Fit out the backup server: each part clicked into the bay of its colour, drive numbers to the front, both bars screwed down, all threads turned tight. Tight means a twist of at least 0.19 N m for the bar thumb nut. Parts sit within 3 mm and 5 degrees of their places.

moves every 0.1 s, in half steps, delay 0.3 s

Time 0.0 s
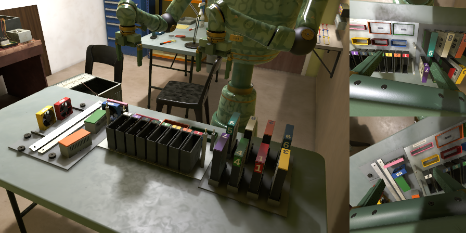C531 R450609543500600500582500443110e492576598 L536601492500600500582500443110e604562472

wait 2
R496500499502496502500
R488502500503492509500
R478502498506486513500
R470504495509482518500e491494496
R463502493510476522500e486492498
R455500492511470528500e488492498
R446498486514464533500e487492496
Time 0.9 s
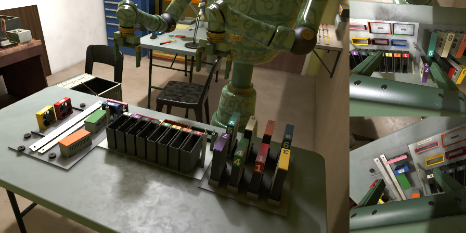C531 R447610542493600503586508450110e492576597 L536601492500600500582500443110e604562472

R441494479518458536500e485490491
R434488474521452540500e483490493
R431480465523448545500e483488493
R431474453524442547500e483486495
R433466441528436550500e481484495
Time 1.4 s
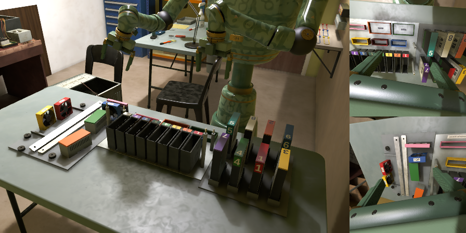C531 R432609538462592510591539483110e488573596 L536601492500600500582500443110e604562472

R441464431531432552500e481484495
R451462420535428555500e478482496
R465462409537424555500e478482498
R483466402539418556500e478480500
R502476399543416556500e478478500
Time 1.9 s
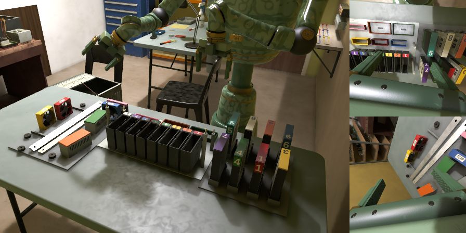C531 R414602523423564497556570544110e482569593 L536601492500600500582500443110e604562472

R522490400545414557500e476476500
R539506407549412555500e475476502
R546520423551412554500e475474504
R547524439555414556500e473470503
R548520448559412565500e472468499
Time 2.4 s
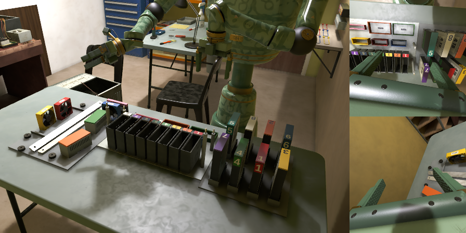C531 R414596497418530451470549581110e476564592 L536601492500600500582500443110e604562472

R553514453560410576500e475468493
R564514459560406586500e478468488 L502498500
R570524470559402592500
R567534492555402591500
R554546514554404587500e480470484
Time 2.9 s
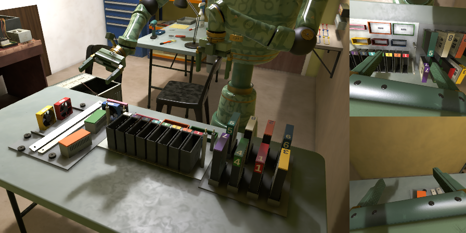C531 R427601481458530414410471533110e469556591 L536601492500600500582500443110e604562472

R540552536550406582500e480466484
R525552553548408575500e482470485
R510550567547410567500e486472487
R494546580548412561500e486474487
R480538588547418553500e488474488
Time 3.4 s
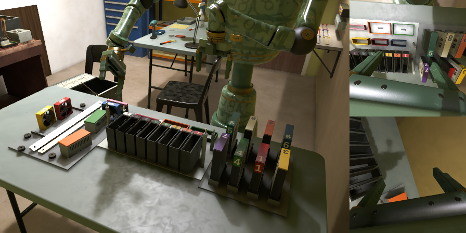C531 R441613483501559420475422442110e464548587 L536601492500600500582500443110e605562472

R472530588543424544500e490476488
R464520587540432538500
R461510584539438531500
R460502578538446525500
R463498569533454520500
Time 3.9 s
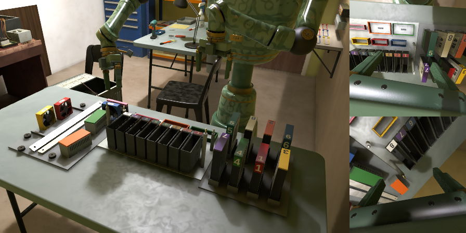C531 R437624505511590459561461431110e461541585 L536601492500600500582500443110e605562472

R467494559530460515500
R471492550525468510500
R477492537519478507500
R485494526513486506500
R494496513508492503500
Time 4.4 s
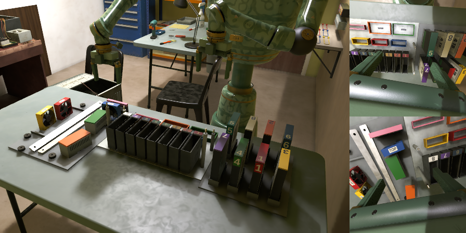C531 R427624524503600492591494460110e459537584 L536601492500600500582500443110e605562472

hold
hold
hold
R500500500
hold
R502498500
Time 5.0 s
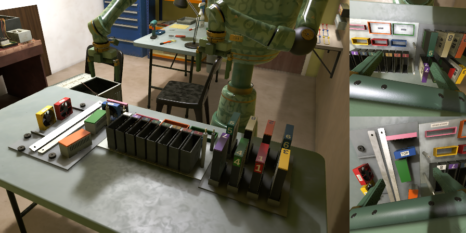C531 R424623529500600500595500468110e459536583 L536601492500600500582500443110e605562472

Re495498503 Le499502496
hold
Re495506507 L500498500e495504491
R500498500e494508509 Le494504487
Re494510511 Le493506484
Re492510511 Le493506484
Re492512511 Le491506482
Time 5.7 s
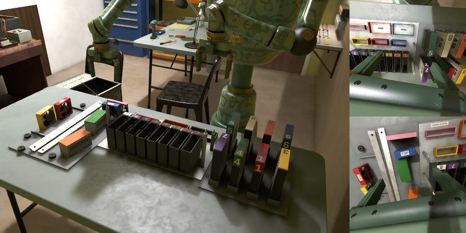C531 R424623529500600500595500468110e458536584 L536601492500600500582500443110e604563471

Re492514513 Le491506480
Re492516513 Le489506480
R500498500e492518513 L500496502e488504478
Re491520515 Le488504476
Re492520513 Le488504476
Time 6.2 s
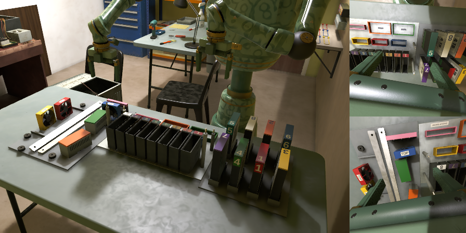C531 R424623529500600500595500468110e456539587 L536601492500600500582500443110e602565467

Re492522513 Le488504476
Re492524513 Le488504476
R500496500e494524513 Le488502478
Re494524511 Le487502479
Re494524509 Le489502480
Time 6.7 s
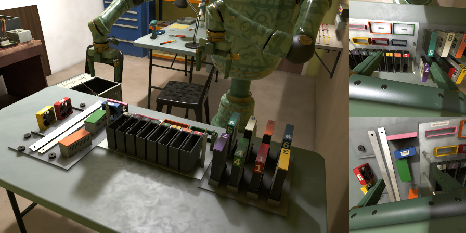C531 R424623529500600500595500468110e454545590 L536601492500600500582500443110e599566460

R500500500e494524509 Le489502480
Re494524509 Le489502482
Re494524509 Le489502482
Re495526507 Le489500484
R500500500500500500500e495526507 Le489502484
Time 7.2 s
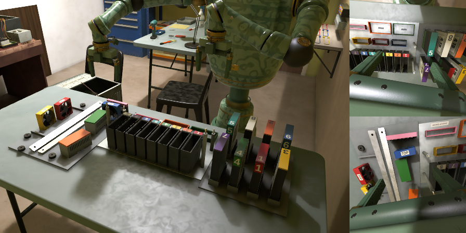C531 R424623529500600500595500468110e452551593 L536600492500600500582500443110e595567455

Re495526507 Le488502486
Re495528505 L502500502e490502486
Re495526505 Le490502486
Re495526505 Le490502486
Re495528503 Le490502488
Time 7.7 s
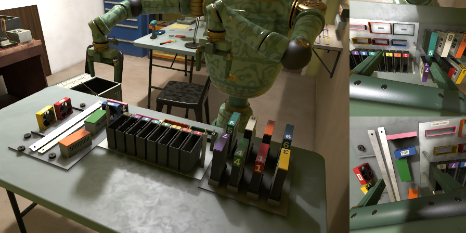C531 R424623529500600500595500468110e451559595 L536601492500600500582500443110e592567450

Re495528503 Le490504490
Re496524501 Le492504490
R500500502e496520501 Le495502493
Re498516502 Le497502495
Re498512500 Le497502495
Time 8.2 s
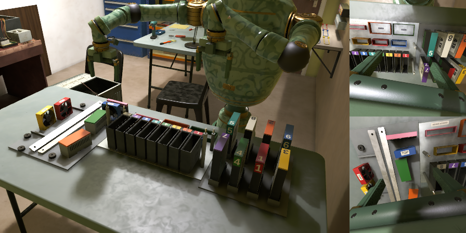C531 R424623528500600500595500468110e449566596 L536601492500600500582500443110e589568447

R502502500e498510500 L500502500e497502495
Re498510500 L500502500e499502496
hold
hold
hold
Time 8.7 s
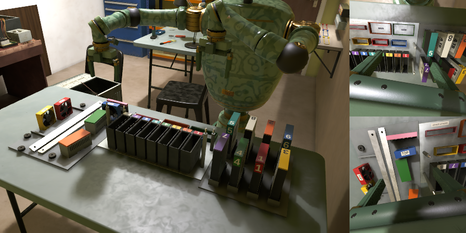C531 R424623529500600500595500468110e449570597 L536601492500600500582500443110e588568446

hold
hold
hold
R496514497500500500462 L514500488
R489530492 L529500473500502500500e543488477
R482554485 L550500450e575474467
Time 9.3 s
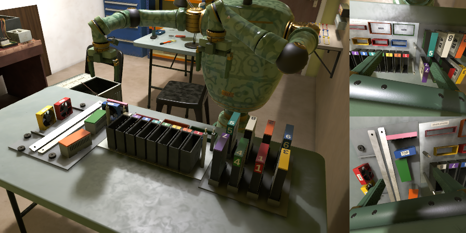C531 R424623529500600500595500468110e449571597 L536601492500600500582500443110e588568445

R477574480 L565500432500504500500e600472465
R472584477 L574500424500506500500
R470588476 L579500423
R470588476 L579500423500504500500
R471584479 L577500422500504500500
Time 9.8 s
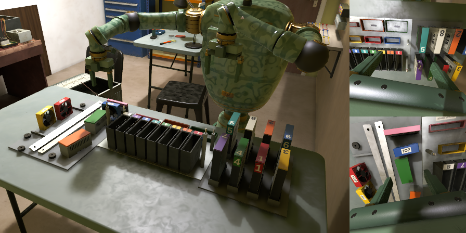C531 R421634526501600500595500468072e448575592 L546601482500600500581500441110e602564439

R478562484 L577500422500504498500
R486540489 L579500423498506498500
R495518495 L576500424
L574500428498504500500
L557500443e566498520
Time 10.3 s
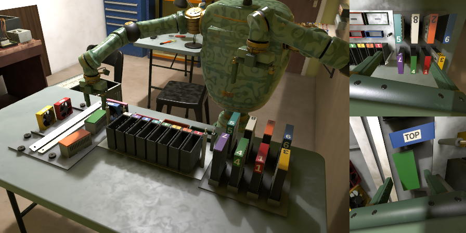C531 R413656520501600500595499468072e449585580 L567601460499600501578501438110e633566436

L537500462500502498500
L518500481
hold
hold
hold
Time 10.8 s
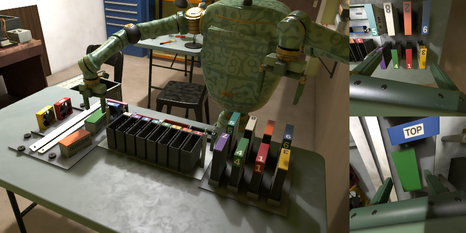C531 R412659519500600500595500468072e449586579 L583601444499600501576501435110e653567441

R500510500500498500500
R500524498
R502532498
R502536498
R502536500
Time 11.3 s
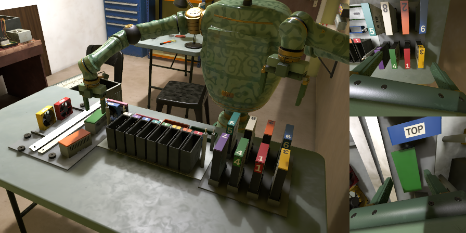C531 R412660519500600500595500469072e449587578 L584601443500600500576500435110e653567441

R500534500
R500526500
R500516500
R500506500
hold
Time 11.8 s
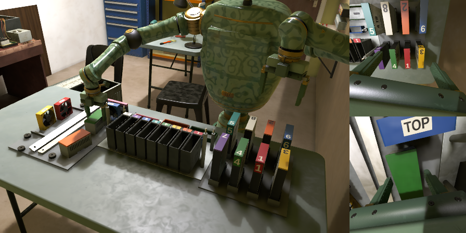C531 R412670519500600500595500469072e451591575 L584601443500600500576500435110e653567441

hold
R500500502500500500460
R500500502500500500460
R502498500500500500460
R502498500500500500490
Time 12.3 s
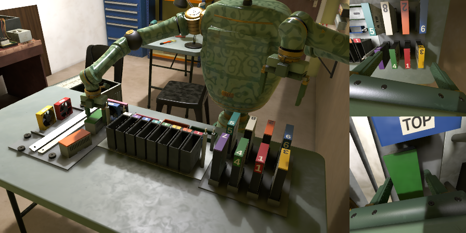C531 R412671518500600500595500469071e451592575 L584601443500600500576500435110e653567441

R500498500500500500490
R500498500500500500490
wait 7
R502496502
hold
hold
R500498500
R500494500
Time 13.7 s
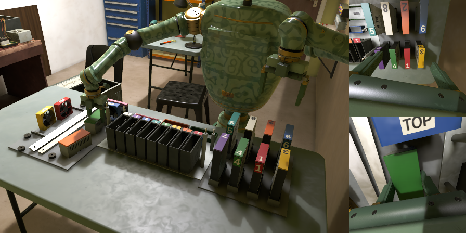C531 R412672519500600500595500469053e451592575 L584601443500600500576500435110e653567441

R502480500e495484503
R502460500
R502430500
R504406501500498500500
R508394499
R511390498500496500500
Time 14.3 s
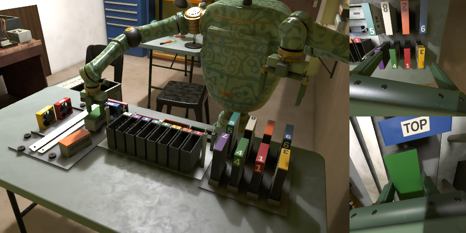C531 R413666519500600500595500469053e450590576 L584601443500600500576500435110e653567441

R514392499500494500500
R521392498500492500500
R531396495502490500500
R541402495502486500500
R560412492500480498500
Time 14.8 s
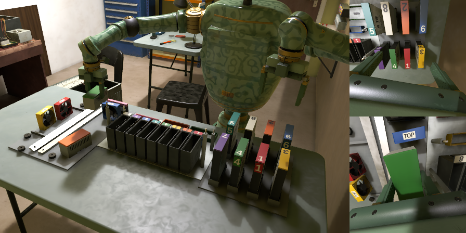C531 R415638518500600500596500472053e448579583 L584601443500600500576500435110e653567441

R577426489500474498500
R589458489500470500500
R600484487500466500500
R604508488500464498500e500496498
R606522486500464498500
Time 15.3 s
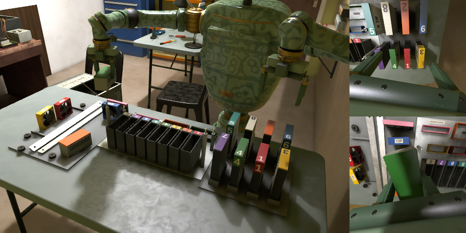C531 R431615516499600500600501490053e447569586 L584601443500600500576500435110e653567441

R604530486500464498500
R602534488500464498500
R602534488500466498500
R602534488500466498500
R602534488500466500500
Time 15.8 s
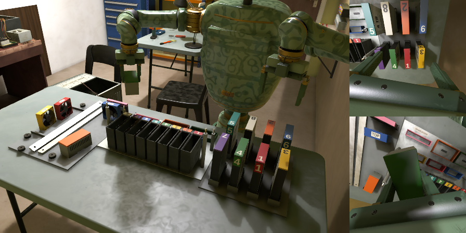C531 R458620512499600500597501523053e447570584 L584601443500600500576500435110e653567441

R599534489500466500500
R600534487500466498500
R602536488500466498500
R599536489500466500500
R599538489498466500500
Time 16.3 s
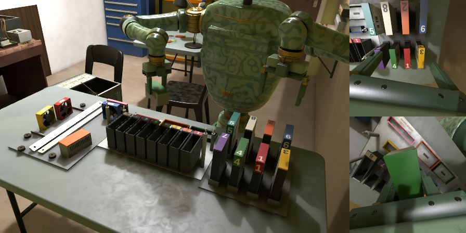C531 R485630509499600500585500553053e448575572 L584601443500600500576500435110e653567441

R597542489500468498500
R595544489500468498500
R594546488500468498500
R591552490498470500500
R581560490498472500500e553562451
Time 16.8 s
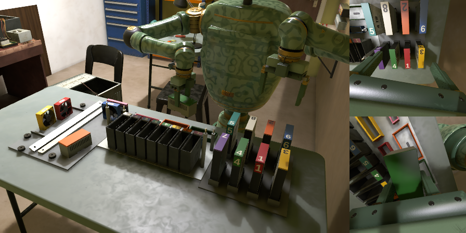C531 R512642505499600501564500576053e455583552 L584601443500600500576500435110e653567441

R567564492500476500500e551568466
R540558495500486500500e535554488
R516542499
R504522503
L500498502
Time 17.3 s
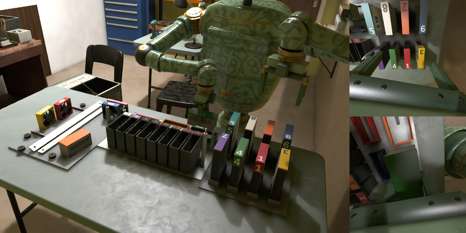C531 R533658503499600501543500590053e469598537 L584601443500600500576500435110e653567441

R498498500
hold
hold
hold
R498498500
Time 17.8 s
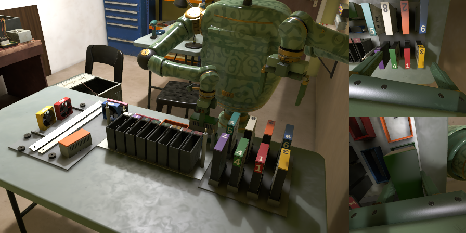C531 R534662503500600500542500591053e472603537 L584601443500600500576500435110e653567441

hold
hold
R500498502
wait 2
R502510502500498500500
R502520502
R500522502
R500518502
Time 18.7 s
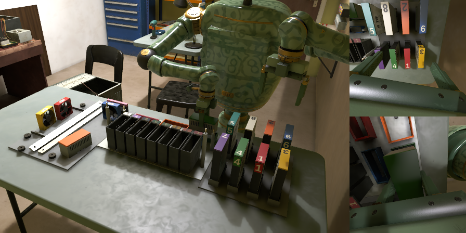C531 R534662503499600500542500591053e471603537 L584601443500600500576500435110e653567441

R502518502
R502520502
R500522500
R500524500
R500524502
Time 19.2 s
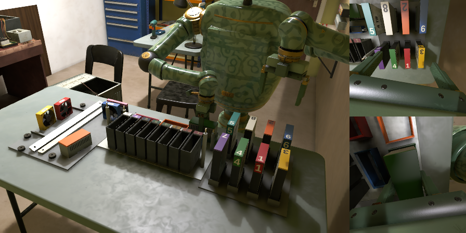C531 R534668503500600500542500591053e473607539 L584601443500600500576500435110e653567441

R500530502
R500532502
hold
hold
hold
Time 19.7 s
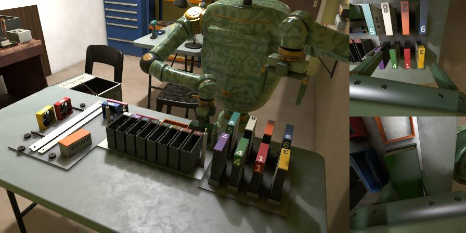C531 R534672503499600500542500591053e473609540 L584601443500600500576500435110e653567441

R500522502
R500512502
R500502502
R500494502
R500492502
hold
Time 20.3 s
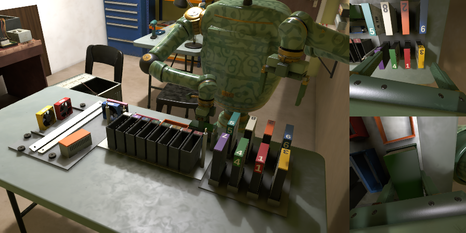C531 R534672503500600500542500591053e473609540 L584601443500600500576500435110e653567441

hold
R500494500500500500510
hold
R500496502
hold
R500490500
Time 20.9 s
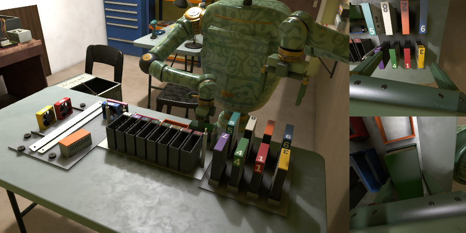C531 R534671503500600500542500591063e473609540 L584601443500600500576500435110e653567441

R500474500
R500454500
R498436502
R481434507
R451450516500498500500e458468531
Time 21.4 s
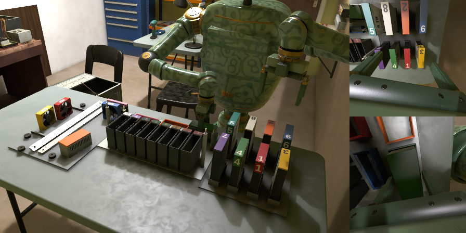C531 R534667503500600500542500591063e472607539 L584601443500600500576500435110e653567441

R425466523500498500482
R410478529500498500500
R403482532
R403484532502498500500
R401486531502498500500
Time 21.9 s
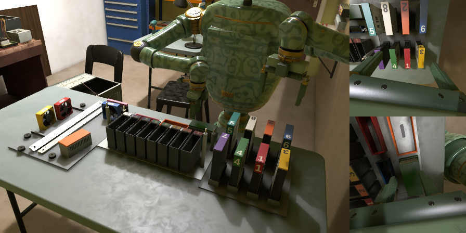C531 R522654506500600500541501591045e463597544 L584601443500600500576500435110e653567441

R399486531
R399488531500496502500
R401488531
R403490532502498500500
R401490531502498500500
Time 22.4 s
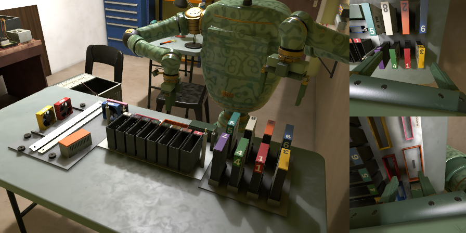C531 R495650515500600500539500592045e451590569 L584601443500600500576500435110e653567441

R401490529
R401492531500498502500
R403494532500496502500
R401496531
R399496529500498500500
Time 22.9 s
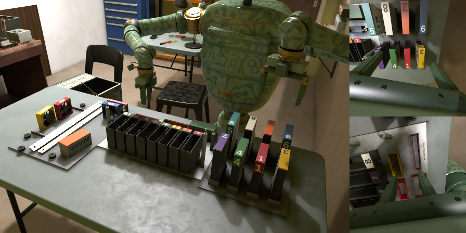C531 R467647523500600500537500593045e449584591 L584601443500600500576500435110e653567441

R401500531
R405508530500498502500
R407516530500496502500
R425522523
R453528514
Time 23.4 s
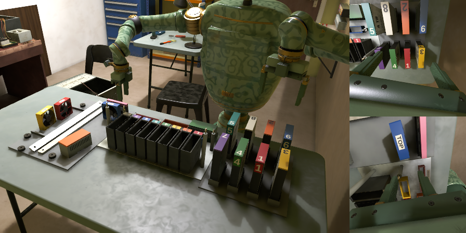C531 R440646532500600500535500594045e450580602 L584601443500600500576500435110e653567441

R479524506
hold
hold
hold
hold
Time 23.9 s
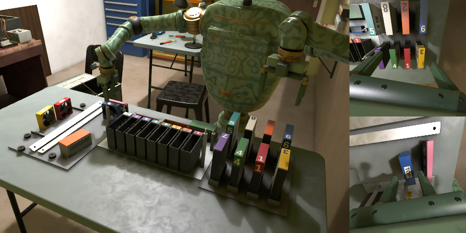C531 R426652536500600500533500594045e451582602 L584601443500600500576500435110e653567441

hold
hold
R502500500
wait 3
R502510500
R502522500502498500500
R500532502
R500536500
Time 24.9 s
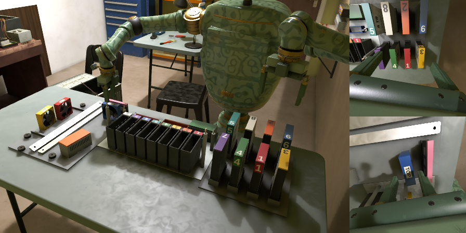C531 R426652536499600500533501594045e451582602 L584601443500600500576500435110e653567441

R502538500
R502534500
R500526502
R500516500
R500508500
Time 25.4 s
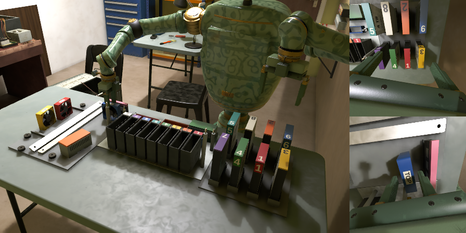C531 R426661536499600501532500595045e451585600 L584601443500600500576500435110e653567441

hold
hold
R500498500500500500460
R500498500500500500460
R500498500498500500460
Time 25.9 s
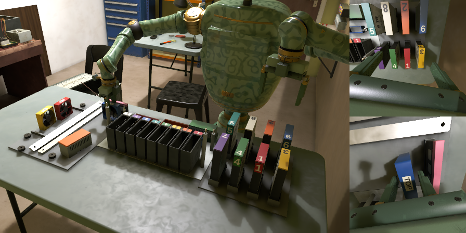C531 R426665536499600501532500595045e451587600 L584601443500600500576500435110e653567441

hold
R502500502500500500500
hold
hold
hold
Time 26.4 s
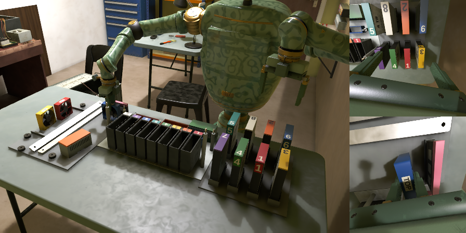C531 R426665536499600500532500595026e451587600 L584601443500600500576500435110e653567441

R500482500
R500460500
R500428500
R500402500
R502390498
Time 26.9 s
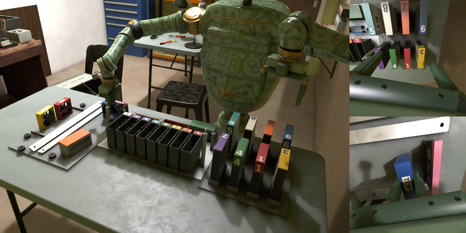C531 R426663536499600500532500595026e451586600 L584601443500600500576500435110e653567441

R509392495
R534410482500502500500
R561428468
R583454458500502500500
R592472453
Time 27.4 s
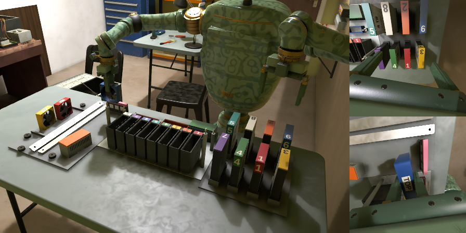C531 R428637535499600500533500595026e451579604 L584601443500600500576500435110e653567441

R596486450500502498500e491498458
R598492450500504498500e491496446
R598496450500504500500
R598498450
R598500450500502500500
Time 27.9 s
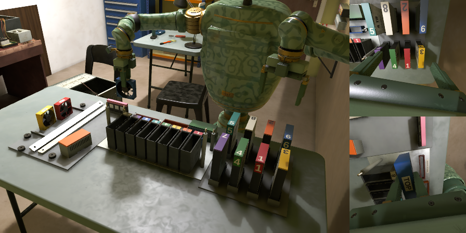C531 R451628523499600500535500594026e449577597 L584601443500600500576500435110e653567441

R596500450498504498500
R596502452498504498500
R598502452
R596504452500502500500
R596506452500504500500
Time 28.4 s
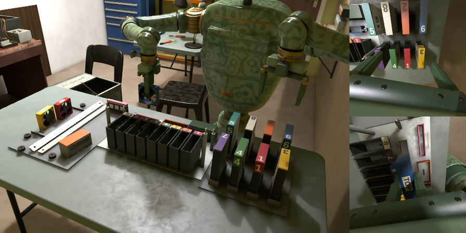C531 R477629509499600500538500593026e448577578 L584601443500600500576500435110e653567441

R596510452
R596516452498502500500
R592526453498504500500
R585538458
R560562470e543554455
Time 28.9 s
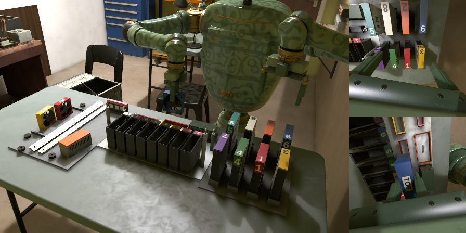C531 R501631497499600501540500592026e454577551 L584601443500600500576500435110e653567441

R534580482
R513570494498502498500
R504550501
R498526502500500500500
hold
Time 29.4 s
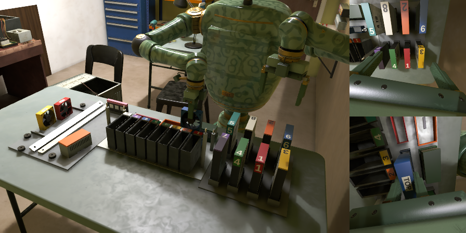C531 R520647487499600501542500591026e466587535 L584601443500600500576500435110e653567441

hold
R500498502
hold
hold
hold
R500498502
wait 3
R500510500
R500520500498500498500
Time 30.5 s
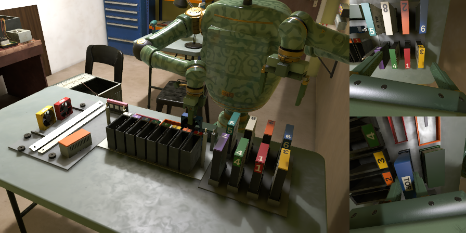C531 R520652488499600500542500591026e467592536 L584601443500600500576500435110e653567441

R500522500
R500520500
R502520500
R502522502
R500526502
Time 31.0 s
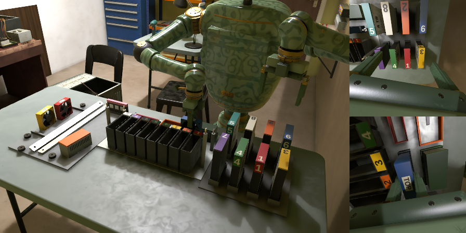C531 R520656487500600500542500591026e468595537 L584601443500600500576500435110e653567441

R500530500
R500528500
R500526502
R502526502
R500526502
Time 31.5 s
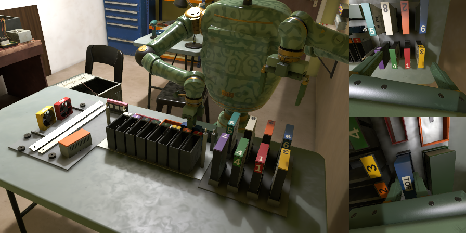C531 R520664487500600500542500591026e469600538 L584601443500600500576500435110e653567441

R500528502
hold
hold
hold
R500520502
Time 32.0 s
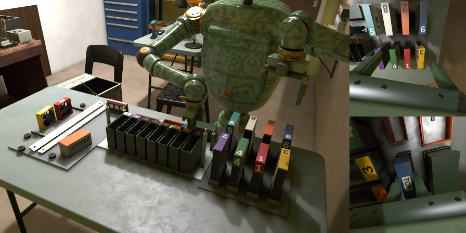C531 R520666487500600500542500591026e470602538 L584601443500600500576500435110e653567441

R500510502
R500500502
R500494502
R500492500
hold
hold
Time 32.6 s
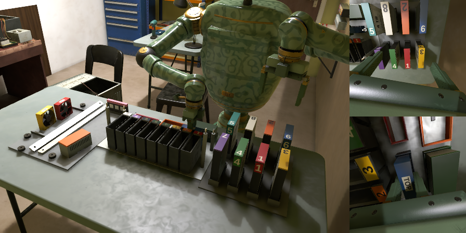C531 R520666487500600500542500591026e470602538 L584601443500600500576500435110e653567441

hold
R500492500500500498510
R500492500500500498507
R502494502
R502482502
R500462502
R493432507
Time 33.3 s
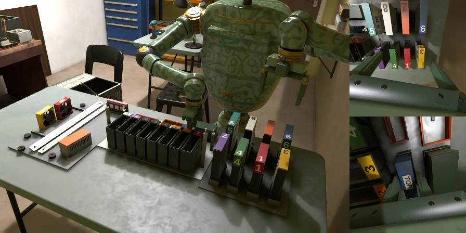C531 R520664487500600500542500591033e470601538 L584601443500600500576500435110e653567441

R481412513
R461416528500500500500e459446527
R439430544e450456554
R423452555e448466576
R414472562e451478591
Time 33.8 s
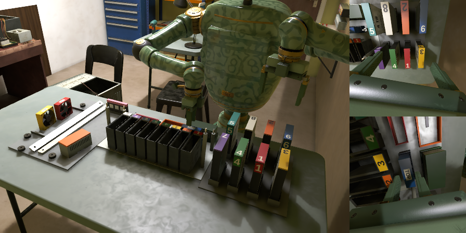C531 R518651488500600500542500591033e465591538 L584601443500600500576500435110e653567441

R411488565e458490600
R409498565
R411506565
R409510565
R409514565
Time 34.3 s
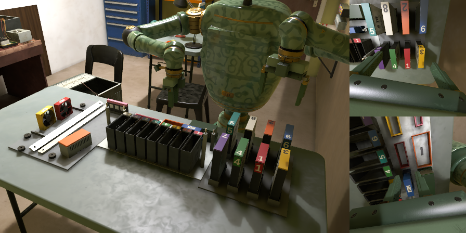C531 R498639503501600499542501591033e452584560 L584601443500600500576501435110e653567441

R412516564
R412518564502500502500
R412520564
R412520564
R413522564
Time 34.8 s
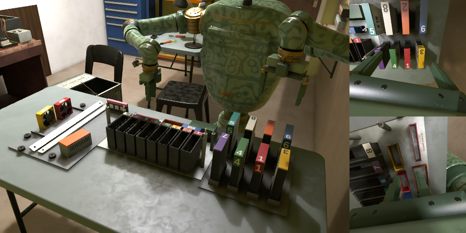C531 R473642520501600499542500591033e449582588 L584601443500600500576500435110e653567441

R412524564
R414524562
R416526560
R421530557
R442528542
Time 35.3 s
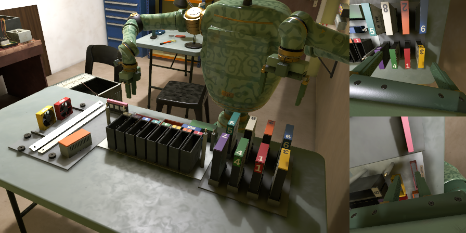C531 R449648537500600500542500591033e452579608 L584601443500600500576500435110e653567441

R465524526
R486514512
hold
hold
hold
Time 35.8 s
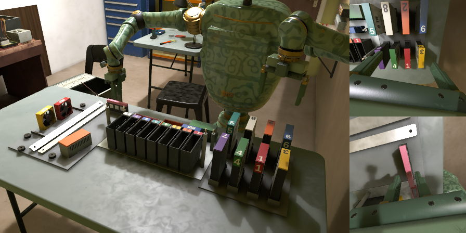C531 R432655550500600500542500591033e454577615 L584601443500600500576500435110e653567441

hold
hold
R500500498
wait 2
R502498500
hold
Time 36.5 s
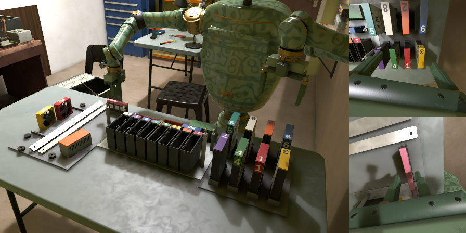C531 R431656550500600500542500591033e454577615 L584601443500600500576500435110e653567441

hold
R500512500
R500524502
R500534502
R500536502
R500538502
R502536500
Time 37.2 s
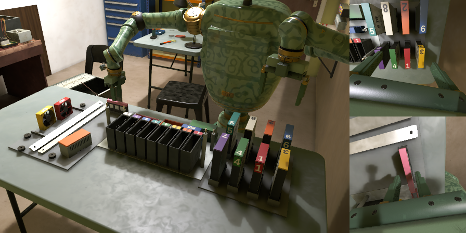C531 R431660550500600500542500591033e454578614 L584601443500600500576500435110e653567441

R502526500
R502516502
R500508502
hold
hold
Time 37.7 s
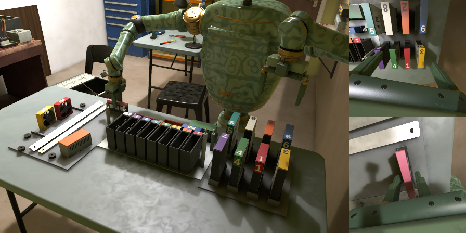C531 R431669550500600500542500591033e454582611 L584601443500600500576500435110e653567441

R500500500500500500467
hold
hold
hold
R502498500
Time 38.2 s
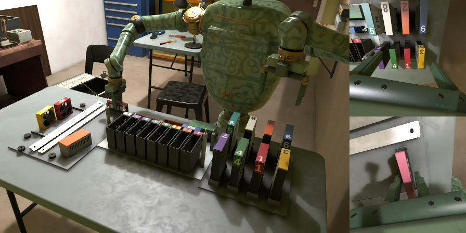C531 R430670551500600500542500591016e454582611 L584601443500600500576500435110e653567441

hold
R500498500
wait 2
R500484500
R502466500
R507438497
R518420493
R542428481
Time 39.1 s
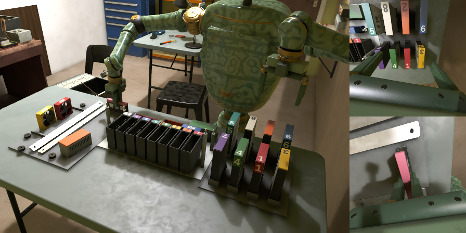C531 R431668550500600500542500591015e454582611 L583601443500600500576500435110e653567441

R566448469
R580472461
R589490457
R589504457e488514465
R591512459
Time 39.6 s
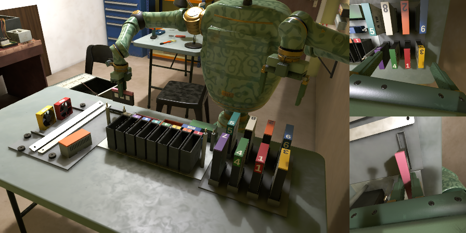C531 R439652547499600500542500591015e454577614 L584601443500600500576500435110e653567441

R584520462
R571528468
R544532481
R519530493
R504516499
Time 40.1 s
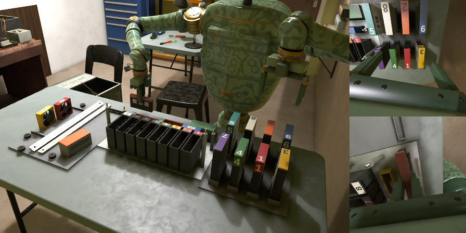C531 R465655534499600500542500591015e451582604 L584601443500600500576500435110e653567441

R500504500
hold
R500498502
R500500502
R500510502
R502518502
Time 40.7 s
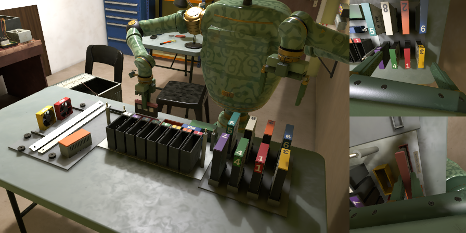C531 R468660533500600500542500591015e451587600 L584601443500600500576500435110e653567441

R502520502498500500500
R502518502
R500518502
R500520502
R500522502
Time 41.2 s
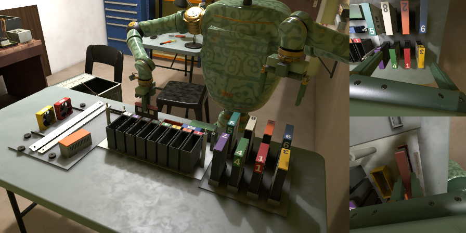C531 R468664533500600499542501591015e451588600 L584601443500600500576500435110e653567441

R502524500
R502524500
R502528500
R500530502
hold
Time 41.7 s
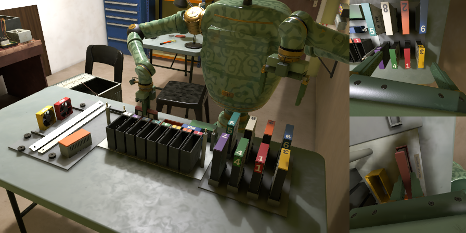C531 R468669533500600499542501591015e452590599 L584601443500600500576500435110e653567441

hold
R500520502
R500510500
R502500500
R502492500
hold
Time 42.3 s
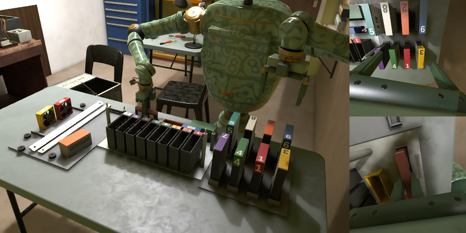C531 R468670533499600499542501591015e452591599 L584601443500600500576500435110e653567441

R500490500
hold
hold
R500492500500500500510
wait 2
R502500502
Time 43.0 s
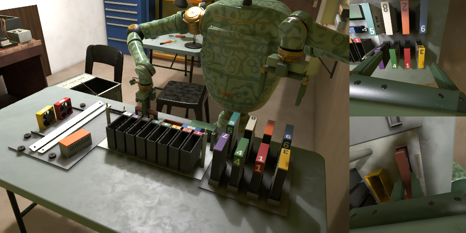C531 R468670533499600499542501591015e452590599 L584601443500600500576500435110e653567441

R502492502
R502474502
R498448500500502500500
R491420496500508500500
R478408488500522500500
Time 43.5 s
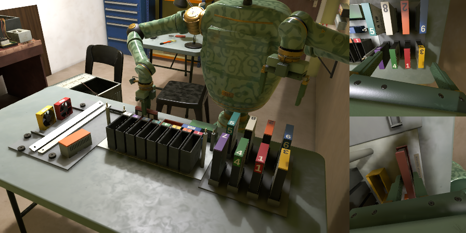C531 R468668533500600499542501591025e452590600 L584601443500600500576500435110e653567441

R459412480500542498500
R446426472500556498520
R439442469502562500500
R437458468502564500500
R439468469500566500500
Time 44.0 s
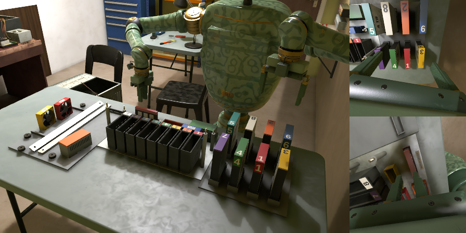C531 R463648531500600499557501582025e451582601 L584601443500600500576500435110e653567441

R437472468500566502500
R439476469500564502500
R439478469500564500500e494486464
R437478468500564502500
R437476468500564502500
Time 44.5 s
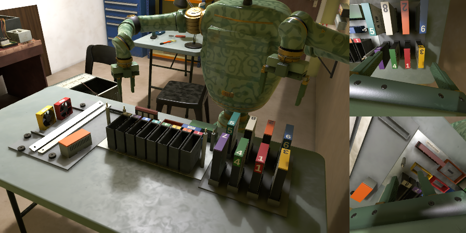C531 R446636522500600500594500535045e449579594 L584601443500600500576500435110e653567441

R440478471500562502500
R448482474500554502500
R463488481500538502500
R479492490500522502500
R492496497
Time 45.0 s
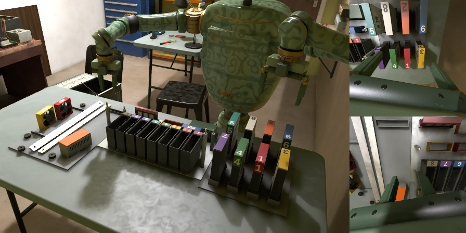C531 R429630514500600500597500475045e447576583 L584601443500600500576500435110e653567441

hold
hold
hold
B500498501
B501492502
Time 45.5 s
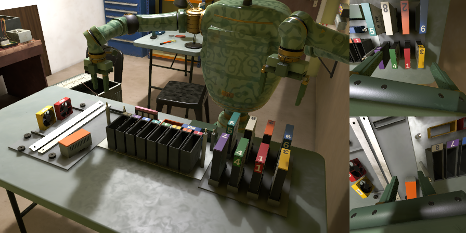C531 R424628511499600500590501457045e448575579 L584601443500600500576500435110e653567441

B502482505
B503473508
B504465510
B505457512
B506450515
B507445516
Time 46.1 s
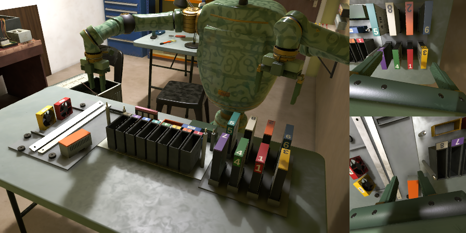C531 R419628512499600500591501458045e441575580 L579601446500600500577501436110e649567445

B508441517
B508439518
B507438518
B507438518
B508440518
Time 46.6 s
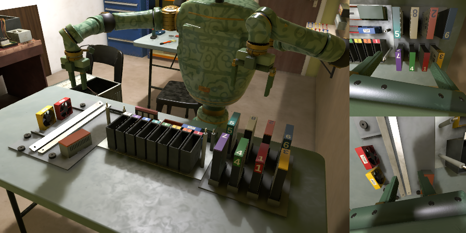C531 R397628515499600500593501463045e416575585 L561601459500600500580500440110e630567462

B507444516
B506448515
B506454513
B505461511
B503469509
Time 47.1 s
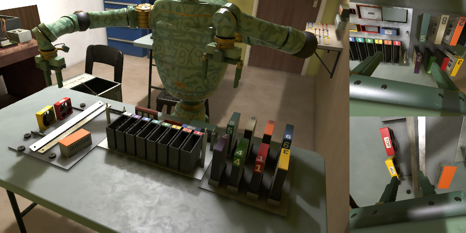C531 R371629518499600500595501469045e385575588 L538601472500600500584500446110e608567480

B502479507
B502488504
hold
hold
hold
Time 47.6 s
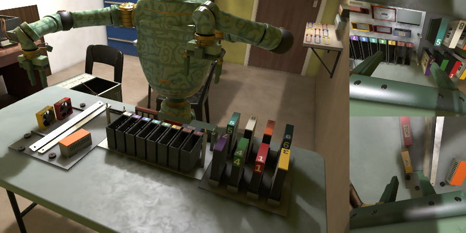C531 R355629518500600500596500473045e367575589 L524601480500600500586500449110e594567490

hold
hold
hold
hold
R502510502
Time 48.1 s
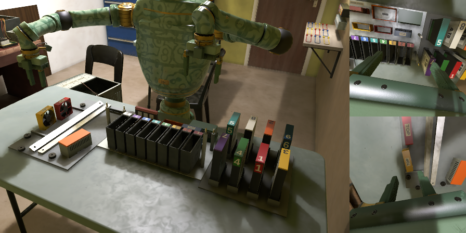C531 R355628518499600500596501474045e366575589 L524601480500600500586500449110e593567490

R502526502
R502550502
R502568500
R502576502498502500500
R502574502
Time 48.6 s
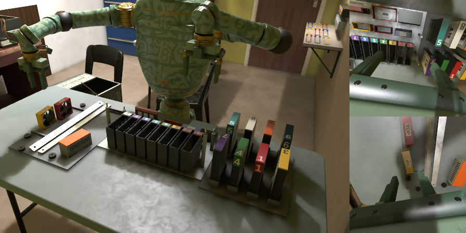C531 R355633518499600500596501473045e366576590 L524601480500600500586500449110e593567490

R502556502
R502534502
R502516502
hold
hold
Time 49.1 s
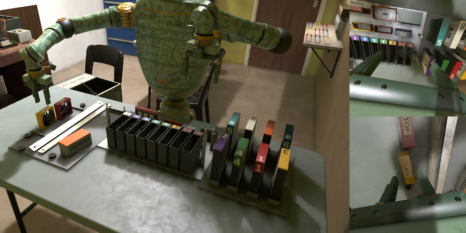C531 R355651518500600500596500473045e367584589 L524601480500600500586500449110e593567490

hold
hold
hold
R500498502
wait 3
R500510500
R498524500
R498534500
R498538498
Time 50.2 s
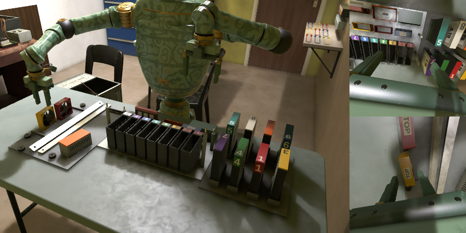C531 R355652519499600499596500473045e367585589 L524601480500600500586500449110e593567490

R500538500
R502534500
R500528502
R500518502
R500508500
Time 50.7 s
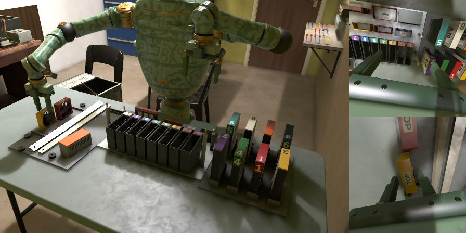C531 R355661518500600500596500473045e369589587 L524601480500600500586500449110e593567490

hold
hold
R502498502500500500460
R500498502500500498460
R500498500500500500464
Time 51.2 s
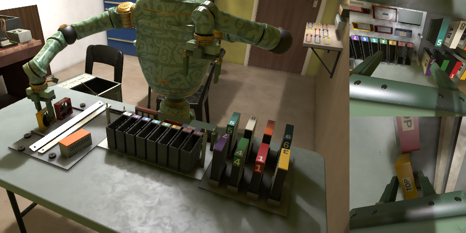C531 R354665518499600499596500473045e369591587 L524601480500600500586500449110e593567490

hold
hold
hold
R500482502
R500460502
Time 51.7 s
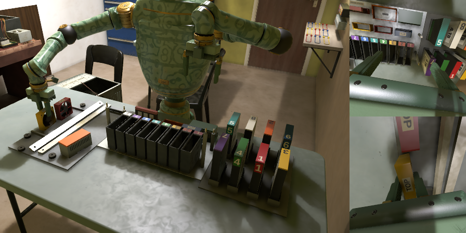C531 R355665518499600500596500473026e369591587 L524601480500600500586500449110e593567490

R500432500
R502406500
R508396499500498498500
R516396499500492498500
R543412498500484500500
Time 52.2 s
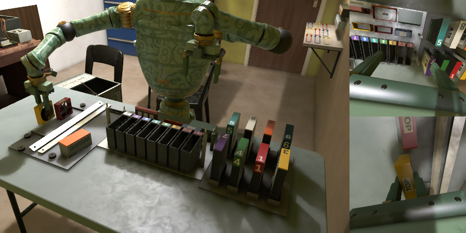C531 R354657518499600499596501473026e368587588 L524601480500600500586500449110e593567490

R570426496500476500500e496464501
R588438495502468500500
R596446495502466498500
R600456495500464498500
R600460495500464498500
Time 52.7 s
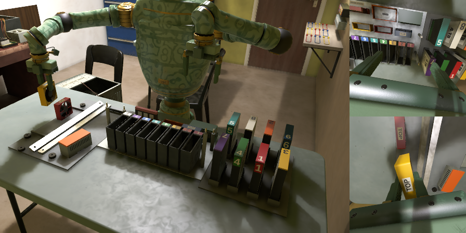C531 R366631518499600499599501486026e366577591 L524601480500600500586500449110e593567490

R602462496500464500500
R603464494500462500500
R605466494500462498500
R605468494500464498500
R605470494500464500500
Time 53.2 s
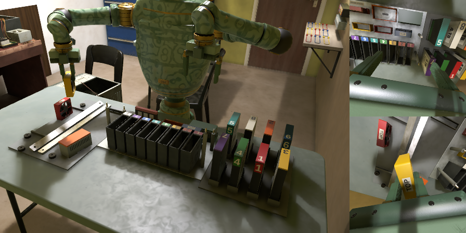C531 R392620516499600499598501520026e367572585 L524601480500600500586500449110e593567490

R602474496500462500500
R606478497500462498500
R604484496500464498500
R607494495500462500500
R605506494500462500500e553510430
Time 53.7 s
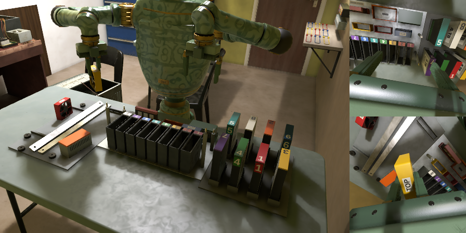C531 R420612515499600499585501553026e373566571 L524601480500600500586500449110e593567490

R600520495500464498500e556526435
R596536497500466498500
R586554497498470500500
R574570497498474500500
R555584498500480498500
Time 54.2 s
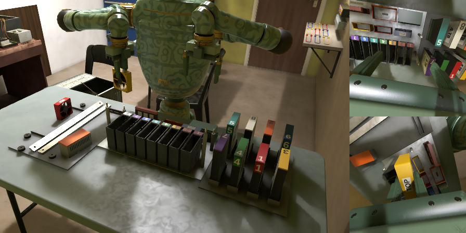C531 R449615513500600500562500579026e386567552 L524601479500600500586500449110e593567490

R541596499500484498500e534588490
R527600499498490500500e528592503
R516596501498494500500
R508576501
R504550501
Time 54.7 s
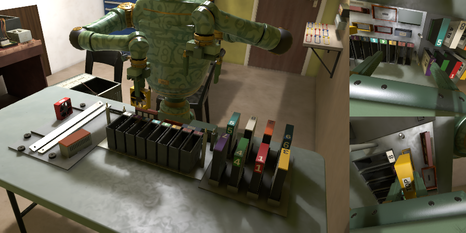C531 R465636512500600500544500590026e399584543 L524601479500600500586500449110e593567490

R500524500500500500500
hold
hold
hold
R496510501
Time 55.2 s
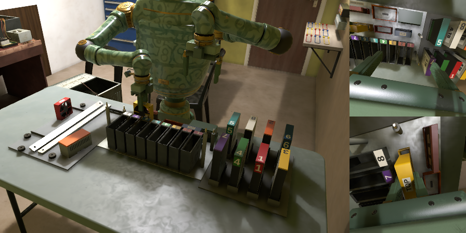C531 R467651512500600500542500591026e403597545 L524601479500600500586500449110e593567490

R493522503
R495526503
R497522504502500502500
R498520502
R500522502500500500500
R500528502
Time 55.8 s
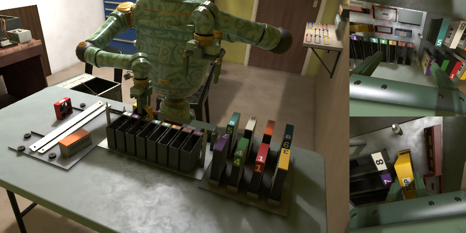C531 R466655512500600500542500591026e403600547 L524601480500600500586500449110e593567490

R500532502
R500530500
R500528502e508524510
R502526502
R500526502
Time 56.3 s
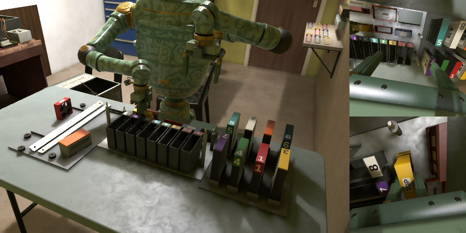C531 R466662512500600500542500591026e404605549 L524601480500600500586500449110e593567490

R500528502
hold
hold
hold
R500520502
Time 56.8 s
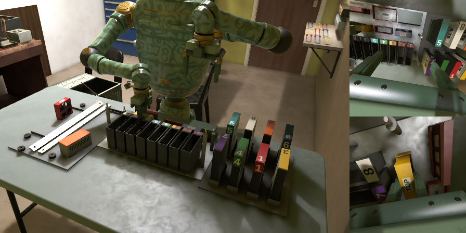C531 R466666512500600500542500591026e405608550 L524601480500600500586500449110e593567490

R500510502
R500502502
R500494500
R500492500
hold
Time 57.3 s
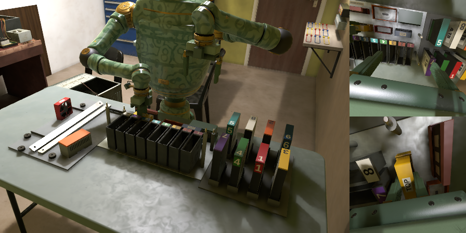C531 R466666512500600500542500591026e405608550 L524601480500600500586500449110e593567490

hold
R500492500500500500510
R500492500500500500507
hold
hold
R500492502
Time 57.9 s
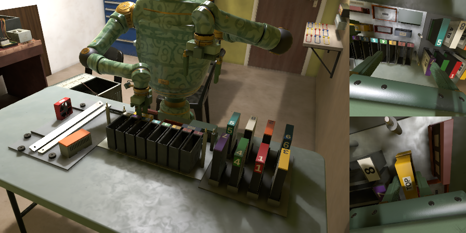C531 R466665512500600500542500591036e404607550 L524601480500600500586500449110e593567490

R500476502
R500450502
R500422502
R483414505502508500500
R455426512502520502500
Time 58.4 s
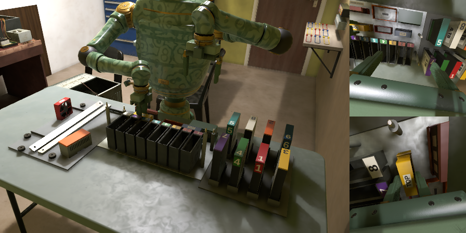C531 R466661512500600500542500591033e404605549 L524601480500600500586500449110e593567490

R429448520500530500512e438458530
R410470527500538500500e425476554
R399488531500544500500e425484568
R397498530502546500500e428486576
R399506531502544500500e437492578
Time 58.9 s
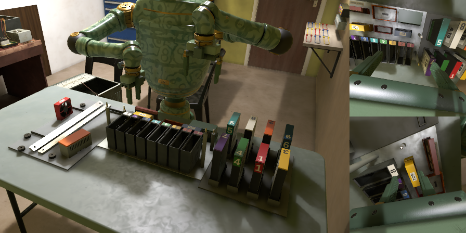C531 R455643515500600500557500582045e394591549 L524601480500600500586501449110e593567490

R399508531500544500500
R399510531500544500500
R401512531502544502500
R401514531502544502500
R399516529500542500500
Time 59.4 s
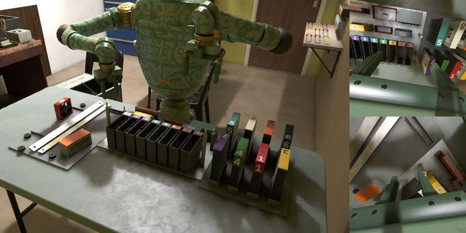C531 R427643523500600499585500552045e375588570 L524601479500600500586500449110e593567490

R399516529500542500500
R399514531500544502500
R401514529500544502500
R403516530500542500500
R403514530500542500500
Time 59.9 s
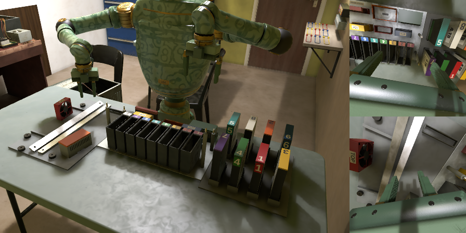C531 R400647531500600500599500513045e367585593 L524601480500600500586500449110e593567490

R403514530500542500500
R416512526500536502500
R444508517500524502500
R468504511500514502500
R487500504500506500500
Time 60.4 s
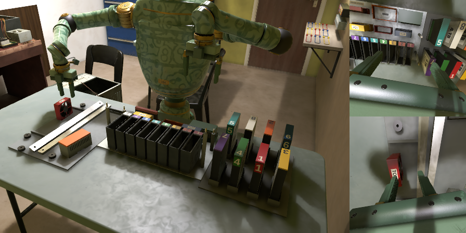C531 R373651539500600500596500473045e365582609 L524601480500600500586500449110e593567490

R498498500500502500500
hold
R502500500
hold
hold
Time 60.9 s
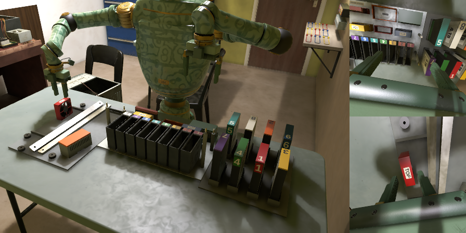C531 R367652541500600500593500464045e365581612 L524601480500600500586500449110e593567490

hold
R502500500
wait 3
R498510500
R496524499
R496532499
R498536500
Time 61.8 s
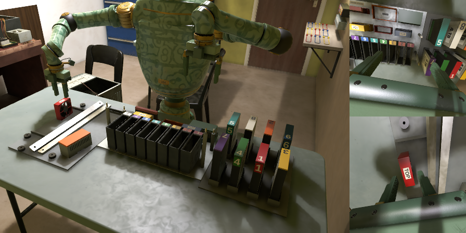C531 R367652541500600500593500464045e365582611 L524601480500600500586500449110e593567490

R500536500
R500536500
R500526500
R500518502
hold
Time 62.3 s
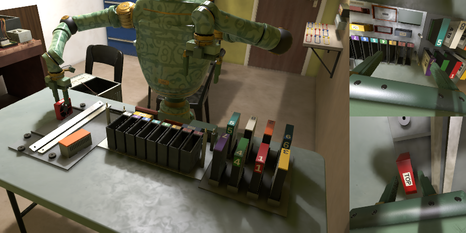C531 R366662541500600500593500464045e365585610 L524601480500600500586500449110e593567490

hold
hold
R502500500500500500460
R502500500500500500460
R500500500500500500461
hold
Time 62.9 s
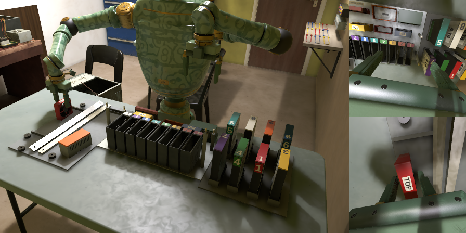C531 R366665541500600500593500464045e365587609 L524601480500600500586500449110e593567490

hold
hold
R500482502
R502460500
R511432496500496500500
R526412490500488500500
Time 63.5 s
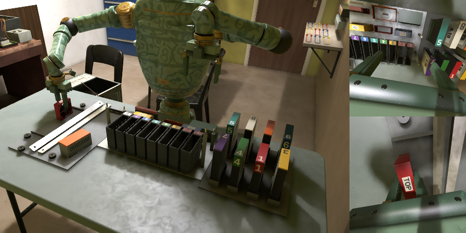C531 R366665540500600500593500464026e366587609 L524601480500600500586500449110e593567490

R546412484500478500500
R565422477500468500500
R578432471502462500500
R585438468502458500500
R587446467500458498500
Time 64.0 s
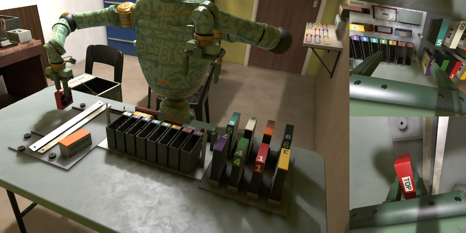C531 R372647539500600500596500473026e364581610 L524601480500600500586500449110e593567490

R591448467500456498500
R591452467500456500500
R591454465500454500500
R591454465500454498500
R591454467500456498500
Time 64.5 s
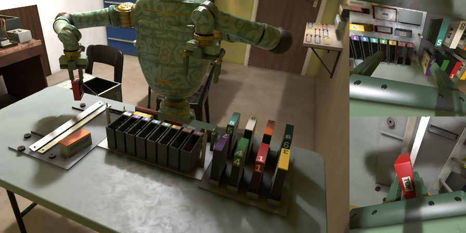C531 R395631530499600500599500512026e365579596 L524601480500600500586500449110e593567490

R591454469500456500500
R584458470500458500500
R567466475500468498500
R543478485500480498500
R521490494498490500500
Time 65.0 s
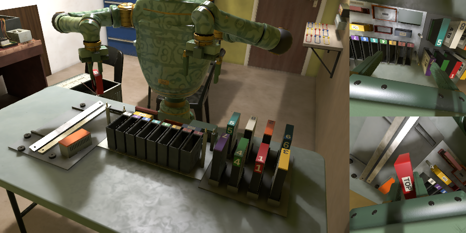C531 R420619521499600501585501552026e371573573 L524601480500600500586500449110e593567490

R506496499
hold
hold
hold
hold
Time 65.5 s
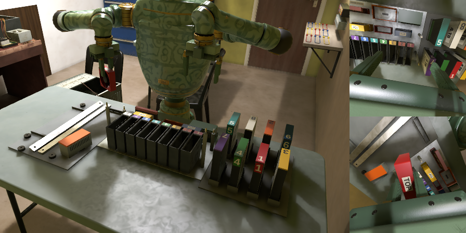C531 R430614517499600500575501566026e377570564 L524601480500600500586500449110e593567490

hold
R498496500
hold
R500498502
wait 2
B499502504
B497506515
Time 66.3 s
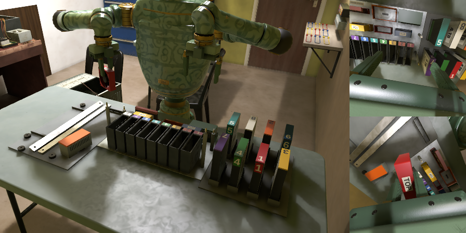C531 R430614517499600500575501566026e376570564 L524601480500600500586500449110e593567490

B494511531
B492517546
B489522558
B487524565
B487525568
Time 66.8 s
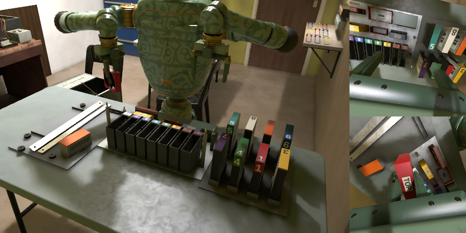C531 R438614513500600500571500571026e381570559 L535601481500600500589500455110e600567495

B487525567
B488523561
B490519552
B493514539
B496509523
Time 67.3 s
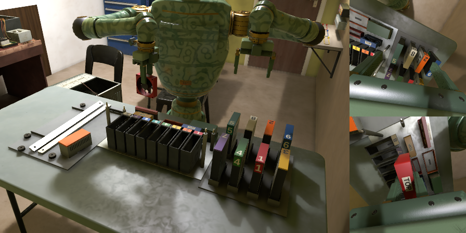C531 R477614501499600500551500586026e408570532 L578601494500600500598501478110e637567522

R496500499500500498500
hold
hold
hold
hold
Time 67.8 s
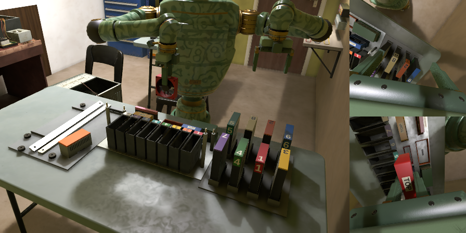C531 R493614499500600500542500591026e425570521 L594601502499600500599501488110e653567540

hold
hold
R500514502
R500532502
R500558502
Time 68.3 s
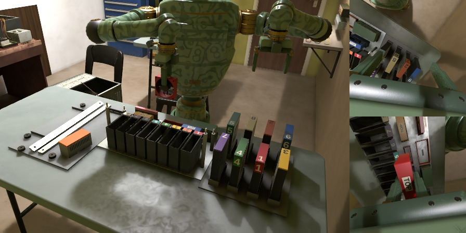C531 R493614499500600500543500590026e425570521 L594601502500600500599500488110e653567539

R500580502
R501592504498500498500
R501596504e499578518
R501594504
R501588504
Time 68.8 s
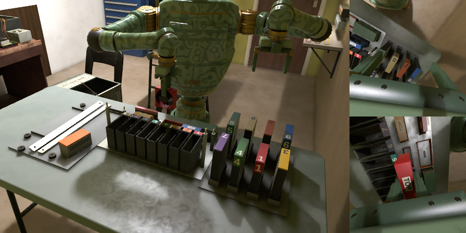C531 R493629499500600500543500590026e425579522 L594601502500600500599500488110e653567539

R499568504
R500542502
R500518502
R500504502
R500498502500498498500
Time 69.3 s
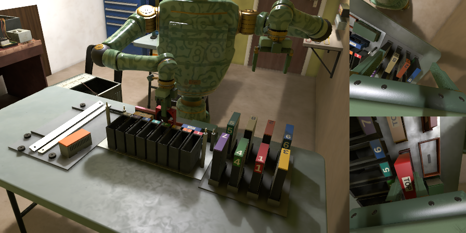C531 R493651500501600500543500590026e425596526 L594601502500600500599500488110e653567539

hold
R500498500500500500500
R500500500
R500508500
R500516500
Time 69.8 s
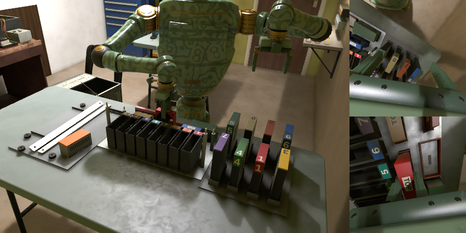C531 R493653500501600500542500591026e425598527 L594601502500600500599500488110e653567539

R500518500
R500518500
R502520500
R500522500
R500526502
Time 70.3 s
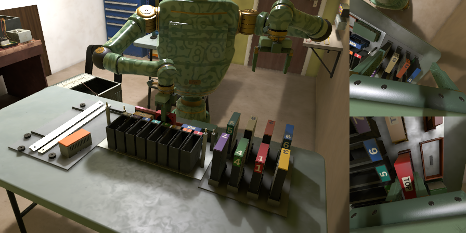C531 R493656500501600499542500591026e425600528 L594601502500600500599500488110e653567539

R500530502
R500528500
R500526502
R500524502
R500528502
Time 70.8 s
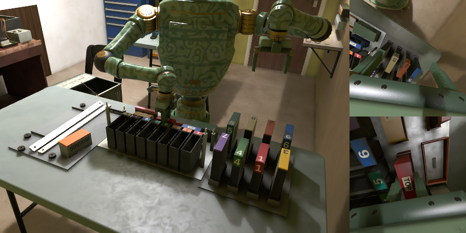C531 R493664500501600500542500591026e426604529 L594601502500600500599500488110e653567539

R498530502500500500500
hold
hold
R498520502
R498512502
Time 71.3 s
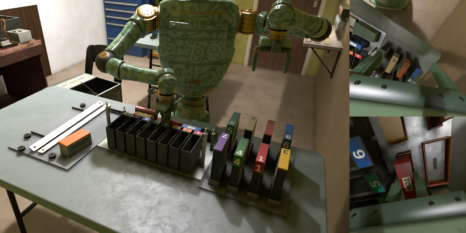C531 R493665499501600500542500591026e427605529 L594601503500600500599500488110e653567539

R500502500
R500494500
R500492500
hold
hold
R500494500500500500510
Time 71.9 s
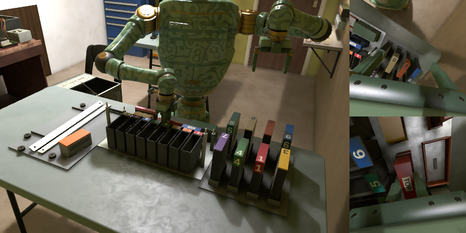C531 R493665499501600500542500591026e427605529 L594601502500600500599500488110e653567539

R500494500500500500507
R500496502
hold
R500492502
R500474502e496494497
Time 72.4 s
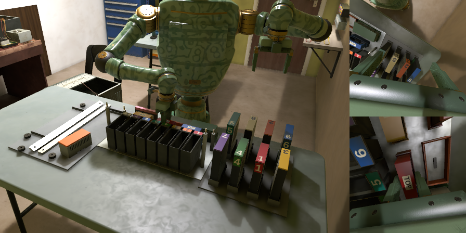C531 R493665499501600500542500591033e427605529 L594601502500600500599500488110e653567539

R500448500
R500420500
R484408497500494500500
R459412491500484500500
R434428484502472500539
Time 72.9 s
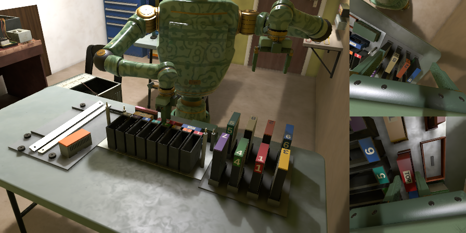C531 R493656499501600499542500591033e426602528 L594601502500600500599500488110e653567539

R416446479502464500500
R407458477502460500500
R403466477500458502500
R401472476500456502500
R401476474500456502500e464496542
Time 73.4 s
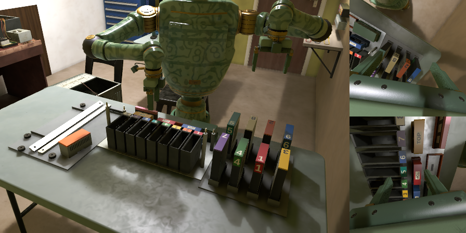C531 R478637495501600500520500598072e416589530 L594601502500600500599500488110e653567539

R399478474500456500500
R399482476500456500500
R399484476500456502500
R399488476500456502500
R399498474500456502500
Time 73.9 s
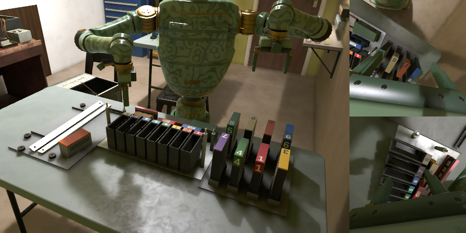C531 R453630489501600500483500599072e405585542 L594601502500600500599500488110e653567539

R399506474500454502500
R401518476500456502500
R405534477500458502500
R414554479500462502500
R428570481500468502500
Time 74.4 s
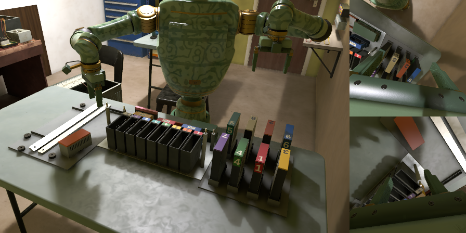C531 R422628482500600500441500581072e400585549 L594601502500600500599500488110e653567539

R446586486500474502500
R465594490498484502500
R481586495498490502500
R492564497
R498538498
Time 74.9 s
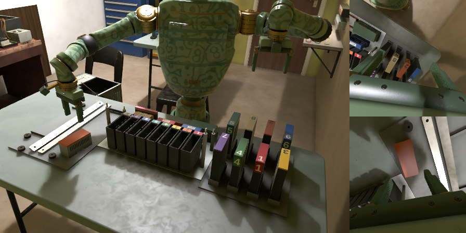C531 R402646477500600501420499559072e403592549 L594601502500600500599500488110e653567539

hold
R502502500
hold
hold
hold
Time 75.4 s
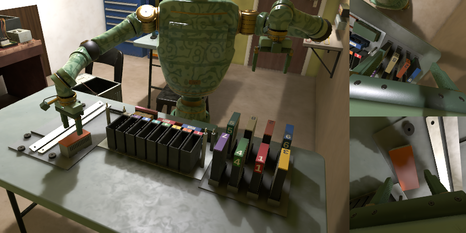C531 R400658476500600500418500557072e406599548 L594601502500600500599500488110e653567539

R500512498
R501524496
R503532496
R503536496
R500538498
R500534500
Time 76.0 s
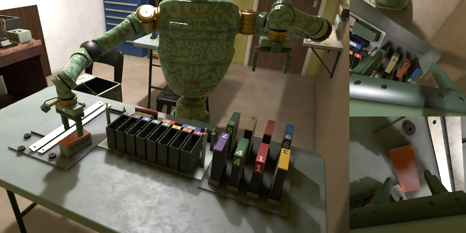C531 R401661476499600500418499557072e407600547 L594601502500600500599500488110e653567539

R500526500
R500518502
R500508502500500500500
hold
hold
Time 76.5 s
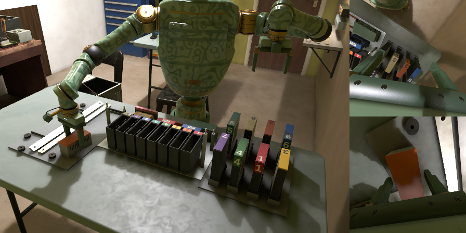C531 R401670475500600500418499557072e410603546 L594601502500600500599500488110e653567539

R500498500500500500460
R500498500500500500460
R500498500500500500460
R500500500500500500490
R500500500500500500490
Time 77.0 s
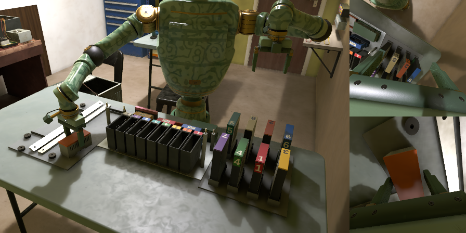C531 R401671475500600500418499557055e410604546 L594601502500600500599500488110e653567539

R502500500500500500490
hold
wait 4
R500480502
R500458502
R502426500500502500500
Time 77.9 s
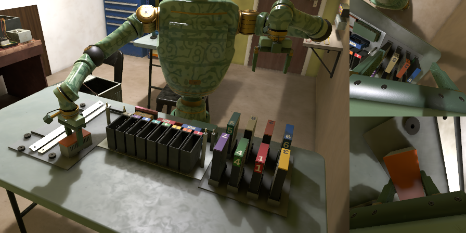C531 R401671475500600500418499557053e410604545 L594601502500600500599500488110e653567539

R506402503
R509390506500504500500
R515388507500506500500
R523390508500510498500
R530392512500512498500
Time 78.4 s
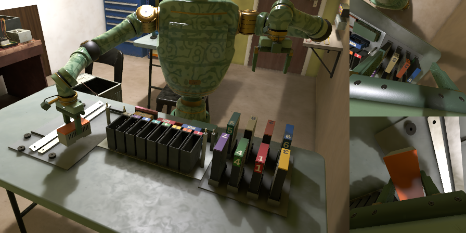C531 R402654475499600500418499558053e406599547 L594601502500600500599500488110e653567539

R540398517500516500500
R553404524500522500500
R566418528500526500500
R580430532500532500500
R591450538502536498500
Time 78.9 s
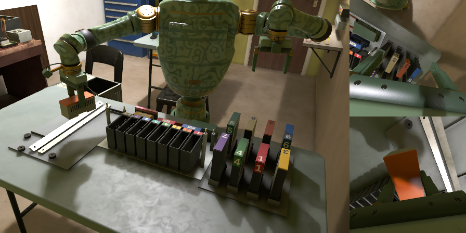C531 R410626479500600500426500567053e401587549 L594601502500600500599500488110e653567539

R596470541502538498500
R600488542500538498500
R602500543500540498500
R602512543500540498500
R602520543500540500500
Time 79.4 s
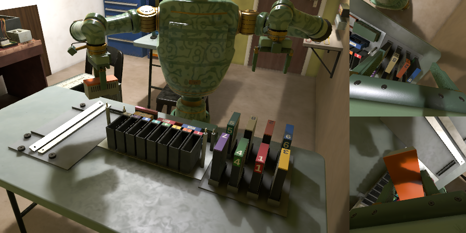C531 R433613488499600500451500587053e399577549 L594601502500600500599500488110e653567539

R600524542500540500500
R600528542500538498500
R600530542500538498500
R598530542500538498500
R596536541500538498500
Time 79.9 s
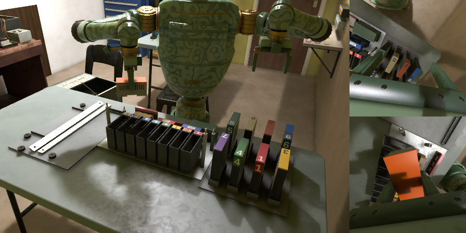C531 R460618500499600500486500599053e403576543 L594601502500600500599500488110e653567539

R593542539500536500500e556524447
R589552538500534500500
R581562535500532498500
R570576531500528498500
R557586524500522498500
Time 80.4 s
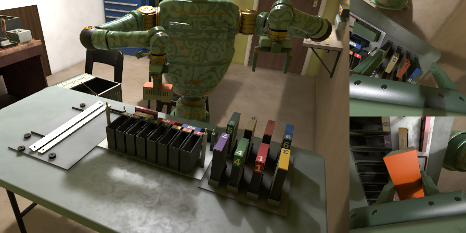C531 R486629510499600500521500598053e415579529 L594601502500600500599500488110e653567539

R542596518498516498500
R528596513498510498500e526578515
R515576509500506500500
R506550503
R502524500
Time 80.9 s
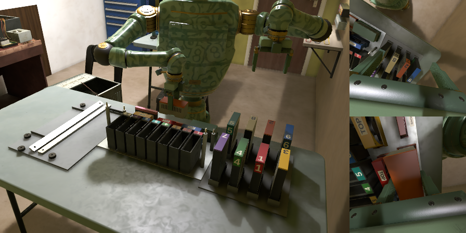C531 R502652517500600500541500591053e429594523 L594601502500600500599500488110e653567539

hold
R500498502
R500498502
R500500502
R498510502498500498500
R498520502
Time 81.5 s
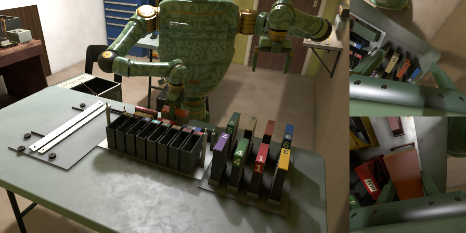C531 R503662517500600500543500590053e431603525 L594601502500600500599500488110e653567539

R498522502498498498500
R500520502
R500518502
R500520502
R500522500
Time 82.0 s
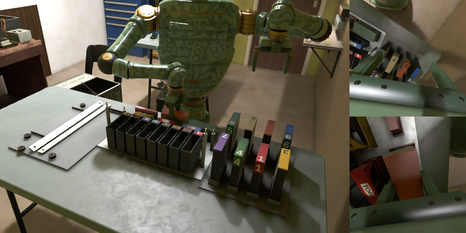C531 R502666517501600500542500591053e431606527 L594601502500600500599500488110e653567539

R500524500
R500524502
R500530502
R500532502
hold
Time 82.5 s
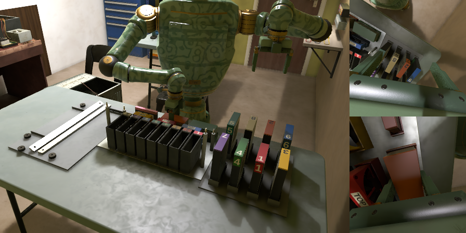C531 R502671517501600500542500591053e431609529 L594601502500600500599500488110e653567539

hold
hold
R500520502
R500512502
R500502502
R500494502
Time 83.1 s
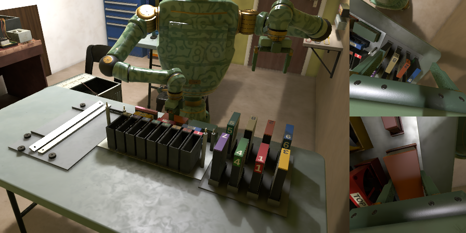C531 R502672517501600500542500591053e431609529 L594601503500600500599500488110e653567539

R502492500
hold
hold
hold
R500494502498500502510
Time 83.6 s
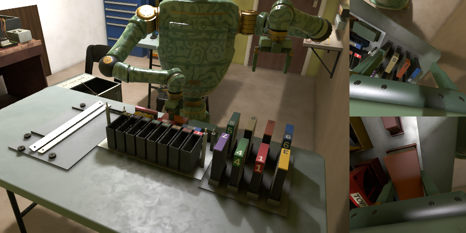C531 R502672517501600500542500591053e431609529 L594601502500600500599500488110e653567539

R500494502498500502509
R500494502 L500502500500500500460
R500484500 L502508488500502500460
R500468500 L507516475500506500460
R498440500 L514532456500510500472
R492418499 L519544438500512500500
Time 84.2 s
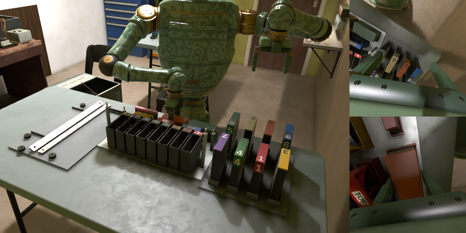C531 R503671517501600499542501591062e431608529 L594601502500600500599500488104e653567539

R477410494502502500500 L521550429498514500500
R459414491e462440499 L522552425498514500500
R445420488e451444514 L520552424498514500500
R433426486e443444524 L522554423498516498500
R426434483e439448536 L522554423498516498500
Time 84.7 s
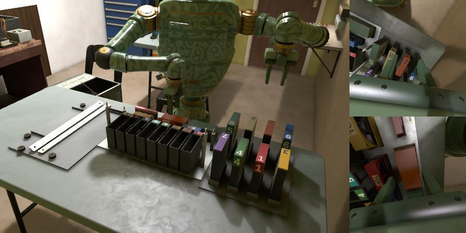C531 R500653517501600499542501591062e428597524 L598611489499600501598501479046e650575536

R422436482 L522554423498516500500
R420440482 L519550426496514499500e452546471
R418442481502500502500 L519548430496514499500
R418446481 L515536450498510500500
R418446481 L510522467498506498500
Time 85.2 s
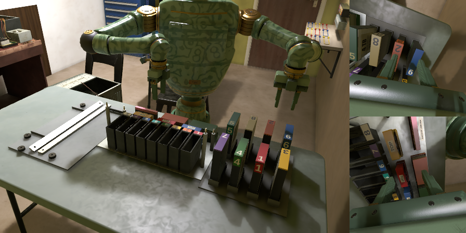C531 R483634513501600499543500590062e412582532 L603625468499600502594501465046e640586528

R418446481 L505510485
R426448483
R445462488
R465476492
R482488497
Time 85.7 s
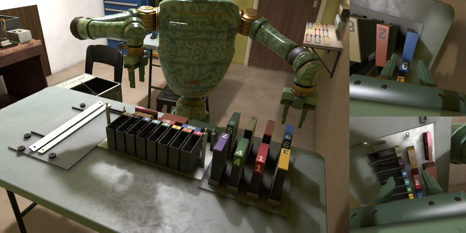C531 R460619507501600500542500591062e400573547 L607634456500600501591500458046e631592522

R494496499
hold
hold
hold
hold
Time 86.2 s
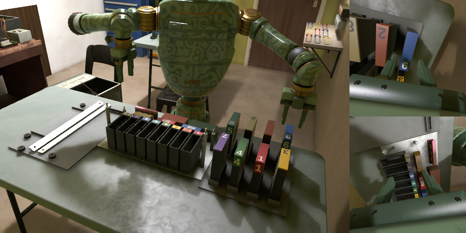C531 R452613505501600500543500590062e397570552 L607634456500600500591500458046e631592522

L500498500
hold
hold
L500498502
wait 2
L502510502
L501524506
L501534506498498502500
L501538504
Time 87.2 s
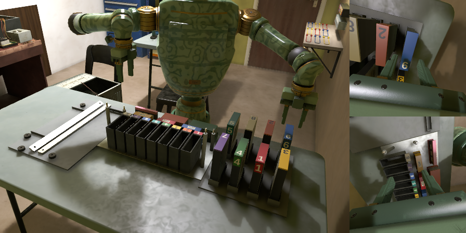C531 R452613505500600500543500590062e397570552 L607634456500600500591500458046e631592522

L502538502
L500536502
L500526502
L500516500
L500508500
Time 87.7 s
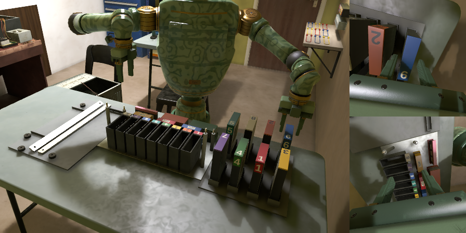C531 R452613505500600500543500590062e397570552 L607644457500600500591500458046e631597525

hold
hold
L502498502500500500460
L502498502500500500460
L500498500500500500469
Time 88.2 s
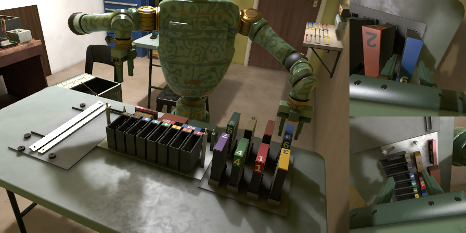C531 R452613505500600500543500590062e397570552 L607647457500600499591500458046e631599525

hold
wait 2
Le502492498
Le513472496
Le519456493
Le518452493
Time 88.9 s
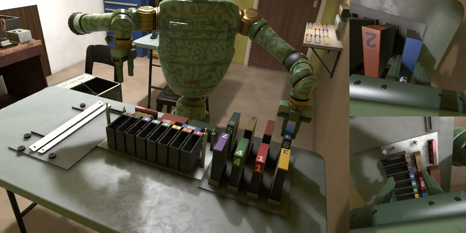C531 R452613505500600500543500590062e397570552 L607647457500600499591500458028e631599525

Le514452492
Le510452492
L498498502e508452491
Le504452491
Le500452490
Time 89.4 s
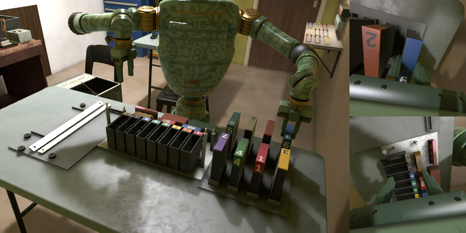C531 R452613505500600500543500590062e397570552 L607647457500600499591500458028e635589524

R500498502 Le496452489
Le492454488
L498500502e490454490
Le486454489
Le484458489
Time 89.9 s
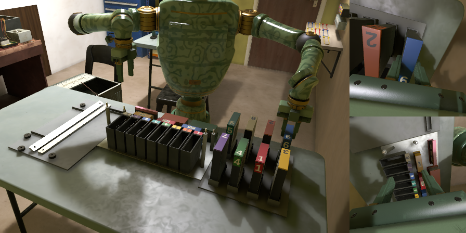C531 R452613505500600500543500590062e397570552 L607647457500600499591500458028e636576522

Le480458488
Le476458488
L497500504502500500500e472460487
L498500502e475468492
hold
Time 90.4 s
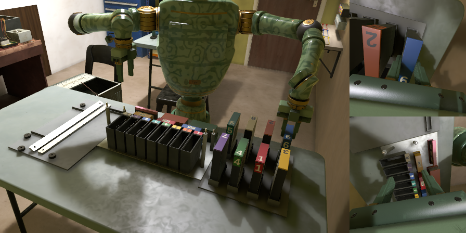C531 R452613506500600500543500590062e397570552 L607647456500600499591500458028e632563519

hold
L497484504
L495462503504500501500e512494510
L496426501e523490516
L495400503e530484524
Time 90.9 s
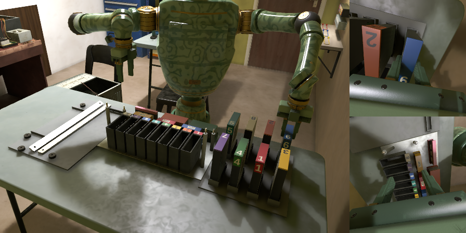C531 R452613506500600500543500590062e397570552 L607647456500600499591500458028e627557517

L495382503e528482523
L500382500e521480520
L502384498e511470518
L498388498498504502500e500462512
L486402501496524501500e493464505
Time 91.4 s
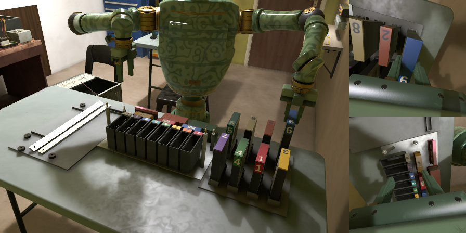C531 R452612505500600500543500590062e397570552 L606628457500600502591501458028e632554521

L471420503496546499500e489472504
L465446504498558500500e485486493
L462464506500562500500e487494494
L462476506500564500500e489500494
L460480507498564502500e489500492
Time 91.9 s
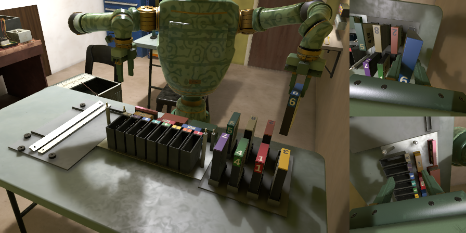C531 R452613506500600500543500590062e397570552 L604603457500600501582500443028e632546524

L460484507498564502500
L460486507500564500500
L462488507500562500500
L462490507500562500500
L462492507500562500500
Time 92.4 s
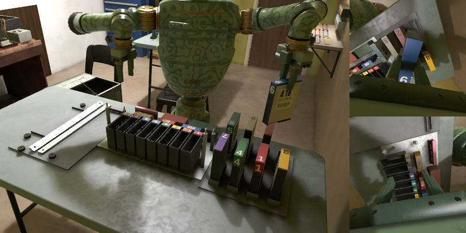C531 R452613505500600500543500590062e397570552 L593597459500600501535501406028e629546522

L460492507500562502500
L460492507500564502500
L460494507500564500500
L462494507498562500500
L460494507498562502500
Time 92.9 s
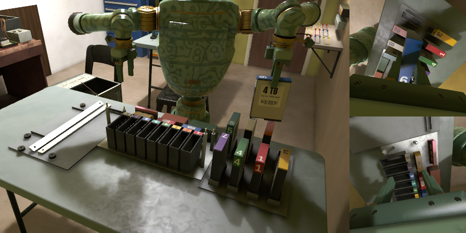C531 R452613505500600500543500590062e397570552 L582596460500600501475501403028e625549518

L462492507500564502500
L462494507500562500500
L462494507500562500500e476508488
L462494507500562500500e477508490
L462492507500562502500e477508490
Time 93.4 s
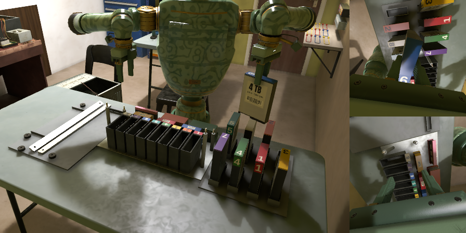C531 R452613505500600500543500590062e397570552 L572596461500600501424500435028e620553515

L464492508500558502500
L472494507500544500500
L481496505500530500500
L491494503
L498494502500504500500
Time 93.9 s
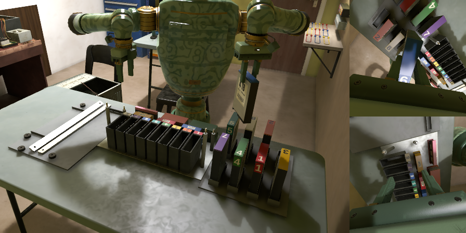C531 R452613505500600500543500590062e397570552 L561595463500600501401500488028e613556511

hold
hold
hold
B500499499
B499495492
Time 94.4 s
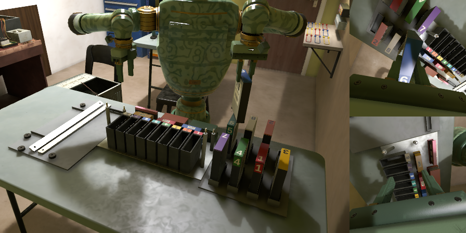C531 R452613505500600500543500590062e397570552 L559596463500600502400500502028e611557510

B496486478
B493476463
B491467450
B489460439
B487457434
B486456433
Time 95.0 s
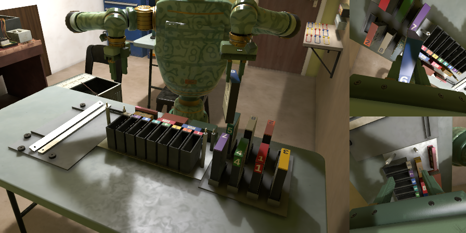C531 R445612510500600500547500589062e389570562 L550596463499600502400499506028e600557507

B487458435
B489462441
B491468451
B494477465
B497488481
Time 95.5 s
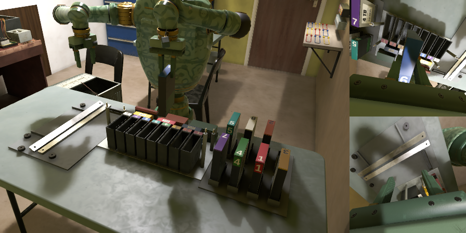C531 R399613544500600500568500574062e361570605 L488596472500600501405500532028e553557501

hold
L509496497
hold
hold
hold
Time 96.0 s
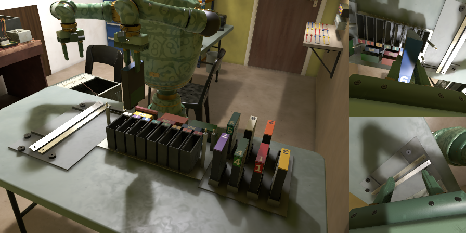C531 R382613563500600499576500565062e352570627 L463596481501600501409500542028e530557503

hold
hold
hold
hold
L502504502
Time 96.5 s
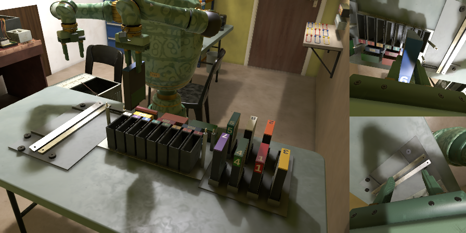C531 R383613562500600500576500566062e352570627 L464596481501600501409500542028e531557503

L502520502
L502542500
L502560500
L504568503
L504564503500500498500
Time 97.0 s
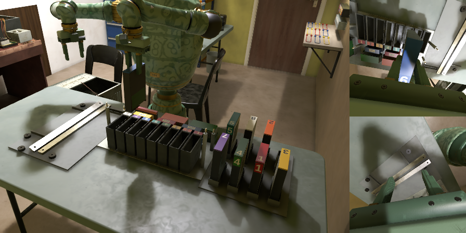C531 R383613562500600500576500566062e352570627 L464598481500600501409500542028e531558502

L504548503
L502526502
L502508502
L502498502
hold
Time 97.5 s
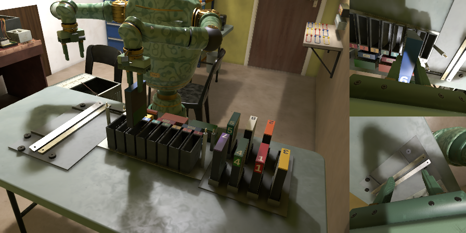C531 R383613562500600500576500566062e352570627 L464616480501600501409500542028e533570501

hold
L500504502
L500514502
L502518502
L502516502
L502518502
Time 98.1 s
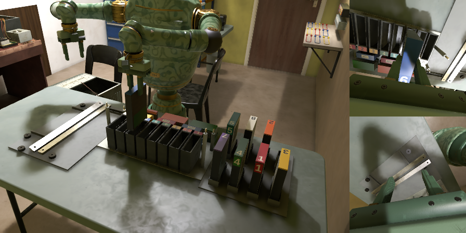C531 R383613562500600500576500566062e352570627 L464618480501600501409500542028e533571501

L502524502
L500538500
L500550502
L502558502
L502558502
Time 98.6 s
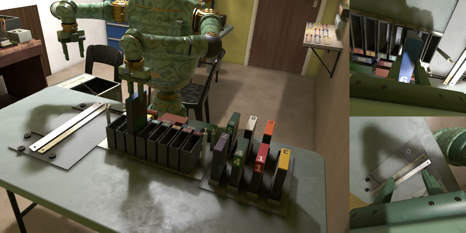C531 R383613562500600500576500566062e352570627 L464626481501600501409500542028e533576501

L502552502
L500544502
L502534502
L502526502
L502522500
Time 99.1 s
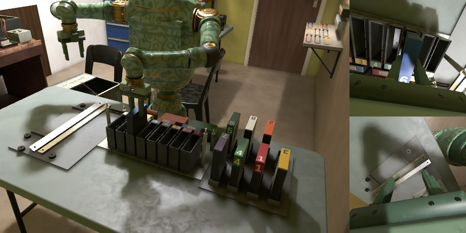C531 R383613562500600500576500566062e352570627 L464642481501600501409500542028e533586503

L500530500
L500534500
hold
hold
hold
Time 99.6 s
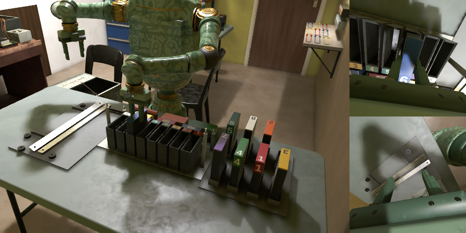C531 R383612563500600499576500566062e352570627 L464647481501600501409501542028e532589504

L502522500
L502510500
L500500500
L500490502
L500488502
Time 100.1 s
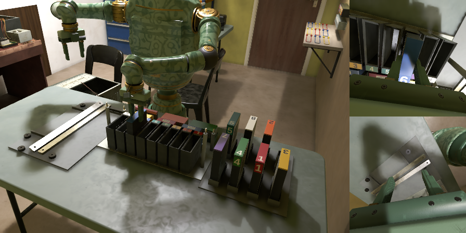C531 R383613563500600499576500566062e352570627 L464647481501600501409501542028e532589504

hold
hold
hold
L500484502
L500478502
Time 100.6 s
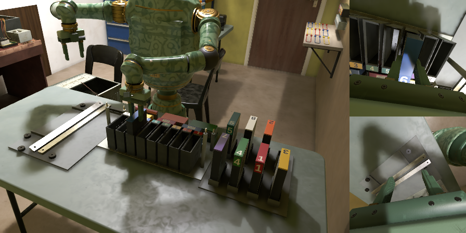C531 R383612562500600500576500566062e352570627 L464646481501600501409500542028e532589504

L500488502
L500504500
L500510500500500502500
L500508500
L500504502
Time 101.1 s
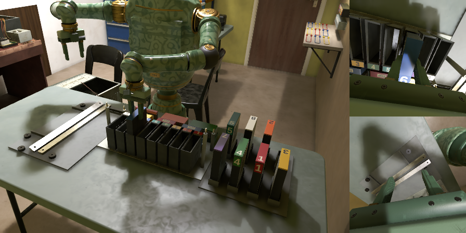C531 R383612562500600500576500566062e352570627 L464644481501600501409501542028e532588503

L498498502
hold
hold
L500506502
L500516502
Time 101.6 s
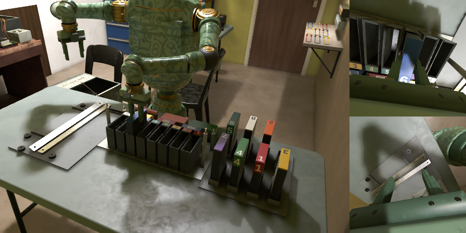C531 R383613562500600500576500566062e352570627 L464647481501600501409501542028e532589504

L500528500
L500536500
L500538500
hold
hold
L500526500
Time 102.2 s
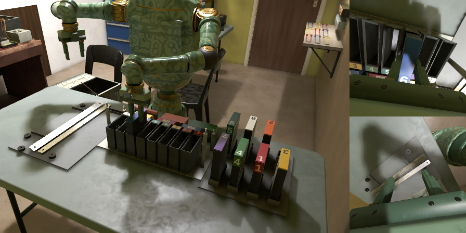C531 R383612563500600499576500566062e352570627 L464647481501600501409501542028e531589504

L500514500
L500500500
L500490500
L500488500
hold
hold
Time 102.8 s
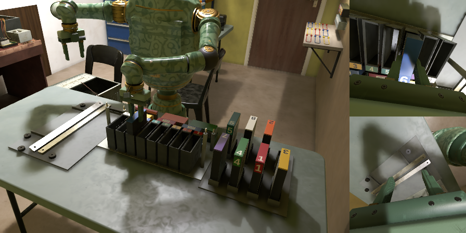C531 R383613563500600500576500566062e352570627 L464647481501600501409501542028e532589504

hold
L500484502
L500480502
L500488502
L500502500
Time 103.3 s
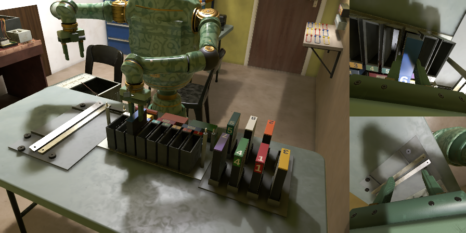C531 R383612562500600500576500566062e352570627 L464646481501600501409500542028e532589504

L500510500
L500510500
L500504502
L498498502
hold
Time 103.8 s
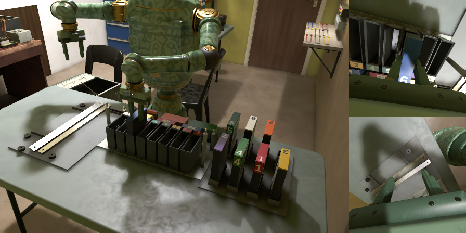C531 R383612562500600500576500566062e352570627 L464646481501600501409500542028e532589504

hold
L500502500
L500506500
hold
hold
L500500500
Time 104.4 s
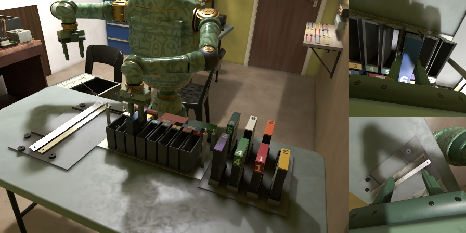C531 R383612562500600500576500566062e352570627 L464647481501600501409500542028e532589504

L500500500500500500510
L500498500500500500507
hold
hold
L502498502
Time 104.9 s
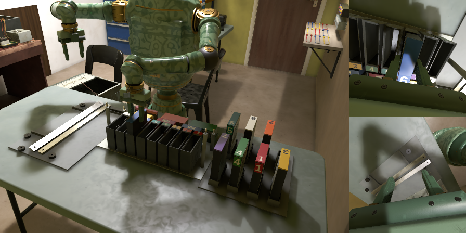C531 R383613562500600500576500566062e352570627 L464647481501600501409500542033e532589504

L502484502
L500470500
L500466500
L500468502
L502480502
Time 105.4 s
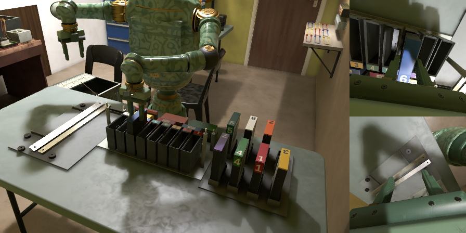C531 R383613562500600500576500566062e352570627 L464644481501600501409500542035e532589504

L502492500
hold
L500500500500500500465
L500500502
hold
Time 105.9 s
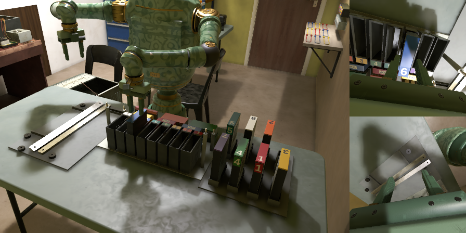C531 R383613562500600500576500566062e352570627 L464639480501600501409500542035e532585503

hold
hold
L500508500
L500518500
L502522500
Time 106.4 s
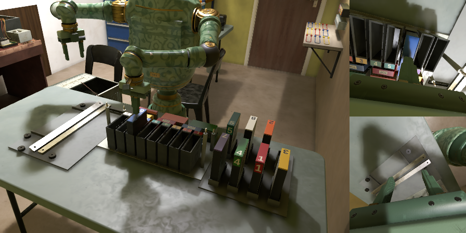C531 R383613562500600500576500566062e352570627 L464639481501600501409500542000e532585503

L502518500
L502520500
L502520500
hold
hold
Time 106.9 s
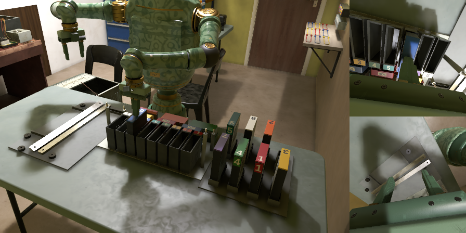C531 R383612563500600499576500566062e352570627 L464641481500600500409500542000e532586503

L504526501
L504530501
L504536501
L502540498
hold
hold
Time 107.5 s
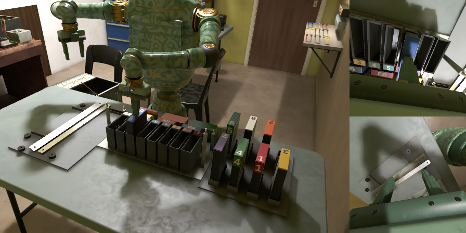C531 R383612563500600499576500566062e352570627 L464641481500600500409500542000e532587503

L502538500
hold
hold
L502524500
L502510500
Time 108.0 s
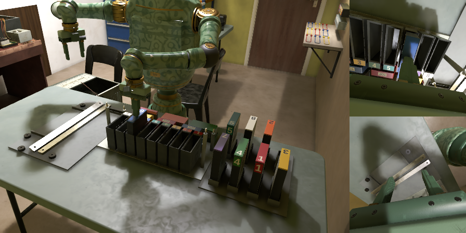C531 R383612563500600499576500566062e352570627 L464641481500600500409500542000e532587503

L500496500
L500484500
L500482500
L502492502500500502535
hold
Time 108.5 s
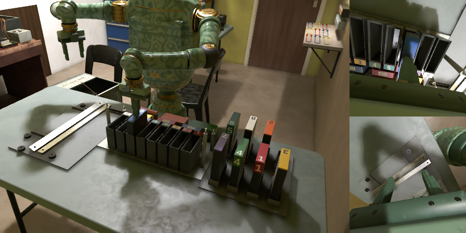C531 R383613562500600500576500566062e352570627 L464641480501600501409501542000e532586503

L500500500500500500500
hold
hold
L502508500
L502518500
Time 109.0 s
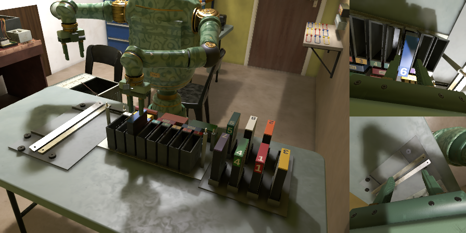C531 R383612562500600500576500566062e352570627 L464639481500600501409500542035e533585503

L500526500
L500528500
L500526502
L500520502
L500510500
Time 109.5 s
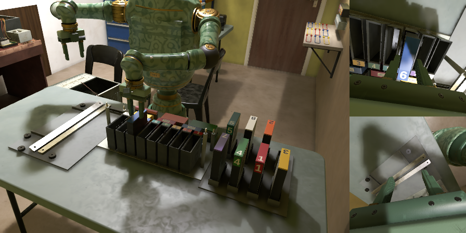C531 R383612562500600500576500566062e352570627 L464643480501600501409500542035e532587503

hold
hold
L502498502500500500465
hold
hold
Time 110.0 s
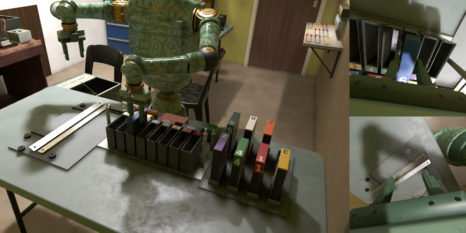C531 R383612562500600500576500566062e352570627 L464647480501600501409500542035e532590504

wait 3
L500492502
L500488500
L500486500
hold
hold
L500486500500500500510
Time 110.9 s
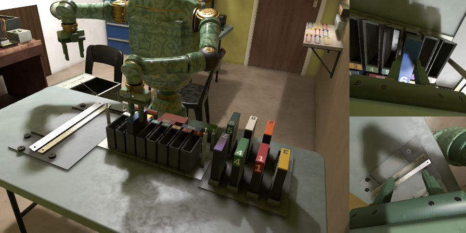C531 R383613562500600500576500566062e352570627 L464647480501600501409500542028e533590504

L500486500500500500506
hold
hold
L502492500
L502472502
L504454503500496500500
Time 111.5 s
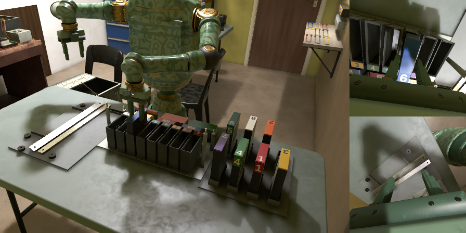C531 R383613563500600500576500566062e352570627 L464645480501600501409500542034e532589504

L512444500500492500500
L533446498500478500512
L562468493500458500500
L583484490500442500500
L591492490500436500500
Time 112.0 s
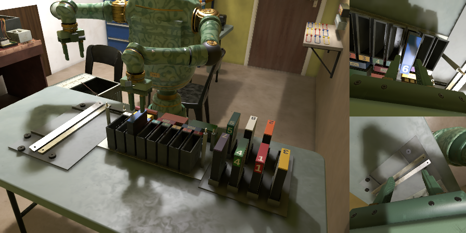C531 R383613562500600500576500566062e352570627 L466635480501600500407500537034e534584502

L593496490500434500500
L595498490502434498500
L595500489502434498500
L594502488500434500500
L594500488500434500500
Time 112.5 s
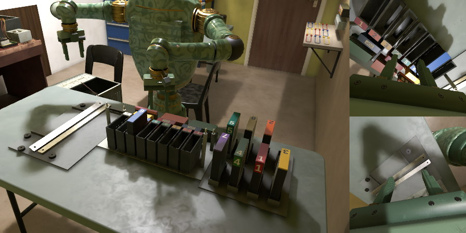C531 R383613562500600500576500566062e352570627 L489631477500600500402500482046e554578503

L593500490500434498500
L593502490500434498500
L594502488500434500500
L594502488500436500500
L593504490500436498500
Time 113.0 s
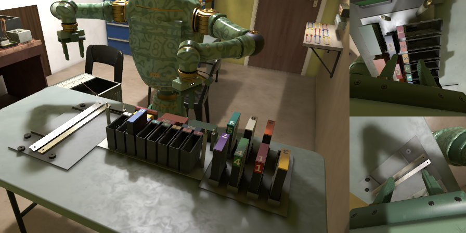C531 R383613562500600500576500566062e352570627 L514632474500600500431501428046e575575510

L595504490500434498500
L593502490500434500500
L594502488500434500500
L594504488500434500500
L593504490500436500500
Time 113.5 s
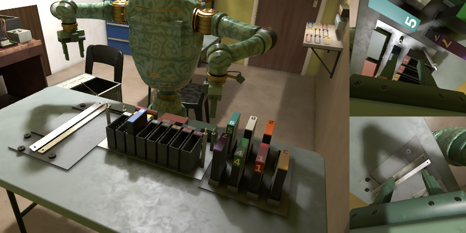C531 R383613562500600500576500566062e352570627 L540633471500600500487501401046e591573520

L595502490498434500500
L593502490498434500500
L594504488500434500500
L594504488500436498500
L592502488500436498500
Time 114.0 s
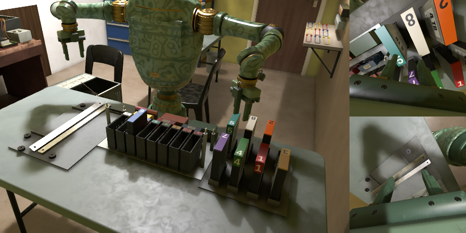C531 R383613562500600500576500566062e352570627 L566634467500600500548500412046e601572530

L577502491500446500500
L556502496500462500500
L533500498498478500500
L513498498498490500500
hold
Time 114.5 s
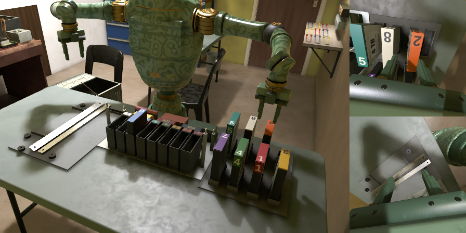C531 R383612562500600500576500566062e352570627 L589635464500600500587500452046e604572535

hold
hold
hold
L500510500
L498522498
L498532498
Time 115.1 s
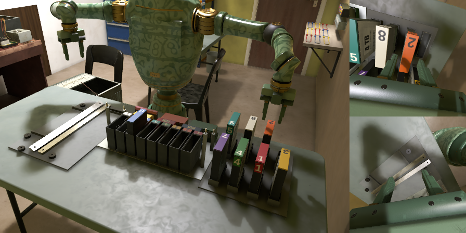C531 R383613562500600500576500566062e352570627 L592635464500600500591500458046e605571535

L500536500
L500538500
L500534500
L500524500
L500516502
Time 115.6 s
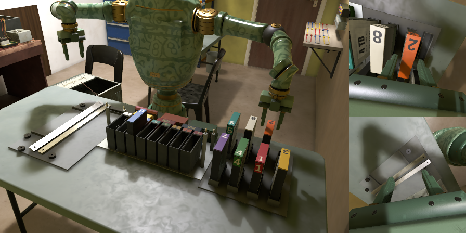C531 R383613562500600500576500566062e352570627 L591642463500600500591500458046e604573534

L500508502
hold
hold
L500498500500500498460
L502498500500500498460
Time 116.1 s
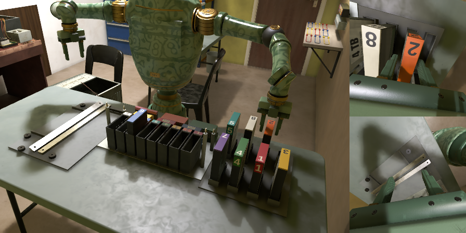C531 R383613562500600500576500566062e352570627 L591648463500600500591500458046e603574533

L500500500500500500472
hold
hold
hold
hold
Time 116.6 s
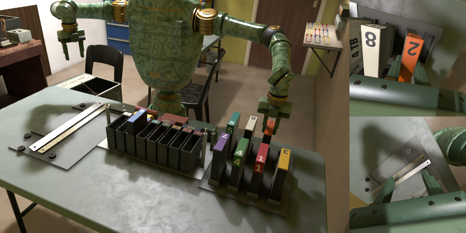C531 R383613563500600500576500566062e352570627 L591647463500600500591500458028e603574533

hold
L500482502
L500458502
L498424500
L498394502
L494380501
L490382498
L484388499
L476388500
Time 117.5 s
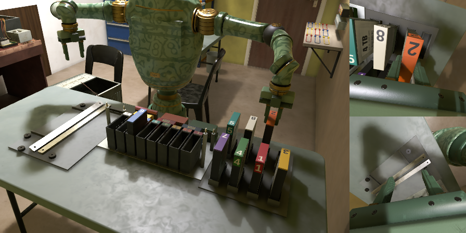C531 R383612562500600500576500566062e352570627 L591637464501600501591500458028e604572535

L460394499
L441404498498502502500
L419434496
L401462495
L391478497e469486468
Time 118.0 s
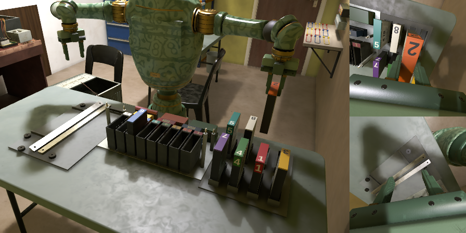C531 R383612562500600500576500566062e352570627 L586605464501600501591500458028e602568532

L389484498e464484465
L389486498e458482462
L389488498
L393490497
L393492497
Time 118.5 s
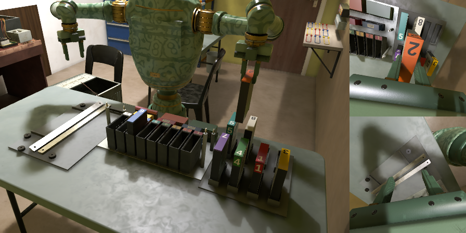C531 R383613562500600500576500566062e352570627 L560595462501600500591499457028e594564523

L392498499
L392508499
L399528498
L411548498
L431568500
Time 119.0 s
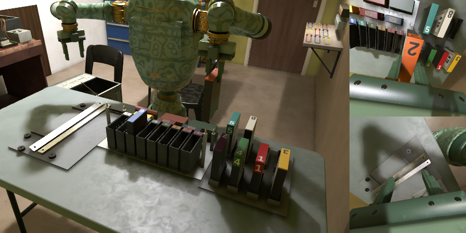C531 R383612562500600500576500566062e352570627 L530595462501600500590499457028e578560512

L455578500
L478568500
L494544501
L500518502
L502500502
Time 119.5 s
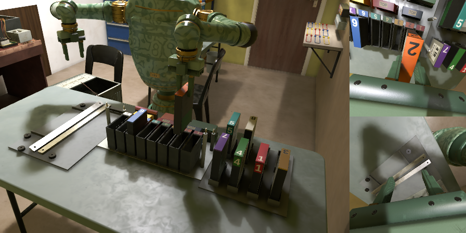C531 R383613562500600500576500566062e352570627 L508611461500600500590500457028e565567505

hold
hold
L502506500
L502516500498498500500
L502518502e502520502
L502516502e500520502
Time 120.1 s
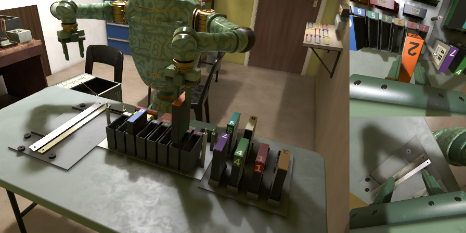C531 R383613562500600500576500566062e352570627 L507618461500600500590500457028e565570505

L500520502e500514502
L500528502e498514500
L500542500e500522502
L500552502e501528504
L500558502e499528504
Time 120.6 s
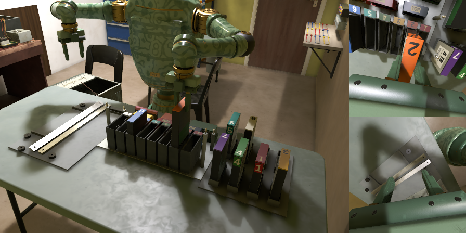C531 R383613562500600500576500566062e352570627 L507624461500600499591500458028e565575505

L502558502
L502552502
L502542502
L502530502
L502518502
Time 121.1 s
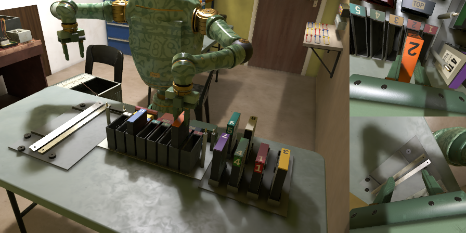C531 R383613562500600500576500566062e352570627 L507638461500600499591499458028e564583506

L502506500
hold
hold
L502500502
L502500502498500500510
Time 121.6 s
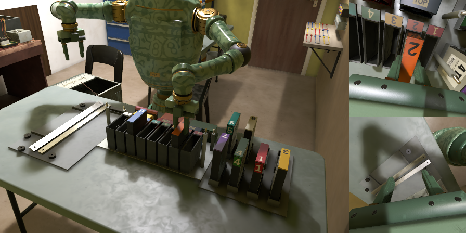C531 R383612563500600499576500566062e352570627 L507647461500600499591500458028e564586506

L502498502500500500507
hold
L500498500
L500496500
L500484500
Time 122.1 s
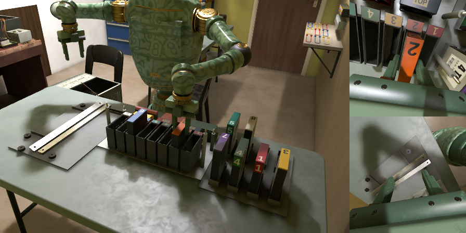C531 R383613562500600500576500566062e352570627 L507647461500600499591500458034e564586507

L500470502
L500462502
L502464500
L502478500
hold
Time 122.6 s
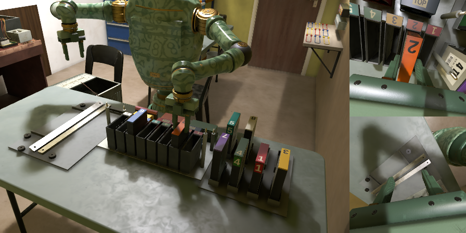C531 R383613562500600500576500566062e352570627 L507644461500600499591500458035e564585506

hold
L500498500500500500465
hold
hold
hold
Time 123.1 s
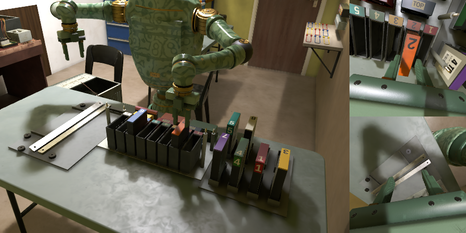C531 R383613562500600500576500566062e352570627 L507639461500600499591500458035e565582506

L500500502
L500508502
L500518500
L502522500
L502520500
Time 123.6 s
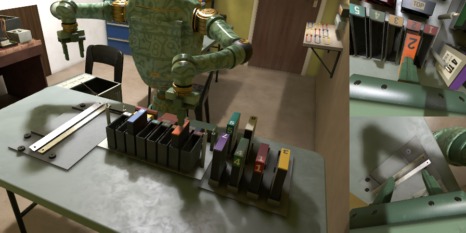C531 R383613562500600500576500566062e352570627 L507639461500600499591500458000e564582506

L502520502
hold
hold
hold
L502526500
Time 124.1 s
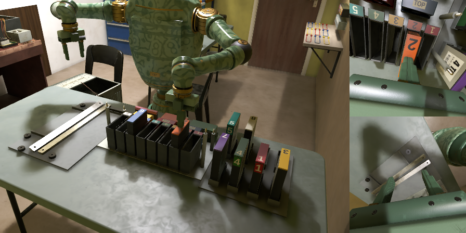C531 R383612563500600499576500566062e352570627 L507641461500600499591500458000e564584506

L502532498
L504536501
L504542501
hold
hold
hold
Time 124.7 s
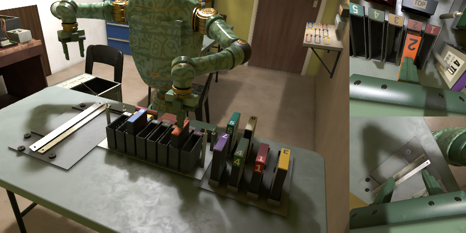C531 R383612563500600499576500566062e352570627 L507641461500600499591500458000e564584506

L502526500
L502512500
L502496500
L502484500
L502482502
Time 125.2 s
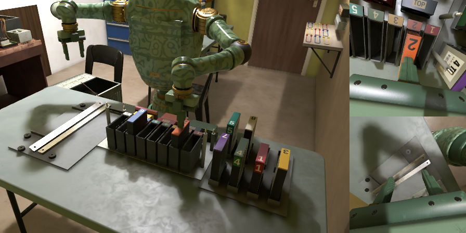C531 R383613563500600499576500566062e352570627 L507641461500600500591500458000e564584506

L500490502498500500535
hold
L500500500
hold
hold
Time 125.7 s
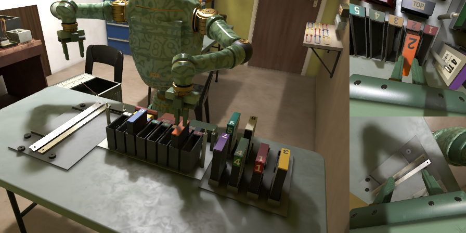C531 R383612563500600499576500566062e352570627 L507639461501600499591499458033e564582506

L500508500
L500518500
L500526500
L500530502
L500528502
L502522500
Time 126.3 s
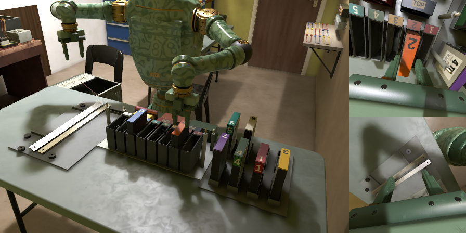C531 R383612562500600500576500566062e352570627 L507641461501600499591499458035e564583506

L502512500
hold
hold
L500498502500500500465
hold
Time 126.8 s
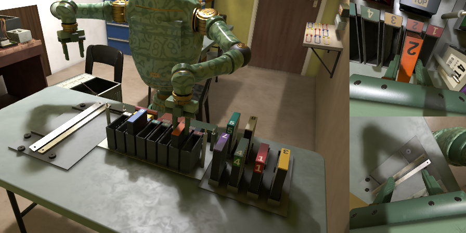C531 R383612562500600500576500566062e352570627 L507647461501600499591499458035e564586506

L500500500
hold
hold
hold
L500494500
L500488500
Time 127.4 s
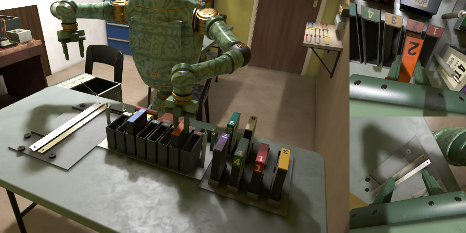C531 R383612563500600500576500566062e352570627 L507647461500600499591499458028e564586506

hold
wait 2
L500486502500500500510
L500486502500500500506
L502494502
hold
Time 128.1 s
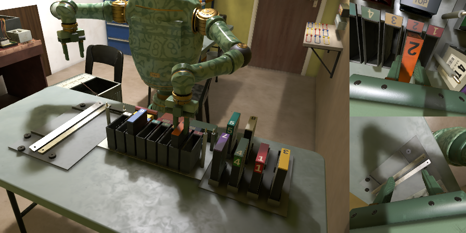C531 R383612562500600500576500566062e352570627 L507647461500600499591499458028e564586507

L502494500
L500478502
L504454503
L513430504
L535430506
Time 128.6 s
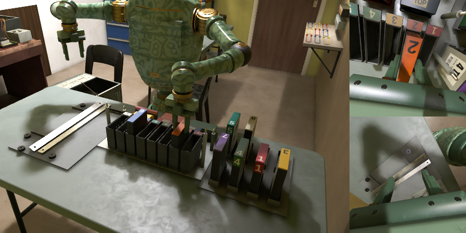C531 R383613562500600500576500566062e352570627 L507645461500600499591499458034e564585506

L565446510
L587470513502500500512
L597488515
L599500516
L599506516
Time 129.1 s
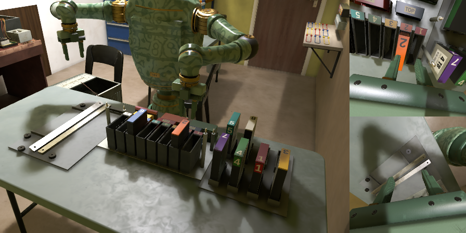C531 R383613562500600500576500566062e352570627 L515630462500600499591499458034e572578508

L597510515
L599512516
L597512515
L599514516
L595514515
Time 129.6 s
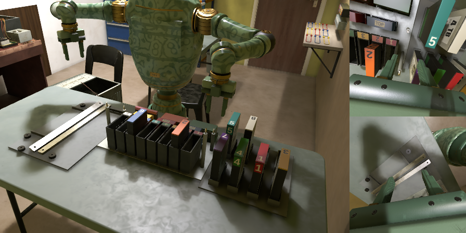C531 R383613563500600500576500566062e352570627 L542630466500600499591500458046e591576520

L593512514
L577510512
L557506508
L532502504
hold
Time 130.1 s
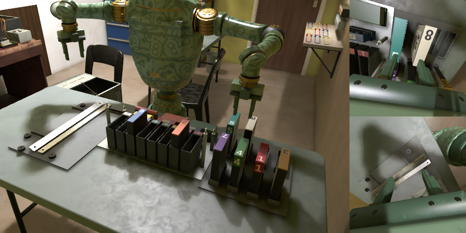C531 R383613562500600500576500566062e352570627 L568634470500600500591500458046e603573533

L502500502
hold
hold
L500510500
L500524500
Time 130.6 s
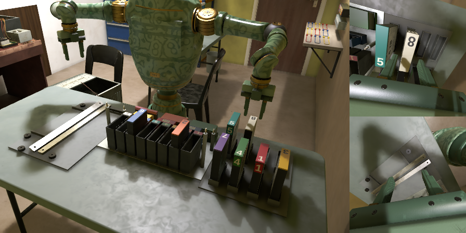C531 R383613562500600500576500566062e352570627 L576635471500600500591500458046e606572537

L500532502
L500536502
L500536500
L500534500
L500526500
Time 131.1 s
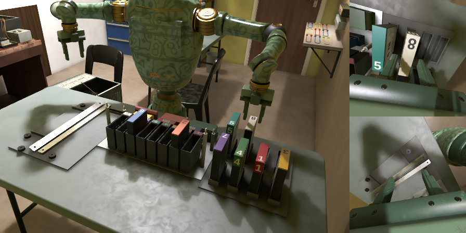C531 R383613562500600500576500566062e352570627 L576640471500600500591500458046e605573537

L500516502
L500508502
hold
hold
L502498500500500500460
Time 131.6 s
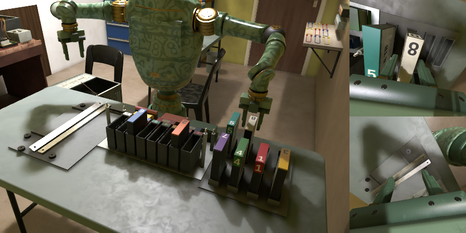C531 R383613562500600500576500566062e352570627 L576647471500600500591500458046e605574535

L502498500500500500460
L500498500500500500466
hold
hold
hold
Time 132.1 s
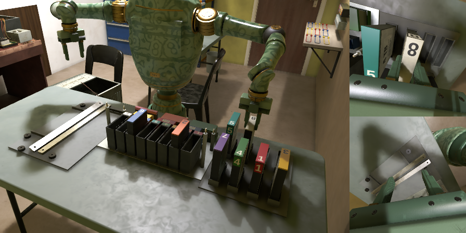C531 R383613562500600500576500566062e352570627 L576648471500600500591500458028e605574535

L500480500
L500458502
L500424502
L498396502
L494384501
L490384500
L483388503
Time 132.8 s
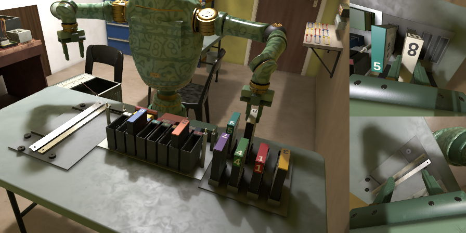C531 R383612562500600500576500566062e352570627 L576637471500600501591500458028e605573536

L475388504
L459398505
L440410508e479486468
L417440512e472486465
L398470514e468490462
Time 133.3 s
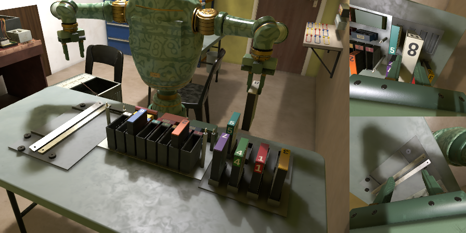C531 R383612562500600500576500566062e352570627 L572607472501600501591500458028e604570535

L392490515
L391496517
L393498518
L391496517
L389496517
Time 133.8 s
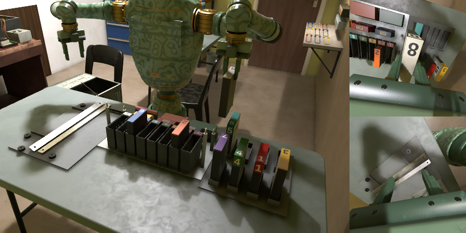C531 R383613562500600500576500566062e352570627 L547598475501600500591499458028e596567525

L389496517
L391496517
L393496518
L393498518
L391496517e411500466
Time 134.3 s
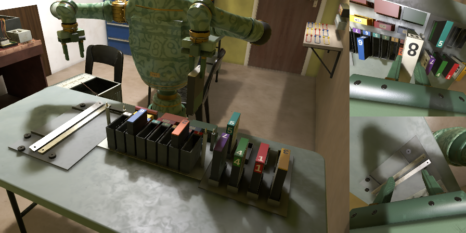C531 R383613562500600500576500566062e352570627 L517599479501600500591499458028e581566513

L391496517e406500471
L391498517e404494479
L391496517
L393496520
L393496518
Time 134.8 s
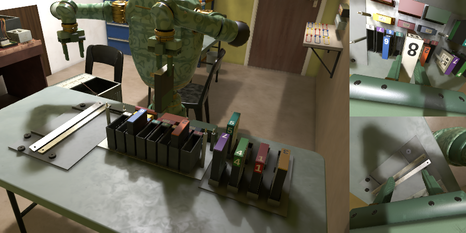C531 R383613562500600500576500566062e352570627 L488600484501600500591499458028e558564503

L394498516
L394508516
L402522515e402522517
L423550513e424544517
L448572509e451552514
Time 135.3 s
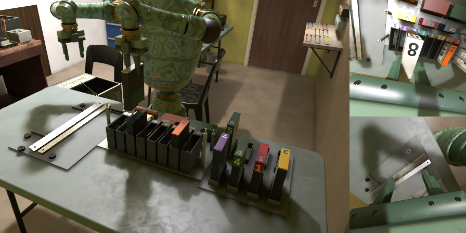C531 R383613562500600500576500566062e352570627 L459601488501600500591499458028e531562502

L475564504e476544508
L494544501e493528503
L502520500
hold
hold
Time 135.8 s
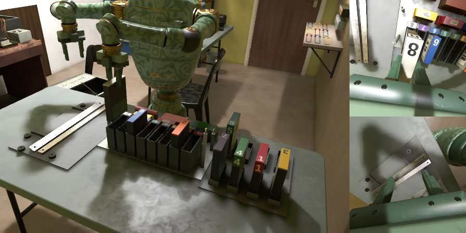C531 R383613562500600500576500566062e352570627 L443616491500600500591500458028e513572506

hold
L500506502
L502518502
L501520504
L502516502
L502520502
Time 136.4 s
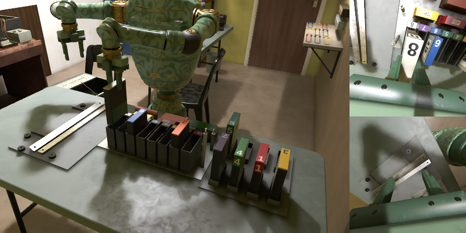C531 R383613562500600500576500566062e352570627 L443619491500600500591499458028e513575506

L502526502
L502540502
L502554500
L502560500500500498500
L500558502
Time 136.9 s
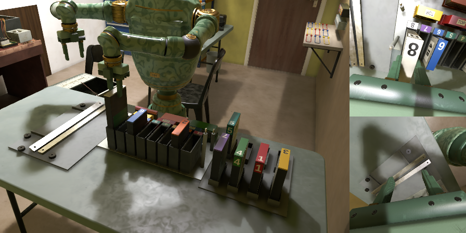C531 R383613562500600500576500566062e352570627 L443627491500600500591500458028e514580506

L500554502
L502544502
L504532503
L502520502
L502510500
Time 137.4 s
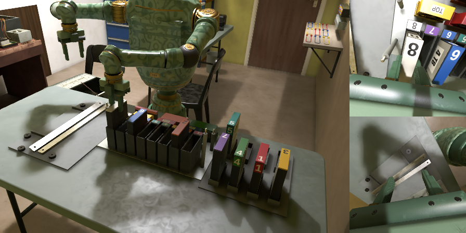C531 R383613562500600500576500566062e352570627 L443643491501600500591499458028e513589508

L502510500
hold
hold
L502518500
L502524500
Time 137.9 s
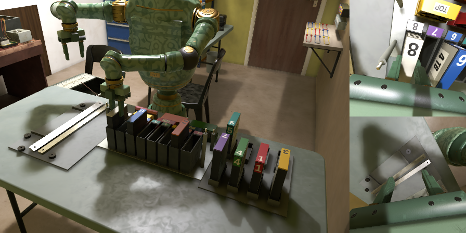C531 R383613563500600499576500566062e352570627 L443647491501600500591499458028e513592509

L502532500
L502538500
L504540499
L502538500
hold
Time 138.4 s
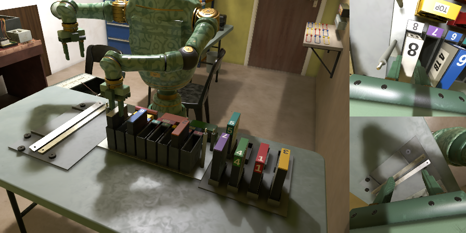C531 R383612563500600499576500566062e352570627 L443647491501600499591499458028e512592509

hold
L502526500
L502514500
L502502500
L502490502
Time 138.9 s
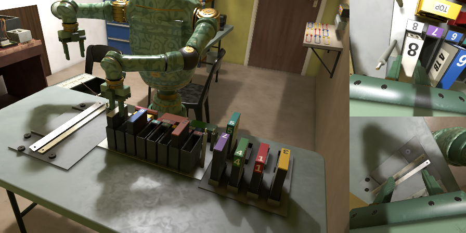C531 R383612563500600499576500566062e352570627 L443647491500600499591500458028e513592509

L502488502
hold
hold
hold
L502492502500500498510
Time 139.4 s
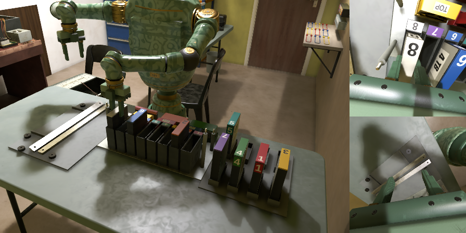C531 R383613562500600500576500566062e352570627 L443647491500600499591500458028e514592508

L502492502500500498506
hold
L502502500
hold
hold
hold
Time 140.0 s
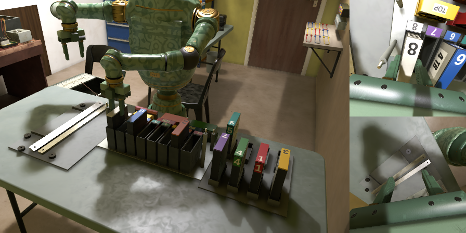C531 R383612563500600499576500566062e352570627 L443646491501600499591499458034e513591509

hold
hold
hold
L500502502
hold
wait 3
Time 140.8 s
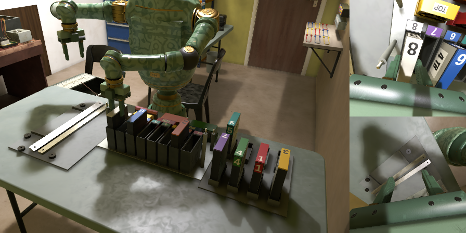C531 R383613562500600500576500566062e352570627 L443647491501600500591499458034e513591509

Le503472492
Le502452488
L500496500e500448490
Le497446491
Le495446495
Le492446499
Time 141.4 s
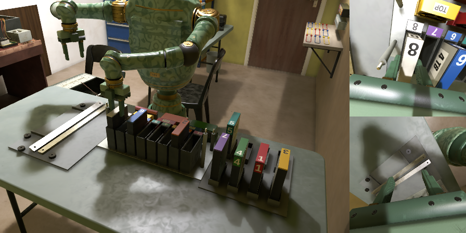C531 R383613563500600500576500566062e352570627 L443647491501600499591499458034e513586507

Le489448502
hold
hold
Le500496500
hold
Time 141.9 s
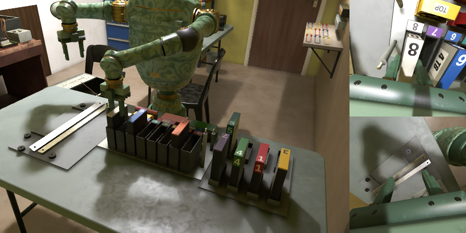C531 R383613563500600500576500566062e352570627 L443647491501600499591499458034e511572506

hold
L502482502
L502462500
L504442501
L510436502
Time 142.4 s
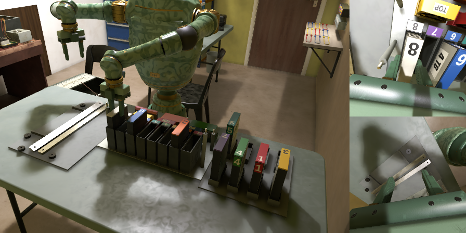C531 R383613562500600500576500566062e352570627 L443647491501600500591499458034e511571506

L539450497
L570470492500500500512
L593486490
L603494490
L607498491e605488492
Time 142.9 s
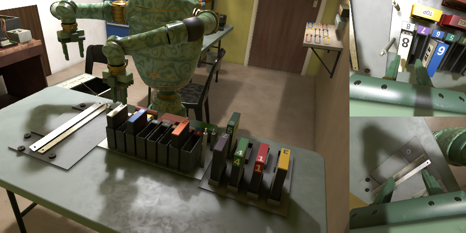C531 R383613563500600500576500566062e352570627 L449633491501600499591499458034e516562505

L609500491e600488499
L610502489
L607504491
L609506491
L605504490
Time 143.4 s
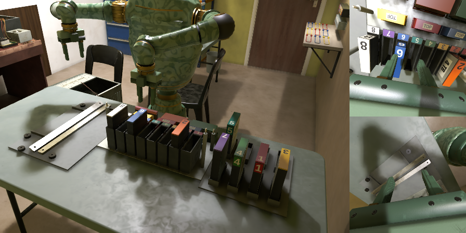C531 R383612562500600500576500566062e352570627 L476631487500600499591499458046e543558502

L608504489
L608504489
L608506489
L605506490
L607506491
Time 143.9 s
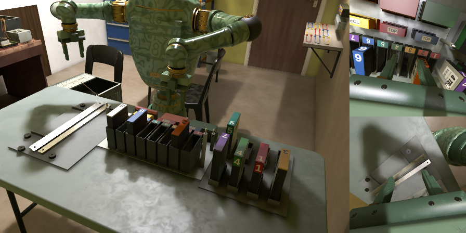C531 R383613562500600500576500566062e352570627 L506633484500600499591499458046e569560507

L608504489
L605504490
L605504490
L603504490500500500500
L597504489
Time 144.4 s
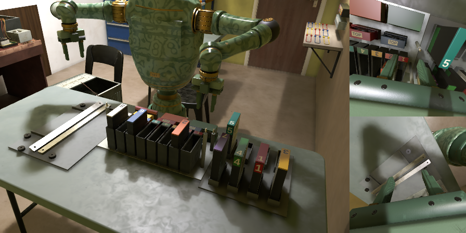C531 R383613563500600500576500566062e352570627 L534634481500600499591499458046e591565521

L574504493
L547502496
L525500498
hold
hold
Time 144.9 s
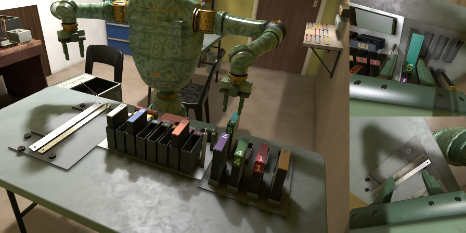C531 R383612563500600500576500566062e352570627 L559635479500600500591500457046e604569534

hold
hold
hold
L498498500
hold
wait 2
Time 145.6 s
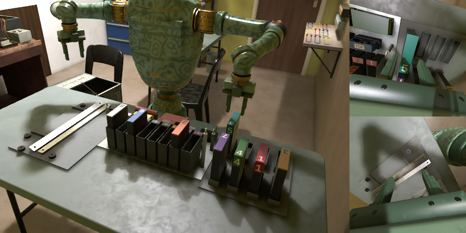C531 R383613562500600500576500566062e352570627 L561635478500600500591499458046e605570535

L502510500
L502522498
L500530498
L500532498
L500534500
L500532500
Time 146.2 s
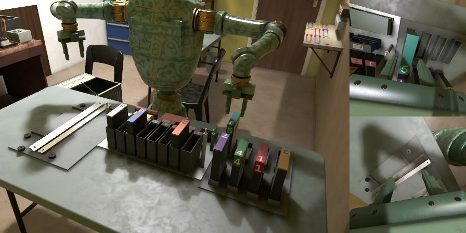C531 R383613563500600500576500566062e352570627 L561638478501600500591499458046e604570535

L500526500
L500516500500500500500
L500506502
hold
hold
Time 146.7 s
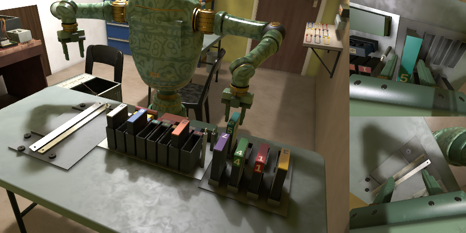C531 R383613562500600500576500566062e352570627 L560646478501600500590499457046e603571533

L502500500500500500460
L502500500500500500460
L500498500500500500473
hold
hold
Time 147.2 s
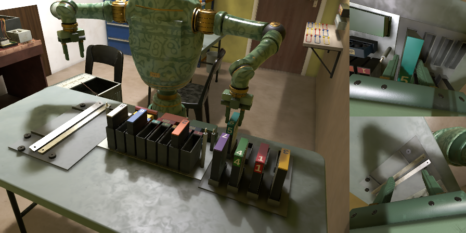C531 R383613562500600500576500566062e352570627 L560647478501600500591499457027e603571533

hold
L500482500
L500460500
L498426500
L493396503500504500500
L487384502498510502500
L482388499498518502500
L474394497498528502500e490476486
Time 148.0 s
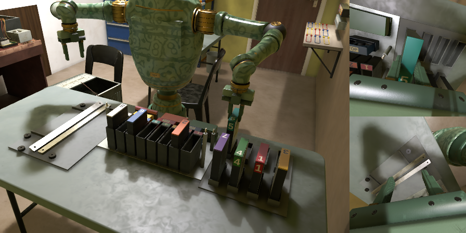C531 R383613562500600500576500566062e352570627 L561640478501600501591499458028e604570534

Re500496498 L462394497498538502500e481468478
L449404499498550502500e475466471
L441418500498560500500e469466468
L438434497498564500500e467468468
L437450499498564502500e465474467
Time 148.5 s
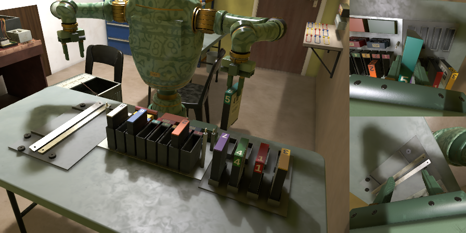C531 R383612562500600500576500566062e352569627 L555612478501600501580500440028e602564532

L439464499498564502500e465478469
L441474500500564500500e466484472
L441482500500562500500e461486469
L439488499500562500500e461486471
L441492502500562500500
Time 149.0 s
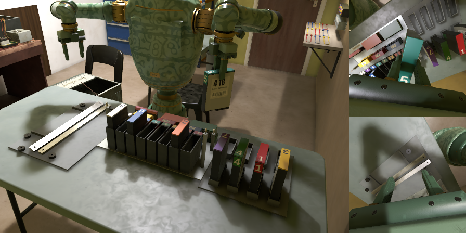C531 R383612562500600500576500566062e352570627 L539597477500600500533500405028e593557523

L441496502500564500500
L441498500498564500500
L441500500498562500500
L439502501500562500500
L441502500500564500500
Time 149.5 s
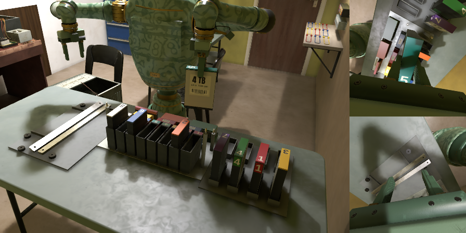C531 R383613562500600500576500566062e352570627 L522596477500600501473501404028e582555515

L441504500500564498500
L441506500500562498500
L441508500500562500500
L441510500500562500500
L443512502500562500500
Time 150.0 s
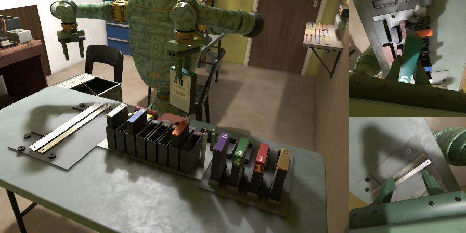C531 R383613562500600500576500566062e352570627 L506598476501600500423501437028e569558508

L441512502500564500500
L441516500500564500500
L441524500500562500500
L445538498500558500500
L451548499500554500500
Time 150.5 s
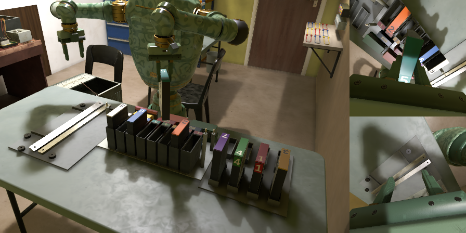C531 R383613562500600500576500566062e352570627 L489603476501600501400501492028e555564503

L469544501500534500500
L487536502500514500500
L502518500
L504500501498500500500
hold
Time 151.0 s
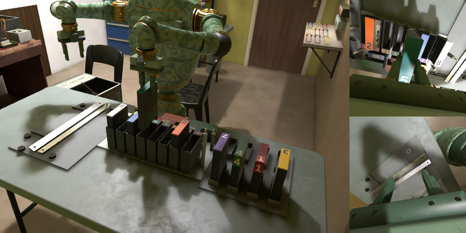C531 R383613562500600500576500566062e352570627 L476613476501600501408500539028e541575501

hold
hold
hold
L502492502
hold
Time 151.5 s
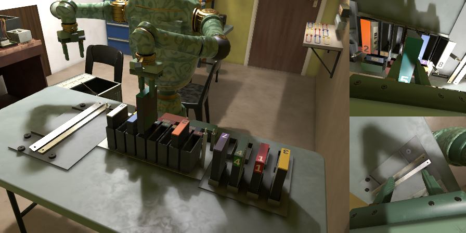C531 R383613562500600500576500566062e352570627 L475618475501600500409500542028e541577501

L502492502
hold
L502492502
hold
L501500504
L499510506
L499516506502500500500
L499516504
L502518502
L502520502
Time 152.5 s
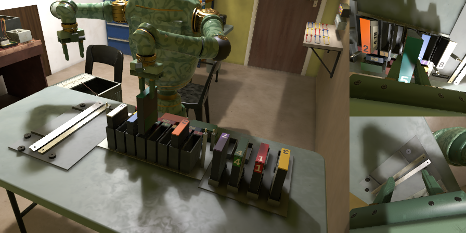C531 R383613562500600500576500566062e352570627 L475619476500600500409500542028e542578501

L502534502
L500548500
L500556502
L502558502
L502556502
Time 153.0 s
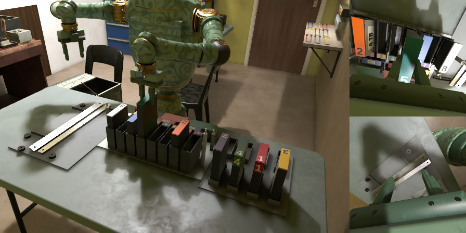C531 R383613562500600500576500566062e352570627 L475627476500600501409500542028e542584502

L502550502
L502536502
L502524502
L502510502
L502506502
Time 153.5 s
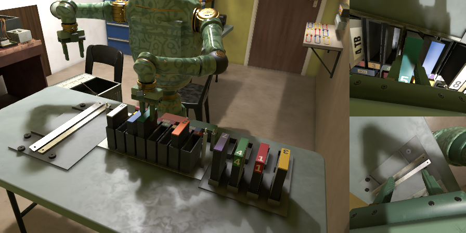C531 R383613562500600500576500566062e352570627 L475644476500600501409500542028e542594505

hold
hold
L502514502
L502522502
L502530502
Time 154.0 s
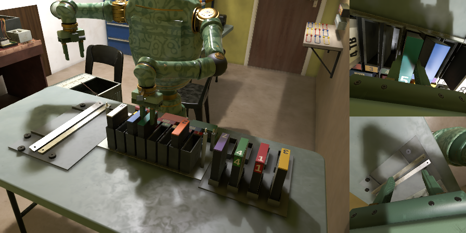C531 R383613563500600499576500566062e352570627 L475647476500600501409500542028e541596505

L502536500
L502538500
hold
hold
L502524502
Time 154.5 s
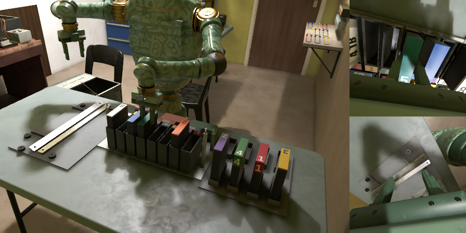C531 R383612563500600499576500566062e352570627 L475647476500600500409500542028e541596506

L502512502
L502500502
L502488502
L502486502
hold
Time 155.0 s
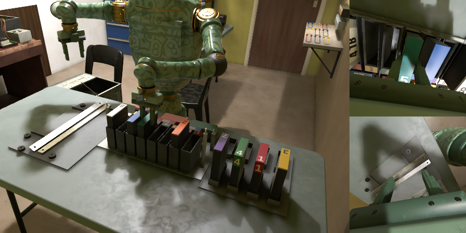C531 R383613563500600500576500566062e352570627 L475648476500600500409500542028e541596505

hold
hold
L500490502500500500510
L502490502500500500506
hold
L502502502
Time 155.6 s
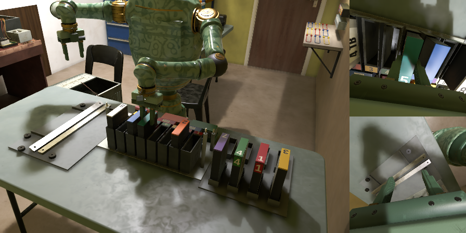C531 R383613562500600500576500566062e352570627 L475648476500600500409500542028e542596505

L500502500
L502486502
L502466502
L508442501
L518426499
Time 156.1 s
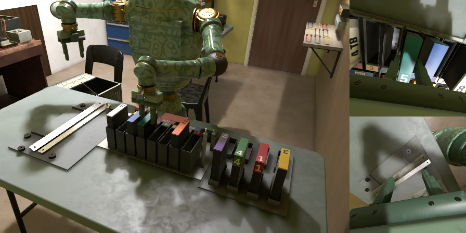C531 R383613562500600500576500566062e352570627 L475646476500600501409500542034e542595505

L548432494500498500500
L579454492502496500512
L595476490502496500500
L599490489500496500500
L599500489500494498500
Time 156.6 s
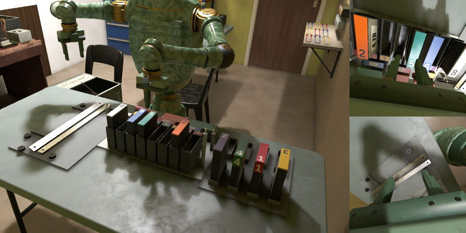C531 R383613563500600500576500566062e352570627 L483630475500600500409500541034e547586503

L599504491500494498500
L599508491500496500500
L601510490500496500500
L599512489500494500500
L597512489500494500500
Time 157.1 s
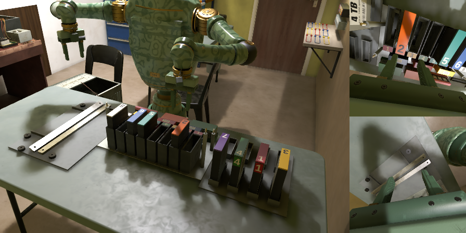C531 R383613562500600500576500566062e352570627 L509629472500600500407500537046e569584508

L597512489500496498500
L597510489500496498500
L595510489500494500500
L591510490500494500500
L570508494
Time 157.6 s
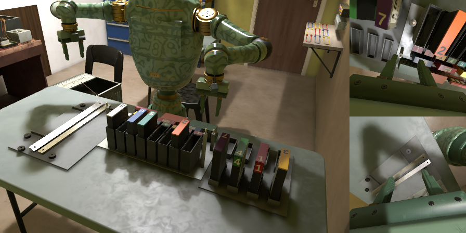C531 R383613562500600499576500566062e352570627 L537632469500600500405500533046e587583518

L545504496
L521502498
hold
hold
hold
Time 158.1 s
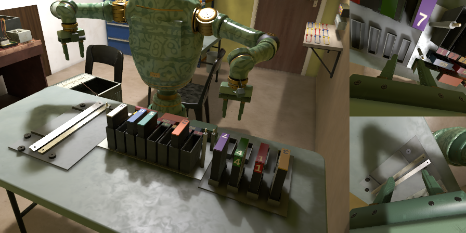C531 R383613563500600500576500566062e352570627 L555634467500600500404500530046e597580526

hold
L498500502500498500500
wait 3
B501503499
B503512495
B505525490
B508537486
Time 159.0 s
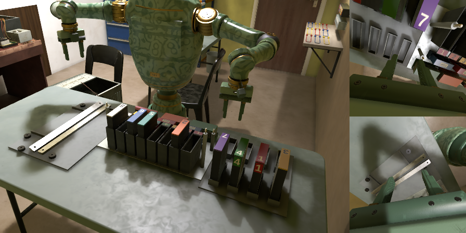C531 R383613562500600500576500566062e352570627 L555635467500600500404500529046e597580526

B510547483
B512553480
B513556478
B513557478
B512554480
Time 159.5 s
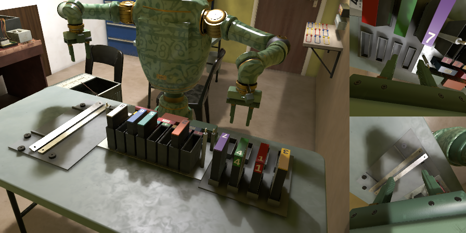C531 R393613557500600499578500562062e365570623 L561635455500600500405500533046e605580513

B510547482
B508537486
B506525490
B503512495
hold
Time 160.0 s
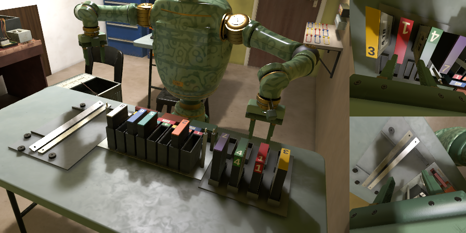C531 R412612546500600500583500556062e389570614 L572635431500600501408499540046e620580485

L497496504
hold
hold
L503512496
L503522496
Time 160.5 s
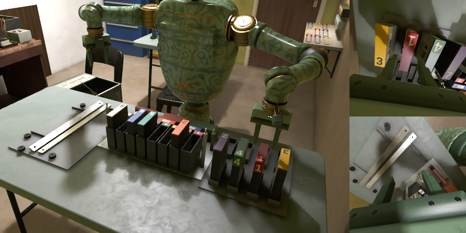C531 R416613544500600499584500555062e394570612 L573634426500600500409500542046e623580479

L501532496
L501536496
L502538498
L500534500
L500526502
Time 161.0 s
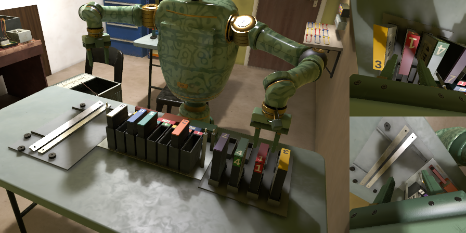C531 R416613544500600499584500555062e394570612 L574639425500600501409500542046e622582479

L500518502
hold
hold
hold
L500500500500502500460
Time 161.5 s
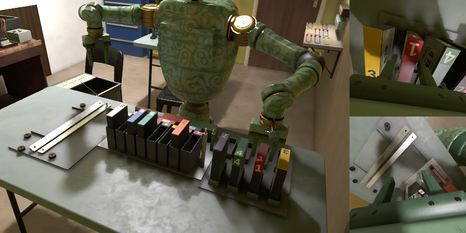C531 R416613544500600500584500555062e394570612 L574647425500600500409500542046e621584479

L500500500500502500460
L502498500500500500460
L502498500500500500490
L502498500500500500490
L500498500500500500490
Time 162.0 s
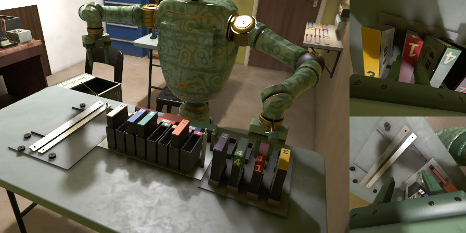C531 R416613544500600500584500555062e394570612 L573648425500600501409500542027e621585479

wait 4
L502480502
L502460502
L500426500
L498394502
L498382502
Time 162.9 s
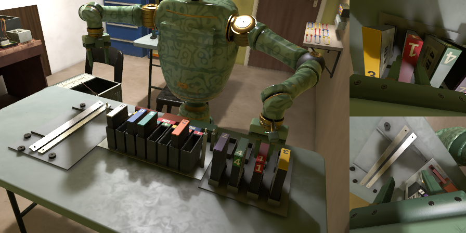C531 R416613544500600500584500555062e394570612 L574647425500600501409500542028e621584479

L500384500
L500388500498498502500
L495392503498492502500
L482406509498474502500
L467424516498454502500
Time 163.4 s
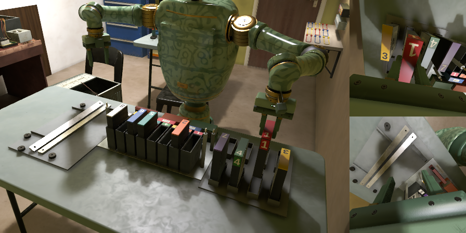C531 R416613544500600500584500555062e394570612 L574622425500600502409500542028e622577478

L460448521498442500500
L459462523498436500500
L459472523500434502500
L459476523500436502500
L459480523500436500500
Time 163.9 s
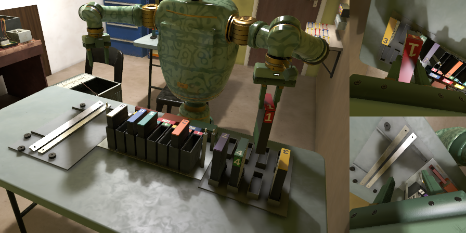C531 R416613544500600500584500555062e394570612 L568601427500600501401500513028e618570474

L459482525500436500500
L461482526500436500500
L461484524500436500500
L459486523500436500500
L461488524500436502500
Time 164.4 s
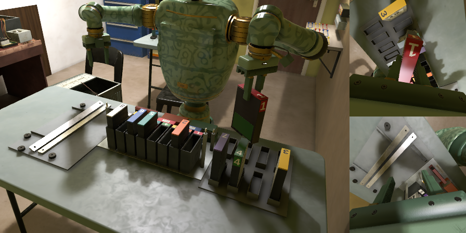C531 R416613544500600500584500555062e394570612 L558597433500600500409500459028e614565472

L461488524500436502500
L461488524500436500500
L459490523502436500500
L459490523502436500500
L461492524500436500500
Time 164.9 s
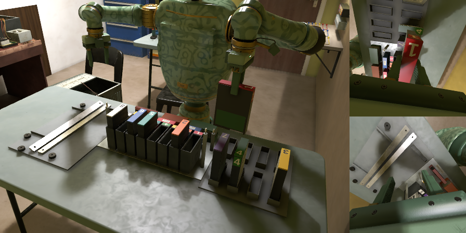C531 R416613544500600500584500555062e394570612 L547594440500600500455500411028e610560470

L461492526500436500500
L461494526500436500500
L461496524500436500500
L461498524500436500500
L461500524500436500500
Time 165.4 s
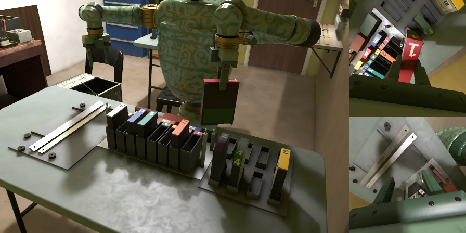C531 R416613544500600500584500555062e394570612 L537594445500600500508500400028e603554468

L463504524500436500500
L463510524500436502500
L464526522500440502500
L468546519500446500500
L481570513502468498500
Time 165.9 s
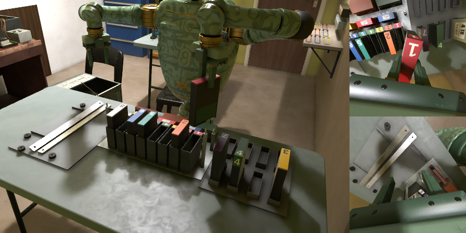C531 R416613544500600500584500555062e394570612 L525595452500600500569500427028e595548467

L495582505502488498500
L502570502500498500500
L504546503
L502518502
L502500502
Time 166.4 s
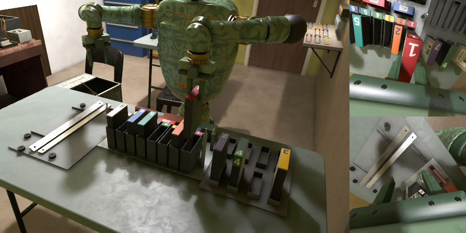C531 R416613544500600500584500555062e394570612 L518611455500600500591500458028e590552465

hold
hold
hold
hold
hold
hold
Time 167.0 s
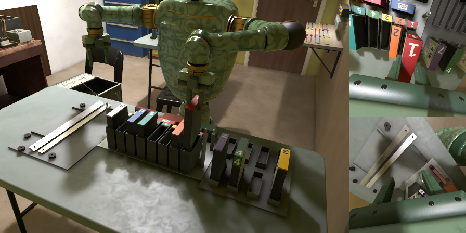C531 R416613544500600500584500555062e394570612 L518618456500600500591500458028e590556464

L503504505
L503514509
L503516507500500498500
L501514504
L500520502
L502528502
L502542500
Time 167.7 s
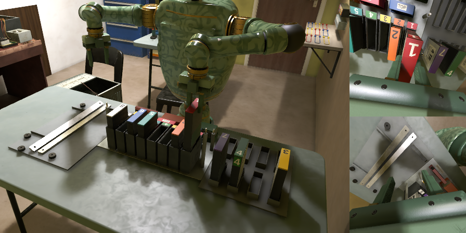C531 R416613544500600500584500555062e394570612 L519622456501600500591499458028e590557463

L502552500
L502558502
L500556502
L500550502
L502542502
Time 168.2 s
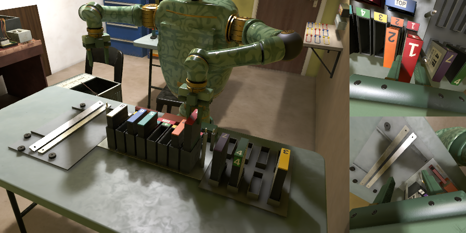C531 R416613544500600500584500555062e394570612 L518633456500600500591500458028e589563463

L502530502
L502518502
L502506500
hold
hold
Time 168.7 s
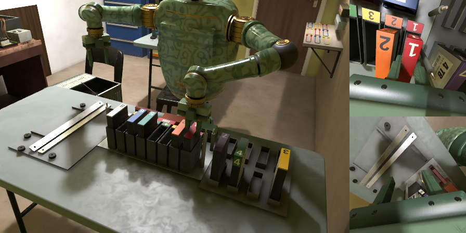C531 R416613544500600500584500555062e394570612 L518647456500600500591500458028e588571462

hold
L502514502
L502522500
L502530500
L502536500
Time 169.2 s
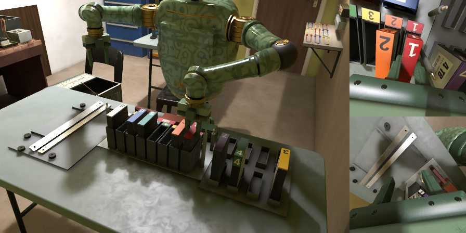C531 R416613544500600499584500555062e394570612 L518647456501600500591500458028e587571462

hold
L502536500
hold
hold
L502524502
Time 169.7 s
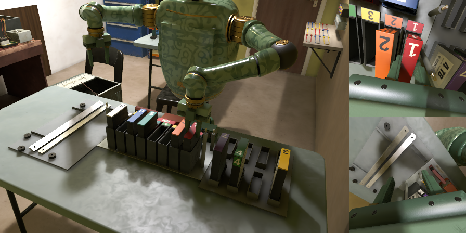C531 R416612544500600499584500555062e394570612 L518648456501600500591500458028e587571462

L502512502
L502500502
L502488502
L502486502
hold
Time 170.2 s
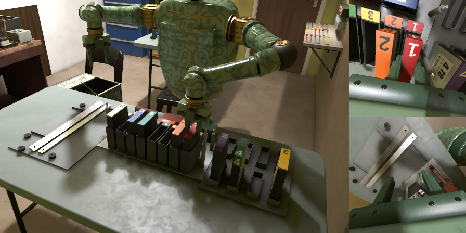C531 R416613544500600500584500555062e394570612 L518648456501600500591500458028e587571462

hold
hold
L502490502500500500510
L502490502500500500506
hold
hold
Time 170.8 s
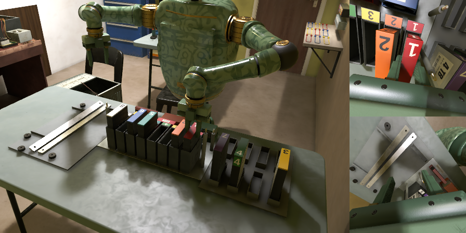C531 R416612544500600500584500555062e394570612 L518647456500600500591500458029e588571462

L500500500
L500484502
L502462502
L502430500
L507410497
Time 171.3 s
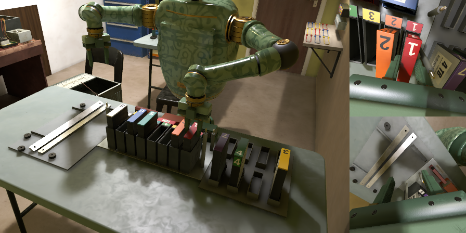C531 R416613544500600500584500555062e394570612 L519646457501600500591500458034e588570462

L529418483
L557438467500500500512
L577472455
L588504449
L589524447500500498500
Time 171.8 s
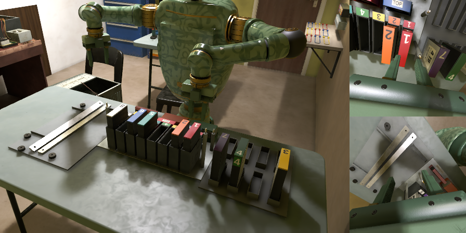C531 R416613544500600499584500555062e394570612 L523627454500600500591500458035e593562463

L587530446
L587530446
L584530450
L564524463
L541516475
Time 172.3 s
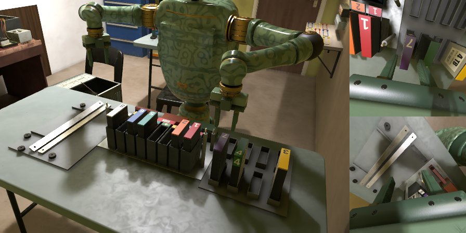C531 R416613544500600499584500555062e394570612 L546630440500600500591500458046e610565470

L520506489
hold
hold
hold
hold
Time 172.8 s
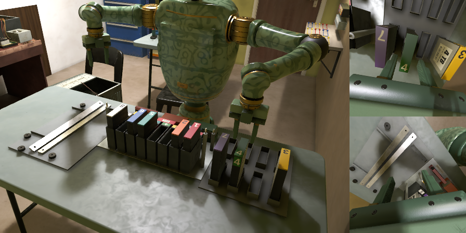C531 R416613544500600500584500555062e394570612 L558635432501600500591500458046e617568474

hold
L498500500
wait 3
L500510500
L500524500
L500532500
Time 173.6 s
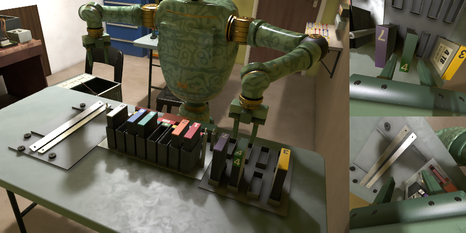C531 R416613544500600500584500555062e394570612 L558635432501600500591499458046e617568473

L500536500
L500538500
L500536500e491504494
L500526500
L500516500
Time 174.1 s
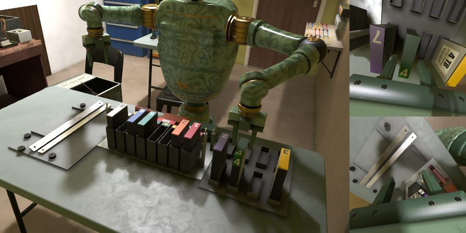C531 R416613544500600500584500555062e394570612 L558642432501600500591499458046e616570473

L502508502
hold
hold
L500498500500500500460
L500498500500500500460
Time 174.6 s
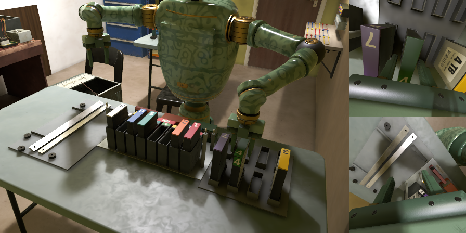C531 R416613544500600500584500555062e394570612 L558648432501600500591499458046e614571472

L500498500500500500469
hold
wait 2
L500480502
L500458502
L500422500
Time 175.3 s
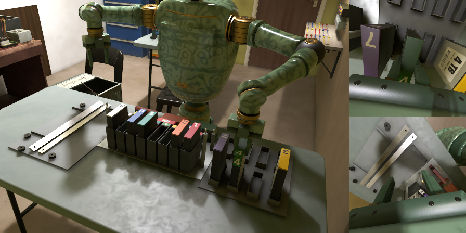C531 R416613544500600500584500555062e394570612 L558648432501600500591499458028e614571472

L498392502
L495382503500504502500
L493382503498506502500
L491384505498510502500
L484384507498516502500
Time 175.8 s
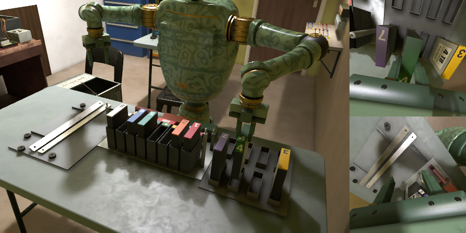C531 R416612544500600500584500555062e394570612 L558630432501600501590499457028e616567473

L475392514498530502500
L464408520498544502500
L453442524500556500500e472472489
L446472527500564500500e468480486
L446488529500566500500
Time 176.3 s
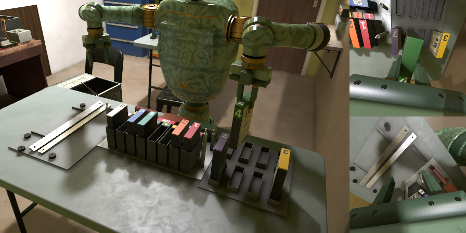C531 R416613544500600500584500555062e394570612 L554602434501600500581499441028e615558473

L448492529500566500500
L448494531500566500500
L448492531500566500500
L448492531500566500500
L446492531500566500500
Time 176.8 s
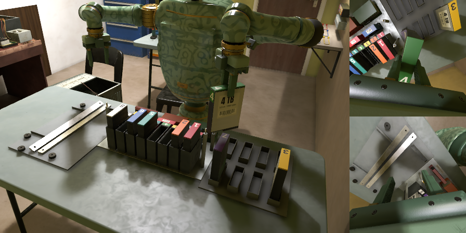C531 R416613544500600500584500555062e394570612 L540597441501600500533500406028e606555469

L448494529500564500500
L450494530500564500500
L448492529500566500500
L448492529500566500500
L448494531500566500500
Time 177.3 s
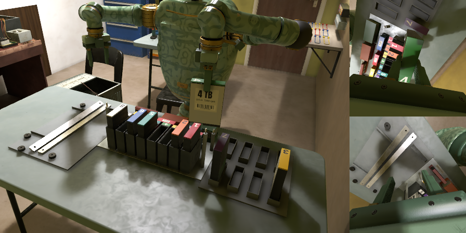C531 R416613544500600500584500555062e394570612 L525596449501600500471500404028e596555465

L448496531500564500500
L450498530502564500500
L450498530500566500500
L448500529500566500500
L448502529500566500500
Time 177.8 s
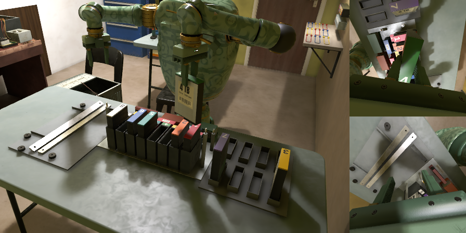C531 R416613544500600500584500555062e394570612 L511596457501600500420501440028e582558462

L448504529500566500500
L448508529500564500500
L448518531500566500500
L452530530500564500500e448536507
L464554522500546500500e466552506
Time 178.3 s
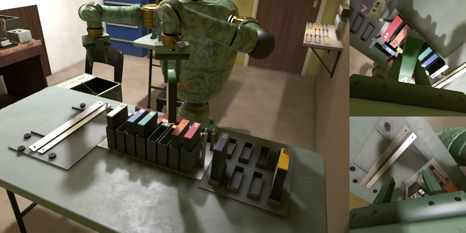C531 R416613544500600500584500555062e394570612 L496598465501600500400501499028e567562461

L477572514500528500500
L493566507502514500500
L502544502
L504522503
hold
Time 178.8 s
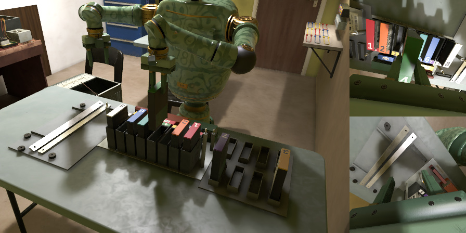C531 R416613544500600500584500555062e394570612 L486613471501600500409500542028e555576463

hold
hold
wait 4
L504494501
hold
L502494502
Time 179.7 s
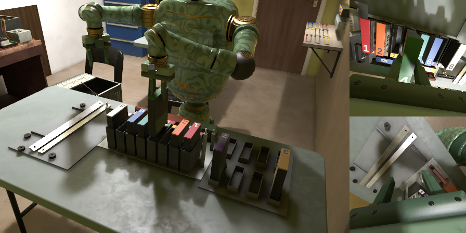C531 R416613544500600500584500555062e394570612 L486618471500600501409500542028e556581464

hold
L500500502
L499512504
L499520504
L501518504
L502518502
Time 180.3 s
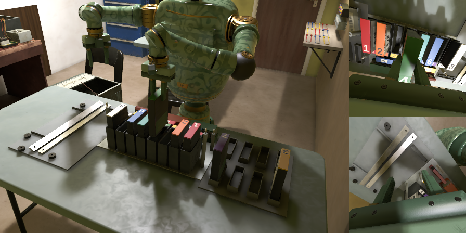C531 R416613544500600500584500555062e394570612 L486619471500600500409500542028e556582464

L502522502
L502534502
L500548500
L502558500
L502560502500500500500e505556519
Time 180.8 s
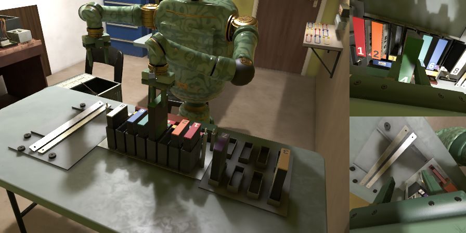C531 R416613544500600500584500555062e394570612 L486626471500600500409500542028e556587465

L502558502e502554521
L502550502e503540517
L502538502e504528513
L502526500e503518509
L502514502e501510504
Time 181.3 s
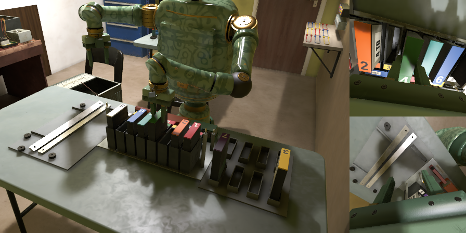C531 R416613544500600500584500555062e394570612 L486643471500600500409499542028e557601469

Le502506502
hold
hold
hold
L502516502
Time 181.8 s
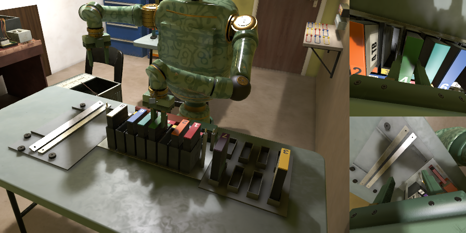C531 R416613544500600499584500555062e394570612 L486647472500600500409500542028e558605471

L502524500
L502530500
L502538500
hold
L502538502
hold
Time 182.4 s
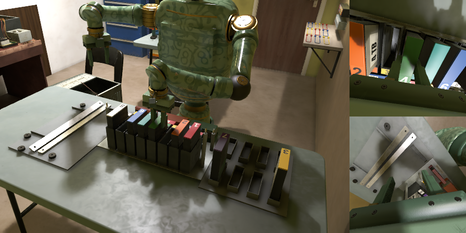C531 R416612544500600499584500555062e394570612 L486647472500600500409500542028e557605471

hold
L502526502
L502514502
L502502502
L500490502
L500488502
hold
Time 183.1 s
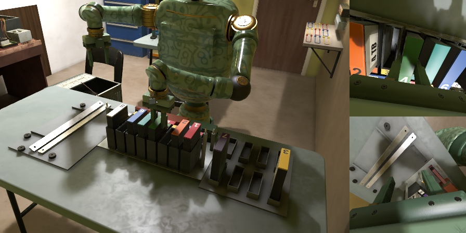C531 R416613544500600500584500555062e394570612 L486648471500600500409500542028e558605471

hold
hold
L500492502500500500510
L500492502500500500506
L504496503
L502488500
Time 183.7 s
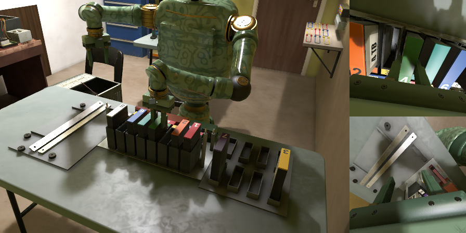C531 R416612544500600500584500555062e394570612 L486648471500600500409500542028e558605471

L502468500
L506440499
L515422495
L538426480
L563442466502500500512
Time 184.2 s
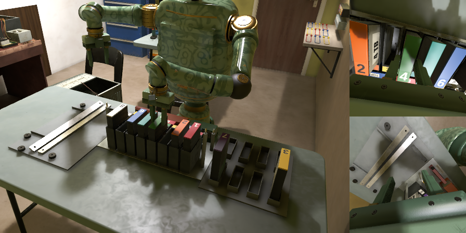C531 R416613544500600500584500555062e394570612 L486643472500600500409500542034e557602469

L579460455
L586478452e578488494
L588490453500500498500e579498500
L588494453e578500506
L588498451
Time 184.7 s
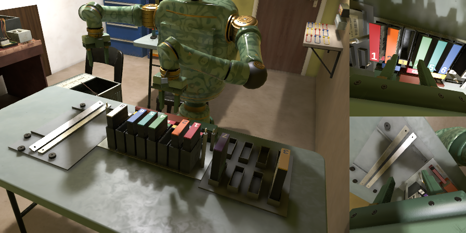C531 R416613544500600499584500555062e394570612 L498626464499600500409499542046e569589463

L588502449
L588510453
L588514453
L581524454
L572534460
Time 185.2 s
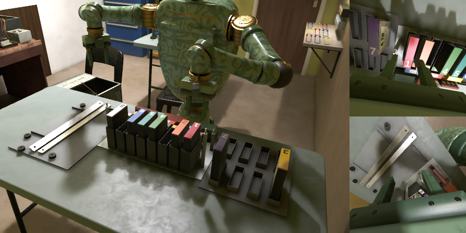C531 R416612544500600499584500555062e394569612 L522625451499600501409499542046e591589465

L547536474
L522532488
L507518497
L502506500498500500500
hold
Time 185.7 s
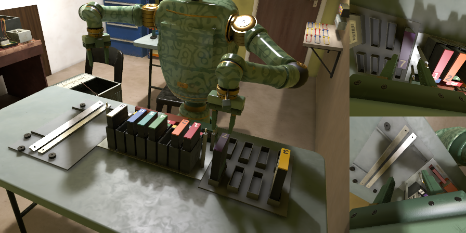C531 R416612544500600499584500555062e394570612 L542632440499600501409499542046e605592471

L500498500
L500500500
L500510502
L500522502
L500532502
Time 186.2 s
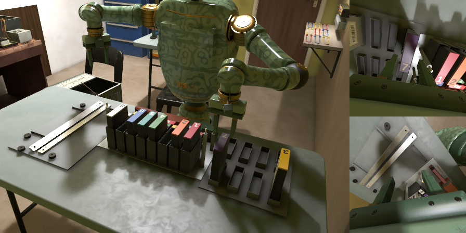C531 R416613544500600500584500555062e394569612 L542635439500600500409500542046e606593472

L500536502e497526508
L500536502
L500536502
L500526500
L500516500
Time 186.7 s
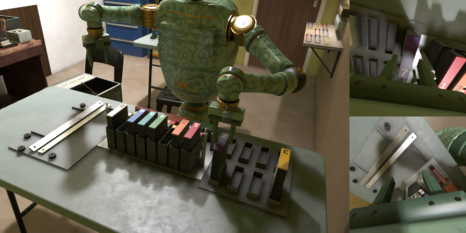C531 R416613544500600500584500555062e394570612 L542642440500600500409500542046e606597473

L500508500
hold
hold
L500498502500500500460
L500498502500500500460
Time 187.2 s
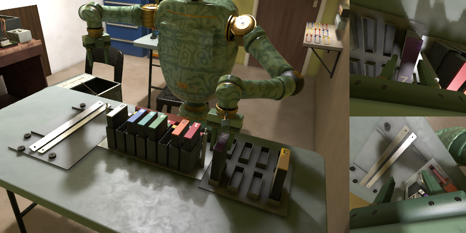C531 R416613544500600499584500555062e394570612 L542648439500600500409500542046e606600474

L500498500500500500469
hold
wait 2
L500482502
L500458502
L500424502
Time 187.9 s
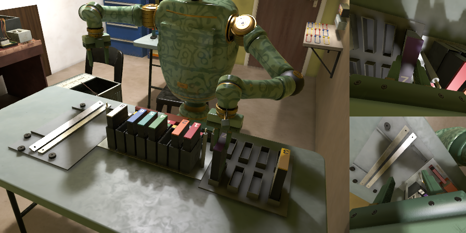C531 R416613544500600500584500555062e394570612 L542648440500600500409500542028e605600474

L500396502
L498380502
L493382503
L491384505
L486386508
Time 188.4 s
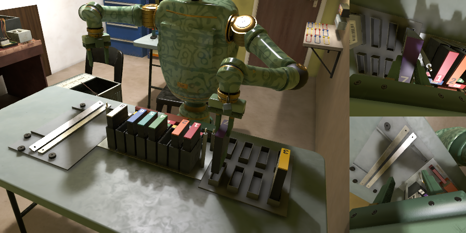C531 R416612544500600500584500555062e394570612 L542631440501600501409500542028e606593471

L478386510e484418485
L469392517e478408488
L451408526e467410490
L431430536e451428489
L415462544e437458487
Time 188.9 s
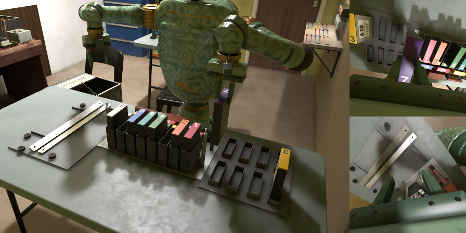C531 R416613544500600500584500555062e394570612 L538602442501600501409500542028e602574466

L406486548e431474488
L403498552
L405500554
L405502552
L406502550
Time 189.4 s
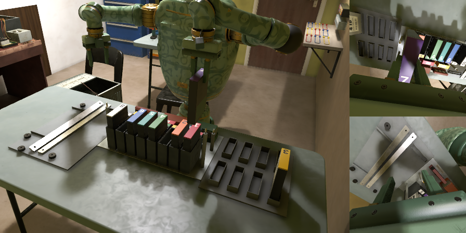C531 R416612544500600500584500555062e394569612 L517591452500600500409500542028e588558463

L403502552
L403502552
L406504550
L406508550
L406512550
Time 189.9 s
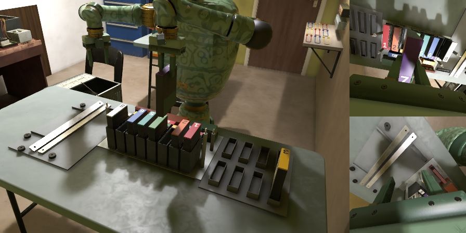C531 R416613544500600500584500555062e394569612 L491593466500600500409500542028e564555463

L405518552e404520538
L410526549e411534541
L419540545e421538543
L441562532e443546533
L468580519e471558517
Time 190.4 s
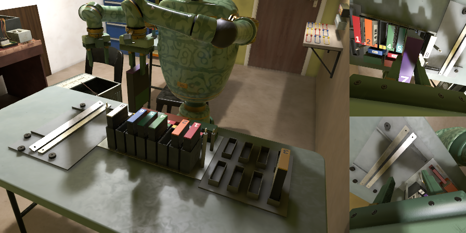C531 R416613544500600500584500555062e394569612 L465598480500600500409500542028e538557470

L489570506e491550506
L500546502e498534502
L502520502e502516500
Le500502500
hold
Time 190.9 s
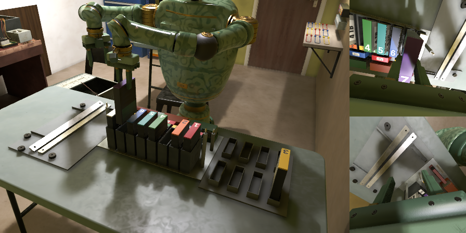C531 R416613544500600500584500555062e394570612 L454616486500600500409500542028e525570477

hold
L504506501
L504518501
L504520503
L502516502
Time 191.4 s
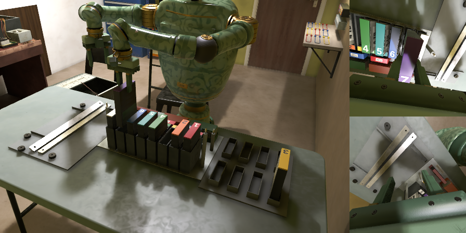C531 R416613544500600500584500555062e394570612 L454618486500600500409500542028e525572477

L502518502
L502526502
L502542500
L502554500
L502560500
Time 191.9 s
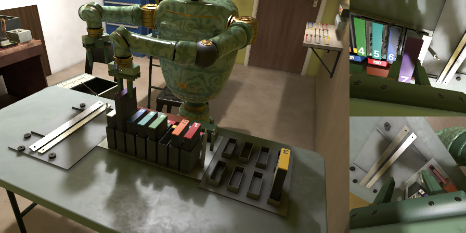C531 R416613544500600500584500555062e394570612 L454625486500600500409500542028e526577477

L502560502
L502552502
L502542502
L502530500
L502518500
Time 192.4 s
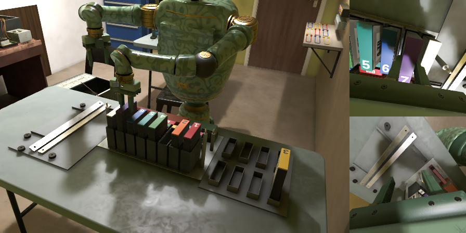C531 R416613544500600500584500555062e394570612 L454641486500600500409500542028e526587479

L502508500
hold
hold
L502516500
L502524500
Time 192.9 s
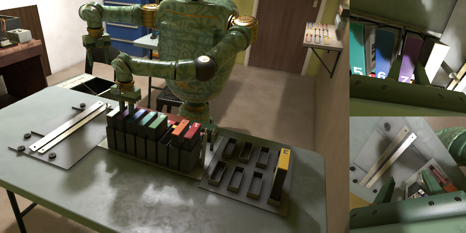C531 R416612544500600499584500555062e394570612 L454647486500600500409500542028e526591480

L502532500
L502538500
L502540498
hold
hold
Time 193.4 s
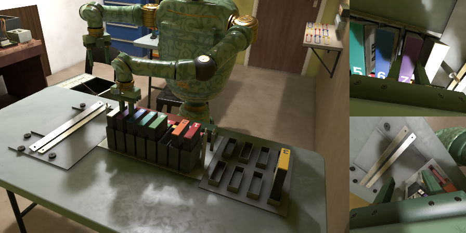C531 R416612544500600499584500555062e394570612 L454647486500600499409500542028e526591481

L502526500
L502514500
L502502500
L502492502
L502488502
hold
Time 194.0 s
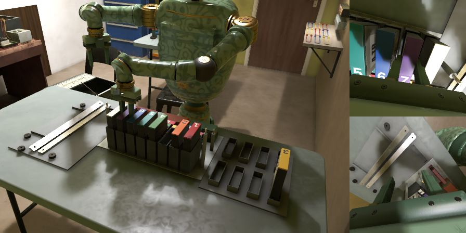C531 R416613544500600500584500555062e394570612 L454647486500600499409500542028e526592480

hold
L502492502502500498510
L502492502502500498506
L504496501
L502486498
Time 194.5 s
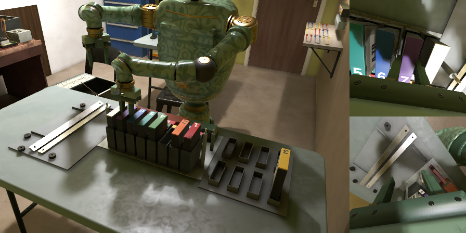C531 R416613544500600500584500555062e394570612 L454647486500600499409500542028e527592480

L502466498
L506438499
L515420497
L542430481
L569452466500498500512
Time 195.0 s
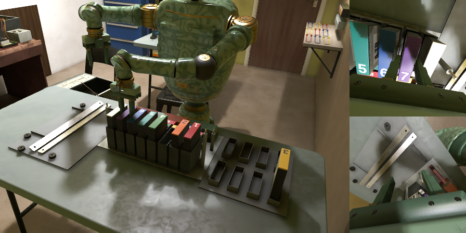C531 R416613544500600500584500555062e394570612 L454643486500600500409500542034e526589479

L587472457
L594482454
L596490452
L596496452
L598500452
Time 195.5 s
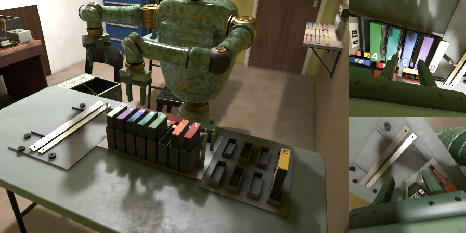C531 R416613544500600499584500555062e394570612 L467627480500600500409500542046e539580469

L597500454
L596502454
L596504452
L596506452
L594506454
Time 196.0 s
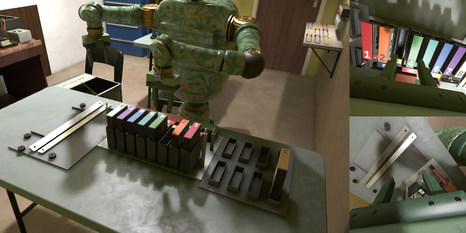C531 R416613544500600499584500555062e394570612 L493625467500600500409500542046e565579462

L594506454
L596506454
L596506454
L593506456
L594508454
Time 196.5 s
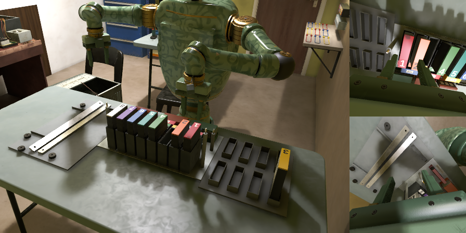C531 R416613544500600499584500555062e394570612 L518627453500600500409500542046e590580463

L594506454
L596506454
L596508454
L592508453498500500500
L592508453
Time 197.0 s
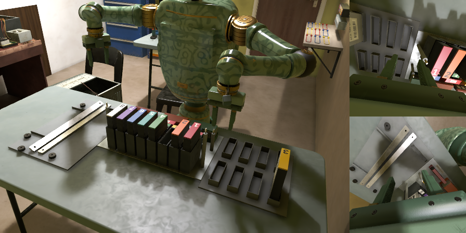C531 R416613544500600499584500555062e394570612 L544629441500600501409500542046e610580470

L594508454
L593508456
L589508457
L585510458
L565512467
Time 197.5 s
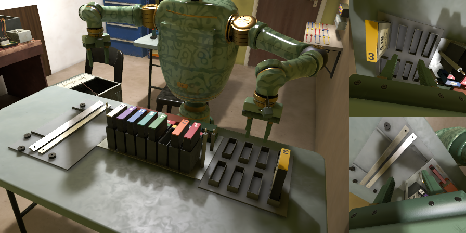C531 R416613544500600499584500555062e394570612 L570631427500600500409500542046e622578478

L542512479
L520504491
L506500499
hold
hold
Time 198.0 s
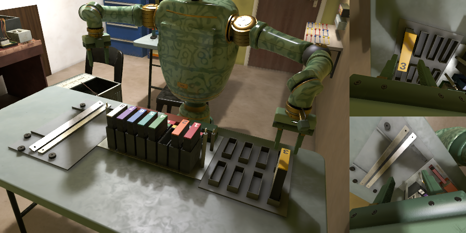C531 R416613544500600499584500555062e394570612 L589634418500600500409500542046e625578481

hold
hold
L498500500
hold
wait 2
L498510502
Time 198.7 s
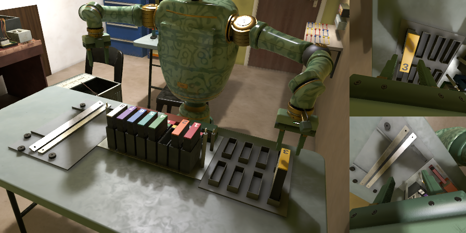C531 R416613544500600500584500555062e394570612 L589635417500600500409500542046e625578481

L497522504
L500532502
L500536502
L500538502
L500534500
L500528500
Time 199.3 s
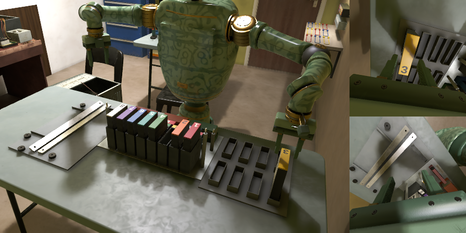C531 R416613544500600500584500555062e394570612 L589639418500600500409500542046e625579481

L502518500
hold
hold
hold
L500498500500500500460
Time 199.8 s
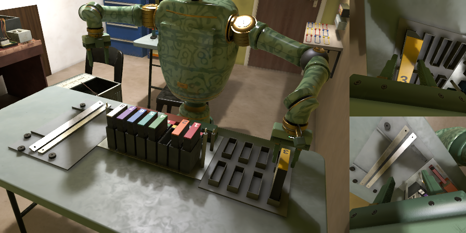C531 R416613544500600500584500555062e394570612 L589648418500600500409500542046e624581480

L500500500500500500460
L500500502500500500466
hold
hold
hold
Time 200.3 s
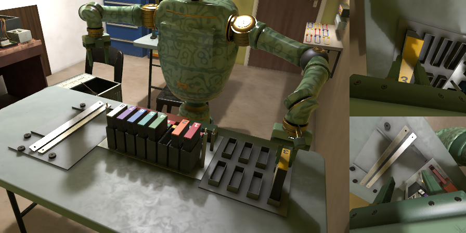C531 R416613544500600500584500555062e394570612 L589648418500600500409500542028e624581480

L500482502
L500460502
L496422501
L491392505
L484384509
L476388512
L462394518
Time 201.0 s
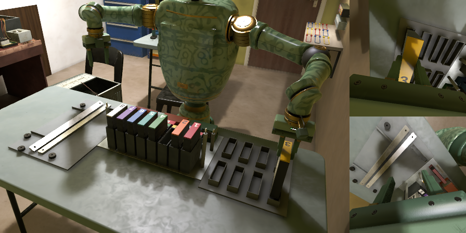C531 R416612544500600500584500555062e394570612 L589637418501600501409500542028e625579481

L447402525
L433414533
L422426539e477476482
L413440543e471476479
L408450549e466478476
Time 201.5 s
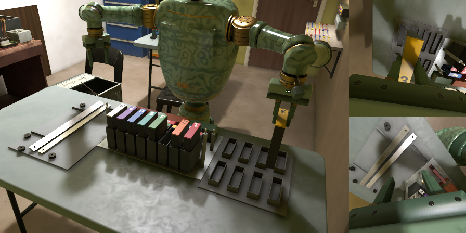C531 R416613544500600500584500555062e394570612 L579610423501600501409500542028e623574478

L406462550
L404472550
L401478552
L401484554
L401488554
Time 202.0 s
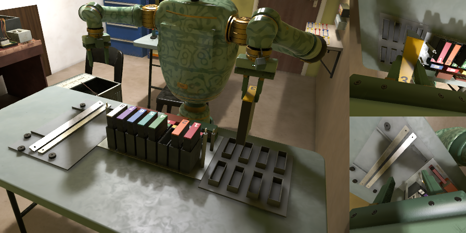C531 R416613544500600500584500555062e394570612 L555598435501600500409501542028e614568472

L403492552
L401492552
L403494552
L403498552
L405506552
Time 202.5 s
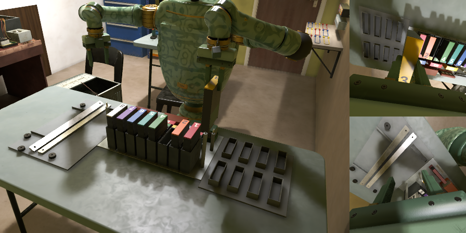C531 R416613544500600500584500555062e394570612 L528596449501600500409501542028e598564465

L408520551
L417536544
L442562530
L471580517e471568501
L491572506e489564502
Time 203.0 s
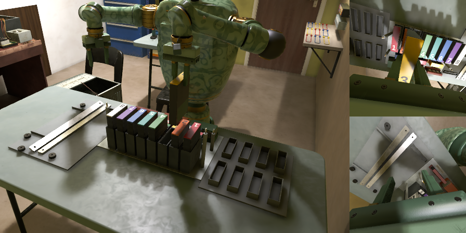C531 R416613544500600500584500555062e394570612 L503600463500600500409500542028e575562461

L500548502e500540502
L502522502e502516500
Le502502500
hold
L502494500
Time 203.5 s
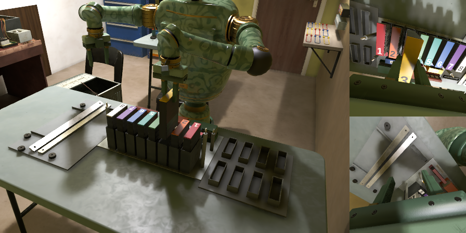C531 R416613544500600500584500555062e394570612 L496618466500600500409500542028e567576461

hold
hold
L502504502
L504516503
L504520501
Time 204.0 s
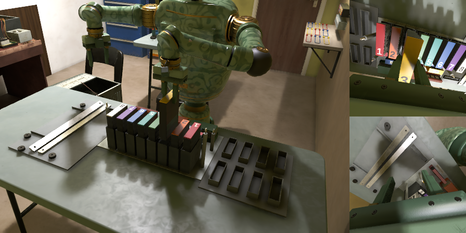C531 R416613544500600500584500555062e394570612 L496618466500600500409500542028e568577461

L502516500
L500520500
L500526502
L502542500
L502554500
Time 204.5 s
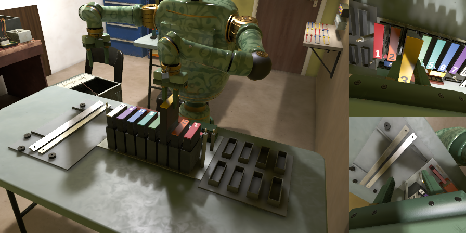C531 R416613544500600500584500555062e394570612 L497623466500600500409500542028e568580462

L502560500
L502558500
L502552502
L502544500
L502530500500500498500
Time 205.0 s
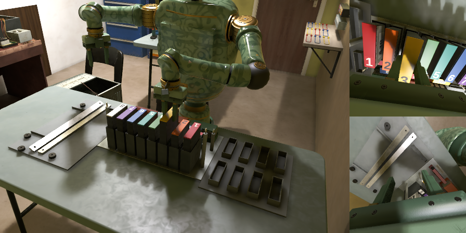C531 R416613544500600500584500555062e394570612 L497638466500600500409500542028e569590463

L500516502
L502506500
hold
hold
hold
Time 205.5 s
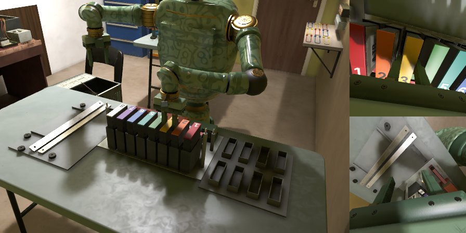C531 R416612544500600499584500555062e394570612 L497647466500600500409500542028e569597466

L502514500
L502522500
L502532500
L502538500
L504540501
L502538498
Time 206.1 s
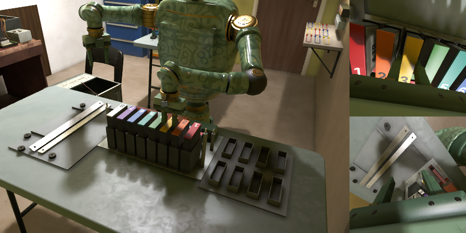C531 R416612544500600499584500555062e394570612 L497647466500600500409500542028e569597466

hold
hold
L502526498
L502514500
L502502500
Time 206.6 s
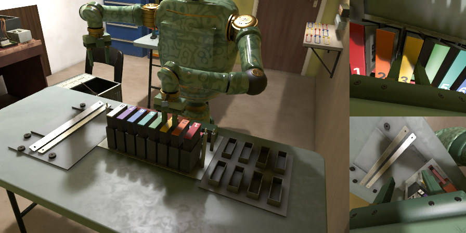C531 R416612545500600499584500555062e394570612 L497647466500600500409500542028e569597466

L500490500
L500488500
hold
hold
hold
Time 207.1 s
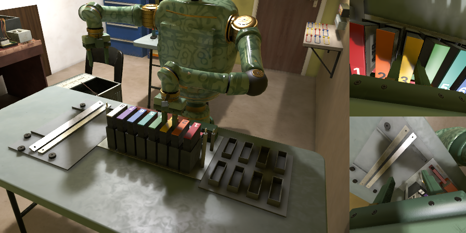C531 R416613544500600500584500555062e394570612 L497647466500600500409500542028e569597465

L500492500502500498510
L500492500502500498506
hold
hold
R498502498500502500478 L502500502500500500500
R491512492500510500500 L502486502
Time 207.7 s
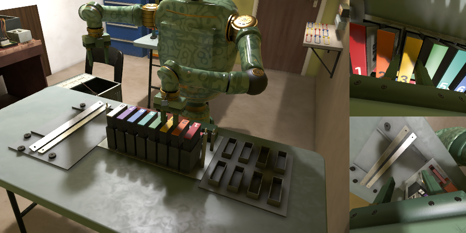C531 R416612544500600499584500555062e394569612 L497646466500600500409500542034e569596465

R483528483500522500500 L502468502
R469550466500540500500 L502448500
R456568452500554500500 L508432499
R449578446500560502500 L533432496
R449580446500562502500 L562442495
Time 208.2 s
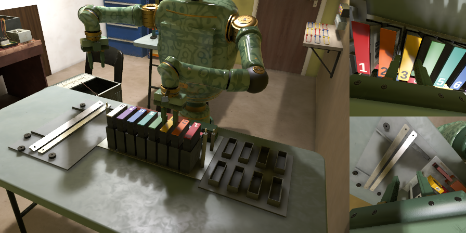C531 R414616542500600500588500548040e394571611 L497643466500600500409500542034e569594465

R453582447500560502500 L580454494
R456586450498556502500 L589460491
R461592457498550502500 L593464490
R466594463498542502500 L593468490
R474596473497532504500 L593470490
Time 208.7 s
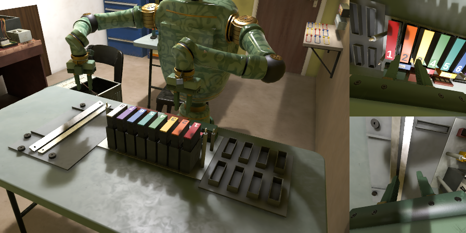C531 R400639526500600501600500490040e394579599 L511626465500600500409500542034e580583462

R481598480498524502500 L595468490
R490578488498514502500 L593470492
R495552495 L587472493
R498524500 L568478494
L545486496
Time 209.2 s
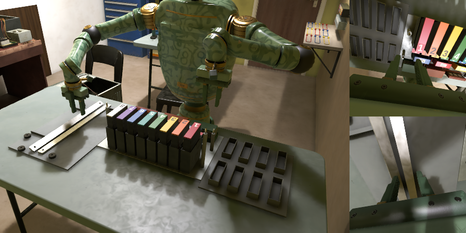C531 R392665519500600501591500459040e398591589 L536617462500600500409500542034e605576467

R500500500500500500500 L521494498
hold
hold
hold
R500512498500502500492
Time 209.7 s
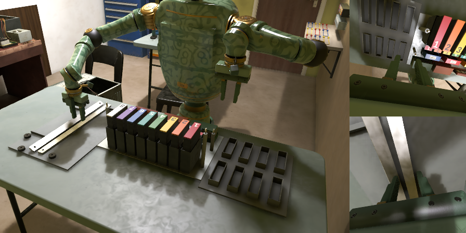C531 R392670518500600500591501458040e400595587 L548613460500600500409500542034e618572475

R499524496
R499528496
R500522498
R502520500
R500518502
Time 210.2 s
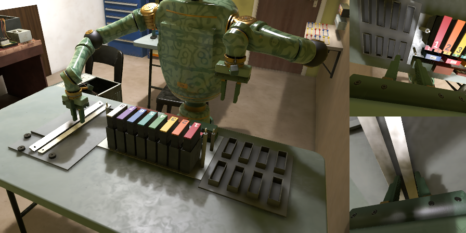C531 R391673517500600501591500458032e401596586 L548613460500600500409500542034e618572474

R500516500
R500514500
R500508500
hold
hold
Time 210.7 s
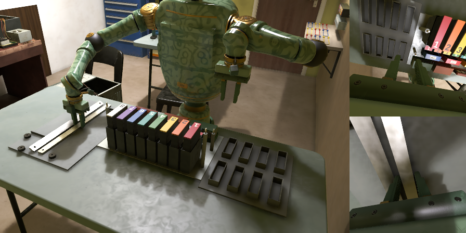C531 R391679517500600500591500458032e402599584 L548613460500600500409500542034e618572474

R502500502500500500468
hold
hold
hold
hold
hold
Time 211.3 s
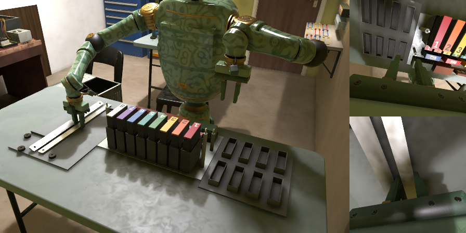C531 R391679517500600500591501458027e403600584 L548613460500600500409500542034e618572474

R500482500
R502458500
R504426499500498500500
R509402497500496502500
R515390497500492500500
R523392496500488500500
R536394492500484500500
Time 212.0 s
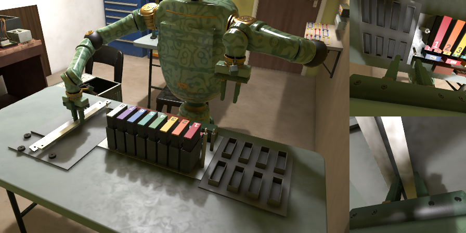C531 R392674517500600501591501458027e401596586 L548613460500600500409500542034e618572474

R548400492500480500500
R563408489500474500500
R573420487500468500500
R586434485500462498500
R597448483500456498500
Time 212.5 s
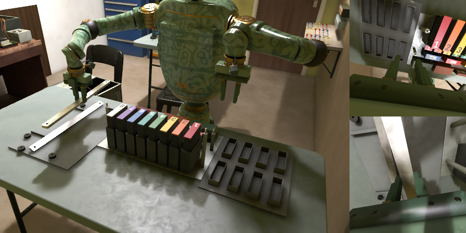C531 R400643516499600500595501470027e397583588 L548613460500600500409500542034e618572474

R603462482500454500500
R607474480500454500500
R607486480500454498500
R609494481500452498500
R609500481500452500500
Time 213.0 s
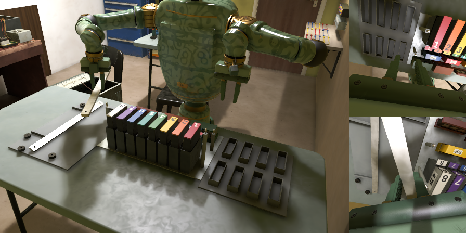C531 R424627512499600500600501507027e398576579 L548613460500600500409500542034e618572474

R609504483500454500500
R609506483500452500500
R607508482500452498500
R607512482500454498500
R605516482500456498500
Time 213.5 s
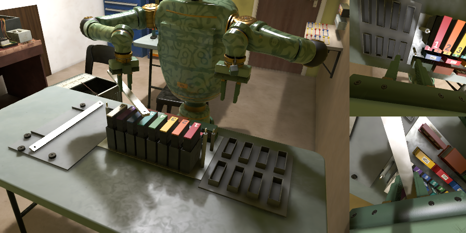C531 R453626506499600500587501549027e407576561 L548613460500600500409500542034e618572474

R603526482498456500500e571538446
R597540483498458500500
R571562488500470500500
R546578494500482498500
R521568498498492498500
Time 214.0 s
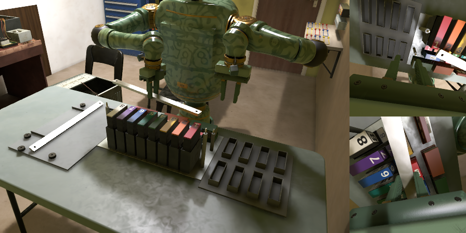C531 R482631501499600501557500582027e425582543 L548613460500600500409500542034e618572474

R504548499
R498524502
R498508502
hold
hold
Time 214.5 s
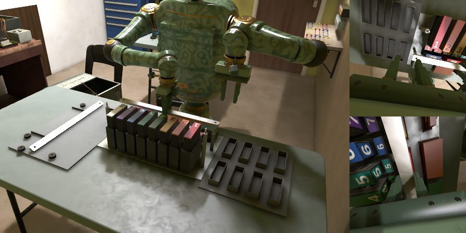C531 R493648499499600500542500591027e435596541 L548613460500600500409500542034e618572474

R499506504
R499514506e503518507
R499514504
R500512502500500500500
R500510502
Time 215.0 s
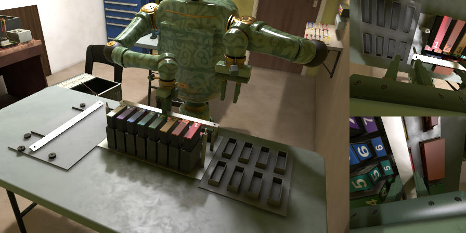C531 R493650499499600500543500590027e435597541 L548613460500600500409500542034e618572474

R500508500
R500504500
hold
hold
hold
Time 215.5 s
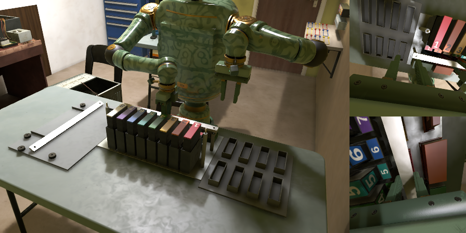C531 R493654499499600500543500590027e435601543 L548613460500600500409500542034e618572474

R502504500
R502510500
R500510502
R500508502
R500508500
R500506500
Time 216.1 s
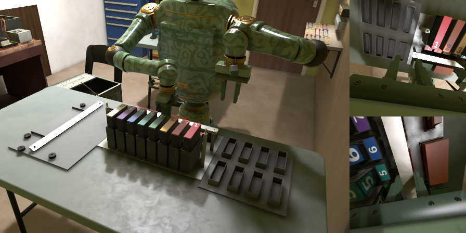C531 R493656499499600500543500590027e436602543 L548613460500600500409500542034e618572474

hold
R500500502
hold
hold
R500500500500500500510
R500498500
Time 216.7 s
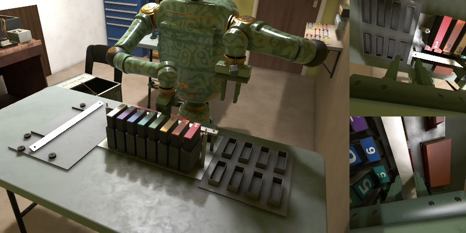C531 R493658499499600500543500590027e436604544 L548613460500600500409500542034e618572474

hold
hold
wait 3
R500480502
R500458502
R496428501
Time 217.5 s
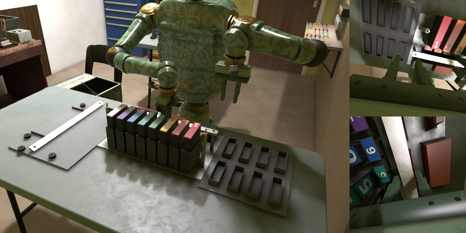C531 R493658499499600500543500590037e436603543 L548613460500600500409500542034e618572474

R489406502502504500500
R475396506502510500500e469424492
R458402509500518500510
R435416513500526500500
R416438518502534500500
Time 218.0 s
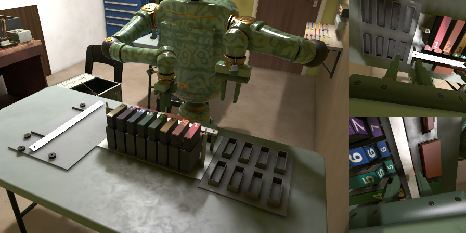C531 R491641500499600500544500590037e433593541 L548613460500600500409500542034e618572474

R401464519502538498500
R393486522500542500500e432488565
R390506523500544500500
R393516522502544500500
R393520522502542500500
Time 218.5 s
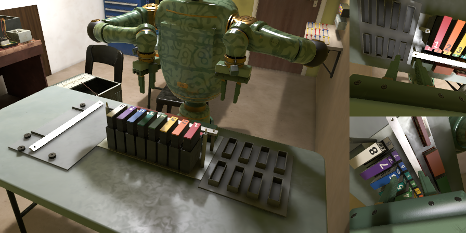C531 R470624504500600500568500573047e418576548 L548613460500600500409500542034e618572474

R393522522500544500500
R393522522500544502500
R395522520500542502500
R395526520500542500500e479518559
R395528520500542500500
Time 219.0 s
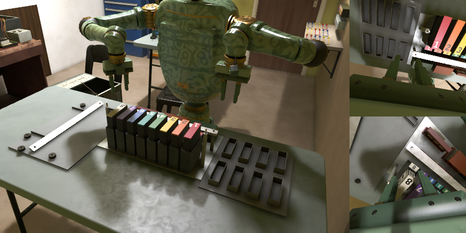C531 R441629509501600500592499539047e403578568 L548613460500600500409500542034e618573474

R395532522500542500500
R399534521500540502500
R401540519500540502500
R405546518500538500500
R409556518500536500500
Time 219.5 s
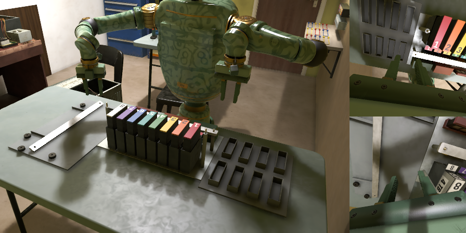C531 R412637515501600500600499500047e397581584 L548613460500600500409500542034e618572474

R418564516500532502500
R432578514500528502500
R450584509500520502500
R471570505500512502500
R487550502
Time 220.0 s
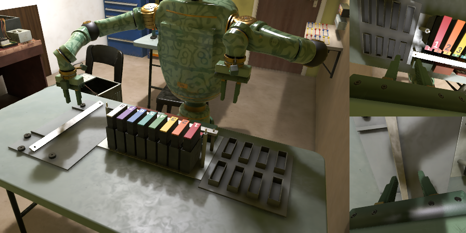C531 R387652520501600500594499467047e397587591 L548613460500600500409500542034e618572474

R498526498
R500506498498500500500
hold
hold
R504514501
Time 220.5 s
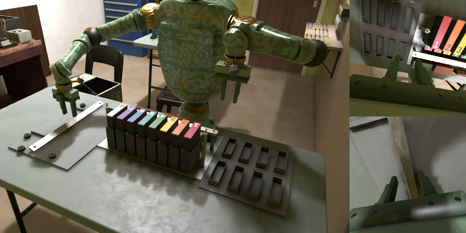C531 R381666521501600500591499459047e399594588 L548613460500600500409500542034e618572474

R506530499
R506538499
R504538499
R502536500500502502500
R502532500
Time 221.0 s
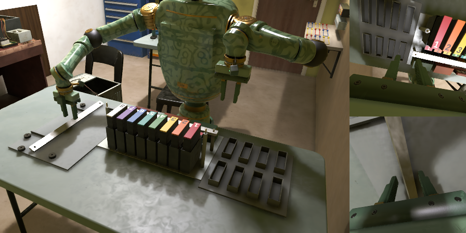C531 R382670521501600500591499459047e400595588 L548613460500600500409500542034e618572474

R507522497500500500500
R513512494
R515504495
R515500495
R504498499
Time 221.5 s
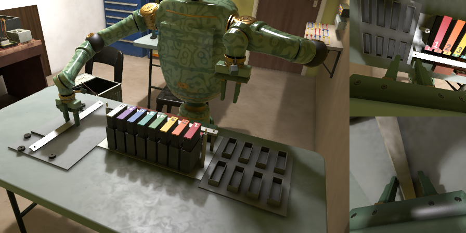C531 R383679520501600500591499459047e402600586 L548613460500600500409500542034e618572474

R493498503
R487500506
R486500508
hold
hold
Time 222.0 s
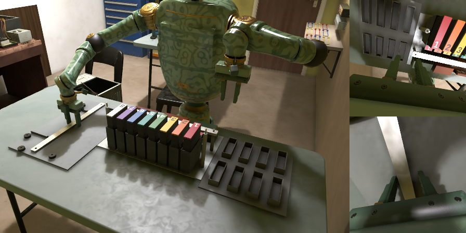C531 R384679520500600500591500459047e402600585 L548613460500600500409500542034e618572474

hold
R502500500
R504500499500502500460
R504500499500502500460
R502500500500500500471
hold
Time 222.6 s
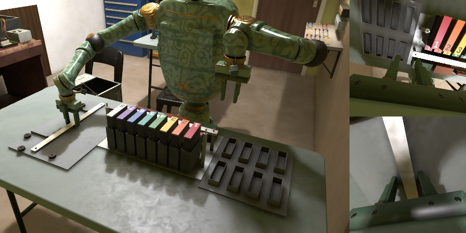C531 R383679520501600500591499459047e402600586 L548613460500600500409500542034e618572474

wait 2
R500482500
R500462500
R502430498500498500500
R507404497500496500500
R516390493500494500500
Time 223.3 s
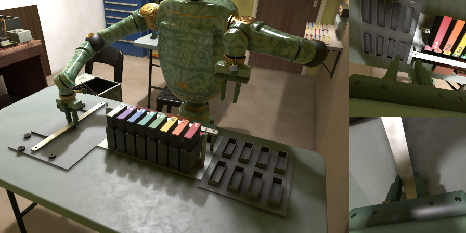C531 R383677520501600500591500458027e402600586 L548613460500600500409500542034e618572474

R522392488500490500500
R531398483500484500500
R542402479500480500500e492454490
R556412473498476500500e495458481
R567422467498470500500
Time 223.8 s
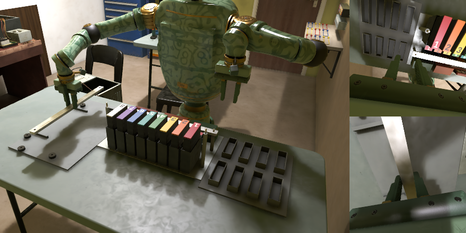C531 R387652518500600500593500464027e398590589 L548613460500600500409500542034e618572474

R580436461500464500500
R587452459500460500500
R593466456500458498500
R593474456500458498500
R596478454498456500500
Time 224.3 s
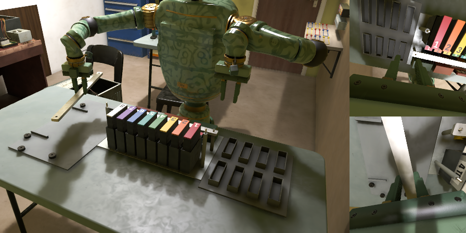C531 R405632510500600500600500492027e397580583 L548613460500600500409500542034e618572474

R596478454498458500500
R595480456498458500500
R595482456500458500500
R595482456500456500500
R595484456498456500500
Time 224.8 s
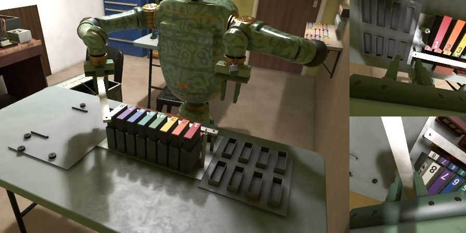C531 R430626497500600500595500532027e404577566 L548613460500600500409500542034e618572474

R595488456498458500500
R596490454498458500500e568510439
R596494454498456498500
R595502456500458500500
R589518459498462500500
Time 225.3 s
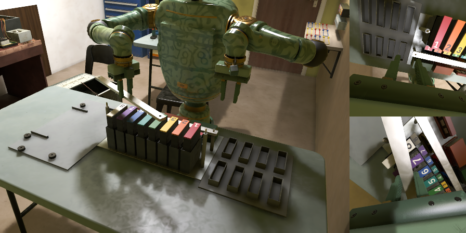C531 R456622485500600500573500568027e418576548 L548613460500600500409500542034e618572474

R578534463498464500500
R546540480498478500500
R519536493
R502520500
R498506502
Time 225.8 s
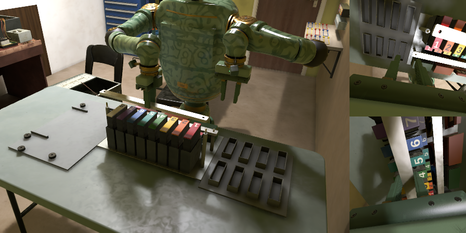C531 R480627473500600501543499590027e439581534 L548613460500600500409500542034e618572474

R498500500500500500500
R500498500
R500498502
R500504502
R500512500502500502500
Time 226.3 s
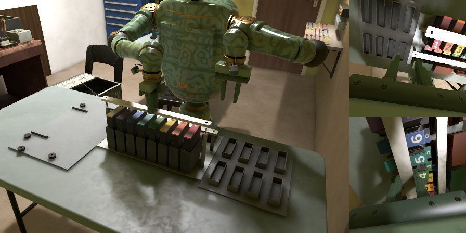C531 R480632473500600500542500591027e442585534 L548613460500600500409500542034e618572474

R500514500
R502512500
R500510502
R500508502
hold
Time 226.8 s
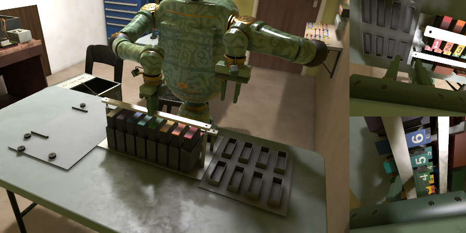C531 R480635473499600501542500591027e443586534 L548613460500600500409500542034e618572474

hold
hold
R502504502
R502512500
R500512500
R500508502
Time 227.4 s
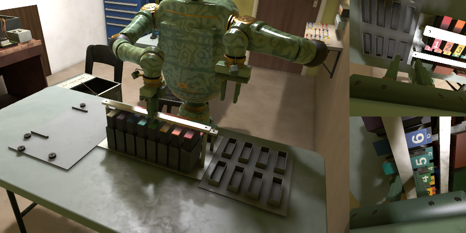C531 R480636473499600501542500591027e443587534 L548613460500600500409500542034e618572474

R500508502
R502506502
R502502500
R500500500500500500500
hold
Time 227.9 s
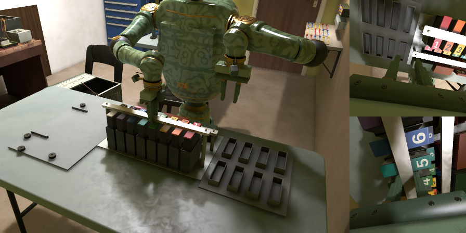C531 R480640473500600501542500591027e443589534 L548613460500600500409500542034e618572474

R500500502
hold
R500502502500500500510
R500500502
hold
R500498500
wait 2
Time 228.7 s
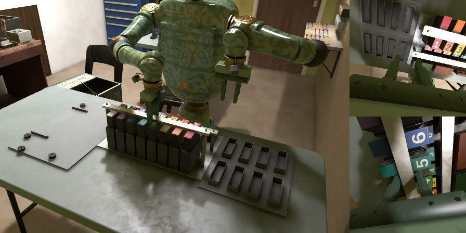C531 R481640473500600501542500591037e443590534 L548613460500600500409500542034e618572474

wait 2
R500480502
R497460504
R480446519500496500500
R461442538500490500505
R439456556500484500500
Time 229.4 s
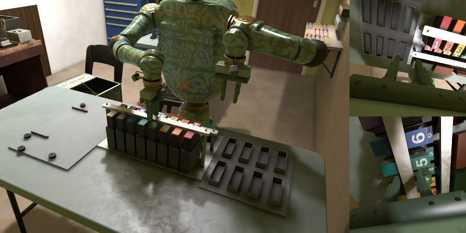C531 R480637473500600500542500591037e443589534 L548613460500600500409500542034e618572474

R427476570500482500500e413500554
R422492575502480500500e415512564
R420500575502480498500
R419504577502480498500
R421506577502480500500
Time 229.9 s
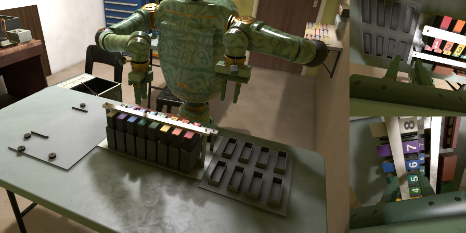C531 R467627486500600499531501595042e427583542 L548613460500600500409500542034e618572474

R421510577502480500500
R422512575502480500500e450520589
R419512577502480500500e457522594
R419514577502480500500
R419516577502480500500
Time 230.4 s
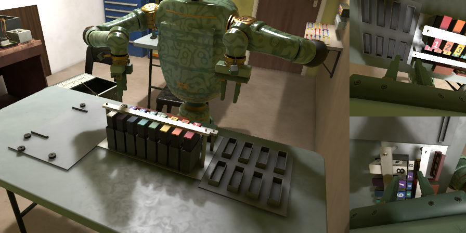C531 R445628506500600499513501599042e407587563 L548613460500600500409500542034e618572474

R421518577502480500500
R424518576502480500500
R424520574500480500500
R422524575500480500500
R424528574502480500500e504504592
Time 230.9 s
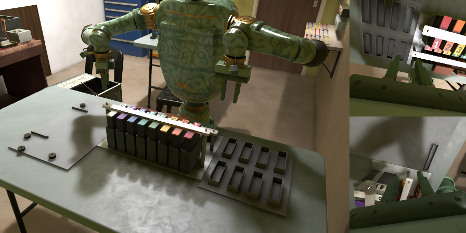C531 R424632527500600500494500600042e398591590 L548613460500600500409500542034e618572474

R424532572502482500500e507498587
R427536570500482500500
R427542570500482500500
R431548567500482500500
R436558562500482500500
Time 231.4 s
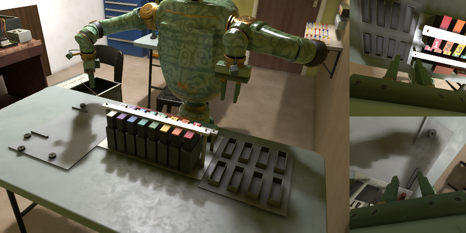C531 R403640547501600500476500597042e398591616 L548613460500600500409500542034e618573474

R444568555500484502500
R453580545500488502500
R468584533500492500500
R482570519500494500500
R492550511
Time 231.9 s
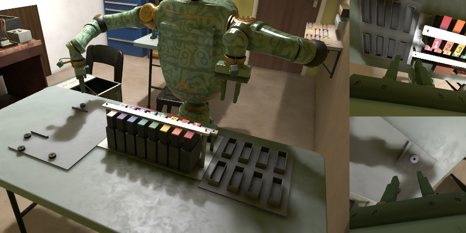C531 R385656563501600500461500592042e400587632 L548613460500600500409500542034e618573474

R499524504
hold
hold
hold
R500500500
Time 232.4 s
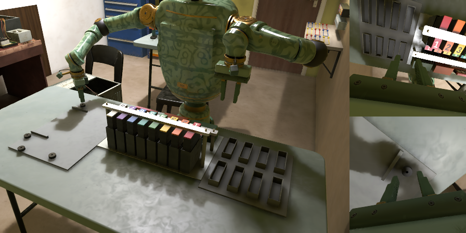C531 R381670567501600500458500591042e402591632 L548613460500600500409500542034e618573474

R500506500
R498520498
R498532498
R500538500
R500534500
R500526500
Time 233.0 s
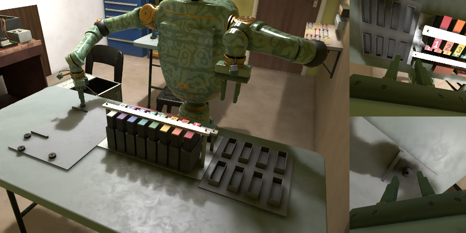C531 R381672567501600500458500591042e402592631 L548613460500600500409500542034e618573474

R500514500
hold
R502502500500500500460
R502502500500500500460
R502502500500500500472
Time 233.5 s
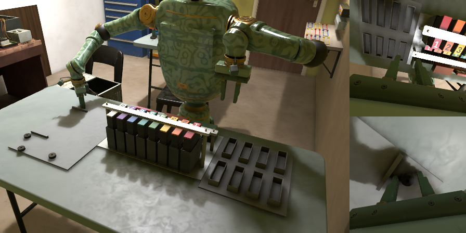C531 R381680567501600500458500591042e403597630 L548613460500600500409500542034e618573474

hold
hold
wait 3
R500482500
R502460498500498500500
R512432492500488500500
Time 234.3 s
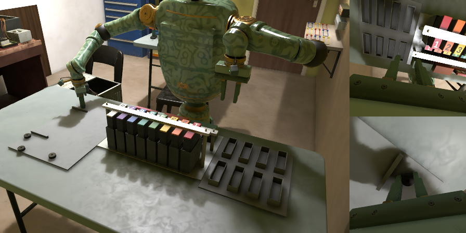C531 R381680567501600500458500591025e403597630 L548613460500600500409500542034e618573474

R528416481500474500500
R546422468500456500500
R563440456500440500500
R570454451500434498500
R570462449500434498500
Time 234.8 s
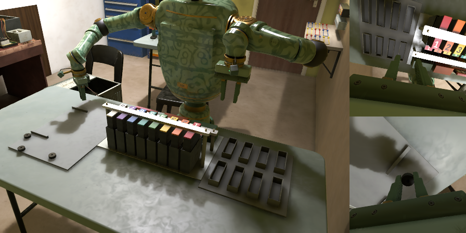C531 R385665564500600500446500584025e402591631 L548613460500600500409500542034e618573474

R570470449498434498500
R570474451498434500500
R568478451500436500500
R568480451500436500500
R570480451500434500500
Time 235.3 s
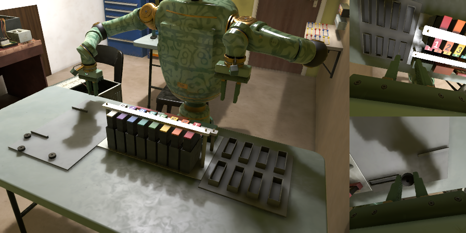C531 R404654550500600500407501537025e400595624 L548613460500600500409500542034e618573474

R569480453500436500500
R570480451498436498500
R570482451498436498500
R570484451500434500500
R569486453500436500500
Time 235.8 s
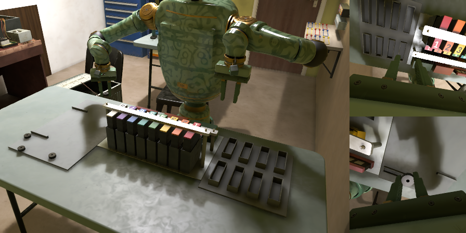C531 R423649537500600500403500476025e401602607 L548613460500600500409500542034e618573474

R567494455498438500500
R558506460498446500500
R537518476500466500500e530530469
R516526491500486500500
R504520499
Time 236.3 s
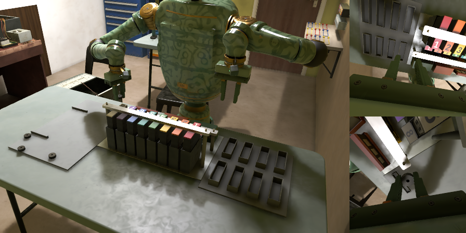C531 R441646524500600500434500425025e405607587 L548613460500600500409500542034e618573474

hold
hold
R500498500500500500500
R500500502
R500506502
R502510502
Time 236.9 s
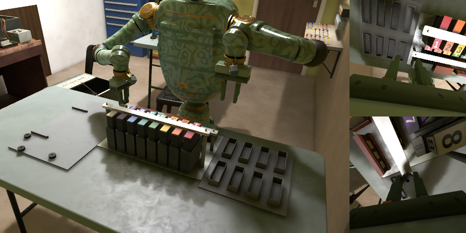C531 R445650521500600500443500418025e410612583 L548613460500600500409500542034e618572474

R502512502
R500510502
R500508502
R500508502
hold
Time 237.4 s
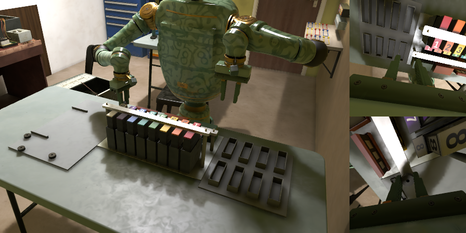C531 R445652522500600500443500418025e411614584 L548613460500600500409500542034e618572474

hold
hold
R500506500500500500505
R500510500500506500500
R500506500500544500500
R500502500500584500500
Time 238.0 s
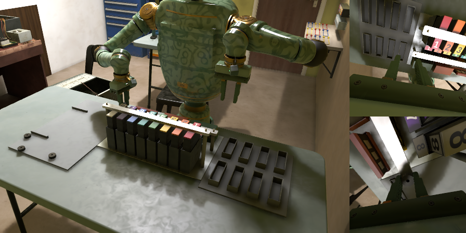C531 R444654522500600500443500418025e411615584 L548613460500600500409500542034e618572474

R500502500500602500500e492490499
R500502500500606500500
R500502500500608500500
R500502500500608500500
R500502500500608500500e492490499
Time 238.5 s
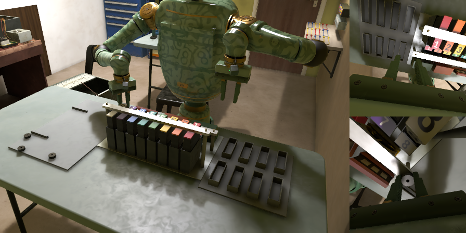C531 R444655522500600500410500456026e410613584 L548613460500600500409500542034e618572474

R500502500500608500500
R500502500500608500500
R500502500500608500500
R502502500500610500500e496490499
R502502500500608500500
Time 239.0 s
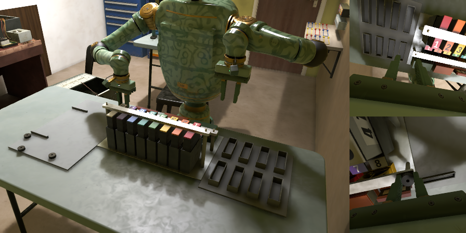C531 R444655522500600500415500553026e407609584 L548613460500600500409500542034e618573474

R502502500500608500500
R502502500500610500500
R502502500500608500500
R502502500500608500500e496492497
R502502500500608498500
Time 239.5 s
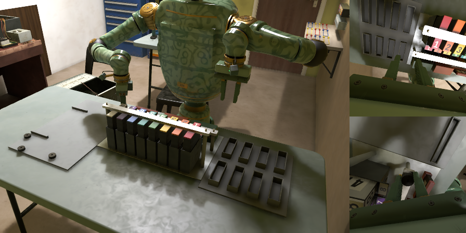C531 R444655522500600500499500600026e406605583 L548613460500600500409500542034e618572474

R502502500500606498500
R502502500500608498500
R502502500500610498500
R502502498500610498500e498494498
R502502498500606498500
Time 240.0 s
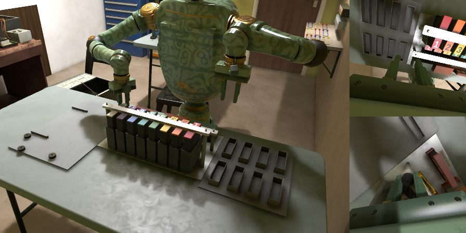C531 R444655522500600500578500563026e404602582 L548613460500600500409500542034e618572474

R502502498500608498500
R502502498498608500500
R502502498498610500500
R502502498498608498500
R500502498498608498500e498496500
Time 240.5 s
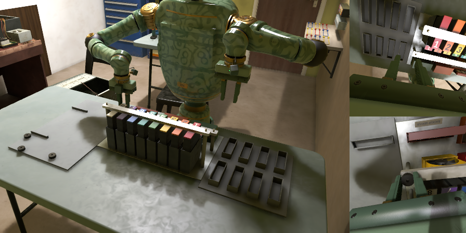C531 R444655522500600500591500459026e403599581 L548613460500600500409500542034e618572474

R500500498498602500500
R500500498498564500500
hold
hold
hold
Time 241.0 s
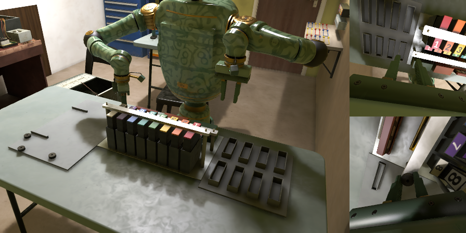C531 R445655522500600500515500401026e402596580 L548613460500600500409500542034e618573474

R500498500498500500510
R500498500498494500509
R498496500498456500500
R500498502500414500500
R502500502500394500500
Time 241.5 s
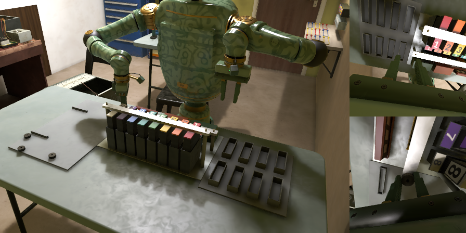C531 R444655522500600500506500400036e402595580 L548613460500600500409500542034e618572474

R500500500500392500500e505518505
R500498500500392500500
R500500500500390500500
R500500500500392500500
R500500500500392500500
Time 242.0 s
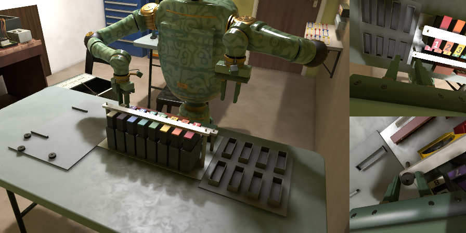C531 R444655522500600500578500438035e402597581 L548613460500600500409500542034e618572474

R502498500500392500500
R500498500500392500500e507518505
R500500502500392500500
R500500502500392500500
R500500500498392500500
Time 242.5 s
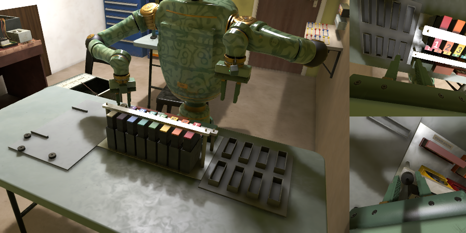C531 R444655522500600500594500535035e403600582 L548613460500600500409500542034e618572474

R502500500498392500500
R502498500500390502500e508518503
R500498500500390502500
R500500500500392500500
R500500502500392500500
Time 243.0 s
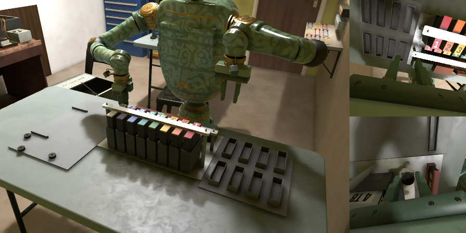C531 R444655522501600500519500598035e405604583 L548613460500600500409500542034e618572474

R500500502500392500500
R500500500500392500500e509520504
R500500500500392500500
R502500500498392500500
R502498500498392500500
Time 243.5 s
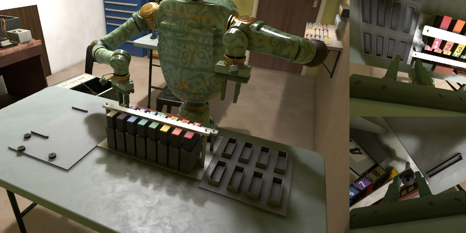C531 R444655522500600500425500567035e407608583 L548613460500600500409500542034e618572474

R500498500500392500500e512518502
R500500502500392500500
R500500502500390500500
R500500500500392502500e514520502
R500500500500400500500
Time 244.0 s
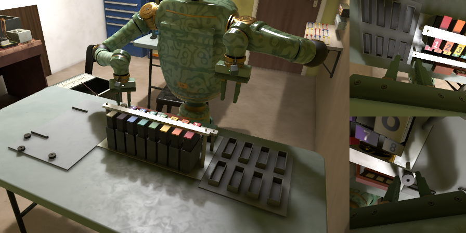C531 R444655522501600500404500471035e410613584 L548613460500600500409500542034e618572474

R502500500500438500500
R500498500500478500500
hold
R500500502500500500495
hold
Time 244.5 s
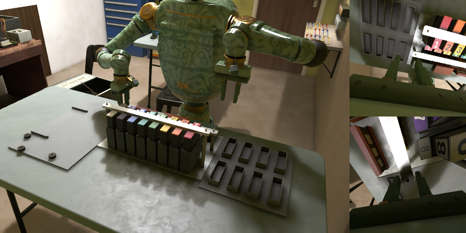C531 R444655522500600500454500411035e413617585 L548613460500600500409500542034e618572474

R500500502500502500495
R500498500
R500498500500500500495
hold
R500498500500508500500
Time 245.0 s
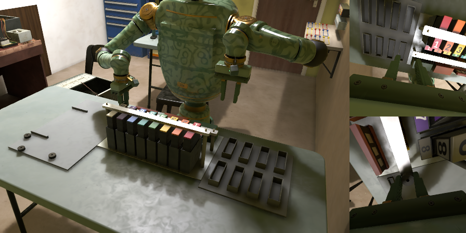C531 R444655522500600500454500411026e413617585 L548613460500600500409500542034e618572474

R500498500500546500500
R500498500500588500500e490488498
R500498500500606500500
R500498500500608500500
R500498500500610500500
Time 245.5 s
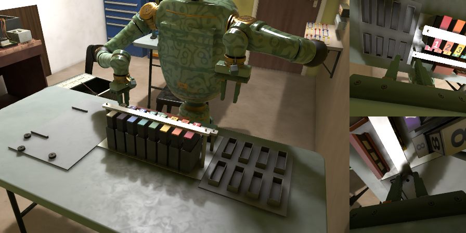C531 R444655522501600500434500425026e412616585 L548613460500600500409500542034e618572474

R500498500500610500500e490486498
R502498500500610500500
R502498500500610500500
R502498500500610500500
R502498500500610500500e494488497
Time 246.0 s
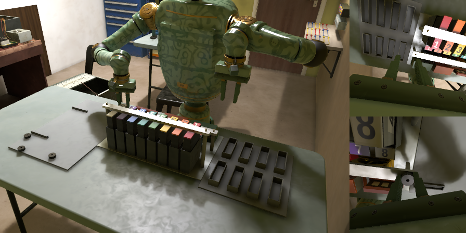C531 R444655522500600500402500518026e409612584 L548613460500600500409500542034e618573474

R502498500500610500500
R502498500500610500500
R502498500500610500500
R502498500500610500500e494488497
R502498500500610498500
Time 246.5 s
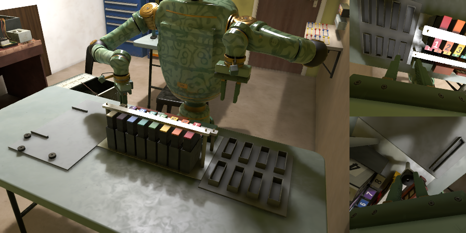C531 R444655522500600499466500594026e406607583 L548613460500600500409500542034e618572474

R502498500500610498500
R502498500500612500500
R502498498500610500500
R502498498500608498500e496492497
R502498498500610498500
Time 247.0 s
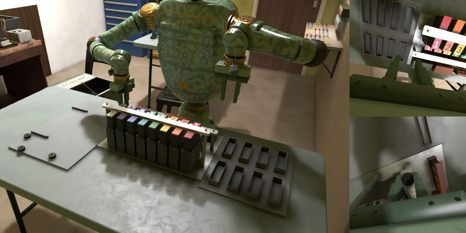C531 R444655522500600500564501577026e405603583 L548613460500600500409500542034e618572474

R502498498500610500500
R502498498500610500500
R500498498500612500500
R500498498500612500500e498492500
R500498498500610500500
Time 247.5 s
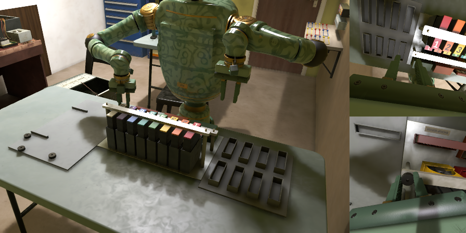C531 R444655522500600500599500484026e403600581 L548613460500600500409500542034e618573474

R500498500500610500500
R500498500500608500500
R500498500500602500500
R500496500500566500500
hold
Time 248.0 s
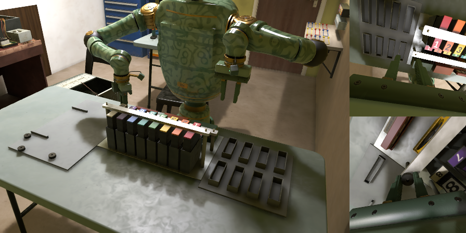C531 R444655522500600500536500407026e402596581 L548613460500600500409500542034e618572474

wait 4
R500494500
hold
hold
R500494500500500500510
R500494500500500500509
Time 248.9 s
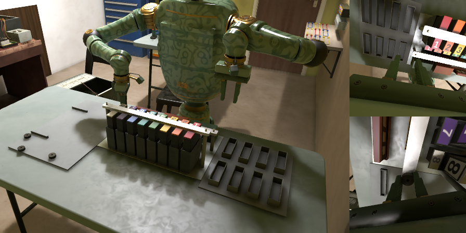C531 R444655522500600499498499400026e402594580 L548613460500600500409500542034e618572474

hold
hold
R500502502502476500500
R500500502500432500500e504514503
R502500500500402500500
R502500502500392500500
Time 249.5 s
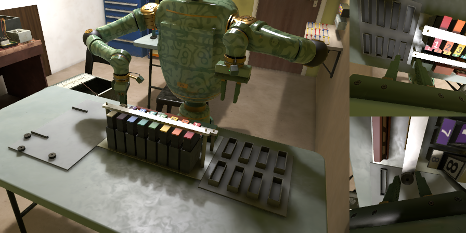C531 R444654522500600499498499400035e402594580 L548613460500600500409500542034e618572474

R500498500500390500500
R500500502500390500500
R500500500500390500500e506518503
R500500500500388500500
R500500500500388502500
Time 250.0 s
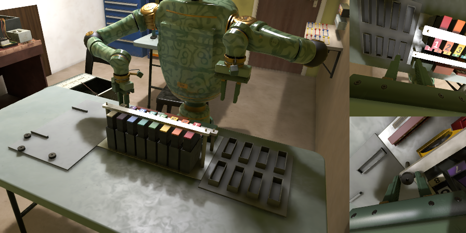C531 R444654522500600500574499432035e402597581 L548613460500600500409500542034e618572474

R500498500500390502500
R502500502500390500500
R500500502500392500500e507518507
R500498502500390500500
R502500500500390500500
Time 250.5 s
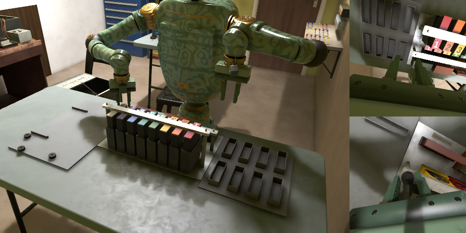C531 R444654522500600500595500530035e404601582 L548613460500600500409500542034e618573474

R502500500500390500500
R500498500500392500500
R500498500500390500500e507518505
R500500500498390500500
R500500502498392500500
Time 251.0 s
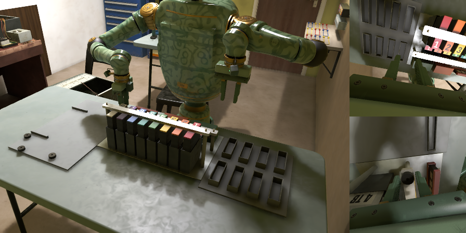C531 R444655522500600500523500597035e405604583 L548613460500600500409500542034e618572474

R500500502500390502500
R500500500500390502500e510518502
R500500500500390500500
R500498500500390500500
R502498500500392500500e511518504
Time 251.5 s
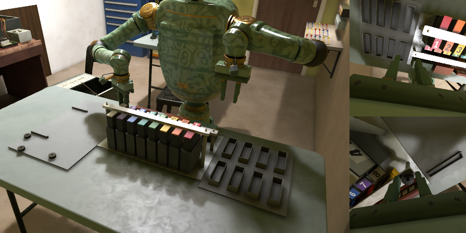C531 R444654522500600500427500569035e407608584 L548613460500600500409500542034e618572474

R502498500500390500500
R500500502500390500500
R500500502500390500500e511522504
R500500500500392500500
R500500500500416500500
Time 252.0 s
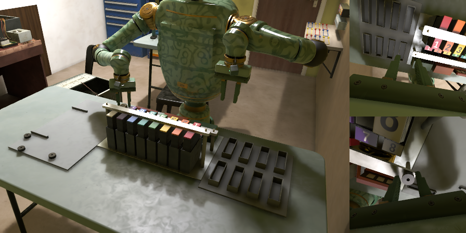C531 R444654522500600500404500473035e410613584 L548613460500600500409500542034e618572474

R500498500500460500500
R502500502500488500500
hold
R500500500500502500495
hold
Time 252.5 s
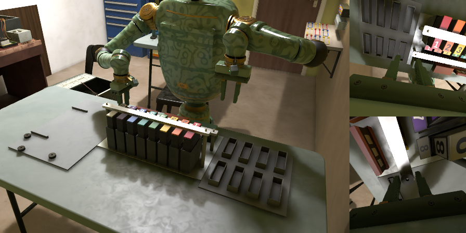C531 R444654522500600500453500412035e412617585 L548613460500600500409500542034e618573474

R500498500500500500495
hold
R500498500498500500495
hold
R500498500500526500500
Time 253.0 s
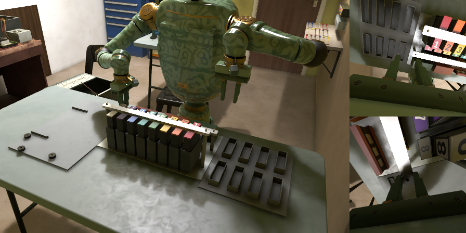C531 R444655522500600500453500412026e413617585 L548613460500600500409500542034e618573474

R500498500500570500500
R500498500500598500500e490484498
R500498500500608500500
R500498502500612500500
R500498502500612500500e489484496
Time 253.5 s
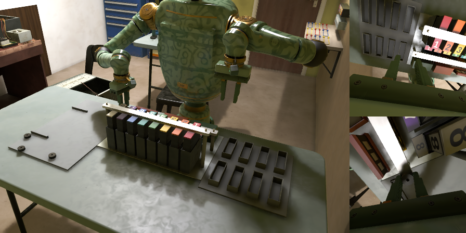C531 R444655522501600500433500425025e411616585 L548613460500600500409500542034e618573474

R500498502500610500500
R502498502500610500500
R502498500500610500500
R502498500500610500500e494486497
R502498500500610498500
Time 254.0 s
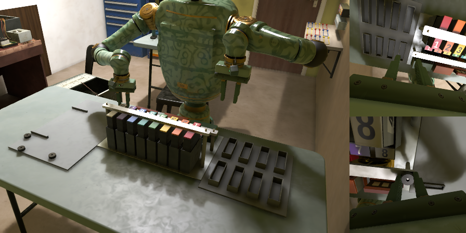C531 R444655522500600499402500519025e408611584 L548613460500600500409500542034e618573474

R502498500500612498500
R502498500500612498500
R502498500500610498500e494488497
R502498500500610498500
R502498500500610498500
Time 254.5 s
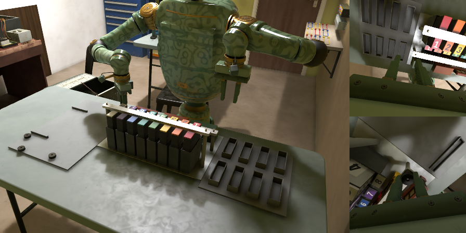C531 R444655522500600500467500594025e406606583 L548613460500600500409500542034e618572474

R502498500500610498500
R502498498500610500500e496490497
R502498498500610500500
R502498498500610500500
R502498498500610500500
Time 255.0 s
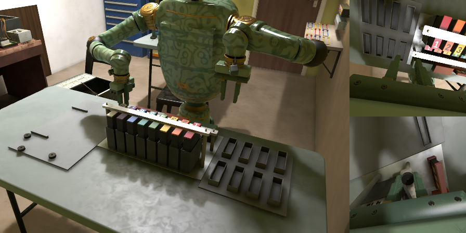C531 R444655522500600500564500576025e404602582 L548613460500600500409500542034e618572474

R500498498498612500500
R500498498498610500500e496492499
R500498498500610500500
R500498498500610500500
R500498498498610500500
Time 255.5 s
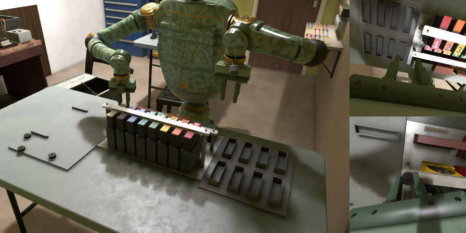C531 R444655522500600500599500483025e403599581 L548613460500600500409500542034e618572474

R500498498500610500500
R500496500500610500500e496492497
R500496500500586500500
R500496500500542500500
hold
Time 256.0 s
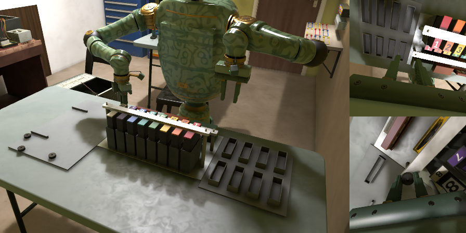C531 R444655522500600500535500406025e402595580 L548613460500600500409500542034e618572474

hold
hold
R500498500500500500510
R500498500500500500509
hold
hold
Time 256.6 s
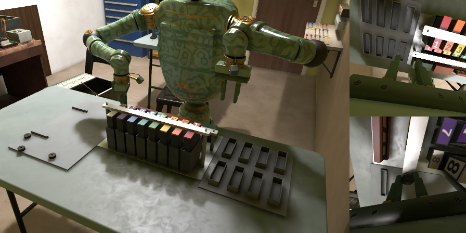C531 R444655522500600500497500400025e402595580 L548613460500600500409500542034e618573474

R500500502500476500500
R500500502500432500500
R500500500500400500500
R500500500500390500500
R500498500500388500500
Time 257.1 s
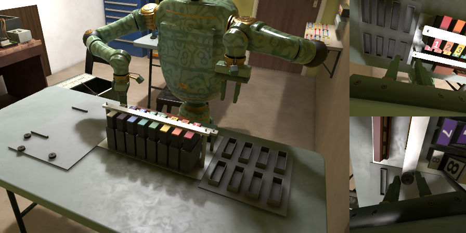C531 R444655522500600500504500400034e402595580 L548613460500600500409500542034e618573474

R502498502498390500500e505516505
R502500502498390500500
R500500502500390500500
R500500500500390502500
R500500500500390502500e508516503
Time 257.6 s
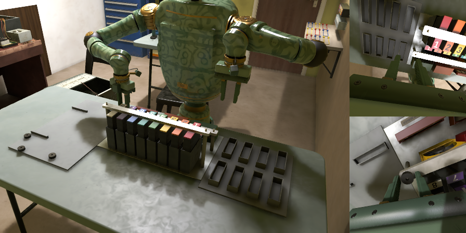C531 R444654522501600500586499449034e402598581 L548613460500600500409500542034e618573474

R500498500500390500500
R500500502500390500500
R500500502500390500500
R500498500500390500500e508516501
R500498500500390500500
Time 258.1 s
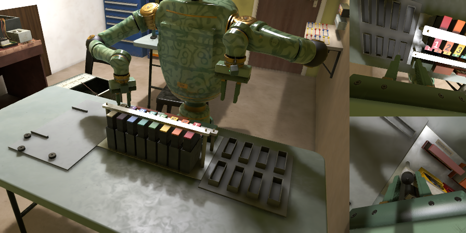C531 R444655522500600500587500548034e404601582 L548613460500600500409500542034e618572474

R502500500500392500500
R502500500498390502500
R502500500498390500500
R500500502500390500500e509520504
R500500502500390500500
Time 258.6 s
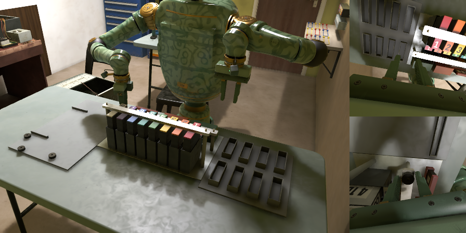C531 R444655522500600500502500600034e405605583 L548613460500600500409500542034e618572474

R500500500500388500500
R500498500500390502500
R500498500498390502500e511518504
R500500500498390500500
R500500502500392500500
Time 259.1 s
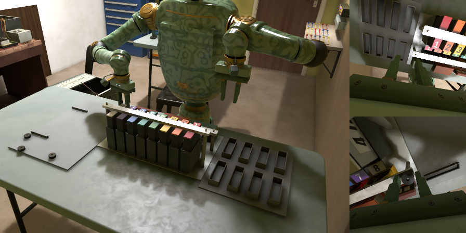C531 R444655522501600500415500552034e408609584 L548613460500600500409500542034e618572474

R500500502500390500500e512518502
R500498500500390500500
R502500500500390500500
R502500500500414500500e512518500
R500500502500458500500
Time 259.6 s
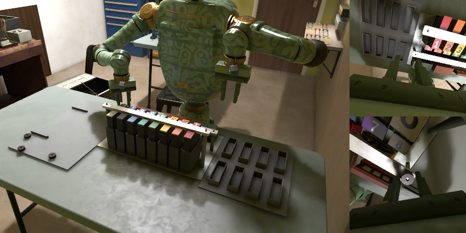C531 R444655522500600500412500453034e410614585 L548613460500600500409500542034e618572474

hold
hold
R500500500500502500495
hold
R502498500500500500495
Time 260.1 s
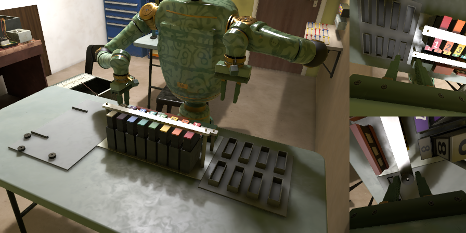C531 R444655522500600500454500411034e412617585 L548613460500600500409500542034e618573474

R502498500500500500495
R500498500500500500495
hold
R500498500500524500500
R500498500500566500495
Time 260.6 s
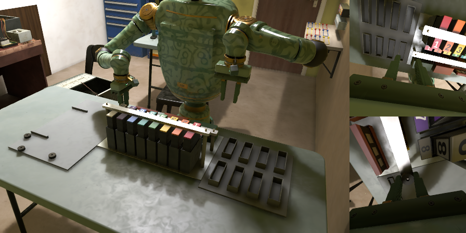C531 R444655522500600500454500411026e412617585 L548613460500600500409500542034e618573474

R500498500500596500500
R500498500500604500500e490484498
R500498500500606500500
R500498500500606500500
R500498500500604500500e491486496
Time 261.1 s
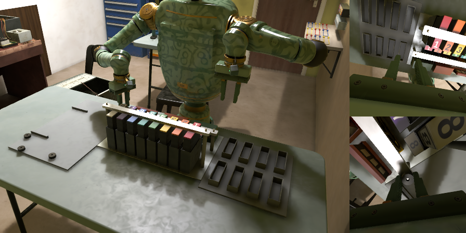C531 R444655522500600500422500438026e411614585 L548613460500600500409500542034e618573474

R500498500500604500500
R502498500500606500500
R502498500500606500500
R502498500500606500500e494488497
R502498500500606500500
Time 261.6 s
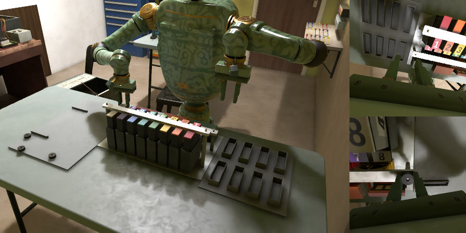C531 R444655522500600499405500532026e408610584 L548613460500600500409500542034e618573474

R502498500500604500500
R502498500500604498500
R502498500500606498500
R502498500500606500500e496490497
R502498500500604500500
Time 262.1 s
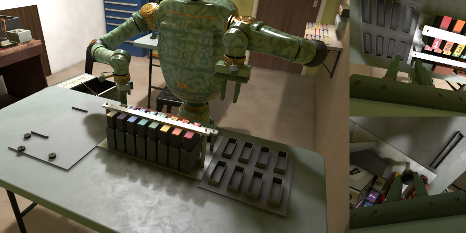C531 R444655522500600499475501597026e406606583 L548613460500600500409500542034e618573474

R502498500500606500500
R502498500500606500500
R502498498500606500500
R502498498500606500500e496492497
R502498498500604500500
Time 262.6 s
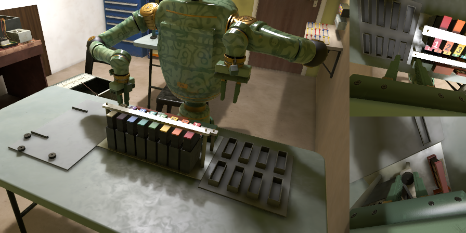C531 R444655522500600500568500574026e404602582 L548613460500600500409500542034e618572474

R500498498500606500500
R500498498498606500500
R500498498498606500500
R500498498498606500500
R500498498498604500500e498494500
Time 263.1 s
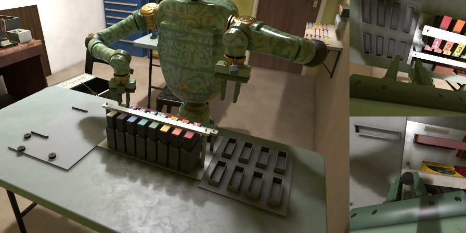C531 R444655522500600500599500484026e403599581 L548613460500600500409500542034e618572474

R500498500498606500500
R500498500498594500500
R500498500500572500500
R500498500500550500500
R500498500500532500500
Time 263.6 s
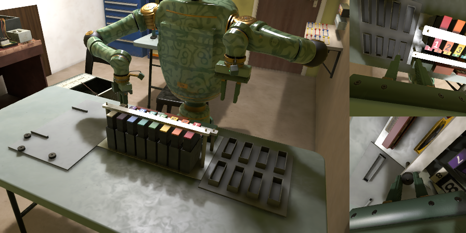C531 R444655522500600500540500408026e402596581 L548613460500600500409500542034e618572474

R500498500500518500500
R500498500500510500500
hold
hold
hold
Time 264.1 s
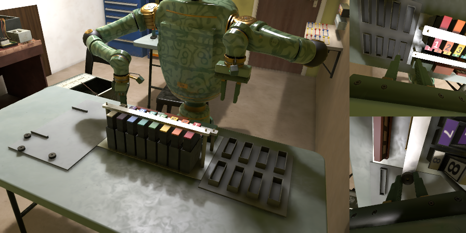C531 R444655522500600500500500400026e402594580 L548613460500600500409500542034e618572474

hold
hold
R500500500
hold
hold
R500500500500500500510
R500500500500500500509
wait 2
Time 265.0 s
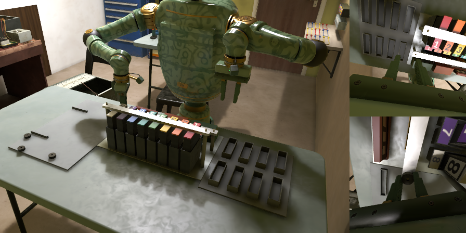C531 R444655522500600500497500400027e402594580 L548613460500600500409500542034e618572474

R502500500500476500500
R502500500500432500500
R500500500500400500500
R500500502500390500500e505518507
R502500502500390500500
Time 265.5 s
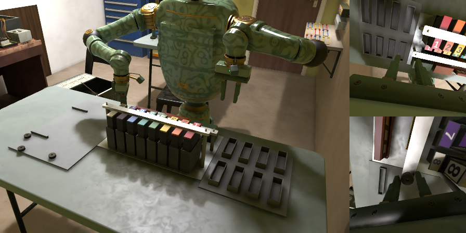C531 R444655522500600500512500401034e402594580 L548613460500600500409500542034e618572474

R502498500498390500500
R500498500500392500500
R500500502500392500500
R500500500500390500500e503516505
R500500502500390500500
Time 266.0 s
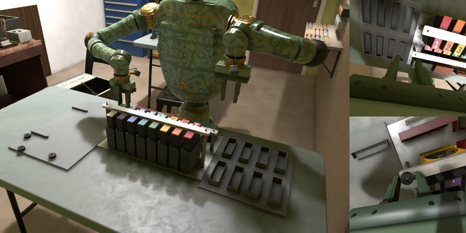C531 R444655522500600499591500459034e403598581 L548613460500600500409500542034e618572474

R500500502500390500500
R500498500500390502500
R500498500500390502500e508516503
R500500500500388500500
R500500500500392500500
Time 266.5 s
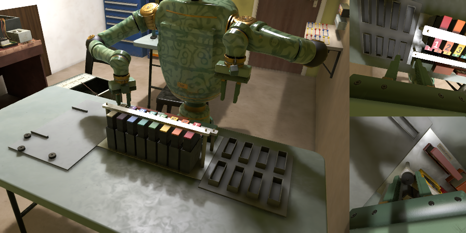C531 R444655522500600500582500557034e404601582 L548613460500600500409500542034e618573474

R502500500500392500500
R502498500500390500500
R500500502500388500500e507518505
R500500502498390500500
R500500500498390500500
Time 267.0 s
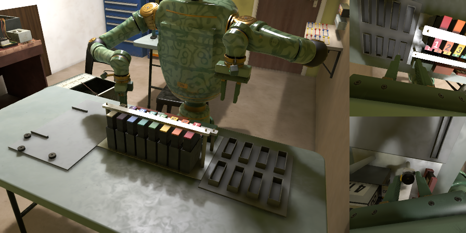C531 R444655522500600500492500600034e405605583 L548613460500600500409500542034e618572474

R500498500500392500500
R500498500500392500500e510518502
R500500500500390500500
R502500502500390500500
R502498502500390500500
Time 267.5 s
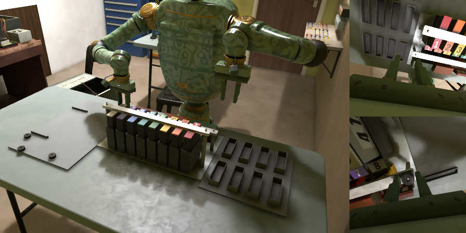C531 R444655522500600500410500543034e407608584 L548613460500600500409500542034e618572474

R500498500498390500500e513520504
R500500500498390500500
R500500500500390500500
R500500500500416502500
R500500500500460500500
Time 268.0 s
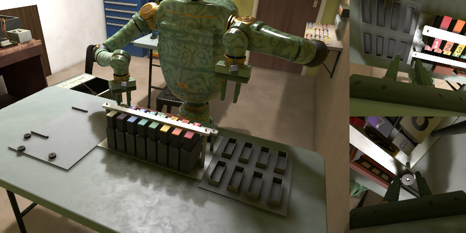C531 R444655522501600500417500444034e410613584 L548613460500600500409500542034e618572474

R502500502500490500500
hold
R500498502500502500495
R500498500
R500500500500500500500
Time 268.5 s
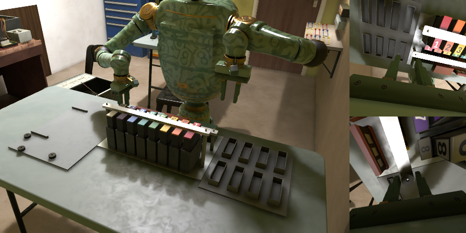C531 R444655522500600500453500411034e412616585 L548613460500600500409500542034e618572474

R500500500500500500495
hold
R500498500500500500495
hold
hold
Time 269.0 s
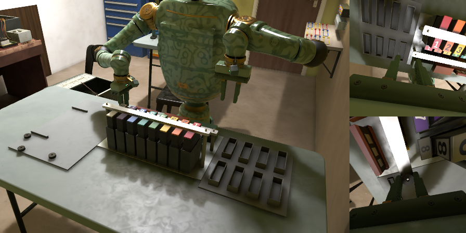C531 R444655522500600500453500412026e412616585 L548613460500600500409500542034e618572474

R500498500500524500500e502502500
R500498500500568500500
R500498500500602500500
R500498500500614500500
R500498502500612500500e490486498
R500500502500612500505
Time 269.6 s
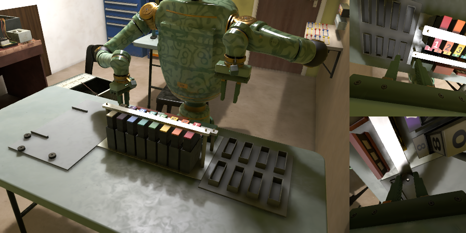C531 R444655522500600500435500424026e411615585 L548613460500600500409500542034e618572474

R502500502500612500505
R502500500500612500500
R502498500500614500500e492486497
R502498500500612500500
R502498500500614500500
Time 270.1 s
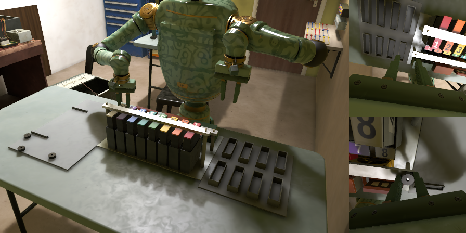C531 R444655522500600500401500517027e408610584 L548613460500600500409500542034e618572474

R502498500500612500500
R502498500500602500500
R502498500500578500500e498496500
R500498500500550500500
R500500500500534500500
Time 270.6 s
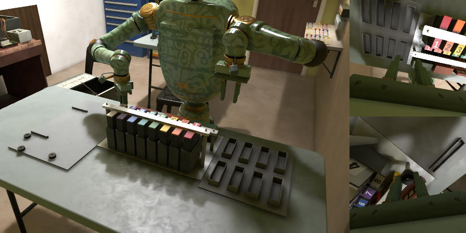C531 R444655522500600500464500593027e406606583 L548613460500600500409500542034e618572474

R500500500500522500500
hold
hold
R500500500500546500500
R500500500500588500500
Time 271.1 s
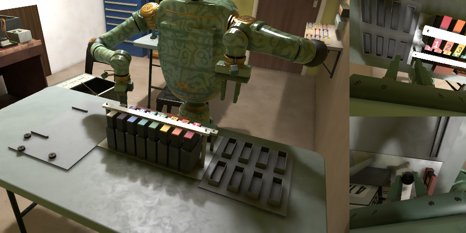C531 R444655522500600500509500600026e405605583 L548613460500600500409500542034e618572474

R500498500500604500500
R500498500500600500500
R500498500500584500500
R500498502498564500500e500500502
R500498502498542500500
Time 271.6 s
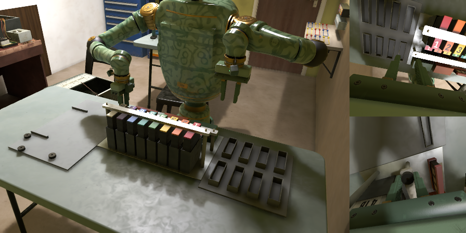C531 R444655522500600500557500582027e404602582 L548613460500600500409500542034e618572474

R500500502500526500500
R500500500500516500500
hold
hold
R500500500500502500510
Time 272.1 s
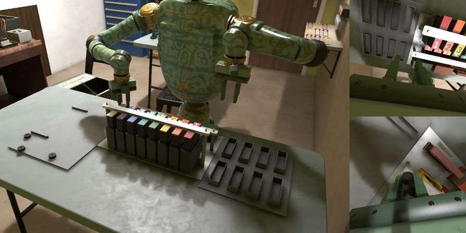C531 R444655522500600499589500545026e404601582 L548613460500600500409500542034e618572474

hold
hold
hold
R502496502
R502480502
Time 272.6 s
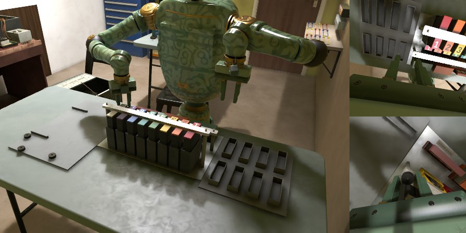C531 R444655522500600500591500541036e404601582 L548613460500600500409500542034e618572474

R500464502
R495452503500498500500
R486450512500494500500
R462472532500486500500
R438496552502478498509
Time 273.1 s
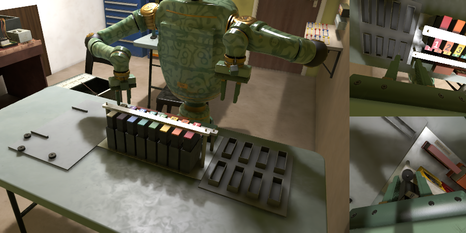C531 R444650522500600499591500541036e403599582 L548613460500600500409500542034e618572474

R424512562502472498500
R419518565500470500500
R417522567500470502500
R419524567500472502500
R419526567500472500500
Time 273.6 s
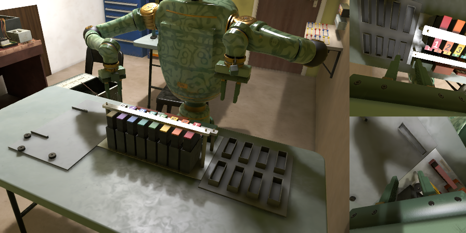C531 R432646532501600500584499554045e398593596 L548613460500600500409500542034e618572474

R419526567500470500500
R419526567500470500500
R419526567502470500500
R419526565502470502500
R417528565500470502500
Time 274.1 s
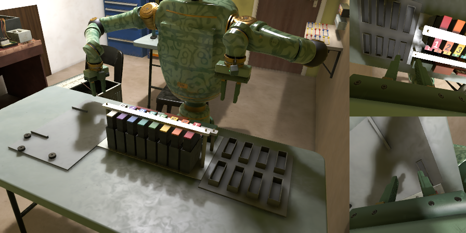C531 R408653552501600499564500577045e398588621 L548613460500600500409500542034e618572474

R421528565500470500500
R421526565500470500500
R419526565500470500500
R419526565500470500500
R421528565500470502500
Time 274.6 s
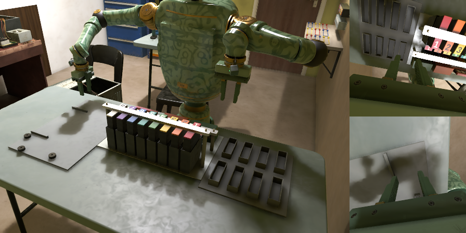C531 R385661570500600500540500592045e400581634 L548613460500600500409500542034e618572474

R426526562500472502500
R443518549500478500500
R464512530500486500500
R483506513
R495500503500498502500
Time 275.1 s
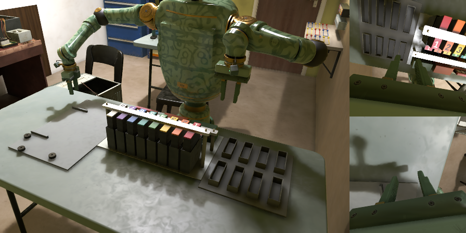C531 R364668587500600500515500599045e402578638 L548613460500600500409500542034e618572474

hold
hold
hold
hold
B500498502
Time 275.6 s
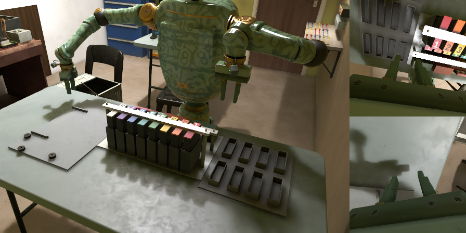C531 R360669590500600500510500599045e402579638 L548613460500600500409500542034e618572474

B498494509
B497488518
B495482527
L500498502 B494476536
B493470545
R500500502 B492464553
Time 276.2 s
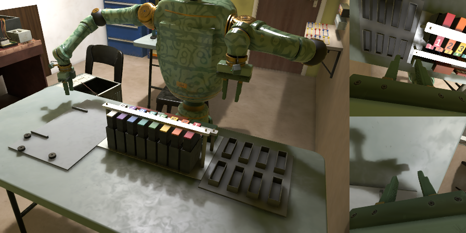C531 R358669586500600500507500600045e398579636 L550613464500600500408500539034e619572479

B491461558
B491458564
B491454568
B490452571
B490451573
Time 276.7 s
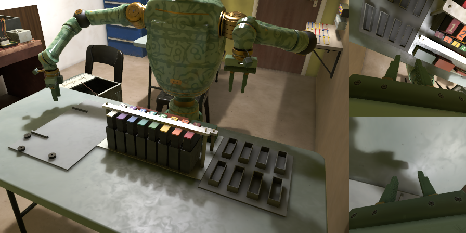C531 R347670566500600500488500599045e379579624 L560613482500600500402500520034e624572508

B490452572
B490451573
B490453570
R500500500 B490455567
B491458562
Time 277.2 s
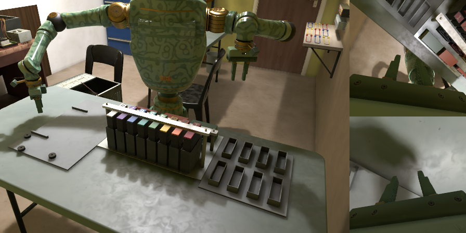C531 R340669534500600500461500592045e354579598 L567613511500600500400500493034e622572553

B492462556
B493468549
B493473542
B494478533
B496484524
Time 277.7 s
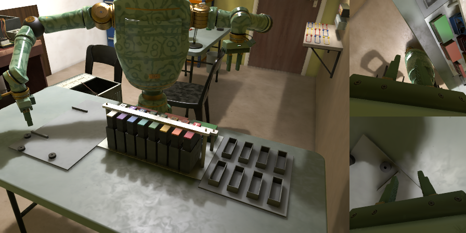C531 R340670505500600500441500580045e339579571 L565613537500600500405500470034e609572591

B498490515
hold
hold
hold
hold
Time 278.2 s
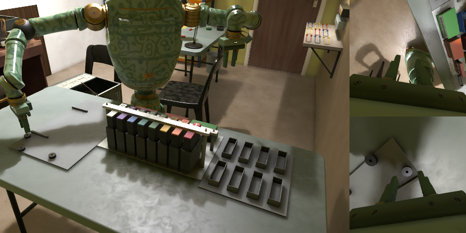C531 R342670493500600500433500574045e334579556 L564613547500600500408500461034e600572608

hold
R498514500
R498528498
R498538498
R498540500500498500500
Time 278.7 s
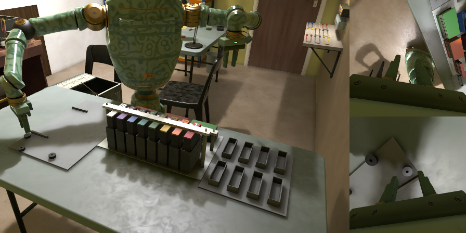C531 R342670494500600500433500574045e334579556 L564613547500600500408500461034e600572608

R500532500
R500522500
R500510502
hold
R498502502500500500460
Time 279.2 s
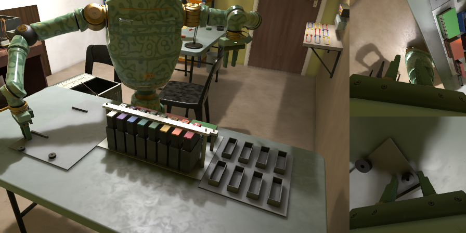C531 R342679493500600500432500574045e336585554 L564613547500600500408500461034e600572608

R500502500500500500460
R500502500500500500460
R500502500500500500490
R500502500500500500490
R500502500500500500490
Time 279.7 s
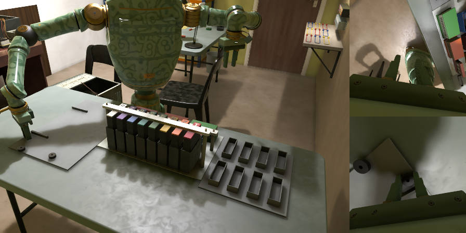C531 R342680493500600500432501574025e336585554 L564613547500600500408500461034e600572608

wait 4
R500486500
R502466498
R513434498500492500500
R526416501500478500500
R548414502500462500500
R567424502502448500500
R577436501502440500500
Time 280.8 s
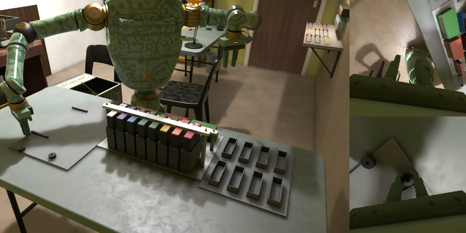C531 R343673493500600499431501572025e335581555 L564613547500600500408500461034e600572608

R581442500502436498500
R581448502500436498500
R579452502500436498500
R579456502500438500500
R581456500500438500500
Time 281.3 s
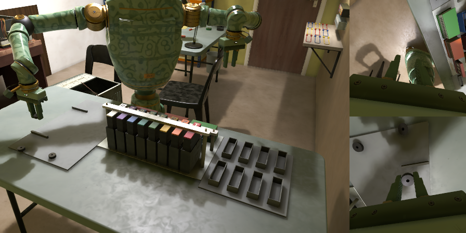C531 R361653493500600500405500532025e334576557 L564613547500600500408500461034e600572608

R581458500500438500500
R579462502502438498500
R581462502502436498500
R581464500500436500500
R581466502500438500500
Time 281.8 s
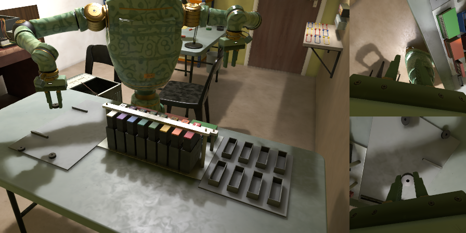C531 R382641494500600499404499473025e337580550 L564613547500600500408500461034e600572608

R579466502500438500500e542508448
R579468502500438498500e546508449
R581472502500438498500
R581476502500438500500
R579482502500440500500
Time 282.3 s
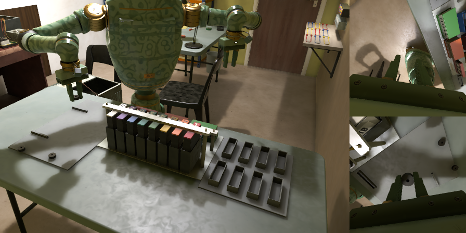C531 R404631494500600500437499423025e347586537 L564613547500600500408500461034e600572608

R575500503500442500500
R567516502500448500500
R542530501500466498500
R516532501500486498500
R502522502
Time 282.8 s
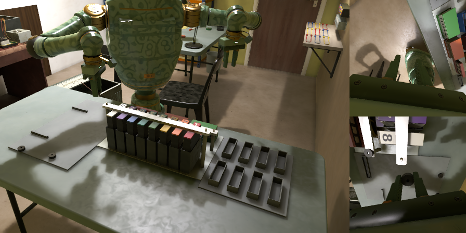C531 R426626494500600500490500401025e363590524 L564613547500600500408500461034e600572608

R500506502
hold
hold
R501506504
R503510507
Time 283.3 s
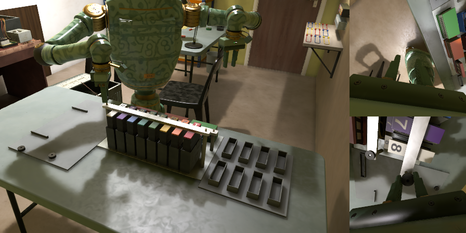C531 R432632494500600500506500400025e368596523 L564613547500600500408500461034e600573608

R503512507
R501510504
R500508502
R500506500
R500504500
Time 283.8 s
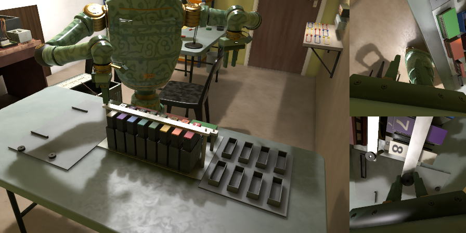C531 R432634495500600500506500400025e368597523 L564613547500600500408500461034e600573608

hold
hold
hold
R500506502498500500504
R500510502498508500500
R500506500500544500500
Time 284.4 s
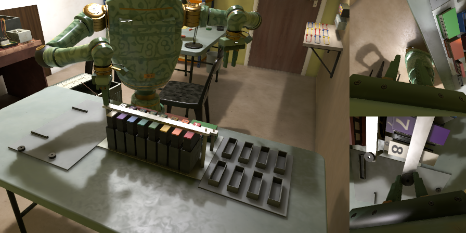C531 R432636495500600500506500400025e368598524 L564613547500600500408500461034e600573608

R500502500500584500500
R500502502500604500500
R500502502500608498500e494484499
R500502502500606498500
R500502502500606500500
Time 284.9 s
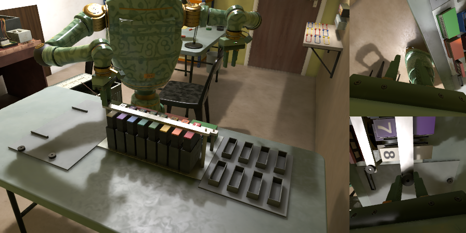C531 R432637495500600499464500407026e367597524 L564613547500600500408500461034e600572608

R500502502500606500500
R502502502500608498500
R502502502500606498500
R502502502500606498500
R502502502500608498500
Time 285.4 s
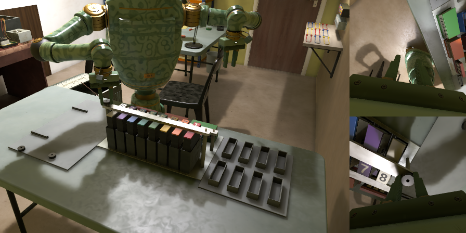C531 R432637495500600499402500481026e366591523 L564613547500600500408500461034e600572608

R502502502500608498500
R502502502500608498500
R502502502500608498500
R502502502500606498500
R504502503498608498500
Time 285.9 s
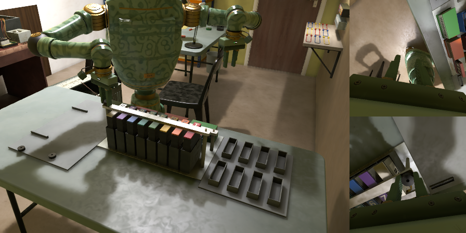C531 R432637495500600500431500572026e365585521 L564613547500600500408500461034e600572608

R504502501498608500500
R504502501500606500500
R502502500500606500500e498492500
R502502500498606500500
R502502500498608500500
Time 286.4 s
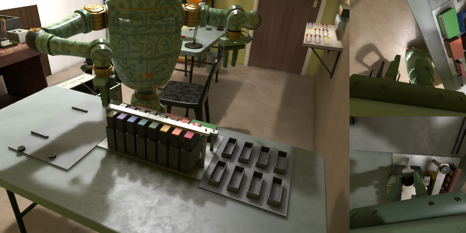C531 R432637495500600500514500599026e364581521 L564613547500600500408500461034e600572608

R502500500500608500500
R502500500500606500500
R502500498498606500500
R502500498498608500500
R500500498500606500500
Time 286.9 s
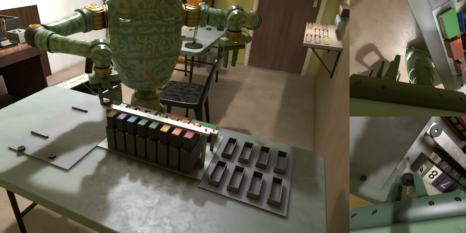C531 R432637495500600500591500541026e364577520 L564613547500600500408500461034e600572608

R500500500500604500500
R500500500498600500500
R500500500500562500500
R500500500500522500500
hold
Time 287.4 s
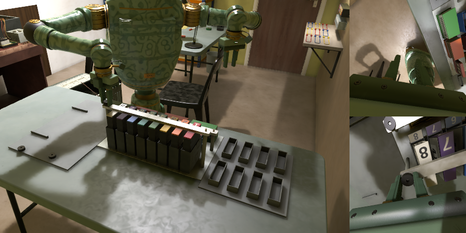C531 R432637495501600500578500438026e365573520 L564613547500600500408500461034e600572608

hold
R500500500500500500510
R500498500500492500509
R500498500500454500500
R500498502500416500500
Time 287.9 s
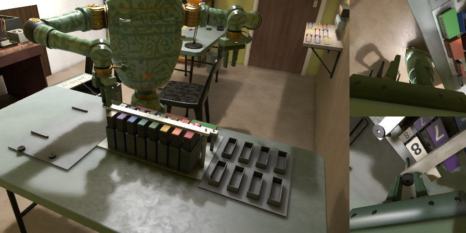C531 R432637495501600500565500424026e365571520 L564613547500600500408500461034e600572608

R500498502498398500500
R500500500498396500500
R500500500500392500500
R500500502500394500500
R500500500500394502500
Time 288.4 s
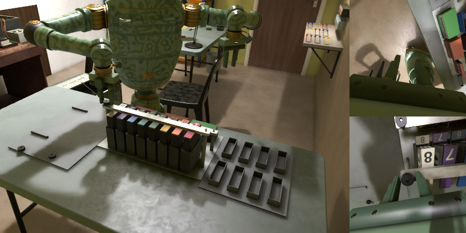C531 R432637495501600499597499478035e364573520 L564613547500600500408500461034e600572608

R500498500500396502500
R500498502500396500500
R500500502500394500500
R500500500500394500500
R500500500500394500500
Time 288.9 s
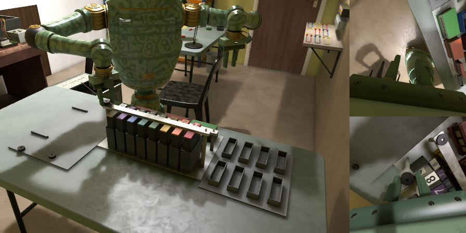C531 R432637495500600500572500570035e365578520 L564613547500600500408500461034e600572608

R500500500500394500500
R500500502500394500500
R500498502498394500500e501524504
R500498502498394500500
R500500500500396500500
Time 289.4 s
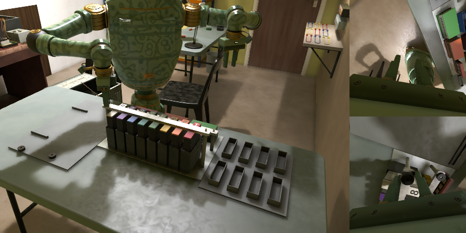C531 R432637495501600500479500598035e365582521 L564613547500600500408500461034e600572608

R500500500500396500500
R498500500500396500500
R500500502498394500500
R500500502498394500500
R500498500500394502500
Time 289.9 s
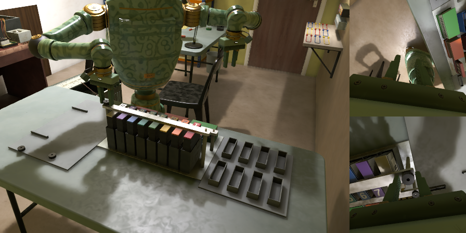C531 R432637495501600500406501535035e365587522 L564613547500600500408500461034e600572608

R500498500500394502500
R500500500500394500500
R500500502500394500500e505528507
R500500502500396500500
R500500500500394500500
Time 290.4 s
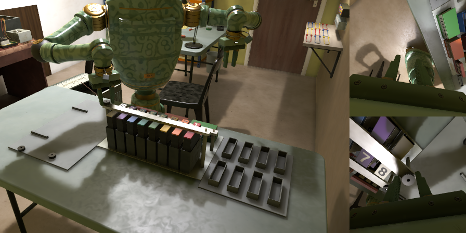C531 R432637495500600500414500449035e366592523 L564613547500600500408500461034e600572608

R500500500500402500500
R500500500500438500500
hold
R500498502
R500498502500500500494
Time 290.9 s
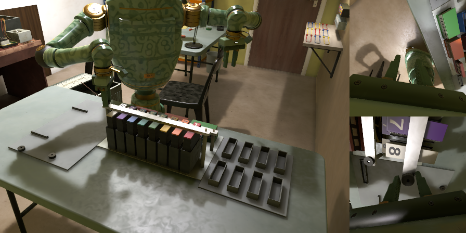C531 R432637495500600500501500400035e368598524 L564613547500600500408500461034e600572608

hold
R500500500500500500494
hold
R500500502500508500494
R500500502500548500500
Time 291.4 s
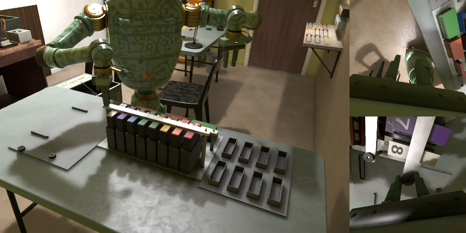C531 R432637495500600500505500400026e368599524 L564613547500600500408500461034e600572608

R500500502500588500494
R500500502500606500500e492482497
R500500502500612500500
R500500502500612500500
R500500502500610500500
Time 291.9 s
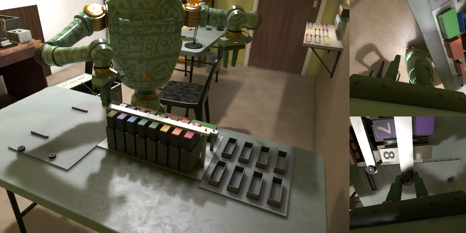C531 R432637495500600500462500407026e367596524 L564613547500600500408500461034e600572608

R499500504500610500500
R501500504500612500500
R501500504500610500500
R501500504500610500500
R501500504500610500500
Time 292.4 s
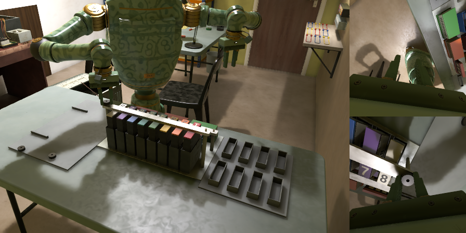C531 R432637495500600500401500486026e366590522 L564613547500600500408500461034e600572608

R501498504500612500500e498488498
R502498502500612500500
R504498503500610500500
R504498503500610500500
R504498503500610500500
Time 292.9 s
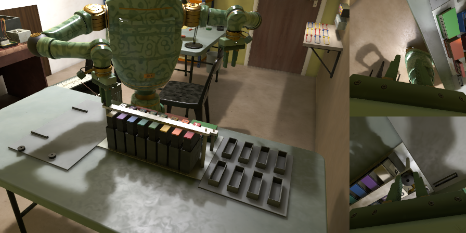C531 R432637495500600500438500579026e365585522 L564613547500600501408500461034e600572608

R504498503500610500500
R504498503500612500500
R504498501500610500500
R504498501500610500500
R502498500500612500500
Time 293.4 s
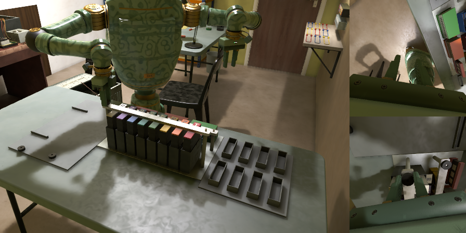C531 R432637495500600500536500593026e364581521 L564613547500600500408500461034e600572608

R502498500498612500500
R502498500498612500500
R502498500500610500500
R502498500500608500500
R502498500500610500500
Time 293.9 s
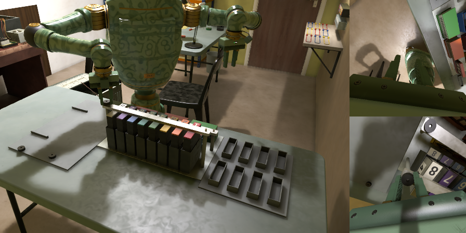C531 R432637496500600500599500515026e364576520 L564613547500600500408500461034e600572608

R500498500500610500500
R500498500500602500500
R500498500500564500500
R500498500500522500500
hold
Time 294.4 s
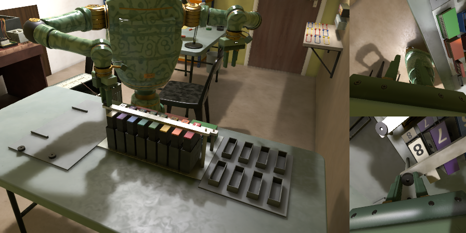C531 R432637495500600500564500423026e365571520 L564613547500600500408500461034e600572608

hold
R500498500500500500510
R500498500500500500509
hold
hold
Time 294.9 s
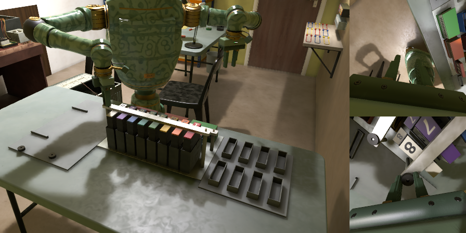C531 R432637495500600500548500412026e365570519 L564613547500600500408500461034e600572608

R500500502500492500500
R500500502500454500500
R498500502500412500500
R500500500500394500500
R500500500500390500500
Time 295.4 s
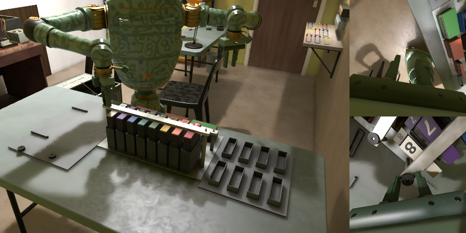C531 R432637495500600500554500416035e365570519 L564613547500600500408500461034e600572608

R500498500500390500500
R500498502500390500500
R500500502500390500500
R500500500500388500500
R500500500500390500500
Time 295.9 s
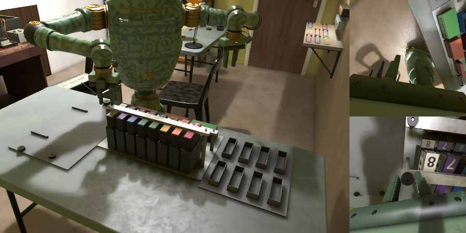C531 R432637495500600500600500499035e365574520 L564613547500600500408500461034e600572608

R500500502500390500500
R500500502500390500500
R500498500498390500500
R500498500498392500500e499522504
R500500502500390500500
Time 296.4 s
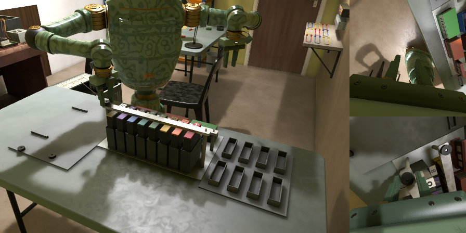C531 R432637495500600500551500586035e364578520 L564613547500600500408500461034e600572608

R500500502500390500500
R500500500500390500500
R500500500500390500500
R500500500498390500500
R500498502498390500500
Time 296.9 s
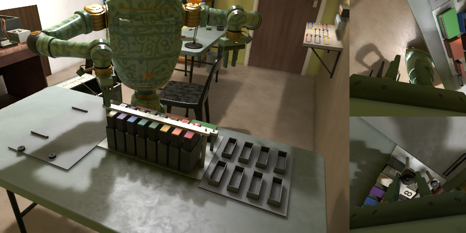C531 R432637495501600500452500588035e364584521 L564613547500600500408500461034e600572608

R500498502500392502500
R500500500500390502500
R500500500500390500500e505526505
R500500502500392500500
R500500502500392500500
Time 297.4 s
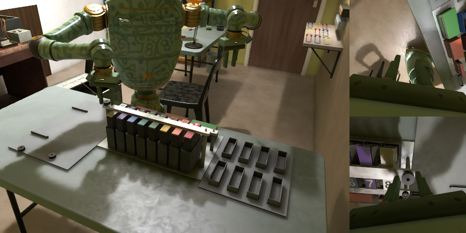C531 R432637495500600500401500513035e365588522 L564613547500600500408500461034e600572608

R500498500498390500500
R500498500500390500500
R500500500500390500500
R500500500500398500500
R498500502500438500500
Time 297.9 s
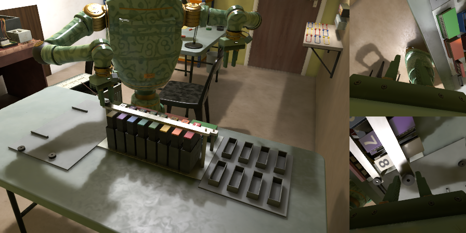C531 R432637495500600499447500415035e367594523 L564613547500600500408500461034e600572608

R498500502500478500500e503512505
hold
R500498500500500500494
hold
R502500502500500500494
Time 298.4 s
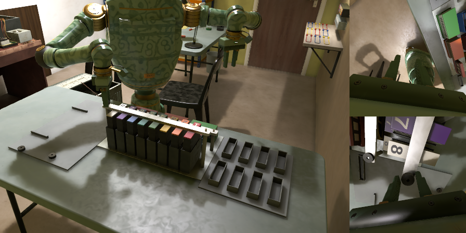C531 R432637495500600500504500400035e368599524 L564613547500600500408500461034e600572608

R502500502
R500500502500508500494
R500500502500546500500
R500500502500588500494
R500500502500606500500
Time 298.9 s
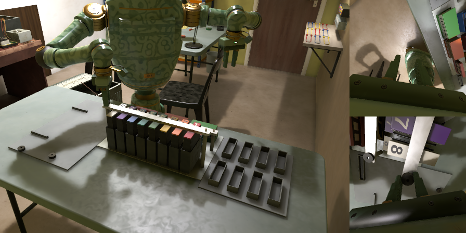C531 R432637495500600500504500400026e368599524 L564613547500600500408500461034e600572608

R500500502500612500500
R500500502500610500500
R502500502500610500500
R502500502500612500500
R502500502500612500500e496486497
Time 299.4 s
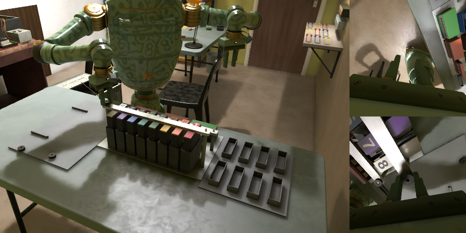C531 R432637495500600500427500431026e366594523 L564613547500600500408500461034e600572608

R502500502500610500500
R502500502500612500500
R502500502500612500500
R502500502500612500500
R502500502500610500500
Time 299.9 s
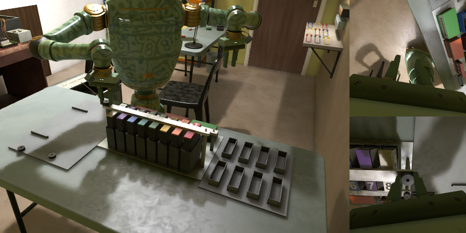C531 R432637495500600500404500528026e365589522 L564613547500600500408500461034e600572608

R502500502500612500500
R502500502500610500500
R502500502500610500500
R504500503500610500500
R504498503500612500500
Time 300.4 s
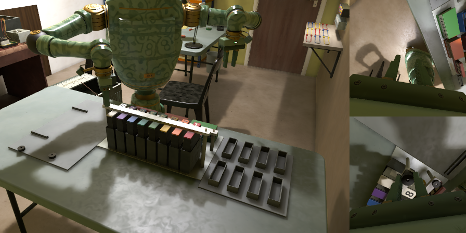C531 R432637495500600500476500597026e365583521 L564613547500600500408500461034e600572608

R502498500500612500500
R502498500500610500500
R502498500498610500500
R502498500498610500500
R502498500500610500500
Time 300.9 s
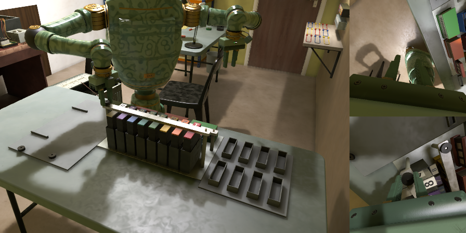C531 R432637495500600500572500570026e364578520 L564613547500600500408500461034e600572608

R502498500500610500500
R502498500500608500500
R502498500500610500500
R500498500500610500500
R500498500500602500500e502492498
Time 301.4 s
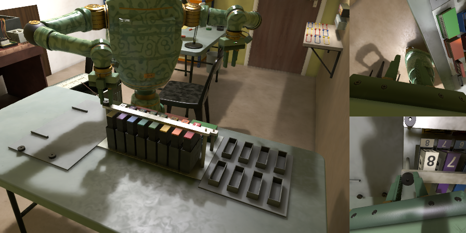C531 R432637495500600500596500474026e365574520 L564613547500600500408500461034e600572608

R500498500500564500500
R500498500500524500500
hold
hold
R500498500500500500510
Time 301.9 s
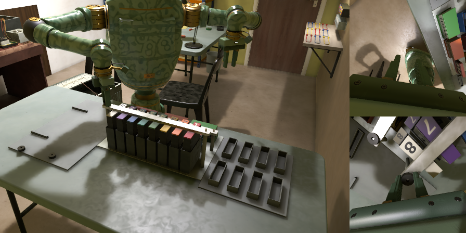C531 R432637495501600500548500412026e365571520 L564613547500600500408500461034e600572608

R500498500500500500509
hold
R500500502
R500500502500492500500
R500500502500452500500
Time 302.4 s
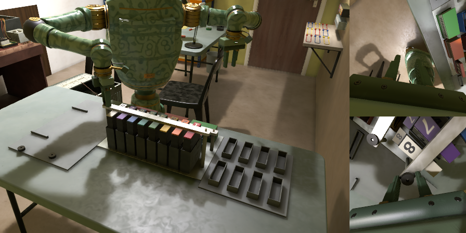C531 R432637495501600500547500412035e365570520 L564613547500600500408500461034e600572608

R500500502500412500500
R500500502500394500500
R500500500500392500500
R500500500500388500500
R500500500500390500500
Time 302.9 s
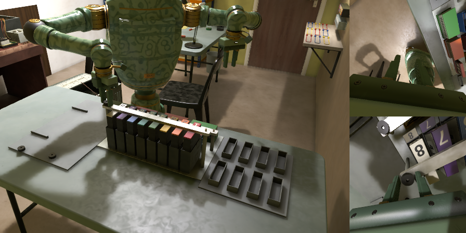C531 R432637495501600500580500441035e365572520 L564613547500600500408500461034e600572608

R500500502500390500500
R500498502498390500500
R500498500498388500500
R498500500500390500500
R500500500500390502500
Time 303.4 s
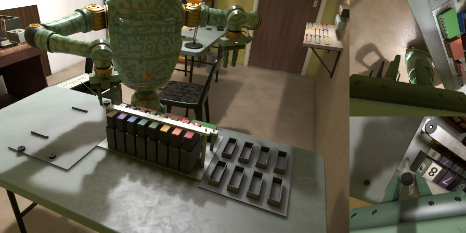C531 R432637495501600500592499539035e365576520 L564613547500600500408500461034e600572608

R500500502500390502500
R500500502500390500500
R500498500500390500500
R500500500500392500500
R500500502500390500500
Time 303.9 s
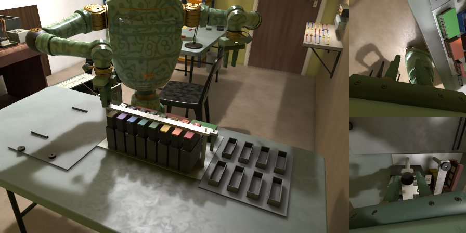C531 R432637495500600500511500599035e365581521 L564613547500600500408500461034e600572608

R500498502500390500500
R500498502498388500500
R500500500498390500500
R500500500500392500500
R500500500500392500500e505526505
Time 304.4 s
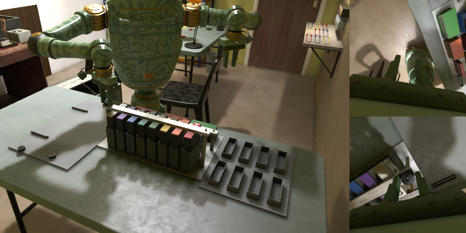C531 R432637495500600500420500560035e365585521 L564613547500600500408500461034e600572608

R500500500500390500500
R500500502500390500500
R500498502498390500500
R500498500498390500500
R500500500500390500500
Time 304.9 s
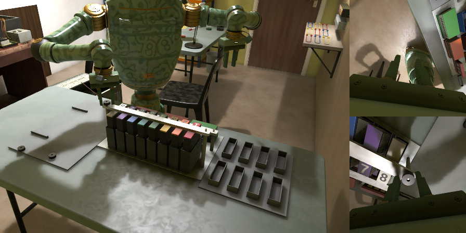C531 R432637495501600500408501461035e366591523 L564613547500600500408500461034e600572608

R500500500500390500500
R500500502500398500500e509526506
R500500502500438500500
R498500500500478500500
hold
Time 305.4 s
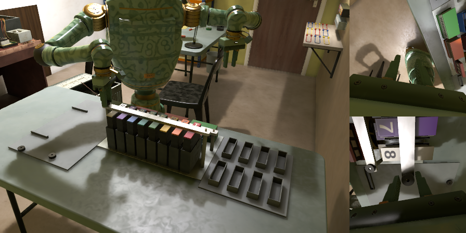C531 R432637495501600500486500401035e367596524 L564613547500600500408500461034e600572608

R500498502500500502494
hold
hold
R500500500
hold
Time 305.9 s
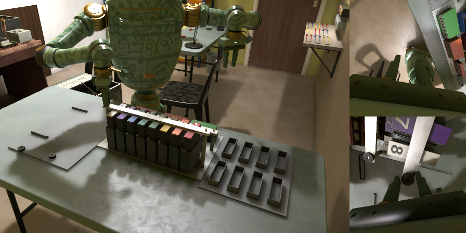C531 R432637495500600500505500400035e368599524 L564613547500600500408500461034e600572608

hold
R500498502498500498494
hold
R500498502500500500494
hold
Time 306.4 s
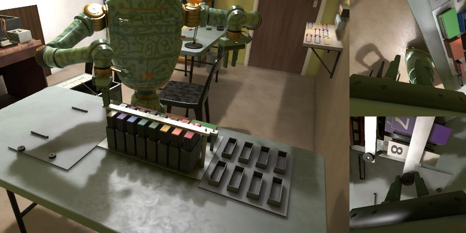C531 R432637495500600500505500400026e368599524 L564613547500600500408500461034e600572608

R500498502500508500494
R500498502500546500500
R500498502500588500500
R500498502500606500500
R500498502500612500500
R500498502500612500500
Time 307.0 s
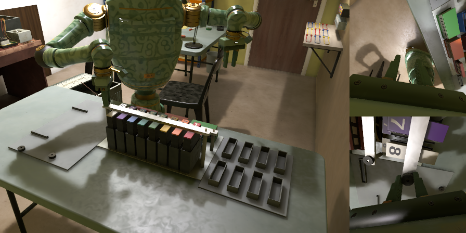C531 R432637495501600500490500400026e367598524 L564613547500600500408500461034e600572608

R500498502500610500500
R499498504500612498500
R501498504500612498500e496486497
R501498504502612498500
R501498504500612498500
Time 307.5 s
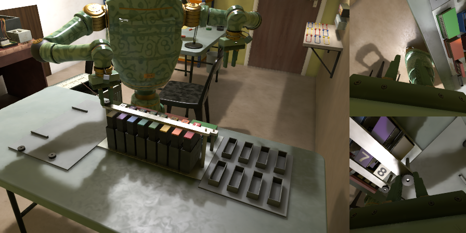C531 R432637495500600499410500456026e366591523 L564613547500600500408500461034e600572608

R501498504500612498500
R501498504500610498500
R504498503500612498500
R504498503500612498500
R504498503498612498500
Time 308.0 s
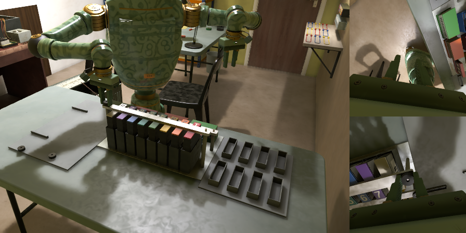C531 R432637495500600499417500556026e365586522 L564613547500600500408500461034e600572608

R504498503498612498500
R504498503498610498500
R504498503498610498500
R504498501498610500500
R504498501500612500500
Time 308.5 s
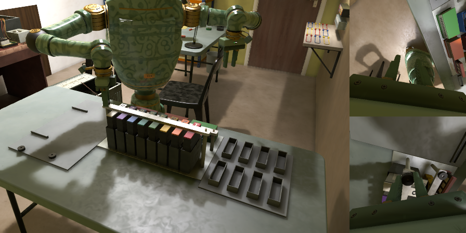C531 R432637495500600500507500600025e364581521 L564613547500600500408500461034e600572608

R502498500500612500500
R502498500498610500500
R502498500498610500500
R502498500500612500500
R502498500500610500500
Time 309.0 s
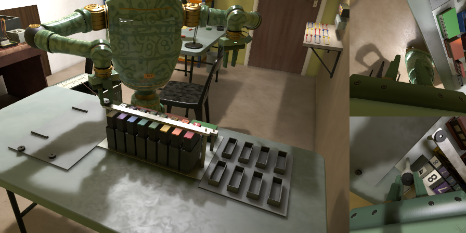C531 R432637496500600500589500545025e364576520 L564613547500600500408500461034e600572608

R502498500500610500500
R500498500500610500500
R500498500500602500500
R500498500500566500500
R500498500500522500500
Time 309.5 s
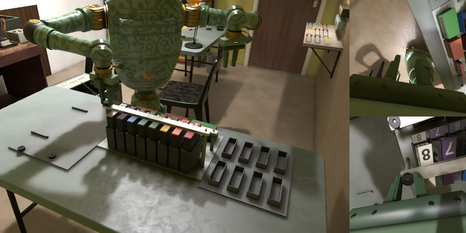C531 R432637495500600500584500445025e365572520 L564613547500600500408500461034e600572608

R500496500500504500500
hold
R500498500500500500510
R500498500500500500509
hold
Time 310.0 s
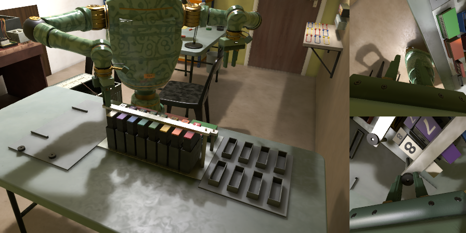C531 R432637495500600500548500412025e365570519 L564613547500600500408500461034e600572608

hold
R500500502500492500500
R500500502500456500500
R498500502500416500500
R498500502500396500500
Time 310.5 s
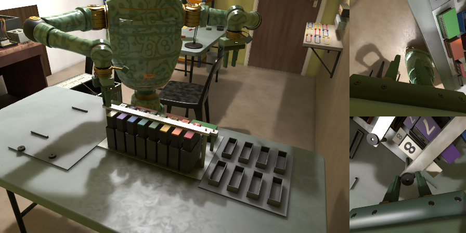C531 R432637495500600500549500413034e365570519 L564613547500600500408500461034e600572608

R500498500500392500500
R500500500500392500500
R500500500500392500500
R500500502500394500500
R500500502500394500500
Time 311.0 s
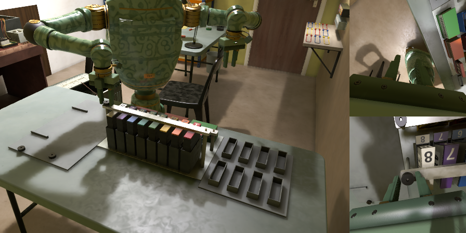C531 R432637495501600500597499477034e365573520 L564613547500600500408500461034e600572608

R500498500500394500500
R500498500500394500500
R500500502498394500500
R500500502498392500500e499524504
R500500500500394502500
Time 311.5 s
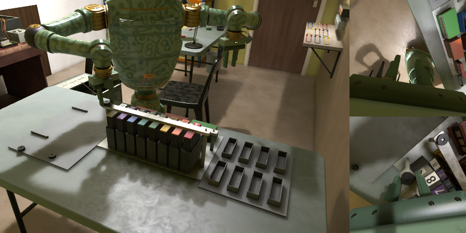C531 R432637495501600500572499570034e364577520 L564613547500600500408500461034e600572608

R500500500500394502500
R500500500500394500500
R500498502500392500500
R500498502500394500500
R500500502500394500500
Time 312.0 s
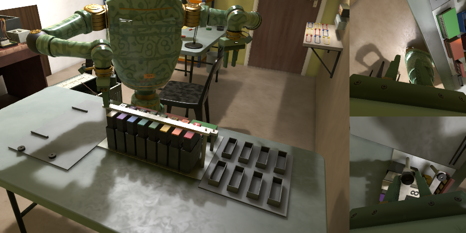C531 R432637495500600500479500598034e365582521 L564613547500600500408500461034e600573608

R500500500500394500500
R500500500500394500500
R500498500498394500500
R500498502498394500500
R500500502500392500500
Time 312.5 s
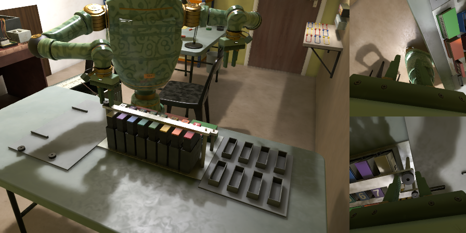C531 R432637495500600500406500534034e365587522 L564613547500600500408500461034e600573608

R500500500500402500500
R500500500500438500500
hold
hold
R500498500500500500494
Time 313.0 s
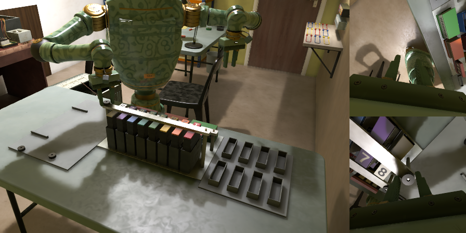C531 R432637495501600500417500444034e366591523 L564613547500600500408500461034e600573608

hold
R500500502500500500494
hold
R502500502500500500494
hold
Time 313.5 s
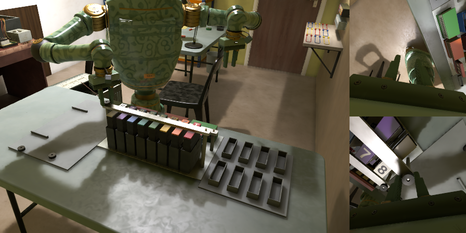C531 R432637495500600500420500441026e366592523 L564613547500600500408500461034e600573608

R502500502500508500494
R502500502500544500500e498500502
R500500502500584500500
R501500504500602500500
R501500504500606500500
R502500502500608500500
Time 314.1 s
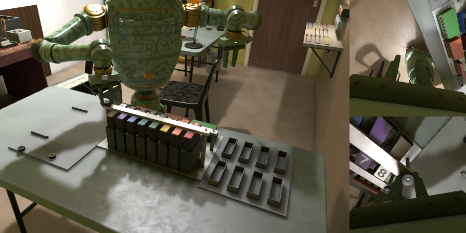C531 R432637495500600500409500459025e366592523 L564613547500600500408500461034e600572608

R502500502500610498500
R502500502500610498500
R502500502500610500504
R500500500500608500500
R500498500500608498500
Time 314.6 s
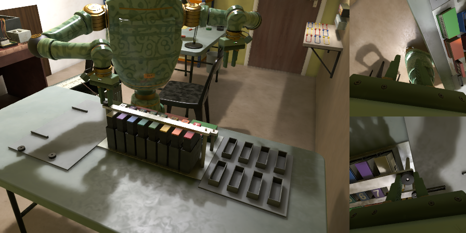C531 R432637495501600499415501552027e365587522 L564613547500600500408500461034e600572608

R500498500500608498500
R498498500500606500500
R498498502500606500500
R500498502500610500500
R500498502500608500500
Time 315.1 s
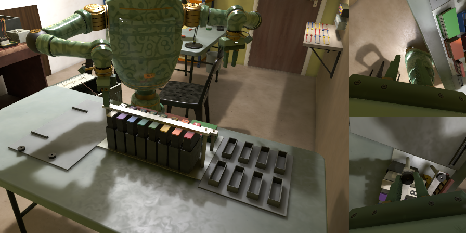C531 R432637495501600500488501599027e364582521 L564613547500600500408500461034e600572608

R500498502500608498500
R500498502500606498500
R502498502500602500500
R502498502500586500500
R502498502500562500500
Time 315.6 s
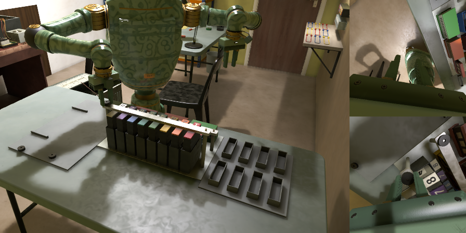C531 R432637495501600499582500558027e364577520 L564613547500600500408500461034e600572608

R502498502500542500500
R502498502500528498500
R502498502500516498500
hold
hold
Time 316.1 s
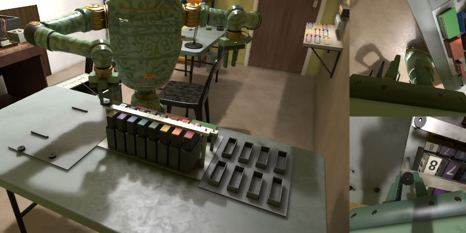C531 R432637495500600499600500501026e365574520 L564613547500600500408500461034e600572608

R502498500500502500510
hold
hold
hold
R498498502
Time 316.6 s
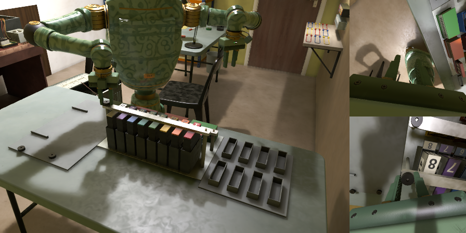C531 R432637495500600500600500497036e365574520 L564613547500600500408500461034e600572608

R498482502
R498462500
R490442498500496500500
R477434494500490500509
R444462486500478500500
R415502477500466500500
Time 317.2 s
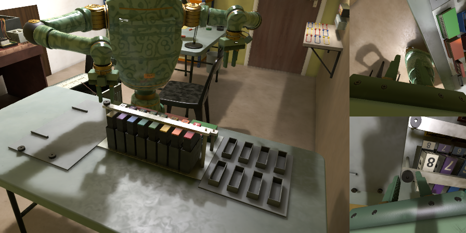C531 R432633495501600500600499496036e364572520 L564613547500600500408500461034e600572608

R401528472502462500500
R401540472502464502500
R405548475500464502500
R407552475498464500500
R409552476498464500500
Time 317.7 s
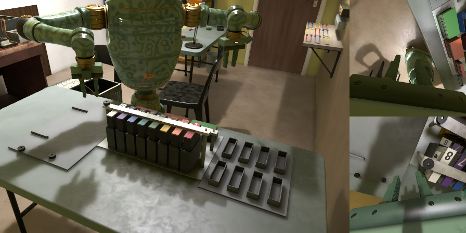C531 R416628491501600500598499519036e353571528 L564613547500600500408500461034e600572608

R409554476500464502500
R411554474500464502500
R411554474500464500500
R413554476498466500500
R411556476498466500500
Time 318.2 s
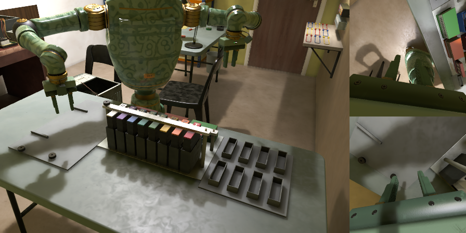C531 R390642484501600500586499550045e344576538 L564613547500600500408500461034e600572608

R413554476500466502500
R413556474500466502500
R415554475498466500500
R417552477498466500500
R436540483498474500500
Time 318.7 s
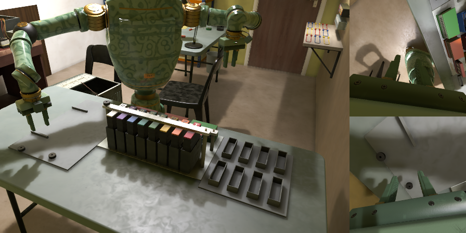C531 R365657477500600500565499576045e342580542 L564613547500600500408500461034e600572608

R462526487498484502500
R483512493500492502500
hold
hold
R502500500498500500500
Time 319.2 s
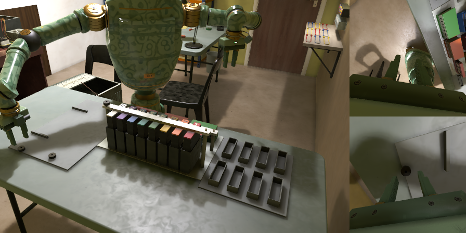C531 R346669471501600500544500590045e346587538 L564613547500600500408500461034e600572608

hold
hold
hold
hold
hold
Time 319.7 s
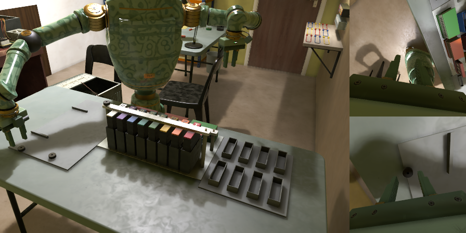C531 R346670471500600499543500590045e347587538 L564613547500600500408500461034e600572608

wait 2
R502514498
R502528498
R500536500
R500536500500498500500
R500530502
R502520500
R500510500
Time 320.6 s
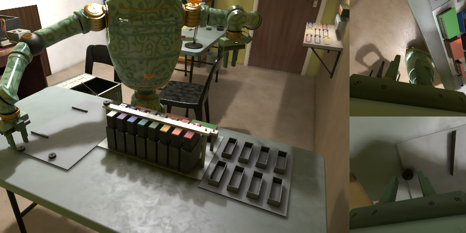C531 R346675471500600500543500590045e349590537 L564613547500600500408500461034e600572608

hold
hold
R500502500500500500460
R500502500500500500460
R498502500500500500469
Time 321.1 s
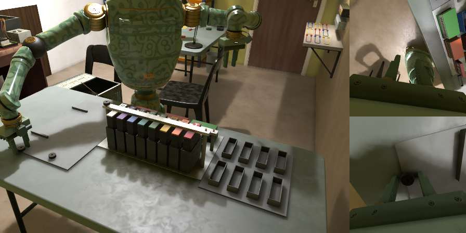C531 R346680471500600500542500591045e351593535 L564613547500600500408500461034e600572608

hold
hold
hold
hold
hold
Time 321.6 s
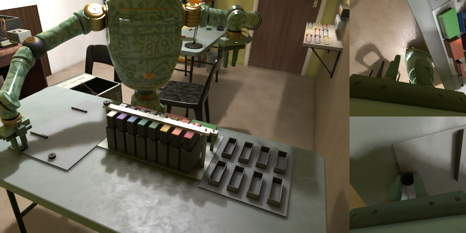C531 R346680471501600500542500591025e351593535 L564613547500600500408500461034e600572608

R500484500
R502462500
R516434499500488500500
R537418498500472500500e476456512
R561422499500456500500e485462503
R580434498500442500500
R586446495500436500500
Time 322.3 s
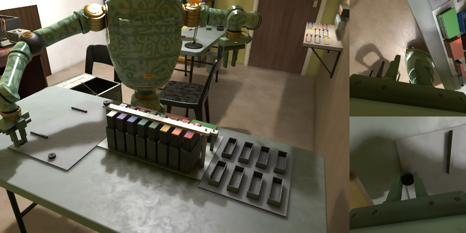C531 R349670470500600500536500593025e348589537 L564613547500600500408500461034e600572608

R588456495500434498500
R590460496502434498500
R590462496502436500500
R590464496500436500500
R588466495500436500500
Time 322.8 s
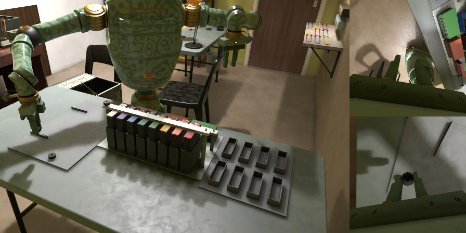C531 R371654469500600500481501598025e347582537 L564613547500600501408500461034e600572608

R588468495500434498500
R588470495500434498500
R588470497500436500500e541494465
R590470498500436500500
R588472495500436500500
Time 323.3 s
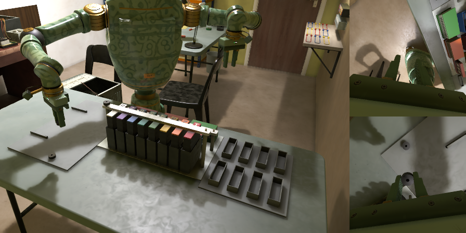C531 R393646468500600500431500573025e354583529 L564613547500600500408500461034e600572608

R588474495500436498500
R588472495500436498500
R588472495498436500500
R588474497498436500500
R588474497500436500500
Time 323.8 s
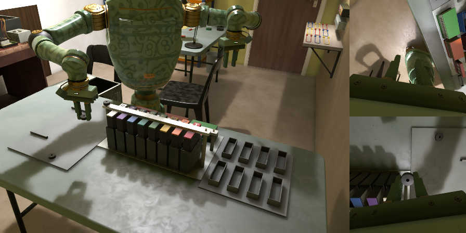C531 R420637467500600500401500514025e367582519 L564613547500600500408500461034e600572608

R588474495500434500500
R588478495500436500500
R590480498500436500500
R588480497498436498500
R586484497498436498500
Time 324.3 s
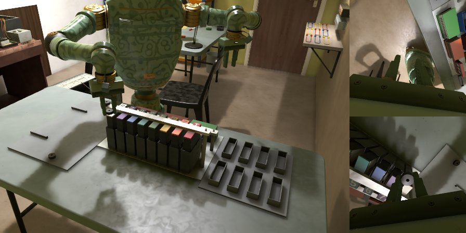C531 R444630465500600500412500453025e386582512 L564613547500600500408500461034e600572608

R582492496498438500500
R562504497498454500500
R541510499500470500500
R516508499500486500500
R504504501
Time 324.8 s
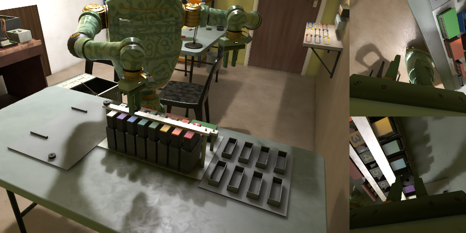C531 R467627464500600500453500412025e409581509 L564613547500600500408500461034e600572608

hold
hold
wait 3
R498498502
hold
hold
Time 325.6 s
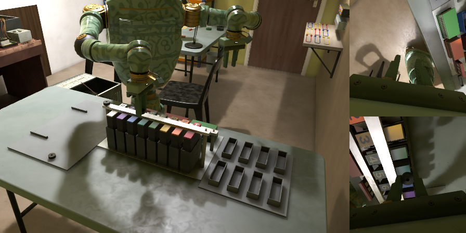C531 R471629464500600500461500408025e415582510 L564613547500600500408500461034e600572608

hold
B501501501
B504504502
B507508505
B511511508
B515515510
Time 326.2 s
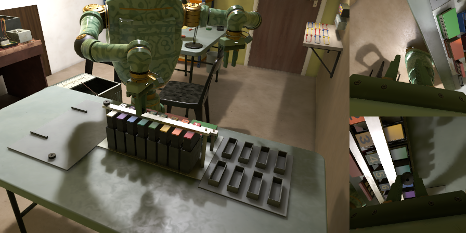C531 R471629464500600500461500408025e415582509 L564613547500600500408500460034e600572608

B518518511
B520521513
B522522515
B523524515
B523524515
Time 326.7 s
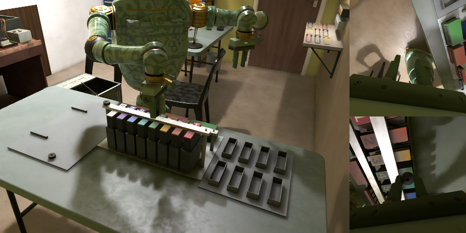C531 R486629459500600500464500407025e427582504 L576613545500600500410500457034e609572608

B523524515
B522522515
B520520513
B518518512
B515515510
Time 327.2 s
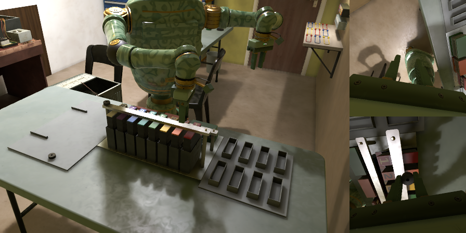C531 R511629453500600500470500405025e449582494 L597613544500600500412500452034e625572608

B511512508
B507508505
B504504502
hold
hold
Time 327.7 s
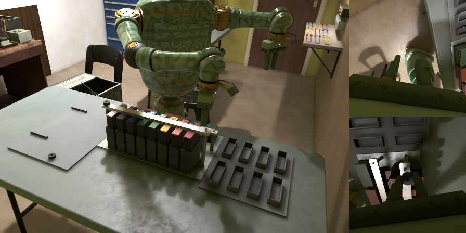C531 R527629449500600500473500404025e466582487 L609613543500600501414500449034e637572609

hold
hold
hold
hold
R500506502500500498500
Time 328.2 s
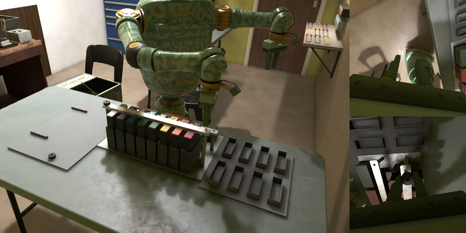C531 R529629449500600500474500404025e468582486 L610613543500600500414500449034e638572609

R501512504499498496500
R503518507499498496500
R503518507499500496500
R503514505499500496500
R502512502
R500508502
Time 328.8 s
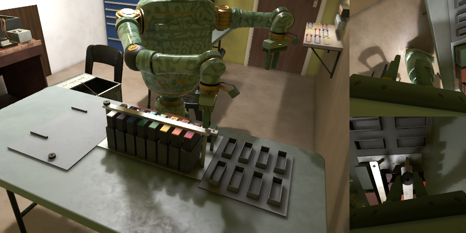C531 R529632450503600499474500403025e466585486 L610613543500600500414500449034e638572609

R498506502
R498504500
hold
hold
R500506500500500500504
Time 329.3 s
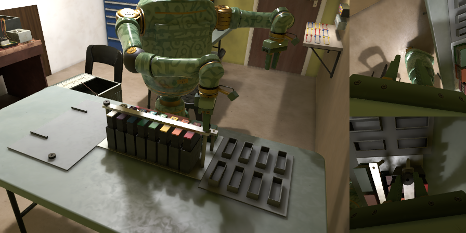C531 R530635450504600499474500403025e465587487 L610613543500600500414500449034e638572609

R500510500500506500500
R500512500500544498500
R500510500502584498500
R500504500504602499500
R500498498504604499500
R500498498505606497500
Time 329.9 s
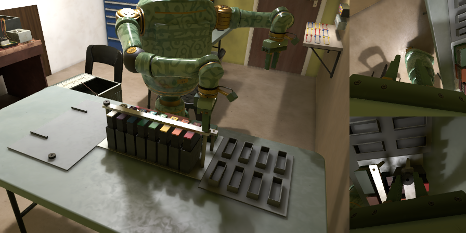C531 R529636450504600499461500408025e465587487 L610613543500600500414500449034e638572609

R500498498505608497500
R498498498505608495500
R498498498505606495500e493482495
R498498498505606495500
R498498498503608496500
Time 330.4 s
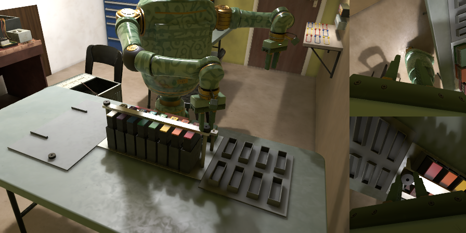C531 R529636450503600498402502481025e465585486 L610613543500600500414500449034e638572609

R496498497503606496500
R496498499503606496500
R496498499505604497500
R496498499504604499500
R496498501504608499500
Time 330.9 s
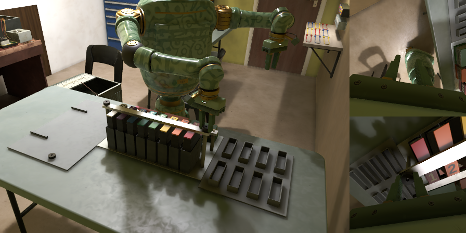C531 R530636450504600499431503572025e464581485 L611613543500600500414500449034e638572609

R496498501504608499500e498478498
R496498501506606499500
R496498501506606499500
R495498503507606497500
R497498504507606497500
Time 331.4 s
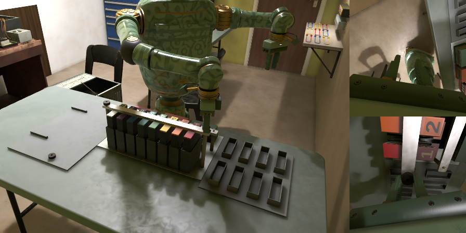C531 R530637450504600498523501597025e463577485 L611613543500600500414500449034e638572609

R497498504507606497500
R497498504507606497500e504480499
R497498504507606495500
R499496504507606495500
R499496504505606495500
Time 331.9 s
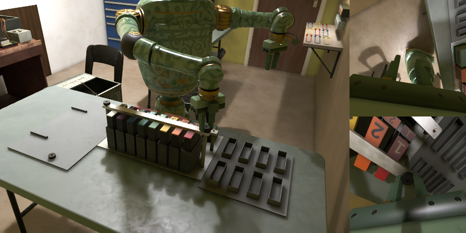C531 R530637450503600497594498533025e464572485 L610613543500600500414500449034e638572609

R500496502505606497500
R500496502505606497500e504476503
R500496502503598496500
R500496502502560498500
R500496502500522498500
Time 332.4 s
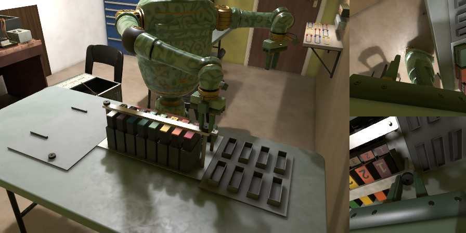C531 R530637450503600499579497438025e465568485 L610613543500600500414500449034e638572609

hold
hold
R500498502500498498510
R498498500500492498500
R498498500498456500500
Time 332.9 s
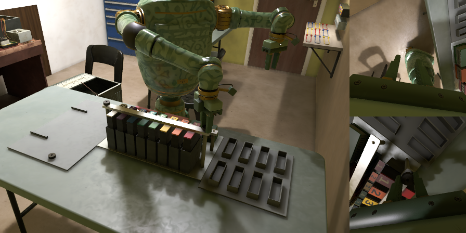C531 R529637450504600499542497409025e466564485 L610613543500600501414500449034e638572609

R498500500496416501500
R500500502496396501500
R500500502498394502500
R500498500496392501500
R500498500496392501500e496512499
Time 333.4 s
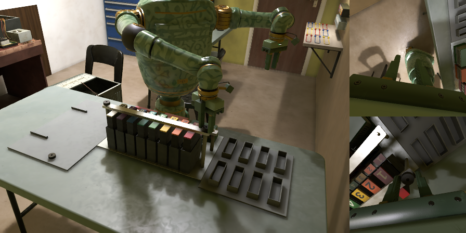C531 R529637450504600498569496428035e465567485 L610613543500600500414500449034e638572609

R500500502496394501500
R500500500496394501500
R498498500496394501500
R498500502496394501500
R500500502496394501500
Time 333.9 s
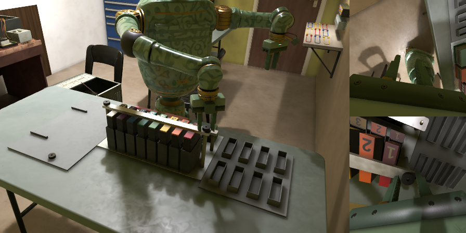C531 R529637450504600499598496521035e464571484 L610613543500600500414500449034e638573609

R500500500496394501500
R500498500496394501500
R500498502496394501500e502508502
R500500502496394501500
R500500500496394501500
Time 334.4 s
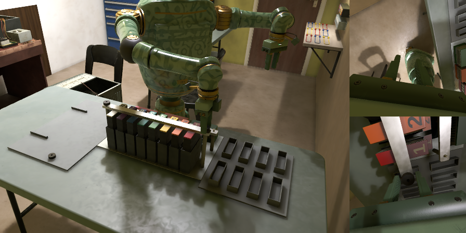C531 R529637450505600499535500594035e463577485 L610613543500600500414500449034e638573609

R500500500496392501500
R500498502496392501500
R500498502494392501500
R500500502496394501500
R500500500496392501500
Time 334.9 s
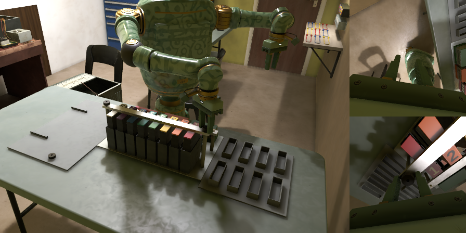C531 R529637450504600499440503580035e464581485 L610613543500600500414500449034e638572609

R500500500496394501500
R500498502496392501500
R500498500496396501500e500506502
R500500500496394501500
R500498500496392499500
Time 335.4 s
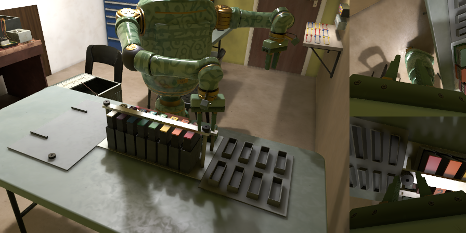C531 R529637450504600499401504490035e464585486 L610613543500600500414500449034e638572609

R498498502496392499500
R498498502496400501500
R500500502498440502500
R500500500498480500500
hold
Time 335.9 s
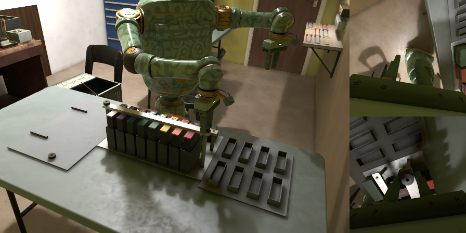C531 R529636450504600499455501410035e465588487 L610613543500600500414500449034e638572609

R498498500500500500494
hold
R500500500500500500494
R500500502
R500500500500500500494
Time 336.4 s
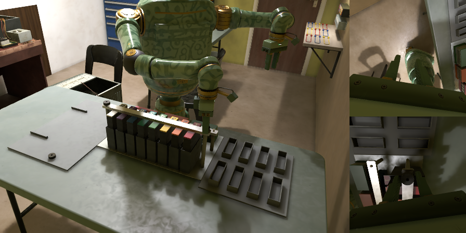C531 R529637450504600499481499402030e465589487 L610613543500600500414500449034e638572609

hold
R500500500500508500494
R500500500502546500500
R500500500502588498500
R500500500504608499500
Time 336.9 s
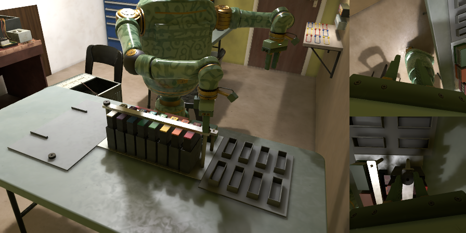C531 R529636450504600499481500402025e465589487 L610613543500600500414500449034e638572609

R500500500507610497500
R500500500505610497500e495482495
R498500500505610497500
R498500500505610495500
R498498500505612495500
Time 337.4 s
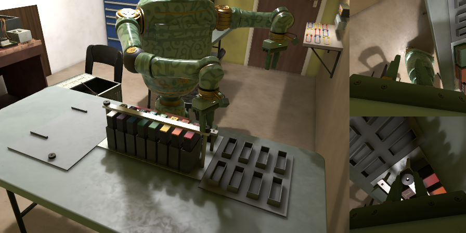C531 R529637450503600498419501441025e465587487 L610613543500600500414500449034e638572609

R498498500505612495500
R498498500505610497500
R498498500503610496500
R498498500502610498500
R498498500504610499500e498478498
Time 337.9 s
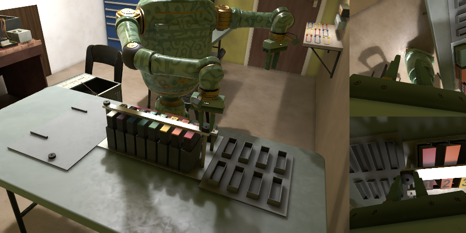C531 R530637450504600499409504540026e464583486 L611613543500600500414500449034e638572609

R498498500505610497500
R496498499505610497500
R496498499506610499500
R496498499506610499500
R498498502506610499500
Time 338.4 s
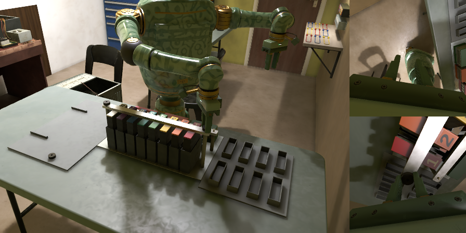C531 R530637450504600498489502599025e463578485 L610613543500600500414500449034e638572609

R498498502507608497500
R498498502507610497500e500478500
R498498502505610497500
R498498502505612497500
R498498502505610495500
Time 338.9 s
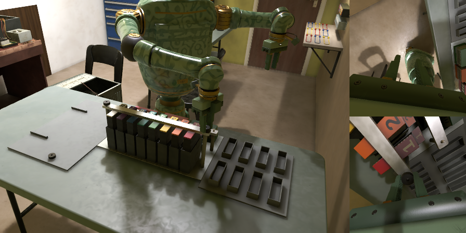C531 R530637450503600498580499560025e464574485 L611613543500600500414500449034e638572609

R498498502505610495500
R498498502505612495500
R498498502505610497500e504476501
R498498502503610496500
R498498502502602498500
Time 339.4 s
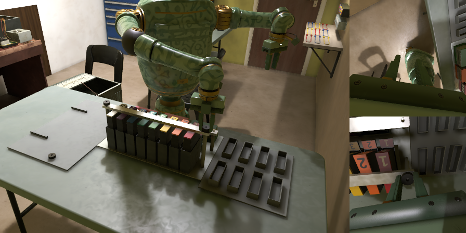C531 R530637450503600499592497461025e465569485 L611613543500600500414500449034e638572609

R498498500502564498500
hold
hold
hold
R498498500500500500510
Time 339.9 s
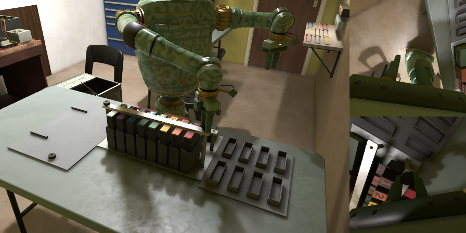C531 R529637450504600498527497404025e466564485 L610613543500600500414500449034e638572609

hold
hold
hold
R500500502500474500500
R500500502498430500500
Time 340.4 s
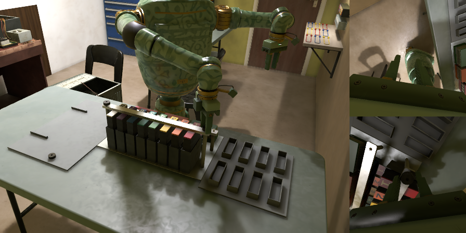C531 R529637450504600498525497403035e466564485 L610613543500600500414500449034e638572609

R500500502496402501500
R500498502496392501500
R500498502496388501500
R500500500496388501500e498512500
R500500500496390501500
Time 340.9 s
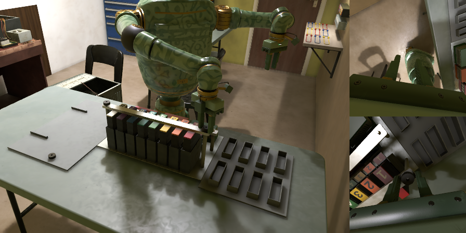C531 R529637450504600499572496430035e465567485 L610613543500600500414500449034e638572609

R500498502496392501500
R500500502496392501500
R500498500496390501500
R498500500495392503500
R498500500496390501500
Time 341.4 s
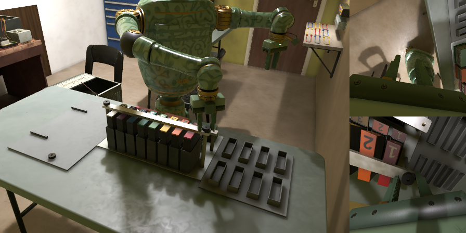C531 R529637450505600499596496528035e464571484 L610613543500600500414500449034e638572609

R500498500496388501500
R500498502496390501500
R500500502496392501500
R500500502496392501500e500510502
R500498500496390501500
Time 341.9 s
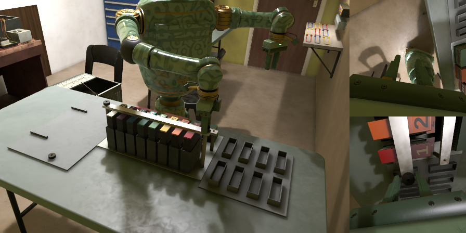C531 R529637450504600499525500597035e463577485 L610613543500600500414500449034e638572609

R500498500496390501500
R500500502496390501500
R500500500494392501500
R500500502496390501500
R500498502496388501500
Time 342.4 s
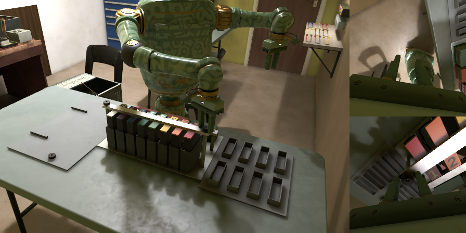C531 R529637450504600499429503571035e464581485 L610613543500600500414500449034e638572609

R500500500496392501500
R500500500496390501500
R500500502496390501500e500508500
R500498502496390499500
R498498500496390499500
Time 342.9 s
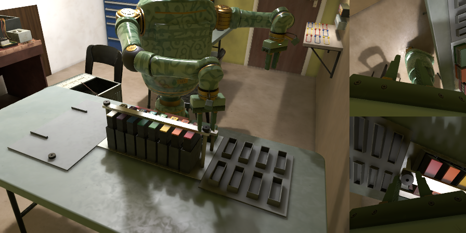C531 R529637450504600499403503475035e464585486 L610613543500600500414500449034e638572609

R498498500496390501500
R500500502496416501500
R500500500498460500500
hold
R500498500500500500500
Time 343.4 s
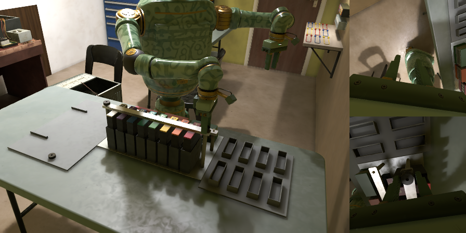C531 R529637450504600499470500405035e465588487 L610613543500600500414500449034e638573609

R500498502500500500494
hold
R500500500500502500494
hold
R498500500500500500494
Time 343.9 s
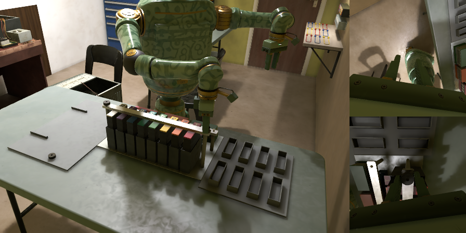C531 R529637450504600499480500402029e465589487 L610613543500600500414500449034e638573609

hold
R498500500500524500494
R500500500502570500500
R500500500504600499500
R500500500506610499500
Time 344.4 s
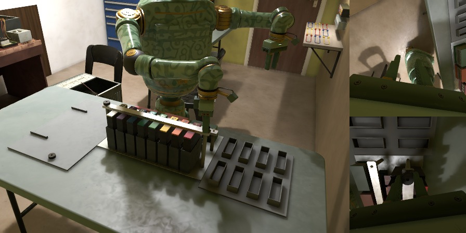C531 R529637450504600499478500403025e465589487 L610613543500600500414500449034e638573609

R498500500507610497500
R498500500505610497500e495482495
R498500500505610497500
R498498500507610495500
R498498500507612495500
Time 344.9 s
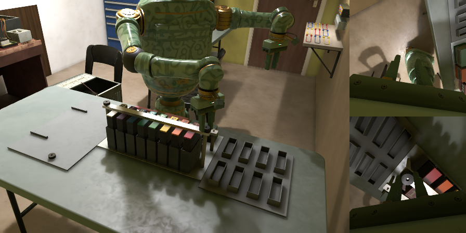C531 R529637450503600498408502460025e464587486 L610613543500600500414500449034e638573609

R498498500505612497500
R498498500503610496500
R498498500503610496500
R498498500505610497500
R498498500505610497500e496480497
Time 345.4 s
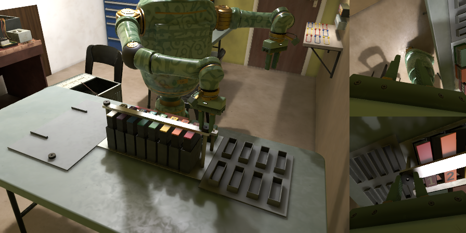C531 R530637450503600499420503559026e464582486 L611613543500600500414500449034e638573609

R498498500504610499500
R498498500504612499500
R498498500504610499500
R498498500506610499500
R498498502507612497500
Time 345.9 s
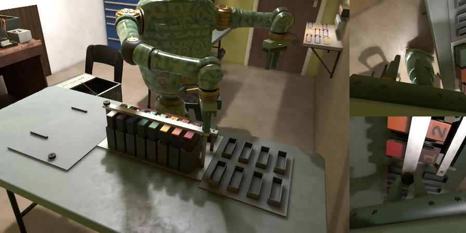C531 R530637450504600498510501599025e464578485 L610613543500600500414500449034e638572609

R498498502505610497500e498478498
R498498502507610497500
R498498502507610497500
R498498502507612495500
R498498502505610495500
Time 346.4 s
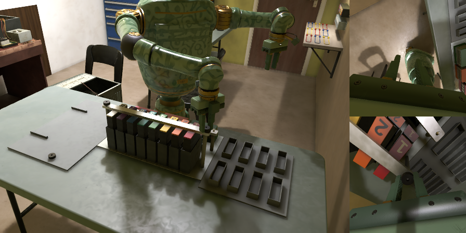C531 R530637450503600497591498542025e464573485 L610613543500600500414500449034e638572609

R498498502505612497500
R498498500505614497500e502474502
R498498500503610496500
R498498500503612496500
R498498500503588496500
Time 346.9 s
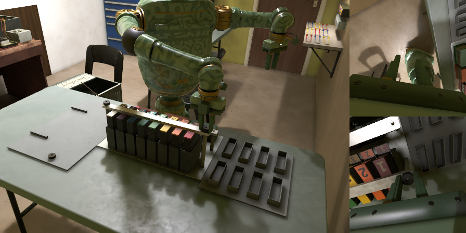C531 R530637450503600499582497443025e465569485 L611613543500600500414500449034e638572609

R498498500502542498500
hold
hold
R498498500500500500510
R498498500500500500509
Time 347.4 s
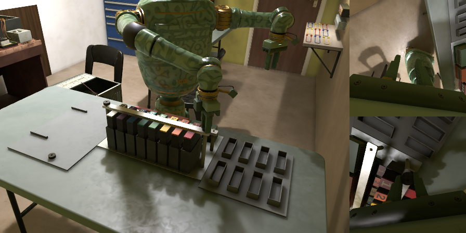C531 R530637450504600499525498403025e466564485 L610613543500600500414500449034e638572609

hold
hold
R500500502500492500500
R500500502498454500500
R500498502496412501500
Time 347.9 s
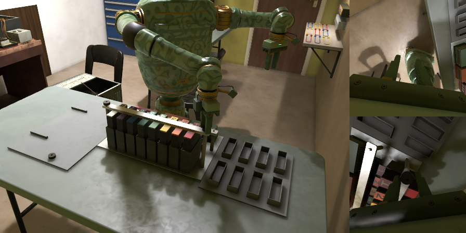C531 R529637450504600499525498403034e466564485 L610613543500600500414500449034e638572609

R500498502496394501500
R500500500496392501500
R500500500496390501500e498514500
R500500502496390501500
R500498502496390501500
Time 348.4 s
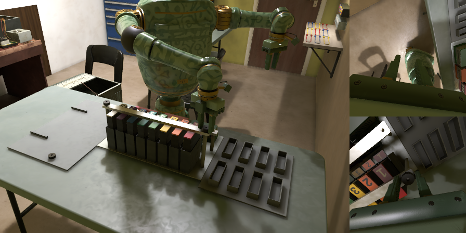C531 R529637450504600499578496438034e465568485 L610613543500600500414500449034e638572609

R498500502496390501500
R498498500496390501500
R500500500496390501500
R500500500496388501500
R500500500496390501500
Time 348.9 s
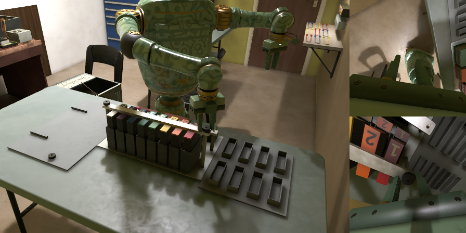C531 R529637450504600499593496536034e464572485 L610613543500600500414500449034e638572609

R500498502496390501500
R500498502496390501500e500508500
R500500502496390501500
R500498500494390501500
R500498500494390501500
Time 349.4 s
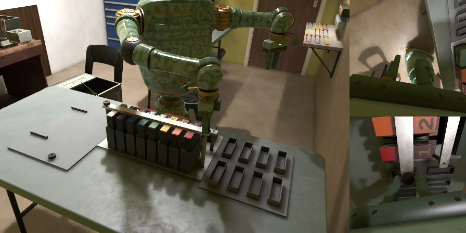C531 R529637450504600499516500599034e463578485 L610613543500600500414500449034e638572609

R498500500496390501500
R500500500496390501500
R500500502496390501500
R500498502496392501500
R500498500496388501500
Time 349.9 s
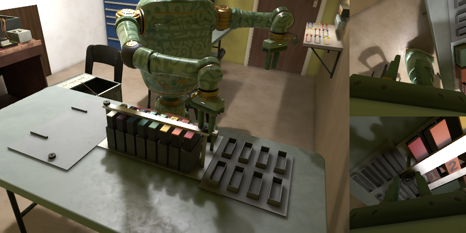C531 R529637450504600499423504563034e463582485 L610613543500600500414500449034e638573609

R500500500496390501500e501508504
R500500502496392501500
R500498502496390501500
R500500502496390499500
R500500500496390499500
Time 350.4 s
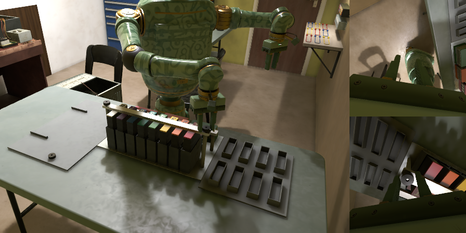C531 R529637450504600499406503466034e464585486 L610613543500600500414500449034e638572609

R498500500496398501500
R500498500496438501500
R500498502498478500500
R500498502500496500500
R498500500500500500494
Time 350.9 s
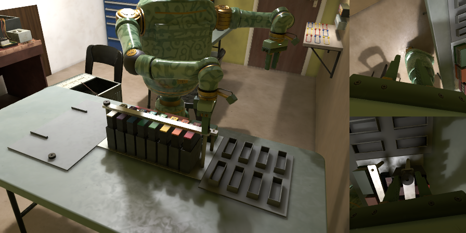C531 R529637450504600499475500403034e465589487 L610613543500600500414500449034e638572609

hold
R500500502500500500494
R500498502
R500498500500508500494
R500498500502548500500
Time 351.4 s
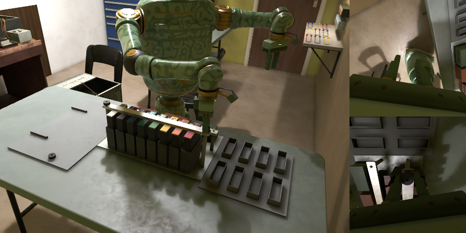C531 R529637450504600499480500402026e465589487 L610613543500600500414500449034e638572609

R500498500504588499494
R500498500504606499500
R498498500505610497500e495484493
R498498500505610497500
R498498500507612497500
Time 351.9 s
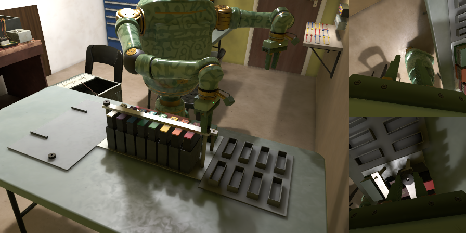C531 R529637450504600498448501415026e465588487 L610613543500600500414500449034e638572609

R500498500507610497500
R500498500505610497500
R498498500505610495500
R498498500505612495500e493482495
R498498500505612497500
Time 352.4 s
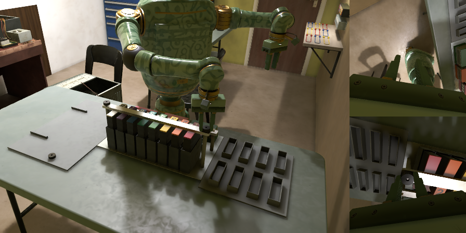C531 R529637450503600498401503511026e465585486 L610613543500600500414500449034e638572609

R498498500503610496500
R498498500503612496500
R498498500504610499500
R498498500504614499500
R498498500504612499500
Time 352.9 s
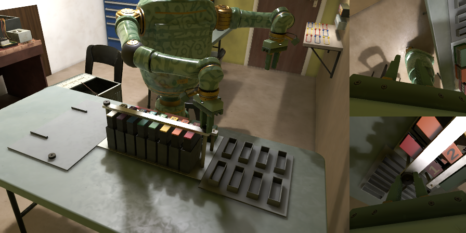C531 R530637450504600499451503587026e464581485 L610613543500600500414500449034e638572609

R498498500504612499500e500476498
R498498500507612497500
R498498500507612497500
R498498500507610497500
R498498500507612497500
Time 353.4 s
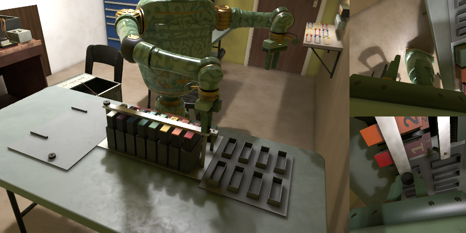C531 R530637450504600498559500581025e464576485 L610613543500600500414500449034e638572609

R498496500505612497500
R498496500505612497500
R498496500505612497500e502478500
R498496500505610497500
R498496500503612496500
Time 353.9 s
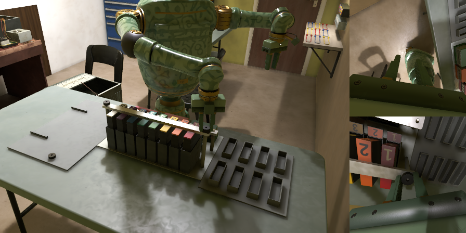C531 R530637450503600498599497490025e465572485 L611613543500600500414500449034e638572609

R498496500503614496500
R498496500503604496500e504476501
R498496500502564498500
R498496500500526500500
hold
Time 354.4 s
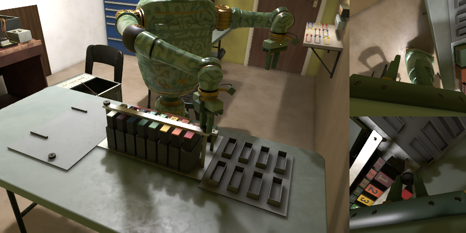C531 R530637450504600499543497410025e466567485 L610613543500600500414500449034e638572609

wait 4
R500494500
hold
hold
R500494500500504498510
R500494500500504498509
hold
hold
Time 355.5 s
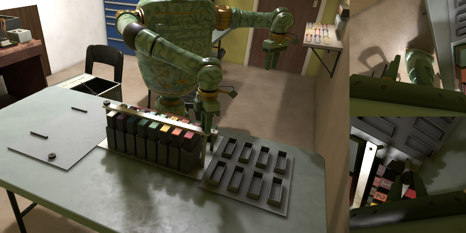C531 R529637450503600499526498403026e466565485 L610613543500600500414500449034e638572609

R500502502498476500500
R500500502496430501500
R498500502496400501500
R500500500496392501500
R500500500496390501500
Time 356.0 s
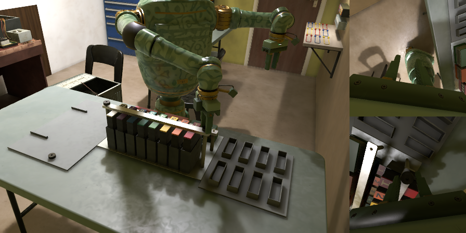C531 R530637450504600499531498405035e466565485 L610613543500600500414500449034e638572609

R500498500496390501500
R500498502496390501500e498514500
R498500502496390501500
R500500500496390501500
R500500500496388501500
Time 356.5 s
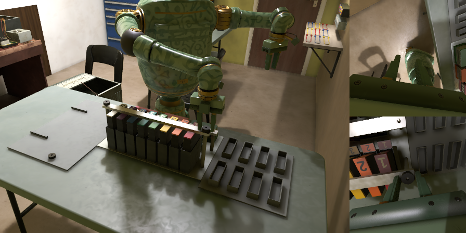C531 R530636450504600499597495474035e464571485 L610613543500600500414500449034e638572609

R500498500498414502500
R498500502498460502500
hold
R500498502500500500500
R500498500500500500494
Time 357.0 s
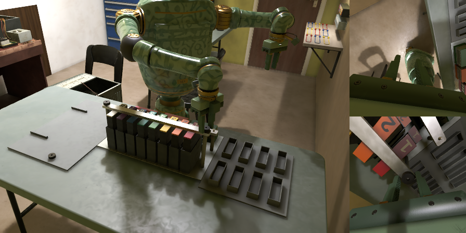C531 R530637450505600499579497561035e464575485 L610613543500600500414500449034e638572609

hold
R500500502500500500494
hold
R498498500500500500494
hold
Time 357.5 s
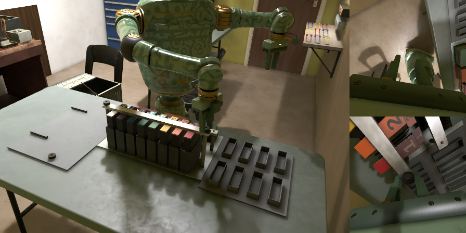C531 R529637450504600499572498569029e464575485 L610613543500600500414500449034e638572609

R498498500502524500494
R498498500502566498500
R500498500502598498500e502478498
R498500500504606499504
R498498500504594499500
R498498500505576497500
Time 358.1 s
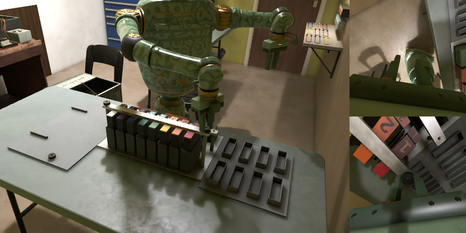C531 R530637450504600499585497552027e464574485 L610613543500600500414500449034e638572609

R498498500502552498500
R498498500500534498500
R500498500500520498504
hold
R500498502
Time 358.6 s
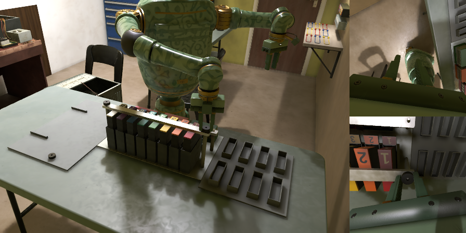C531 R530637450504600499598496480026e465570485 L610613543500600500414500449034e638572609

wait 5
R500500502
R499500504
hold
hold
R499500504500502498510
hold
hold
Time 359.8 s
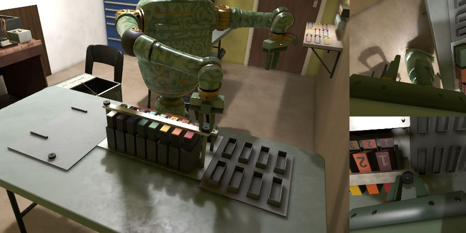C531 R529637450504600498596496473026e464570485 L610613543500600500414500449034e638572609

R500500500500502500500
R500490500
R500474500
R492452501500498500500
R477432502500496500500
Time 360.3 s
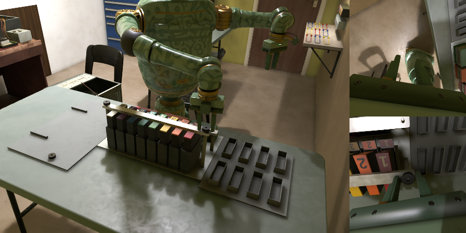C531 R529637450504600499596496471036e464570485 L610613543500600500414500449034e638572609

R452438506500490500509
R420462506500480502500
R397488508500476502500
R391502509502474502500
R391508509502474502500
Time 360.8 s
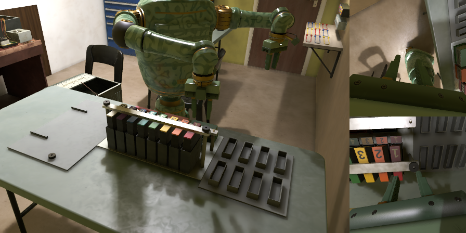C531 R522623451504600498597495477045e457563484 L611613543500600500414500449034e638572609

R391514509500474502500
R391516509500474502500
R391518509502474502500
R391522509502474502500
R395522510500474502500
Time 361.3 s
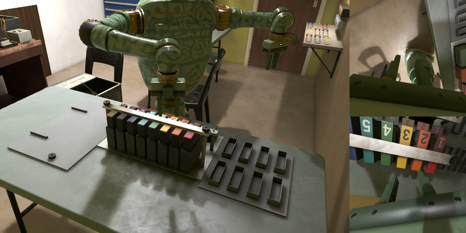C531 R493625453504600498600496501045e429564486 L610613543500600500414500449034e638572609

R393522509500474502500
R395522508502476502500
R395524508502476502500
R395524508500476502500
R395526510500476502500
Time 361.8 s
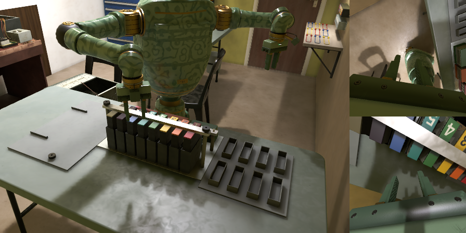C531 R464630455503600499597498525045e405569496 L610613543500600500414500449034e638572609

R397528510500476502500
R397528508500476502500
R397530508502474500500
R397532508502474500500
R397534508500476502500
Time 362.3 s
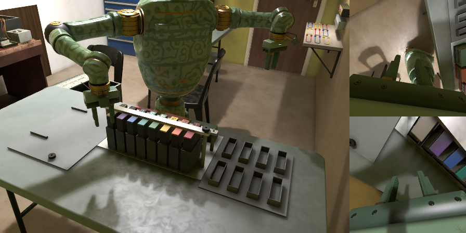C531 R435638458502600499588499547045e389572510 L610613543500600500414500449034e638572609

R401536509500476502500
R403538509500476502500
R403544507500478502500
R405552508500478502500
R413560509500478502500
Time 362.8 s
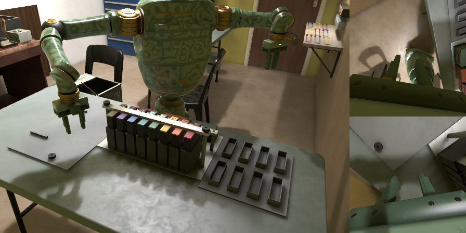C531 R408648460501600500575499566045e380572523 L610613543500600500414500449034e638572609

R426570507498482500500
R446566505498486500500
R471552503500492502500
R487534502
hold
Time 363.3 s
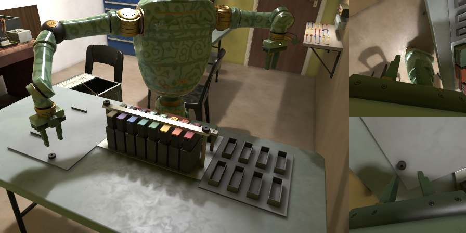C531 R386662461501600500563499578045e379573525 L610613543500600500414500449034e638572609

R500500500
R500498500
hold
hold
hold
R502500500
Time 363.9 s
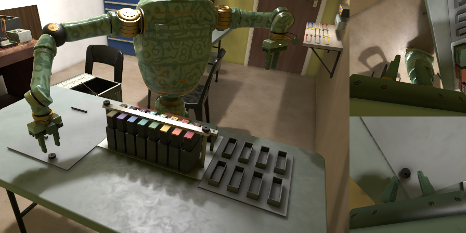C531 R382670462500600500560500580045e381575522 L610613543500600500414500449034e638572609

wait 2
R500500500
hold
R500502500
R499512496
R495524491
R497534491
R497538495
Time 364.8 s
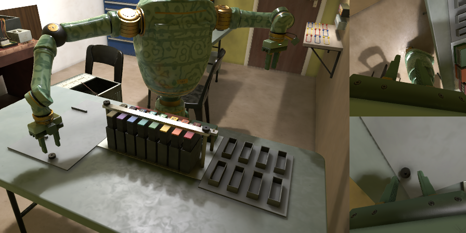C531 R382670462500600500560500580045e381576522 L610613543500600500414500449034e638572609

R498532500
R500520500
R500510500
hold
hold
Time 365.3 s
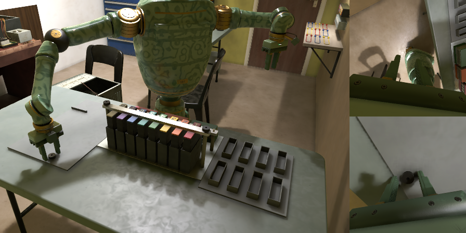C531 R381679460500600500560500580045e384580517 L610613543500600500414500449034e638572609

R500500502500498498460
R500500502500498498460
R500500500500500500461
R502500500
hold
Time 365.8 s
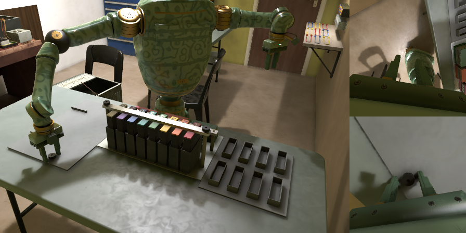C531 R381680460500600500559500580039e385580517 L610613543500600500414500449034e638572609

hold
hold
R500482500
R500460500
R502430502500498500500
R508404501500494500500
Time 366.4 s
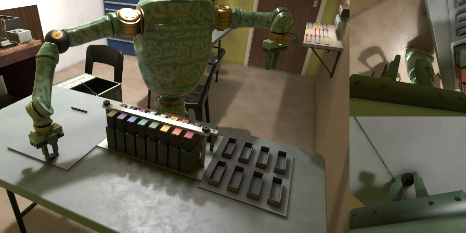C531 R381680460500600500559500580026e385580517 L610613543500600500414500449034e638572609

R516394503500488500500
R526394505502484500500
R538396505502474500500
R552406505502464498500
R570422506500452498500
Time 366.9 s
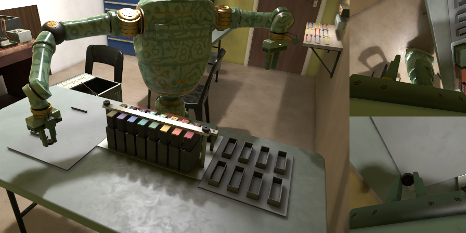C531 R383660460500600499555501583026e379573525 L610613543500600500414500449034e638572609

R584436509500442500500
R594456511500436500500
R598476511502434500500
R600488512502434500500
R600494512500434498500
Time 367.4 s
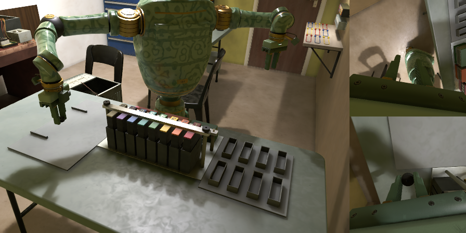C531 R399636462500600499521501598026e377569530 L610613543500600501414500449034e638572609

R596494511500436498500
R598494511500434498500
R598496511500434500500e533506449
R598496511500434500500e538502448
R596492509500434500500
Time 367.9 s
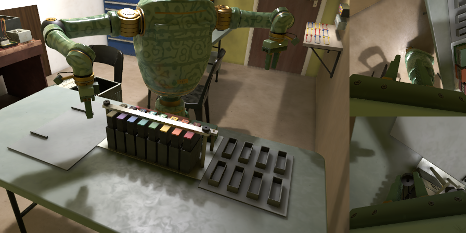C531 R426633465500600500460500592026e381571521 L610613543500600500414500449034e638572609

R596494511500436498500
R598496511500434498500
R596496511500436500500
R598494511500436500500
R596494511500436498500
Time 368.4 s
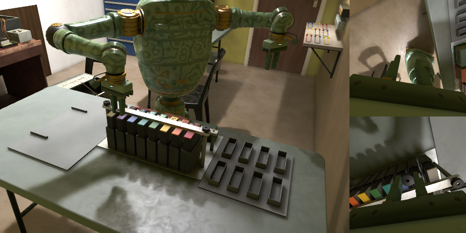C531 R452631467500600500414500550026e392573507 L610613543500600500414500449034e638573609

R596496511500434498500
R596496511500436500500
R596498511500436500500
R596498511498436498500
R598500511498434498500
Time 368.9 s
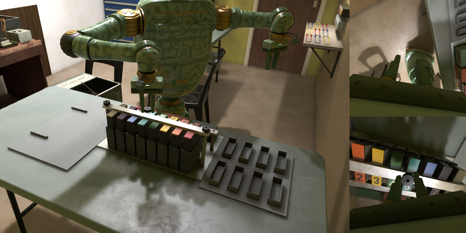C531 R479630470500600500400500490026e410576493 L610613543500600500414500449034e638572609

R596500511500436500500
R594502511500436500500
R596504511500434498500
R596508511498436498500
R594510511498436498500
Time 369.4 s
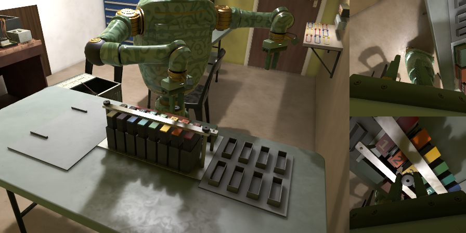C531 R505630473500600500425500434026e435580485 L610613543500600500414500449034e638572609

R595518513500436498500
R592530510498438500500
R568554508498454500500
R538570503498474498500
R514566500498488498500
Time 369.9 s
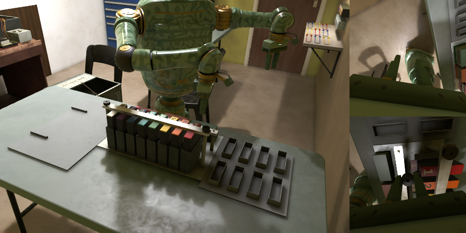C531 R532633476500600501478501403026e461586486 L610613543500600500414500449034e638572609

R502550498
R498526498
R498508500
hold
hold
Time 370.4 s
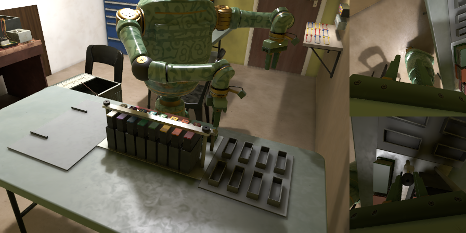C531 R542649477500600500503500400026e472597492 L610613543500600500414500449034e638573609

hold
hold
R498498500
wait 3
R498506502
R500514502502500500500
R500516502
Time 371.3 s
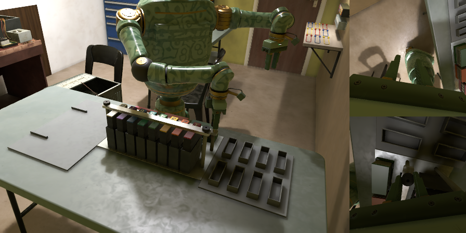C531 R542650477500600500502500400026e471597492 L610613543500600500414500449034e638573609

R500512502
R500510500
R500508500
hold
hold
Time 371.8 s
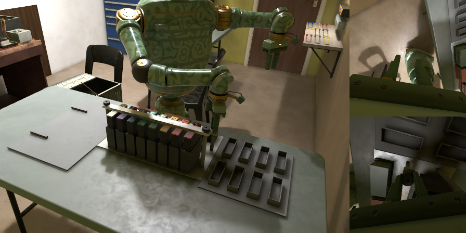C531 R542653477500600500502500400026e472599492 L610613543500600500414500449034e638573609

hold
R500504502500500500504
R500510502500508500500
R498508500500544500500
R498504500500584500500
R498504500498602500500
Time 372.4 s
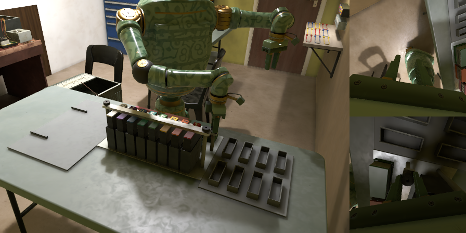C531 R542655477500600500501500400026e472600493 L610613543500600500414500449034e638573609

R498502500498608500500
R498502500500608502500
R498502500500608502500
R498502500498608502500
R498502500498606502500
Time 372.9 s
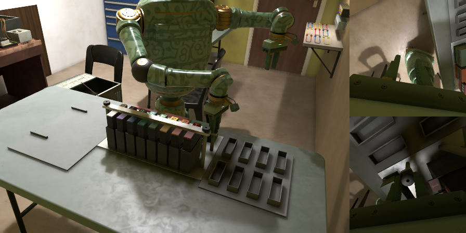C531 R542655477500600500428500430026e471599492 L610613543500600500414500449034e638573609

R498502500500608502500
R498502500500608502500e501482494
R498502502500606502500
R498502502500608502500
R498502502500608502500
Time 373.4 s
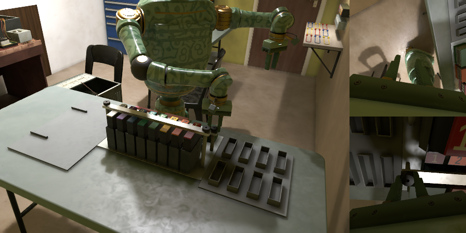C531 R542655477500600500403500523026e471596491 L610613543500600500414500449034e638573609

R498502502500608502500
R498502502500606502500
R498502502500606502500
R498502502500606502500
R500502502500606502500
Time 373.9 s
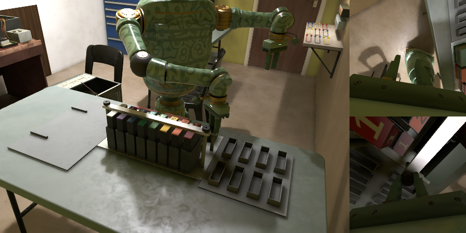C531 R542655477501600500467500595026e471592489 L610613543500600500414500449034e638573609

R500502502500606502500
R500502502500604500500
R500502502500606500500
R500502502500606502500e504478499
R500502502500606500500
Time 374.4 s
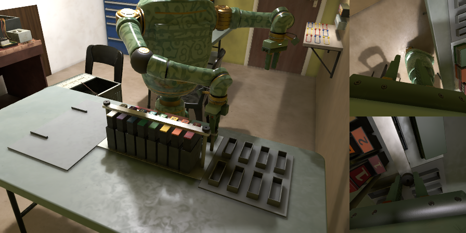C531 R542655477500600500562500579026e471588489 L610613543500600500414500449034e638573609

R500502500500606500500
R500502500500604502500
R500502500500608502500
R500502500500608502500
R500502500500598502500
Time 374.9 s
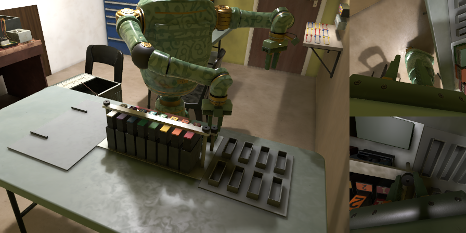C531 R542655477500600500600500491026e472583488 L610613543500600500414500449034e638572609

R498502500500562502500
hold
hold
hold
R498500500500500502510
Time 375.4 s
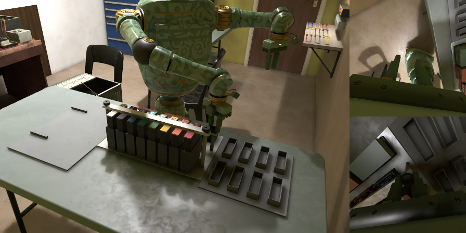C531 R542655477500600500565500424026e474579488 L610613543500600500414500449034e638572609

R496498499500492500509
R496498499500454500500
R500498500500412500500
R500498500500394502500
R500498500502392502500
R500500502502392500500
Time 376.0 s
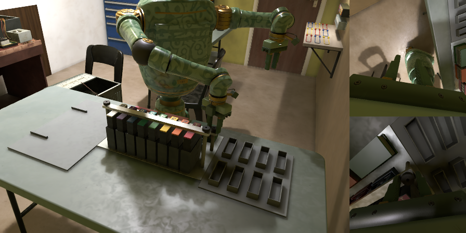C531 R542655477500600500574500433035e473580488 L610613543500600500414500449034e638572609

R500500502500390500500
R498498500500392500500
R500498500500390500500
R500500500500390500500
R500500502502390500500e498510502
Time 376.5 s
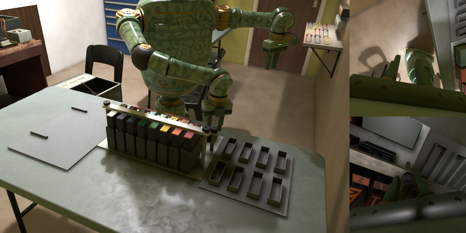C531 R542655477500600500596500528035e472585488 L610613543500600500414500449034e638572609

R500500502502392500500
R500500500500392500500
R500500500500390500500
R498498502500392500500
R500498502502392498500
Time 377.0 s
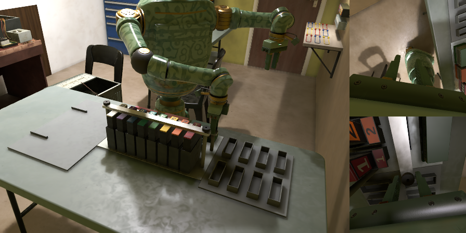C531 R542655477499600500526500597035e472589489 L610613543500600500414500449034e638573609

R500500500500392500500
R500500500500392500500
R500498502500392500500
R498498500500390500500
R500500500500392500500
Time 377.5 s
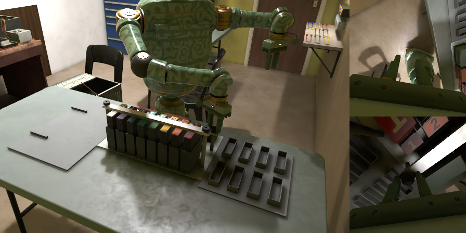C531 R542655477500600501439499579035e471593490 L610613543500600500414500449034e638573609

R500500500500390500500
R500500502502390500500
R500500502502392498500
R500500500500392498500
R498498500500390500500
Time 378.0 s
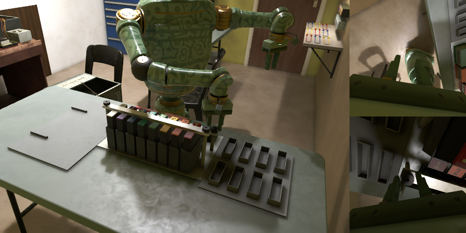C531 R542655477499600500401499488035e471597491 L610613543500600500414500449034e638573609

R500498502500390500500
R500500502500394500500
R500500500500400500500
R500498500500436500500
R500498502500478500500
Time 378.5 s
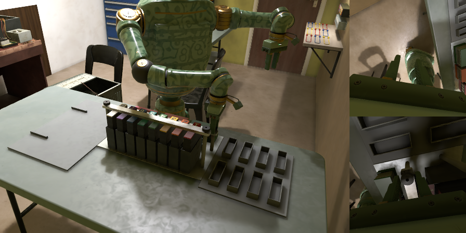C531 R542655477499600500468500405035e471600493 L610613543500600500414500449034e638573609

hold
R500500500500500500494
hold
R500498500500500498494
hold
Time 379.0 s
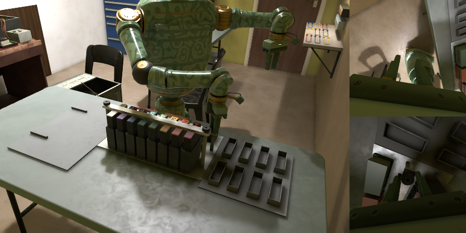C531 R542655477499600500517500401035e472601493 L610613543500600500414500449034e638573609

R498498500500502500494
hold
R498498500500508500494
R498498500500546500500
R498498500500588500500
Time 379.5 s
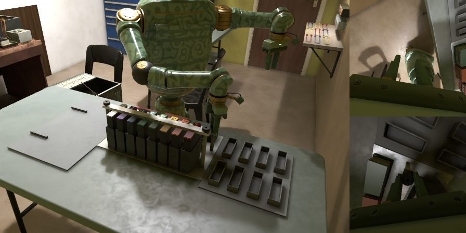C531 R542655477500600500517500401026e472601493 L610613543500600500414500449034e638573609

R498498500500606500500
R498498500500608500500
R498498500500610502500
R498498500500610502500
R498498500498612500500e499480492
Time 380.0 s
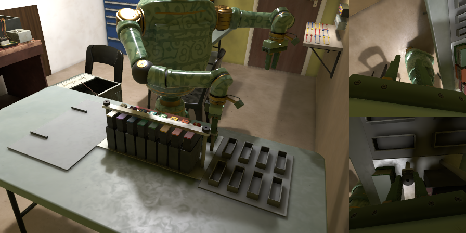C531 R542655477500600500463500407026e471600493 L610613543500600500414500449034e638573609

R498498500498610502500
R498498500500610502500
R498498500500610502500
R498498500498612502500
R498498500500612502500
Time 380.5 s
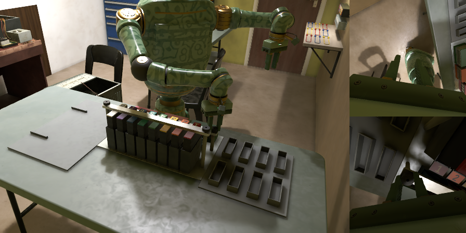C531 R542655477500600500401500485026e471596491 L610613543500600500414500449034e638572609

R498498500500610502500
R498498500500610502500
R498498500500608502500
R498498500500610502500
R498498500500610502500
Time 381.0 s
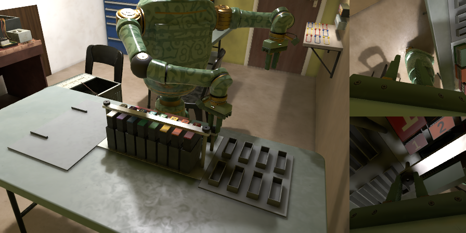C531 R542655477500600500438500578026e471593490 L610613543500600500414500449034e638572609

R498498500500610502500
R498498500500610502500
R498498500500610502500
R498498500500612502500
R498498500500610502500
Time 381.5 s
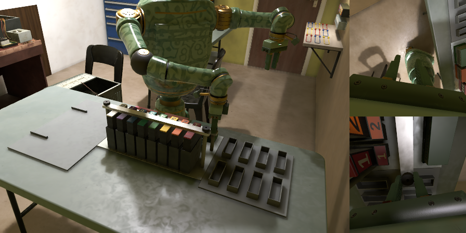C531 R542655477500600500535500594026e471589489 L610613543500600500414500449034e638572609

R498498500500610502500e507474497
R498498500500610502500
R498498500500612502500
R498498500500612502500
R498498500500610502500
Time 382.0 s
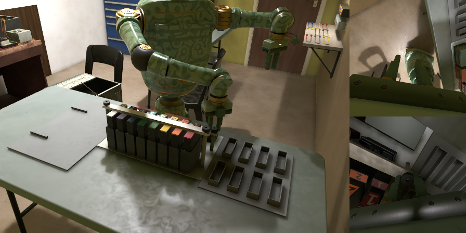C531 R542655477500600500598500517026e472584488 L610613543500600500414500449034e638572609

R498498500500604502500
R498496500500564502500
R498496500500522502500
hold
hold
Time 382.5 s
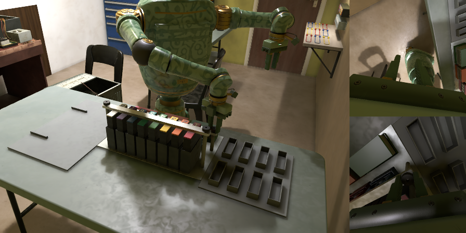C531 R542655477501600500566500425026e473579488 L610613543500600500414500449034e638572609

R498498500500500502510
R498498500500500502509
hold
hold
R500500502500474500500
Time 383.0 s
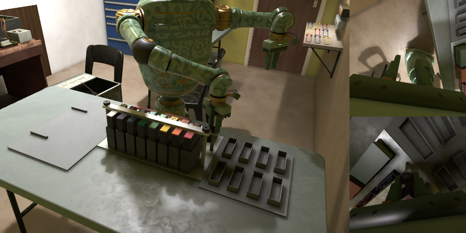C531 R542655477501600500558500418036e473578488 L610613543500600500414500449034e638572609

R500500502500430500500
R500498502502400500500
R500498502502392500500
R500500500500390500500
R498500500500390500500
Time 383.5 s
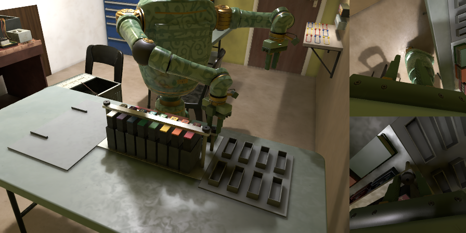C531 R542655477500600500576500435035e473580488 L610613543500600500414500449034e638572609

R498500500500392500500
R500500502500390500500
R500498502500390500500
R500498502502390500500
R500500500502390500500
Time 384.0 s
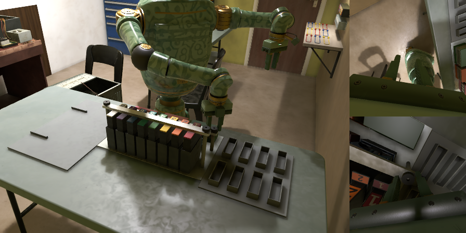C531 R542655477500600500595500532035e472585488 L610613543500600500414500449034e638572609

R500500500500390500500
R500498500500390498500
R500498502500390500500
R500500502500390500500e500508502
R500500502500392500500
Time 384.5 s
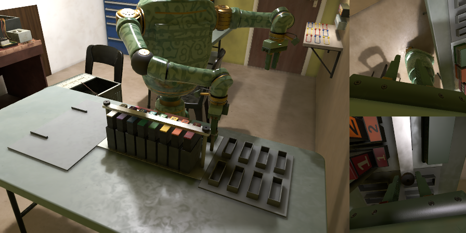C531 R542655477499600500520500598035e472590489 L610613543500600500414500449034e638572609

R500500500500390500500
R500500500500392500500
R500498500500392500500
R498498500500390500500
R500500502502388500500
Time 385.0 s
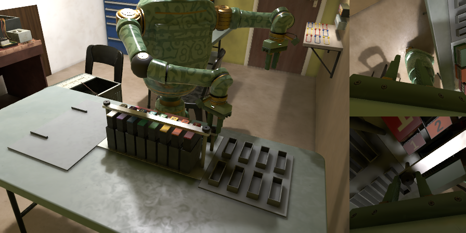C531 R542655477499600500426500567035e471593490 L610613543500600500414500449034e638573609

R500500502502390500500
R500500502500390498500
R500498500500390498500
R498498500500390500500
R498500500500390500500
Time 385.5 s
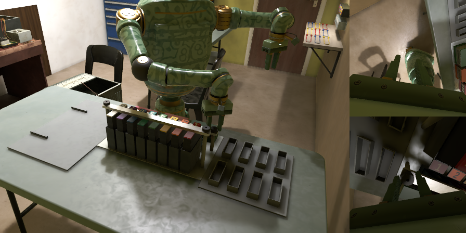C531 R542655477499600500404499470035e472597491 L610613543500600500414500449034e638573609

R500500500500390500500
R500498500500390500500
R500498502502416500500
R500500502500460500500
R500500500500490500500
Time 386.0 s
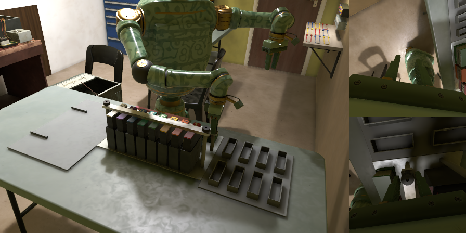C531 R542655477499600500478500402035e471600493 L610613543500600500414500449034e638573609

hold
R500498502500500500494
R500498502
R500498500500502500494
hold
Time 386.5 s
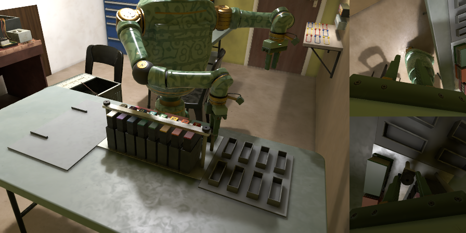C531 R542655477499600500516500401035e472601493 L610613543500600500414500449034e638573609

R500498500500500498494
hold
R500498500500524500494
R500498500500570500500
R500498500500600500500
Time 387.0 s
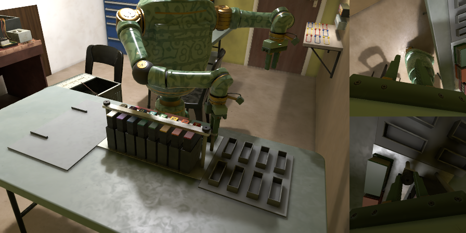C531 R542655477500600500516500401026e472601493 L610613543500600500414500449034e638573609

R500498500500608500500
R500498500500612500500
R500498500498612502500
R500498500498610502500
R498498500498610502500
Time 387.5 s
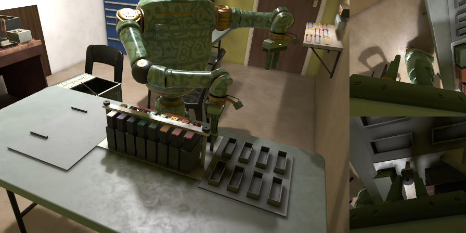C531 R542655477500600500453500412026e471600492 L610613543500600500414500449034e638573609

R498498500500610502500
R498498500500608502500
R498498500500610502500
R498498500500610502500e507478493
R498498500500610502500
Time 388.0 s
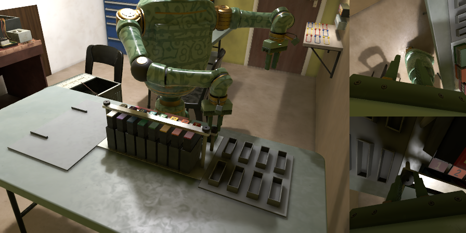C531 R542655477501600501400501496026e471597491 L610613543500600500414500449034e638573609

R498498500500610502500
R498498500500610502500
R498498500500610502500
R498498500502608502500
R498498500502610502500
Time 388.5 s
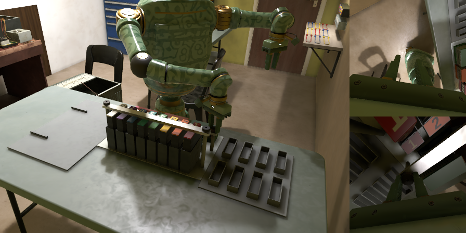C531 R542655477501600500446500584026e471592490 L610613543500600500414500449034e638572609

R498498502500610502500
R498498502500610502500
R498498502500610502500
R498498502500610502500
R498498502500612502500
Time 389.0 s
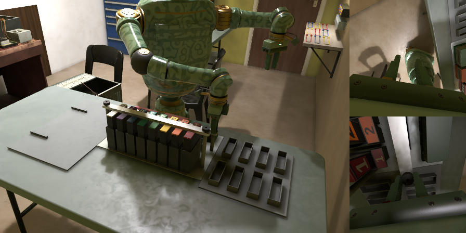C531 R542655477500600500546500589026e471589489 L610613543500600500414500449034e638572609

R498498502500610502500
R498498502500610502500
R498498502500608502500e507474497
R498498502500610502500
R498498502500610502500
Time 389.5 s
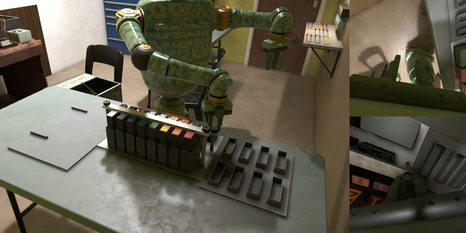C531 R542655477500600500600500505026e472584488 L610613543500600500414500449034e638572609

R498498502500586502500
R498498502500542502500
hold
hold
R498498502500500502510
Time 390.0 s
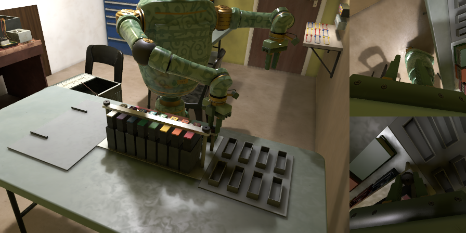C531 R542655477500600500561500421026e473579488 L610613543500600500414500449034e638573609

R498498502500500502509
R500498500
hold
R500500502500492500500
R500500502500454500500
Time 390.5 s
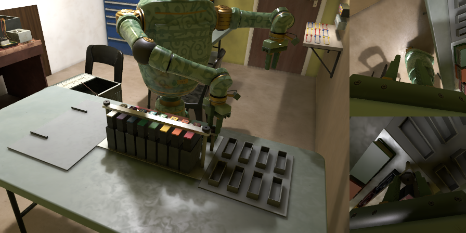C531 R542655477500600500557500418035e474578488 L610613543500600500414500449034e638573609

R500498500500412500500
R500498500502394498500
R498500502502392500500
R498500500500388500500
R500500500500390500500
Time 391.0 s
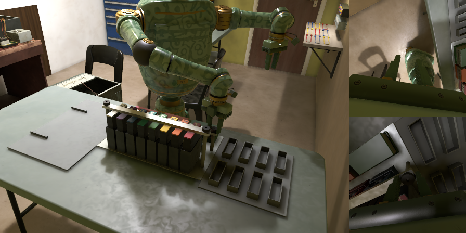C531 R542655477499600500582500443035e474580488 L610613543500600500414500449034e638573609

R500498500500388500500
R500500502502390500500
R500500500502390500500
R500500502500390500500
R500498502500390498500
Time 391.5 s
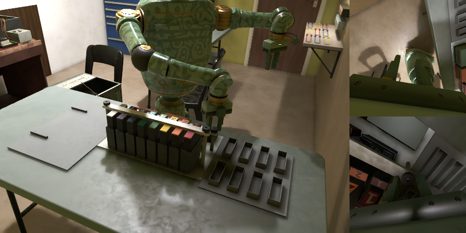C531 R542655477500600500591500541035e472586488 L610613543500600500414500449034e638573609

R498498500500390500500
R500498500500390500500
R500500502500390500500
R500500500500390500500
R500500500502388500500
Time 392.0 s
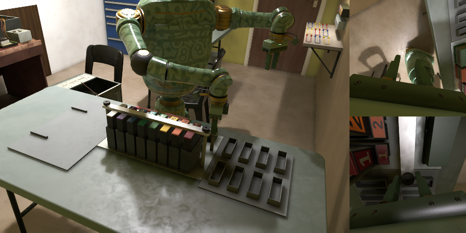C531 R542655477500600500511500599035e471590489 L610613543500600500414500449034e638573609

R500500502500390500500e499506504
R500498502500390500500
R498498500500390500500
R500500500500390500500
R500500500500390498500
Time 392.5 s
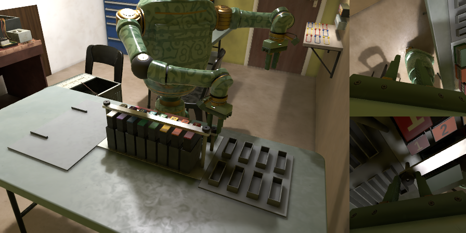C531 R542655477500600500420499559035e471594490 L610613543500600500414500449034e638572609

R500498502502390498500
R498498502500390500500
R500500500500390500500
R500500500500390500500
R500500500500392500500
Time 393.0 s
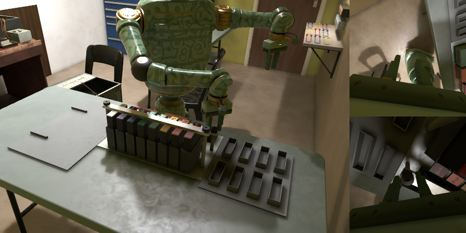C531 R542655477500600501408500460035e471597492 L610613543500600500414500449034e638572609

R500498502500390500500
R500498502500396500500
R500498502502436500500
R500500500500478500500
R500500500
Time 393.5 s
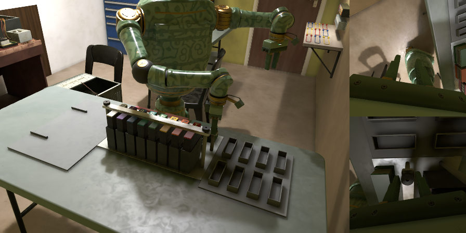C531 R542655477499600500487500401035e472600493 L610613543500600500414500449034e638572609

R498498500500500500494
hold
R500500500500500500494
R500500502
R500500500500500500494
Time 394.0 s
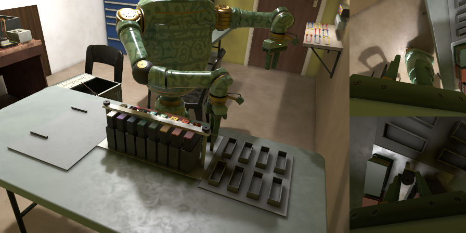C531 R542655477500600500516500401034e472601493 L610613543500600500414500449034e638572609

hold
R500500500500508500494
R500500500500546500500
R500500500498588500500
R500500500498606500500
R500500500498610500500
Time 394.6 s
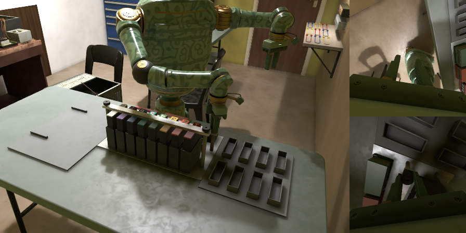C531 R542655477499600500514500401026e472601493 L610613543500600500414500449034e638572609

R500500500498610500500
R500500500498612502500
R500500500498610502500
R500500500498610502500
R498500500498610502500
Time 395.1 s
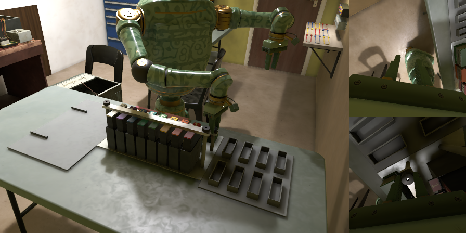C531 R542655477500600501428501431025e471599492 L610613543500600500414500449034e638572609

R498500500500612502500
R498500500500612502500
R498498500500612502500
R498498500500610502500e503478492
R498498500500612502500
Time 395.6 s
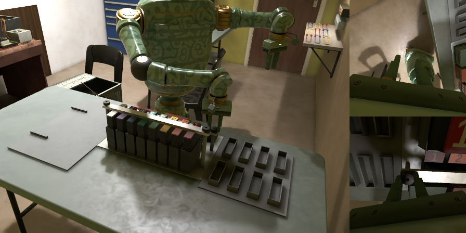C531 R542655477500600500404500526025e471596491 L610613543500600500414500449034e638572609

R498498500500612502500
R498498500500612502500
R498498500500610502500
R498498500500610502500
R498498502500610502500
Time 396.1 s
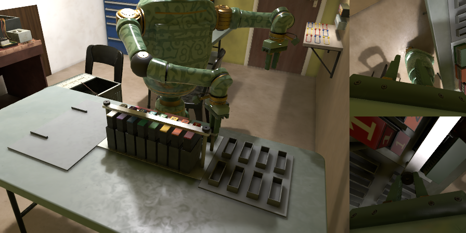C531 R542655477500600500475500597025e471591489 L610613543500600500414500449034e638573609

R498498502500610500500
R498498502500612502500
R498498502500612502500
R498498502500610502500
R498498502500612502500
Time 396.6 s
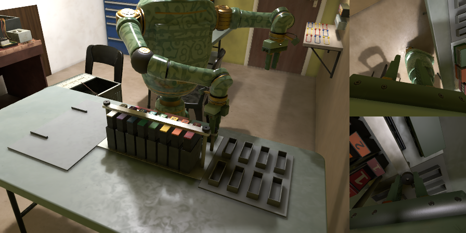C531 R542655477500600500570500572025e472587489 L610613543500600500414500449034e638573609

R498498502500612502500
R498498502500614502500
R498498502500614502500
R498498502500606502500
R498498500500568502500e504480501
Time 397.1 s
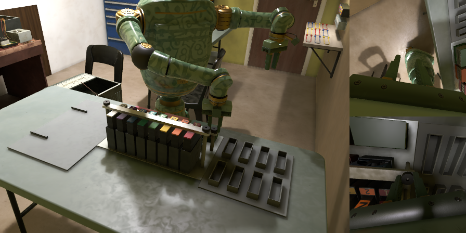C531 R542655477500600500597500476025e472583488 L610613543500600500414500449034e638573609

R498498500500528500504
R500498502
R500498502500502500504
hold
hold
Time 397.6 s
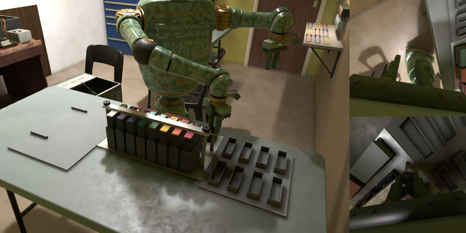C531 R542655477500600501558501419026e474579488 L610613543500600500414500449034e638572609

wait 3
R501498504
hold
hold
R501498504500500500510
R501498504500500500509
hold
hold
R498500500500476500500
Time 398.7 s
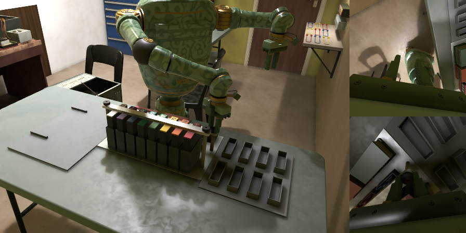C531 R542655477500600500557500418026e474579488 L610613543500600500414500449034e638572609

R498500500500436500500
R500500500500410500500
R498500500500400500500
R498498500500398500500
R500498502502398500500
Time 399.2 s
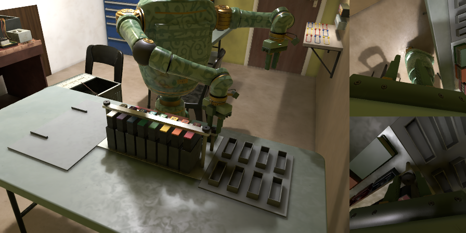C531 R542655477500600500574500433035e474580488 L610613543500600500414500449034e638572609

R500500500502398500500
R500500500500400500500
R498500500500400500500
R498500502500398500500
R500498502500398500500
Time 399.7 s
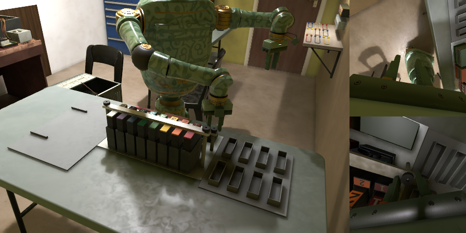C531 R542655477500600501598500522035e473585488 L610613543500600500414500449034e638572609

R500498500500398500500
R500500500502400500500
R500500502502398500500
R500500502500398500500
R500498500500398498500
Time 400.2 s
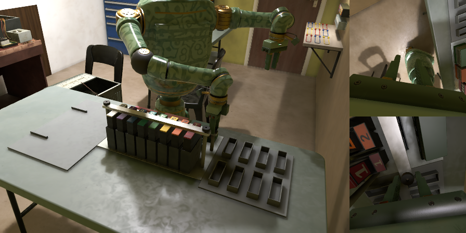C531 R542655477499600500539500592035e472589489 L610613543500600500414500449034e638572609

R500498500500400498500
R500500502500398500500
R500500502500398500500
R500500500500400500500
R498498500500422500500
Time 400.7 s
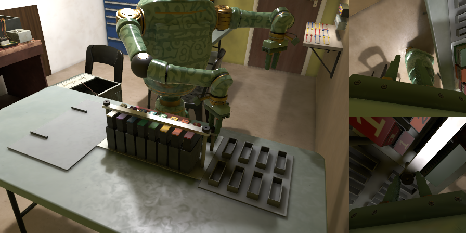C531 R542655477500600500447500585035e471593490 L610613543500600500414500449034e638572609

R500498500500464500500
hold
R500500502500500500500
R498500502500500500494
hold
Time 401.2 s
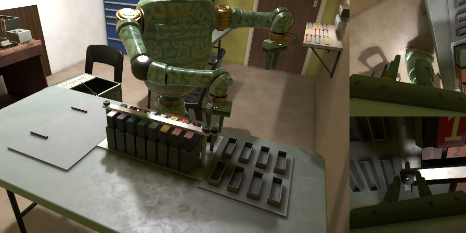C531 R542655477500600500404499527035e471596491 L610613543500600500414500449034e638572609

hold
R500498500500500500494
hold
R500498500500500500494
R500498500500522500500
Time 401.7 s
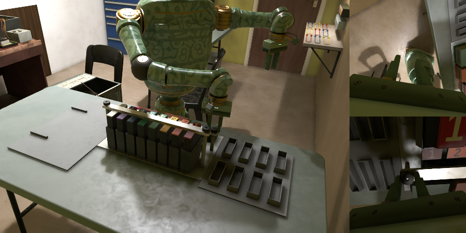C531 R542655477500600500404500527026e471596491 L610613543500600500414500449034e638572609

R500498500500560500494
R500498502500586500500
R500498502498596500500e501480492
R498498500498600502500
R496498499500600500504
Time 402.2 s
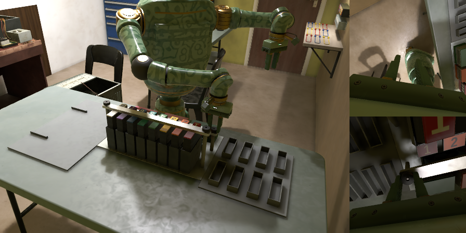C531 R542655477500600500411500545026e471595491 L610613543500600500414500449034e638572609

R498498502500598500500
R500498502500598500500
R500498502500598500500
R500498502500598500500
R500498502500598500500
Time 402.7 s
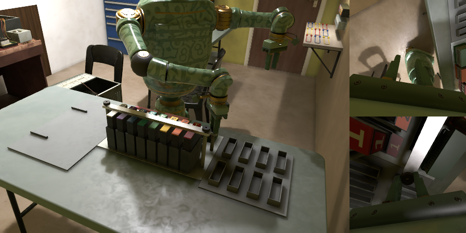C531 R542655477500600500488500599027e471591489 L610613543500600500414500449034e638572609

R500498502500600500500
R500498502500598500500
R500498502500598500500
R500498502500590500500
R500498502498572500500
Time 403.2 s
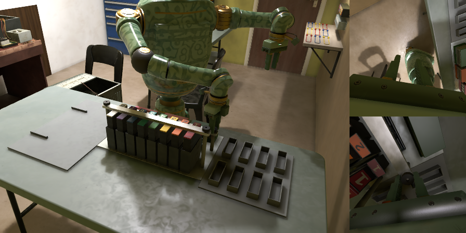C531 R542655477499600500570500572027e472588489 L610613543500600500414500449034e638572609

R500498502498550500500
R500498500500534500500
R500498500500520500500
R500498500500510500500
hold
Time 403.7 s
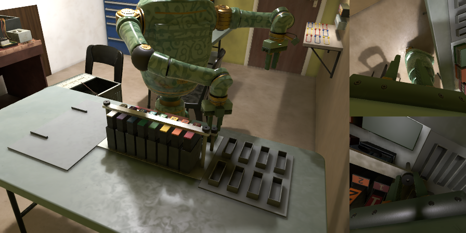C531 R542655477500600500599500516026e472585488 L610613543500600500414500449034e638572609

R500498500500502500504
hold
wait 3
R500498500498542500500
R500498500498584500500
R500498502500600500500
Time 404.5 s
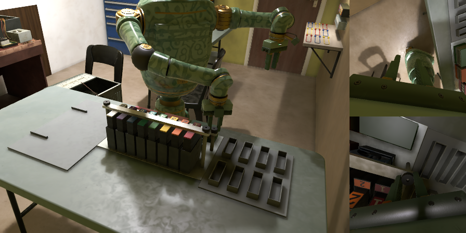C531 R542655477500600501600500510026e473585488 L610613543500600500414500449034e638572609

R500498502500598500500
R498498500498584502500
R498500500500562500500
R498500500500542500500
R498500500500530500500
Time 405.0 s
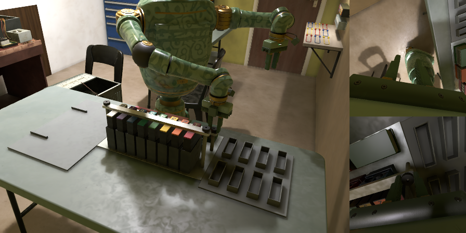C531 R542655477500600500580500441026e473582488 L610613543500600500414500449034e638572609

hold
hold
hold
R498498502500504502510
hold
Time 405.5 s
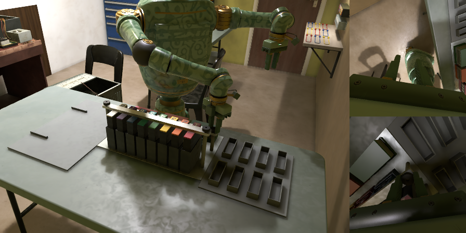C531 R542655477500600500562500421026e473580488 L610613543500600500414500449034e638572609

R500498502500502500500
R500500502
R500492500
R500476500
R498452502500498500500
R495426505500496500500
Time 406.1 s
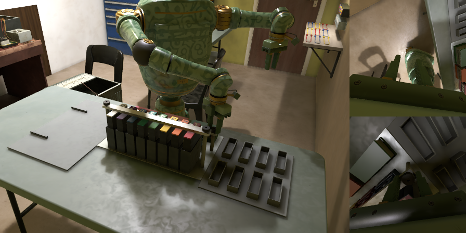C531 R542655477500600500560500420036e474580488 L610613543500600500414500449034e638572609

R485414514500490500500
R471414525500478500500
R455426537502466500540
R442440551502456500540
R435454558500450502532
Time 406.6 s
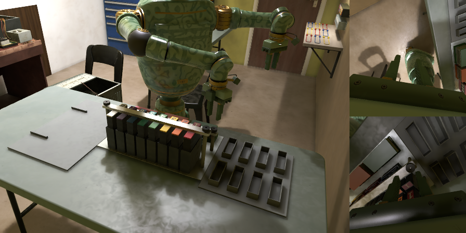C531 R540638479500600500565500424036e470570486 L610613543500600500414500449034e638572609

R432464561500448502500
R442474555502456502500
R457482539502468502500
R476490522502480500500
R490496508
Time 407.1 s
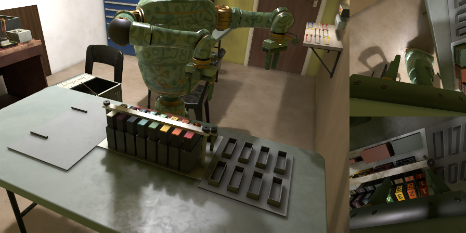C531 R524624493500600499591499458080e454561484 L610613543500600500414500449034e638572609

hold
R500500502502500502500
hold
hold
hold
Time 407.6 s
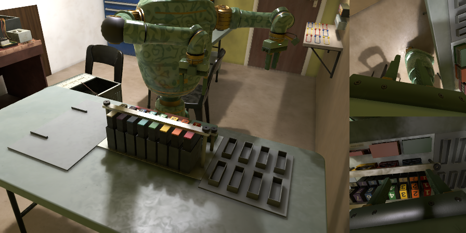C531 R520623497500600500595500469080e449559484 L610613543500600500414500449034e638572609

hold
hold
hold
hold
hold
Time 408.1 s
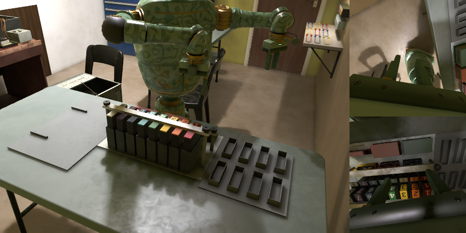C531 R520623497499600500595501469080e449559484 L610613543500600500414500449034e638572609

hold
hold
hold
hold
hold
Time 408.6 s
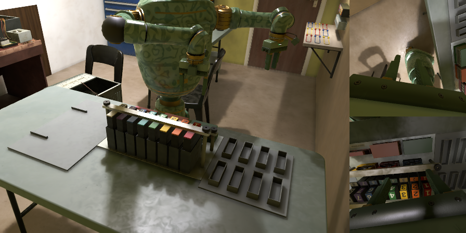C531 R520623497499600500595501469080e450559484 L610613543500600500414500449034e638572609

done
